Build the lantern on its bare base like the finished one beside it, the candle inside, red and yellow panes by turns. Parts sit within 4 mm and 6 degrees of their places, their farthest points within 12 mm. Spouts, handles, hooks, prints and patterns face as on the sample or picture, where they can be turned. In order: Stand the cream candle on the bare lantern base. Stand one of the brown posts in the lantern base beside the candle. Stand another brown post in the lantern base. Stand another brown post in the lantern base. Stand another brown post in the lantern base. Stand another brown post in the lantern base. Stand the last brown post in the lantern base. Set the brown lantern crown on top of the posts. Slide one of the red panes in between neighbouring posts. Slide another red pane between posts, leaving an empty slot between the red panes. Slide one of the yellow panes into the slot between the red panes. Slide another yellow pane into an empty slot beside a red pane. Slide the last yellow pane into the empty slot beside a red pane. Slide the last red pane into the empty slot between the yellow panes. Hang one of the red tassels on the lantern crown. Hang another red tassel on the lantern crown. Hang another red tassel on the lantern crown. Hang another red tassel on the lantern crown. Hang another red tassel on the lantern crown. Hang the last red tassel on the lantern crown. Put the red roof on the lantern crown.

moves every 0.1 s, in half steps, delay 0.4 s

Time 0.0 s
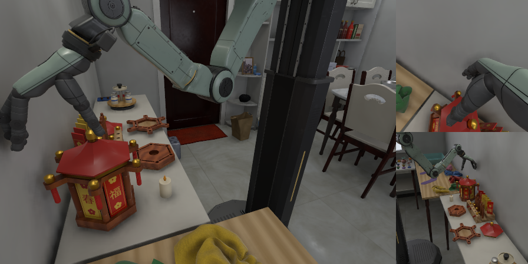C526 R437546340500600500409500458115t519487648i527625649m505626650r484626645e516535406

hold
Rm500498500
Ri497500500m500477498r500488501
Ri495500500m501448482r500451492
Ri493500499m502435455r502430465
Rm502452449r503439437
Rm502479463r504471444
Rm501495485
Rm501498492r500500491
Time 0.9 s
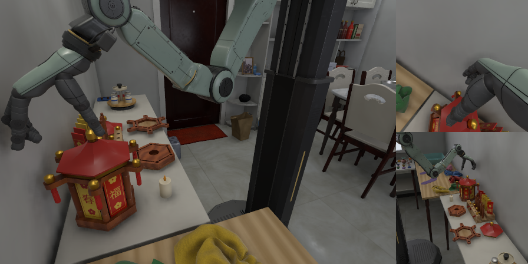C526 R437546340500600500409500458100t519487648i524624649m506587641r483594644e516535406

Rm500500494
B500500501
B500500504
B500500508
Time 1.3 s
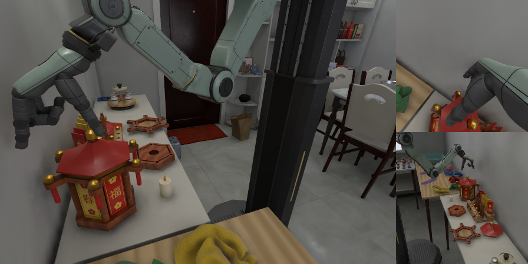C526 R437546340500600500409500458081t520487647i520621650m508553595r487549581e516535406

B500500512
B500500515
B500500519
B500500523
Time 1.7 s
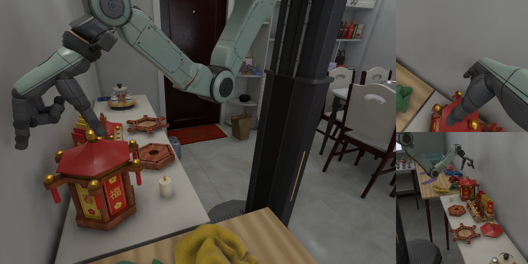C526 R438546339500600500410500457081t520487647i520621650m508553589r487548580e516535406

R502500498 B500500527
B500500530
B500500533
B500500536
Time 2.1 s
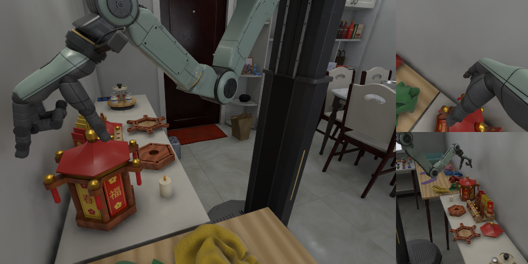C526 R444546332500600500412500453081t520487647i520621650m508553589r487548580e519535403

B500500540
B500500543
B500500546
B500500549
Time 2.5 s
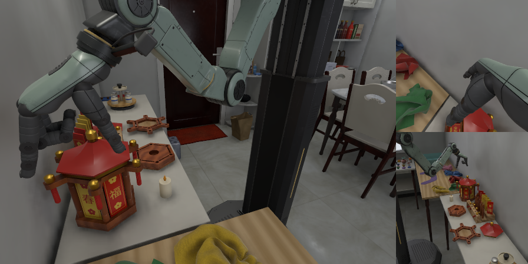C526 R457546319500600500417500444081t520487647i520621650m508553589r487548580e523535398

B500500551
B500500554
B500500556
B500500558
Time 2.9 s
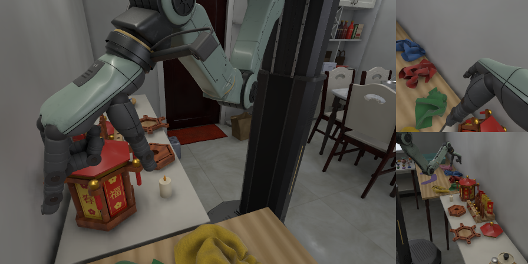C526 R476546304500600500425500434081t520487647i520621650m508553589r487548580e531535391

R502500500 B500500560
B500500563
B500500565
B500500566
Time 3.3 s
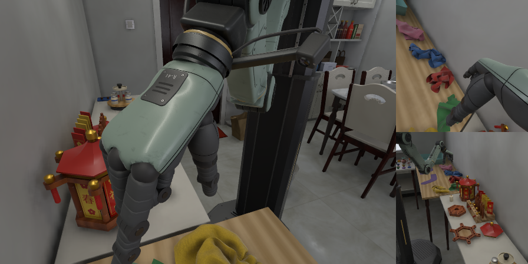C526 R502546290500600500438500422081t520487647i520621650m508553589r487548580e542535385

B500500567
B500500568
B500500569
B500500570
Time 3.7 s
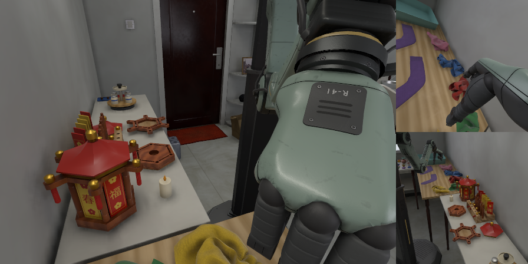C526 R536546278500600500454500411081t520487647i520621650m508553589r487548580e556535380

B500500570
R502498500 B500500570
B500500571
R500500500 B500500571
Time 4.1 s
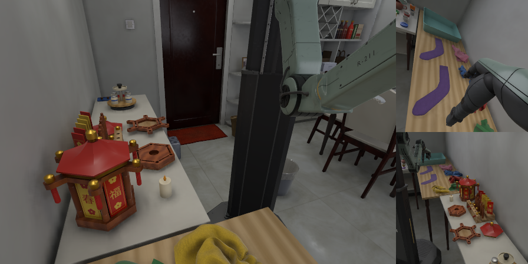C526 R574546274500600500474500403081t520487647i520621650m508553589r487548580e571535377

B500500571
B500500570
B500500569
B500500568
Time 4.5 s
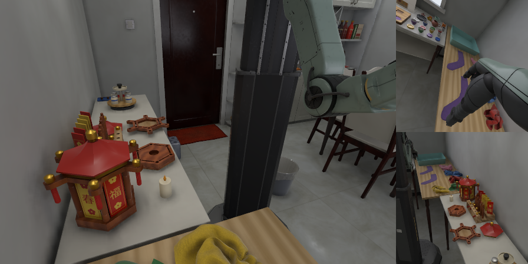C526 R613546278500600500496500400081t520487647i520621650m508553589r487548580e588535378

B500500567
B500500567
B500500565
B500500563
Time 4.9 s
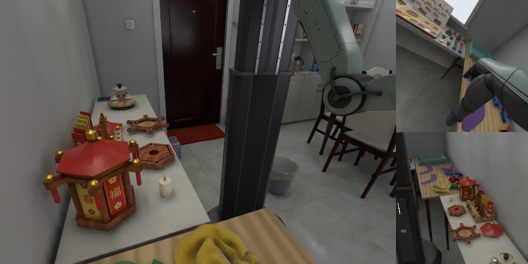C526 R649546290500600500517500401081t520487647i520621650m508553589r487548580e604535382

B500500561
B500500559
B500500557
B500500554
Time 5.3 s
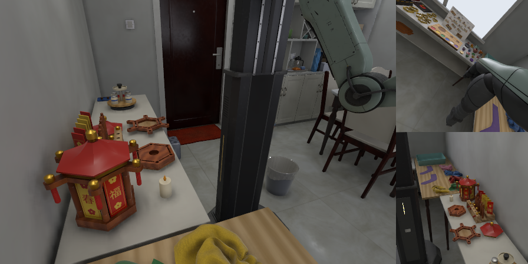C526 R681546308500600500537500407081t520487647i520621650m508553589r487548580e618535389

B500500552
B500500549
R498500498 B500500547
B500500544
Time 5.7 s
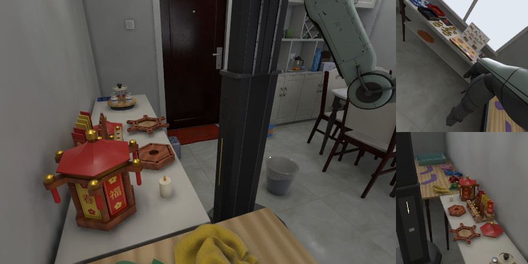C526 R705546329500600500553500415081t520487647i520621650m508553589r487548580e629535398

B500500540
B500500537
B500500534
B500500531
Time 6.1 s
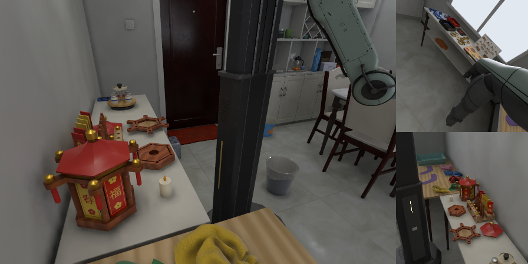C526 R722546350500600500565500424081t520487647i520621650m508553589r487548580e636535407

B500500527
B500500523
R498498498 B500500520
B500500516
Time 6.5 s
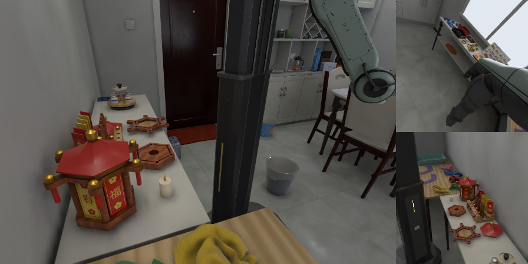C526 R733546367500600500573500432081t520487647i520621650m508553589r487548580e641535414

B500500513
B500500509
B500500505
B499500500
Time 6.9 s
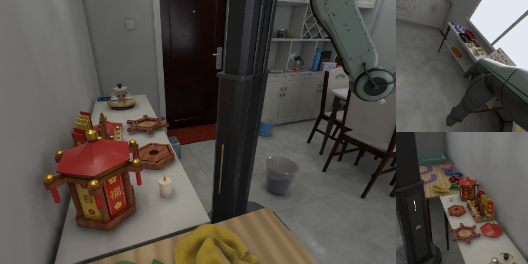C526 R738546378500600500578500437081t520487647i520621650m508553589r487548580e644535419

B496500496
B490500490
B483500485
R496498502 B477500479
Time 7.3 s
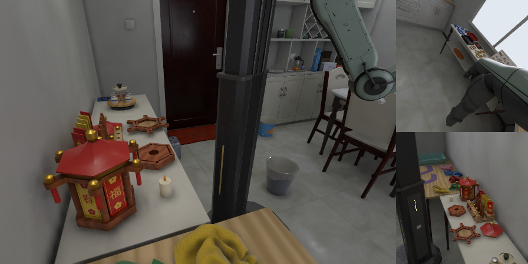C526 R740546382500600500579500439081t520487647i520621650m508553589r487548580e645535421

B471501474
R496498500 B466501469
B461501467
B457502463
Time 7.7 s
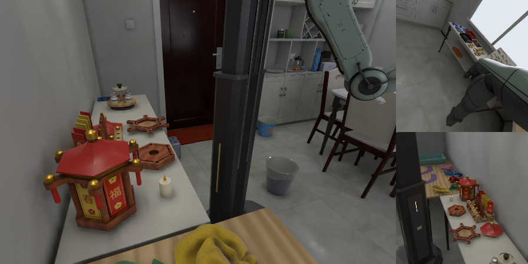C526 R734546380500600500577500436081t520487647i520621650m508553589r487548580e641535422

B452502457
B448502455
R498498500 B445502453
B442503449
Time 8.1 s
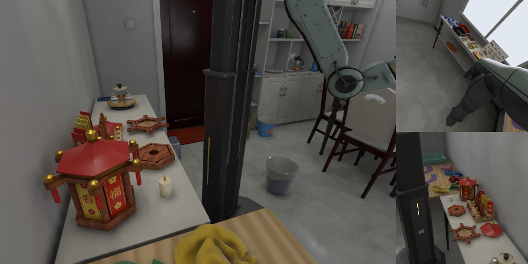C526 R713546374500600500571500429081t520487647i520621650m508553589r487548580e626535426

B440503446
B438503446
B437503446
B436504444
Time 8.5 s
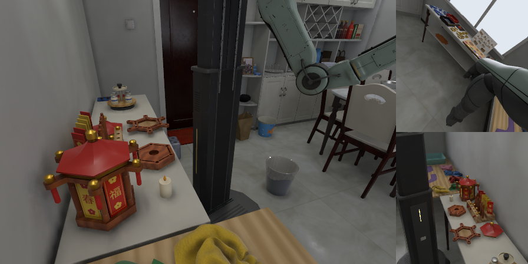C526 R683546371500600500560500420081t520487647i520621650m508553589r487548580e605535434

B436504444
B437504446
B438503448
B439503449
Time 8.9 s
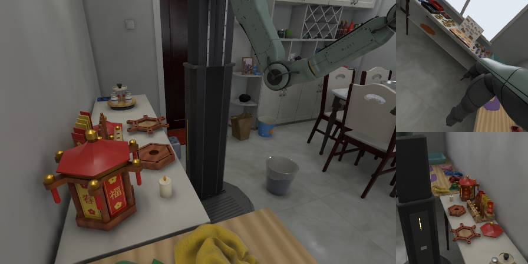C526 R647546373500600500545500411081t520487647i520621650m508553589r487548580e581535447

B442503450
B445503451
B448503455
B452502459
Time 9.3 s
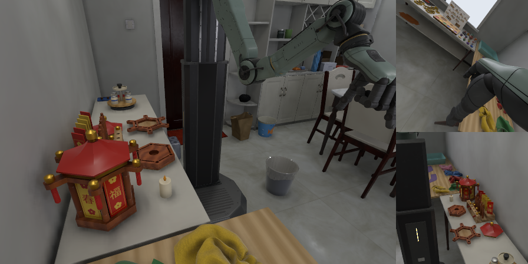C526 R611546381500600500529500404081t520487647i520621650m508553589r487548580e559535466

B457502464
B461502467
R502502498 B466502471
B472501477
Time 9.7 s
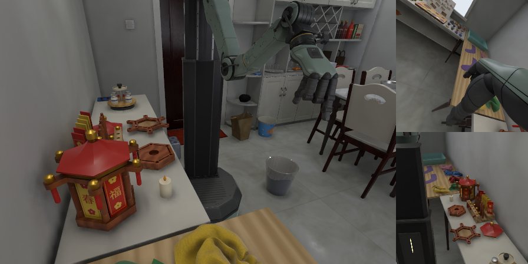C526 R582546392500600500514500401081t520487647i520621650m508553589r487548580e543535485

B477501482
B483501486
R504502498 B489501490
hold
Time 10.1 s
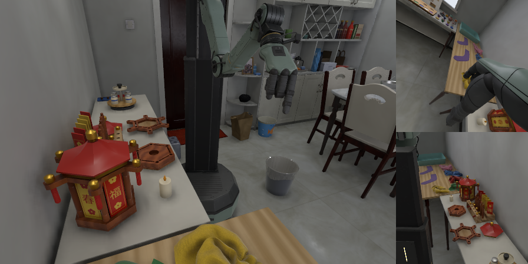C526 R563546403500600500504500400081t520487647i520621650m508553589r487548580e533535500

hold
hold
hold
hold
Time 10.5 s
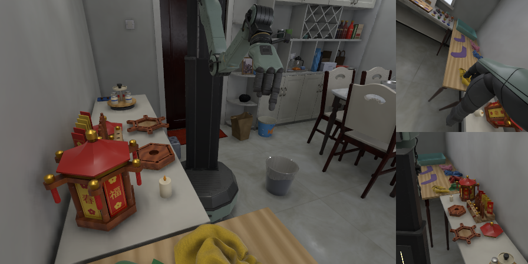C526 R558546408500600500501500400081t520487647i520621650m508553589r487548580e530535507

hold
hold
hold
hold
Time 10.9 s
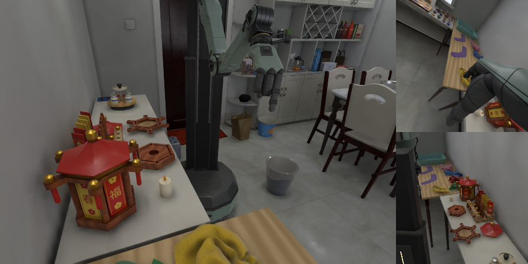C526 R558546407500600500501500400081t520487647i520621650m508553589r487548580e530535507

hold
R482508496500502500500t500501500i499500500 B500500500
R463520490500504500500t500504501i500496500
R443534483500506500500t500507501i500493500
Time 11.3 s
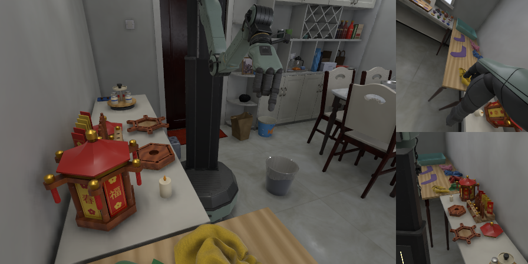C526 R557546408500600500500500400081t520487647i520621650m508553589r487548580e530535507

R426544477498508500500t500510501i500491500
R416550474498510500500t500511501i500491500
R414550474498510500500t500511500i500490500
R414548476498510500500t500511500i500489500
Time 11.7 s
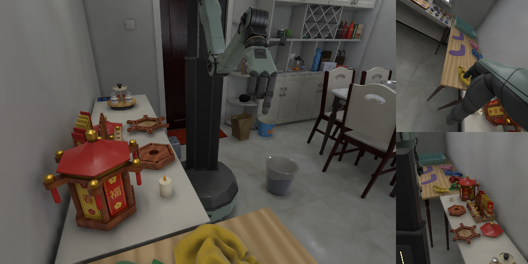C526 R552549406500600500498500400077t520489648i520618650m508553589r487548580e528535507

R414550476498510502500t500510500i500489500
R414550474498510502500t500510500i500496500
R414550474498508502500t500510500i500496500
R414550474498510502500t500501500i500496500r500500499
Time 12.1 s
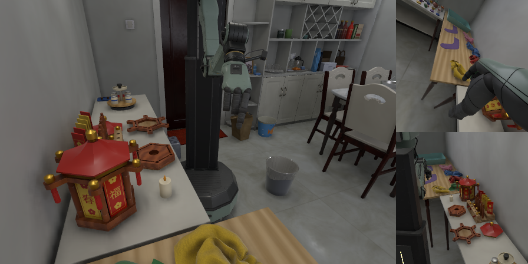C526 R534560400500600499491499400057t520503649i520605650m508553589r487548580e521537509

R414550474498510500500t500512499i501482498m500499497r500500497
R414550474498510500500t499500500i500499500m500499500r500500499
R414548474496510502500t500502500i500499500m500500501
R414548474496510502500i499508501r500500502
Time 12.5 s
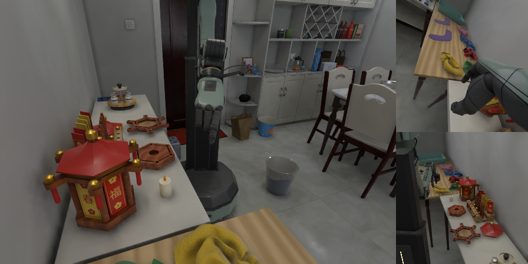C526 R514571394500600499484499401041t520515649i520598650m508553589r487548580e514537509

R414550474498510502500r500500501
R420550474498508502500
R432548479498508502500
R459542488
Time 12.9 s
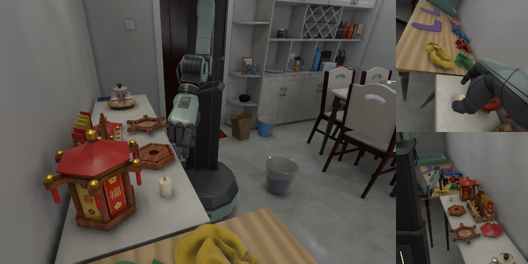C526 R495582388500600498477498403036t519517649i520592650m508552589r487548579e507536506

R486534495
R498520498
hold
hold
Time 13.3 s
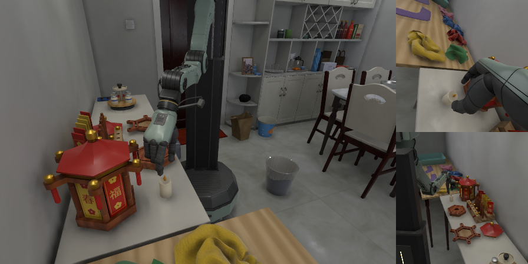C526 R479594383499600498471498404037t520517649i519595650m508553590r487548580e501531500

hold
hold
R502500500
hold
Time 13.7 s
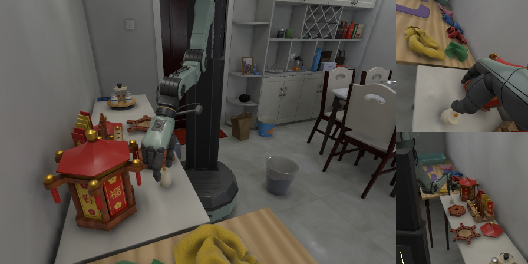C526 R478597383499600497471497404037t520517649i519595650m508553590r487548580e500530499

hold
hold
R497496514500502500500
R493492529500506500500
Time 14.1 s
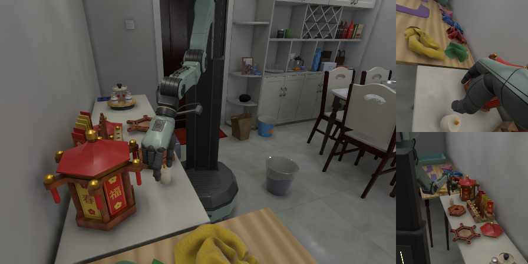C526 R478597383499600497471497404037t520517649i519595650m508553590r487548580e500530499

R491488549500508500500
R490484559500510500500
R488490561500512500500
R489500555500510500500
R495514534
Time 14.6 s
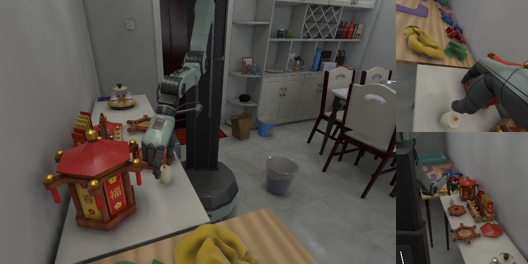C526 R478596386499600497469497405037t520517649i519595650m508553590r487548580e500533502

R499522512
R500516500
hold
hold
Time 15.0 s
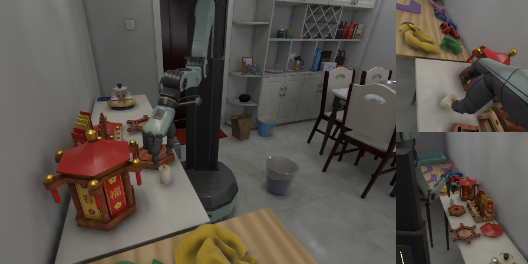C526 R475594399498600496462496408037t520517649i519595650m508553590r487548580e502540515

hold
hold
hold
hold
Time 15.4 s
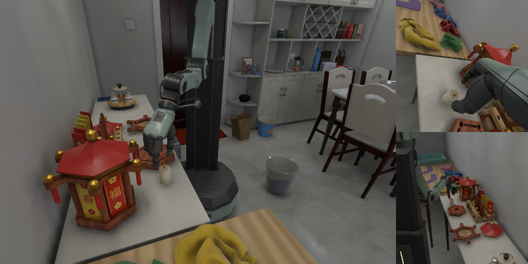C526 R475597400498600496461496408037t520517649i519595650m508553590r487548580e502541516

R500516500t500504500i500496500
R500530500t500505499m500500499
R500540502t500502500i500498500m500499500
R500542500t500501500i500497500
R500540500i500499499m500500501
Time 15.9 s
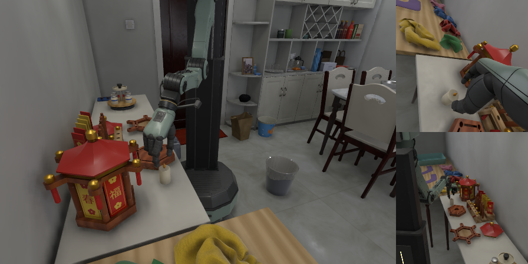C526 R475597400498600497461496408037t520517649i519595650m508553590r487548580e502541516

R500532500
R500518502
hold
R500500500
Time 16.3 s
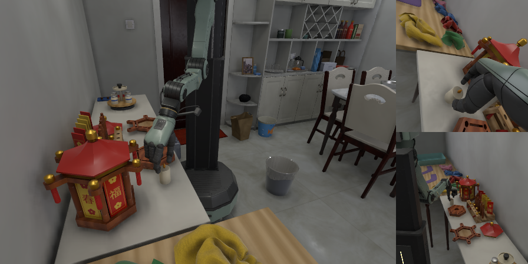C526 R475605400499600497461496408032t520521649i520592650m508552590r487548580e502541515

Rt500502500
Rt500505500i500496501
Rt500509500i500492501
Rt500511500i501489501
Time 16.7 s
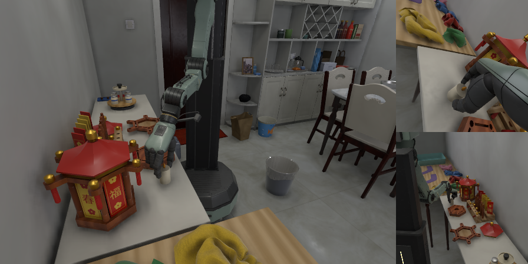C526 R475610400498600497461496408032t520521649i520591649m508552590r487548580e502540515

Rt500503499i500497499m500500499
Rt500508498i500493498m500500497r500500498
Rt501513497i502487497m500499496r500500496
Rt501516497i502485497m500500496
Rm500500496r500500496
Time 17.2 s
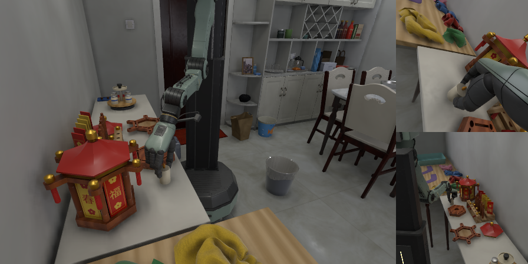C526 R475610400498600497461496408021t520528649i520585651m508552590r487548580e502540515

Rt501516497i501485497m500500496r500500497
Rm500500496r500500497
Ri502485496m500500496r500500497
hold
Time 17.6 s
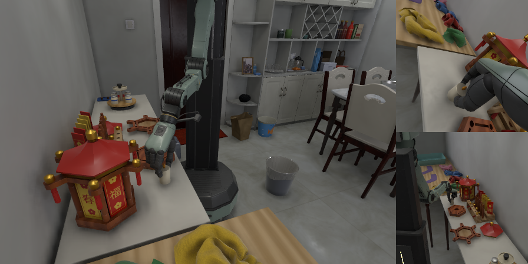C526 R475610400498600497461496408019t520530648i520583650m508552586r487549576e502540515

R500496500t502515496m500500496r500501497
R500480500
R498460504m500501497r500501497
R490446521
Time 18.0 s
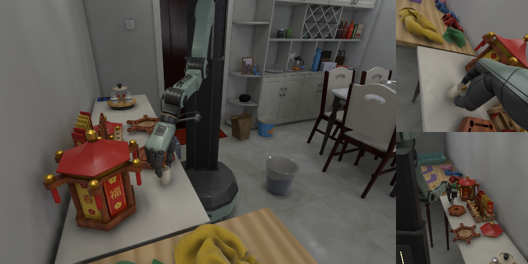C526 R475610400498600497461496408019t519530649i520584650m508552581r487549573e502540515

R480444544502502498500m500502498r499501498
R467460569
R460480587
R457490594r500501499
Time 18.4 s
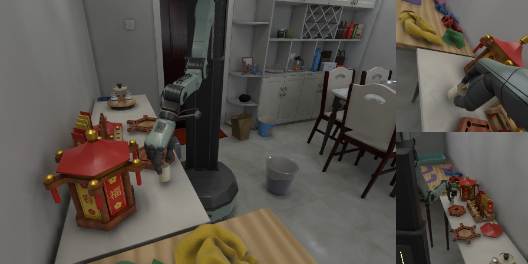C526 R475605400498600496461496408019t520530649i520583650m508553577r487550570e502541516

R455490594
R457494590
R462500581
R477516552
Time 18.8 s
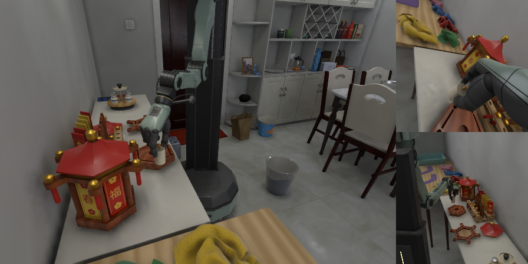C526 R468597414499600497461497408020t520530649i520583650m508555575r486551568e502546528

R490528521
R497522506
R498508500
hold
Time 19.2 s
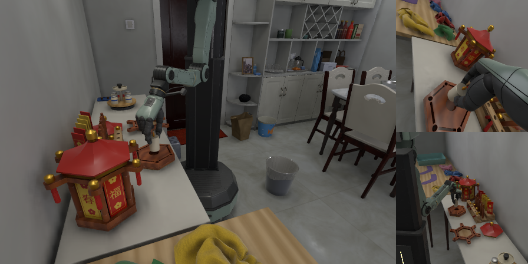C526 R459595434499600497461496408020t520530649i520583650m508555575r486551567e504550542

hold
hold
hold
hold
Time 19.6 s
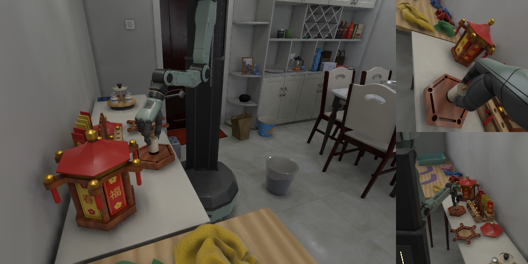C526 R458599437499600497461497408020t520530649i520583650m508555575r486551567e504550545

R500514500
R500526500502500498500
R502532500
R500526500
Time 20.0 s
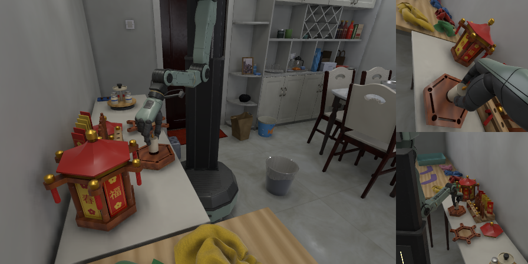C526 R458599437499600497461497408020t520530649i520583650m508555575r486551567e504550544

R500516500
hold
hold
hold
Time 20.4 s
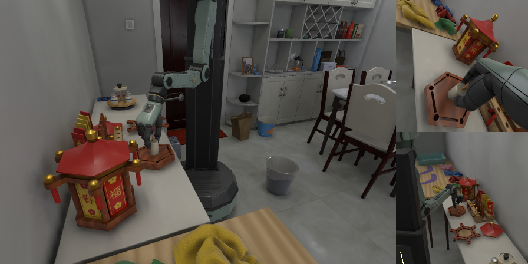C526 R458604437500600498461498408020t520530648i520583650m508555575r486551567e504550544

Rt501512498i501489498
Rt500504499i500496499
Rt500499500i500501500
hold
Rt500499500i500501500
hold
Rt500497500i500503500
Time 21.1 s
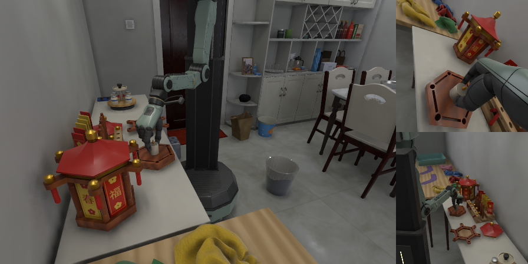C526 R458606436500600498460498408020t520530649i520583650m508555575r486551567e504550544

Rt500493500i500506500m500499504r500499504
Rm500499507r500499506
Rt500496500i500503500r500499506
Rm500500507r500499507
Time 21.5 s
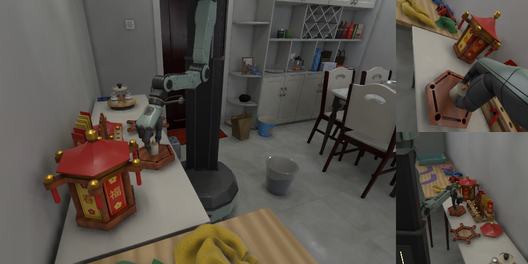C526 R458606437500600498460498408023t519528649i520585650m508555575r486551567e504550544

Rm500500506r500499506
Rm500499506r500499505
Rm500499504r500499503
hold
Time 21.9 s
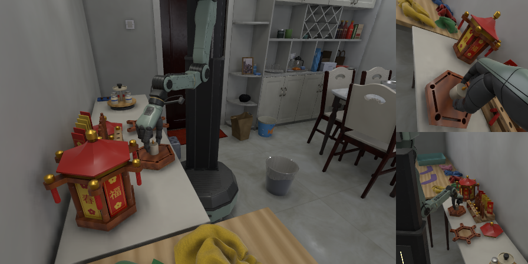C526 R458606437500600498460498408032t519522649i520591650m508553581r486550572e504550544

hold
R498480500t500504500i500497500
R490460497t500507500i500493500
R469444491498504500500t500510500i500490500
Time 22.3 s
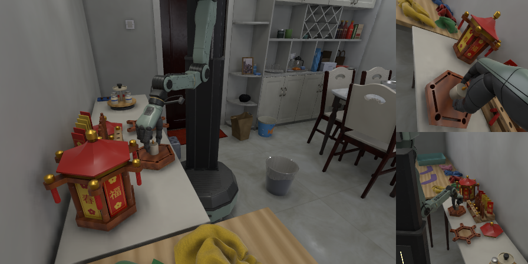C526 R458606437500600498460498408031t519521649i520591650m508552589r486549579e504550544

R445436483t500506500
R426436477500504500500t500504499i500496499
R418442474500506500500t500499500i500499500
R416444472500506502500t500502500i500497500
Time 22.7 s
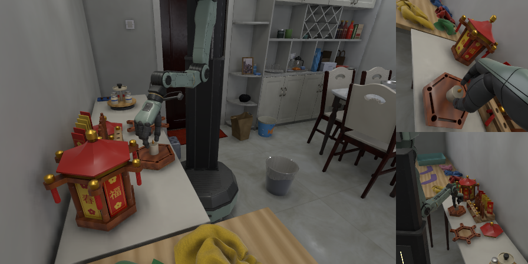C526 R456600436500600498460498408025t519526649i520587650m508552589r486548579e504550543

R416444474500504502500t500502501
R416444474500504502500t500501500i500499500
R416444474500506502500t501507499i501493499m500500499r500500499
R418448474500506500500t500502500i500499500m500500501r500500501
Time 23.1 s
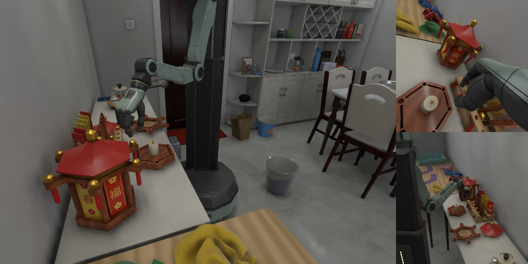C526 R440586431500600497456497410017t519531648i520581650m508552589r486548579e496547534

R426456477500504500500t500505499i500496499m499500500r501500500
R453486486t499498501i499502501m500500501r500500501
R480514494498502502500
R496518498
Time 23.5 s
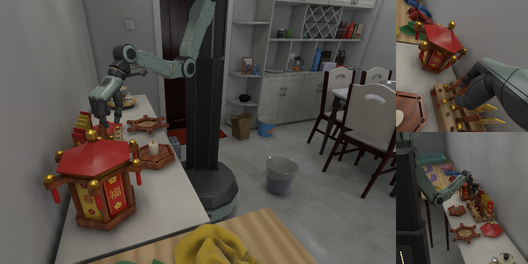C526 R421574425499600497453497412011t520535648i521577650m508552589r486548579e484540523

hold
hold
hold
hold
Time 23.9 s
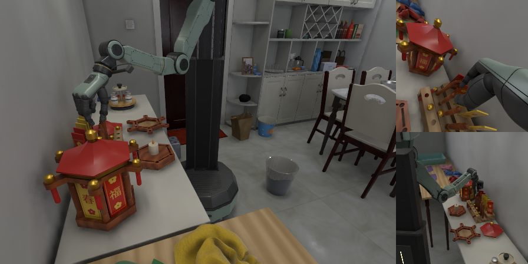C526 R412573422499600497452497413012t519534649i520578650m508552589r486548580e476535517

hold
hold
R502518500502500500500t500502500i500498500
R502536500
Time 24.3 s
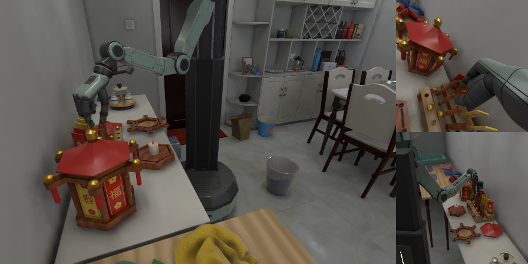C526 R412573422499600496451496413013t519534649i520578651m508552590r486548580e477535517

R500542500
R500534500
R500520500
R502506500
hold
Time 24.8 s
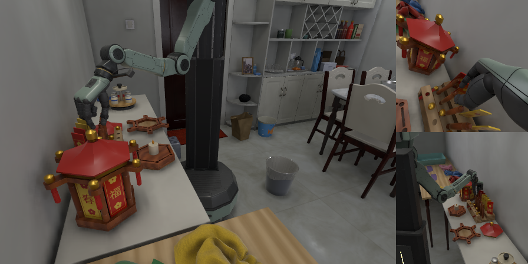C526 R412577422499600497452497413011t519535649i520577651m508552590r486548580e477535518

Rt500503500i500496500
Rt500507500i501493500
Ri501493500
Rt500507499i501493499
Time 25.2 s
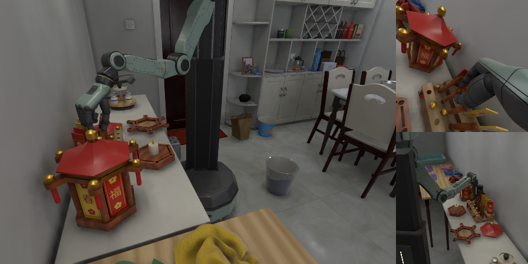C526 R412582422499600497452497413010t519535649i521576651m508552590r486548580e477536518

Rt500504499i501495499
Rt501506498i501494498m500500499r500500499
Rt501508497i501492497m500500497r500500497
Rt501509497i501490497m500499496r500500496
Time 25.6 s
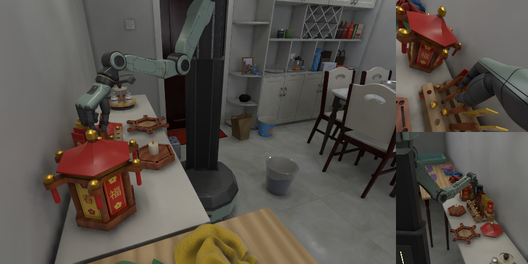C526 R412582422499600497452497413002t519541649i521571651m508552590r486548580e478536518

Rt501510497i502490497m500500496
R500500500t501511497i502489497m500500496r500500497
Rt501512497i502488496m500500496r500500497
R500498500t502513496i502487496m500500496r500500497
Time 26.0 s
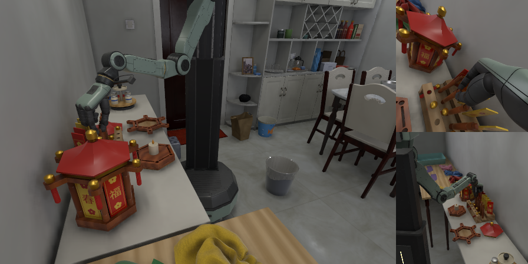C526 R412582422499600497452497413000t519542649i522569650m508552589r486548579e478536518

R500482500t502514496m500500496r500501497
R500460500m500500496r500501497
R500434500
R504418500500502500500i502487495m500501497r500501497
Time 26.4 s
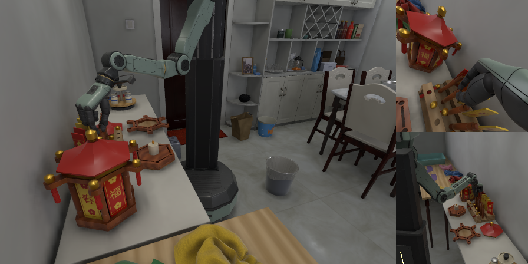C526 R412582422499600497452497413000t519542649i522568650m508552583r486548574e478536518

R522418496
R547432490500504500500
R574462485m500501499r500501498
R594490481502502500500
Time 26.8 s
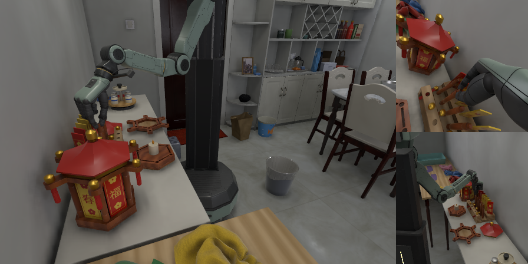C526 R412573422499600497451497413000t520543649i522568651m508552579r486549571e477535517

R604504486502504500500
R603506492500504498500
R602506504500502498500
R599506517500502500500
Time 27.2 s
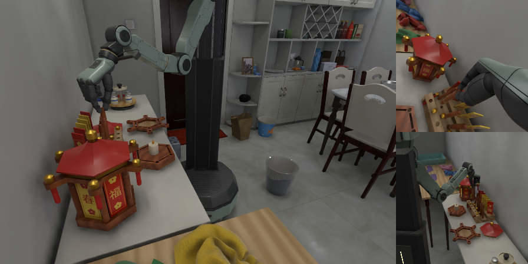C526 R422559420498600496449496414000t520543649i522568650m508553577r486550568e480536516

R597506531500504500500
R595506539
R590508547500502498500
R584516550500502498500
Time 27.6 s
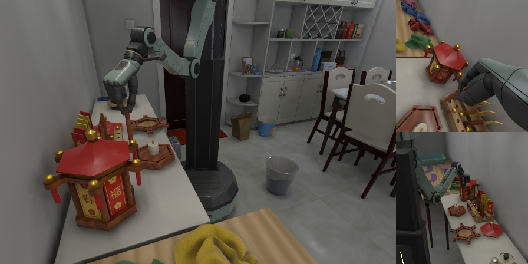C526 R444560419498600497447496415000t520543649i522568650m508554576r486551567e492540519

R564538540502504498500
R544558526
R523558514
R506544505500502498500
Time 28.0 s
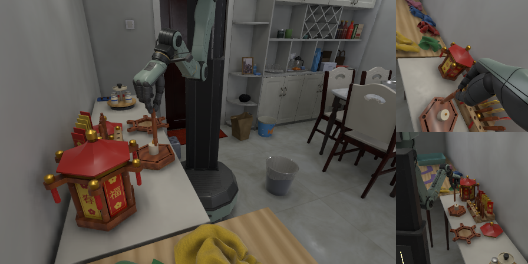C526 R465562427497600496445495417000t520543649i522568650m508554576r486551567e502546529

R500522500
R500506500500500500500
hold
hold
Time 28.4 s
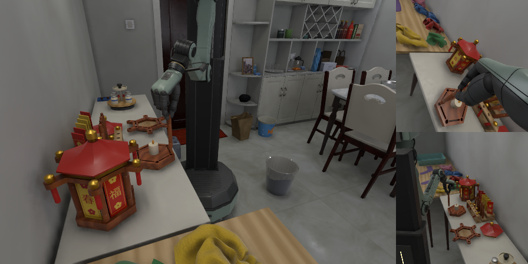C526 R476572434498600497443496418000t520543649i522568650m508554576r486551567e508550540

hold
hold
hold
R500504500500500502500
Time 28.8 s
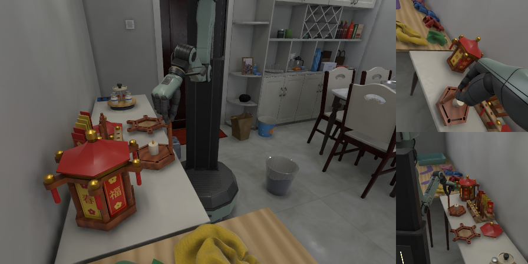C526 R476575434498600497443496418000t520543649i522568650m508554576r486551567e508550541

R500506498
hold
R500502500
R500510502
R500518502
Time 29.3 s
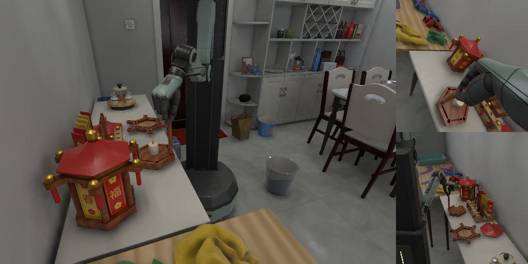C526 R476575434497600497443496418000t520543649i522568650m508554576r486551567e508550541

R500514500
R500510500500500500500
R500508500t503513496r500501500
R500508500500500500500
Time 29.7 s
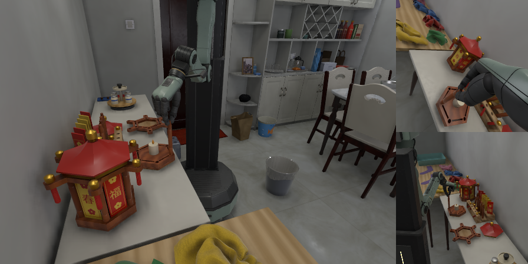C526 R476577433497600497443496418000t520543649i522568650m508554576r486551567e508550542

hold
hold
R500514502
R500522502
R502526502
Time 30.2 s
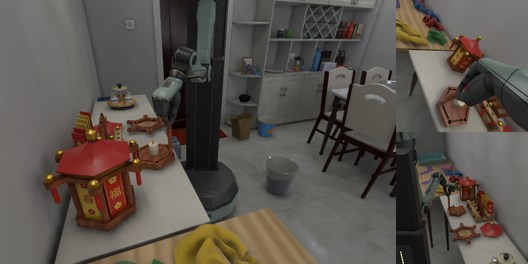C526 R476577433497600496443495418000t520543649i522568650m508554576r486552567e508550542

R502526500
R500522500
hold
Rt501513496
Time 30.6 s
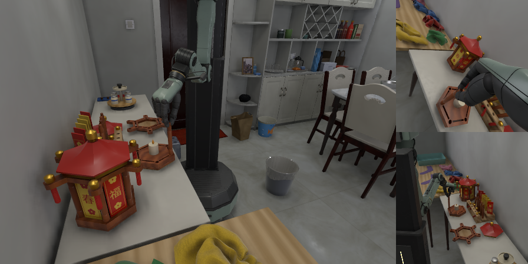C526 R476579433497600496443495418000t520543649i522568650m508554576r486552567e508550543

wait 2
R502508502
R502500504t501509497i501490497
R500498502t500503499i500496499
Rt500499500i500501500
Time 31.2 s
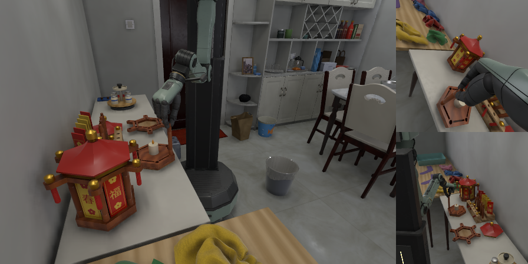C526 R476579433497600495443494418000t520544648i522569650m508554576r486552567e509550543

hold
Ri500501500
Rt500499500
Rt500497500i500503500
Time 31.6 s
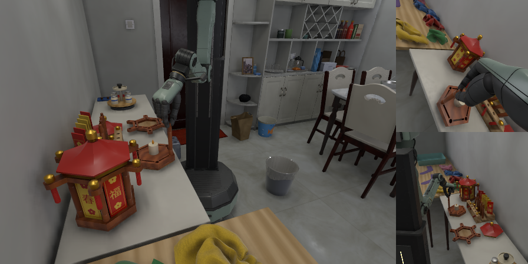C526 R476579434497600496443495418000t519542649i522569651m508554576r486552567e509550543

Rt500493500i499507499m500499503r500498503
Rm500498505r500497507
Rt500497500i499504500m500499509r500497508
Rr500498508
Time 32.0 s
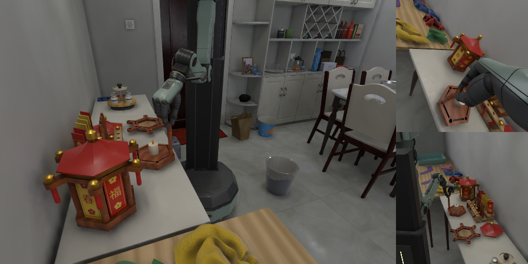C526 R476579434497600496443495418002t519541649i522571651m508554576r486552567e509550543

Ri500499500m500501505r500500506
Rm500500503r500500504
Rm500500503
hold
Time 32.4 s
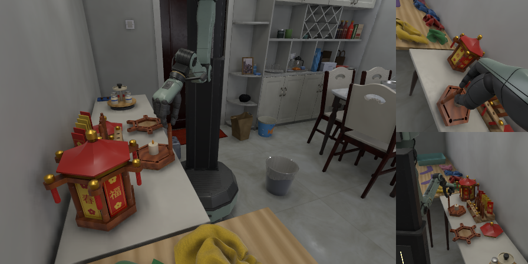C526 R476579434497600496443495418011t519535649i521577650m508552583r486549574e509550543

R498500500t500498500i499502500m499500502
R482498498500498500500
R462494498500496500500
R438490500500494500500m500500501
R418486500500494500500
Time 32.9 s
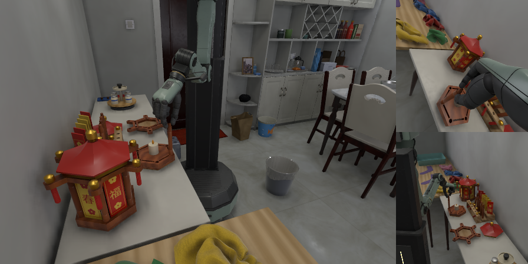C526 R476579434497600496443495418010t519536649i521576650m508553588r486548579e509550543

R408484499500492500500
R404484499500492500500
R402484499502492500500
R402484499502492500500
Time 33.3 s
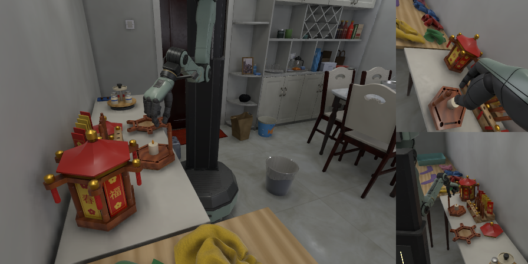C526 R466577434497600496446495416012t519534649i520578650m508552589r486548579e506550541

R402484499500492500500
R404484499500492500500
R404484499500492502500
R404484499500492502500
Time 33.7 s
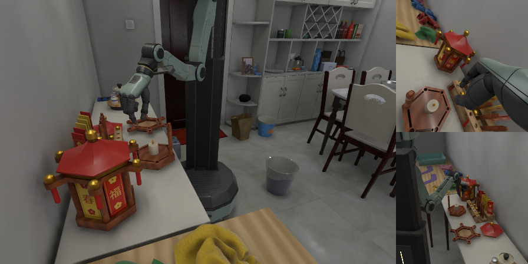C526 R444574433498600497451496413012t519534649i520578650m508552590r486548579e498547535

R410488499500492500500
R420496498500494500500
R452512499
R482524500
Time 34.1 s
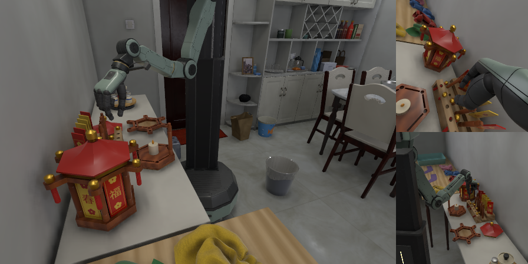C526 R422570433498600497457497410012t519534649i520578650m508552590r486548579e486542527

R498518500
hold
R502500500
hold
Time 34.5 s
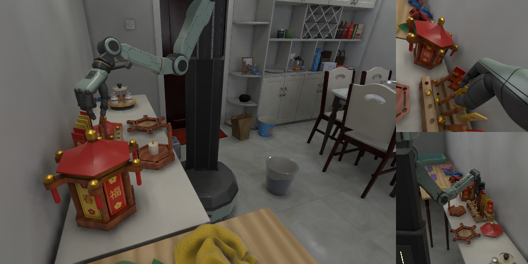C526 R408571432499600497461497408012t519534649i520578650m508552590r486548579e475537523

hold
R500500500500498500500
hold
hold
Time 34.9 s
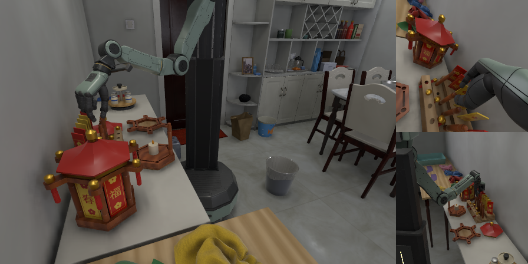C526 R408573433499600497460497408012t519534649i520578650m508552590r486548579e475537523

R502518500t500502500i500499500
R502534500t500503500i500498500m500500499
R502540500t501507499i501494499m500500497r500500498
R500534500t500501500i500499500m501500500r501500500
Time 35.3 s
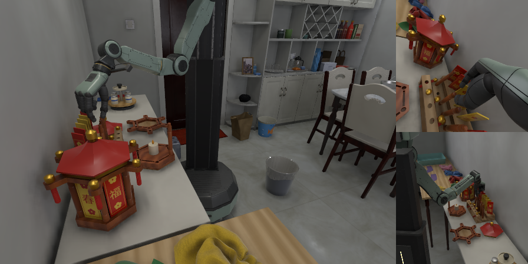C526 R408573433499600497461497408012t519534649i520578650m508552590r486548579e475537523

R500522500m500500501r500500501
hold
hold
Rt500501500i500499500
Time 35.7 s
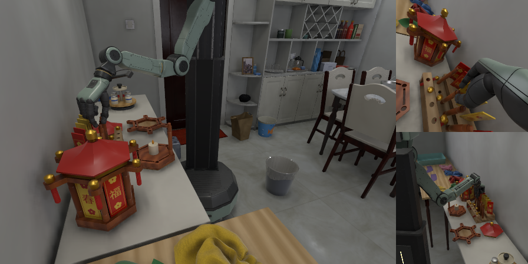C526 R408580432499600497461497408006t520538648i521575650m508552588r486548579e476538524

Rt500504500i500496500
hold
Rt500504500i501495500
Rt500504500i501495500
Rt500504500i501495500
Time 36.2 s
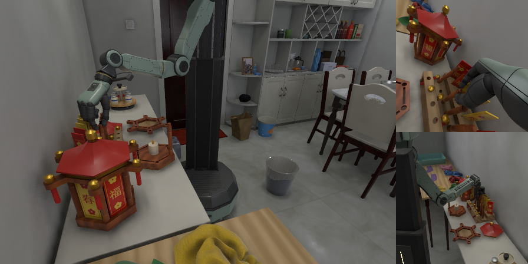C526 R408582432499600497461497408008t519537649i521576650m508552589r486548580e476538524

Rt500499500i500499500
Rt500504498i500496498m500500499r500500499
Rt501509497i501491497m500500496r500500496
Rt502513496i502489496
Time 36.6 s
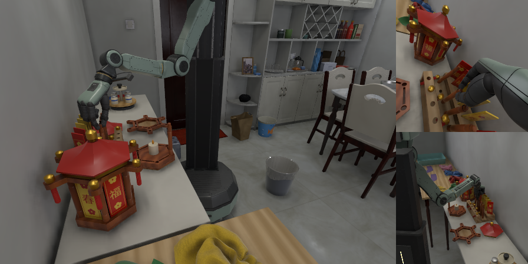C526 R408582432499600497461497408001t519542649i522571650m508552590r486548580e476538524

Rm500500496r500500496
Ri502489496m500500496r500500497
Rm500500496r500500497
Rm500500496r500501497
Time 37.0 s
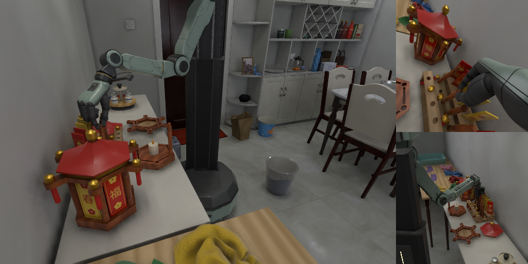C526 R408582432499600497461497408000t519542648i522569650m508553587r486549578e476538524

Rm500500496r500501497
R502496500
R502480500i501490497m500500497r500501497
R500460500m500500497r500501497
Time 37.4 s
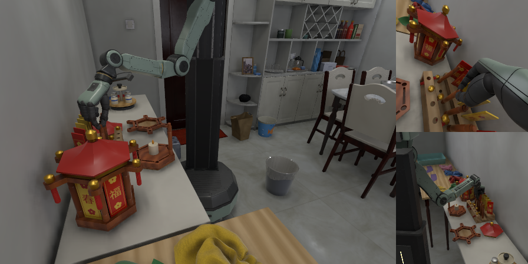C526 R408582432499600497461497408000t519543648i522568650m508553582r486549574e476538524

R500434500
R504418502m500501498r500501498
R527422509500496500500
R553440515500492500500
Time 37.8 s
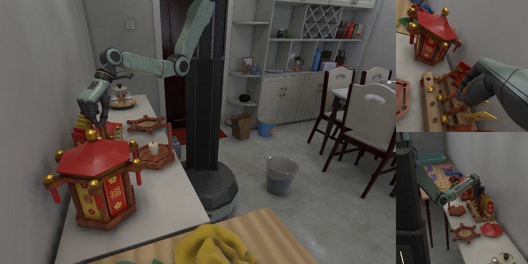C526 R408579432499600497461497408000t519543648i522568650m508553578r486550570e476538524

R578474523500488498500
R594504527500486498500
R602520530502486498500
R602522530502486498500
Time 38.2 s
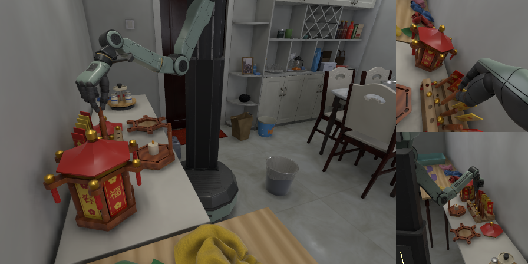C526 R412562434498600496463496407000t519543648i522568650m508554576r486551568e475537523

R602520530500484498500
R600520530500484498500
R600520530500484500500
R600520530500484500500
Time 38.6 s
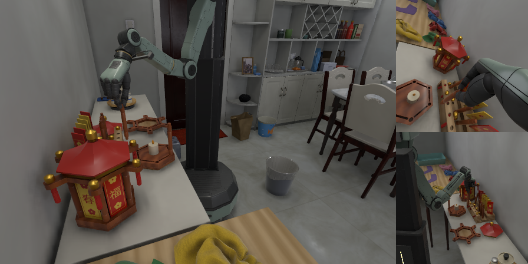C526 R432563440499600496472496404000t519543648i522568650m508554576r486551568e486543530

R596524529500486498500
R584526524502488498500
R551530515502492498500
R520532506
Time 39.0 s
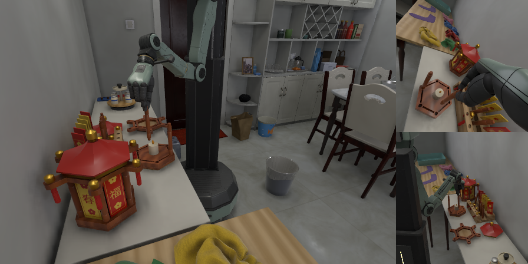C526 R454567446498600496484495401000t519543648i522568650m508554576r486551568e498549541

R504524502
hold
R500500500
hold
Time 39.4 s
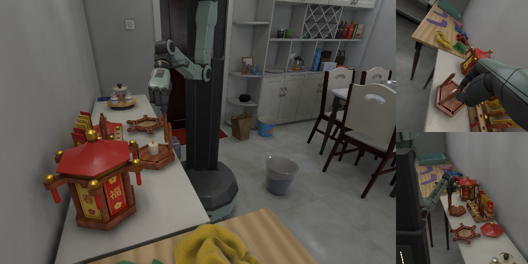C526 R469573451499600496491496400000t519543648i522568650m508554576r486551568e507551551

hold
hold
hold
R498504500496500500500
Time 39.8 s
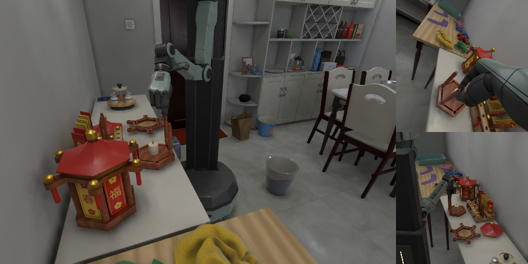C526 R469575451500600496491496400000t519543648i522568650m508554576r486551568e508551552

R498506502
R500504502498500500500
R500502500498500500500
R500510500
R500518500
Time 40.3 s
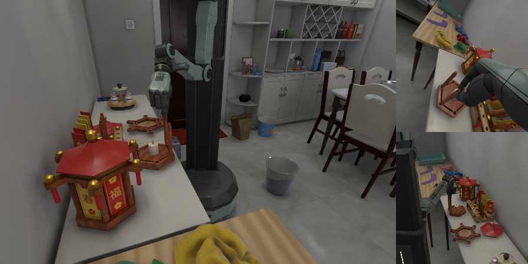C526 R469575451500600495491495401000t519543648i522568650m508554576r486551568e508551553

R500514500
hold
hold
hold
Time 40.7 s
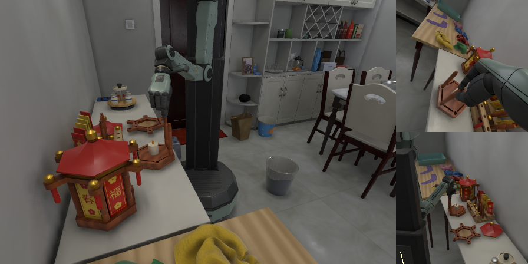C526 R469577451500600494491494401000t519543648i522568650m508554576r486551568e508551554

hold
R500514502
R500522502
R500526500
R500528500
hold
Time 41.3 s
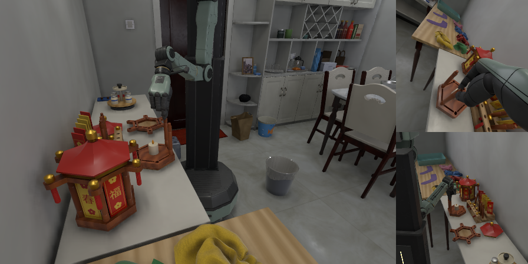C526 R469577451500600494491494401000t519543648i522569650m508554576r486551568e509551554

R502520502
R502520502
hold
hold
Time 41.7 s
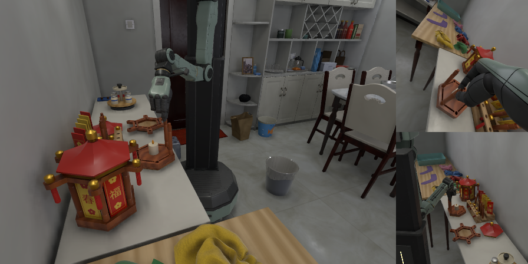C526 R469579450500600493491493401000t519544648i522569650m508554576r486551568e509551555

R502508502
R502500504t501508498i501491497
R500498502t500503499i500497499
Rt500500499i500501500
Rt500500499
R500500500t500499500i500501500
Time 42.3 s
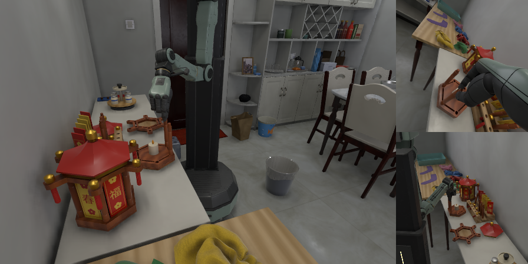C526 R469579451500600493491494401000t519544648i522569650m508554576r486551568e509552555

hold
Rt500497500i499503499
Rt500496500i499504499
hold
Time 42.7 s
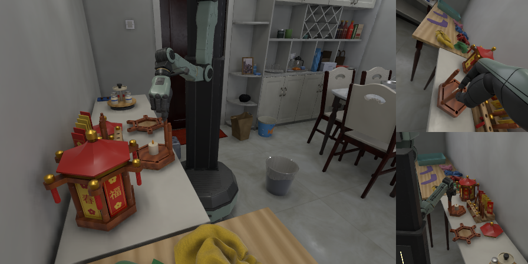C526 R469579451500600494491494401001t519542647i521571650m508554576r486551568e509552555

Ri500503501m500498504r500498504
Rt501499501i500502501m500497505r500497507
Rt501499501m500499508r500497508
Rm500500506r500499507
Rt500499500r500500505
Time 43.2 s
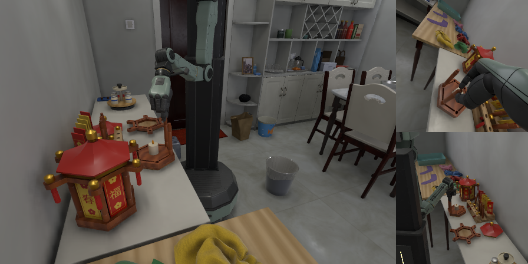C526 R469579451500600494491494401007t519538648i521574649m508554576r486551568e509551555

Rm500500503
R498500500t500498500i499501500m500500503r500500502
R484496498t500498500i499502500
R464494495500502500500t500498500m500500503
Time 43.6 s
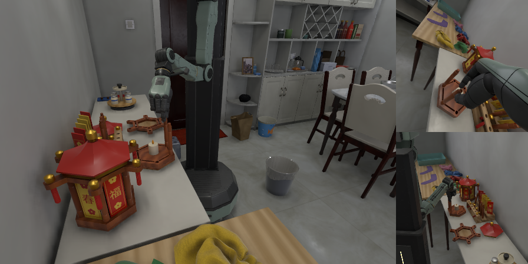C526 R469579451500600494491494401008t519537649i521576650m508552584r486548576e509551555

R438490492500506500500m500501502
R421486490502508500500
R411484488502508500500
R409484487502508500500
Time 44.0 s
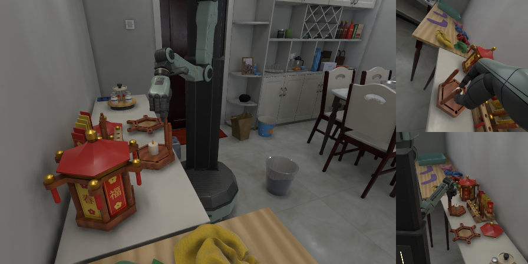C526 R468579451500600494491494401010t519535649i520577650m508552587r486548579e508551554

R407484489502510500500
R407482489500510502500
R407482489500508502500
R407484489502508502500
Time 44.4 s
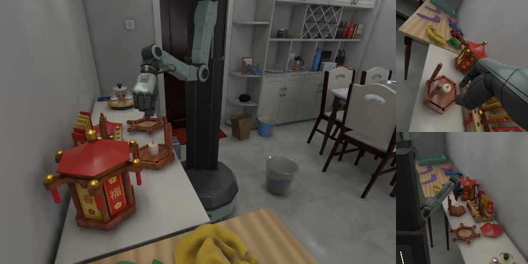C526 R452576449500600495486495401012t519534648i520579650m508552589r486548580e501550546

R407484489502510502500
R407484487500510500500
R415488488500508500500
R425496491502508502500
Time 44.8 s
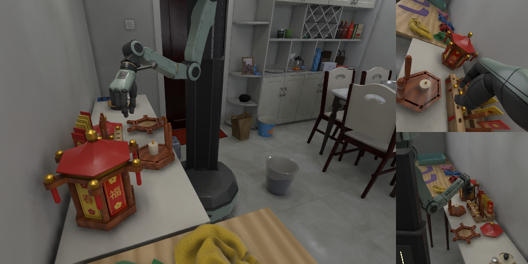C526 R431573446500600495479495402012t519534648i520579650m508552589r486548580e489546537

R454512496
R484524498
R500518500
hold
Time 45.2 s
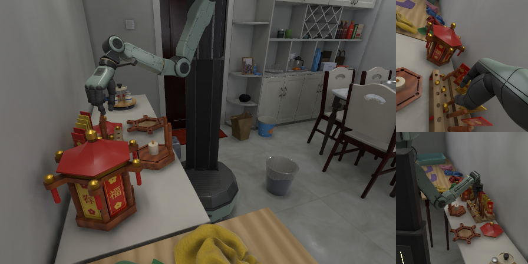C526 R410570443500600496473497404012t519534648i520579650m508552589r486548580e476540529

R502500500
R500502500
hold
hold
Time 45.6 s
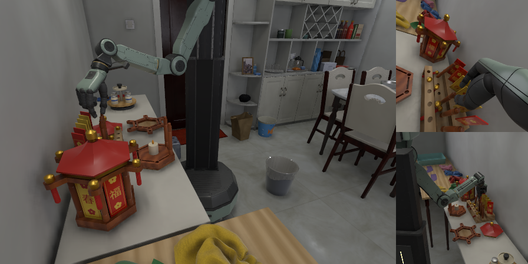C526 R404573443500600497471497404012t519534648i520579650m508552589r486548580e472538528

hold
R502516500t500501500i500498499
R502534500t501505499i501494498m500500499r500501499
R500540500t500501500i500498500m500500501r500501500
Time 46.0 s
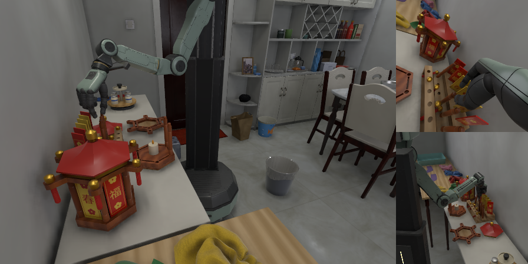C526 R404573443499600497471497404012t519534648i520579650m508552589r486548580e473538528

R500534500t500502500i500499500m499500500
R502522500t500505499i500496499m500500498r500500498
Rt501511497i502489497m500500496r500500496
Rt500498501i500502501m500500501r500499501
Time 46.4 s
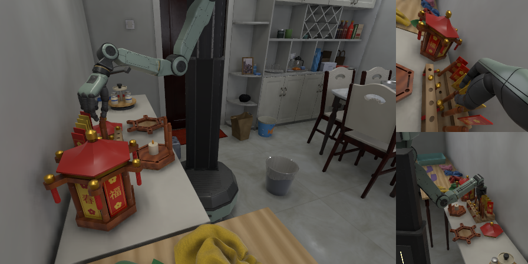C526 R404578443499600497471497404008t520537648i521575649m508552589r486548579e473538528

hold
Rt500499501i500502501m500500502r500500502
Rt501508498i501492498m500500497r500501497
Rt501514496i502487496r500500496
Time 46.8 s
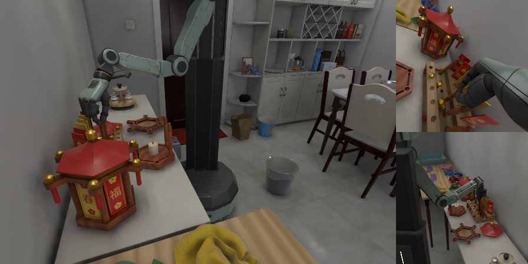C526 R404582443499600497471497404000t520542647i522570648m508552586r486549577e474539529

Rt499501501i499500501m500500501r500500501
Rt499499501i499502501
Rt500503499i500497499m500500501r500500501
Rt501512496i502488496m500500496r500500496
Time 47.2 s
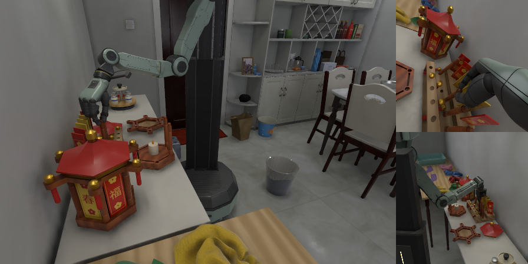C526 R404582443499600497471497404000t520542648i522570649m508552587r486549577e474539529

Rr500500496
Rm500500496r500500496
Rm500500496r500500497
Rm500500496r500501497
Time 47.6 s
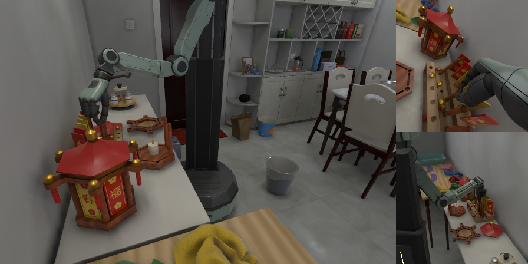C526 R404582443499600497471497404000t519543648i521570649m508552588r486548578e474539529

Rm500500496r500501497
R500496500t502511497m500500496r500501497
R500480500
R500458500m500500497r500501497
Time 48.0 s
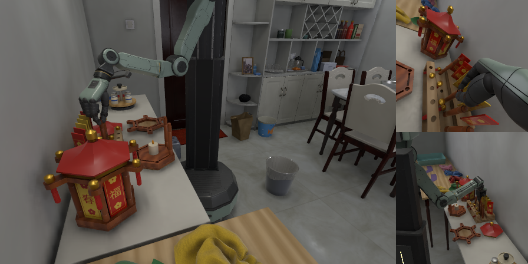C526 R404582443499600497471497404000t519543648i522569649m508553583r486549573e474539529

R500434500
R500416500m500501498r500501498
R502404498
R513404495
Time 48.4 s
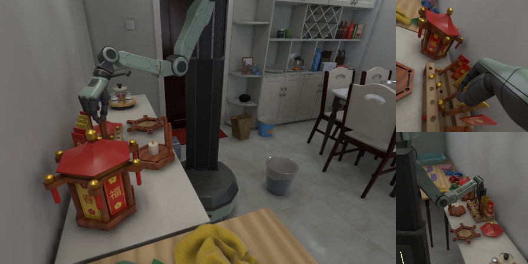C526 R404579443499600497471497404000t519544648i522569649m508553578r486550570e474539529

R542430482
R571464471500500500500
R590500464
R594522463
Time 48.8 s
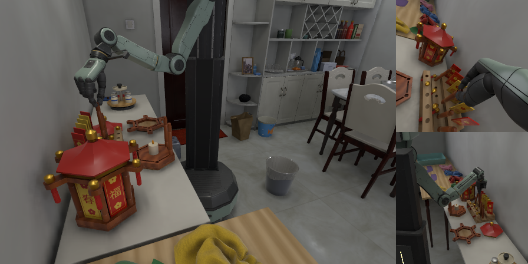C526 R405560443499600497471496404000t520544648i522569649m508554576r486551568e471537526

R592532463
R590532462
R592532465
R594532465
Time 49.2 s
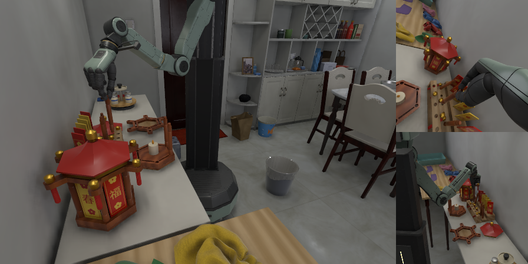C526 R421554436498600497471496404000t520544648i522569649m508554576r486551568e476538524

R594532463
R590532462
R584534466
R573536471
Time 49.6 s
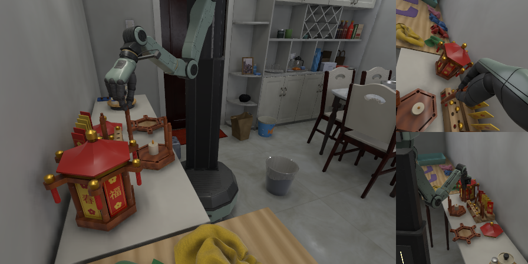C526 R441561428498600497471497405000t520544648i522569649m508554576r486551568e488542525

R546536482
R519534494
R504520500
hold
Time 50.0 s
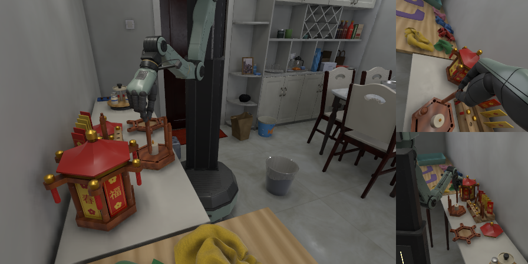C526 R460569420498600497471497404000t520544648i522569649m508554576r486551568e496544526

R498500500498500500500
hold
hold
hold
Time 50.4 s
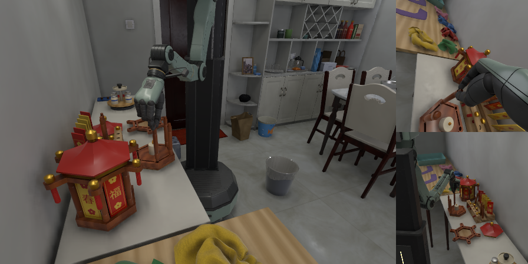C526 R465575419499600497471497404000t520544648i522569649m508554576r486551568e499545527

hold
R502502500
R502508500
R502516500500500502500
R502518502
R500512502
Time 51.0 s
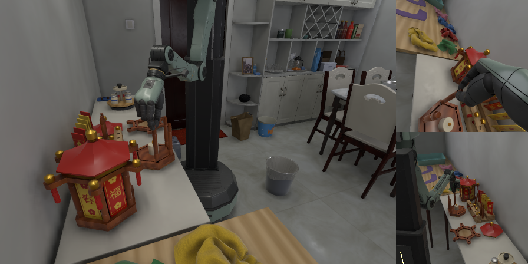C526 R465575419499600496471496404000t520544648i522569649m508554576r486551568e499545528

R500510502
R500508500
hold
hold
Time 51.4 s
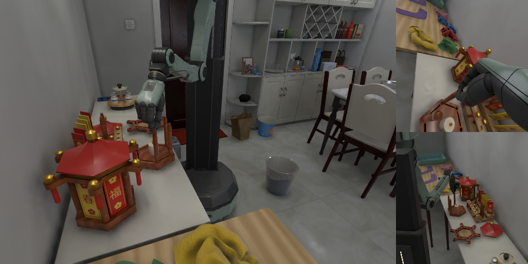C526 R465577419498600496471495405000t520544648i522569649m508554576r486551568e500546528

hold
R500514502
R500522502
R500526502
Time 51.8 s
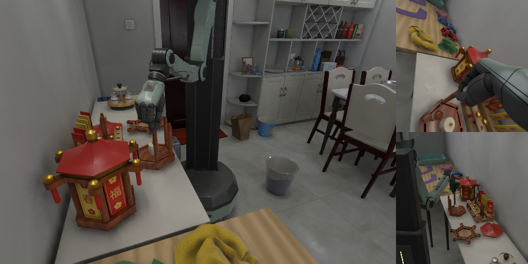C526 R465577419498600496471495405000t520544648i522569649m508554576r486551568e500546528

R500528502
hold
hold
hold
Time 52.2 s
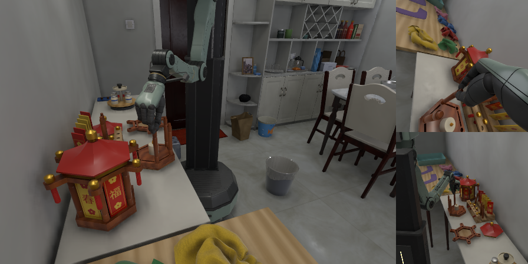C526 R465579419498600495471495405000t519544648i522569649m508554576r486551568e500546529

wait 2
R500508500
R500498500t502507498i501493498r500501500
Rt500503499i500497499r500501500
R500498500t500500499i500501500r500499500
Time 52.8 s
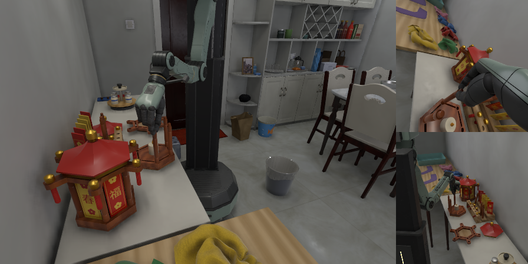C526 R465580419497600495471494405000t519544648i522570649m508554576r486551568e500546529

Rt500499500r500499500
Ri500501500
Rt500499500
Rt500497500i499503500
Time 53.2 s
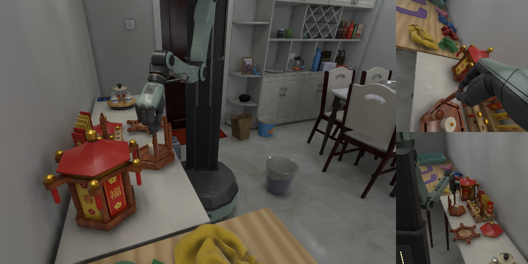C526 R465579419498600496471496404000t519543648i522570649m508554576r486552567e500546529

hold
R500500500i500502500m500500501r500500501
Rt500497500i500501500m500500502r500499506
Rt501497501i500501501m500499508r500497507
Ri499502501m500499506r500498508
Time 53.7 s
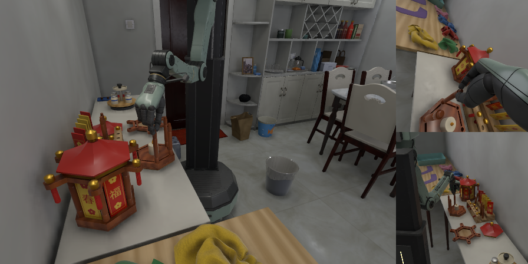C526 R465579419498600496471496405003t519541648i521573650m508554576r486551568e500546529

Rt500498501m500497506r500499506
Rm500498505r500500505
hold
R498500502
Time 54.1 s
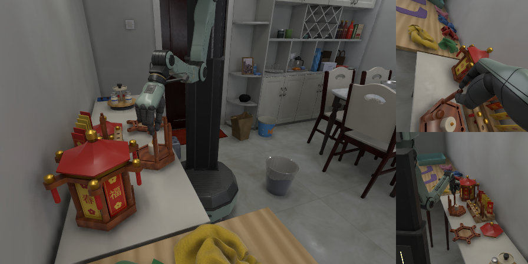C526 R465579419498600496471496405008t519537648i521575650m508553581r486548574e500546529

R483496508t500498500i500502500m500501502
R462494520500502500500
R439490532
R422486543500504498500m499501502
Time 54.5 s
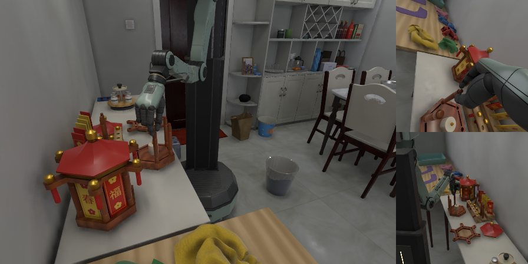C526 R465579419498600496471496404008t519536649i521576651m508550587r486548579e500546529

R411484548
R409484548502504500500
R409484550502506500500
R409484550
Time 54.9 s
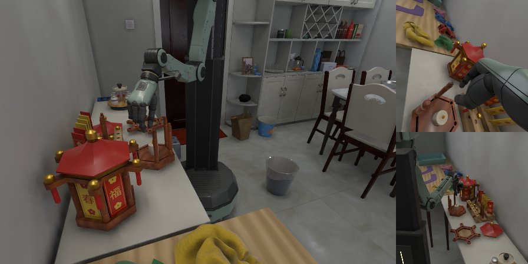C526 R455577424498600496470495405012t519534649i521578651m508551588r486548579e498546530

R407484549500504500500
R407484547502506500500
R409484550502506500500
R411484548
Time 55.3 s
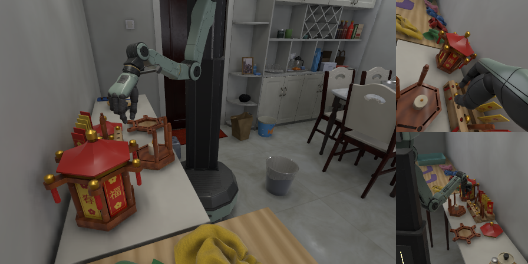C526 R434574435499600496466496406012t519534649i521578651m508552590r486548579e491545532

R413488546500504500500
R422494541
R451512528502502500500
R481526512
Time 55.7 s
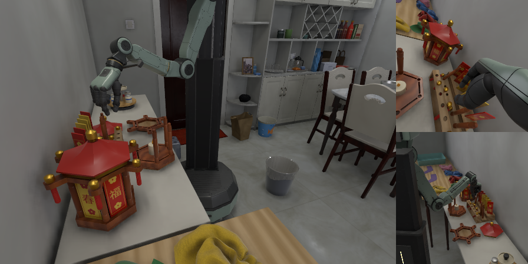C526 R414570446499600496463496407012t519534649i521578651m508552590r486548579e482543532

R498520502500502502500
hold
hold
R500500500
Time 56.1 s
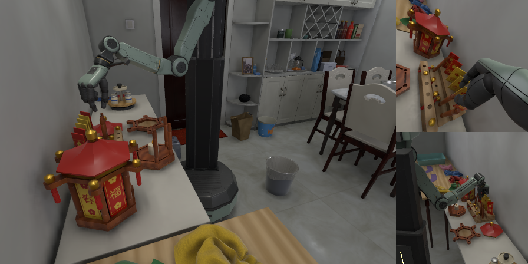C526 R400571453500600497461497408012t519534649i521578651m508552590r486548579e474540533

hold
hold
hold
R502518500t500501500i500498500
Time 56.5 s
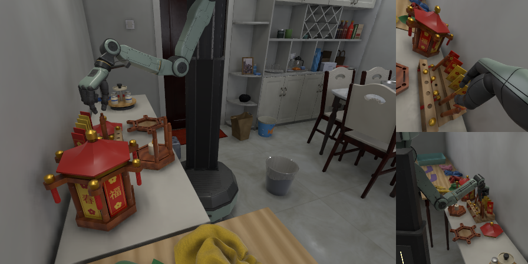C526 R400573453499600497461496408012t519534649i521578651m508552590r486548579e475541533

R502536500t500502500
R502540500
R500534500
R500520500
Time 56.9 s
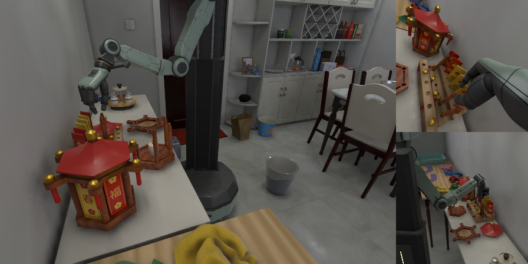C526 R400573453499600497461496408012t519534649i521578651m508552590r486548579e475541533

hold
hold
Rt500502500i500496500
R500500500t500505500i500493500
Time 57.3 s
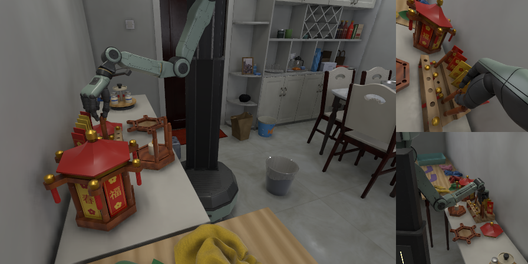C526 R400581453499600497461497408009t519536649i521577651m508552590r486548579e476541534

Rt500505500i501493500
Rt500505500i501492500
Rt500505500i501493500
Rt501503499i501495498m500500499
Rt501507498i501493497m500500497r500501498
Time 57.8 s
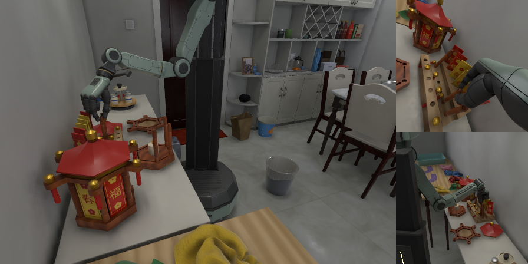C526 R400582453499600497461496408006t519538649i521573651m508552590r486548579e476542535

Rt501508497i501493496m501500496r500500497
Rt501513497i502489497m501500496r500500496
Ri502488497m500500496r500500496
Rt501513497i502487497m500500496
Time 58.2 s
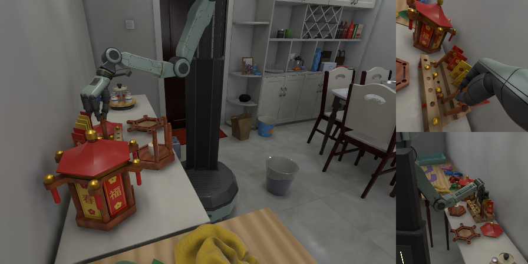C526 R400581453499600497461496408000t519541649i522568652m507552590r486548579e476542535

R500498500t501514496i502485495m500500496r500500497
R500484500t502515495i502485495m500500496r500501497
R500464500
R500442500i503485495m500500496r500501497
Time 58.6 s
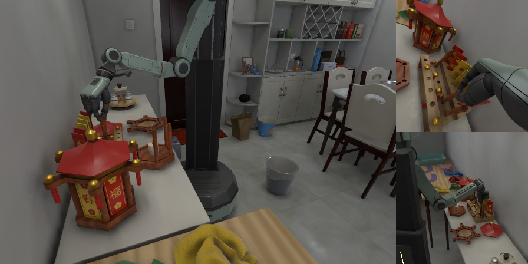C526 R400581453499600497461496408000t519542649i522568651m508552585r486548575e476542535

R502426500500498500500
R516418500500496500500m500501497r500501497
R536426499502496498500
R564456498502496498500
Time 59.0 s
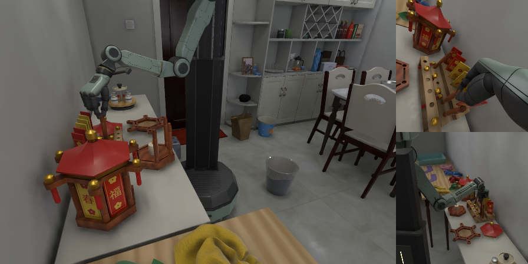C526 R400578453499600497461496408000t519542649i522567651m508552580r486549572e476541534

R587488498500494500500m500501499r500501499
R596506501
R598508501500496498500
R599508499502496498500
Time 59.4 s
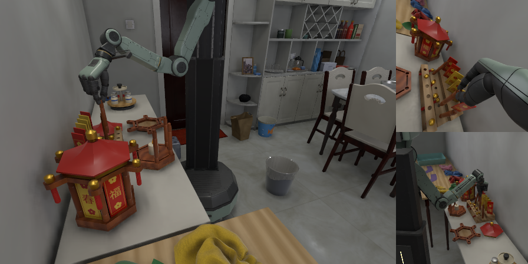C526 R404561453499600497462496407000t519542649i523567651m508553576r486550569e474540532

R597510499502496498500t504515496
R595512499500496498500
R590520501500496498500
R568540500500496498500
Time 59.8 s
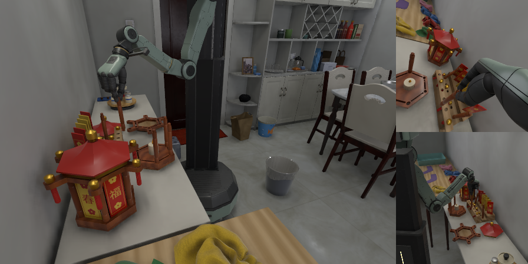C526 R424560453498600496466496406000t519542649i523567651m508554576r486551568e486545537

R542558500500496498500
R518554500500496500500
R504538500
R500520500
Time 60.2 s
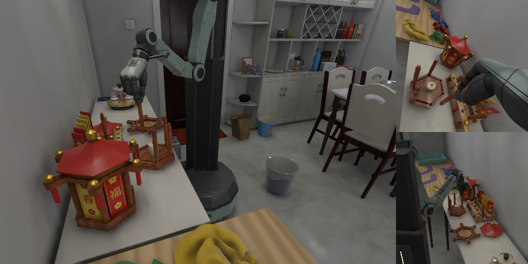C526 R445563453499600497468497405000t520542649i523567651m508554575r486551568e498549543

hold
hold
hold
hold
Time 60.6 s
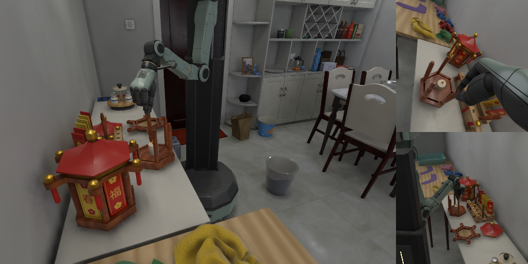C526 R451574453499600497470497405000t520542649i523567651m508554575r486551568e503551549

hold
hold
R500500502496500500500
R500500502492500501500t504515495
hold
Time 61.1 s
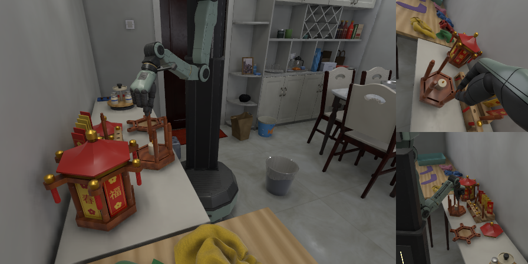C526 R451575453499600497470497405000t520542649i523567651m508554575r486551568e504551549

hold
hold
R500502500
hold
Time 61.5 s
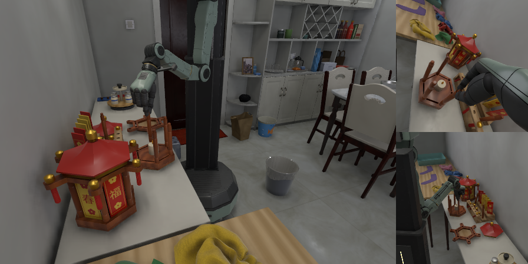C526 R450575454498600494470494405000t520542649i523567651m508554575r486551568e505551550

hold
hold
R500500500498500502500
R500502502
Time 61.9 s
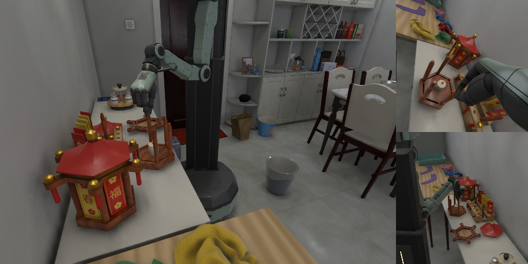C526 R450575454498600494470493405000t520542649i523567651m508554575r486551568e505551551

hold
R500500500
R500508500
R500518500
R500514500
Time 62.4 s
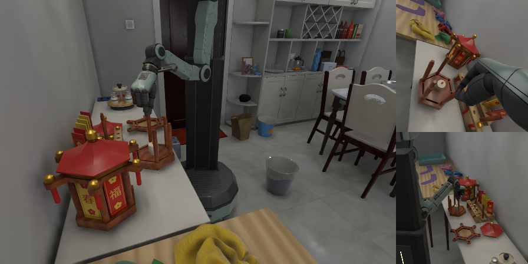C526 R450575454498600493471492405000t520542649i523567651m508554575r486551568e505551552

Rt504515495
hold
hold
hold
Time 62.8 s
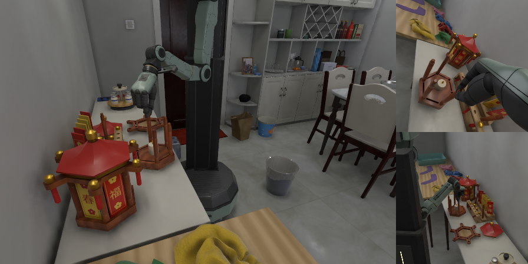C526 R450577454497600492470492405000t520543649i523567651m508554575r486551568e506551552

R500514500
R500520500
R502524502
R502528502
hold
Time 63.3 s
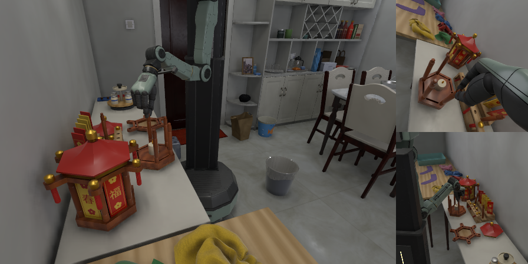C526 R450577454497600492470492405000t520543649i523567651m508554575r486551568e506551552

Rt500514496i501484494
hold
hold
hold
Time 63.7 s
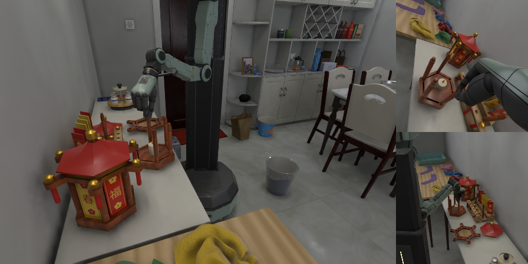C526 R450579454497600492470491405000t520543649i523567651m508554575r486551568e506551553

R502508502
R502498502t502511497i502488496
R502498500t501504499i501496499
Rt500500499i500501500
Rt500499500
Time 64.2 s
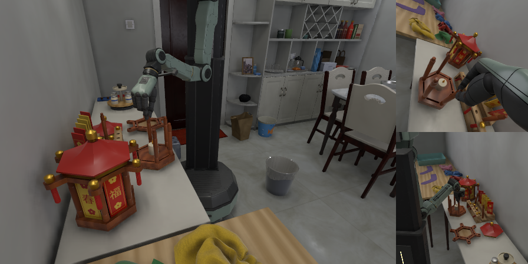C526 R450579454497600492470491405000t519543649i522567651m508554575r486551568e506551553

Ri500501500
Rt500499500
Rt500497500i499502500
Rt501493500i499508499m500498503r500499503
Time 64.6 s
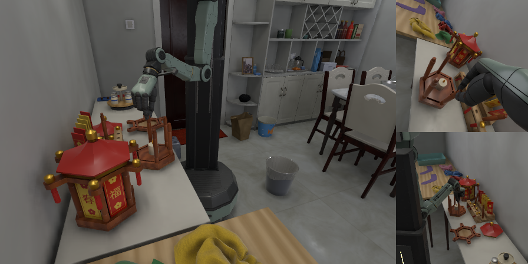C526 R451579454498600493470492405001t519541649i522568651m508554575r486551568e506551553

Rt501493500m500499505r500498507
Rt500497500i499506499m500499510r501497508
Rt500501500i500502500r500498508
Rm500500504
Ri500499500m500500503r500500503
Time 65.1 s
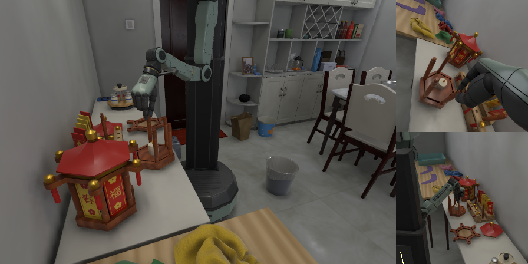C526 R451579454498600493470492405006t519538649i521571651m508554576r486551568e506551553

Rm500500503r500500502
hold
Rm500500503
hold
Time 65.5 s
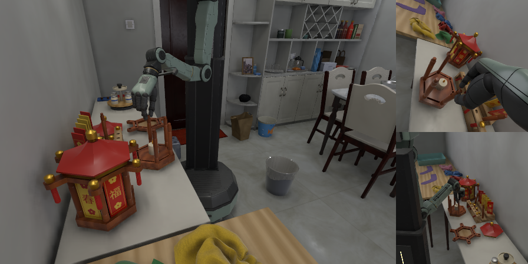C526 R451579454498600493471492405011t519535649i521577650m508552585r486548578e506551553

R498500500t500499500i500501500
R482496502t500498500
R463492507
R441488510i500501500
R420484515502500500500
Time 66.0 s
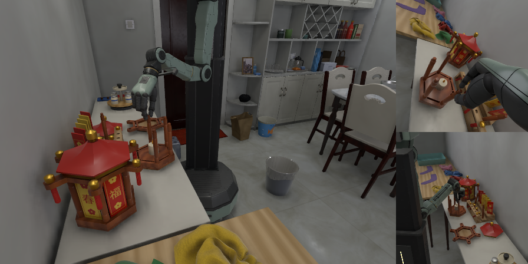C526 R451579454498600493471492405010t519536649i521577650m508552590r486548580e506551553

R410482516
R408482517502500500500
R406480519502500500500
R406480517502500498500
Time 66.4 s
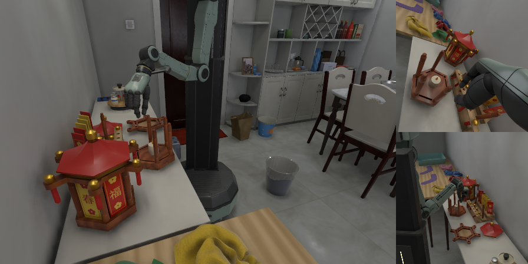C526 R441577456498600493471492405012t519534649i521578650m508552590r486548580e503551550

R406480517
R408482517504500500500
R414488516
R424494513
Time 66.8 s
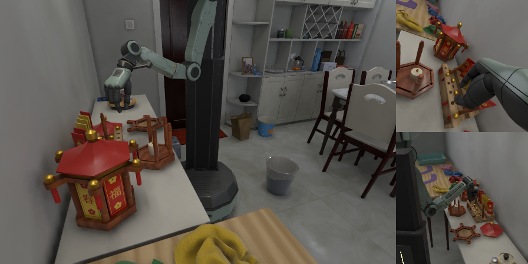C526 R420573459498600494471494405012t519534649i521578650m508552590r486548580e491548543

R453510508
R482522504
R498518502
hold
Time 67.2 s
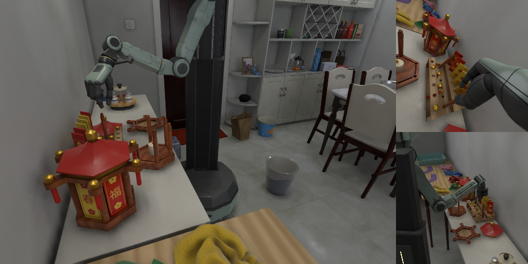C526 R400570463499600496471496404012t519534649i521578650m508552590r486548580e476542538

hold
hold
hold
hold
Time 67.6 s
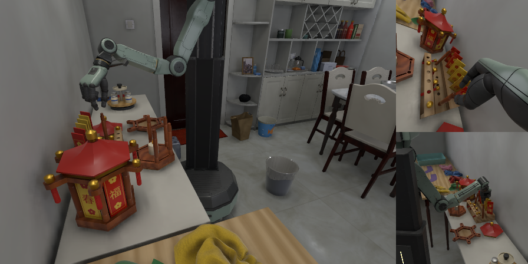C526 R396573464499600496471496404012t519534649i521578650m508552590r486548580e472540538

hold
R502512500t500502500i500498500
R502522502502500500500
R502530502
R500530500
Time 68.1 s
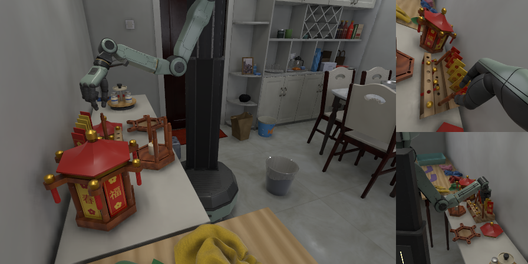C526 R396573464499600496471496404012t519534649i521578650m508552590r486548580e472541538

R500528500
R500522500
hold
hold
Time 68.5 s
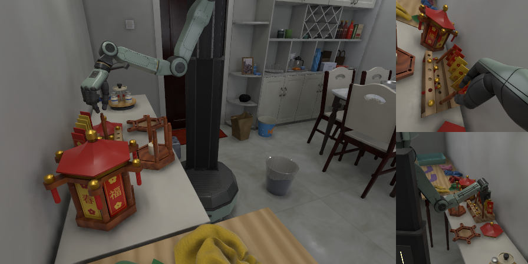C526 R396577464499600497471497404010t519536649i521576650m508552590r486548580e473541538

Rt500502500i500497500
R500500500t500505500i500494500
Rt500505500
Rt500505500i501494500
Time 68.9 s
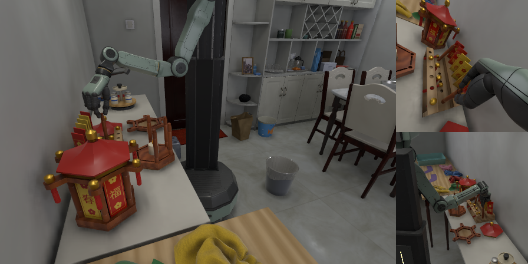C526 R396582464499600497471497404010t519536649i521576650m508552590r486548580e474542538

Rt500505500i501494500
Rt500502499i501497499
Rt500507497i501493497m500500498r500500498
Rm500500496r500500497
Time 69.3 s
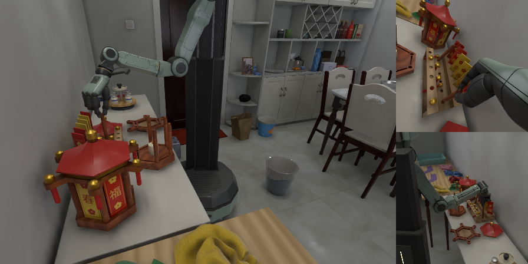C526 R396582464499600497471496404003t520540649i521572651m508552590r486548580e474542538

Rt501509498i501492498r500500496
Ri501492498m500500496r500500496
Rt502510498i502491498m500500496r500500497
Rt502511497i502490497m500500496r500500497
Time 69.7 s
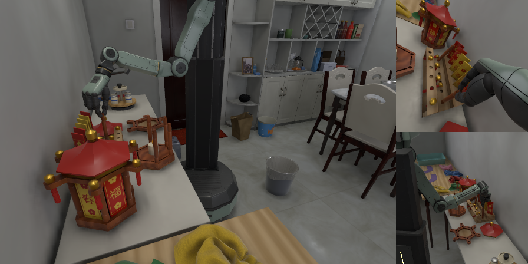C526 R396582464499600497471496404000t519541649i522569650m508552590r486548579e474542538

Rt502512496i502489496m500500496r500501497
R500498500t502512496i501488495m500500496r500501497
R500482500
R500462500t502513496i502487496m500500497r500501497
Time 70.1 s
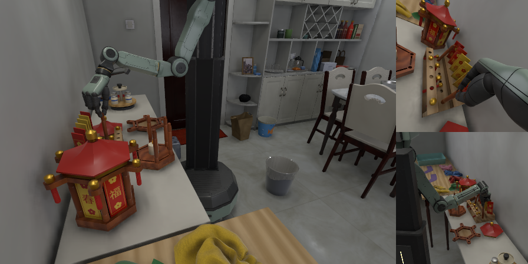C526 R396582464499600497471496404000t519542649i522568650m508552584r486548574e474542538

R500438500500498498500
R502422496500494498500m500501497r500501498
R515418485500490500500r500501498
R533430471500488500500
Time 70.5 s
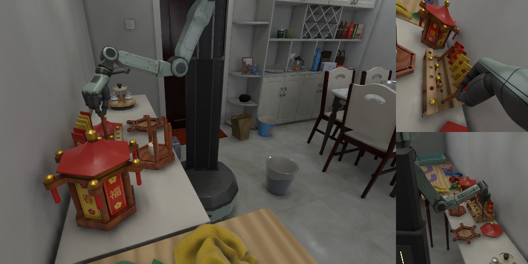C526 R396580464499600497471496404000t519542648i522568650m508553579r486549571e474541538

R555460453500490500500
R572490441500490498500
R578504435502490498500
R576506435500490500500
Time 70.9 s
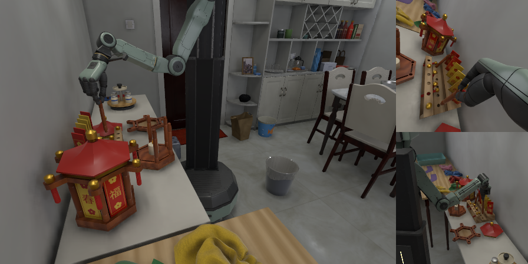C526 R397565463499600496475496403000t519543648i522568650m508553576r486550568e470539536

R574506435498490500500
R574504437500490500500
R576504435500490500500t504513496r500501500
R576506435498490498500
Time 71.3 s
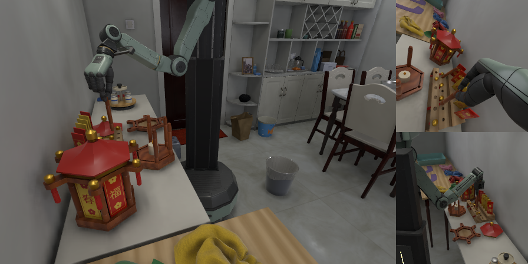C526 R412560451499600497482497402000t519543648i522568650m508554576r486551567e474539531

R576508435498490498500
R572514439500490500500
R555538453500490500500
R535558469498490500500
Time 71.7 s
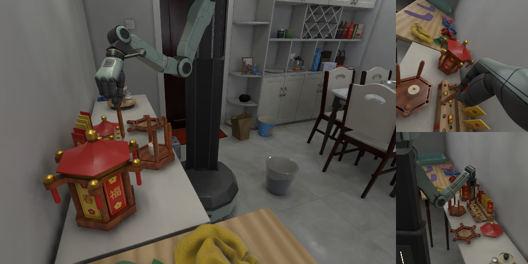C526 R428561436499600497490497401000t519542648i522568650m508554576r486551567e480540526

R517556486498492500500
R504540496498494500500
R500520502
hold
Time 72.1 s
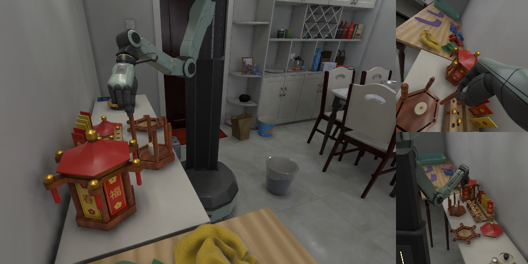C526 R444566423500600498498498400000t520542648i522568650m508554576r486552567e485540521

hold
hold
hold
hold
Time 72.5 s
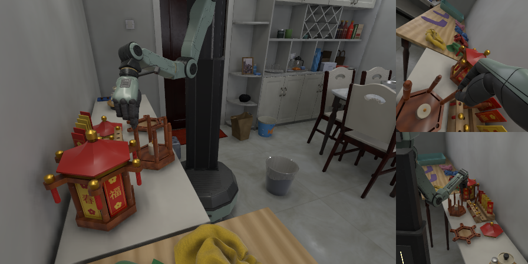C526 R446575421500600497502497400000t520542648i522568650m508554576r486552567e487541522

hold
R500502500496500500500
R498502502494500499500
R498502502
R498500500498500502500
hold
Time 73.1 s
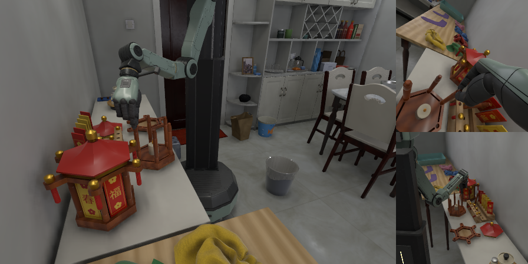C526 R446575422500600497502497400000t520542648i522568650m508554576r486552567e487541522

hold
hold
R502500500502500498500
hold
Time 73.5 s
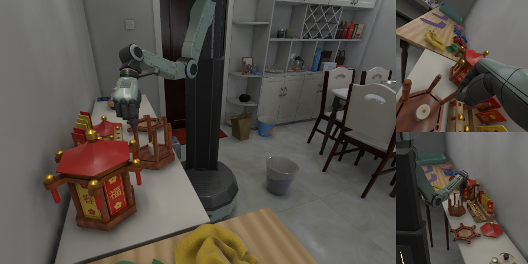C526 R446575422500600494502494400000t520542648i522568650m508554576r486552567e487541524

hold
R500500500
R500508500
R500516500
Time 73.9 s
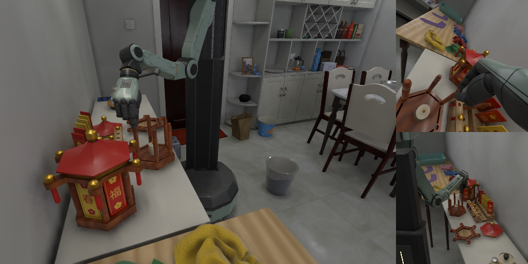C526 R446575422500600494502494400000t520542648i522568650m508554576r486552567e487541524

R500514502
R502508502
hold
hold
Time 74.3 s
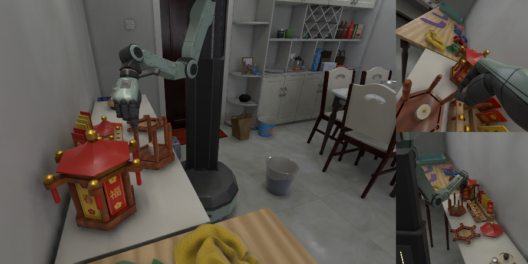C526 R446576421500600494502494400000t520542648i522568650m508554576r486552567e487541524

hold
R500514502
R500522502
R502528500
R502530500
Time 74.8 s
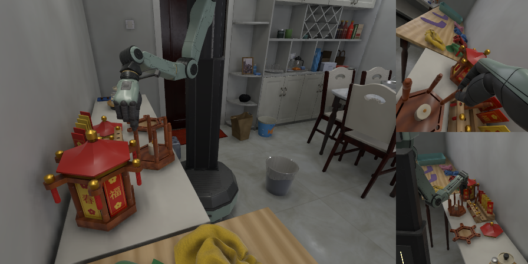C526 R446577421500600494502494400000t520542648i522568650m508554576r486552567e487542524

hold
hold
R502520502
hold
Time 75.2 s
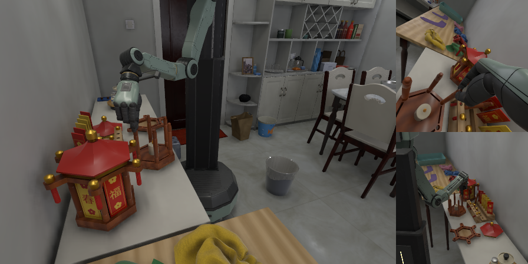C526 R446579421500600494502494400000t520543648i522568650m508554576r486552567e487542524

hold
R502508500
R500500500t502509498i501490497
R500500498t501503499i501497499
Rt500500499i500501500
Rt500500499
Rt500499500i500501500
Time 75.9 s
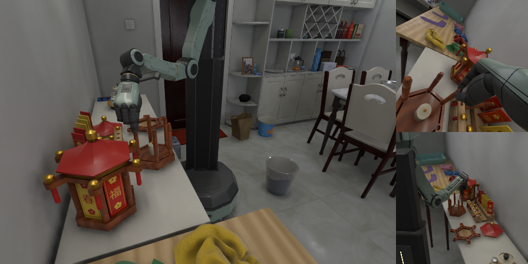C526 R446579421500600494502494400000t520543648i522568650m508554576r486552567e487542524

R500500500
Rt500497500i499503499
Rt500494500i499508499m500499503r500499503
Rt500493500m500500505r500499506
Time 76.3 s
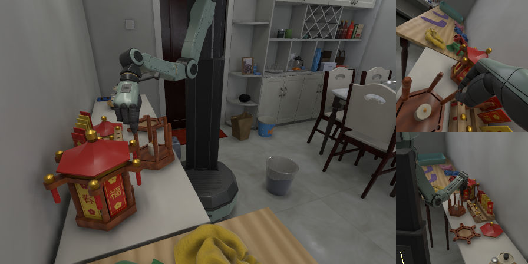C526 R446579421500600494502494400002t520541648i522570651m508554576r486552567e487542524

Rt500497500i499504500m500497507r500499506
Rm500499508r500499507
Rt500502500m499501505r500499506
Rm499502504r500498505
Rm500500503
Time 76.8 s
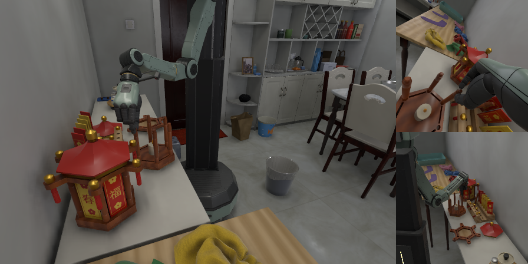C526 R446579421500600494502494400010t520535648i521576650m508553579r486551570e487542524

Rm500500503
R498500500t500498500i500502500r500500501
R488496497500496504500m500500502
R473492491499492510500i500501500m500500501
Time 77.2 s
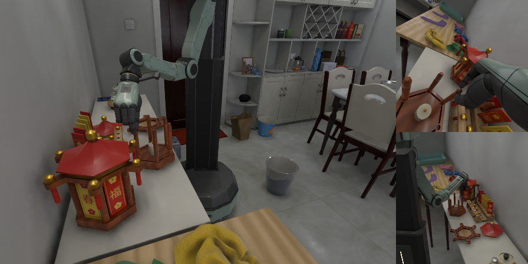C526 R446579421500600494502494400010t520536648i521577650m508553586r486549578e487542524

R455486488498488516500
R441484484498482520500
R431480481496480522500
R428480479496480522500
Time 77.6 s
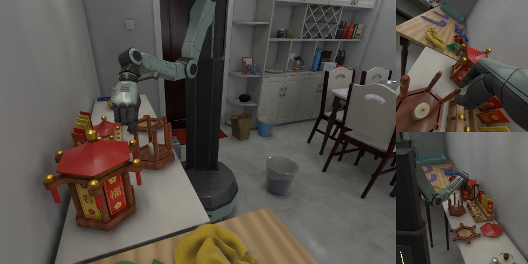C526 R444578421498600494504494400012t520534648i521578650m508552589r486548580e487541523

R427480481496480524500
R429480481498478524500
R433488482498480524500
R441496484496484520500
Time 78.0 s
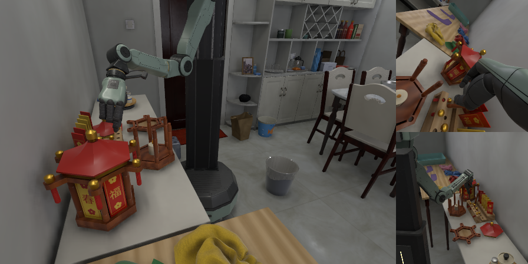C526 R430575417484598491519494402012t520534648i521578650m508552589r486549580e481537518

R463512490497490512500
R484520495
R498516500
hold
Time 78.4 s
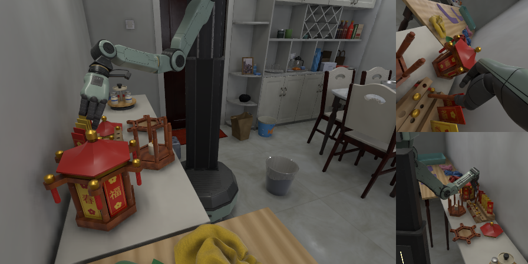C526 R414571412469594485535496406012t520534648i521578650m508552589r486549580e472530513

hold
hold
hold
hold
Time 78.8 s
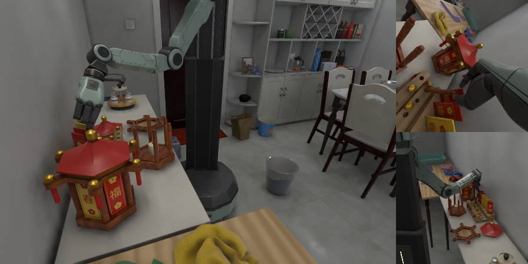C526 R410574411467593483538497407012t520534648i521578650m508552589r486549580e469528511

hold
R498516498
R496534498t500504499i500496499m500500499r500500499
R496536498t500501500i500499500m499500500r500499500
R496530498t500502500i500499500m499500500r500500499
R498518500t500505499i500495499m500500498r500500498
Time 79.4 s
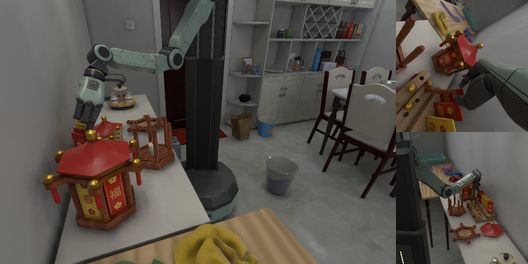C526 R410574411467593483537497407012t520534648i521578650m508552589r486549580e470528512

Rt501511497i501490497m501500496r500500496
Rt500498500i500501500m500500501r500500501
Rt500500501i500501500m500500501r500500501
Rt500503500i500497500m500500498r500501499
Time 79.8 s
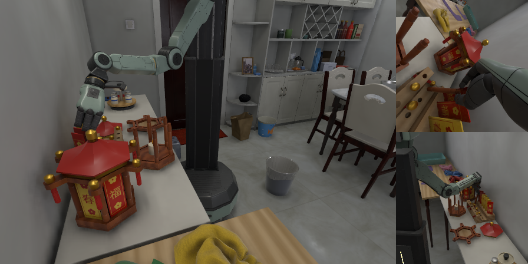C526 R409582410467593483537497407010t520536648i521576650m507552589r486548579e469528511

Rt501509498i501491498r500500496
Rt501509498i501491498m500500496
Rt499497502i499505502m500500504r500500504
Rt499497503i499505503r500500505
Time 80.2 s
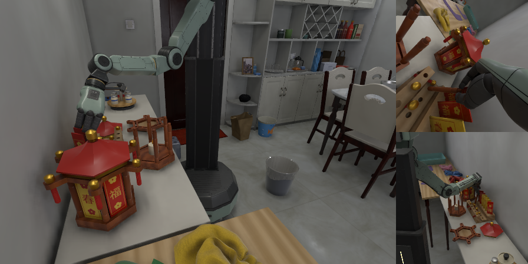C526 R409582411467593483537497407005t520539648i521574649m508552588r486548578e469528511

Rt499498502i499503502
Rt499504500i500497500
Rt500506500i501495500
Rt500505500
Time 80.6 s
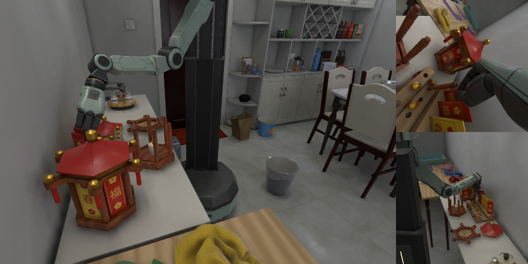C526 R409582411467593483537497407000t521546647i522566648m508552585r486548576e469528511

Rt500504500i500496500
Rt500503500i500495500
Rt500503499i500496499r500500499
Rt501510497i502490497m500500497r500500497
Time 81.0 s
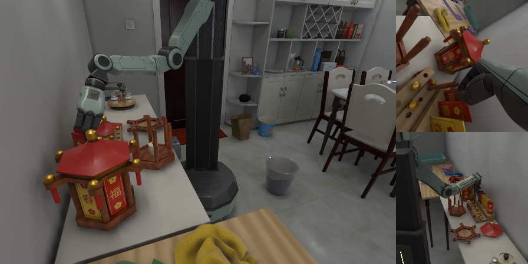C526 R409582411467593483537497407000t519546649i522568650m508552589r486548580e469528511

Rt501515495i502486495m500500496r500500496
Rt501507498i501494498
Rt501504499i501496499m500500496r500500497
Rt501503499i501497499m500500496r500500497
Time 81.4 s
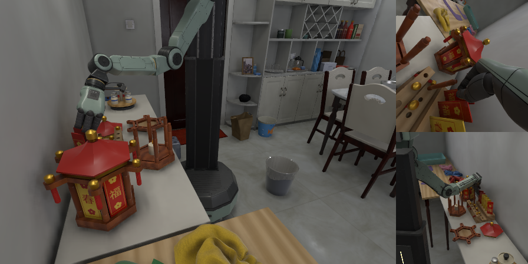C526 R409582411467593483537497407000t519549649i522565651m508552589r486548580e469528511

Rr500501497
hold
hold
hold
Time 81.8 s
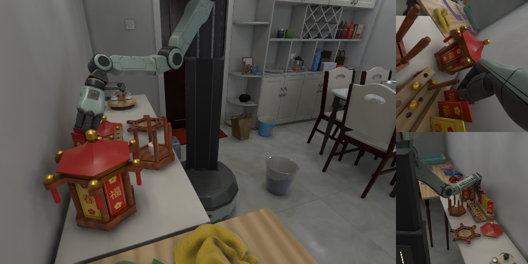C526 R409582411467593483537497407000t519550649i522564651m508552585r486548576e469528511

hold
hold
Rt500503498i500497499
hold
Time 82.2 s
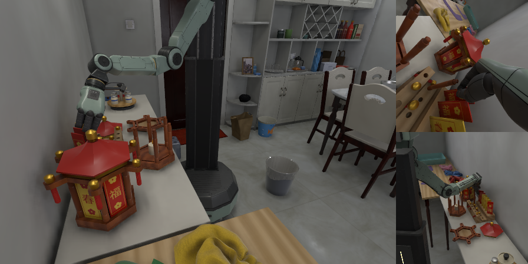C526 R409582411467593483537497407000t519549649i523565651m508552582r486549573e469528511

hold
hold
hold
hold
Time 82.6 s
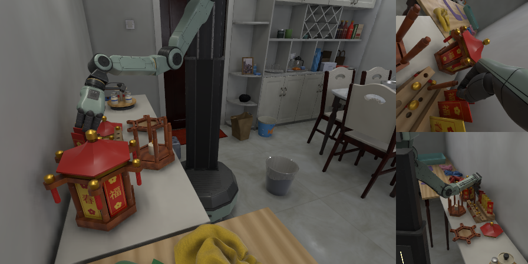C526 R409582411467593483537497407000t519549649i523565651m508552582r486549573e469528511

Ri501498499
hold
hold
hold
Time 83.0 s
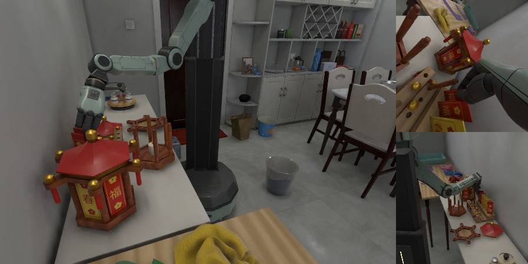C526 R409582411467593483537497407000t519549648i522564650m508552582r486549573e469528511

hold
hold
hold
hold
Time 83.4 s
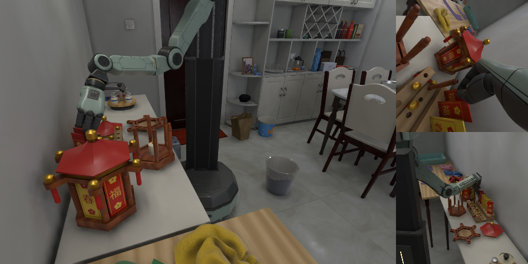C526 R409582411467593483537497407000t519549648i523565650m508552582r486549573e469528511

hold
hold
hold
hold
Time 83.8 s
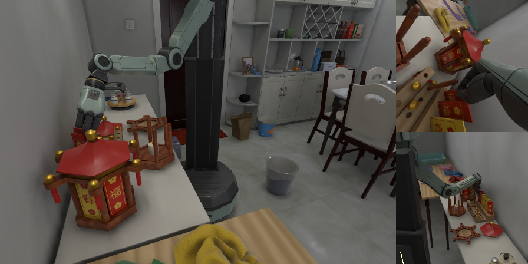C526 R409582411467593483537497407000t519549648i523565650m508552582r486549573e469528511

hold
hold
hold
hold
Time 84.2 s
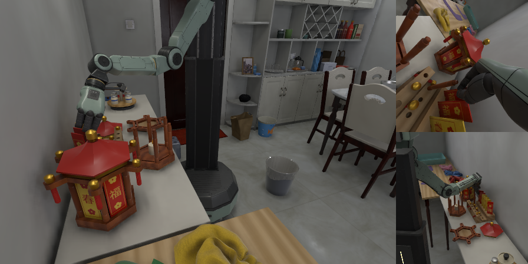C526 R409582411467593483537497407000t519549648i523565650m508552582r486549573e469528511

hold
hold
R504492500502502496500
R506484501503504490500t500499500i500501500m500500502r500500501
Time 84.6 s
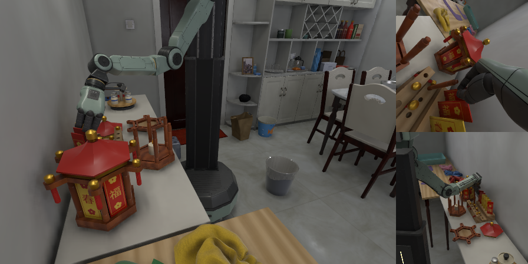C526 R409582411467593483537497407000t519549648i523565650m508552582r486549573e469528511

R510474499506506482500t500491501i499508501m500500505r500499504
R512466499508510475500t500484500i498514500m500500507r500499506
R514460499509512471500t500485500i498513500m500500506r500499506
R514462501509510471500t500491500
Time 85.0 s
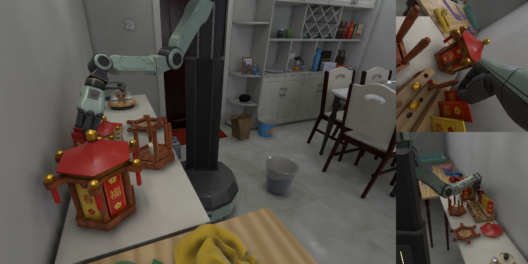C526 R409582411468593484537497407000t519549648i523565650m508552582r486549573e469528511

R514468501509510473500i499503500
R512478501506510476500
R508500501504506484500
R504516500503502492500t500501500
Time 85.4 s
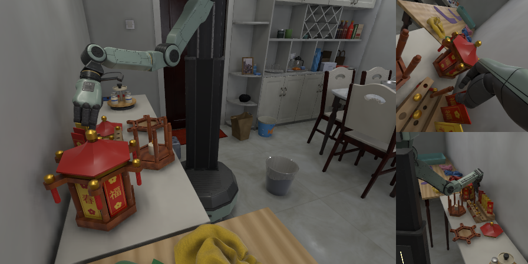C526 R413575411483598491530496405009t519536648i521576650m508552589r486548578e465523508

R502516500
R500506500
hold
hold
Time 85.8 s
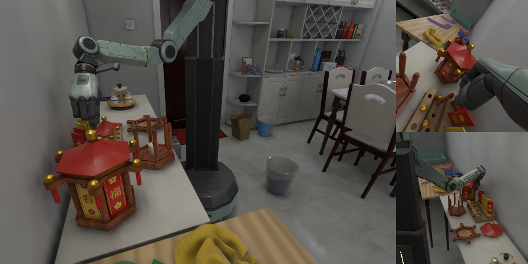C526 R416571411500600496523496403014t519533648i521579650m508552590r486548580e462519505

hold
hold
hold
R502518500t500502500i500498500
R502534500t500503499i500497499m500500499r500500499
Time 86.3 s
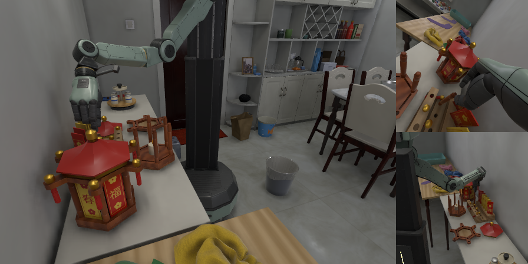C526 R416573411501600497523497403013t519534648i521579650m508552590r486548580e462519505

R502540500t500500501i500499500m499500500r500501500
R500534500t501500500i500499500r500501500
R500520502t501504499i501495499m500500498r500500499
Rt500501500i500500501m501500500r500499500
Rt500503500i500498500
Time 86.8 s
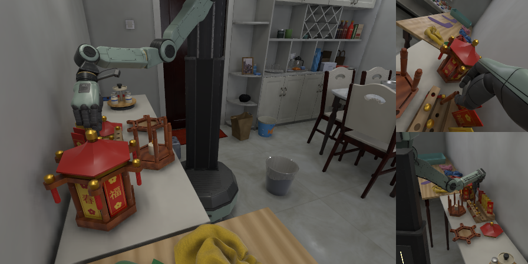C526 R416578411501600497523497403010t519536648i521577650m508552589r486548580e462519505

R500500500t500506499i500496499m500500497r500500497
Rt500501500i500498500m499500501r500501500
Rt499502501i500497501r500500501
Rt499501501i500499501r500500502
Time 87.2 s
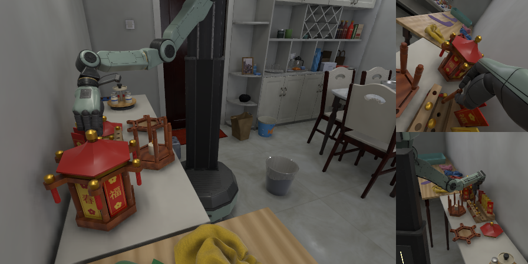C526 R416581411501600497523496403008t520537648i521576650m508552589r486548579e462519505

Rt500503500i501495500
Rt500505500i501494500
Rt500505500i501494500
Rt500503499i500496498m500500499
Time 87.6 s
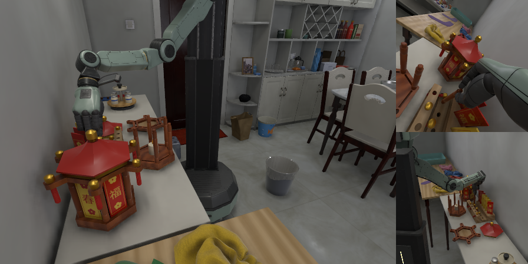C526 R416582411501600497523497403004t520540649i521573651m508552589r486548579e462519505

Rt501508497i501492496m501500497r500500497
Rt502512495i502488494m501500496r500500496
Rt502513496i502488496m500500496
Ri502488496m500500496r500500497
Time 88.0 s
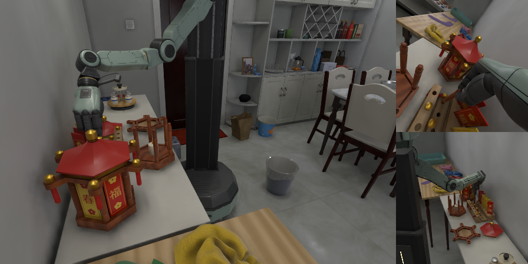C526 R416581411501600497523496403000t519542649i522569652m507552590r486548580e462519505

Rm500500496r500500497
Rm500500496r500500497
Rm500500496r500501497
R500496500m500500496r500501497
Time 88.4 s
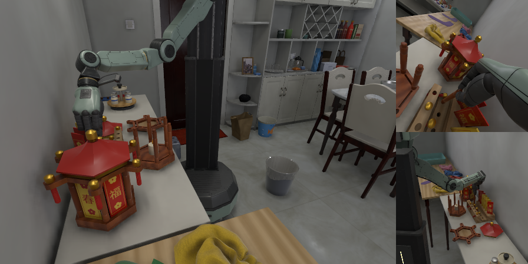C526 R416582411501600497523497403000t519543648i522568650m508552586r487548576e462519505

R500480500
R500462500m500500497r500501497
R502440500500502500500
R504424502500504500500m500501498r500501498
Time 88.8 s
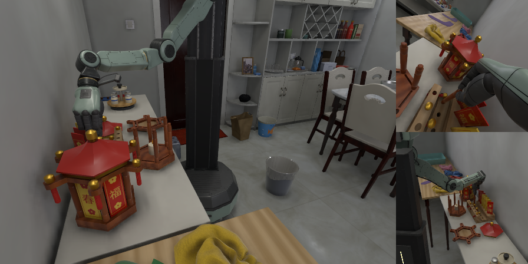C526 R416582411501600497523497403000t519543648i522568650m508553581r486549572e462519505

R511418513500506500500
R522422526500508498500m500501499r500502499
R534444541500508498500
R545470555502508498500
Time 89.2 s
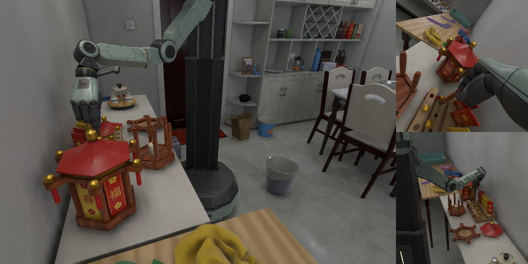C526 R416571411501600496522496402000t519543648i522568650m508553577r486550569e462519506

R554486565502508498500
R561490572502508500500
R559510572502508498500
R554538563502510498500
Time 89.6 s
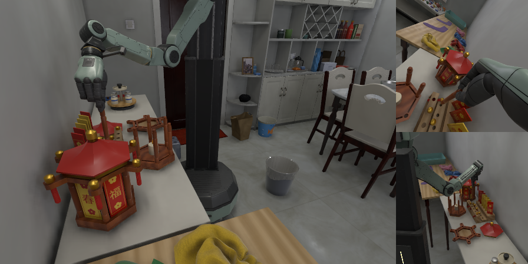C526 R422557418501600496516496401000t519543648i522568650m508554576r486552568e466525510

R540562548502510498500
R522578526500508498500
R509574509500506500500
R502554502502504500500
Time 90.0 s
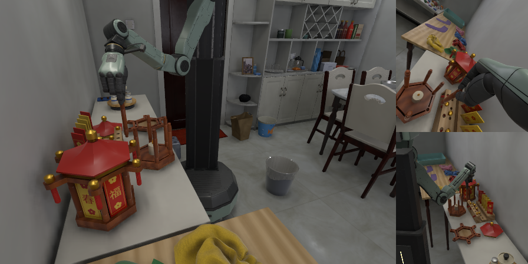C526 R435557434500600496509496400000t519543648i522568650m508554576r486552568e477537521

R500530500
R500512500500502500500
hold
hold
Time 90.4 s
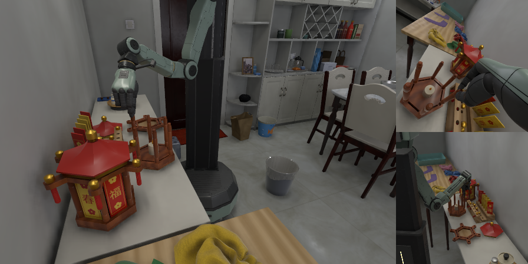C526 R439572439500600496503496400000t519543648i522568650m508554576r486552568e487544532

hold
hold
hold
hold
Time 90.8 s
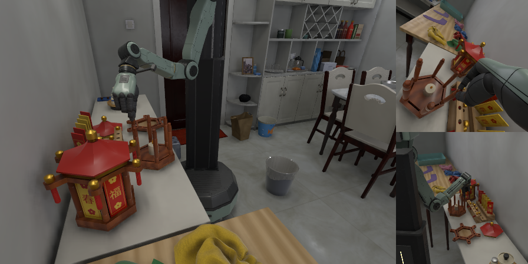C526 R439575439500600496501496400000t519543648i522568650m508554576r486552568e487545532

R502502502498500500500
R502508502
R500514502
R500518500
R500512500
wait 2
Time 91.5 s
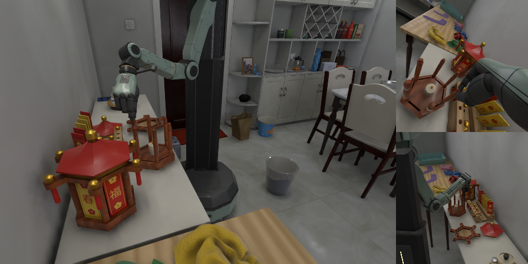C526 R439576439500600496502496400000t519543648i522568650m508554576r486552568e488545533

hold
R500506500
hold
hold
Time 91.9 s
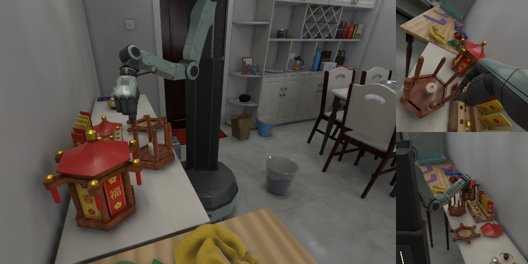C526 R439577439500600495501495400000t519543648i522568650m508554576r486552568e488545534

R500514500
R500522500t504512496
R500524500
R500526500
R502522502
R502518502t501511497i502488496
hold
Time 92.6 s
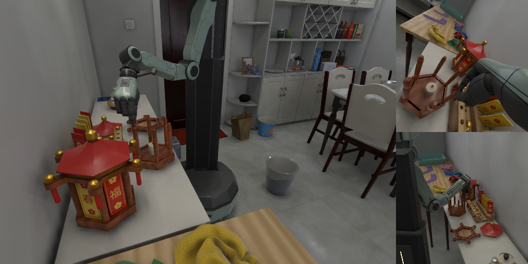C526 R439579439500600495501495400000t519543648i522568650m508554576r486552568e488545534

hold
hold
R502508500
R502500500t501509498i501491497
R500498498t500503499i500497499
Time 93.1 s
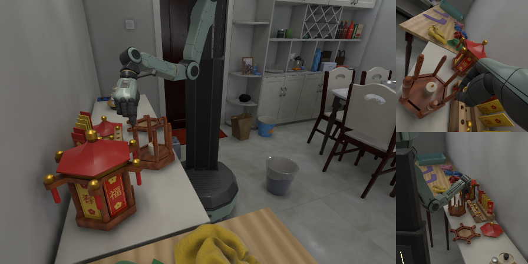C526 R439579439500600495501495400000t519543648i522568650m508554576r486552568e489545534

Rt500500499i500501500
Rt500499500
Ri500501500
Rt500499500
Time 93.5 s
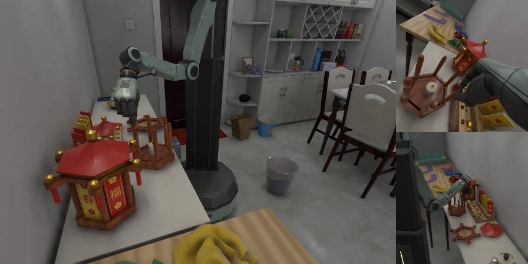C526 R439579439500600496501496400000t519542648i522568650m508554576r486552568e489545534

Rt501497500i500503500
Rt500496500i499505500
Ri499504500
Rt500498500i499503500m500498504r500498505
Ri500502500m500497506r500497508
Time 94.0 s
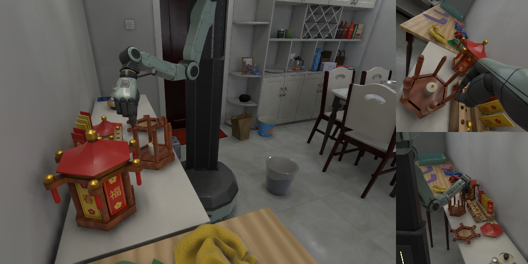C526 R439579439500600496501496400002t519541648i522570650m508554576r486552568e488545534

Rm500499509r500497508
Ri500501500m500500506r500499506
Rr500499504
Rm500500503r500500503
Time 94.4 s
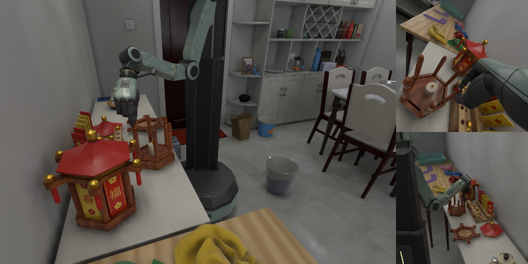C526 R439579439500600496502496400008t519537648i521574650m508553577r486552569e488545534

R500496502
R500482504m500500503r500500501
R499466506
R499464514m500501502
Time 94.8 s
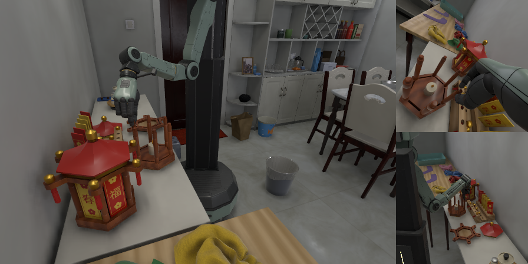C526 R439579439500600496502496400008t519537648i521576650m508552585r487549578e488545534

R498474522
R498488516
R499496506
hold
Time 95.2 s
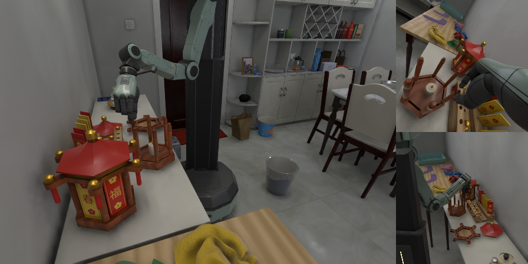C526 R439575439500600496502496400008t519537648i521576650m508552588r487549579e488545533

hold
hold
Rt500494502i500507502m499500505
Rt500480503i501521503m498506526
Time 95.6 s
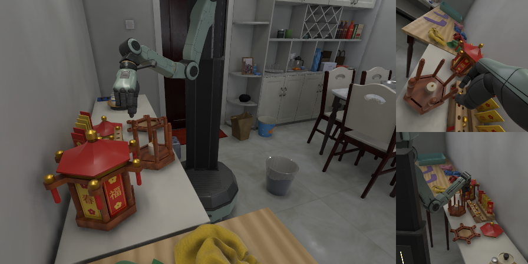C526 R439572443500600495501495400009t519537648i521576650m508552589r487549579e488545534

Rt500466502i504534502m497533551
Rt501462499i508536499m499560553
Rt500468496i506527496m502564533
Ri506516496m502544509
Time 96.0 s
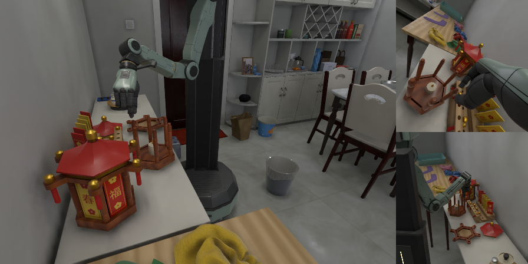C526 R439572443500600496502496400014t519534649i521580651m508552593r487549579e488545534

Rt500492498m502520500
hold
hold
hold
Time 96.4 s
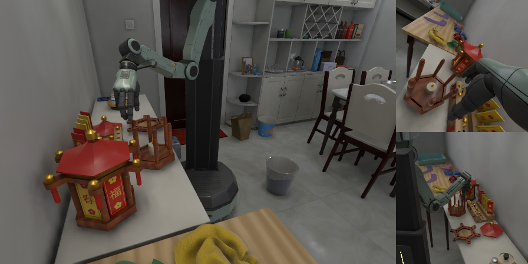C526 R439572442500600496502496400106t519492649i528621650m507614651r487549579e488545534

R500482504t500503501i500493501m500497500
R501468514500502500500t500506501i500490501m500493500
R498480542500504500500t500509501i500488501m500490500
R497506572500506500500t500510500i500489500m500489500
R497526590498506500500t500510500i500489500m500489500
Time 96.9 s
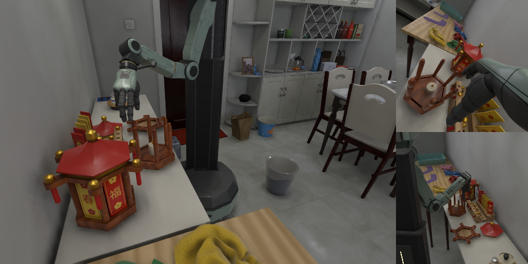C526 R439572443500600496502496400115t520487648i531625649m508625650r487549579e488545534

R497534594498506500500t500511500i500489500m500489500
R497538594500506500500t500511500i500490500m500489500
R497540592502504500500t500511500i500490500m500489500
R495542592502504500500t500511500i500489500m500489500
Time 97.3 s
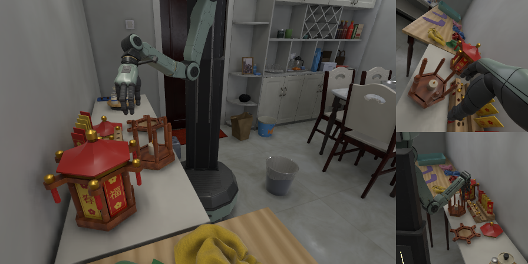C526 R438568451500600495499495400098t520497649i530612650m508615650r487549579e490547539

R495540594502506500500t500510500i500489500m500489500
R497540594502506500500t500510500i500495500m500489500
R497540592500506500500t500509500i500495500m500495500
R495540592t500502500m500495500
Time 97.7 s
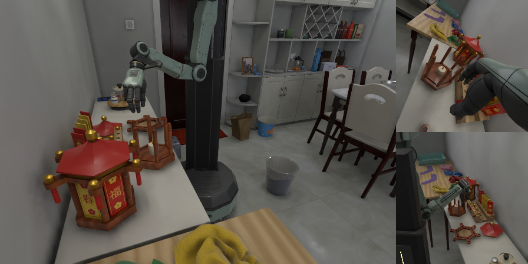C526 R437576472500600494494494400071t520510649i530599650m508602650r487549579e500551552

R495540592502504500500t500503500
R495540592502506500500t500501500m500498500
R495540594502506500500t500506499i500497499m500497499r500500499
R495540594502506500500t500502500i500499500m500499500r500500501
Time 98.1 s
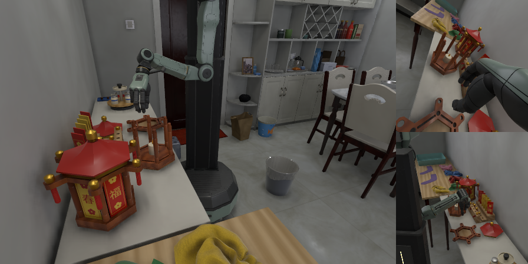C526 R436585493499600493490493401048t520522649i530589650m508589650r487549579e511552560

R497540592t500503500i500498500m500498500r500499500
R496540584502504498500t500499500i500501500m500501500r500500501
R495542572502504498500m500501500
R498540544t500499500
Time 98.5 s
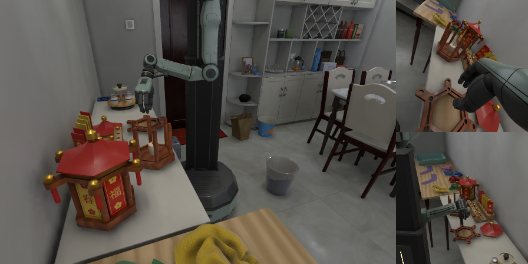C526 R435593513499600492486492401043t520525649i530586650m508586650r487549579e519551562

R498534518504502500500
R497520506
hold
R498500500
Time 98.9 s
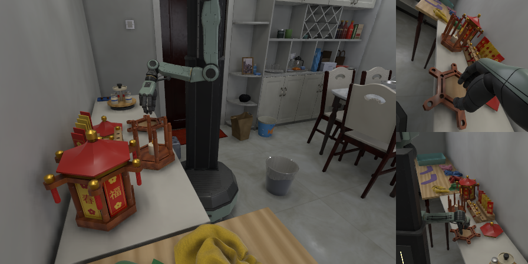C526 R435602532499600492483492402040t520526649i530585650m508586650r487548580e521551560

hold
R500500500
hold
hold
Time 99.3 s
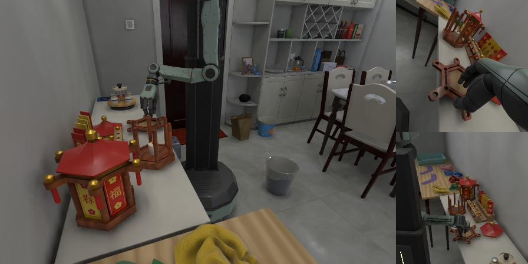C526 R435607534499600493482493402041t520526649i530586650m508586650r487548580e521551560

R500516500t500503500i500498500m500498500
R500532500t500506499r500500499
R500536500t500501500i500500501m500499500
R500530500t500502500i501500500m500499500
R500516500t501509498i500496499m500495498r500500498
Rt500500501i500499500m500499500r500500501
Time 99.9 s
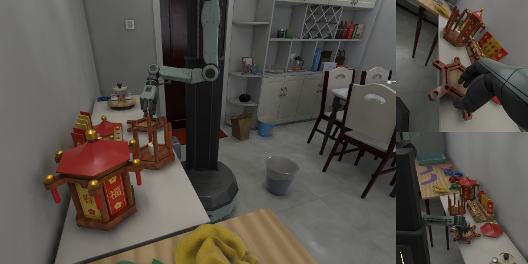C526 R435610534499600493482493402039t520527649i530585650m508585650r487548580e521551560

R500500500t500498500r500500501
Rt499495501i500501501m500501501
Ri500496500m500496500
Ri500492500m500492500
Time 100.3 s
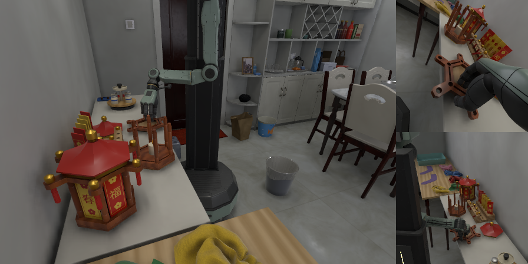C526 R434615534499600493482493402030t520533648i531583649m508582649r487548578e520551560

Ri500490500m500490500
Ri500494500m500501500
Rt500501500m500500499
Rt501511498i499496498m500497498r500500499
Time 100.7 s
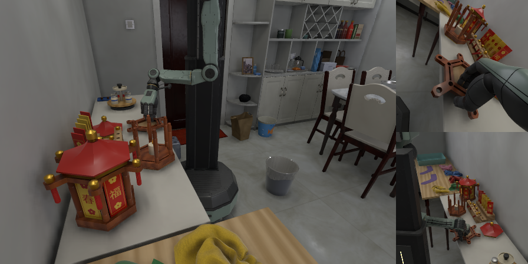C526 R434615534499600493482493402033t520529649i531582650m508581649r487548580e521551560

Rt502526493i498489496m499487496r500500496
Rt504538486i497482493m499482493
Rr500500496
Rt504536487i498481493m499483493r500500497
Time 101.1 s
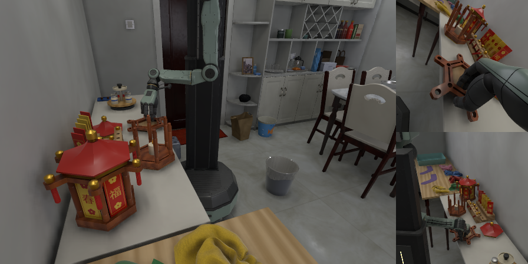C526 R434615534499600493482493402028t519529649i531574650m508577649r487548580e521551560

Rr500500497
Rr500500497
Rt504536486r500501497
hold
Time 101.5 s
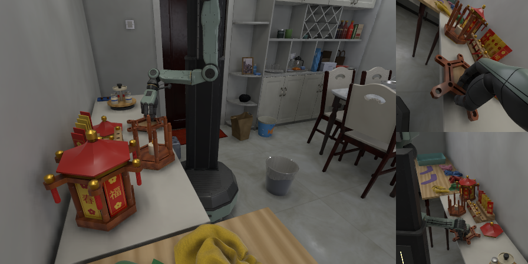C526 R435615534499600493482493402022t520533648i530574650m508574649r487549575e521551560

R500496500t504535487i497482493r500501497
R500480500
R500460500
R500436500t503534488r500501498
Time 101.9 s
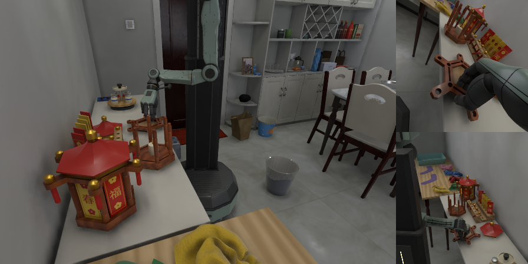C526 R434615534499600494482493402021t520533648i531573650m507573649r487549571e521551560

R500414500498498500500
R500402500
R501402494t503533488i497483494m500484492r500501499
R506404480
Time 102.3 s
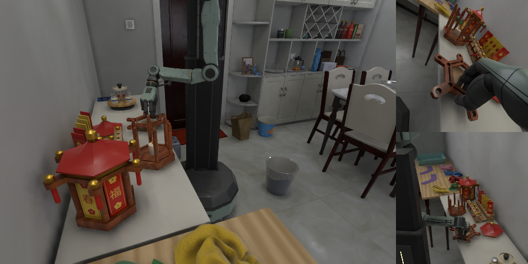C526 R434609534499600494482494402022t520533648i531573650m507574649r487550569e521551560

R512412463
R518430439t503532489
R523448422498498500500
R528464412498498500500
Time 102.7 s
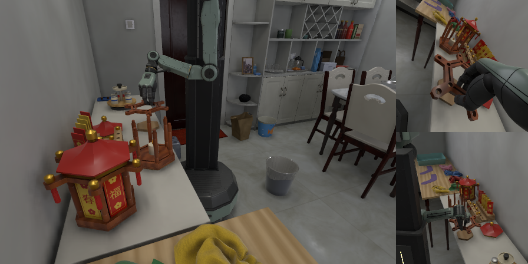C526 R435588533498600493483493402022t519533648i531573650m508574649r486551567e520551560

R529476408
R529480406
R529480404498498500500
R529482404t503531489i497484494m498485493
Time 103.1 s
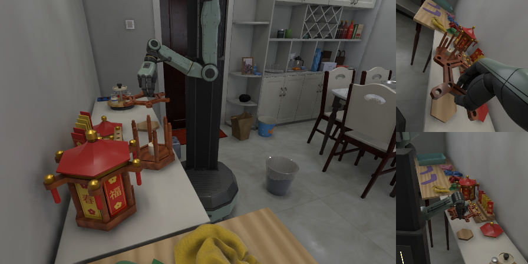C526 R439573519498600494483494402022t519533648i531573650m509574649r486551567e519552561

R529482404
R529480404
R529480404
R527482406496498500500t504532489i498483494m500484492
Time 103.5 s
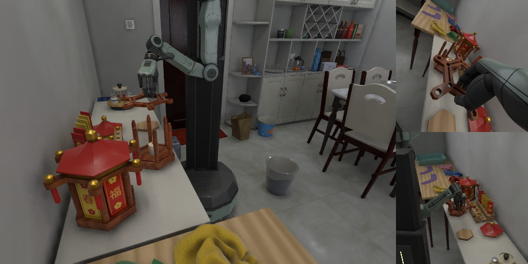C526 R446569498499600495484495401022t519533648i531573650m509574649r486551567e517552562

R527482404
R527482404
R529490408
R523520426
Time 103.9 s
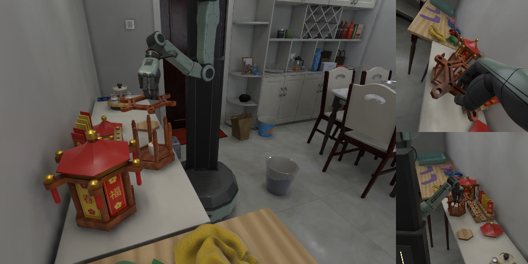C526 R452564477499600495484495401022t519533648i530574650m507574649r486551567e511552560

R515546447
R507550473
R501540492
R498524502t503531489i498484494
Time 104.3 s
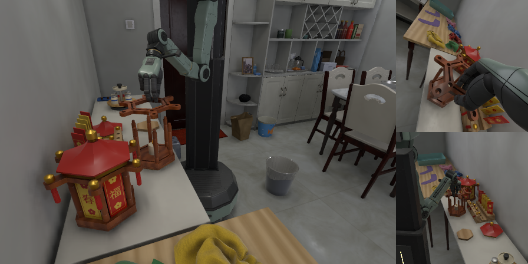C526 R459562457499600494485494401022t520533648i530573650m508574649r486552567e504551550

R500508502498498502500
hold
R500498500498500500500
hold
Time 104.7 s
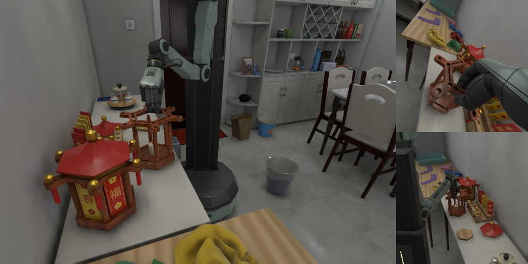C526 R460572452499600494485494401022t520533648i531573650m508574649r486552567e505551550

hold
hold
R498510500498500502500
R498518498498502504500
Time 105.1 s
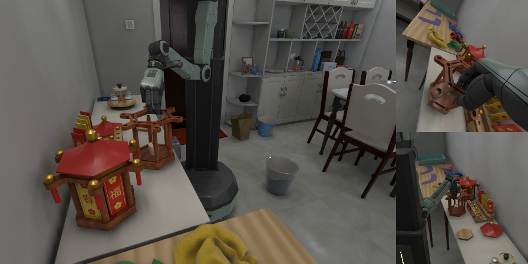C526 R460572452499600493486493401022t520533648i531573650m509574649r486552567e506551551

R500512500498502502500
R500504500
R500508500
R500514500
R500514500
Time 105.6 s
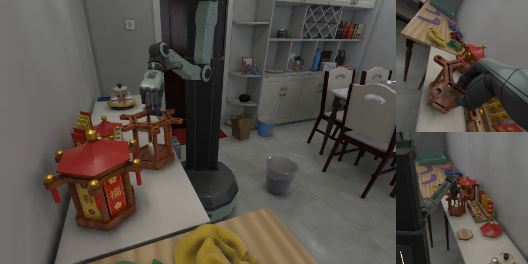C526 R460574452498600492485492401022t520533648i531573650m509574649r486552567e507551552

R500514500
hold
hold
R500500500
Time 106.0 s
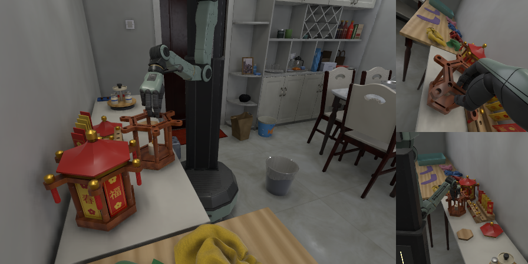C526 R460576452498600492485492402022t520533648i531573650m509574649r486552567e507551553

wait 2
Rt501516496i498492497m499491496
Rt501500500i500499500m500499500
Rt500499500i500501500m500501500
hold
Rt500500499i500501500m500501500
Ri500501500m500501500
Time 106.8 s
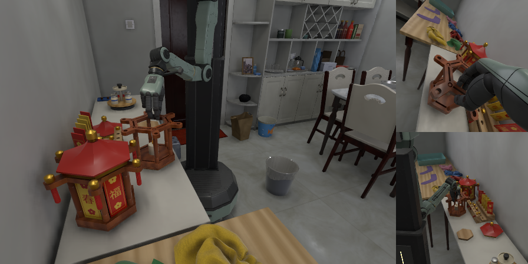C526 R460578452498600492485492402022t520532648i531574650m508574649r486552567e507551554

Rt500496500i500505500m500505500r500500501
Rt500495501i500509500m500509500r500498506
Ri500507500m500507500r500497508
Rt500500501r500497508
Rt500502500r500499506
Rt500503500r500500505
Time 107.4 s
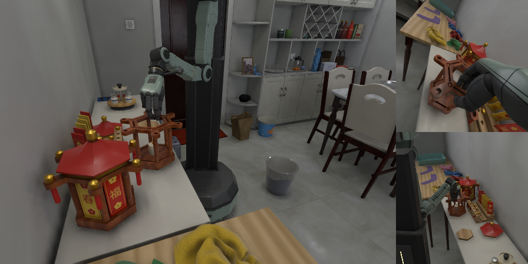C526 R460578452498600492485491402028t520529648i531576650m509577649r486552567e508551554

hold
hold
R498484498502502502500t500504500i499496500m500497500
R493466493502502504500t500507500i499492500m500493500
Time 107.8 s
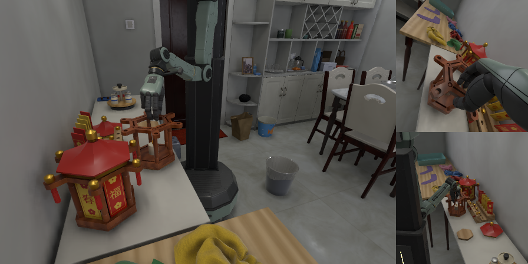C526 R460578452498600492485491402038t520527649i531583650m509584650r487548576e508551554

R472462475501504506500t499510500i500494500m500490500
R450470457503506508500t499499500i500494500m500495500
R435480444503506508500i500496500m500495500
R427490439503506508500t501508498i499495499m499497499r500500499
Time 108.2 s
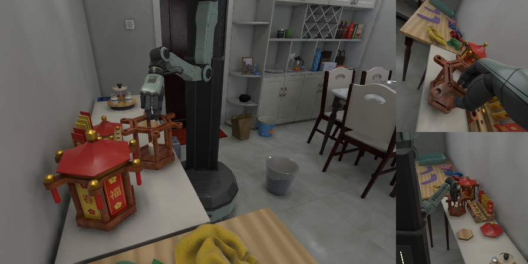C526 R460577452497600492484492402035t520529649i531583650m509583650r487548579e507551553

R426494437503508510500t500503500i500498500m500499500r500500501
R425494439503508510500t500506500m500499500
R425494439501506510500t500504499i500497499m500498499r501500500
R425494439501506510500t502516495i499492497m499492497r500500497
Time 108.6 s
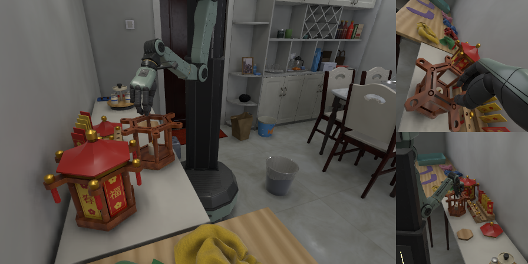C526 R450570443491599494481493402023t519533649i531575650m509575650r487548579e500549542

R426496437501506510500t500501500i500499500m500500501r500500499
R426496437501506510500i501503501r500500501
R425494439503508510500r500500502
R425494439501508512500
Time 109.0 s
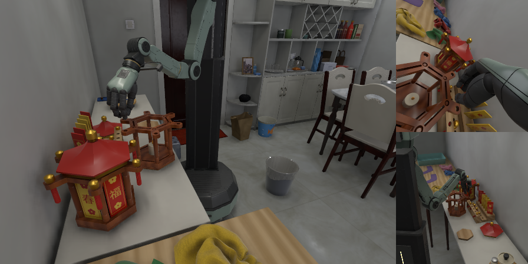C526 R433569429485599498477494403015t519539649i531572650m508572649r487548580e490544528

R431500441501506510500i500501500
R440508450501504508500
R463518470499502506500
R485526489
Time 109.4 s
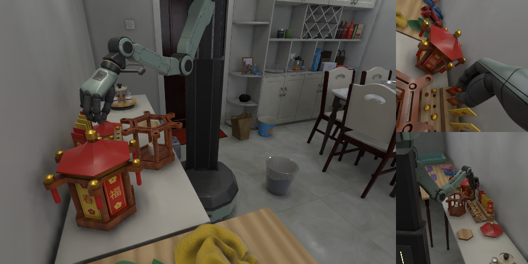C526 R416568416478598501472495404012t519541648i531572650m508572650r487548580e480534514

R498520500
hold
hold
hold
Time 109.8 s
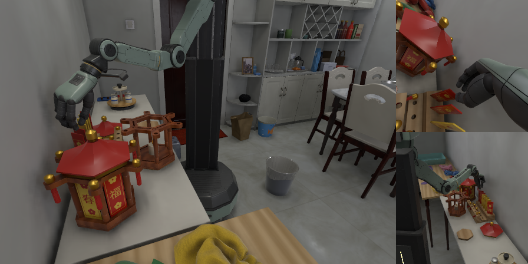C526 R403569405473596504469495405013t519540648i531572650m508572650r487548580e473524503

hold
hold
hold
R500514498
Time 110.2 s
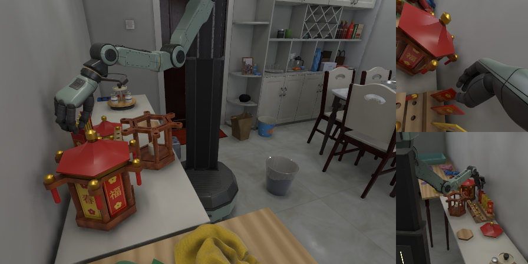C526 R403572405473596503469494405013t519540648i531572650m508572650r487548580e473525504

R500528498
R500532498500500502500
R500528500
R500516500
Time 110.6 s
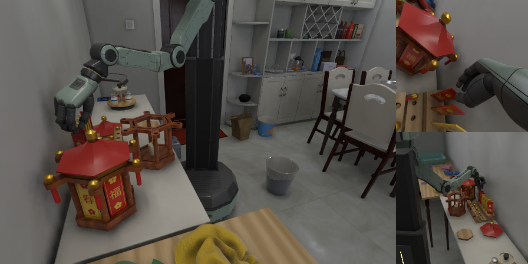C526 R403572405472596503469494405013t519540648i531572650m508572650r487548580e473525504

hold
hold
Rt500501500i500499500m500497499
Rt500505500i500496500m500494499
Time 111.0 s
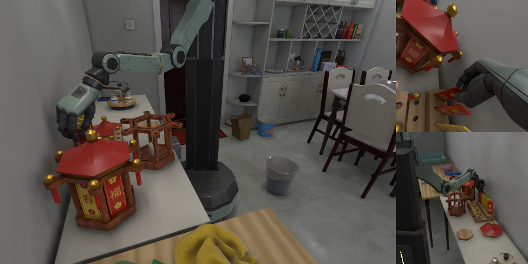C526 R403579405472596503469494405014t519540648i531572650m508572650r487548580e473525504

Rm500494500
Rt500504500i500496500m500496500
Rt500504500i500495500m500495500
Rt500504500m500495500
Rt500499500i500495500m499500500
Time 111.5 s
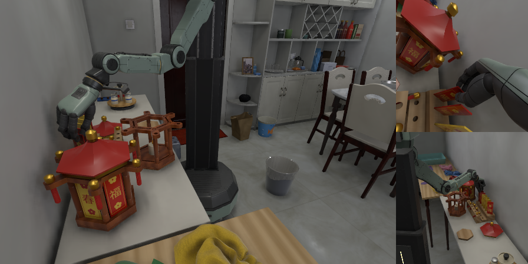C526 R403579405472596503469494405010t519541649i531571650m508570650r487548580e473525504

Rt500504499i499499500m499498499
Rt501513496i498496498m499494497r500500497
Rt502521492i498493496m499490495r500500496
Rt503522492i498491496m499489495
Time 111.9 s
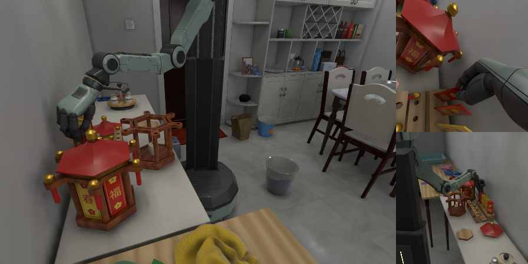C526 R403579405472596503469494405002t519545649i531566650m509565650r487548580e473525504

Ri498490496m499489494r500500496
hold
Rt502520492r500500497
Rr500501497
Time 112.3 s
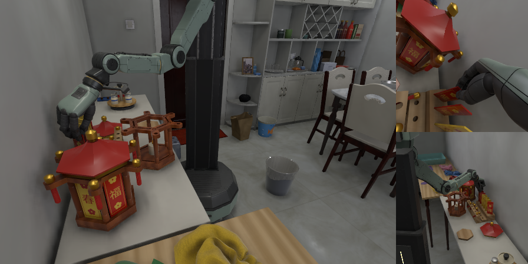C526 R403579405472596503469494405000t519546649i530565650m508564650r487549578e473525504

R500496500
R500480500r500501497
R500460500
R502446500r500501497
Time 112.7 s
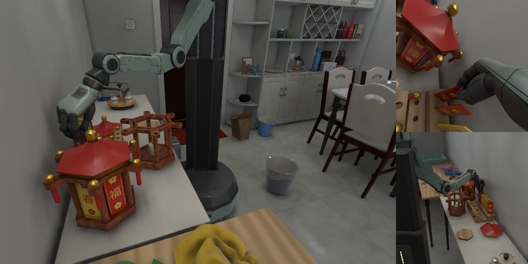C526 R403579405472596503469494405000t519547648i530565649m507564650r487549574e473525504

R502438500500498500500
R500430500500494500500
R498422502502490500500r499501499
R500412502502480498500
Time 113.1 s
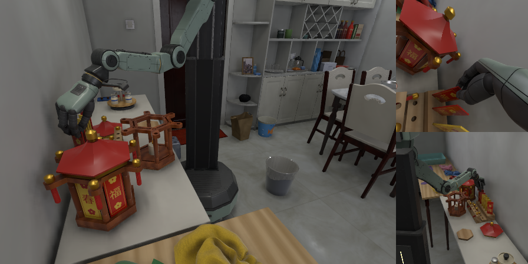C526 R403575405472596503469494405000t519547648i530565649m507564650r487550570e473525504

R504404502500470498500
R517408508500466500500
R537422516500466500500
R560440522502466498500
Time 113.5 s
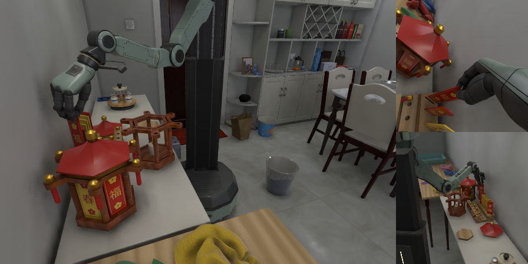C526 R403559405471596502474494404000t519547648i530565649m507564650r487551568e471523503

R578458525502464498500
R590470529500466498500
R593478531500468498500
R595480531502468498500
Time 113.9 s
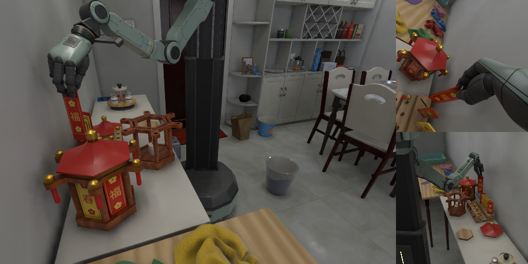C526 R407540406471596494497493400000t519547648i530565649m507564650r486551568e467520502

R595480531502466498500
R595482531502466498500
R593480531502468498500
R593480531502468498500
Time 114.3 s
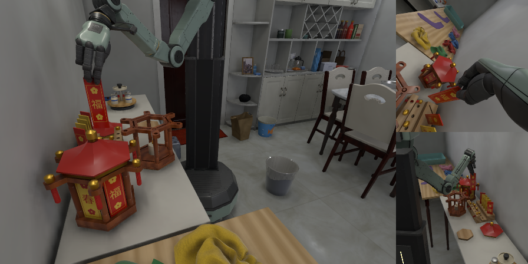C526 R426532412474596487523493403000t519547648i530565649m507564650r486551568e472525506

R595480531502466498500
R592486531502466498500t501520493
R586496528502466498500
R564522520502468496500
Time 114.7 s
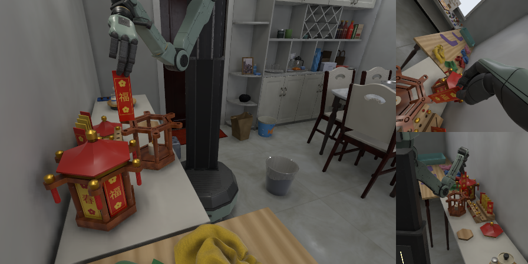C526 R446527419477596481546494411000t519547648i530565649m507564650r486551568e477530508

R539546514502470496500
R518550506502476498500
R504540502500484498500
R500520500
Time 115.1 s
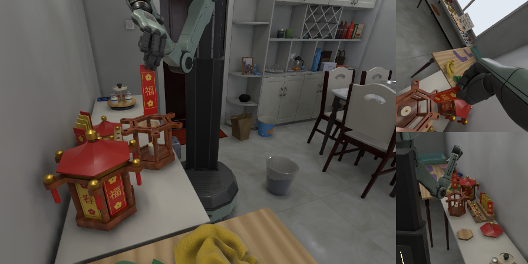C526 R466524426482595476567495426000t519547648i530565649m507564650r486551568e482532509

R500506500
R502500500
hold
hold
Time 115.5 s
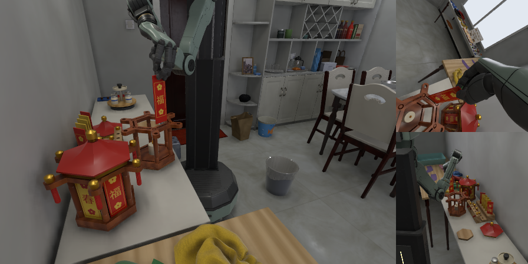C526 R472533428487596474579494439000t519547648i530565649m507564650r486551568e484535513

hold
hold
R498504500502498500500
R496508498502496500500
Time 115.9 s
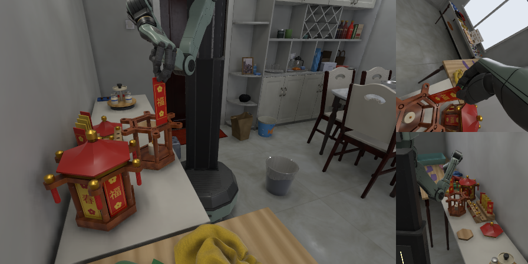C526 R472534428488596474579494440000t519547648i530565649m507564650r486551568e484535513

hold
R498502500
R500506502
R502512502
Rt500520492m500489495
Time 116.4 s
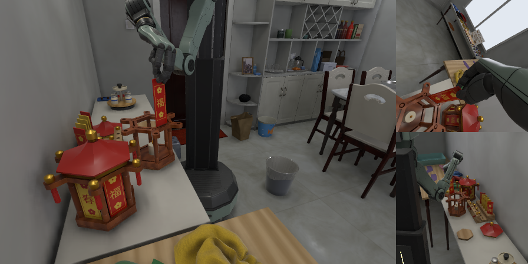C526 R471535427488596475580494441000t519547648i530565649m507564650r486551568e484535513

hold
R500500500
hold
R500500500
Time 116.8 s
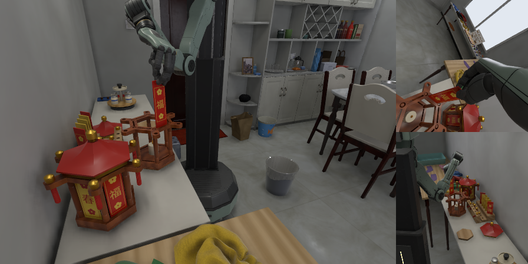C526 R471537427488596475580494441000t519547648i530565649m507564650r486551568e484536513

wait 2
R500518500
R500538500
R500556502
R500568502
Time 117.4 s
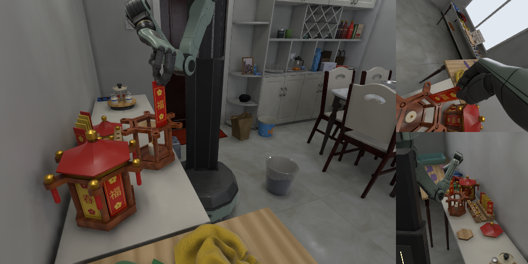C526 R471537427488596475580494441000t519547648i530565649m508564650r486551568e484536514

R502578502
R502578500
R500576500
R500570502
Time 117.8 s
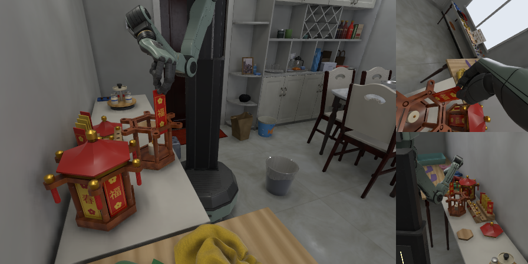C526 R471547428488596475580494441000t519547648i530565649m508564650r486551568e486538517

R500554502
R500536502498500500500
R500518502
hold
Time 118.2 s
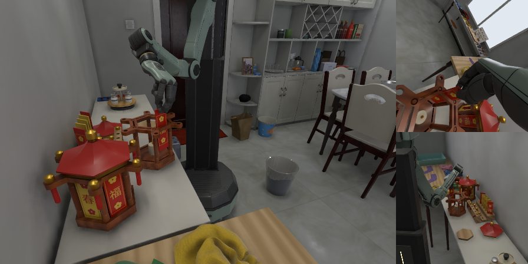C526 R471564428488596475581494441000t519547648i530565649m508564650r486551568e490542523

hold
hold
hold
hold
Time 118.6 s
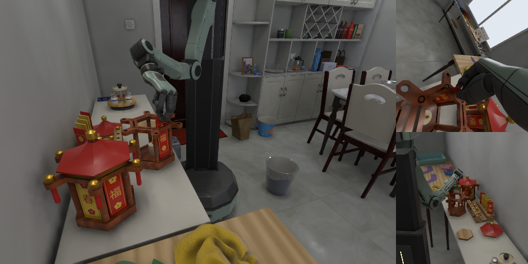C526 R471571428489596474580494441000t519547648i530565649m508564650r486551568e492544526

hold
R502502500500500502500
R502504500498500504500i499491497m499489494
hold
R502502500
R500508500
R500514500
R500510500
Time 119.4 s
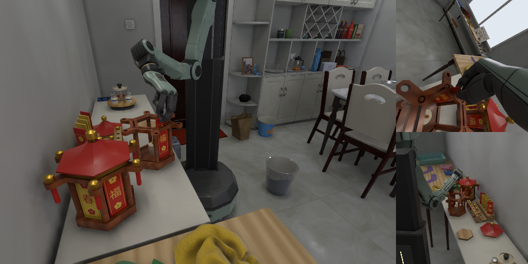C526 R471571428487596474581494441000t519547648i530565650m508564650r486551568e493544527

hold
hold
hold
hold
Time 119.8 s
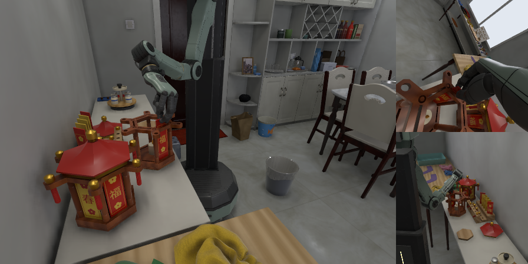C526 R471572428487595473581494441000t519547648i531564650m508564650r486551568e493544527

R500502500
R500496500
R498494498500500500500
R498492498
hold
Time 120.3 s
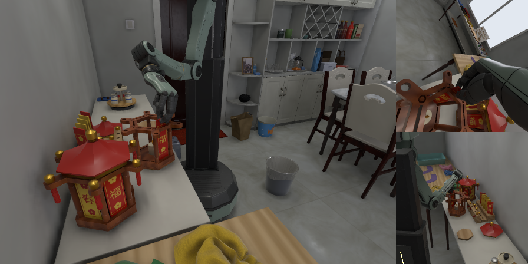C526 R471572428487595473581494441000t518547648i531564650m508564650r486551568e493544527

R500496500500502498500
R500498500
hold
hold
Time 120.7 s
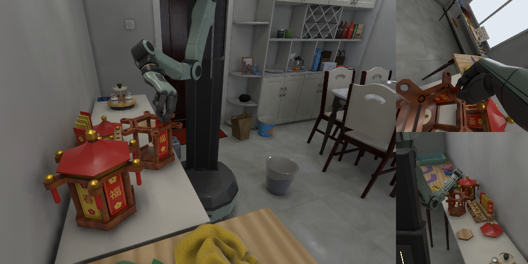C526 R471571427487595473581494441000t519547648i531565650m508564650r486551568e493544527

R500502500500500498500
hold
R500500498500500498500
hold
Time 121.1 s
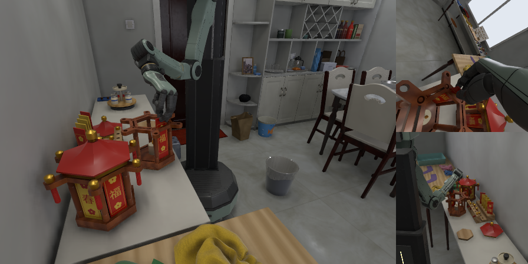C526 R471571427488596473580494440000t519547648i531565650m508564650r486551568e492544527

R502500500
hold
hold
R500500500
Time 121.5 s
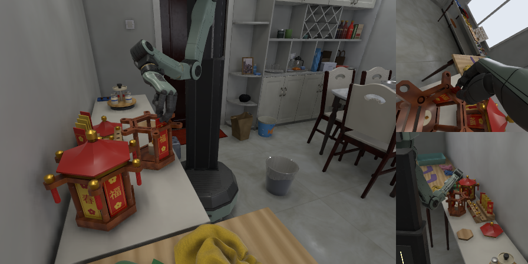C526 R471571427489596474580493440000t519547648i531565650m508564650r486551568e492544527

hold
Rt501520492
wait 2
R500502502500500498500
R498508502
R500514500
R500512500
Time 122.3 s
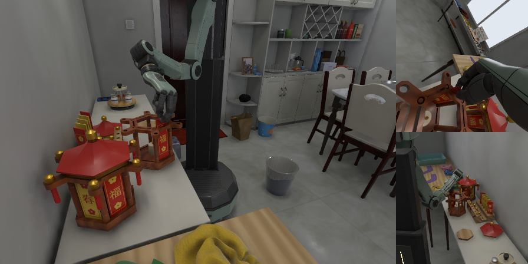C526 R471571427489596474580493440000t519547648i531565650m508564650r486551568e492544527

hold
hold
hold
hold
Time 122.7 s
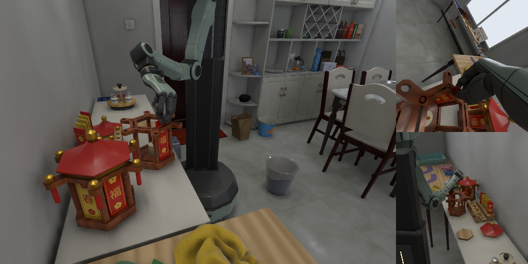C526 R471573427490596474580492440000t519547648i531565650m508564650r486551568e492544527

Rt501510497i499495498m500494497
Rt499500500i500499500m500499500
Rt500499500i500501500m500501500
hold
Rt500500499i500501500m500501500
Ri500502500m500501500
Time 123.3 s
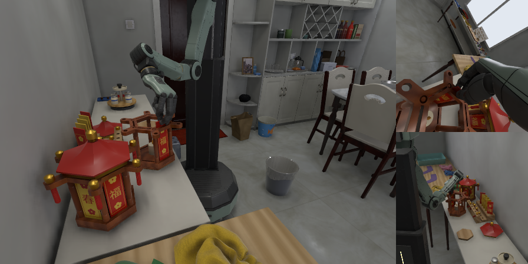C526 R471574427490596474580492440000t519546649i531565650m508564650r486551568e492544527

Rt500496500i500506500m500505500r500500501
Rt500493500i500506500m500507499r500498505
Rt500495501r500499506
Rm500503500r501499506
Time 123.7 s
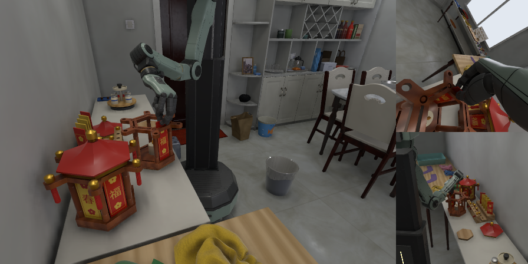C526 R471574427490596474580492440003t519544648i531566650m508566650r486551568e492544527

Rt501501500r501499506
Ri499500500r501499505
Rr500499504
hold
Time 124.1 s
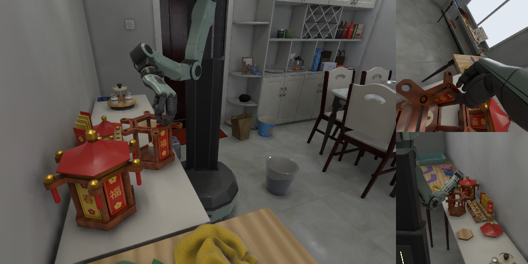C526 R471573427490596474580492440015t519539649i531572650m508573649r486550573e492544527

hold
R500486500500506500500r500500501
R496472500500514500500
R484468496500522500500
R469470493502530500500
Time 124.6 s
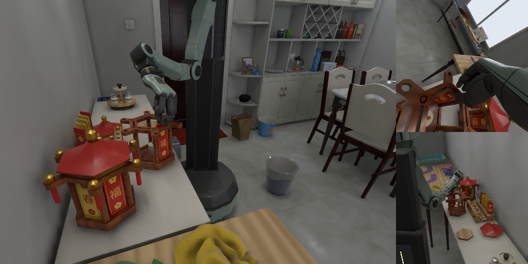C526 R471573427490596474580492440014t520540649i530572650m508573650r487549579e492544527

R449480491502534502500
R431492487500534502500
R425498487500534500500
R425500487500534500500
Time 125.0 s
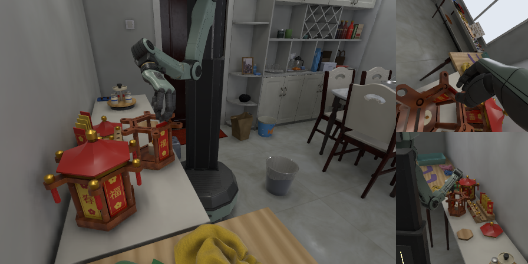C526 R470569427487596475574492433014t520540648i530572650m508573650r487549580e493544528

R423500487500536502500
R423500487500536502500
R425500487500534502500
R423502487500534502500
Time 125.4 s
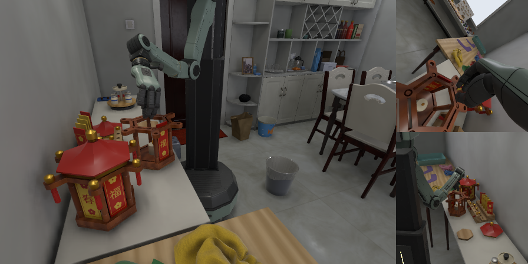C526 R456566425481596480554493416014t520540648i530572650m508573650r487549580e490543526

R423500485500536502500
R425500487500536504500
R425500487500534504500
R423502487500534502500
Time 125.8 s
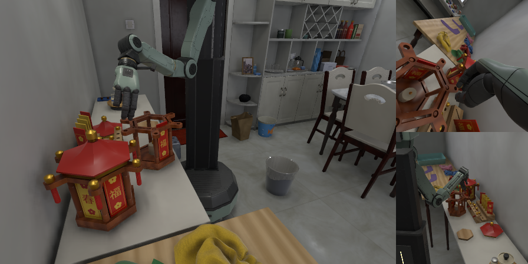C526 R438566422477596486529493405014t520540648i530572650m508573650r487549580e485541523

R423500487500536502500
R423500485500534502500
R427506485500532502500
R437512488500528502500
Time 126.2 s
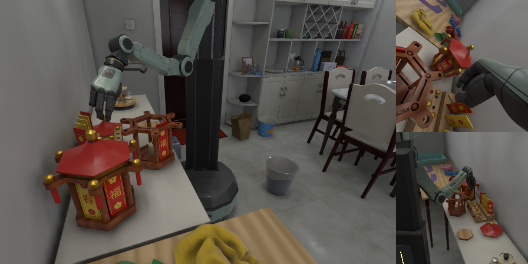C526 R421566419473596493503494400014t520540648i530572650m508573650r487549580e481537519

R463522492500518502500
R484526496500508502500
R498518500
hold
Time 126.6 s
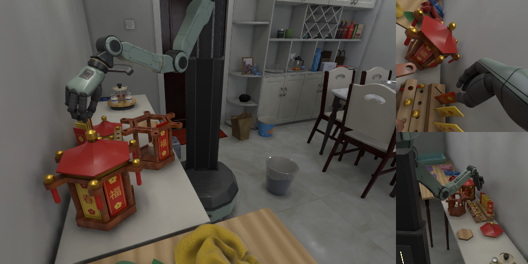C526 R404567416472596501477494403014t520540648i530572650m508573650r487549580e474531512

hold
R500502500
hold
hold
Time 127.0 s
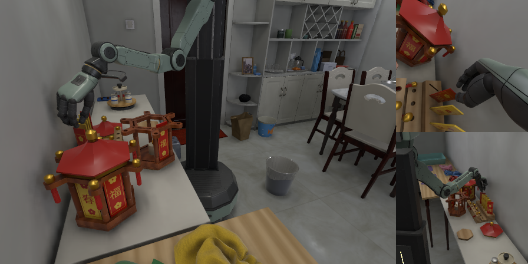C526 R399571415472596503468494405014t520540648i530572650m508573650r487549580e473529510

hold
R502514500
R502528500500498500500
R500534500
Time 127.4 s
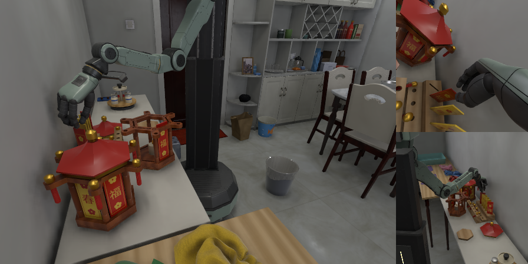C526 R399572415472596503469494405014t520540648i530572650m508573650r487549580e473529511

R500528500
R500518500
R500504500500500500500
hold
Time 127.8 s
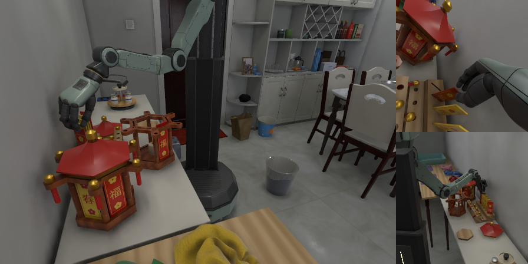C526 R399575415472596503469494405014t520540648i530572650m508573650r487549580e473530511

Rt500501500i500498500m500498500
Rt500504500i500495500m500495500
Ri500495500m500495500
Rt500504500i500494500m500495500
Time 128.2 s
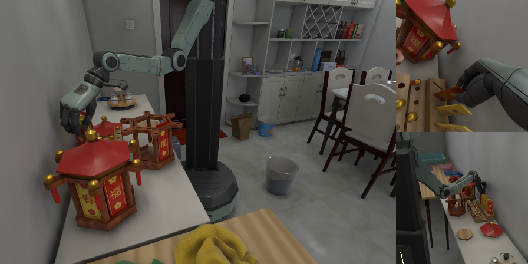C526 R399579415472596503469494405014t520540648i530572650m508573650r487549580e473530511

Rt500504500i500494500m500495500
Rt500504500i500494500m500495500
Rt500500499i500498499m500499499
Rt501508497i499496498m500497498r500500498
Rt502517494i498493496m499494496r500500496
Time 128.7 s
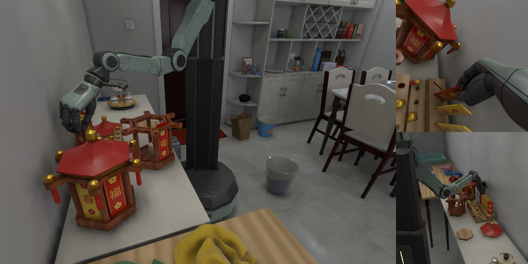C526 R399578415472596503469494405005t520544649i530567650m508568650r487549580e473530511

Rt502522492i498490496m499492496
Rr500500496
Ri498489496m499491496r500500497
Rt502519493r500500497
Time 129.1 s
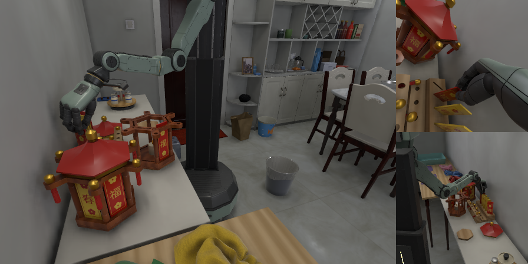C526 R399579415472596503469494405001t520544648i531564650m508565650r487549579e473530511

Rr500501497
Rr500501497
R502498500
R502480500r500501497
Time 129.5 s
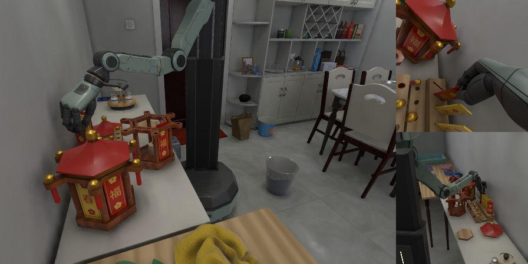C526 R399579415472596503469494405000t520547648i531564650m508565649r487549574e473530511

R500460500
R500444500
R500436500r500501498
R500426498500506500500
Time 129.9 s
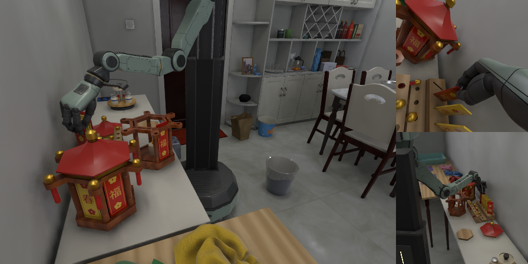C526 R399578415472596503469494405000t520546648i531564650m507564649r487550571e473530511

R506420497502514500500
R533422491502524498500
R562430486500530498500
R580436483502532500500
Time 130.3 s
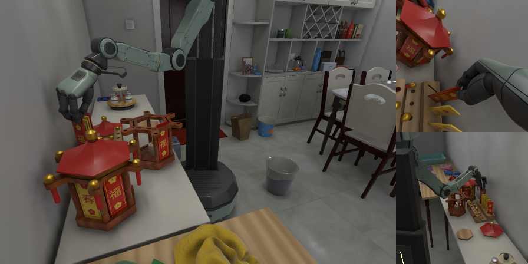C526 R399565415472596503469494405000t520546648i531564650m507564649r487551568e473529510

R588440484502532500500
R587440494502534500500
R583442510502536500500
R578440527502534500500
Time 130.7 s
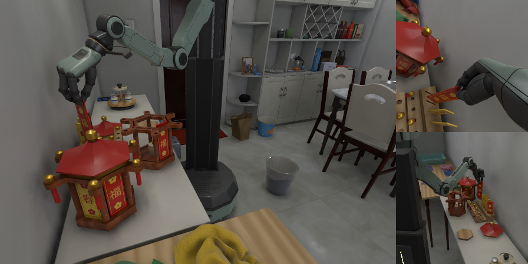C526 R408549414473596508452494413000t520546648i531564650m507564650r487551567e475527506

R572442541502534500500
R568446551502534500500
R561458554502534498500
R546492545502534498500
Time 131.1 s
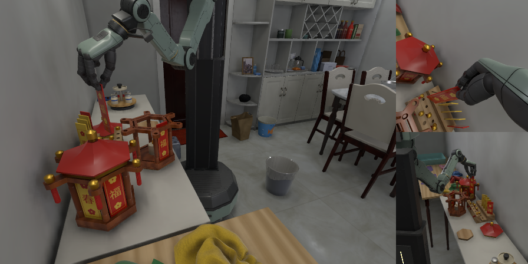C526 R426536414476596515431494428000t520546648i531564650m507564650r487551567e485527499

R529528529504532500500
R513542513504524500500
R504540502502516498500
R500524500
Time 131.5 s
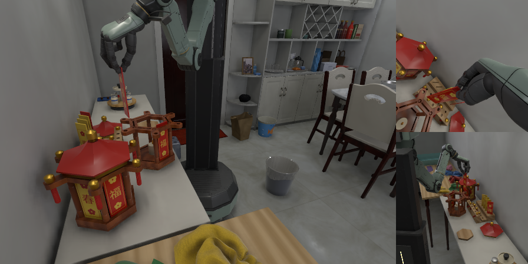C526 R441525426481596519415493448000t520546648i531564650m507564650r487551567e493527497

hold
R500500500502500500500
hold
Ri497489495
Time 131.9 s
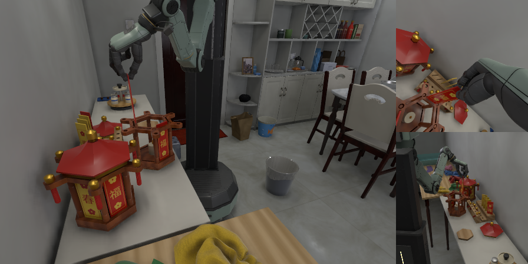C526 R443534428484596523408494462000t520546648i531564650m507564650r487551567e496529498

hold
hold
R500500502500502502500
R500502502
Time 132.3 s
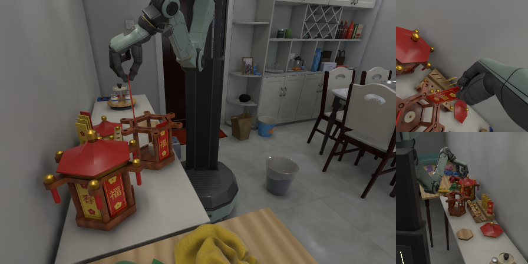C526 R443534429484596524408494462000t520546648i531564650m507564650r487551567e496529498

R498502500500502502500
R498502500500502502500
R498502500500502502500
hold
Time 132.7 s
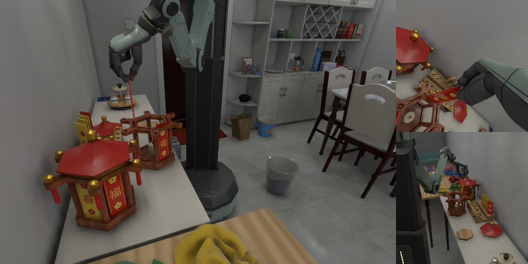C526 R443534429484596524407494463000t520546648i531563650m507564650r487551567e496529498

hold
hold
hold
hold
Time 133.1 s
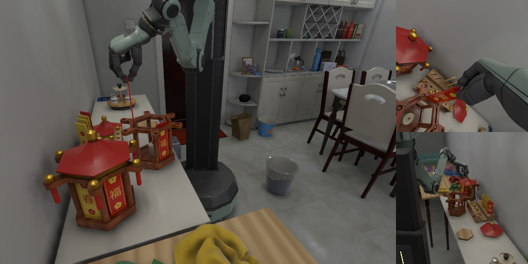C526 R443535429483595524407492464000t520546648i531563650m507564650r487551567e497529498

R500502500
hold
R502502500
R502506500
R500510500
R500508500
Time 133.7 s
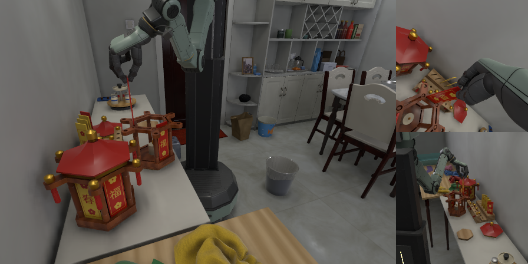C526 R443535429483595524407492464000t520546648i531563650m507564650r487551567e497529498

R500504500
hold
hold
hold
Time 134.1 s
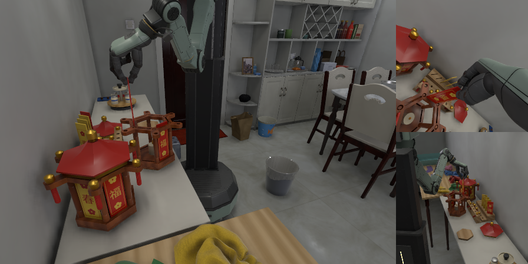C526 R443536429483595525407492464000t520546648i531563650m507564650r487551567e497530499

R500516500
R500538500
R500558500502500500500
R500570500
R502576500
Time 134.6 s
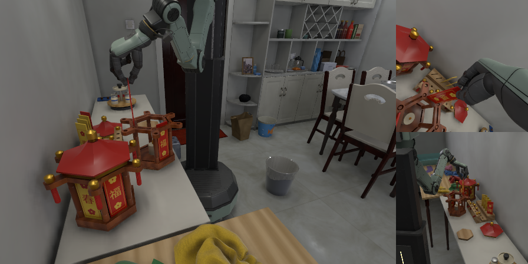C526 R443537428483595524407492464000t520546648i531563650m507564650r487551567e497530499

R502578500
R500578500
R500572500
R500556500
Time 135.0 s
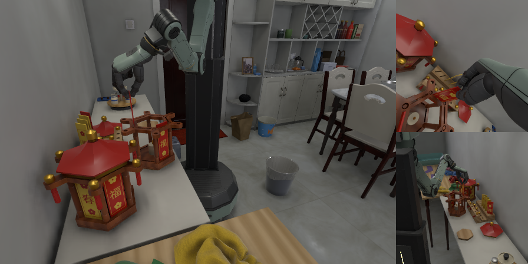C526 R443551428483595526407493464000t520546648i531563650m507564650r487551567e498533503

R500536500
R500516500
hold
hold
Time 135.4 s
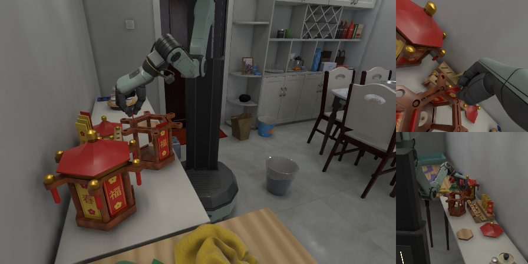C526 R443567428483595526407493464000t520546648i531563650m507564650r487551567e499536508

hold
R500500500
hold
hold
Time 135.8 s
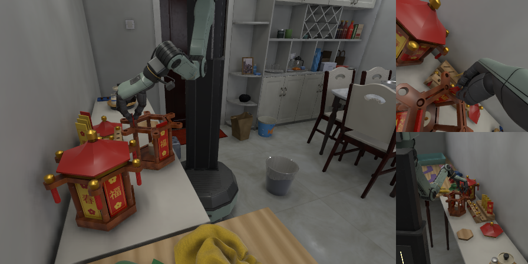C526 R443570428483595525407493464000t520546648i531563650m507564650r487551567e500537510

hold
R502502502
R502504502
R500510500
R500514500
R500510500
R500504500
hold
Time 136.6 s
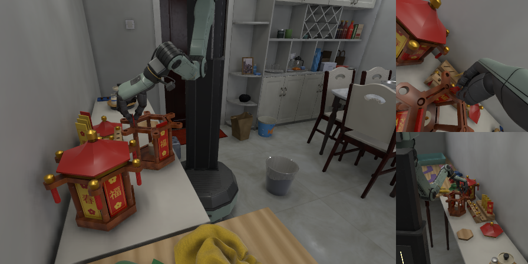C526 R443571429483595525407493464000t520546648i531563650m507564650r487551567e500538510

Rt503520492i497488495m500492496
hold
hold
Rt501510497i498494498m500496498
Rt499500500i499500500m499500500
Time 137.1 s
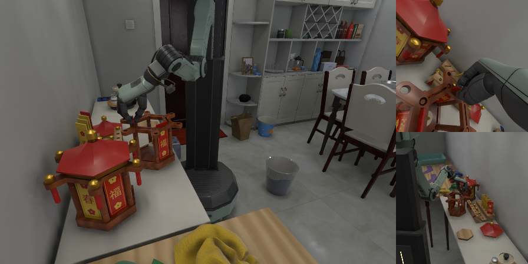C526 R443573429483595525407493464000t520546648i531563650m508565650r487551567e500538511

Rt500499500i500501500m499500500
Rm499501500
Rt500500499i500501500
Rt500499500m500501500
Rt500495500i500505500m500505500r500500501
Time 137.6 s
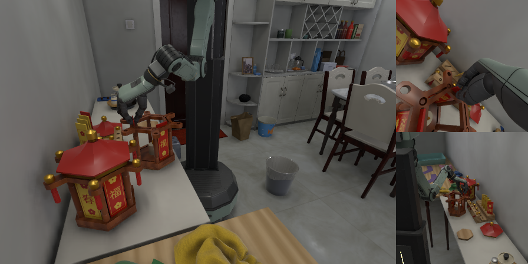C526 R443573429483595525407493464001t519545648i531564650m508565650r487551567e500538511

Rt500494501i500507500m501506500r500498506
Rt500496500r500497508
Rt500499500r500497508
Rr500499506
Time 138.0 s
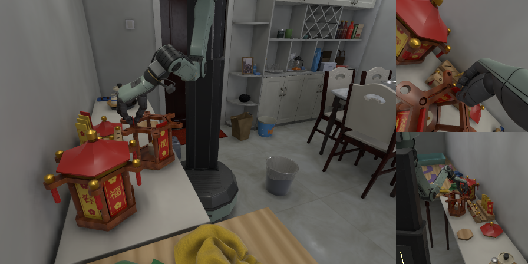C526 R443573429483595525407493464004t519544648i531566650m507567650r487551567e500538511

Rr500500504
Rr500500503
Rr500500502
hold
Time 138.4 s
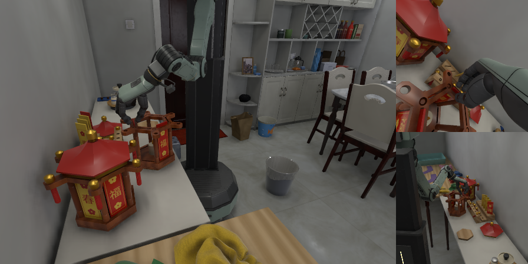C526 R443573429483595525407493464014t519539648i531573650m508572650r487548576e500538511

R500492500502496500500
R498480500500488500500
R490470501500480500500
R476466502500474500500
R456474498500468498500
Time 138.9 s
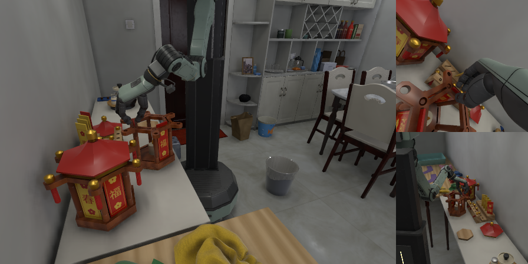C526 R443573429483595525407493464014t519539648i531573650m508572650r487548580e500538511

R438490498500464498500
R426498497498464498500
R422500497498464500500
R422500499498464500500
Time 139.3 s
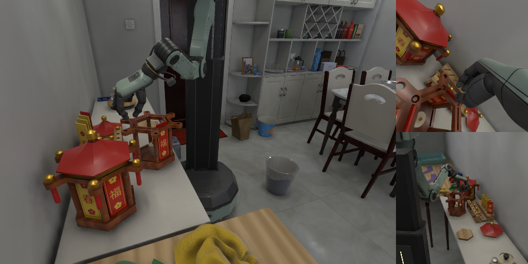C526 R440567428479595523413493451014t519539648i531573650m508572650r487548580e499539513

R422502499498464500500
R422502497498464498500
R422502497498464498500
R424502497498466500500
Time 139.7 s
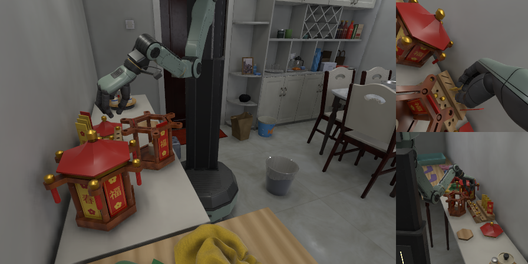C526 R425566427475595517429494429014t519539648i531573650m508572650r487548580e492539516

R428508497498468500500
R444516499498474500500
R470526499498486500500
R492526499
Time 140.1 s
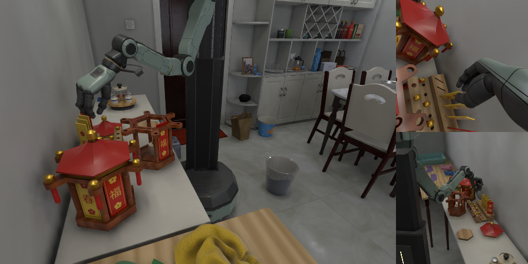C526 R408566426473596509451495413014t519539648i531573650m508572650r487548580e481537517

R500512500
R502502500500500500500
hold
hold
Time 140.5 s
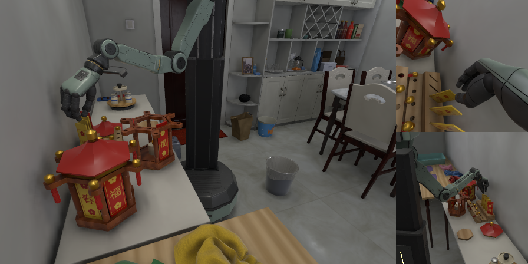C526 R395570426472596504468494405014t519539648i531573650m508572650r487548580e473533517

hold
hold
hold
R500514502500498500500
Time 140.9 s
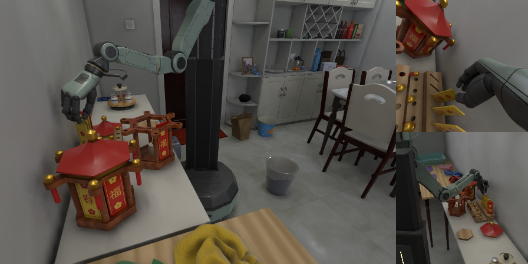C526 R395572426472596503469494405014t519539648i531573650m508572650r487548580e473533517

R498528502
R498532502
R498528500
R500518500
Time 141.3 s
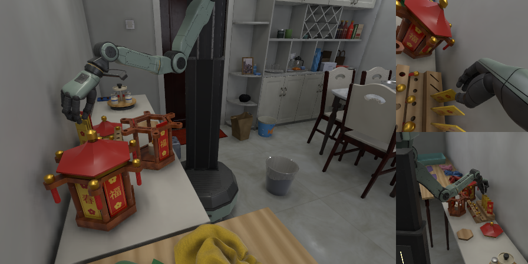C526 R395572425472596503469494405014t519539648i531573650m508572650r487548580e473533517

hold
hold
Rt500501500i500498500m500498500
Rt500504500i500494500m500495500
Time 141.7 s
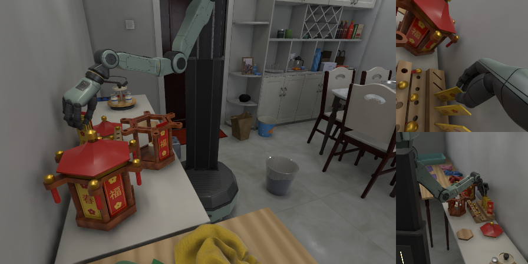C526 R395578426472596503470494405014t519539648i531573650m508572650r487548580e473533517

Rm500495500
Rt500504501i500494500m500494500
Rt500504501i500494500m500494500
Rt500504500i500495500m500495500
Rt500502499i500498499m500499499
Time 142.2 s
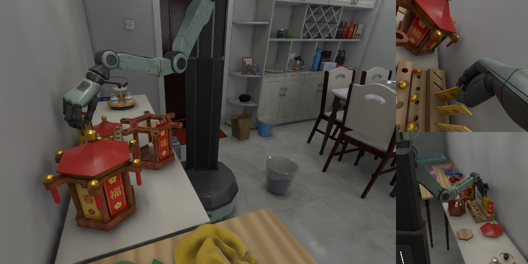C526 R395579426472596503470494405009t520541648i531569650m508569650r487548580e473534518

Rt501510497i499496498m499496498r500500499
Rt502518493i498492496m499493495r500500496
Rt502523491i497490496m499490495
Ri497490496r500500496
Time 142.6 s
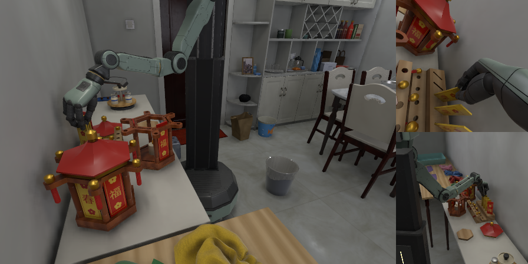C526 R395578426472596503470494405001t520544650i531564651m508564651r487548580e473534518

R500496500i497489496r500500497
R500482500m499490495r500500497
R500466500r500500497
R500452500r500501497
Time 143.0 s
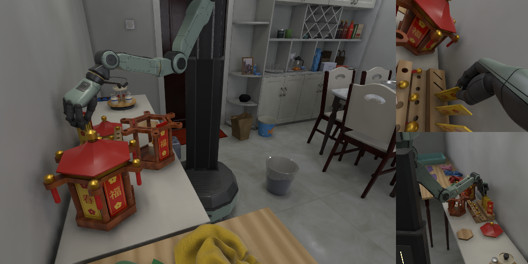C526 R395579426472596503470494405000t520546648i531564650m508564649r487548576e473534518

R500442500
R500436500r500501497
R500432500
R500422500
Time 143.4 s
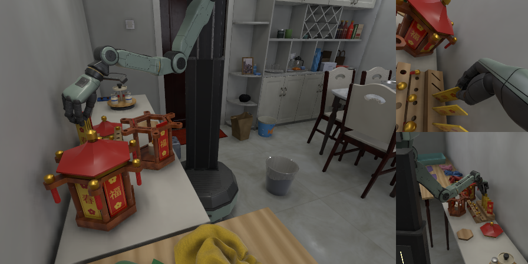C526 R395574426472596503470494405000t519546648i531563650m508564650r487548572e473533517

R500412500r500501498
R500406500
R502408500
R500412500r500502500
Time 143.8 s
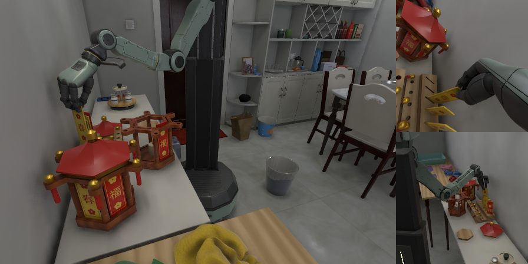C526 R395559426471596503470494405000t519546648i531563650m508564650r487550569e471532515

R500422500
R500442500
R500462498
R500482498
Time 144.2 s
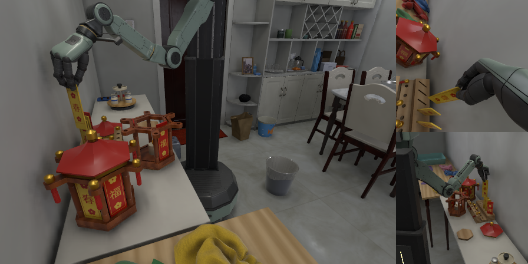C526 R395539426471596503470494405000t519546648i531563650m508564650r487550567e467527511

R500494500
hold
hold
B499500500
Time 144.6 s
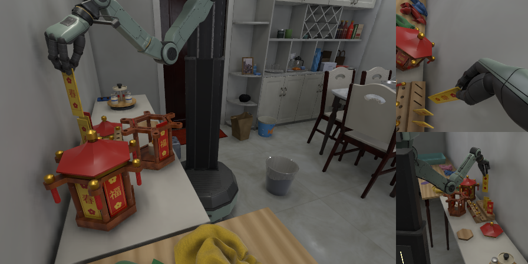C526 R395527426472596503470494405000t519546648i531563650m508564650r487552568e464522507

B492500500
B480500500
B467500500
B457500500
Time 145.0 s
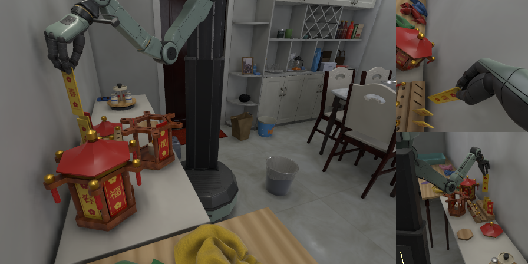C526 R395527426472596503470494405000t519546648i531563650m508564650r487552568e464521507

B451500500
B450500499
B453500499
B461500500
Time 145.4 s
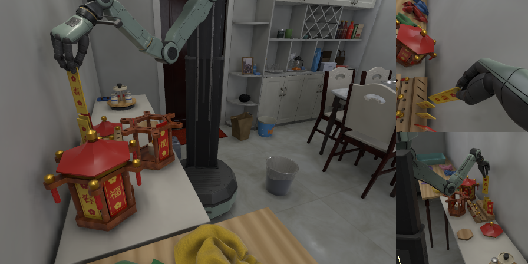C526 R395528435472596504469495405000t519546648i531563650m508564650r487552568e463521515

B472500500
B485500500
hold
hold
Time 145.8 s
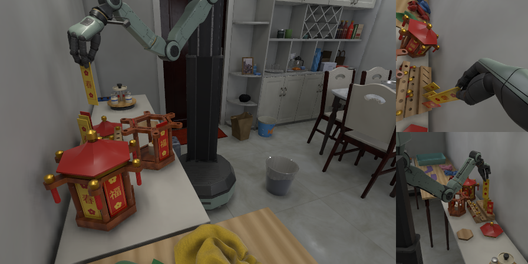C526 R395527458472596503469494405000t519546648i531563650m508564650r487552568e463521536

hold
hold
hold
R519498492500498500500
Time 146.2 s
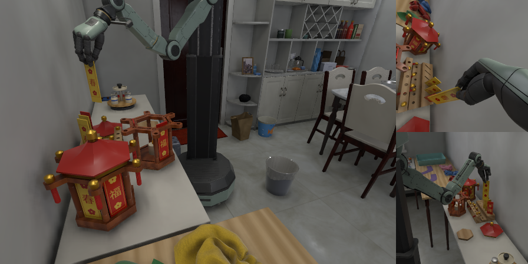C526 R395527464472596503469494405000t519546648i531563650m508564650r487552568e463521545

R539502474
R561504454500496500500
R578502445500494500500
R586500442500492500500
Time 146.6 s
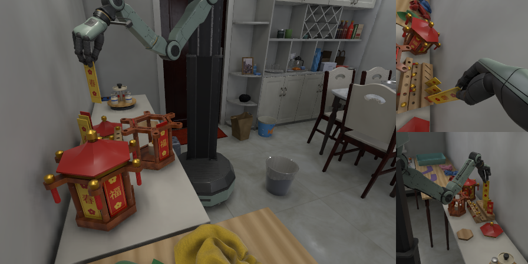C526 R395527464472596503469494405000t519546648i531563650m508564650r487552568e463521544

R588500442500492500500
R588500440500492500500
R588502438500492500500
R588502438500492500500
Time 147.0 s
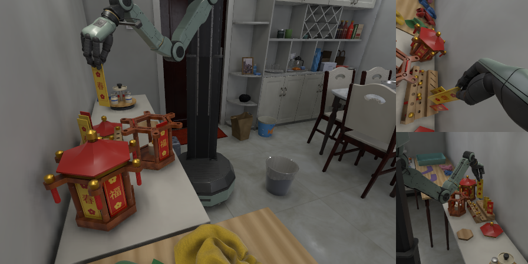C526 R409528453472596502473494404000t519546648i531563650m508564650r487552568e469522540

R590502438500492500500
R590500440500494500500
R586500440500494500500
R582504441500492500500
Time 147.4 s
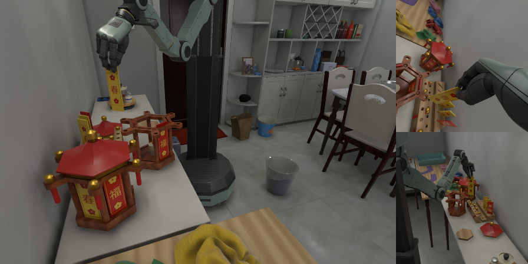C526 R429528440471596501479495402000t519546648i531563650m508564650r487552568e478522534

R575510449500492500500
R549520469
R519528488
R502522498
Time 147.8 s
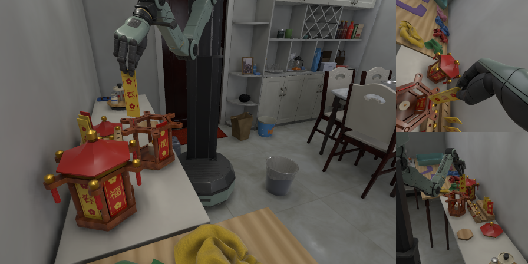C526 R449528426471596500484495401000t519546648i531563650m508564650r487552568e487519527

hold
hold
hold
hold
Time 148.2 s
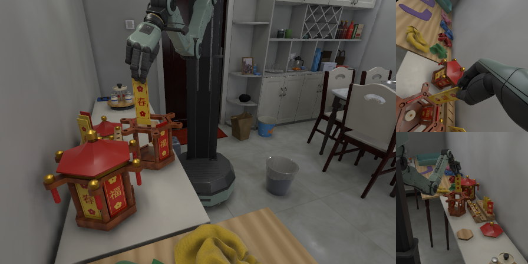C526 R458533420471596500487496401000t519546648i531563650m508564650r487552568e493518525

hold
hold
R498502500498500500500
R498504500496500498500
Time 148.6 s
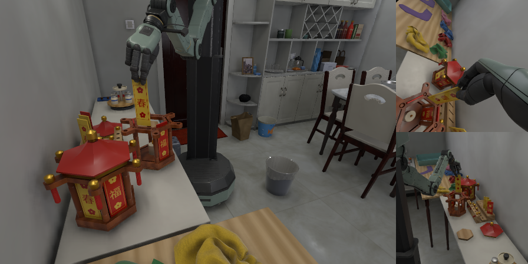C526 R457534420471596499487495401000t519546648i531563650m508564650r487552568e493518525

R498504498496502498500
R496502498498502498500
R498502500
hold
hold
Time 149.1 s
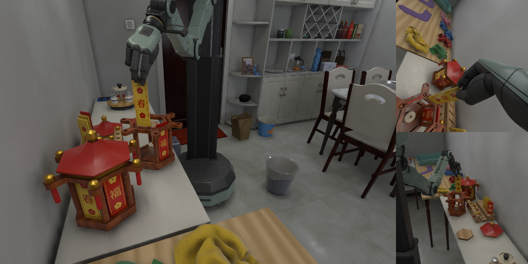C526 R457534420472596498487494401000t519546648i531563650m508564650r487552568e493519526

R500500500
hold
hold
hold
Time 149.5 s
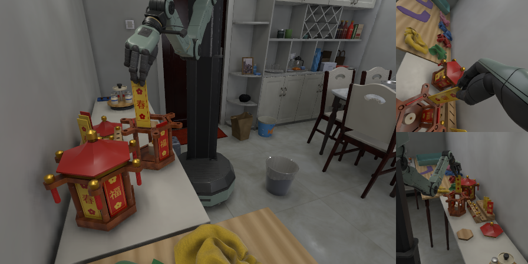C526 R457535420473596497486493401000t519546648i531563650m508564650r487552568e492519526

R500500500498500500500
R502502500
R502508500
R500512500
hold
R500502500
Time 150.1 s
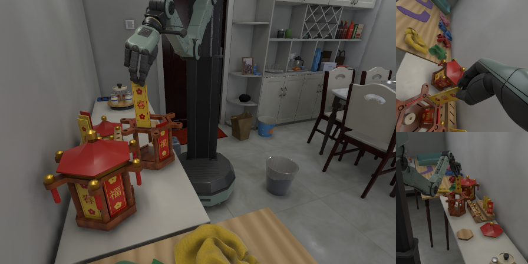C526 R457535419473596497486493401000t519546648i531563650m508564650r487552568e492519526

hold
hold
hold
R500518500
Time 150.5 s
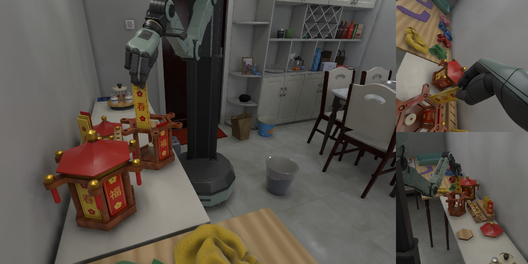C526 R457537419473596497486493401000t519546648i531563650m508564650r487552568e492520527

R500538500
R500558502
R500570500
R502578500
R502578500
R500578502
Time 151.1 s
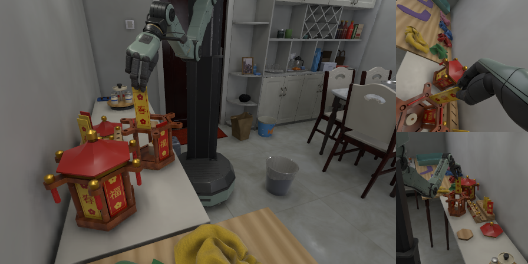C526 R457541419473596497486493401000t519546648i531563650m508564650r487552568e493521528

R500570502
R500554502
R500536500500500498500t502520492
R500516500
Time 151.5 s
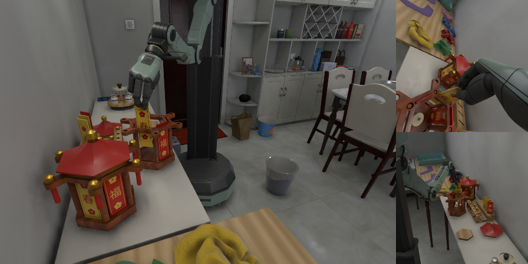C526 R457557419473596497486493401000t519546648i531563650m508564650r487552568e494525532

R500504500
hold
hold
hold
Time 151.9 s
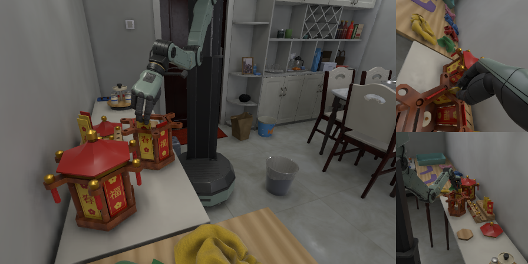C526 R457570420474596497486493401000t519546648i531563650m508564650r487552568e494527534

hold
hold
R500502500500498502500
R502504500
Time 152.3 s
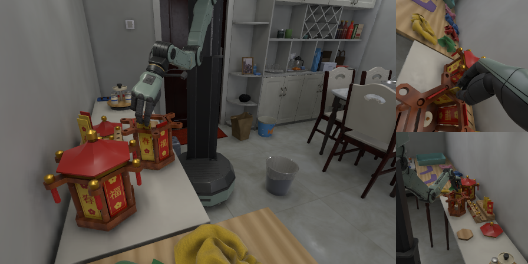C526 R457571420474596497486493401000t519546648i531563650m508564649r487552568e494527534

hold
R500502500
R500508500
R500514500
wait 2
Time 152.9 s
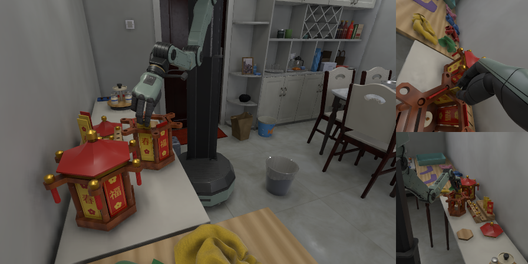C526 R457571419473596497487493401000t519546648i531563650m508564649r487552568e495527534

R500500500498500502500
hold
R500500502500500500500
hold
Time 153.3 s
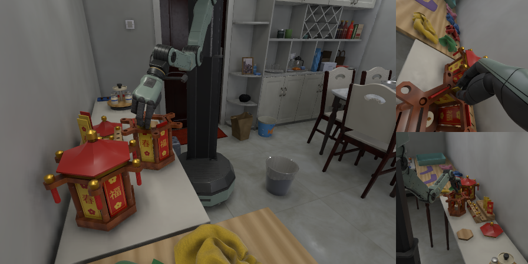C526 R457573419473596497486493401000t519546648i531563650m508564649r487552568e495528534

R500500500
hold
Rt501515495i498492497m499493497
Rt500505499i499497499m500497499
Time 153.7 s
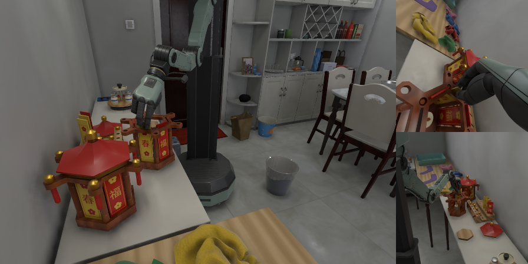C526 R457573419473596496487492401000t519546648i531563650m508564649r487552568e495528535

Rt500499500i500501500m500501500
hold
Ri500501500
Rt500500499i500501500m500501500
Rt500498500i500503500m500503500
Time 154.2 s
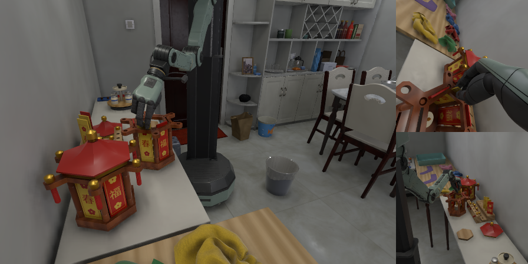C526 R457573419473596496487492401000t519545649i530563650m508564650r487552568e495528535

Rt500494500i500508500m500508500r500498503
Rm500507500r500497507
Rt500497500i500505500m500504500r500497508
Rr500498508
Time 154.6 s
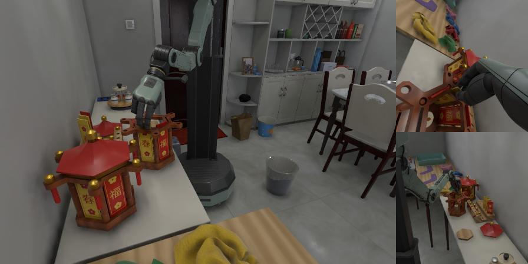C526 R457573419473596496487492401003t519544649i531565650m508566650r487552568e495528535

Rt500501500
Rr500500503
hold
Rr500500501
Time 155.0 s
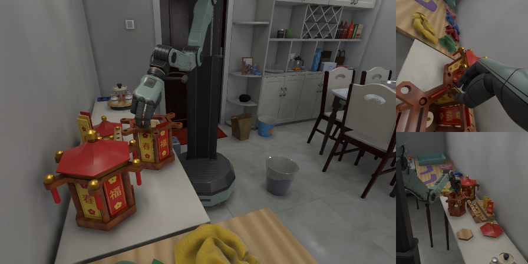C526 R457573419473596496487492401015t519538649i531573650m508573650r487549574e495528535

R500496500
R496480502500502500500
R488464503500504500500
R457464510500506500500
R426476519502506500500
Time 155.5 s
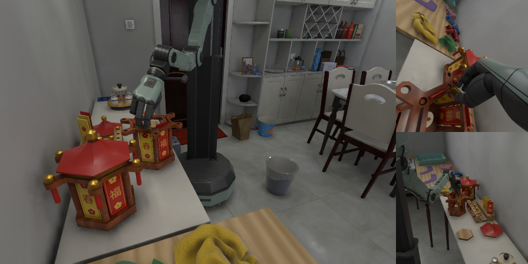C526 R457573419473596496487492401015t519539649i531573650m508573650r487549579e495528535

R407488523502508500500
R399496525500508500500
R399500527500508500500
R401500527502506502500
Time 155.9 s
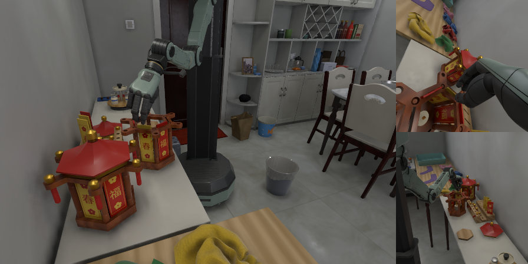C526 R453567421472596497484492402015t519539649i531573650m508573650r487548579e493527534

R401500527502506502500
R399502527500508500500
R401500525500508500500
R401500527500508502500
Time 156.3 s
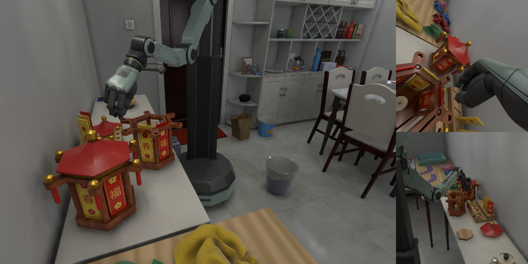C526 R431566426473596499478493403015t519539649i531573650m508573650r487548579e484525535

R407504525500508502500
R418508522500506500500
R449518513
R479528506500502502500
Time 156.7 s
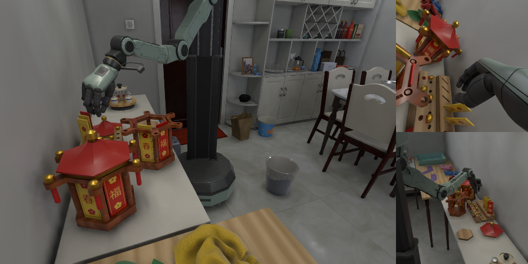C526 R409566432472596502473494404015t519539649i531573650m508573650r487548579e473519534

R498522502
hold
R502498498
hold
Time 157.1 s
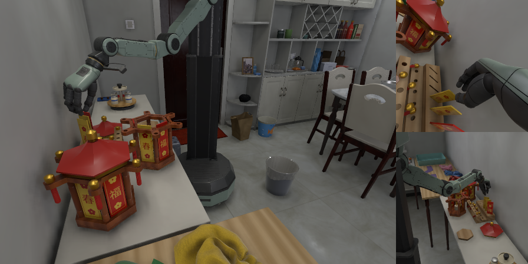C526 R391569436473596503469494405015t519539649i531573650m508573650r487548579e464512534

R498500500
hold
hold
hold
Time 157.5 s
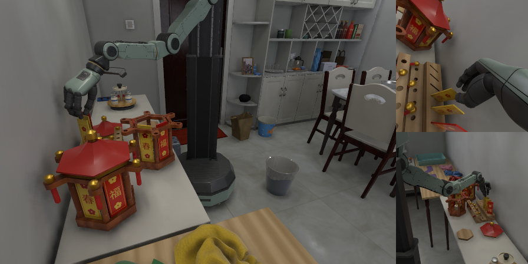C526 R391571437472596503468494405015t519539649i531573650m508573650r487548579e464513534

R502514500500498500500
R500530498
R500534500500498500500
R500528500
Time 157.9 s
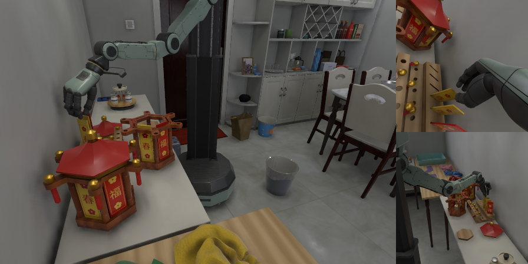C526 R391571436472596503468494405015t519539649i531573650m508573650r487548579e464512534

R502518500
hold
R500498500
Rt500501500i500497500m500498500
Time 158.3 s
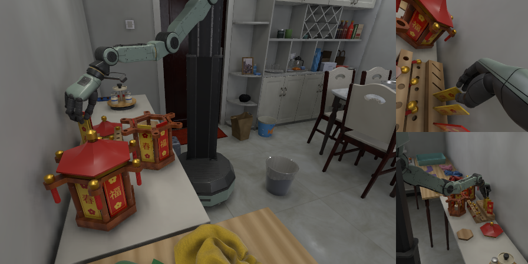C526 R391577436472596503470494405015t519539649i531573650m508573650r487548579e463511533

Rt500505500i500494500m500495500
Ri500494500m500495500
Rt500504500i500494500m500495500
Rt500504500i500494500m500495500
Rt500504500m500495500
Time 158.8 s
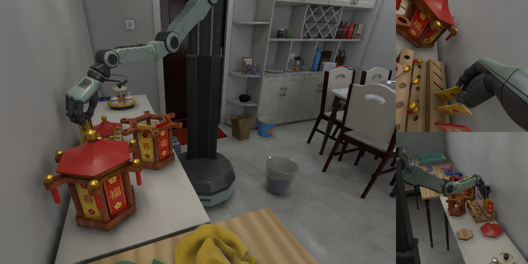C526 R391579436472596503470494405014t519539649i531572650m508572650r487548579e463511533

Rt500501500i500498499m500499500
Rt501509497i499495498m500497498r500500499
Rt502517494i498492496m499494496r500500496
Rt503521491i497489495m499491494
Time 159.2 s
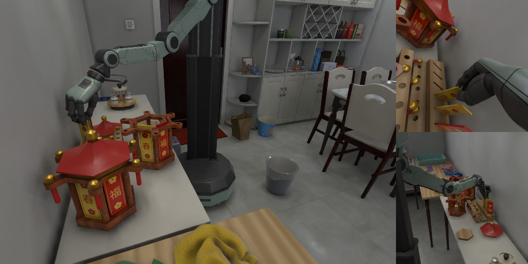C526 R391579436472596503470494405003t519544649i531565651m508566650r487548579e463511533

Rt503520492m499491495r500500496
Rt503520492i497488495m499490495r500500497
Ri497488496r500500497
Rm499491496r500500497
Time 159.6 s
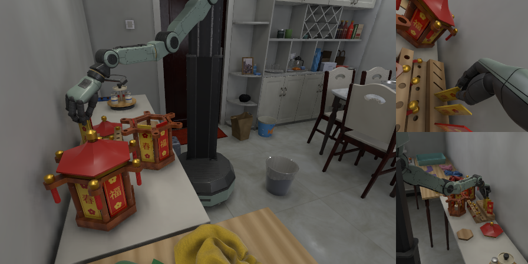C526 R391579436472596503470494405000t519546649i531564650m508565650r487548578e463511533

Rr500501497
R500496500
R500480500r500501497
R500460500
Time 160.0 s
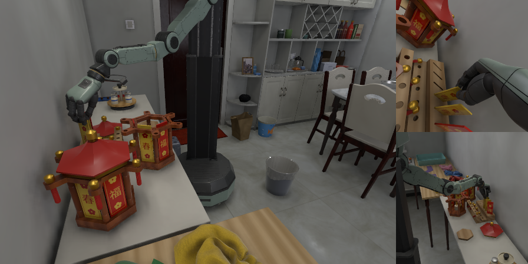C526 R391579436472596503470494405000t519546648i531564650m508564649r487548573e463511533

R500444500
R502436502r500502498
R502426500500504498500
R500416500500510498500
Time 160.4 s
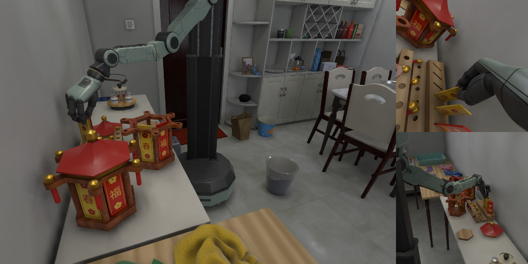C526 R391577436472596503470494405000t519546648i530563650m508564649r487549570e463511533

R502404498502516500500
R508402499502520500500
R532406499500524500500
R558420500500526500500
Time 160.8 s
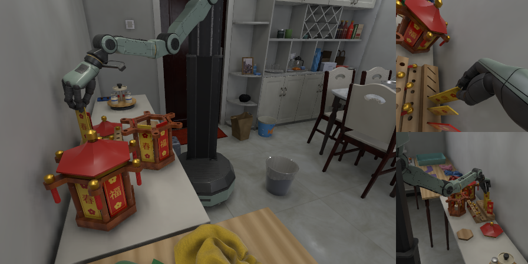C526 R391563436472596503469494405000t519546648i530563650m508564649r487551568e464513534

R582444502502526500500
R596464501502524500500
R602478502502524500500
R604480502502522498500
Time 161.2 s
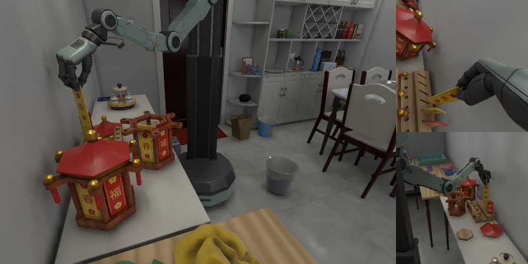C526 R394542437473596506455493411000t519546648i530563650m508564649r487552567e466511530

R604482504502522498500
R604482502502522500500
R606482502504522500500
R606482502504522498500
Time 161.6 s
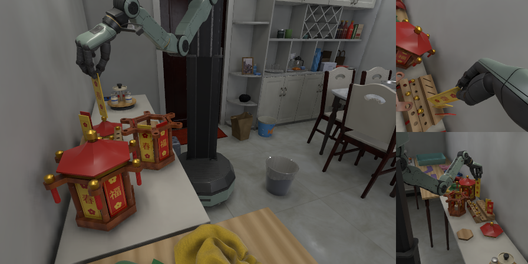C526 R414532437474596511439493421000t519546648i530563650m508564649r487552567e478515528

R604480502502522498500
R604480504502522500500
R604482504502522500500
R602488504502522498500
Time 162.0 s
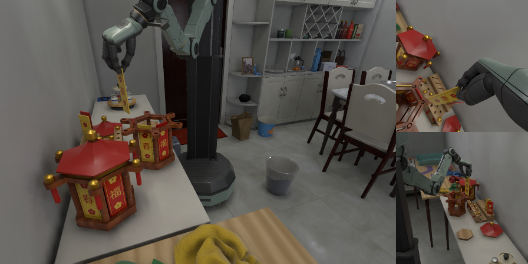C526 R437528439477596515427493432000t519546648i530563650m508564649r487552567e490517525

R586516502502524498500
R562544500502526500500
R532552499502520500500
R510540499500510498500
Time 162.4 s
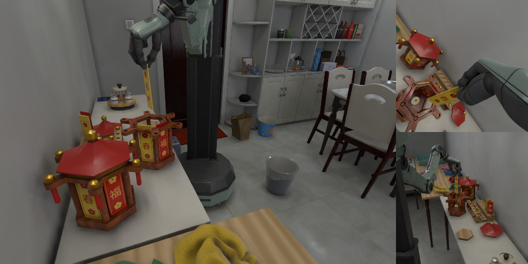C526 R459524440480596519417494445000t519546648i530563650m508564649r487552567e503516521

R500522500500504498500t502520493
hold
hold
hold
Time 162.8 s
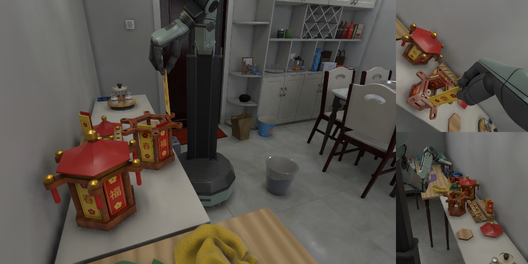C526 R474531441484596523408494460000t519546648i530563650m508564649r487552567e511516520

hold
R500500500
hold
R500500500
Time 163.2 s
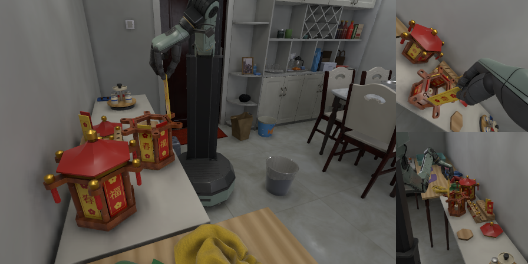C526 R474534441485596523408495462000t518546648i530563650m508564649r487552567e511516520

hold
hold
R500500500498502502500
R498502498497502506500
R498504498497502506500
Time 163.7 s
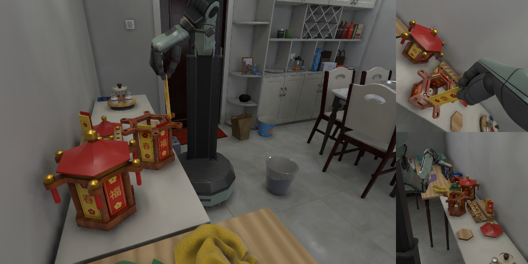C526 R474534441485596523408495462000t518546648i530563650m508564649r487552567e511516520

R500504500498502504500
R500502500498502504500
hold
hold
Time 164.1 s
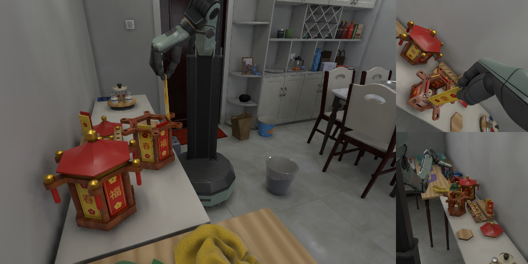C526 R473534440483596522407492463000t518546648i530563650m508564649r487552567e511516521

hold
hold
R500502500
R500504500500500498500
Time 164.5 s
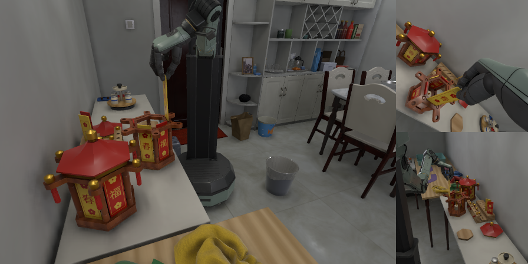C526 R473535440481596521407489464000t518546648i530563650m508564649r487552567e512517521

R500508500
R500512500
hold
R500502502
hold
R500500500
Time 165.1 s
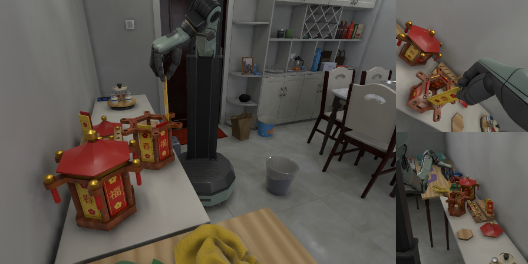C526 R473536440482596521407490464000t518546648i530563650m508564649r487552567e511517521

hold
hold
hold
R500518500
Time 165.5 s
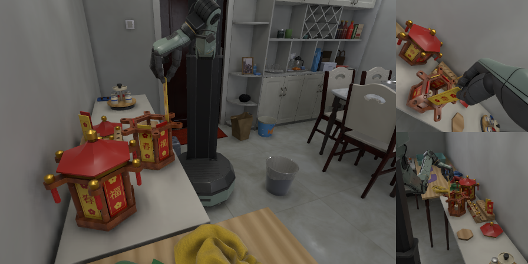C526 R473537440482596521407490464000t518546648i530563650m508564649r487552567e511518522

R500538502
R500558502
R500568498
R502578500
R502578500
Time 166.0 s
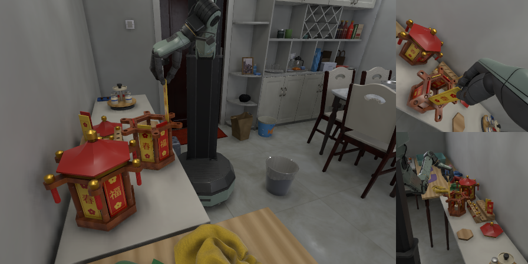C526 R473540440482596521407490464000t518546648i530563650m508564649r487552567e511518522

R500576500
R500570500
R500554500
R500536500
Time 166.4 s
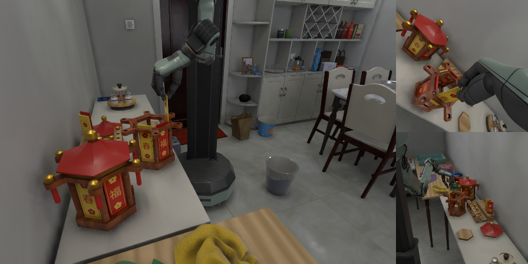C526 R473555440482596522407490464000t518546648i530563650m508564649r487552567e511522526

R500518500
hold
hold
hold
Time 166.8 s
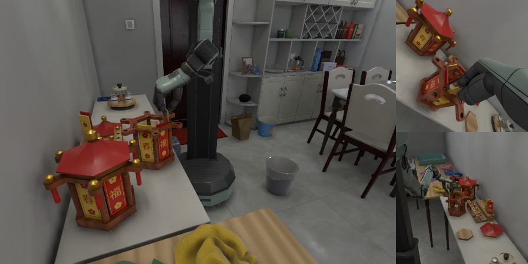C526 R473569440482596522407490464000t518546648i530563650m508564649r487552567e512524528

hold
hold
hold
R502500502500498502500
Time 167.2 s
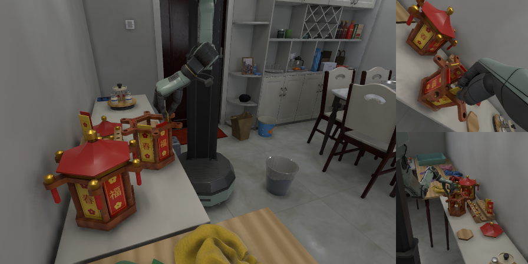C526 R473571440482596521407490464000t518546648i530563650m508564649r487552567e511524528

R502502502
R502510502
R500514500
R500510500
hold
R500500500
hold
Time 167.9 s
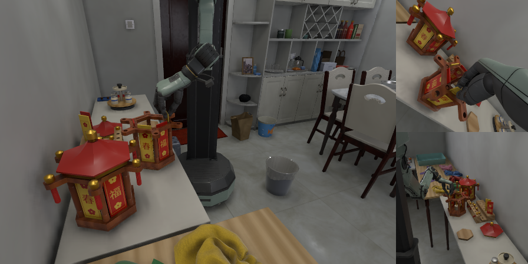C526 R473572440481596521408489463000t518546648i530563650m508564649r487552567e512525529

hold
Rt502516494i499491496m500494497
Rt501505498i500497499m500498499
Rt500499500i500501500m500501500
hold
Ri499501500m500501500
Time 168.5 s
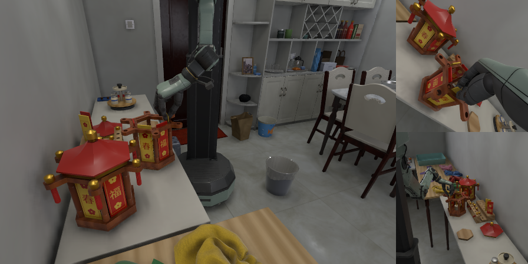C526 R473573440481596521408490463000t518546648i530563650m508564649r487552567e512525529

Rt500499500i499501500
Rt500497500i499503500m500503500
Rt500493500i500508500m500506500r500499503
Rt501495500r500499506
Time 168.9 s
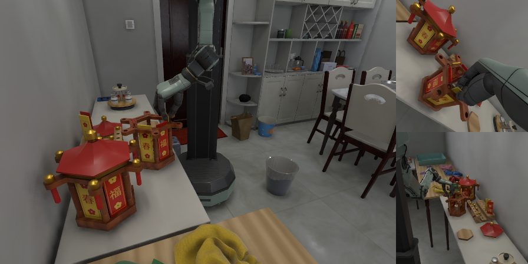C526 R473573440481596521408490463002t518544648i531565651m508566650r487552567e512525529

Rt501498500r500499506
Rr500499507
Ri501500499r500499506
Rr500498505
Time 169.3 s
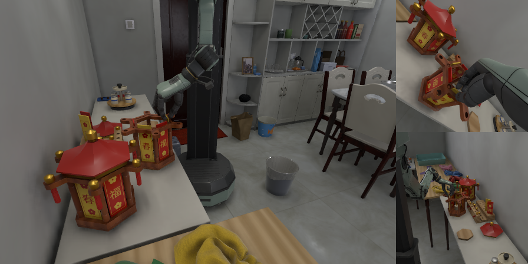C526 R473573440481596521408490463011t518540648i530570650m508570650r487551569e512525529

Rr500499503
hold
hold
R498482500500494500500
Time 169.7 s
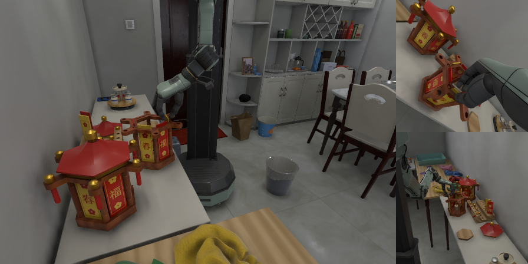C526 R473573440481596521408490463014t519539648i530573650m508572650r487549577e512525529

R490464501500488500500
R461464504500480500500
R431476510502474500500
R411488510502474500500
R403498509500474500500
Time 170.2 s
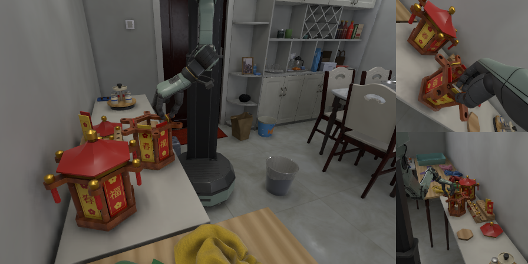C526 R473572440480596521408489462014t519539648i531573650m508572650r487549579e512526530

R401500509500472500500
R403500509500472500500
R403500509500474500500
R401502511500474500500
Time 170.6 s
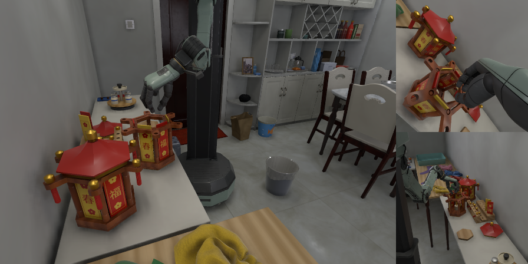C526 R460566441477596518416490446014t519539648i531573650m508572650r487549579e505530535

R399502510500474500500
R401502509498474500500
R401500509498472500500
R401500509500472500500
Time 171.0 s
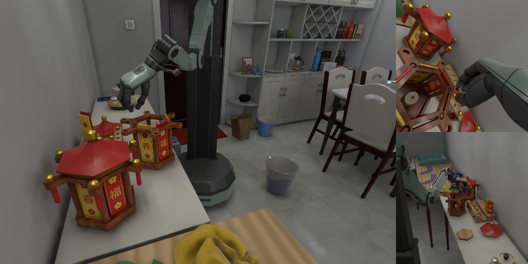C526 R438566443474596514429491430014t519539648i531573650m508572650r487549579e495532540

R401500511500474500500
R403502509500474500500
R409506507500476500500
R419510508498478500500
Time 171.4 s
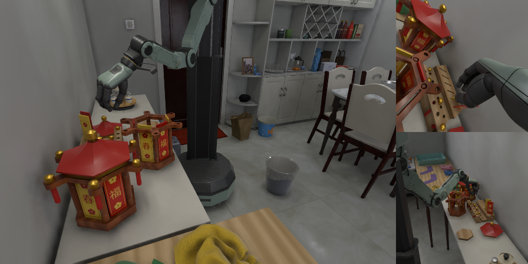C526 R416566444472596508446491417014t519539648i531573650m508572650r487549579e483530542

R451520505498486500500
R482528502
R500520498
hold
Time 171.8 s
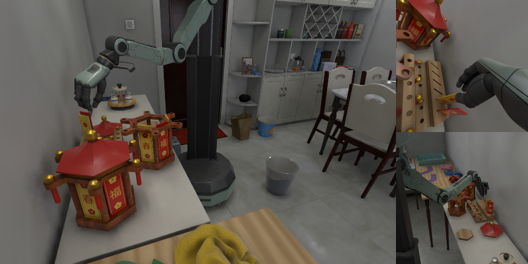C526 R394567446471596504463492407014t519539648i531573650m508572650r487549579e469523542

R502500500
hold
hold
hold
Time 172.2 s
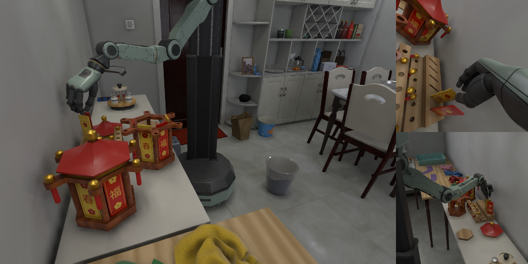C526 R387571447471596501469492405014t519539648i531573650m508572650r487549579e464520542

hold
hold
R500516500500498500500
R498530500500496500500
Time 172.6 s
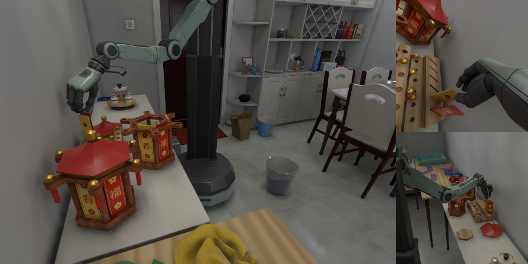C526 R387571447471596501469492405014t519539648i531573650m508572650r487549579e464520542

R498534500
R500528498
R502516500
R502504500
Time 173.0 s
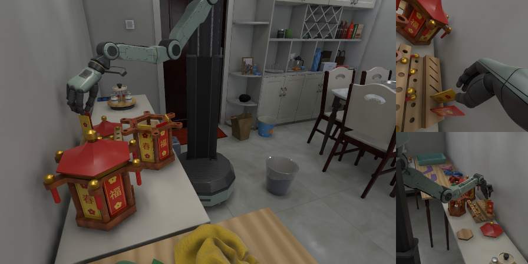C526 R387573447471596501469492405014t519539648i531573650m508572650r487549579e464520542

hold
Rt500501500i500499500m500498500
Rt500504500i500496500m500495500
Rm500495500
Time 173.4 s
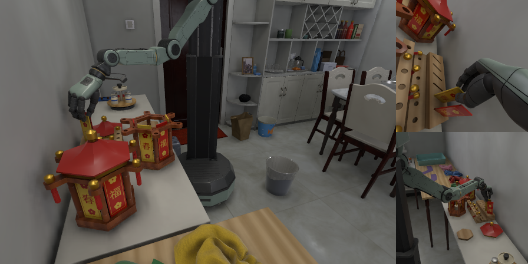C526 R387579446471596501470492405014t519539648i531573650m508572650r487549579e464520542

Rt500504500i500496500m500495500
Rt500504500i500496500m500494500
Rt500504500i500496500m500495500
Rt500504500i500496500
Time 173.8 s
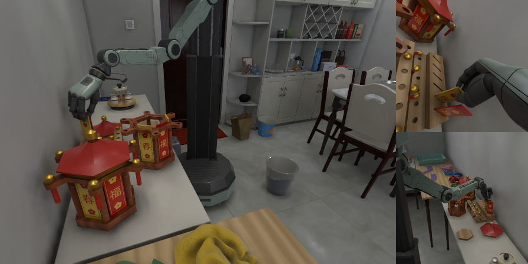C526 R387579446471596501470492405010t519541649i531571650m508569650r487549579e464520542

Rt500499500i500495500m500500499
Rt501508497i499498499m500495497r500500499
Rt502516494i498495497m499491495r500500497
Rt502523491i497493496m499488495r500500496
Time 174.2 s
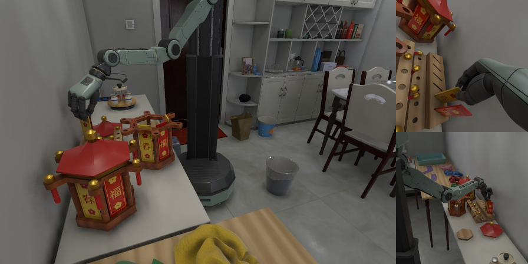C526 R387579446471596501470492405002t519544649i531566650m508565651r487549579e464520542

Rt502521492i498492496
Rr500500497
Rr500500497
Rr500500497
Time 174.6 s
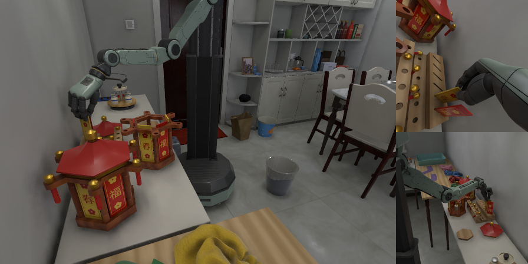C526 R387579446471596501470492405000t520546648i531565649m508564650r487549577e464520542

R500496500r500501497
R500480500m498489494r500501497
R500460500
R502444500r500501497
R504438500
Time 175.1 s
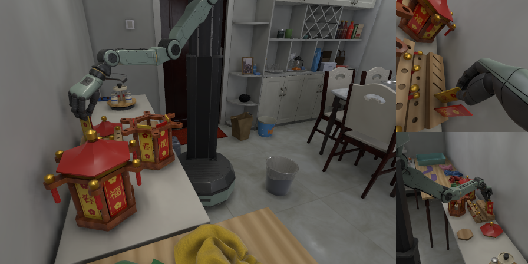C526 R387579446471596501471492405000t520546648i530564649m509563650r487549573e464520542

R518436502500492500500
R534436501500482500500i499493498r499502499
R552442501500474500500
R566448502500468500500
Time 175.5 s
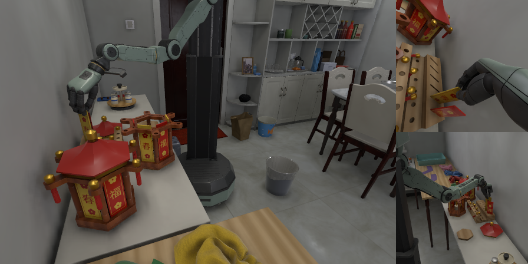C526 R387571446471596500471491405000t519546648i530564649m508563650r487550570e464520542

R572454503502464498500
R572452501502462498500
R572452501502462498500
R572452503500464498500
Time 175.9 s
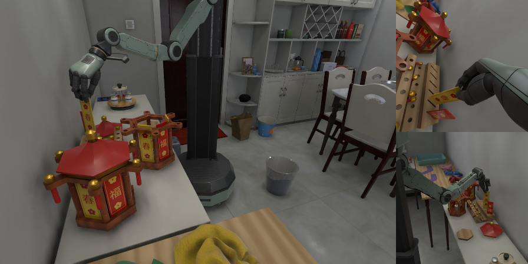C526 R394557446470595496482491402000t520546648i531565649m508563650r486552568e466522543

R572452503500464498500
R572452501502462498500
R572450501502462498500
R570450501500462498500
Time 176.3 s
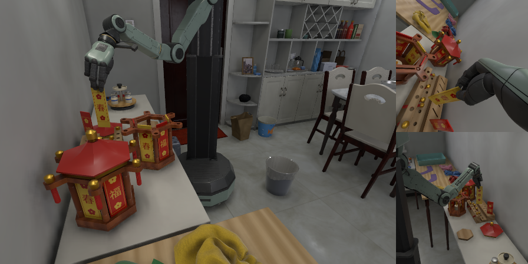C526 R410546447472595489510492401000t520546648i531564649m508563650r486552568e469525545

R570452501500462498500
R570454501502462498500
R564466500502464498500
R554484499500464498500
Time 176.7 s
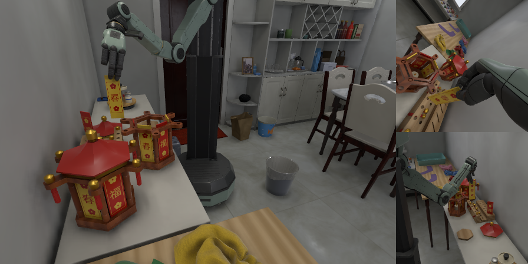C526 R426536447476595482537492407000t520546648i531564649m508563650r486552568e470524543

R536512499500464498500
R520534500502468498500
R508540501502476498500
R502532500500484500500
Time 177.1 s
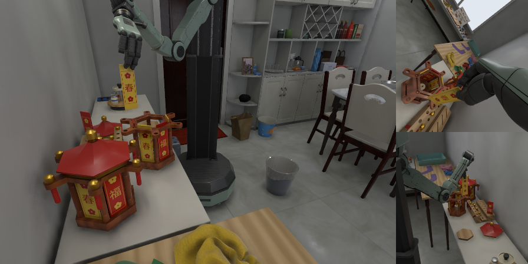C526 R441526448482595477561492421000t520546648i531564649m508563650r486552568e470522539

R500518500500492500500t501520492i498492496m499490495
hold
hold
hold
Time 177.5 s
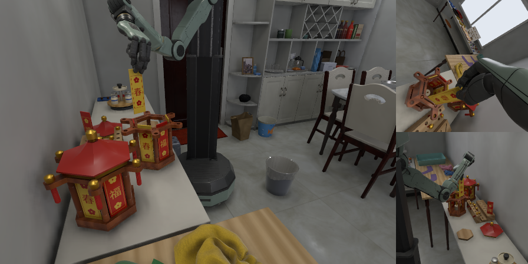C526 R447532447488596474578493437000t520546648i531564649m508563650r486552568e470521538

hold
R500500500
hold
hold
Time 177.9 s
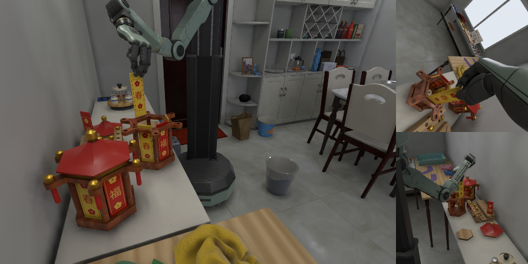C526 R447534447489596473580492440000t519546648i531565649m508563650r486552568e469521539

R500502502498496500500
R500502504498492502500
R500502504498492502500
R500502502498494502500
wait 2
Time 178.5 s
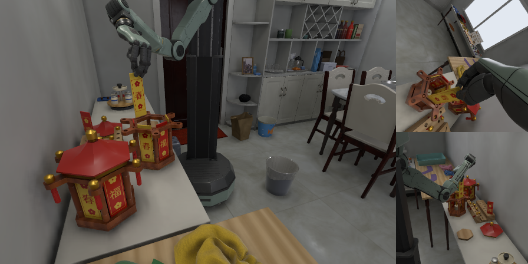C526 R447534448489596472581492442000t519546648i531565649m508563650r486552568e469521539

hold
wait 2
R500500500502500500500
R500502500
R500508500
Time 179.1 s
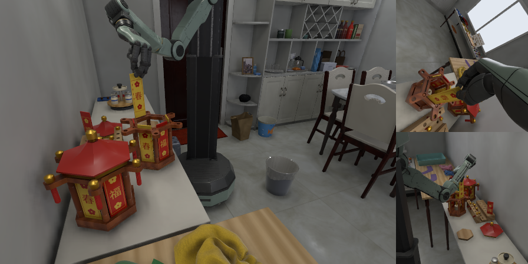C526 R446535448489595471583493445000t519546648i531565649m508563650r486552568e469521539

R500512500
R500508500
hold
hold
hold
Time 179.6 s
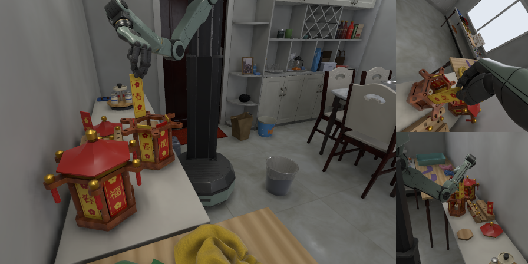C526 R446536448489595472583493445000t519546648i531565649m508563650r486552568e469521539

hold
R500518500
R500538502
R502558502
R502570500t500520493i498492497
R500578500
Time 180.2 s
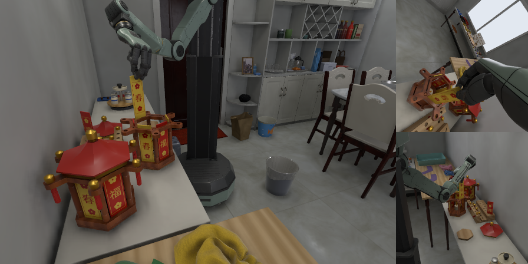C526 R446537448489595472583493445000t519546648i531565649m508563650r486552568e469521539

R500580502
R500576502
R502570502
R500554500
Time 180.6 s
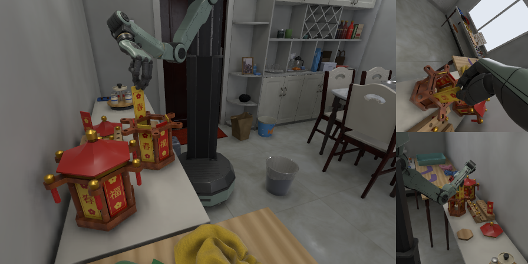C526 R447548448489595472583493445000t519546648i531565649m508563650r486552568e472525542

R500536500
R500516500
R502504500
hold
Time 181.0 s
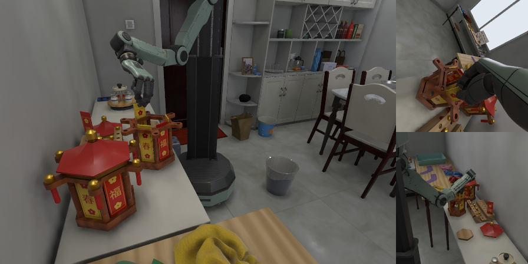C526 R446566448489595472583493445000t519546648i530565649m508563650r486552568e474528545

hold
hold
hold
hold
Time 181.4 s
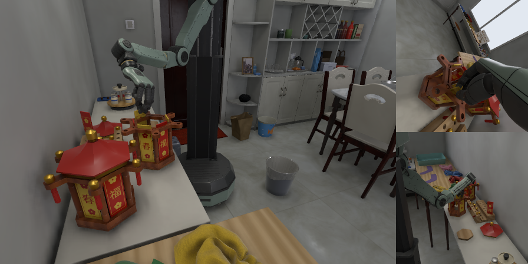C526 R446571448489595472583493445000t519546648i530565649m508563650r486552568e474529546

R500502500502498500500
R500504500
R500510500
R500516500
hold
R500502500
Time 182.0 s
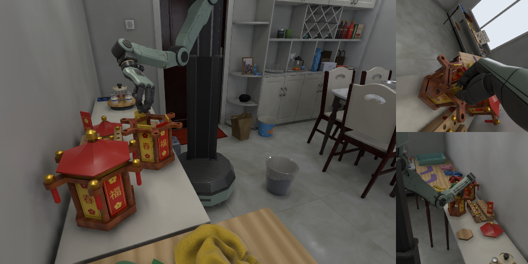C526 R447571448489595472583493445000t519546648i530565649m508563650r486552568e474529546

hold
R500500500
hold
hold
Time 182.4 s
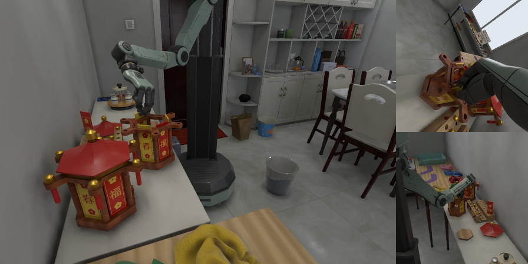C526 R446573448489596473584494445000t519546648i530565649m508563650r486552568e474529546

hold
Rt500510497i499496499m500495498
Rt500501500i500499500m500499500
Rt500499500i500501500m500501500
hold
Rt500500499i500501499m500501499
Rt500500499i500502500
Rt500496500i500506500m500505500r500500501
Rt500494500i500506501m500508500r500498505
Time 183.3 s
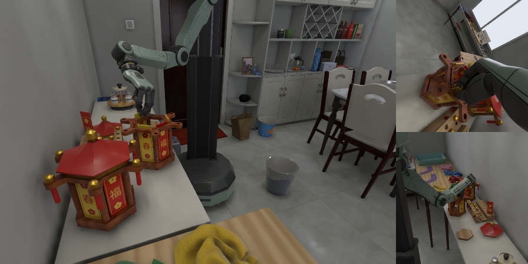C526 R446573448489596473584494445001t519545649i531566650m508564651r486552568e474529546

Rt500495501r500499506
Rt500498501m500504500r500499506
Rr501499506
Rt500501500r501498505
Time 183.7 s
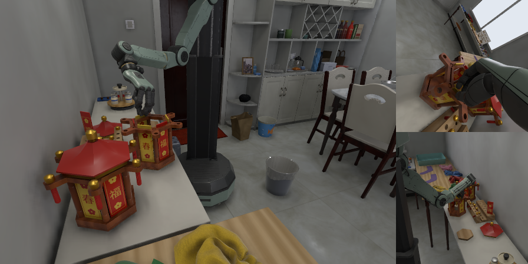C526 R446573448489596473584494445007t519542648i530570649m508567650r486552568e474529546

Rr501498504
hold
Rr500499502
R500494500500504500500
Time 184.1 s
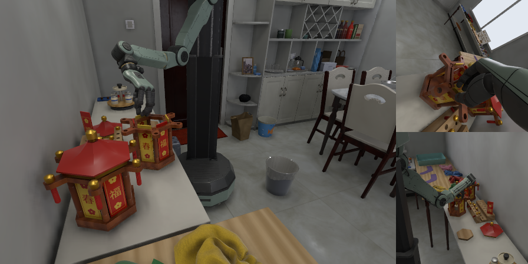C526 R446573448489596473584494445015t519539649i531573650m508573650r486550576e474529546

R500482500500510500500
R494472501500518500500
R482466502500528500500
R465474505500532500500
R449486507498534500500
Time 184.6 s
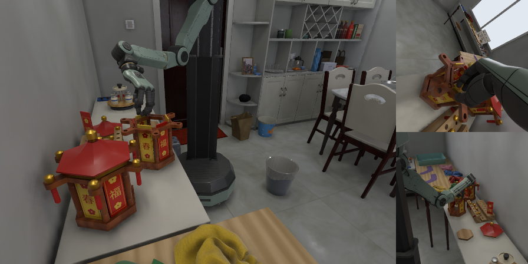C526 R446573448489596473583494444014t519540649i531573650m508573650r487548580e474529546

R437496508498536500500
R433500510500536500500
R435500510500536500500
R433500508498536500500
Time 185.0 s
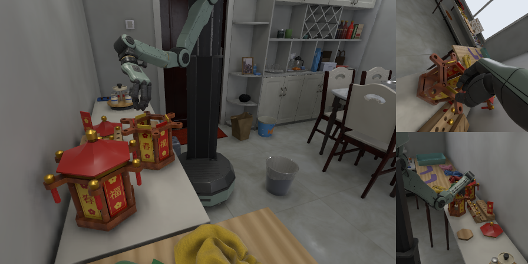C526 R442567449484596475571494430014t519540649i531573650m508573650r487548580e476531548

R433500508498536502500
R433500510500536502500
R433500510500536500500
R433500508500536500500
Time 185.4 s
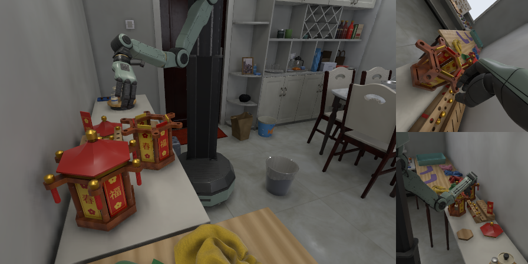C526 R427566451479596480549493413014t519540649i531573650m508573650r487548580e474532551

R433500508500536502500
R433502510500536502500
R433500510500536502500
R433500508500536502500
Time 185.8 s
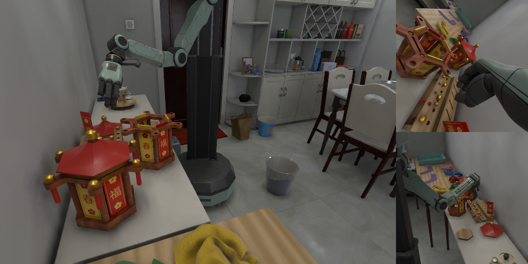C526 R412566453475596486523492403014t519540649i531573650m508573650r487548580e471531552

R435502506500536500500
R437506506500534500500
R451514505500526502500
R476526504500514502500
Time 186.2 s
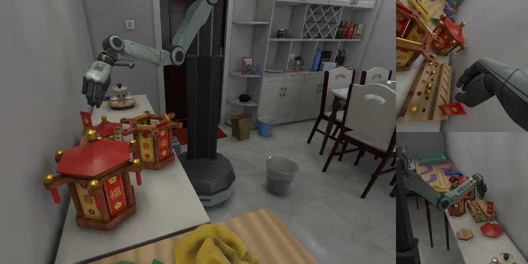C526 R397566455472596494495492400014t519540649i531573650m508573650r487548580e468528551

R492526501
R500514502
R502502500500500502500
hold
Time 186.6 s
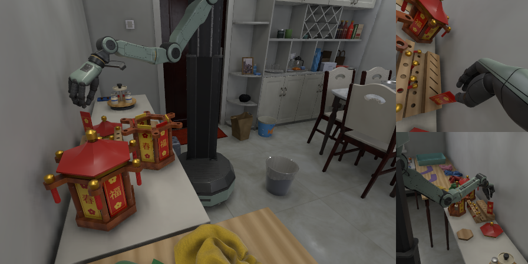C526 R383568457472596501471492405014t519540649i531573650m508573650r487548580e464524548

R500500500
hold
hold
hold
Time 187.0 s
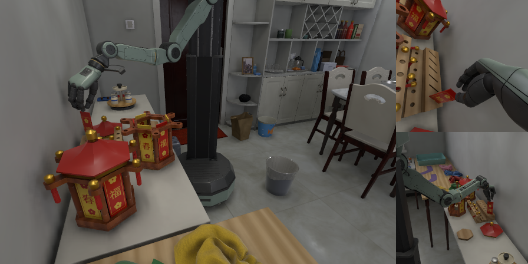C526 R382572457471596501469492405014t519540649i531573650m508573650r487548580e464524548

R502514500500498500500
R502528502
R502532502500498500500
R500528500
R500516500
hold
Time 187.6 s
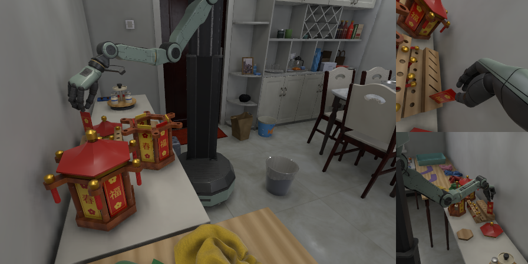C526 R382573457471596501470492405014t519540649i531573650m508573650r487548580e464524548

hold
Rt500503500i500498500m500498500
Rt500506500i500495500m500495500
Rm500495500
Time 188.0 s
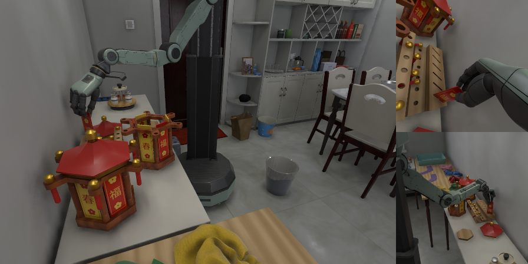C526 R383579457471596501470492405014t519540649i531573650m508573650r487548580e464525549

Rt500506500i500495500m500495500
Rt500505500i500495500m500495500
Rt500505500i500495500m500495500
Rt501505498i500498499m500498499
Rt502513495i499495498m500495497r500501497
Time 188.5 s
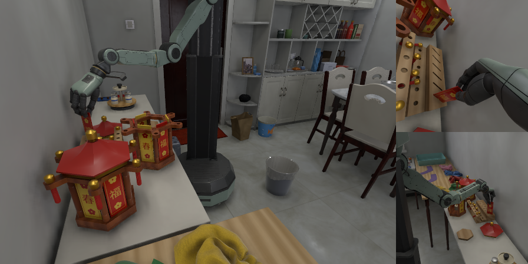C526 R383579457471596501471492405006t519544649i531569650m508569650r487548580e464525549

Rt502521491i498492496m499492495r500500496
Rt502522491i498490496m499490495
Ri497489496m499490495r500500496
hold
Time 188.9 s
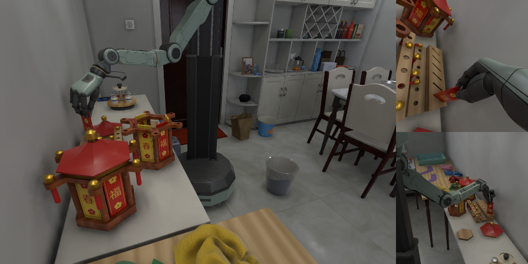C526 R383578457471596501471492405001t519546650i531566651m508566651r487548580e464525549

Rr500500497
Rr500500497
hold
R500496500r500501497
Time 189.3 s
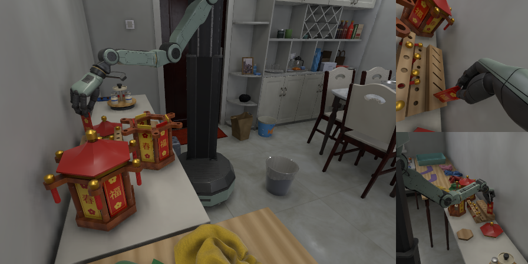C526 R383579457471596501471492405000t519548648i531566650m508566650r487548576e464525549

R500480500
R500460500r500501497
R500446500
R500438500
R502426500r499502499
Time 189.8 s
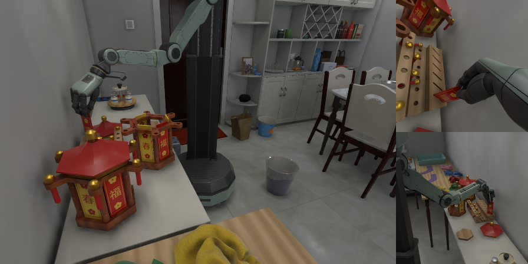C526 R383578457471596501471492405000t519548648i530566650m508566650r487549571e464525549

R508422501500498498500
R536430497500496498500
R569440494500494500500
R589452494500494500500
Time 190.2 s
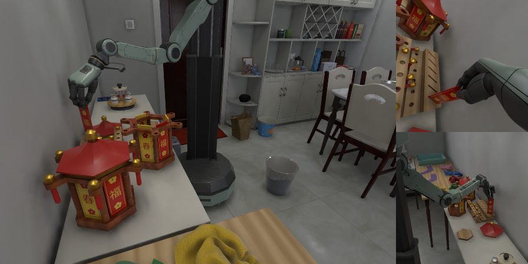C526 R382567457471596500471491405000t519548648i530566650m508566650r487550568e463524548

R597458493
R597460493502496498500
R595462493502494498500
R595462493502494498500
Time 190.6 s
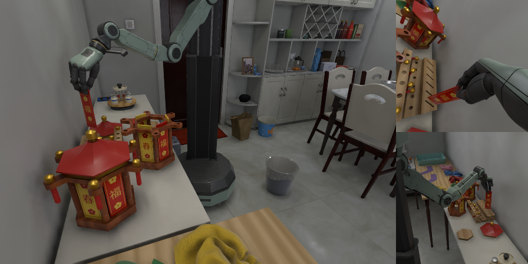C526 R390552457471596499473491404000t519548648i530566650m508566650r486552568e466526548

R597462493502494498500
R597460493500494498500
R597460493
R597462493502496500500
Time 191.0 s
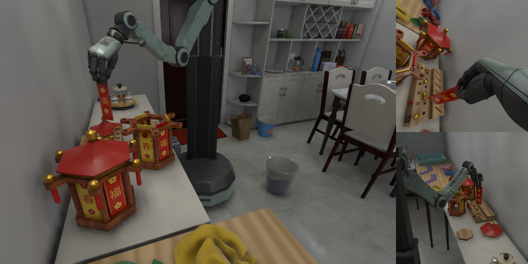C526 R411542455471596498477491403000t519548648i530566650m508566650r486552568e475530548

R597462493502494500500
R597462493500494498500
R595468493500494498500
R581498494502494498500
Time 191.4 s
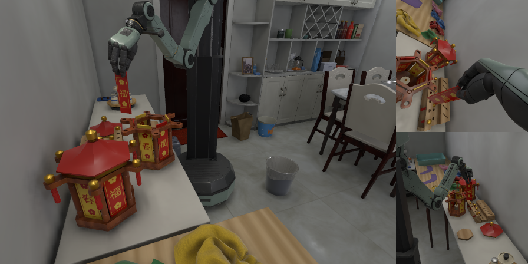C526 R432533454471596497480491402000t519548648i530566650m508566650r486552568e483533546

R563532496502494498500
R534544497
R510538499500496500500
R500522500
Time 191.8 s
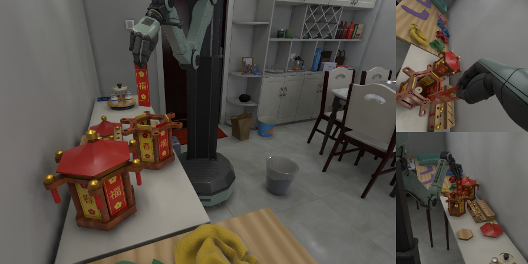C526 R453525453471596495485490402000t519548648i530566650m508566650r486552568e491533543

hold
hold
hold
hold
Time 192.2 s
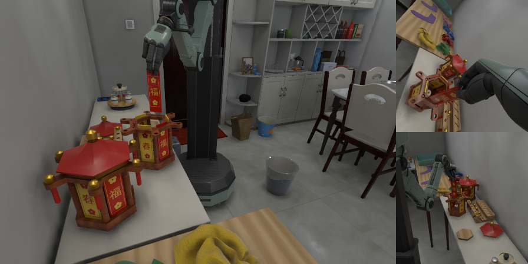C526 R462533452472596495488491401000t519548648i530566650m508566650r486552568e496536547

hold
hold
R500504500498500498500
R500508498
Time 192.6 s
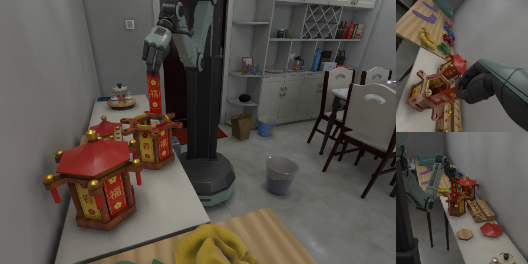C526 R462534452472596495488491401000t519548648i530566650m508566650r486552568e496537547

R498506500
R500504500
R500508500
R500512500
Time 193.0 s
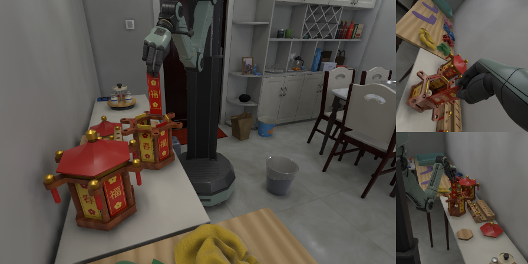C526 R462534452473596494488491401000t519548648i530566650m508566650r486552568e496537548

R500508500
hold
hold
hold
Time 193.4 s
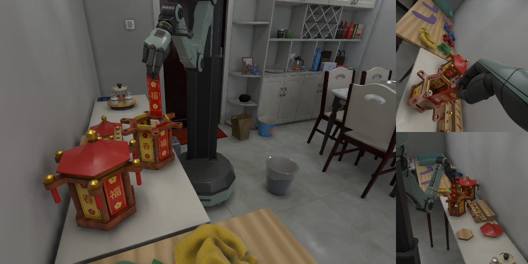C526 R462536452473596494488491401000t519548648i530566650m508566650r486552568e496537549

Rt502520493
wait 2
R500518502
R500538502
R502558500
R502570500498500500500
R502576502
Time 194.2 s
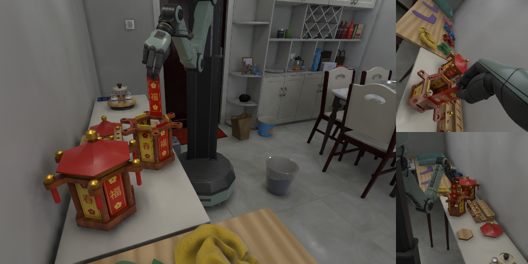C526 R462537452473596494488490401000t519548649i530566650m508566650r486552568e496538549

R500578502
R500576502
R500572502
R502556502
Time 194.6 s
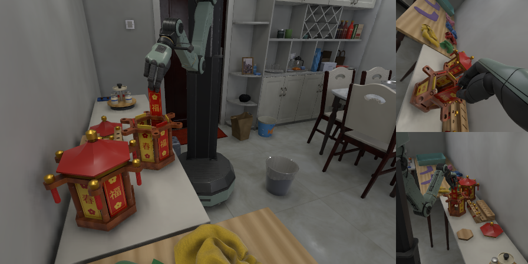C526 R462551452473596494488490401000t519548649i530566650m508566650r486552568e498541555

R502536500
R500518500
hold
hold
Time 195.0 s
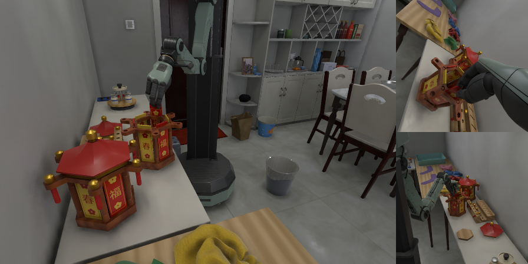C526 R462567452473596494488490401000t519548649i530566650m508566650r486552568e501545562

hold
hold
hold
hold
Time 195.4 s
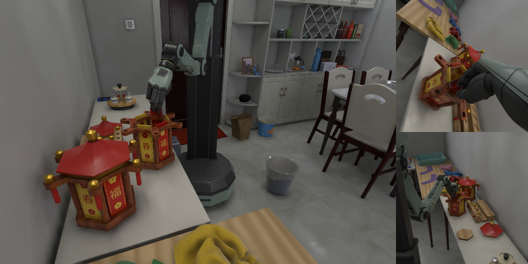C526 R462571452473596494488490401000t519548649i530566650m508566650r486552568e501545564

R500500500
R500504498502498500500
R500510498
R500514500
R502510502
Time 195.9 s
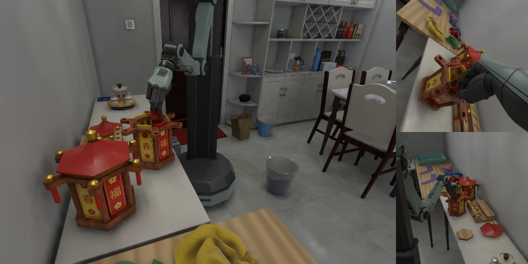C526 R462571452473596493488490401000t519548649i530566650m508566650r486552568e501545564

hold
R500500500
hold
hold
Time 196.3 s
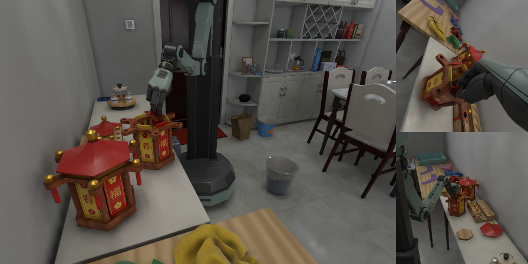C526 R462573452473596494489491401000t519548649i530566650m508566650r486552568e501545564

hold
Rt501510497i499494498m500495498
Rt499500500i500499500m500499500
Rt500499500i500501500m500501500
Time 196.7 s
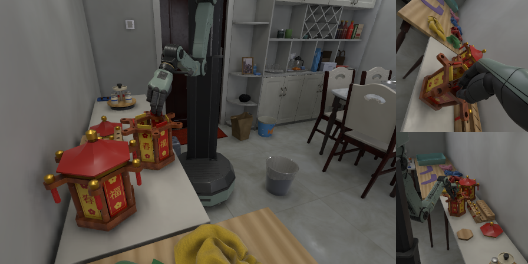C526 R462573452473596494489491401000t519548649i530566650m508566650r486552568e501545564

hold
Rt500500499i500501499m500501499
Ri500501500m500501500
Rt500495500i500505500m500505500r500500501
Rt501492500i500506500m500507500r500498505
Rt501494500i500504500m500505500r501497508
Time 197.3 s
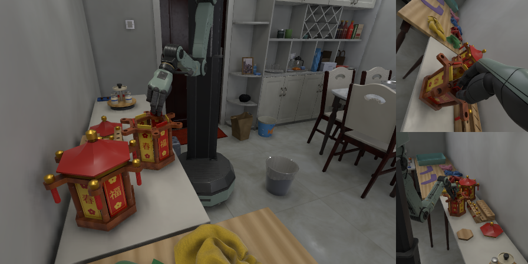C526 R462573452473596494489491401002t519546649i530567650m508567650r486552568e501545564

Rm500501500r501497508
Rr500499506
Rr500500504
Ri501500500r500500503
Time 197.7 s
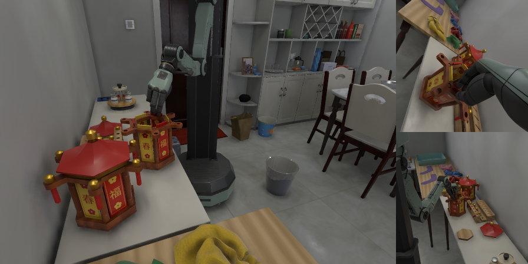C526 R462573452473596494489491401010t519542649i530571650m508572650r486551569e501545564

hold
hold
R496490500
R492482499
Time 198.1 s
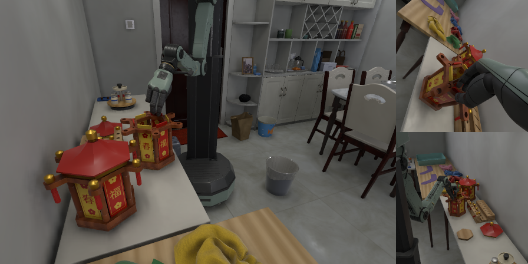C526 R462573452473596494489491401015t520539648i530573650m508573650r486548578e501545564

R494486499
hold
hold
R500500500
Rt499495502i499508502m500496497
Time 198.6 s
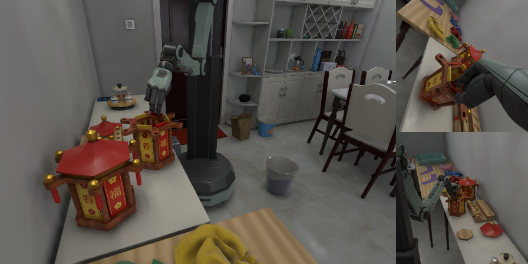C526 R461571452473596494489491401015t520539648i531573650m508573650r487548580e501545564

Rt499479503i498525503m499484482
Rt500463502i494540501m499479461
Rt501459499i490542497m500487451
Rt501467496i492529495m501498461
Rt500481496i494514496m501501478
hold
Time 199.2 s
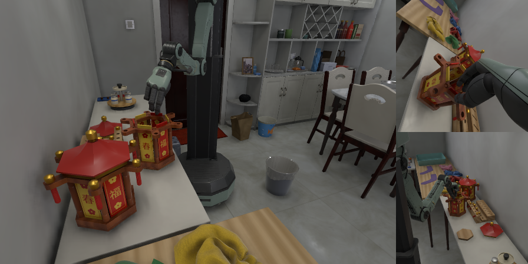C526 R461571452473596494489491401022t519533650i530582652m508566645r487548580e501545563

hold
R500488500t500505501i500498501
R500476500t500509501i500495502
R500466500t500511501i500492502
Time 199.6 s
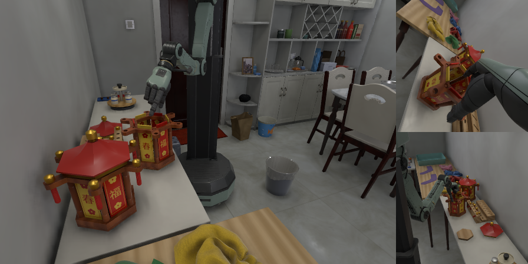C526 R461571452473596494489491401081t520490648i521625649m508554593r487548580e501545563

R500460500t500511500i500490501
R500466500t500511500i500490500
R500476500t500511500
Rt500511500i500494499
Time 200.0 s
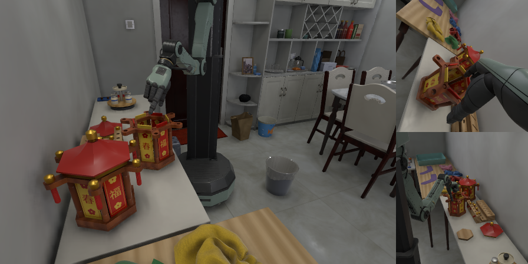C526 R461568452473596494489491401077t520492649i520623649m508552590r487548580e500545563

Rt500511500i500493500
R500500500t500510500i500491500
Rt500509500i500490500
Rt500509500i500489500
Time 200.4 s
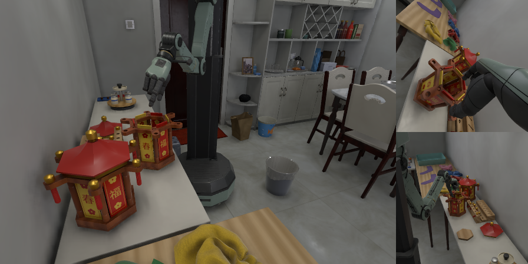C526 R461561452473596494489491401056t520506649i520610650m508552590r487548580e500544560

Rt500508500i500489500 B503500500
Rt500509500i500489500 B512500500
Rt500509500i500489500 B525500500
Rt500499500i500497500 B537500500
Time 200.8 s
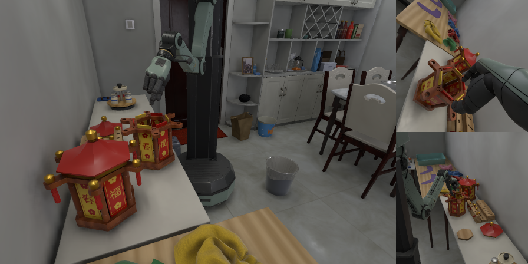C526 R461561452473596494489491401039t520518649i520600650m508552590r487548580e500544560

Rt501507498i501491498m500500498r500500498 B546500500
Rt500501500i500497500m500501500r500501500 B550500500
Rt500503499i500496499m500500501 B549500500
Rt500508498i501491498m500500498r500500498 B544500500
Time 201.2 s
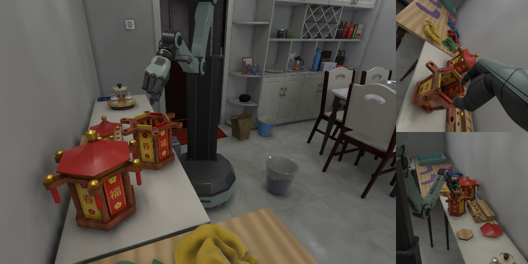C526 R461560448473596493489490401022t519529649i520587650m508552589r487548580e500544555

Rt499500500i500499500m500500501r500500501 B536500500
Rt500503500i500497500m500500499r500499500 B524500500
Rt500495502i499505502m500500502r500500502 B510500500
Rt500501500i500499500
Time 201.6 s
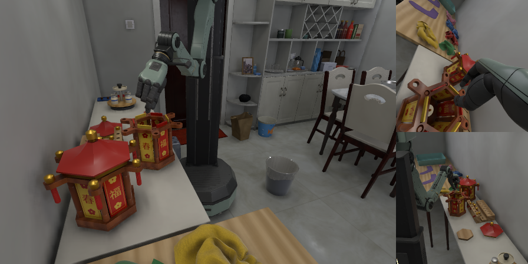C526 R461561425473596494489491401017t520532648i520581650m508553589r487549579e500544534

Rt500498501i500502501
Rt500499500i500501500
hold
hold
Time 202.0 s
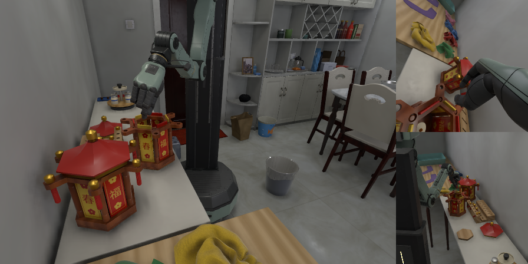C526 R461561413473596495489491401012t520534648i521578650m508552589r487548579e500544522

hold
hold
R485500511500498500500
R464506519500494498500
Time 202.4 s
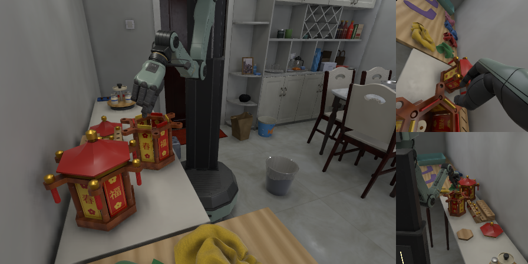C526 R461561415473596494489491401015t519532649i521580650m508552590r487549580e500544523

R443514529502490498500
R426516537502486498500
R417516544502484498500
R415514546502484496500
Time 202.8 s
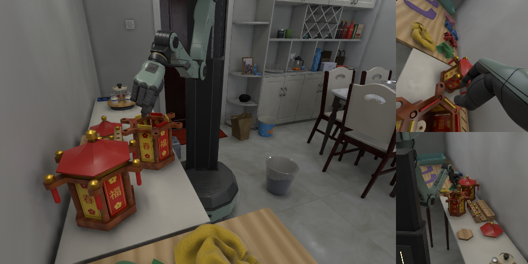C526 R460561416473596494490491401015t519532649i521580650m508552590r487549580e499544523

R413514544502484496500
R413516544502486498500
R413518546502486498500
R413518546502484498500
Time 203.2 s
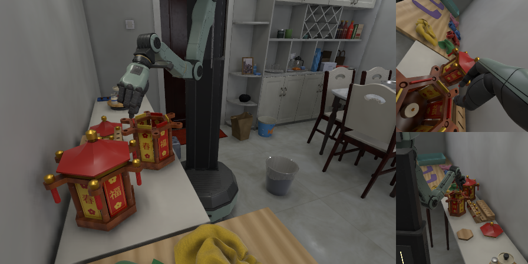C526 R445564423475597493500492400015t520532649i521580650m508552590r487549580e493544527

R415522544502484498500
R421530545502482496500
R438550542502480496500
R456570536502480498500
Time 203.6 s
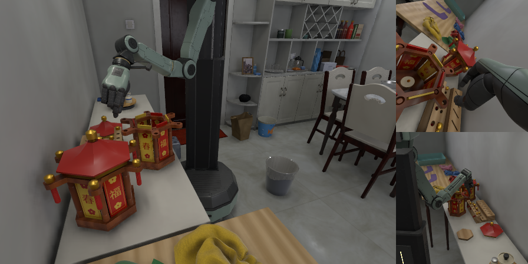C526 R426568433478597491512494401015t520532649i521580650m508552590r487549580e483542528

R484580525502482498500
R505576515502486498500
R513558507502490500500
R512538503502494500500
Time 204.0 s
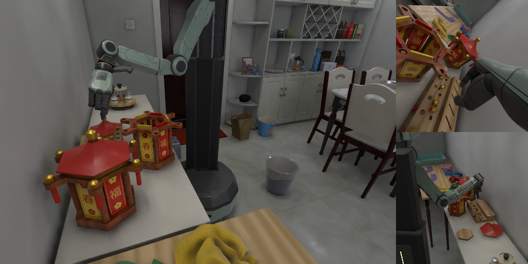C526 R409575443482598490526494403015t520532649i521580650m508552590r487549580e472538529

R506518503
hold
R500500500500500500500
hold
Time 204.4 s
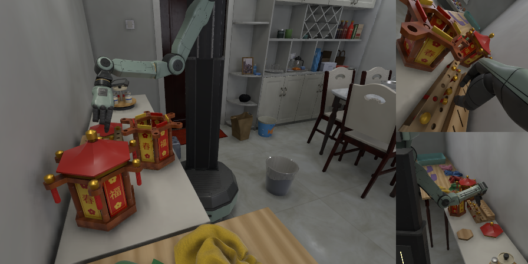C526 R408591447485598489536495407015t519532649i521580650m508552590r487549580e470537530

hold
hold
hold
R504510498
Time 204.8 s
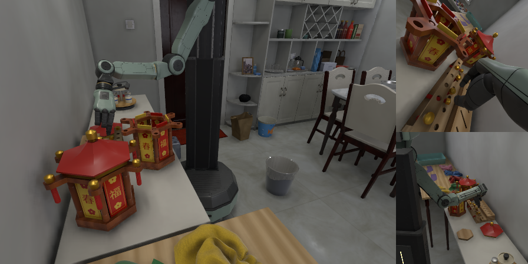C526 R408594447485598490538496407015t520532649i521580650m508552590r487549580e470537530

R506522499498500500500
R508526501
R508522503
R506520501
R504518500
hold
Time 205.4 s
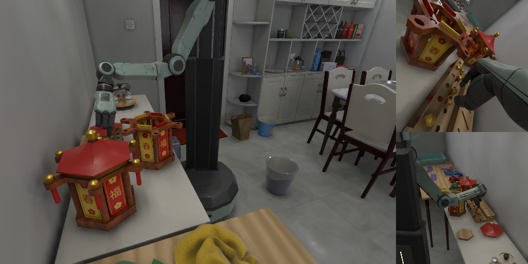C526 R409596447485598489538495407015t520532649i521580650m508552590r487549580e471538530

R502502500
Rt500502500i500499500
Rt500505500i500495500
Rt500508500i500492500
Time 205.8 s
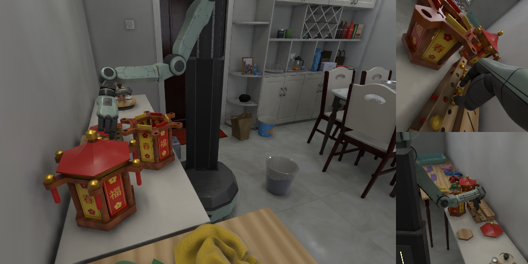C526 R410601447485598489538495407015t520532649i521580650m508552590r487549580e472538531

Rt500510500i501490500
Rt500503499i500497499m500500499r500500499
Rt501506498i501494498m500500497r500500497
Rt501510496i501490496m500500496r500500496
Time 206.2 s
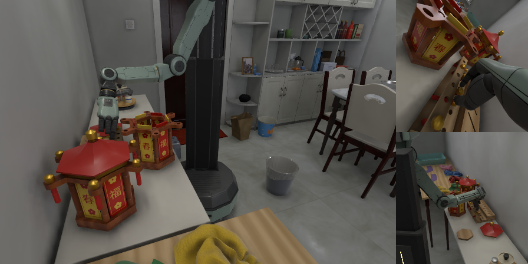C526 R411601447485598489538495407013t520534649i521579650m508552590r487549580e472538531

Rt501510497m500500496
Rt501510497i502490497m500500496r500500497
Rm500500496r500500497
Rm500500496r500500497
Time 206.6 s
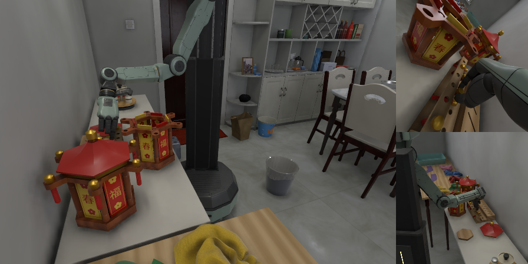C526 R411601447485598489538495407006t519538648i521574650m508553589r487549579e472538531

Rm500500496r500500497
Ri501490497m500500496r500501497
hold
Rm500500497r500501497
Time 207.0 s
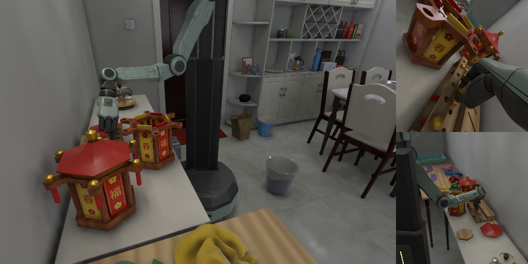C526 R411601447485598489538495407005t520539648i522573650m508553584r487549575e472538531

hold
Rm500501498r500501497
hold
hold
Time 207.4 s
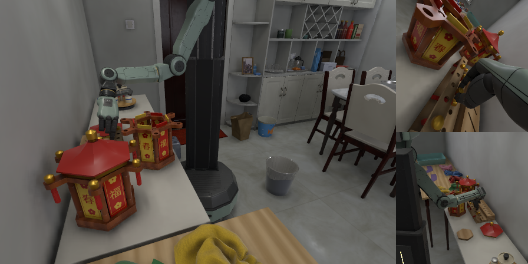C526 R411601447485598489538495407005t520539648i521573650m508553579r487550571e472538531

R500486498502498500500
R500470496504498500500
R499458494504500500500
R497450494
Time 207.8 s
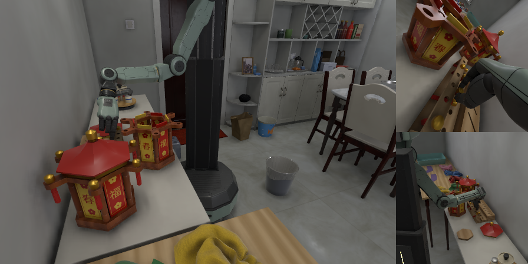C526 R411601447485598489538495407005t520539648i521573650m508554576r487551568e472538531

R497440494
R496430496502498498500
R496418498
R498408498
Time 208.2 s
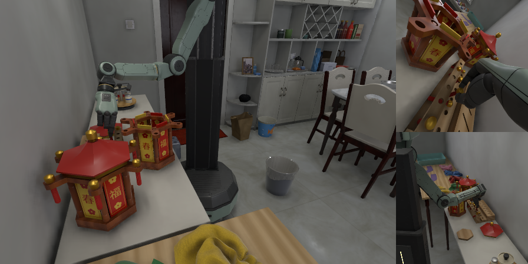C526 R410594446485598491538497408005t520539648i521573650m508554576r487551567e471538530

R502400500
R510398501
R534410505500500500500
R561428512
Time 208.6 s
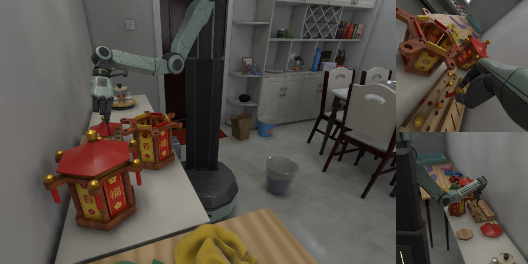C526 R410577445485599491539498408005t520539648i521573650m508554576r487551567e469536528

R587458516
R601482520500500498500
R607494520
R607498520498500498500
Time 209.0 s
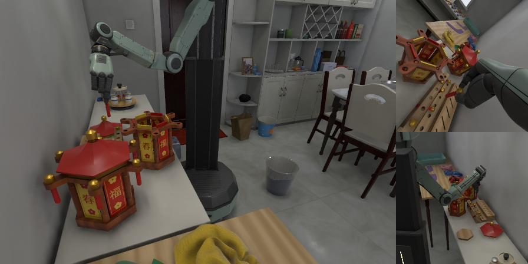C526 R415557446485598491539498408005t520539648i521573650m508554576r487551567e468535526

R607500520
R607498520500500498500
R607498520
R605498520
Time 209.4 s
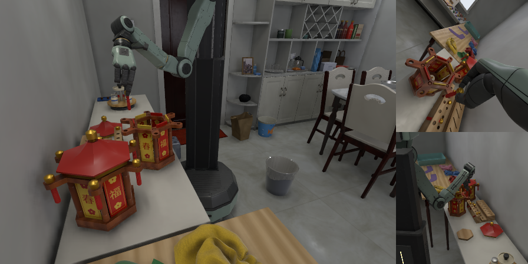C526 R436552450484598490538497408005t520539648i521573650m508554576r487551567e479541531

R601500520500500498500
R589506518
R557520511
R524528504
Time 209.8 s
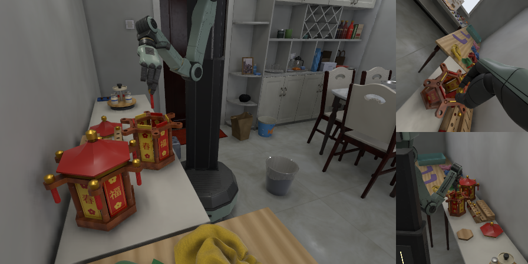C526 R460551455485598490538497408005t520539648i521573650m508554576r487551567e493547538

R504520500
R498508500
R498502500
Rt502510497m500500499r500501500
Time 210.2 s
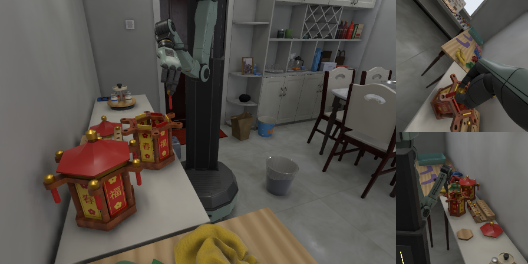C526 R476554458485598490538497407005t520539648i521573650m508554576r487551567e504550547

hold
hold
hold
R500510500496500502500
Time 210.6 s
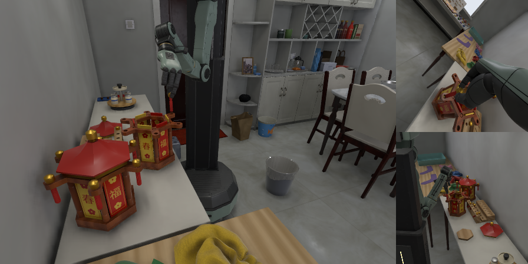C526 R475556458485598490538496408005t520539648i521573650m508554576r487551567e505551549

R502518500
R502512500
R500504500498500500500
R498510500
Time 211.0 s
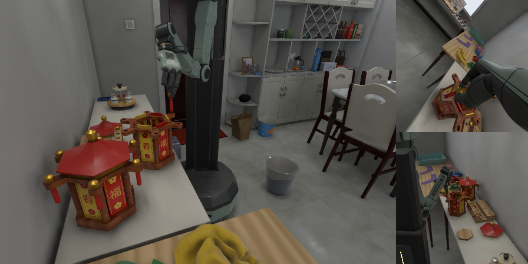C526 R475556458485598490538496408005t520539648i521573650m508554575r487552567e505551549

R500516500
R500512500
hold
hold
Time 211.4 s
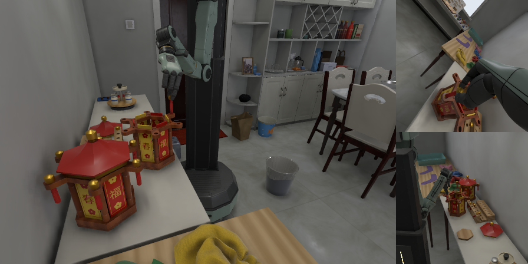C526 R476559458485598488538494408005t520539648i521573650m508554575r487552567e506551551

hold
hold
hold
R502500500
hold
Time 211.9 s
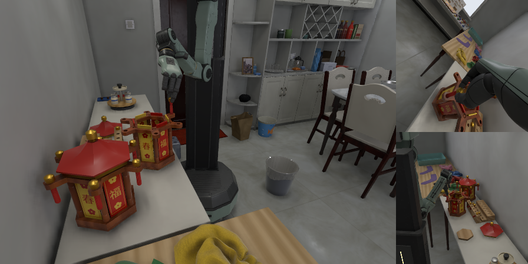C526 R475561458485598488538494408005t520539648i521573650m508554575r487552567e507551553

R500500500
hold
R500502500
R500518500
R500534500500500502500
R500544500
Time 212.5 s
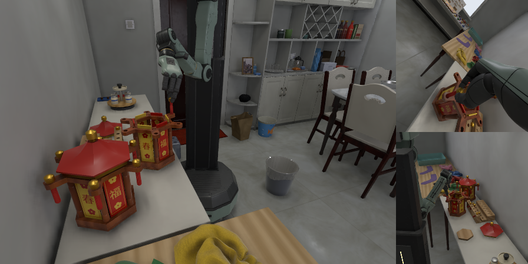C526 R476561458485598488538494408005t520539648i521573650m508554575r487552567e507551553

R500546502
R500542502
R500534500
R500520500
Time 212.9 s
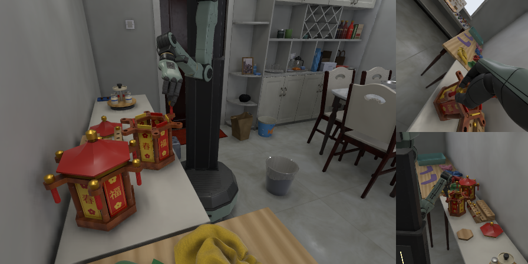C526 R475566458484598488538495408005t520539648i521573650m508554575r487552567e509551555

hold
hold
hold
hold
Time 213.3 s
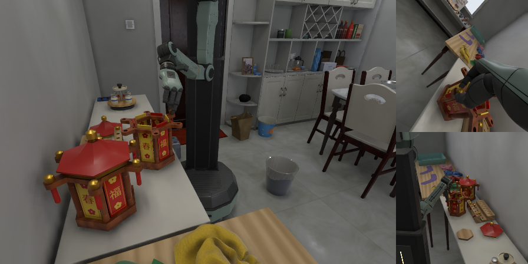C526 R475575458484598488538495408005t520539648i521573650m508554575r487552567e511552558

Rt501505499i501495499
Rt499500500i500499500
Rt500499500i500501500
hold
Rt501499500i500501500
Ri500501500
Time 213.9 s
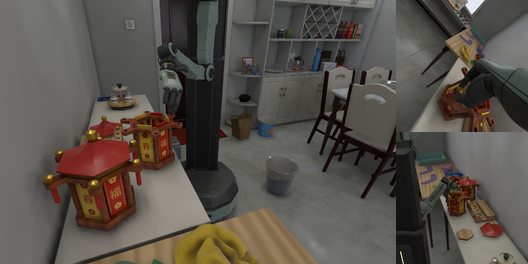C526 R475575458484598488538494408006t520539648i521574650m508554575r487552567e511552559

Rt500497500i499503500
hold
Rt500497500m500500502r500499503
Rt500498500i500502500m500496505r500498507
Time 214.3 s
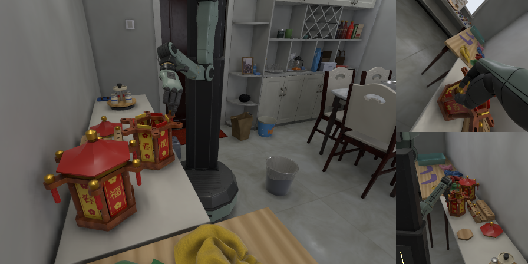C526 R475575458484598488538494408008t520537648i521575650m508554575r487552567e511552559

Rt500498500m500499508r500497508
Rm500500505r500498508
Ri500501500m500500504r500499505
Rm500502505r500500504
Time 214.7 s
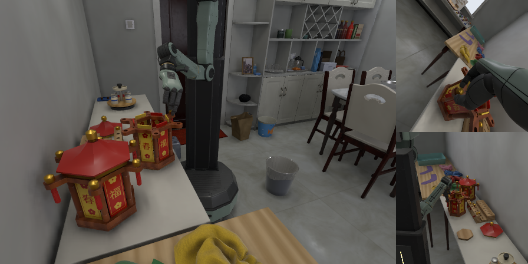C526 R475575458484598488538494408013t520534648i520578650m508554576r487551569e511552559

hold
Rm500502504
hold
R500488500m500499502
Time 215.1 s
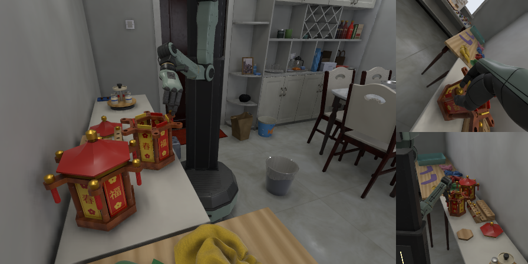C526 R475575458484598488538494408014t520533648i521580650m508552583r487548578e511552559

R498470500502500498500
R482452494502500496500
R459440484503500494500
R434452472503500492500
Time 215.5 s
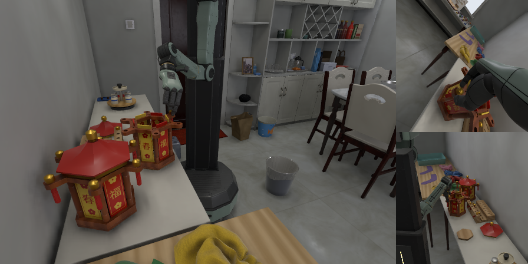C526 R475575458484598488538494408015t520533648i521581650m508554588r487549580e511552559

R415484464503500492500
R403506461503500494500
R401514462503500494500
R403518463503500494500
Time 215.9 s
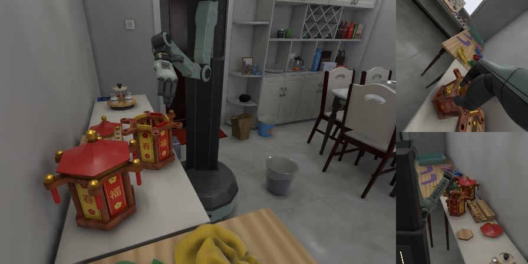C526 R470564456487599489538494408015t520533648i521580650m508553589r487549580e506551551

R403520461500500496500
R403518461500500496500
R403518461500500496500
R407518463500500496500
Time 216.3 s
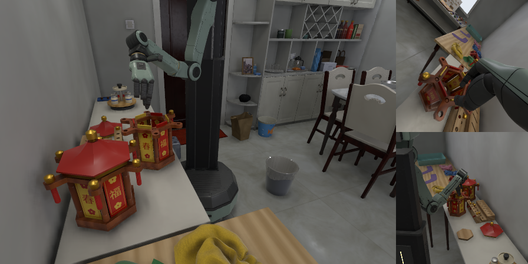C526 R449565448493599491538494408015t520533648i521580650m508553589r487549580e491547537

R413518466500502498500
R423522469500502498500
R442532474500500498500
R458542480500500498500
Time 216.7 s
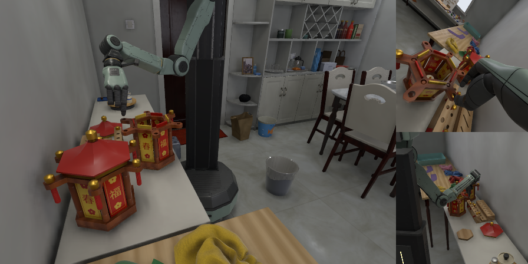C526 R427569439498600492538494408015t520533648i521580650m508553589r487549580e475539526

R465550483500500496500
R487566489502500496500
R510580497502500496500
R522572502
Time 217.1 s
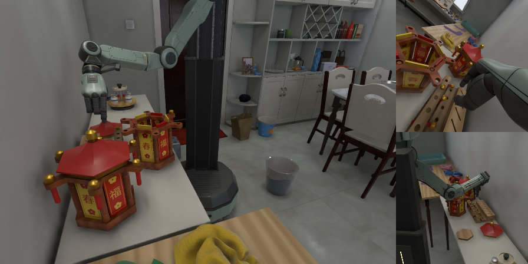C526 R412575433501600494538494408015t520533648i521580650m508553589r487549580e462528518

R520546502
R512524503500502500500
hold
hold
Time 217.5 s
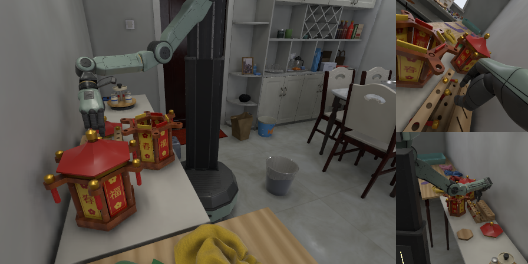C526 R410590431506600495538494408015t520533648i521580650m508553589r487549580e456521514

hold
hold
hold
hold
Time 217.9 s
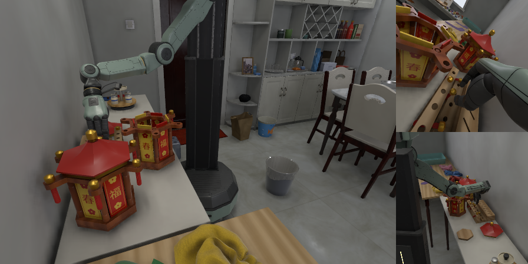C526 R413594431506600495537494407015t520533648i521580650m508553589r487549580e458523515

R506508499500498504500
R510516499499498508500
R512522501501500508500
R512522503
R510520501
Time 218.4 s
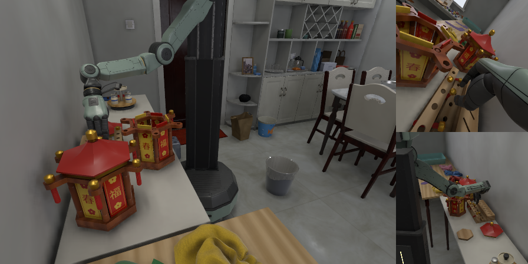C526 R412594431505600495537494407015t520533648i521580650m508553589r487549580e458523515

R508520501
hold
R502504500
R502500500
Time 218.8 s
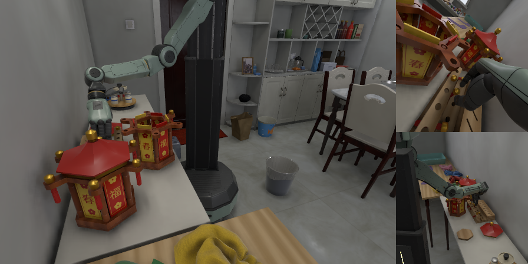C526 R415599432501600496538496407015t520533648i521580650m508553589r487549580e461526516

Rt500502500i500497500
Rt499505500i500493500
Rt500509500i501490500
Rt500501501i500499500
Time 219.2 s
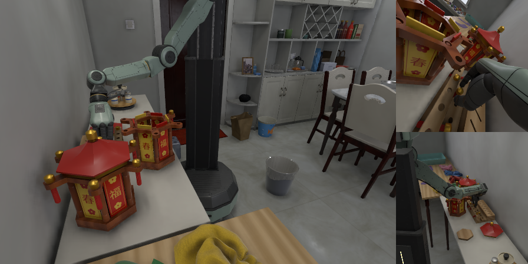C526 R416601432501600496538496407015t520533648i521580650m508553589r487549580e462526516

Rt501503500i501496499m500500499r500500499
Rt500507498i501492497m500500496r500500496
Rt501510497i502489497
Ri501491497m500500496r500500496
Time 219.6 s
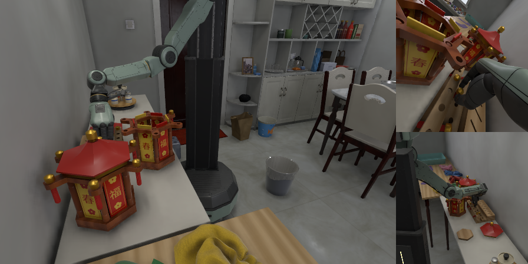C526 R416601432501600496538496407008t519537648i521575650m508553589r487549580e462526516

Rt501511497i501490497m500500496r500500497
Rt501510497i501490497m500500496r500500497
Rm500500496r500500497
Rm500500496r500501497
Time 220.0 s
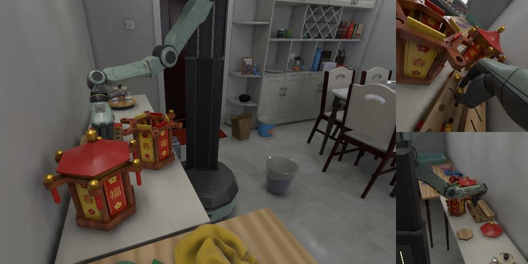C526 R416601432501600496538496407006t520538648i521573650m508553586r487549576e462526516

hold
Rm500500497r500501497
Rm500501497r500501497
hold
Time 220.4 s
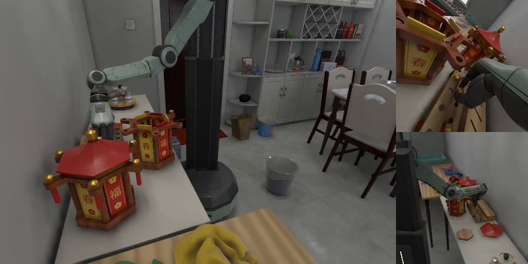C526 R416601432501600496538496407005t520539648i521573650m508553581r487549573e462526516

hold
R500486500500502498500r500502499
R500474500502502496500
R500464502500500500500
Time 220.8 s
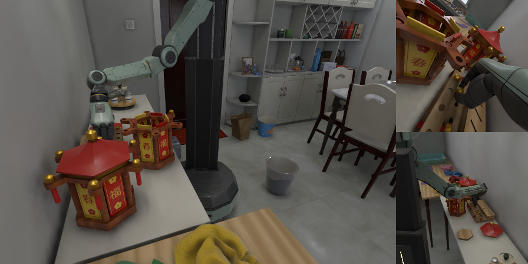C526 R416601432501600496538496407006t520539648i521573650m509553577r487550569e462526516

R500454500498500504500
R500446502498500504500
R500436502498500504500
R500426502
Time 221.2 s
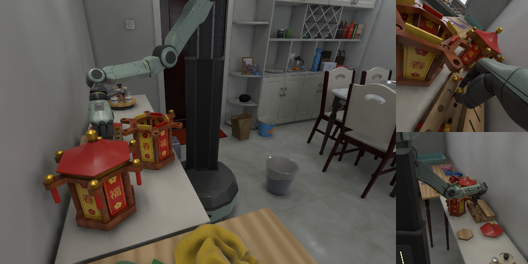C526 R416599432502600496537496407006t520539648i521573650m509554576r487552567e462526516

R500418500
R502410500
R510408505
R529414515502500496500
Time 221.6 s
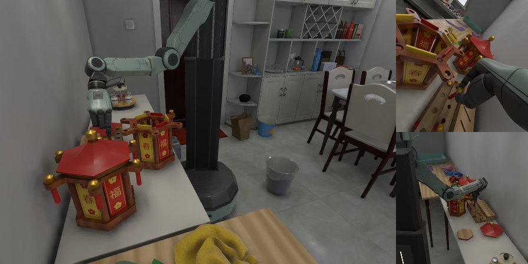C526 R415587432499600494537495407006t520539648i521573650m509554576r487552567e465530519

R546426526
R557440532502498496500
R557458532
R536490522502498496500
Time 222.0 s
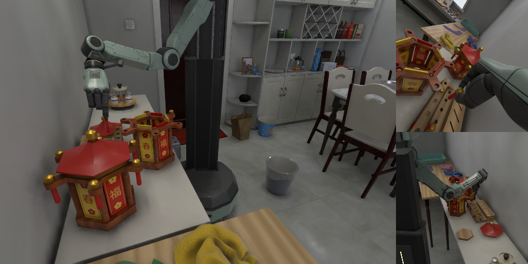C526 R416567433498600494537495407006t520539648i521573650m509554576r487552567e464529518

R515518509
R504520502
hold
hold
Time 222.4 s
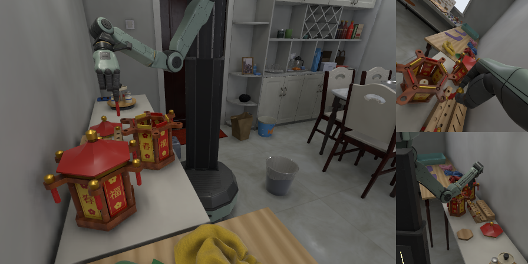C526 R428553439500600495537495407006t520539648i521573650m509554576r487552567e469533521

hold
hold
hold
hold
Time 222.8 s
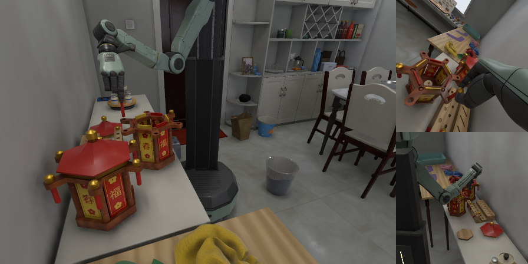C526 R430556440501600496537496407006t520539648i521573650m509554576r487552567e471535522

R500508500
R500518500
R502522500
R502520500
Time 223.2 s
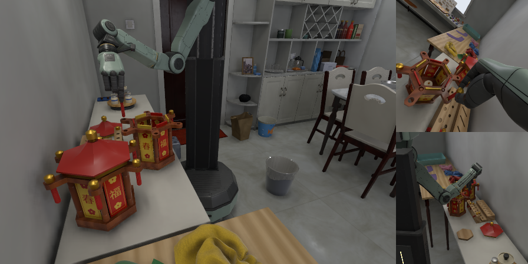C526 R430556440501600496537496407006t520539648i521573650m509554576r487552567e471535522

R500512500
hold
hold
hold
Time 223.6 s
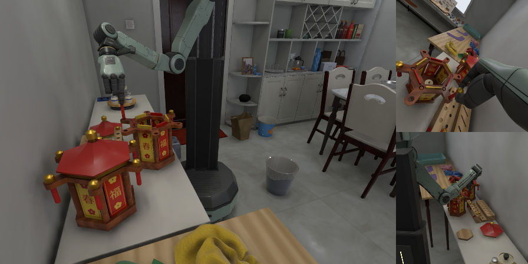C526 R430559440501600496537496407006t520539648i521573650m509554576r487552567e471535523

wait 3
R500518500
R500536500
R500546500
R500548500
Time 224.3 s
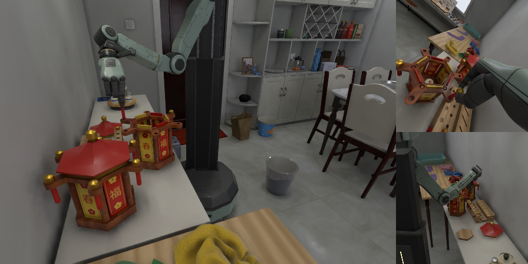C526 R430561440501600496537496407006t520539648i521573650m509554576r487552567e472536523

R500542500
R500534500
R500520500
hold
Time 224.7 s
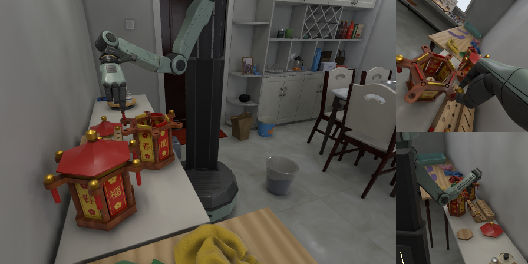C526 R430567440502600496537496407006t520539648i521573650m509554576r487552567e473537524

hold
Rt501508498i501492498
Rt500503499i500497499
Rt500499500i500501500
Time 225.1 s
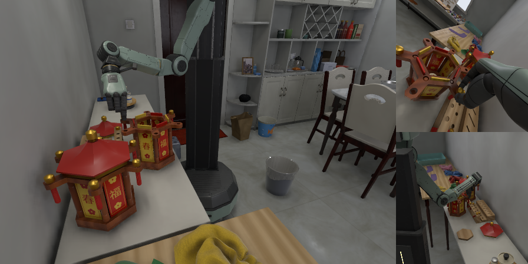C526 R429575440502600496537496407006t520539648i521573650m509554576r487552567e474538526

hold
Rt500499500i500501500
Rt500499500i500501500
Rt500497500i499503500
Rt500497500
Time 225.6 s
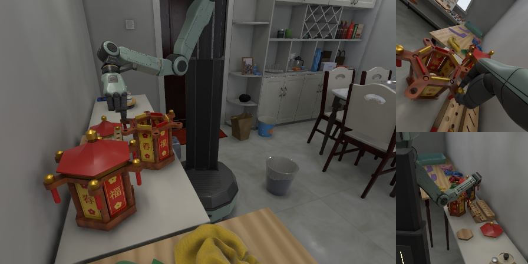C526 R429575440501600496537496407008t519537648i521574650m509554576r487552567e474538526

Rt500497500i499503500m500500502r500499503
Rt500498500i500502500m500501505r500498506
Ri500502500m500499505r500499506
Rm499498509r500499507
Rt500499500m499499507r500499506
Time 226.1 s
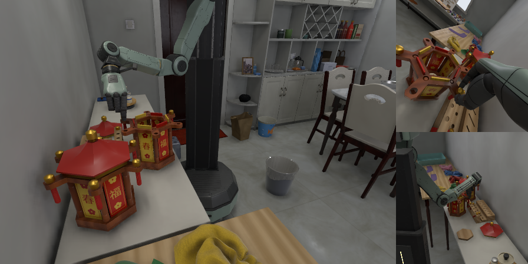C526 R429575440501600496537496407012t519535648i521577650m509554576r487552567e474538526

Rm499501504r500498505
Rm500500503
Rm500500502
R502498500r500500501
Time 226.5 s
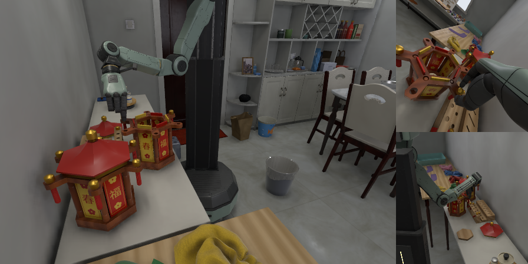C526 R429575440501600496537496407014t519533648i521580650m508553582r487551574e474538526

Rm500500502e500512498
R500498500e496522498
Re494526495
Re495528493
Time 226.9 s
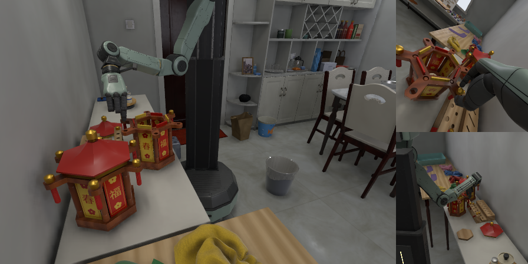C526 R430575440501600496537496407015t519532648i521580650m508553588r487549579e474538526

Re493530493
Re493530493
R500500500e493528493
Re493526493
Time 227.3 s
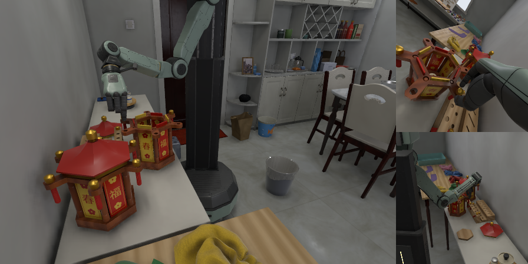C526 R430575440501600496537495407015t519532648i521580650m508552589r487549580e474541525

Re494520495
R500500500
Re498506498
hold
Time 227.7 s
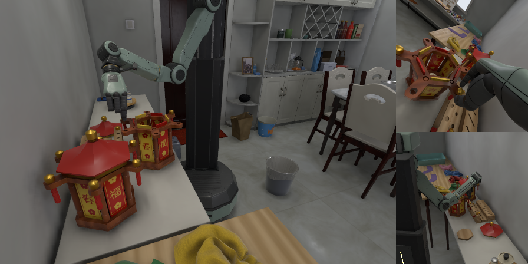C526 R430575440501600496537495407015t519532648i521580650m508552589r487549580e472548524

hold
hold
hold
R482510498500496500500
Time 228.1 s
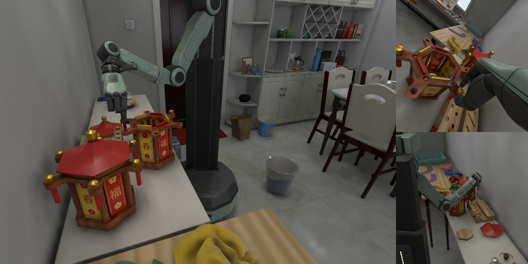C526 R430575440501600496537496407015t519532648i521580650m508552589r487549580e471551523

R463520492500494498500
R454528482500490498500
R454536472500488498500
R471540463502486496500
R509544449502486496500
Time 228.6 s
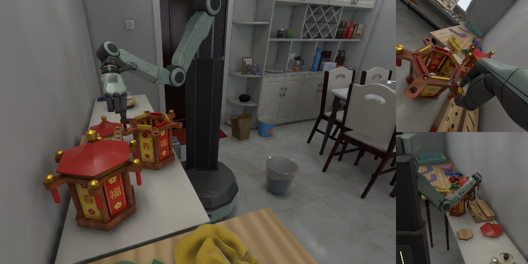C526 R428576440501600496539496408015t519532648i521580650m508552589r487549580e470551522

R533546447500490498500
R527542466500494500500
R513532487
R504516498498500502500
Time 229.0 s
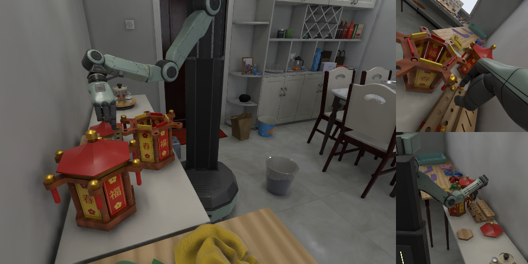C526 R419583434505600497547495412015t519532648i521580650m508552589r487549580e461542516

hold
hold
hold
hold
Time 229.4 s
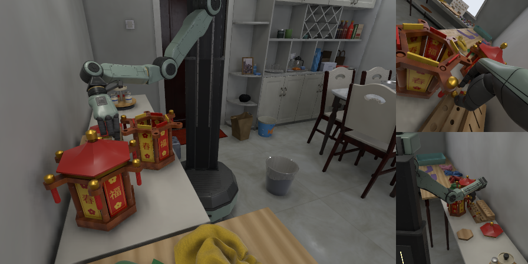C526 R424592427506600499551496414015t519532648i521580650m508552589r487549580e462539511

hold
hold
R502512500
R502522500
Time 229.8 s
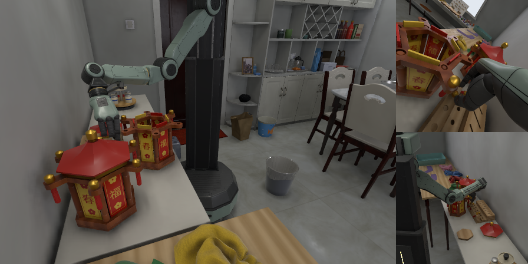C526 R424593427506600498551495414015t519532648i521580650m508552589r487549580e462540512

R502524500
R500522500
R502520500
R502516500
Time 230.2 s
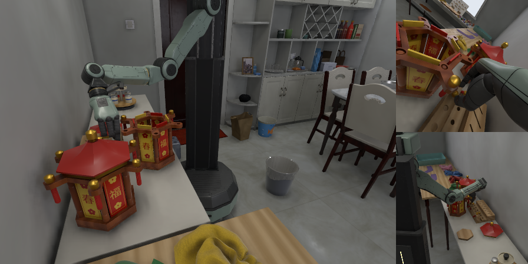C526 R424594427506600498551495414015t519532648i521580650m508552589r487549580e462540512

R502510500
R500504500
Ri500499500
Rt500504500i500495500
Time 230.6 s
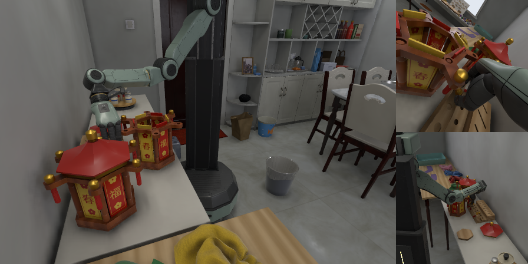C526 R425599427506600498551495414015t519532648i521580650m508552589r487549580e463540512

Rt500507500i500492500
Rt500510500i501490500
Rt500509500i501495500
Rt500499500i500499500
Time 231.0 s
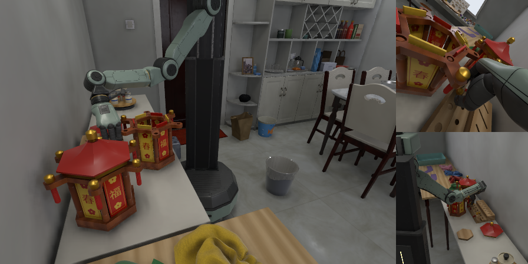C526 R425600427506600498551495414015t519533648i521580650m508552589r487549580e463540512

Rt501503499i501495498m500500499r500500499
Rt501507497i502490496m500500496r500500496
Rt501510497i502488496
Ri501490497m500500496r500500496
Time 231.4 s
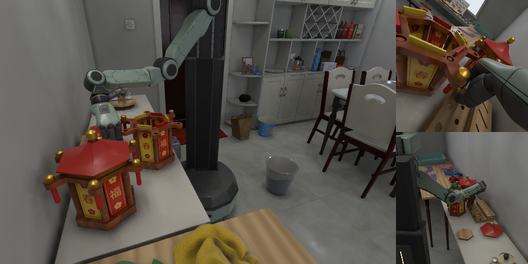C526 R425600427506600498551495414006t519538649i521573651m508552590r487549580e463540512

Rt501511497m500500496r500500497
Rm500500496r500500497
Rm500500496r500500497
Rm500500496r500501497
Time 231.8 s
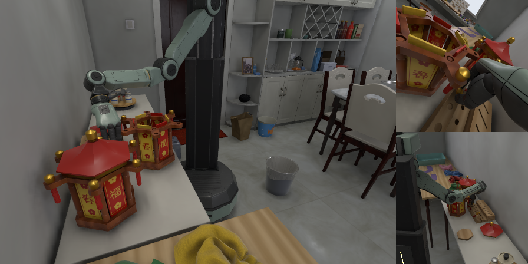C526 R425600427506600498551495414006t519537648i522571650m508553586r487549576e463540512

hold
Rm500500497r500501497
Rm500500497r500501497
hold
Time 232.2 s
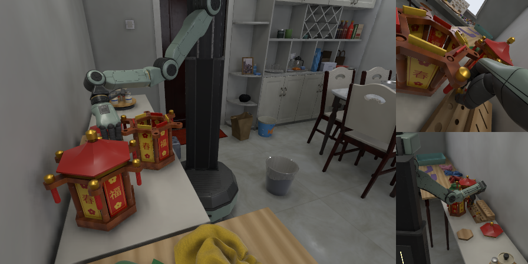C526 R425600427506600498551495414006t519538648i521572650m508553581r487549572e463540512

Rm500501498r500501498
R502500500
R502486500
R500468502
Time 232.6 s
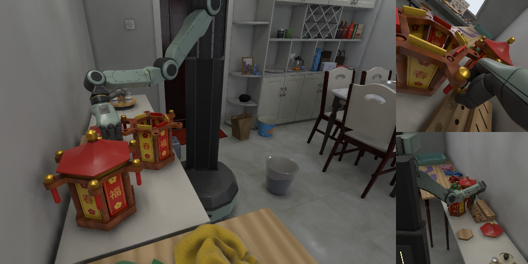C526 R425600427506600498551495414006t519538648i521572650m508553578r487550569e463540512

R498450502
R500442502
R500440502
R500438502
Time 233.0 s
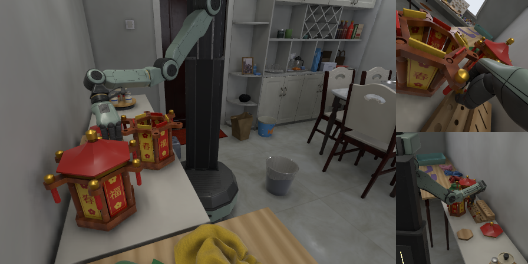C526 R425598427506600498551495414006t519538648i521572650m508554576r487551567e463541512

R500430500
R502420498
R511414491502500500500
R522414480504500500500
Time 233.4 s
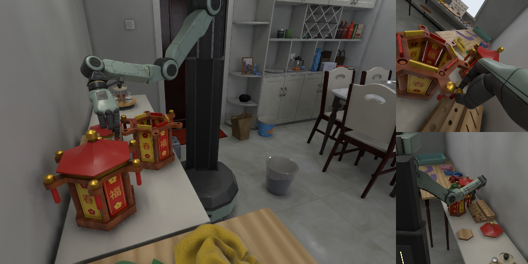C526 R425585427506600498551495414006t519538648i521572650m508554576r487551567e463541512

R537424465
R551436455504500498500
R553448451
R548460456502498500500
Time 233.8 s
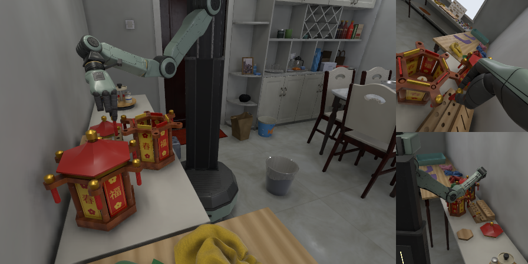C526 R426567426505600498551496414006t519538648i521572650m508554576r487551567e461538510

R531490473
R511514489500500500500
R502518498
hold
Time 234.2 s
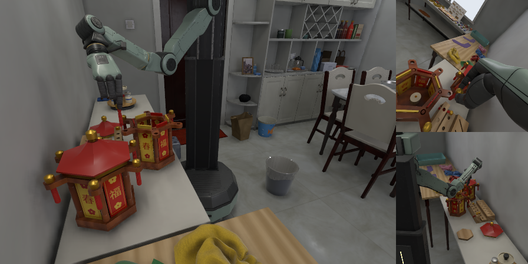C526 R437554416505600501551498414006t519538648i521572650m508554576r487551567e463533501

hold
hold
hold
hold
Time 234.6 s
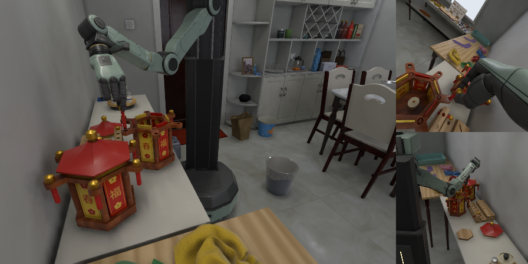C526 R440555414505600501551499414006t519538648i521572650m508554576r487551567e465532499

hold
R500508500496500500500t503511497r500501500
R502514502494500499500
R502510502
R502506502
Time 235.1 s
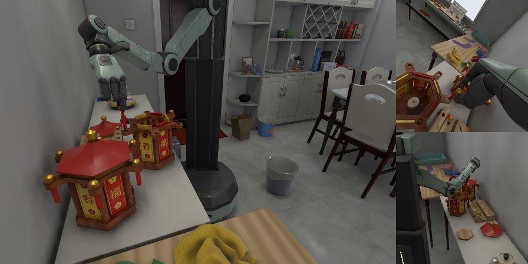C526 R440555414505600501551498414006t519538648i521572650m508554576r487551567e465532499

R500510500
R500516500
R500512500
hold
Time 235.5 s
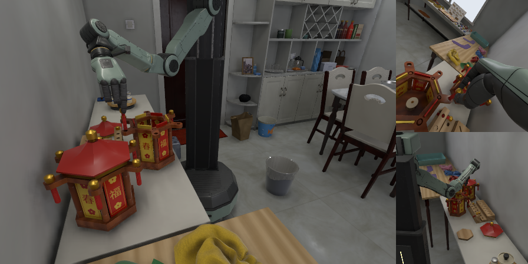C526 R440557414505600498551496414006t520538648i521572650m508554576r487552567e466534501

hold
hold
hold
hold
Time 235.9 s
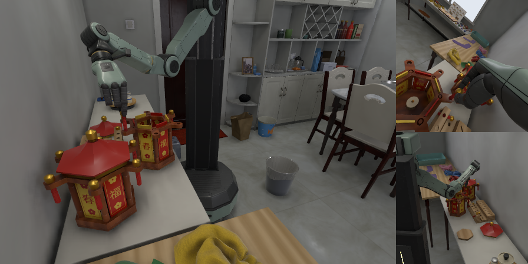C526 R440560414505600499551496414006t520538648i521572650m508554576r487552567e466535501

Rt501510497
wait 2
R500492500
R500484500
R500486500
R500492500498500500500
R500496500496500500500
R500500500496500500500
R500500500496500500500
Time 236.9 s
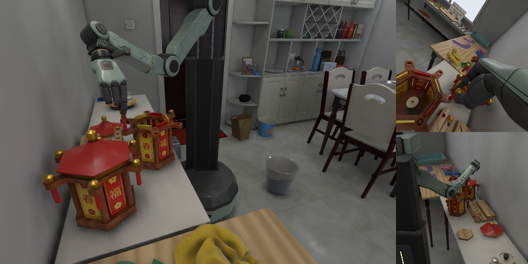C526 R440558414505600499551496414006t520538648i521572650m508554576r487552567e466535501

R500500500496500500500
R500500500496500500500
R500500500496500500500
hold
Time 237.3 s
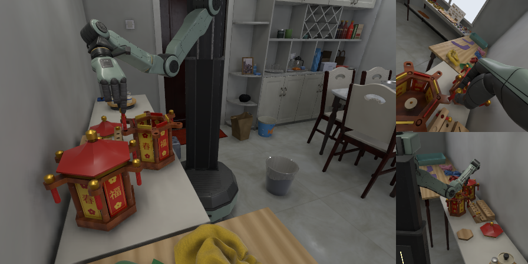C526 R440557414506600496551494414006t520538648i521572650m508554576r487552567e466535502

hold
hold
hold
hold
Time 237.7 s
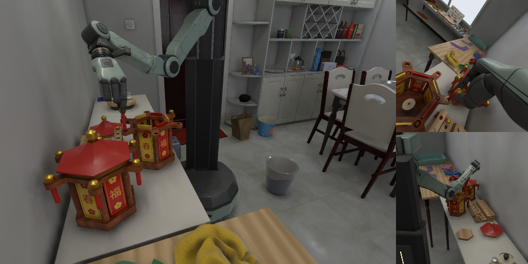C526 R440557414506600493551491415006t520538648i521572650m508554576r487552567e466536503

R500500500504500500500
R500502500506500501500
R502502500506500501500
R502502500506500501500t500510497
hold
R500500498
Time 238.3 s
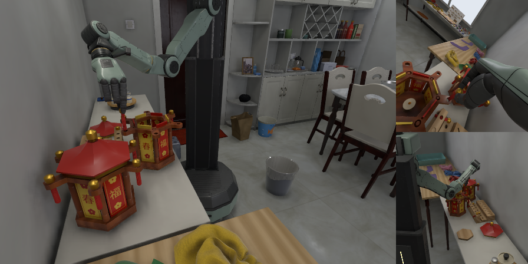C526 R440557414506600495551493415006t520538648i521572650m508554576r487552567e466536502

R500508500
R500516500
R500512500
hold
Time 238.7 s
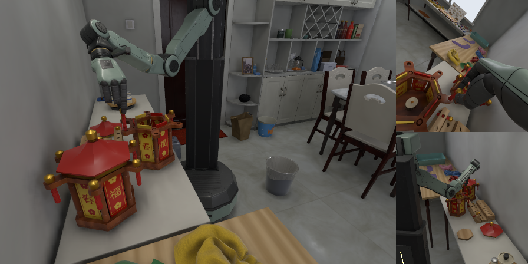C526 R440558414505600498551496414006t519538648i521572650m508554576r487552567e466535501

hold
hold
hold
hold
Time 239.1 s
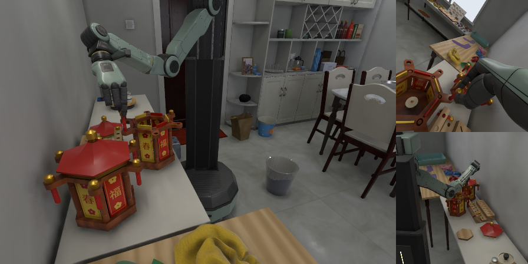C526 R440560414505600498551495414006t519538648i521572650m508554576r487552567e466535502

hold
R502518500
R502536500498500500500
R500548500496500498500
R500548502
R500544502496500500500
R500536502
R500520500
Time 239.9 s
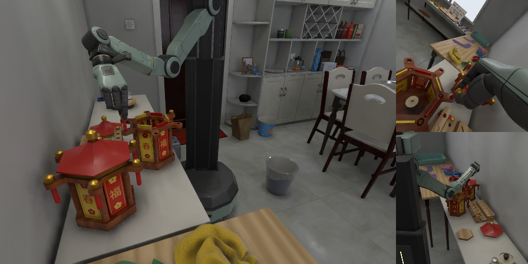C526 R440564414506600497552495414006t519538648i521572650m508554576r487552567e467537503

hold
hold
hold
Rt501505499i501495499
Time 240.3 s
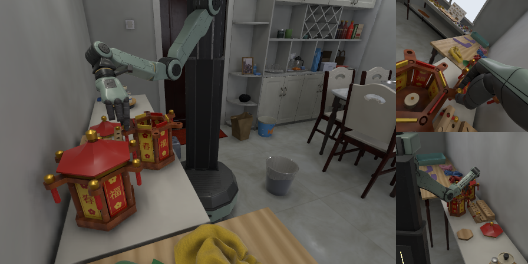C526 R440574414507600495552492415006t519538648i521572650m508554576r487552567e468540505

Rt499500500i500499500
Rt500499500i500501500
Rt500499500
Ri500501500
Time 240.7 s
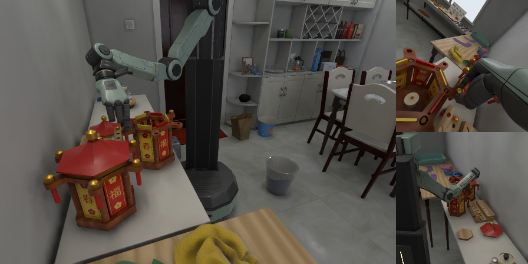C526 R440574414507600495551492415006t519538648i521572650m508554576r487552567e468540505

Rt501499500i500501500
Rt500496500i499504500
hold
Rt500497500i499505500m500500502r500499503
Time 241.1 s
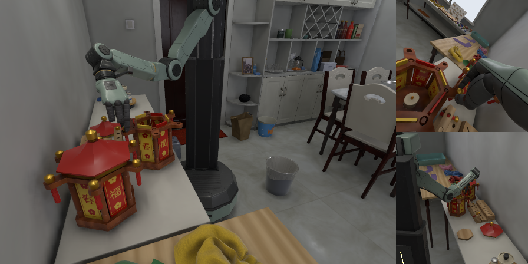C526 R440574414506600495551492415009t519536648i521573650m508554576r487552567e468540505

Rm500501505r500499506
Rm500499508r500499506
Ri500501500m500499505r500499507
Rm500499507r500499505
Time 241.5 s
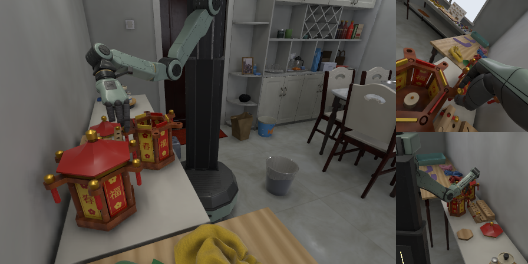C526 R440574414506600495551492415013t519533648i521577650m508554576r487552567e468540505

Rm500498505r500498505
Rt500500501
Rm500500503r500499502
hold
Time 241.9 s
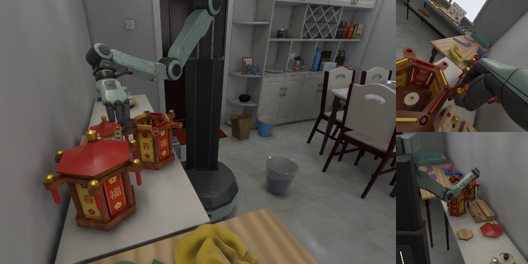C526 R440574414506600495551492415015t519532648i520580650m508553583r487551574e468540505

R500490502
R495472506
R480470518502500502500
R456488542
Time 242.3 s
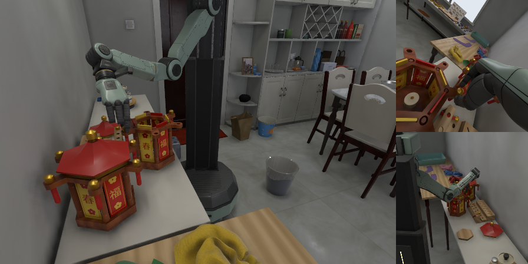C526 R440574414506600495551492415015t519532649i520580650m508552589r487549579e468540505

R438508558502500502500
R432522564502498502500
R431528566504498502500
R431530566
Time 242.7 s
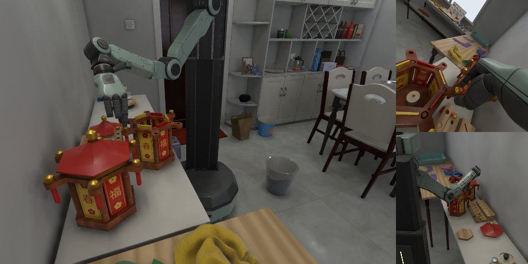C526 R437570417505600496552494415015t519532649i520580650m508552589r487549579e467539506

R431532566502500504500
R432538564504498504500
R440552557
R451568546504498504500
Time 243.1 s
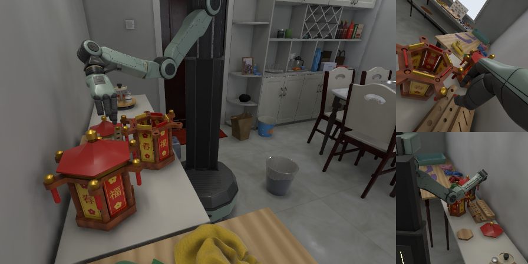C526 R422575431504600497552495415015t519532649i520580650m508552589r487549579e461540512

R467580533
R482586518504500504500
R493574507
R498552502
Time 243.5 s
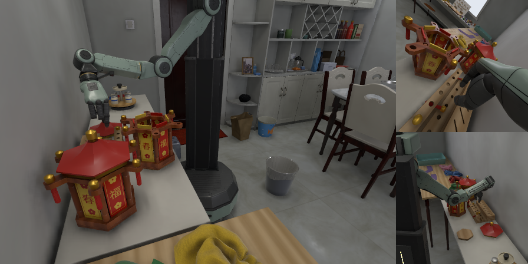C526 R407585445502600499553498415015t519532649i520580650m508552589r487549579e455539518

R500530500
R500512500500500502500
R502502500
hold
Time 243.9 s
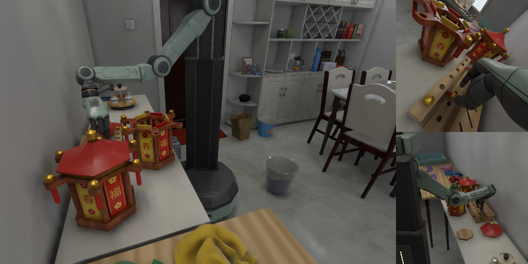C526 R404602448500600501554500416015t519532649i520580650m508552589r487549579e453538520

hold
hold
R500500500
hold
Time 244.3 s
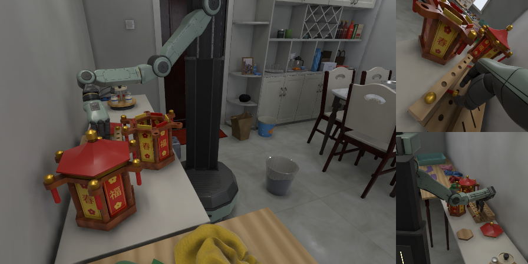C526 R404605448500600501554501416015t519532649i520580650m508552589r487549579e453538520

hold
R500504500500504500500
R500510500498508498500
R500514500498508498500
R498514500498508500500
R500518500498506500500
R500520500
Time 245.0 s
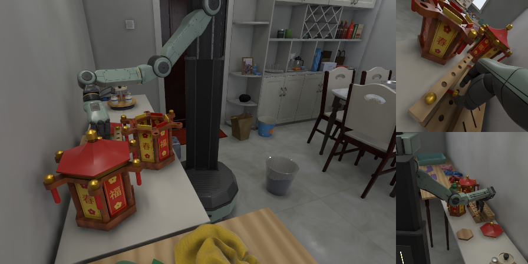C526 R404605448500600500552500415015t519532649i520580650m508552589r487549579e453539520

R500520500
R500518500
hold
hold
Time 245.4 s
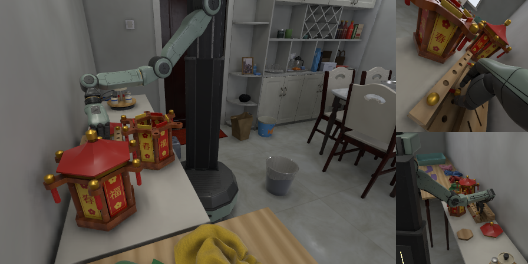C526 R403609448501600499548499412015t519532649i520580650m508552589r487549579e454540521

R500500500t500503500i500497500
Rt500506500i500494500
Ri501491500
Rt500506500i501494500
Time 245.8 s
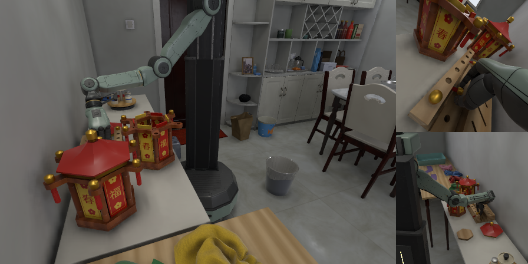C526 R403612448501600499548499412015t519532649i520580650m508552589r487549579e454539521

Rt500506500
Rt501505498i501496498
Rt501508497i501491497m500500497r500500497
Rt501511496i502487496m500499496r500500496
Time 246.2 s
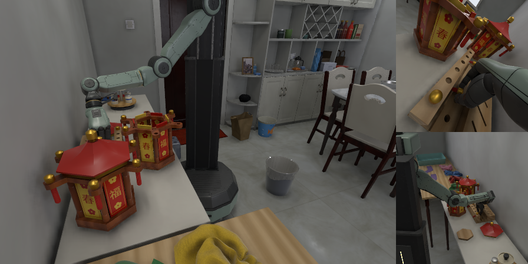C526 R403612448501600499548499412007t519537649i521574651m508552589r487549579e454539521

hold
Ri502489497m500500496r500500497
Rm500500496r500500497
Rm500500496r500500497
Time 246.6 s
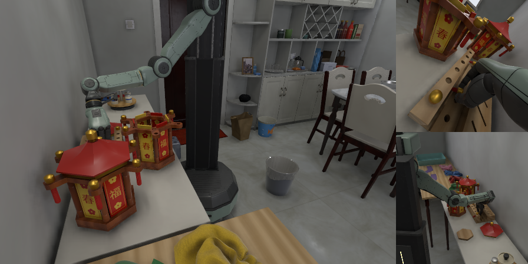C526 R403612448501600499548499412006t519538649i521573650m508552588r487549578e454539521

Rm500500496r500501497
Rm500500496r500501497
hold
Rt502511497m500501497r500501497
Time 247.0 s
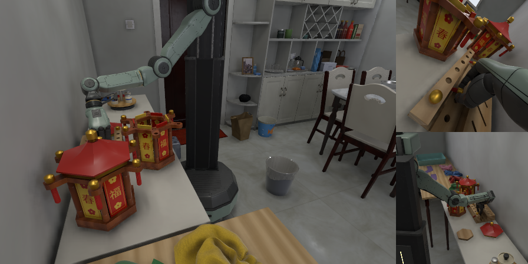C526 R403612448501600499548499412005t519539649i522573650m508552583r487549574e454539521

hold
hold
R498492500498498504500m500501498r499501498
R498484498495498506500
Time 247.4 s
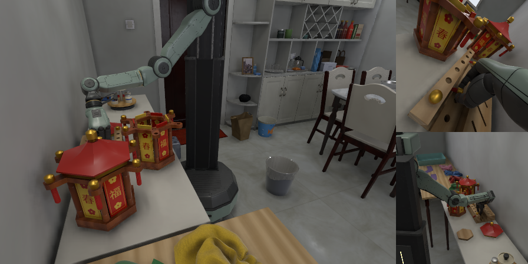C526 R403612448501600499548499412005t519539649i522573650m508552579r487550570e454539521

R496480498495498508500
R492476497495496510500
R484468495493496509500
R477462492493498507500
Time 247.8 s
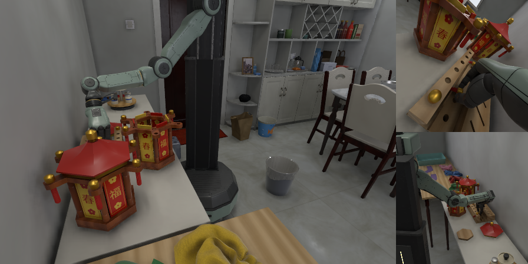C526 R403611448499600498548499412006t520539649i522573650m508553576r486551568e454540521

R473460489495498506500
R473454489497498506500
R483438492498498504500
R492424497
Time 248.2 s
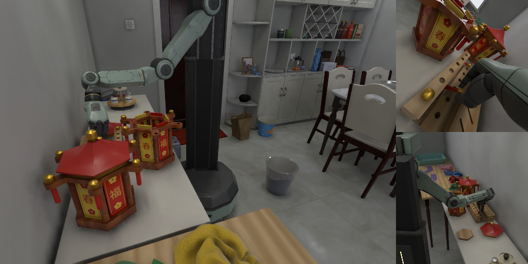C526 R400605447492599493550498414006t520539649i522573650m508554576r486551567e456542523

R498416500497502508500
R502416500497506514500
R506416501494510518500
R508412501492512521500
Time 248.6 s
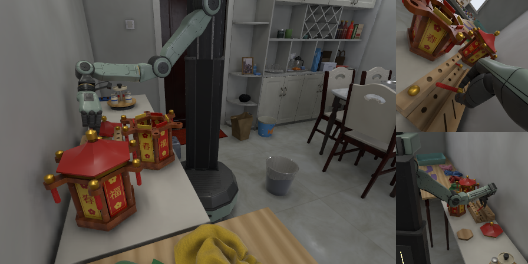C526 R395593445489599490552497414006t520539649i522573650m508554575r486551567e453539521

R514412497490512523500
R525416490490514525500
R540428484489514527500
R561446474489514531500
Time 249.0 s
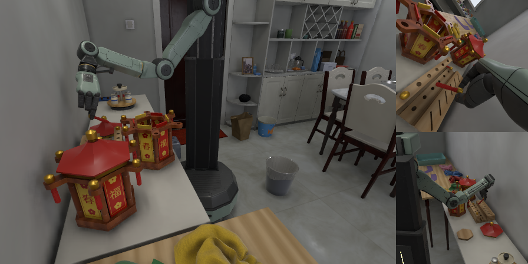C526 R395573445477596487547500412006t520539649i522573650m508554575r486551567e456542523

R580466465489516531500
R593484457489514529500
R599498455491514527500
R599504455492514525500
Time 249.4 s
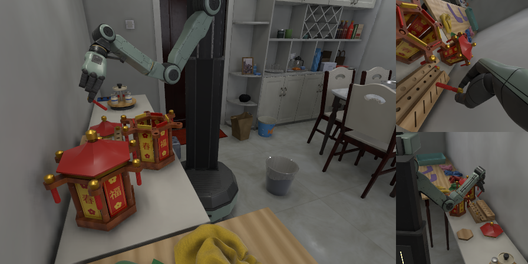C526 R401556442457588483537500407006t520538649i522573650m508554575r486551567e465548524

R597504455490512525500
R597504455489512527500
R599504455489512527500
R599504455489512527500
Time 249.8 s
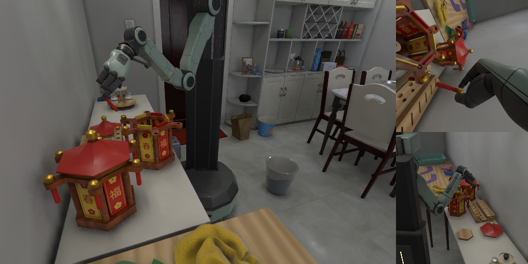C526 R421552433437576483526500404006t520539649i522573650m508554575r486551567e483557525

R595504455490512525500
R591504454490512525500
R589506456492512525500
R586508460492512525500
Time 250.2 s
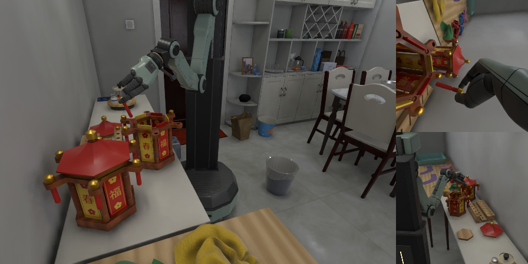C526 R442552423421560485517497401006t520539649i522573650m508554575r486551567e500562529

R574512465492510521500
R542522480495504512500
R515528493498500504500
R500518500
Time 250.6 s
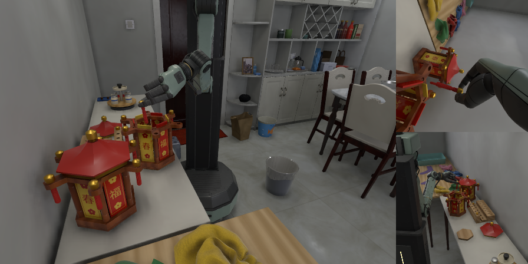C526 R462552413410543489508492401006t520539649i522573650m508554575r486551567e510563528

hold
hold
R500500500
hold
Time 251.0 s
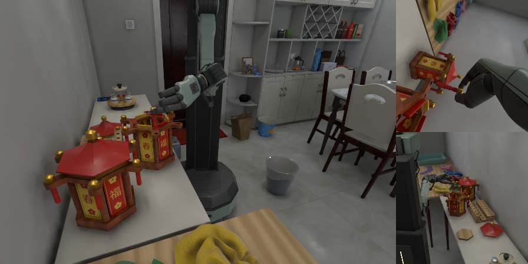C526 R470557410407535491506489401006t520539649i522573650m508554575r486551567e515562527

hold
hold
hold
R502510502504500502500
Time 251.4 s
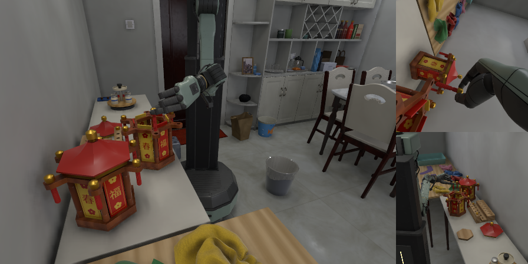C526 R470557410407535491506489401006t520539649i522573650m508554575r486551567e514562527

R502518504506500503500
R502512502
R502506500
R500510500
R500516500
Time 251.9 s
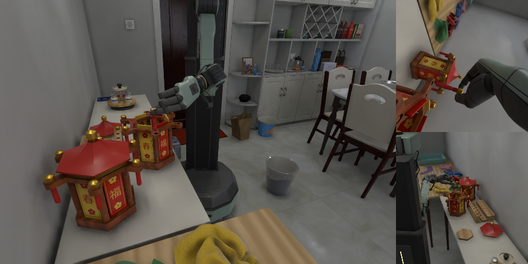C526 R470558410407535491506490401006t520539649i522573650m508554575r486551567e514562527

R500512500
hold
hold
hold
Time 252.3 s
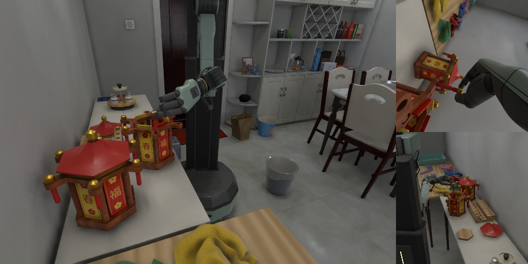C526 R470560410407535491506492401006t520539649i522573650m508554575r486551567e515563528

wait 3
R500516500
R500534500
R500546500
R500548500
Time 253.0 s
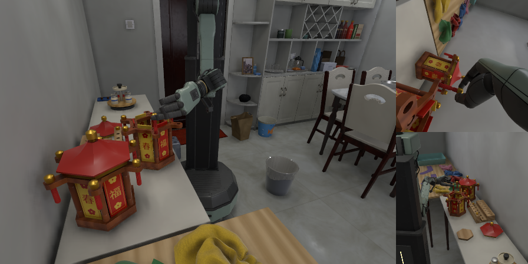C526 R470562410407535491506492401006t520539649i522573650m508554575r486551567e515563528

R500544502
R500534500
R500518500
hold
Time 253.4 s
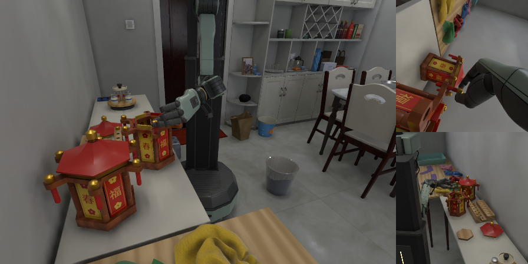C526 R470570410407535492506492401006t520539649i522573650m508554575r486551567e514563529

R500500500500500500500
hold
Rt502509498i501492498
Rt501503499i500497499
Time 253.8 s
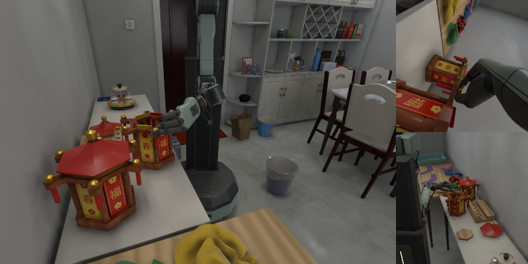C526 R470576410406534492506492401006t520539649i522573650m508554575r486551567e514563531

Rt500499500i500501500
hold
Rt500499500i500501500
Rt500499500
Rt500497500i500503500
Rt500494500i499505500m500499503r500499504
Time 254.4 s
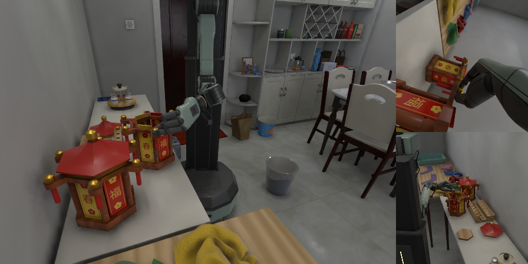C526 R470576410406534492506492401007t520538649i521574650m508554575r486551567e514563531

Rm500499505r501499506
Rt500497500m500500507r501499506
Rm500500506r500499507
Rr500499506
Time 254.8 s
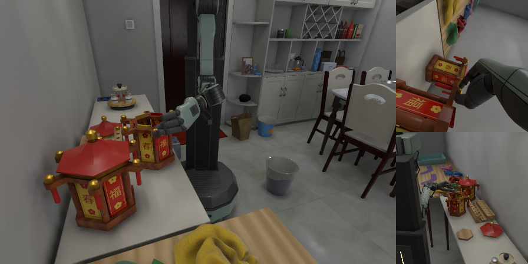C526 R470576410406534492506492401011t520535649i521576650m508554576r486551567e514563531

Rm499500503r500499505
Rm499500503r500499503
hold
Rm500500503
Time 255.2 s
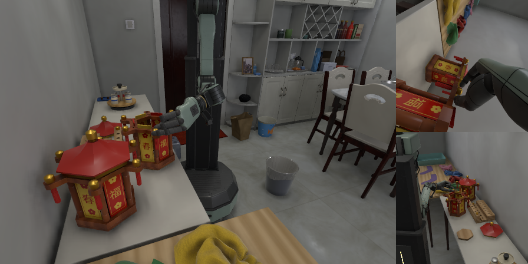C526 R470576410406534492506492401016t519531649i521580650m509553583r486549575e514563531

Rm500500503
R500496500
R500480500500500496500m500500502
R496460504501502490500t500501500
R482440518500502484500
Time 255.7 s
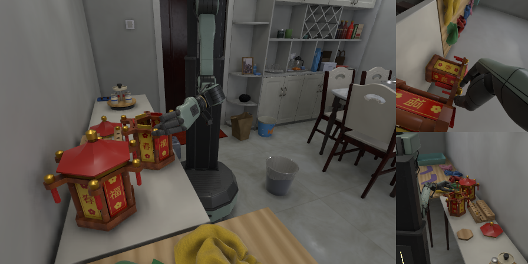C526 R470576410406534492506492401016t519531649i521580650m508553586r486548579e514563531

R467434535500502478500
R449456555502504476500
R435484568502504476500
R429504574500502478500
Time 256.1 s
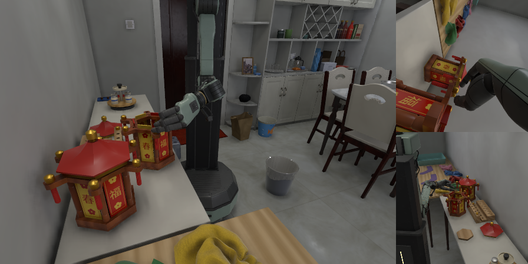C526 R470571410408538492505492400016t519531649i521580650m508552589r486548579e514563530

R429508574500502480500
R431510574502504480500
R431510574502504480500
R431510574502504480500
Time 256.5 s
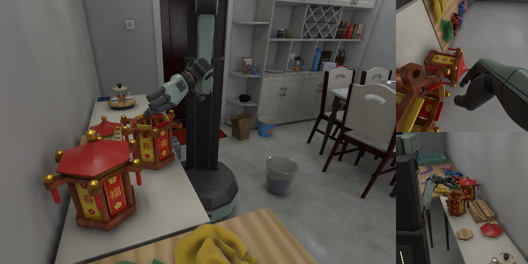C526 R460563422416553494502492400015t519532649i521580650m508552589r486548579e510564534

R431512574502504480500
R431512574502502480500
R431512574502502480500
R431516572502504480500
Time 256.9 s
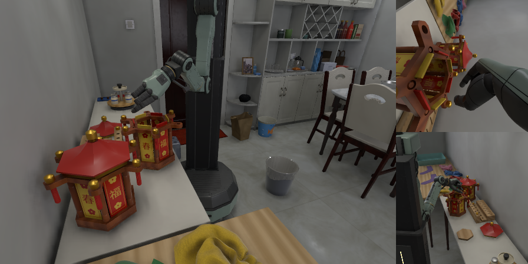C526 R444565438425566495500492400015t519532649i521580650m508552589r486548579e507566544

R431524568502504478500
R434544558502504476500
R442564545502504476500
R457576528502502478500
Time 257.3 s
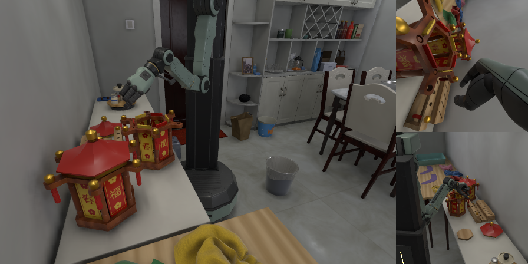C526 R429568455437577497497494400015t519532649i521580650m508552589r486548579e504567548

R471576513500502482500
R482560504501502488500
R490540501501502492500
R496520500
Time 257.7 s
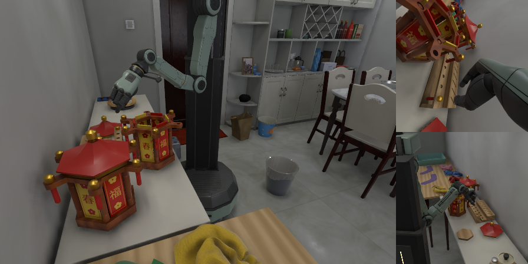C526 R416578468451587499494495400015t519532649i521580650m508552589r486548579e499566549

hold
hold
hold
hold
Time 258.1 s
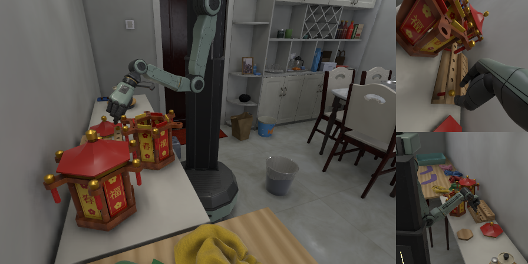C526 R411592469461592500492497400015t519532649i521580650m508552589r486548579e496566549

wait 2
R498510500
R496522500
R496524500
R496522500
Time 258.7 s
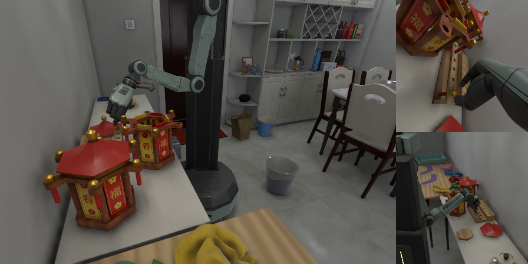C526 R411593469461592500492497400015t519532649i521580650m508552589r486548579e496566549

R498520500
R498516500
R498510500
hold
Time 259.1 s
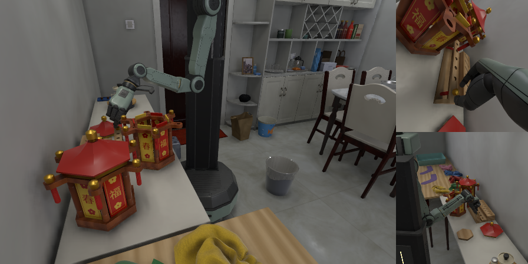C526 R410596469462592500492497400015t519532649i521580650m508552589r486548579e497566549

Rt500501500i500497500
Rt500505500i500493500
Rt500508500
Rt501511500i501493500
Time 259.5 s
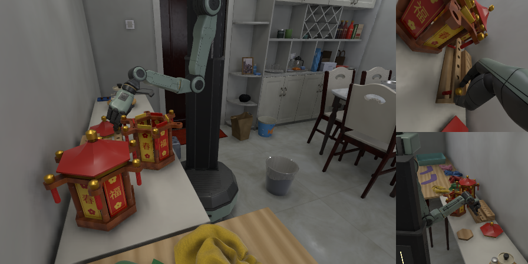C526 R410600469461592500492497400015t519532649i521580650m508552589r486548579e497566549

Rt500505500i500498499
Rt501500500i500496499
Rt501504498i501492498m500500499r500500499
Rt502508497i502488497m500500496r500500497
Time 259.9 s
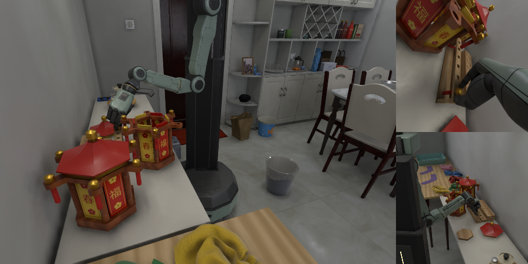C526 R410600469461592500492497400010t519535649i521575651m508552589r486548579e497566549

Rt502512497i502486496r500500496
Ri502487496m500500496
Rm500500496r500500497
Rm500500496r500500497
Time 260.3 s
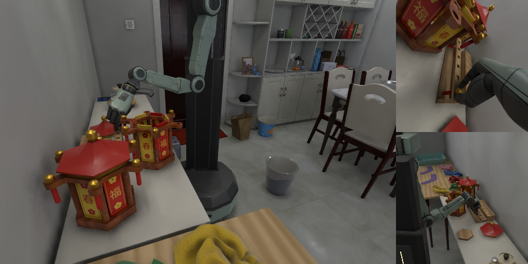C526 R410600469461592500492497400006t518538649i521574651m508553589r486548579e497566549

Rm500500496r500500497
Rm500500496r500501497
Rr500501497
Rm500500497r500501497
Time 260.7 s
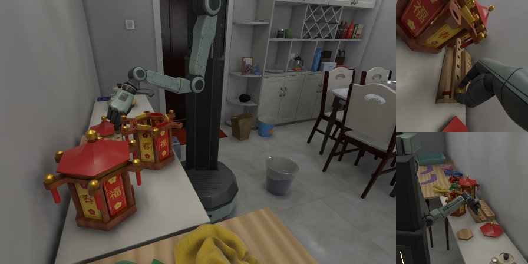C526 R410600469461592500492496400005t518539649i521573651m508553584r486548575e497566549

Rm500500497r500501497
hold
Rm500501498r500501498
R500500502
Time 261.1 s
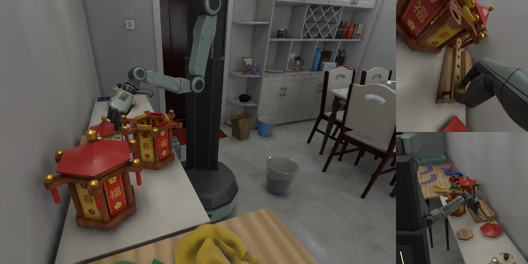C526 R410600469461592500492496400005t518539649i521573651m508553580r486549571e497566549

R500482502
R500460502
R502444502t502509497i502489497r500501500
R502434502t501506498i501493498
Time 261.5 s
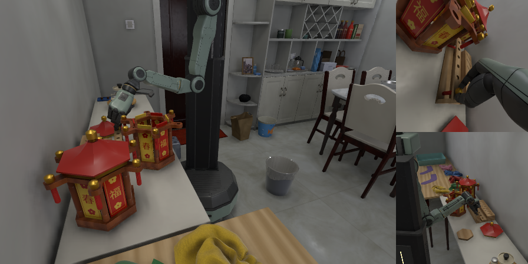C526 R410600469461592500492496400005t518539649i521573651m508554576r486550568e497566549

R504430500t501505498i501494498m500500501r500500501
R512432497m500499502r500499502
R541434492t501507498
R568434486m500499502r500500502
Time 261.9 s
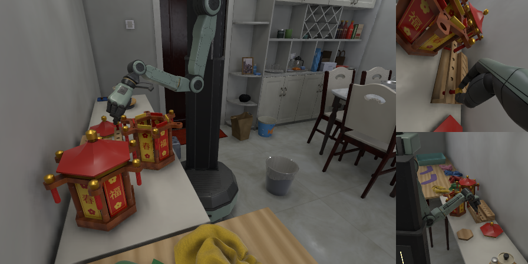C526 R410591469461592500492496400006t519539649i521573651m508554576r486551567e496566548

R580436483t501508498i501493498m500500501r500500501
R584436482t501509498i501491498m500501499r500501499
R584436482t501510498i501490498
R582436484502500498500t501511497i502489497m500501498r500501498
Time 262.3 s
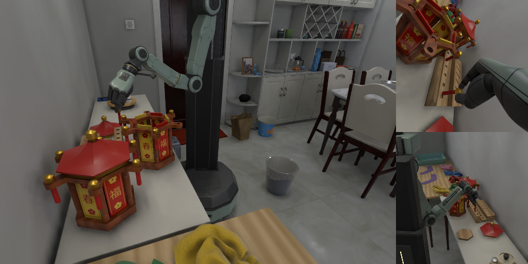C526 R416575468461592500492496400006t519538648i521573650m508553578r486550569e493565546

R580438483t501512497i502488496
R574446483
R549482489m500500499
R525514494
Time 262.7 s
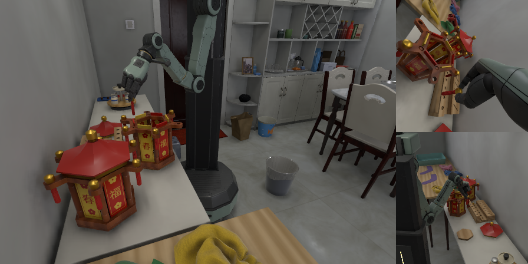C526 R434561465461592500492496400006t519539648i521573651m508554577r486551569e497565544

R508518499500498498500t501510497i501490497
Rt501506498i501494498
Rt501506499i501495499m500499502r500499501
Rr500499502
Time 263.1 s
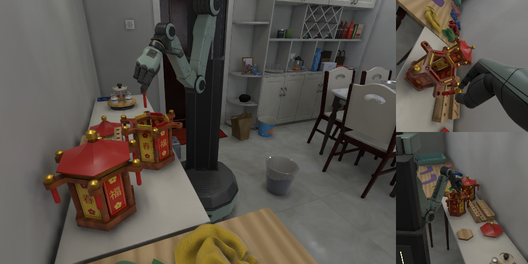C526 R448554462461592501492497400006t519539648i521572650m508554576r486552568e498565539

Rm500499503
hold
hold
R498508500
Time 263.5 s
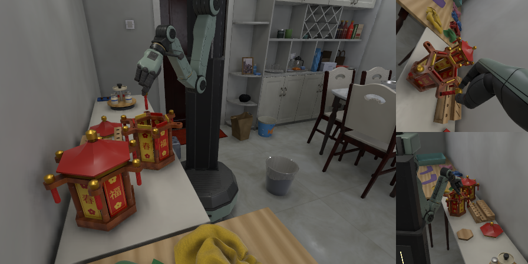C526 R448555462462592500493497400006t519538648i521573650m508554577r486551568e499565541

R498518500498500500500
R500522500
R500520502
R500512502
R500504500
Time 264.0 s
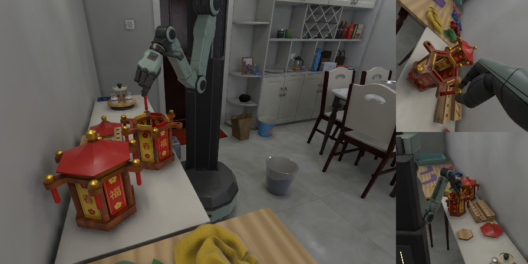C526 R448556462462592500493497400006t519539649i521573651m508553579r486551570e499565541

hold
hold
hold
hold
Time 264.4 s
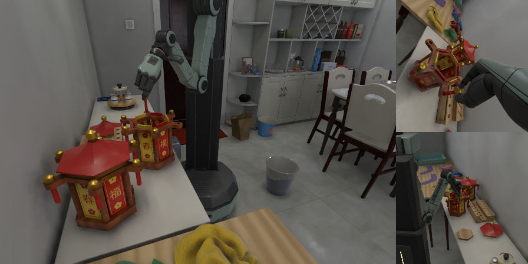C526 R448560462462592499493496400006t519539649i521573651m508553579r486551570e501566544

hold
R500518500
R500534500
R500544500
R500546500
R500542502
R500534502498500500500
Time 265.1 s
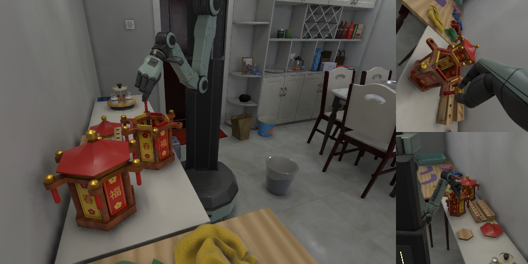C526 R448563462462593500493497400006t519539649i521573651m508553579r486551570e502566545

R500520500
hold
hold
hold
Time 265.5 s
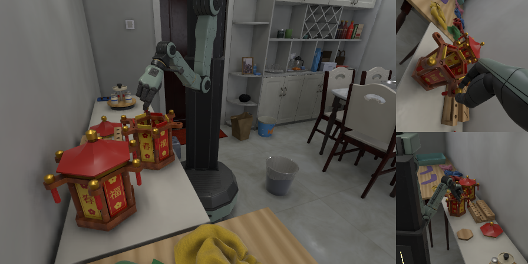C526 R448572462462593500493497400006t519539649i521573651m508553579r486551570e506567551

Rt501503499i500497499
Rt501500500i500499500
Rt500499500i500501500
hold
Rt500499500i500501500
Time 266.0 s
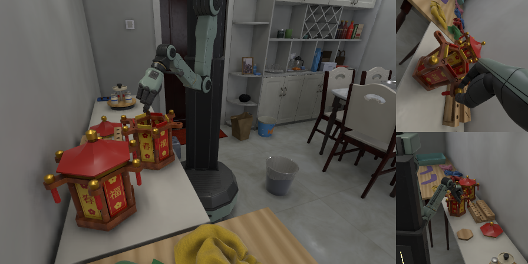C526 R448574462462593499493496400006t519539649i521573651m508553579r486551570e507568553

Rt500499500i500501500
Rt500495500i500505500
Rt500494500i499506499m500498504r500499505
Rt500496500m500497505r500499506
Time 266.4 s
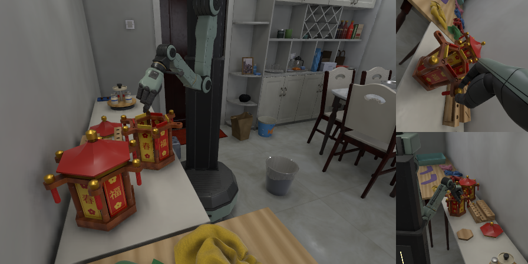C526 R448574462462593499493496400008t519537649i521575651m508553579r486551570e507568553

Rm500500508r500499507
Rt501500500r500499505
Ri500499500m500502504r500499504
Rm500500503
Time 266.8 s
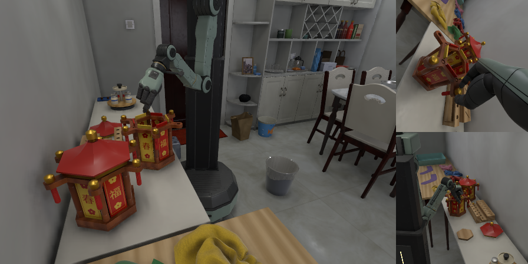C526 R448574462462593499493496400013t519533649i521579651m508552580r486550571e507568553

Rm499500502
hold
hold
R500478500500496500500
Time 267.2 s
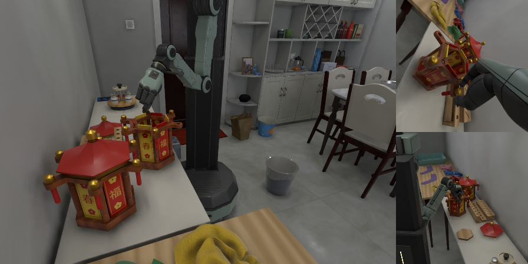C526 R448574462462593499493496400016t519532649i521581650m508552588r486549579e507568553

R498454500500492498500
R490430495500484496500
R479420486500478496500
R455446468498472496500
R432484449499470494500
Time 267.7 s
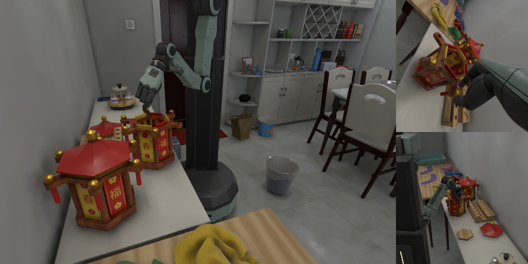C526 R448570462462593498495496400016t520532649i521580650m507552589r486549579e506567552

R427522443499474494500
R429546441498478496500
R438558438498478498500
R446558435498480498500
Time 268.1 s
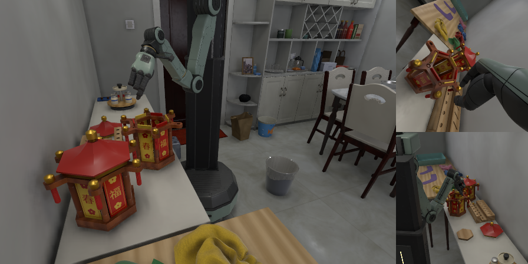C526 R441558457466594491513495401016t520532649i521580650m507552589r486549579e495564540

R456560430498482498500
R463560426496482498500
R473556425496482500500
R483554424498482500500
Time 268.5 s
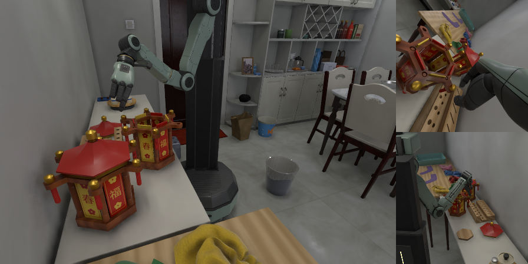C526 R426568443472595485530494405016t520532649i521580650m507552589r486549579e482559531

R489552429498484498500
R492548435498486498500
R494546439496486500500
R496552453496486500500
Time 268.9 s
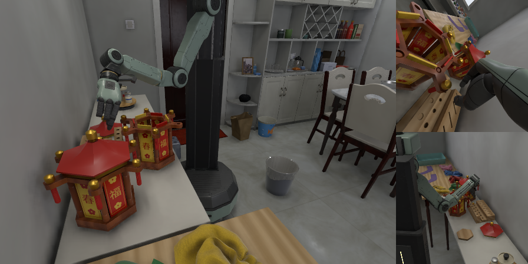C526 R419580427476595481543493410016t520532649i521580650m507552589r486549579e474553523

R501560468498486500500
R504562476498488500500
R505554484498490498500
R507542495500492500500
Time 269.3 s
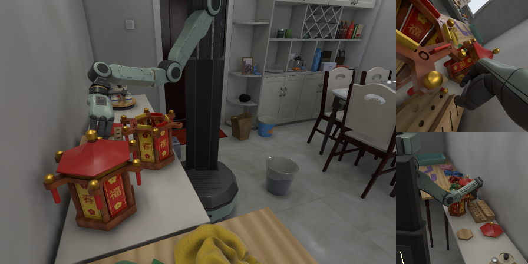C526 R417591412480595477553491416016t520532649i521580650m507552589r486549579e467544512

R504522500500496500500
hold
hold
hold
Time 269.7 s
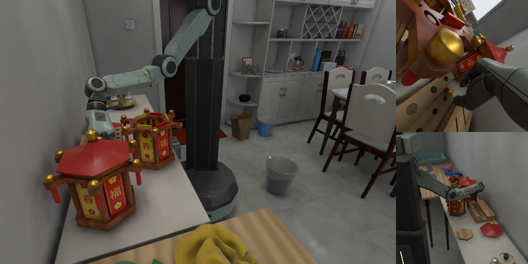C526 R418603408484596475560490421016t520532649i521580650m507552589r486549579e462536506

R500502500
hold
hold
hold
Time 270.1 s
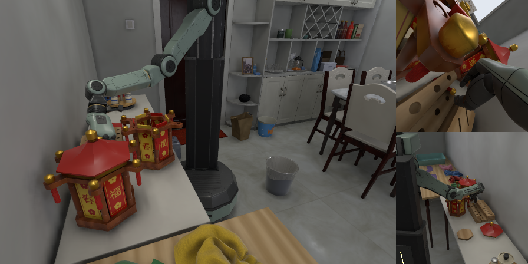C526 R418605408484596475561490422016t520532649i521580650m507552589r486549579e462535505

R500502498498502498500
R500508498499504494500
R500510498499504492500
R500512498499504492500
R502516500499502494500
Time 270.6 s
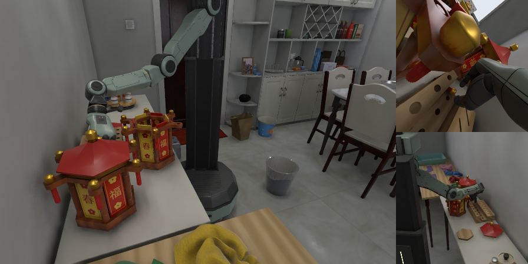C526 R418605408484596475561490421016t520532649i521580650m507552589r486549579e462535505

R504522500
R504520498
R502518498
R502510500
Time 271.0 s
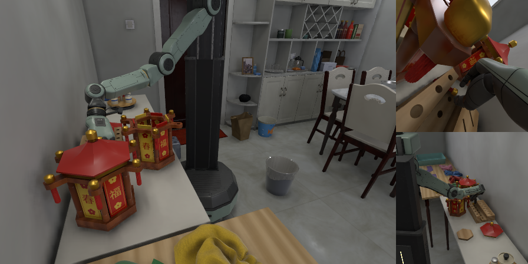C526 R419608407489596475558485420016t520532649i521580650m507552589r486549579e460533504

hold
hold
Rt500502500i500498500
R500502500t500505500i500495500
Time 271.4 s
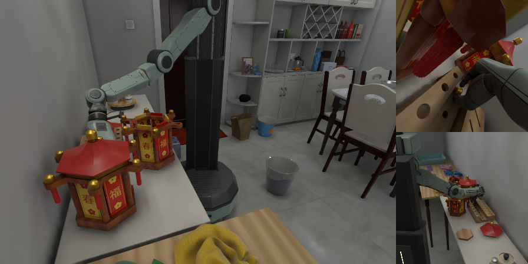C526 R419612407490596474558485420015t519532649i521580650m507552589r486549579e458530503

Rt500509500i501492500
Rt500504500i500495500
Rt500504499i500496499
Rt501507497i501492497m501500497r500500497
Rt501511497i502489497m501500496
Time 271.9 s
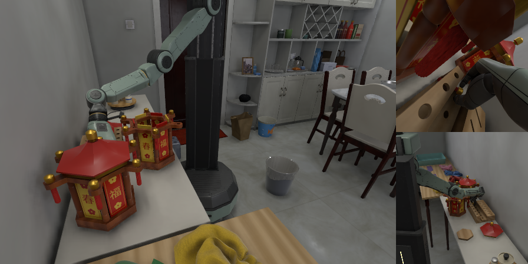C526 R419612407490596474558485420011t520535649i521577650m507552589r486549579e458530503

Rr500500496
Rm500500496r500500497
Rt501510497m500500496r500500497
Rm500500496r500500497
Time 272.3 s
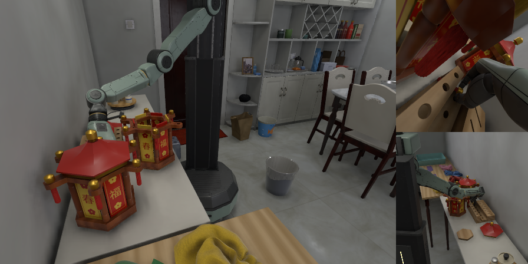C526 R419612407490596474558485420005t520538648i521573650m508552588r486549578e458530503

Rm500500496r500501497
hold
Rm500500496r500501497
hold
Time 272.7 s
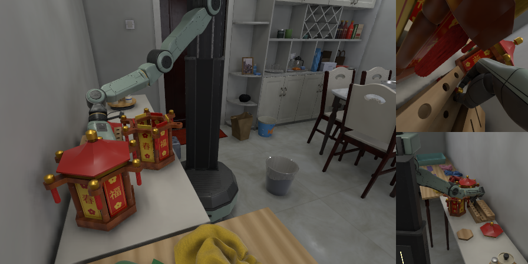C526 R419612407490596474558485420005t520539648i522573650m508552583r486549574e458530503

Rm500501497r500501497
hold
hold
R496492500498500504500i501490497m500501499r500501499
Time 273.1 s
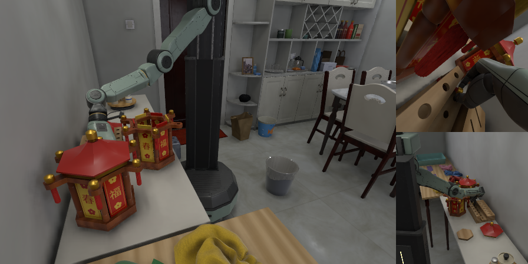C526 R419612407490596474558485420005t520539648i522573650m508552578r486550571e458530503

R492480501495500508500
R490476503495498508500
R488474503493498507500
R482470500493498509500
R478464498495500510500
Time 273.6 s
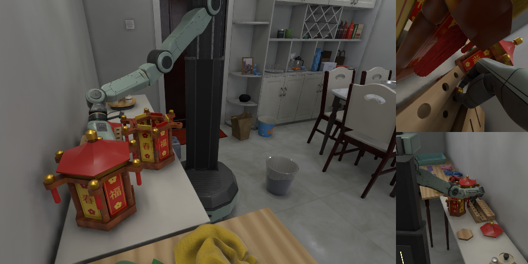C526 R419611407488596474558485420005t520539648i522573650m508554576r486551568e459531503

R474458496495500508500
R474452496495500506500
R480436496
R492424499
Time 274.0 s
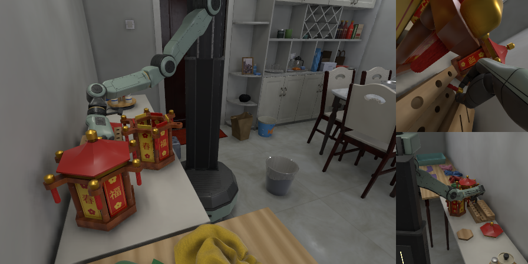C526 R416605407483593469560485421006t520539648i521573650m509554576r486552568e461536507

R500422500500502504500
R502426500497504512500
R504424498495506516500
R506418501494510520500
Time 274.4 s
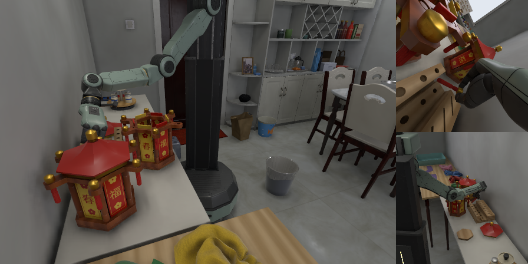C526 R410594406479592466561485422006t520539648i521573650m509554576r486552568e460536508

R510414501494512524500
R522420504492512525500
R533428509491512527500
R553446515491514527500
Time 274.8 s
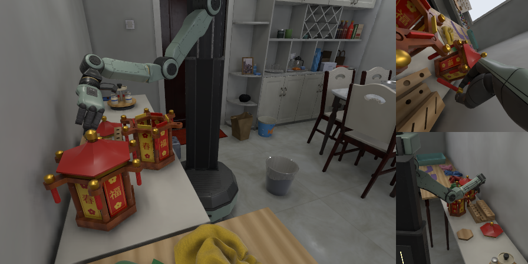C526 R410577406471589465559488420006t520539648i521573650m509554576r486552568e464540510

R570460521489514529500
R586478526489514529500
R598494529491514527500
R602502530491512527500
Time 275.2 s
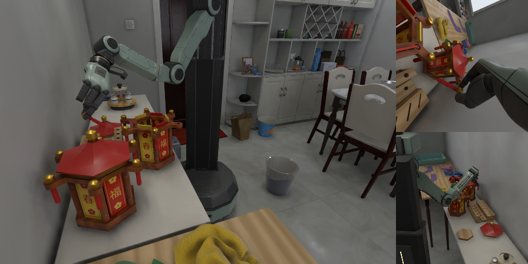C526 R414558408451579463553494416006t519539648i521573650m509554576r486552568e472547513

R602506530491512527500
R599506532492512525500
R597506531492512525500
R592504529494512526500
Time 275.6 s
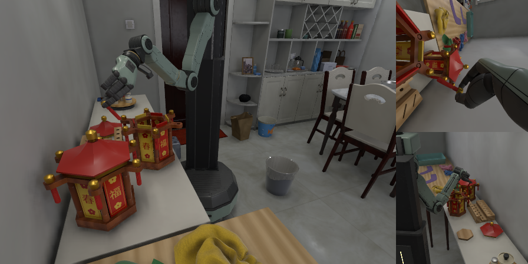C526 R431552413432564464545497411006t519539648i521573650m509554576r486552568e490558523

R586504526494512524500
R582506524494510522500
R582506524492510521500
R582504526492510523500
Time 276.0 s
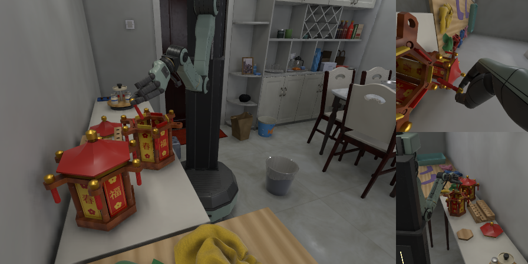C526 R452552421418547467536499407006t519539648i521573650m509554576r486552568e506565538

R582506526494510524500
R580512526494512522500
R555520517495508516500
R524528506497504508500
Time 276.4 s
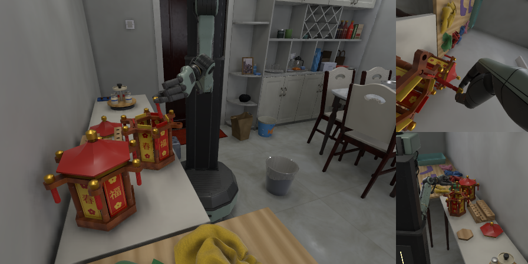C526 R471552427409530472529499404006t519539648i521573650m509554576r486552568e512567549

R502524502
hold
R498502500
hold
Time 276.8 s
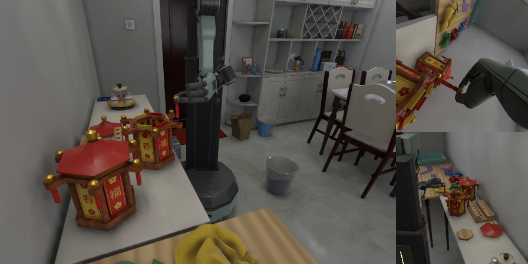C526 R487554432404514477523497403006t519539648i521573650m509554576r486552568e514568554

hold
hold
hold
R500510500502500500500
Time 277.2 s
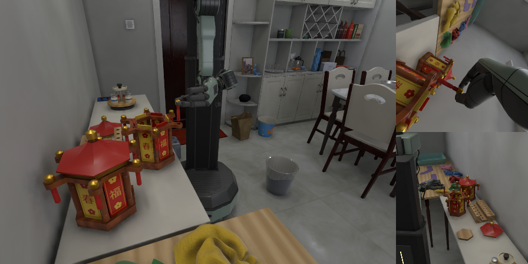C526 R488557432403513478522497402006t519539648i521573650m509554576r486552568e514568554

R500518502504500502500
R500514502
R500506500
R500508500
R500516500
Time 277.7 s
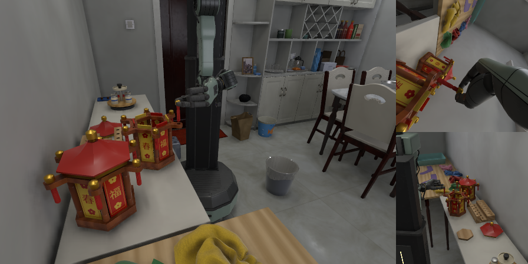C526 R488558432403514478522498402006t519539648i521573650m509554576r486552568e514568554

R500512500
hold
hold
hold
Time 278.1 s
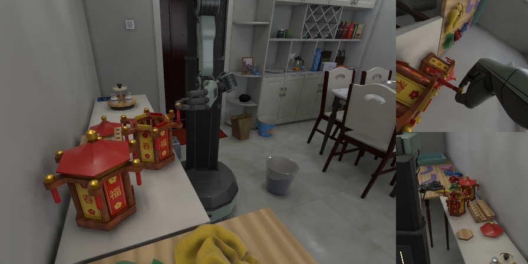C526 R488560432403513478522499402006t519539648i521573650m509554576r486552568e514568555

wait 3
R500518500
R500536500
R500546500498500500500
R500548500
R500544500
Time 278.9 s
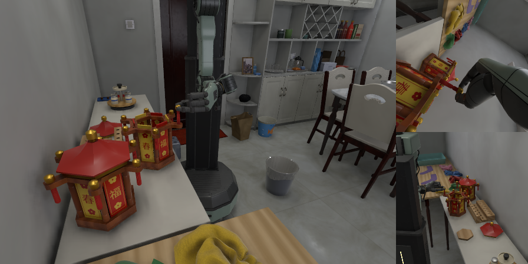C526 R488562432403513478522499402006t519539648i521573650m509554576r486552568e514568555

R500534500
R500518502
R500506502500500498500t502509498
hold
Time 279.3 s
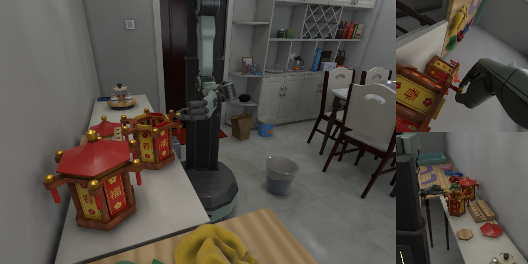C526 R488571432403513478521499402006t519539648i521573650m509554576r486552568e513568557

R500500500
Rt501507498i501492497
Rt500502499i500497499
Rt499500500i500501500
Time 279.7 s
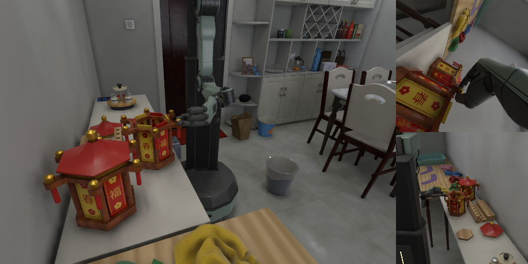C526 R488576432403513478522498402006t520539648i521573650m509554576r486552568e513568557

Rt500499500
Ri500501500
Rt500499500i500501500
Rt500497500i499503500
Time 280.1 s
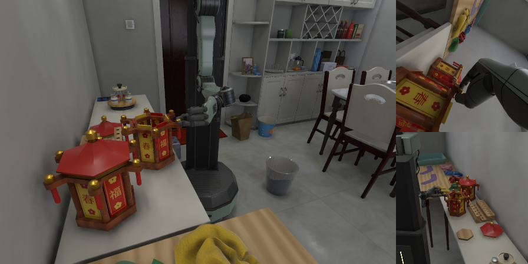C526 R488576432403513478522498402007t520538648i521573650m509554576r486552568e513568557

Rt500495500i499505500m500498503r500499503
Rt500496500m500499505r500497507
Rm500499510r500497508
Rr500498508
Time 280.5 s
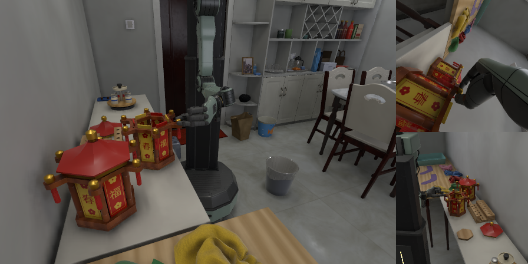C526 R488576432403513478522498402009t520537649i521575650m509554576r486552568e513568557

Rm499500504r500500505
Rm499500503r500500503
Rr500500502
Rm500500503
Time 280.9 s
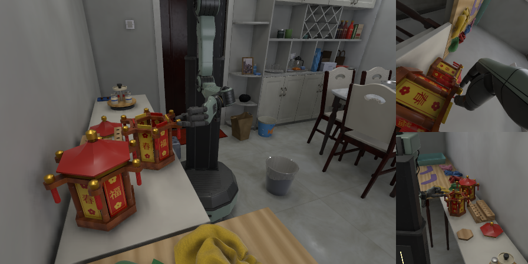C526 R488576432403513478522498402015t519532649i520580650m509553581r486549574e513568557

R500498500m500500503
R500488500
R500480500
R500478500
R500480500
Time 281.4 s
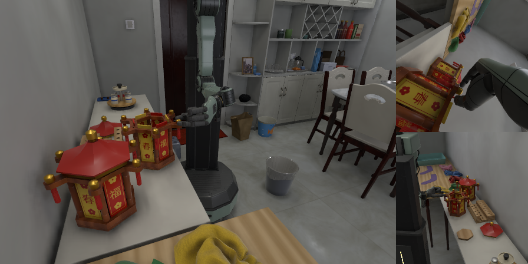C526 R488576432403513478522498402015t519532649i520580650m508552587r486548579e513568557

R500488500
hold
hold
Rt500499500i500502500m500500501
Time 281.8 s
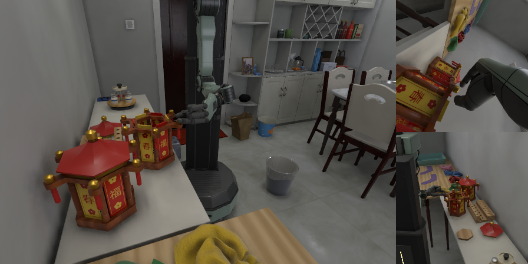C526 R488573433403514478522498402015t519532649i520580650m508552589r486548580e513568557

Rt500489502i500513502m499501511
Rt500474503i504529503m498517541
Rt500464500i508538499m498544555
Rt501468497i507528497m499569545
Rt500478496i507516496m502551521
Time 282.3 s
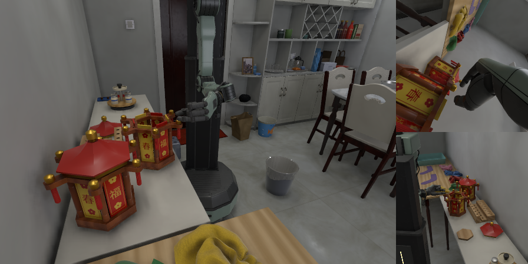C526 R488571433403513478522498402016t519532649i520581650m508552590r486548580e513568557

Rm502530503
Rt500495499m502513500
hold
hold
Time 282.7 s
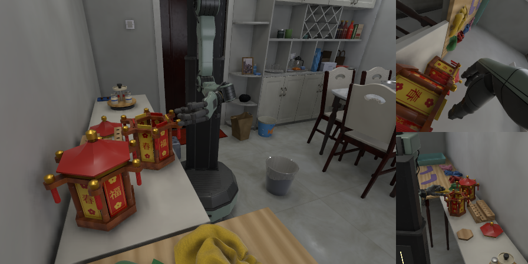C526 R488571433403513478522498402097t520495649i527617652m506605649r486548580e513568557

hold
R500478500499500494500t500503501i501500499m500496500
R496454504499502488500t500507501i501496499m500493500
R477438514500506478500t500510501i500493499m500490500
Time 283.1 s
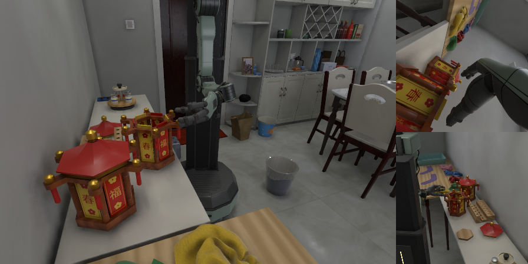C526 R488571433403513478522498402115t520487647i530621651m508625650r486548580e513568557

R455438526499506470500t500511501i500493499m500489500
R434462540499506468500t500510500i500493499m500489500
R417490552499506468500t500511500i500492500m500489500
R412508556499506470500t500510500i500490500m500489500
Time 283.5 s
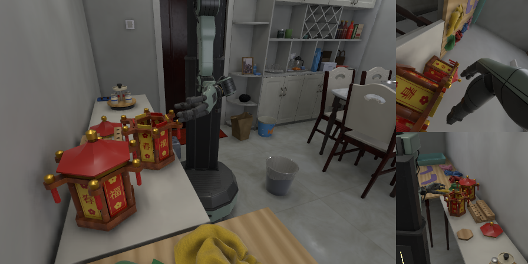C526 R487565433404520479520497402108t520492649i531617651m508621650r486548580e513568556

R414514554498506474500t500510500i500490500m500489500
R419514551500506476500t500510500i500489500m500489500
R423514547500506478500t500509500i500489500m500489500
R427514545498506478500t500509500i500489500m500489500
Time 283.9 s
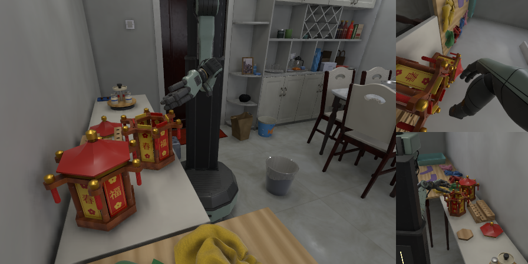C526 R471560443411543483515492401083t520505649i531607650m508607650r486548580e512568560

R430514544500506478500t500509500i500495500m500495500
R430514544500504480500t500508500i500495500m500496500
R430514544500504480500t500501499m500497499r500500499
R432512544500506478500t500499500i500498500m500499500r500501500
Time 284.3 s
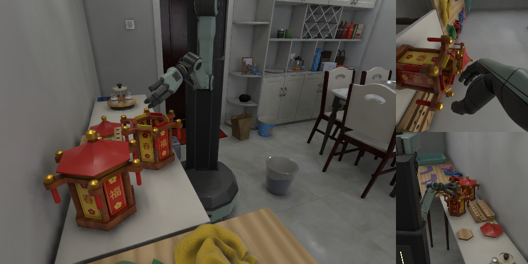C526 R454564454420559486509489401058t520517649i531593650m508593650r486548580e514568566

R430512544500506478500t500501500m500499500r500501500
R428514543500506478500t500504500i500498500m500499500
R423516545500506478500t500501500i500500499m500499500r500499500
R419516551500504476500t500501500i500500499r500499500
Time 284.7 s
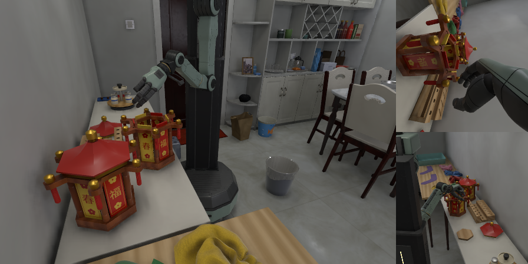C526 R439567464431571488504488401044t520524649i531587650m508587650r486548579e515568565

R414516554500506474500i500501500
R411518554500506474500
R408518556500506474500
R408518556501506472500
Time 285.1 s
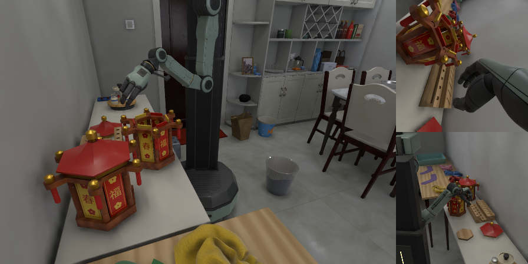C526 R423571474444582490499487401042t520525649i531586650m508586650r486549580e510568558

R408518556501506472500
R408520558501506472500
R410524556501506472500
R423542545501506472500
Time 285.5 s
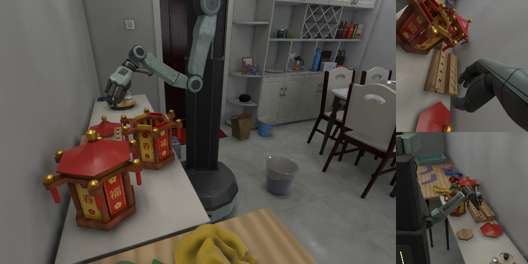C526 R403575486462592491492488401042t520525649i531587650m508586650r486548580e494566552

R445562533501508472500
R470562517500506478500
R489548505501504486500
R500526500
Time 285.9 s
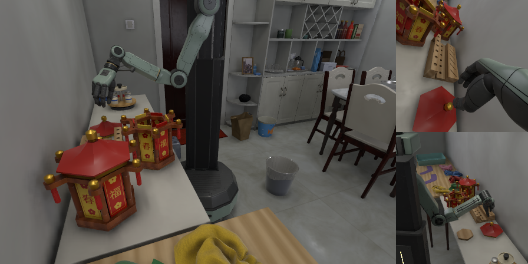C526 R384581499483598492486490402042t520525649i531587650m508586650r486548580e473560551

R502508498
hold
hold
hold
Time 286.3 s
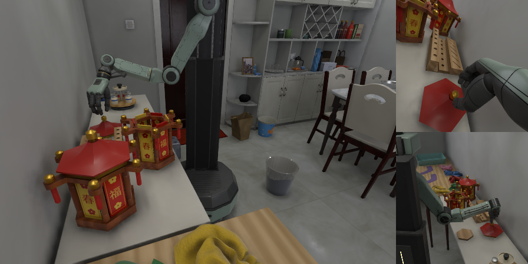C526 R379593502499600493481493402042t520525649i531587650m508586650r486548580e463555552

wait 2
R500512500t500503500i500497500m500497500
R500522502i500499500m500499500
R500530502t500510498i500496499m500496499r500501498
R500532500t499502500i500498500m500498500r500501500
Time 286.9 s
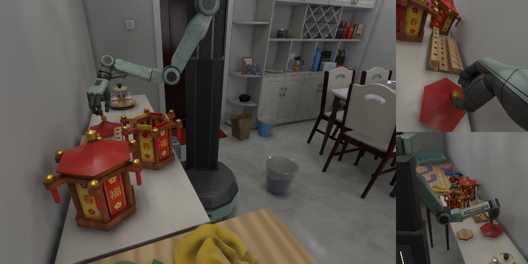C526 R379594502498600493481493402042t520525649i531587650m508586650r486548580e464555552

R500528500t500504499i500497499m500498499
R500520500t501510498i499494499m500494499r500500498
R500510500t500499500i500499500m500500501r500499501
Rt500503500i500499500m500498500r500499500
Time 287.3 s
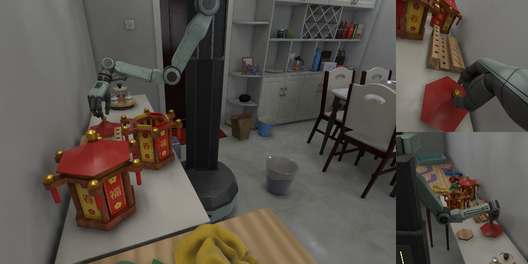C526 R379598502498600493481493402036t520529649i531585650m508584650r486548579e464555552

Rt499493502i501503501m500503501r500500502
R502500500t500500501i500499501m500497500
Rt500503501i500496501m500494501
R500500500t500505500i500491500m500490500
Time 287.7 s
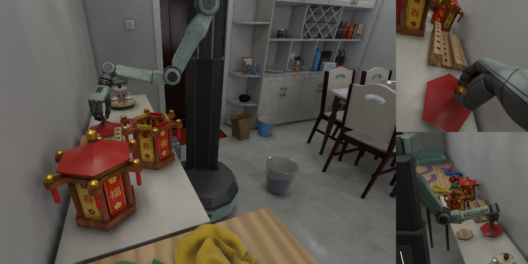C526 R379603502498600493481493402024t520537647i530579649m508579649r486549578e465556552

Rt500505500i500494500m500495500
Rt499500500i500494500m500502500
Rt500505498i500499499m500497498
Rt501514496i499495498m500492497r500500497
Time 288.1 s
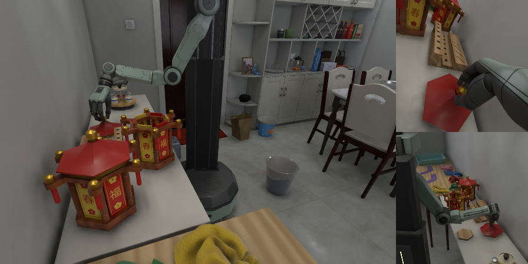C526 R379603502498600493481493402027t520534649i531580650m508578650r486549580e465556552

Rt502517495i499494497m500490496r500500496
Rm500491497
Rt501515496r500500497
Rr500500497
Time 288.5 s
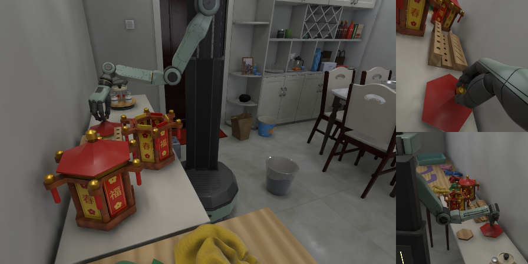C526 R379603502498600493481493402020t520536649i531573650m508576650r486549580e465556552

Rr500500497
Rr500501497
R500488500r500501497
R500468500
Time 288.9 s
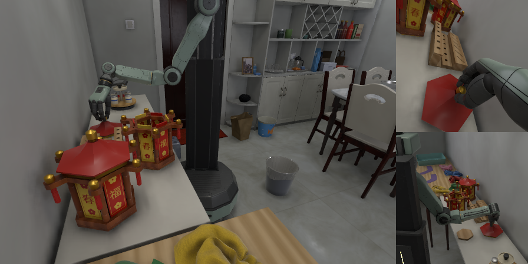C526 R379603502498600493481493402017t520538648i531573649m508574650r486549575e465556552

R500442500r500501497
R500418500
R502404500500498498500t501517495i499493498m499490496r500501497
R504398498t501519494i499492498m499489496r500501498
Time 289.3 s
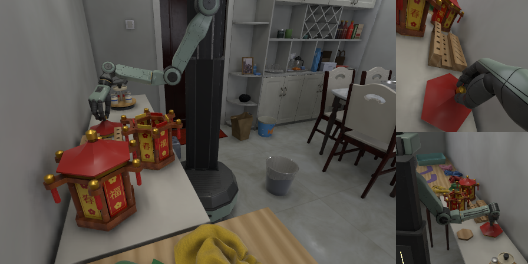C526 R379601502498600493481493402017t520538648i531573649m509574650r486550571e465556552

R511398489t502522493i498491497m499488495
R526404476
R546418462500498500500
R563440450
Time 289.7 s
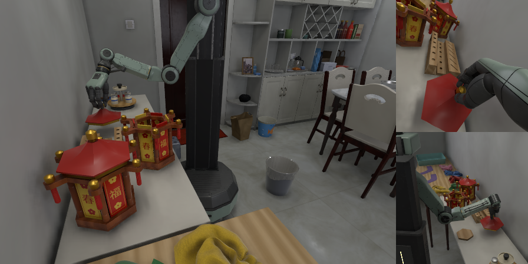C526 R379582502498600493481493402017t520538648i531573649m508574650r486551568e462554552

R572458441500498498500
R576470435
R577476433
R578478435498498498500
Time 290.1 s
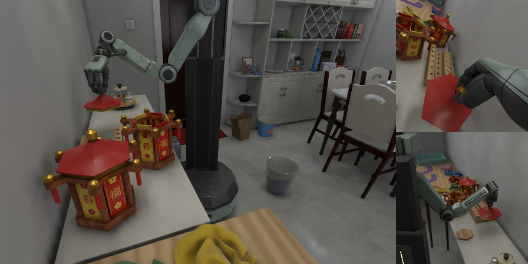C526 R386563496498600493482493402016t520538648i530573649m508574650r486551567e459552549

R578476435
R578476435
R578476435500498500500
R578476435
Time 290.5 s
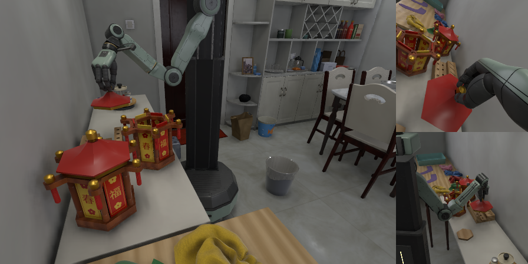C526 R403557482498600493483493402016t520538648i530573649m508574650r486551567e466555542

R578476435
R576476435
R578476435498498498500
R578476435t501521493
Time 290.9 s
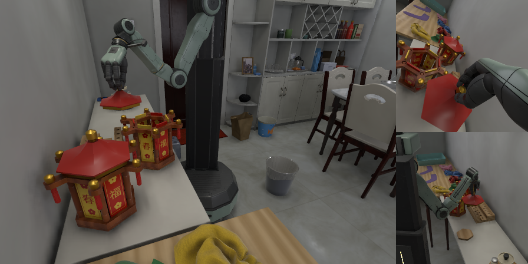C526 R421551467498600494484493402016t520538648i530573649m508574650r486551567e472556536

R576476435
R578478435500498500500
R572498441
R557530453498498500500
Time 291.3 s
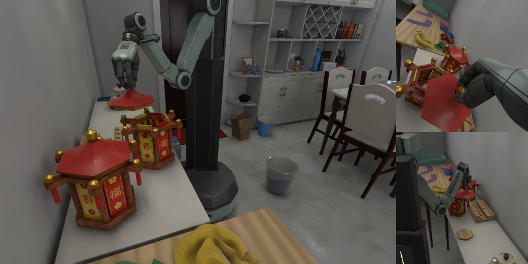C526 R439546453499600493484493401016t520538648i530573649m508574650r486551567e478556528

R535546471
R513546489
R500530500
R498514502
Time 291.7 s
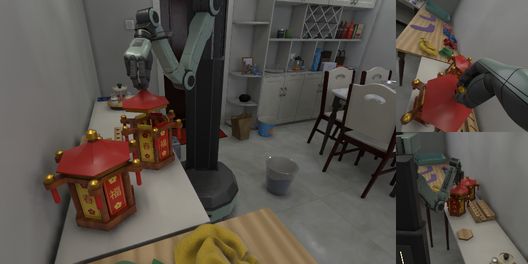C526 R455545439499600494485493401016t520538648i530573649m508574650r486551567e484555519

hold
hold
hold
hold
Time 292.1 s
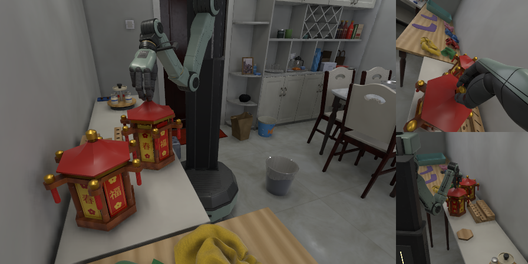C526 R458553437499600493486493401016t520538648i530573649m508574650r486551567e489558523

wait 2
R502504500502498502500
R504506500504496504500
R504504500
R502502500
R500508500
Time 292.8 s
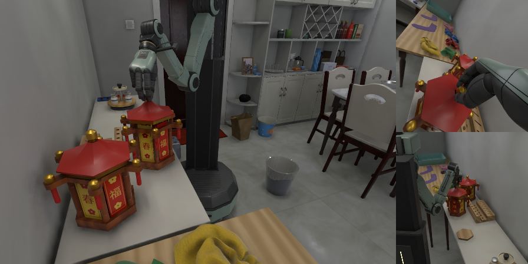C526 R458553436499600493486493401016t520538648i530573649m508574650r486551567e490558524

R500514500
R500516500
R500514500t500521493i499492498
R500510500
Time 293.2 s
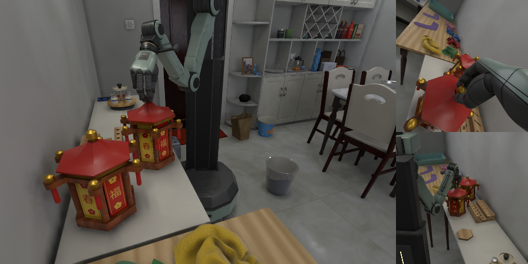C526 R458554437497600494487494401016t520538648i530573649m508574650r486551567e490558524

hold
hold
hold
hold
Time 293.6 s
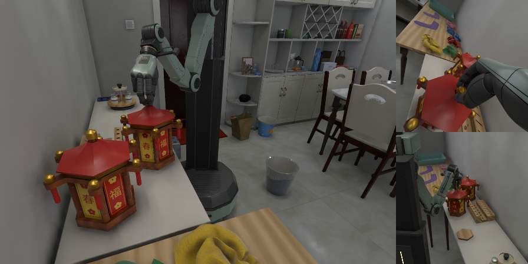C526 R458558437497600494488494401016t520538648i530573649m508574650r486551567e491559525

Rt500511497i499496499m500494498
Rt501500500i500499500m500499500
Rt500499500i500501500m500501500
hold
Rt500500499i500501500m500501500
Rt500499500i500502500m500501500
Rt500496500i500506500m500506500r500500501
Rt499493500i500508500m500508499r500498506
Rt499495500m500506499r500499506
Ri500503500m500502500r500499506
Rr500499506
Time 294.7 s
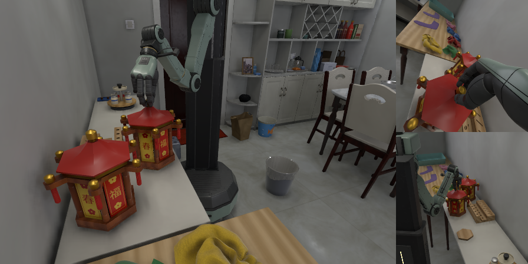C526 R458558437497600494488494401021t520535648i531574650m508576650r486551567e491560526

Rr500499505
Rr500499504
hold
hold
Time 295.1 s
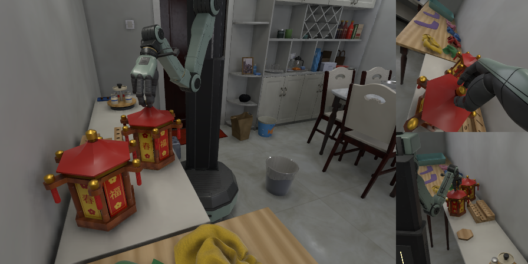C526 R458558437497600494488494401034t519530648i531582650m508583650r486550573e491560526

R502484502498500502500t500497500i500504500m500504500r500500501
R502468504494500501500t500493500i500508500m500507500
R505454515490500501500t500490500i500510500m500510500
R509448529488500501500t500490500i500510500m500510500
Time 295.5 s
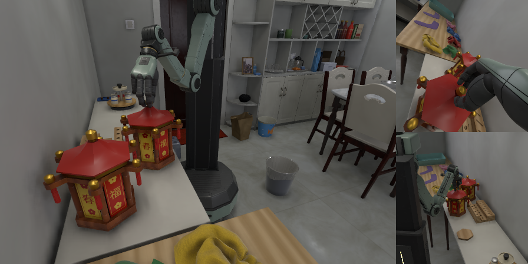C526 R458558437497600494488494401034t519529648i531582650m508583650r486549579e491560526

R519450552486500501500
R526458569486498503500
R527464571486498503500
R524468565488500501500
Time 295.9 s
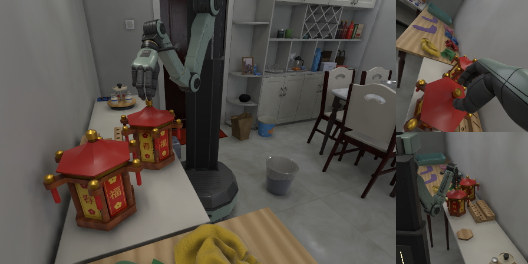C526 R459550439496599488488488402050t519522649i531591650m508591650r486549580e491559526

R518478548492500499500
R511486529496500500500
R505494513
hold
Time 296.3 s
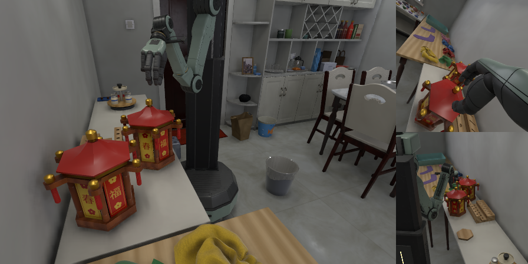C526 R464541452494597477489476404060t519517649i531595650m508596650r486549580e494563534

R500500500
hold
hold
hold
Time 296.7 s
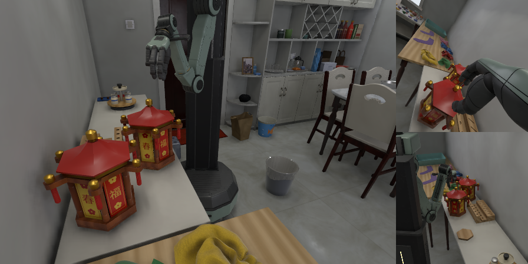C526 R466538458494596474488473404060t519517649i531595650m508596650r486549580e495564539

hold
hold
hold
hold
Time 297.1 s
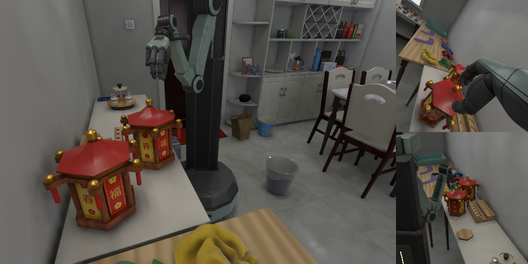C526 R466538458494596474488473404060t519517649i531595650m508596650r486549580e495564538

hold
hold
hold
hold
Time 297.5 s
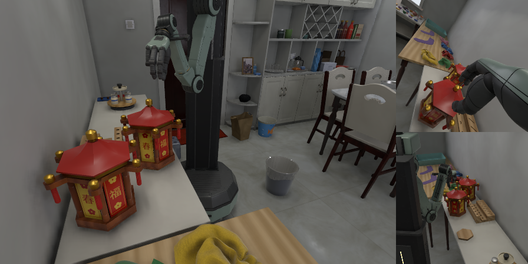C526 R466538458494596474488473404060t519517649i531595650m508596650r486549580e495564538

done
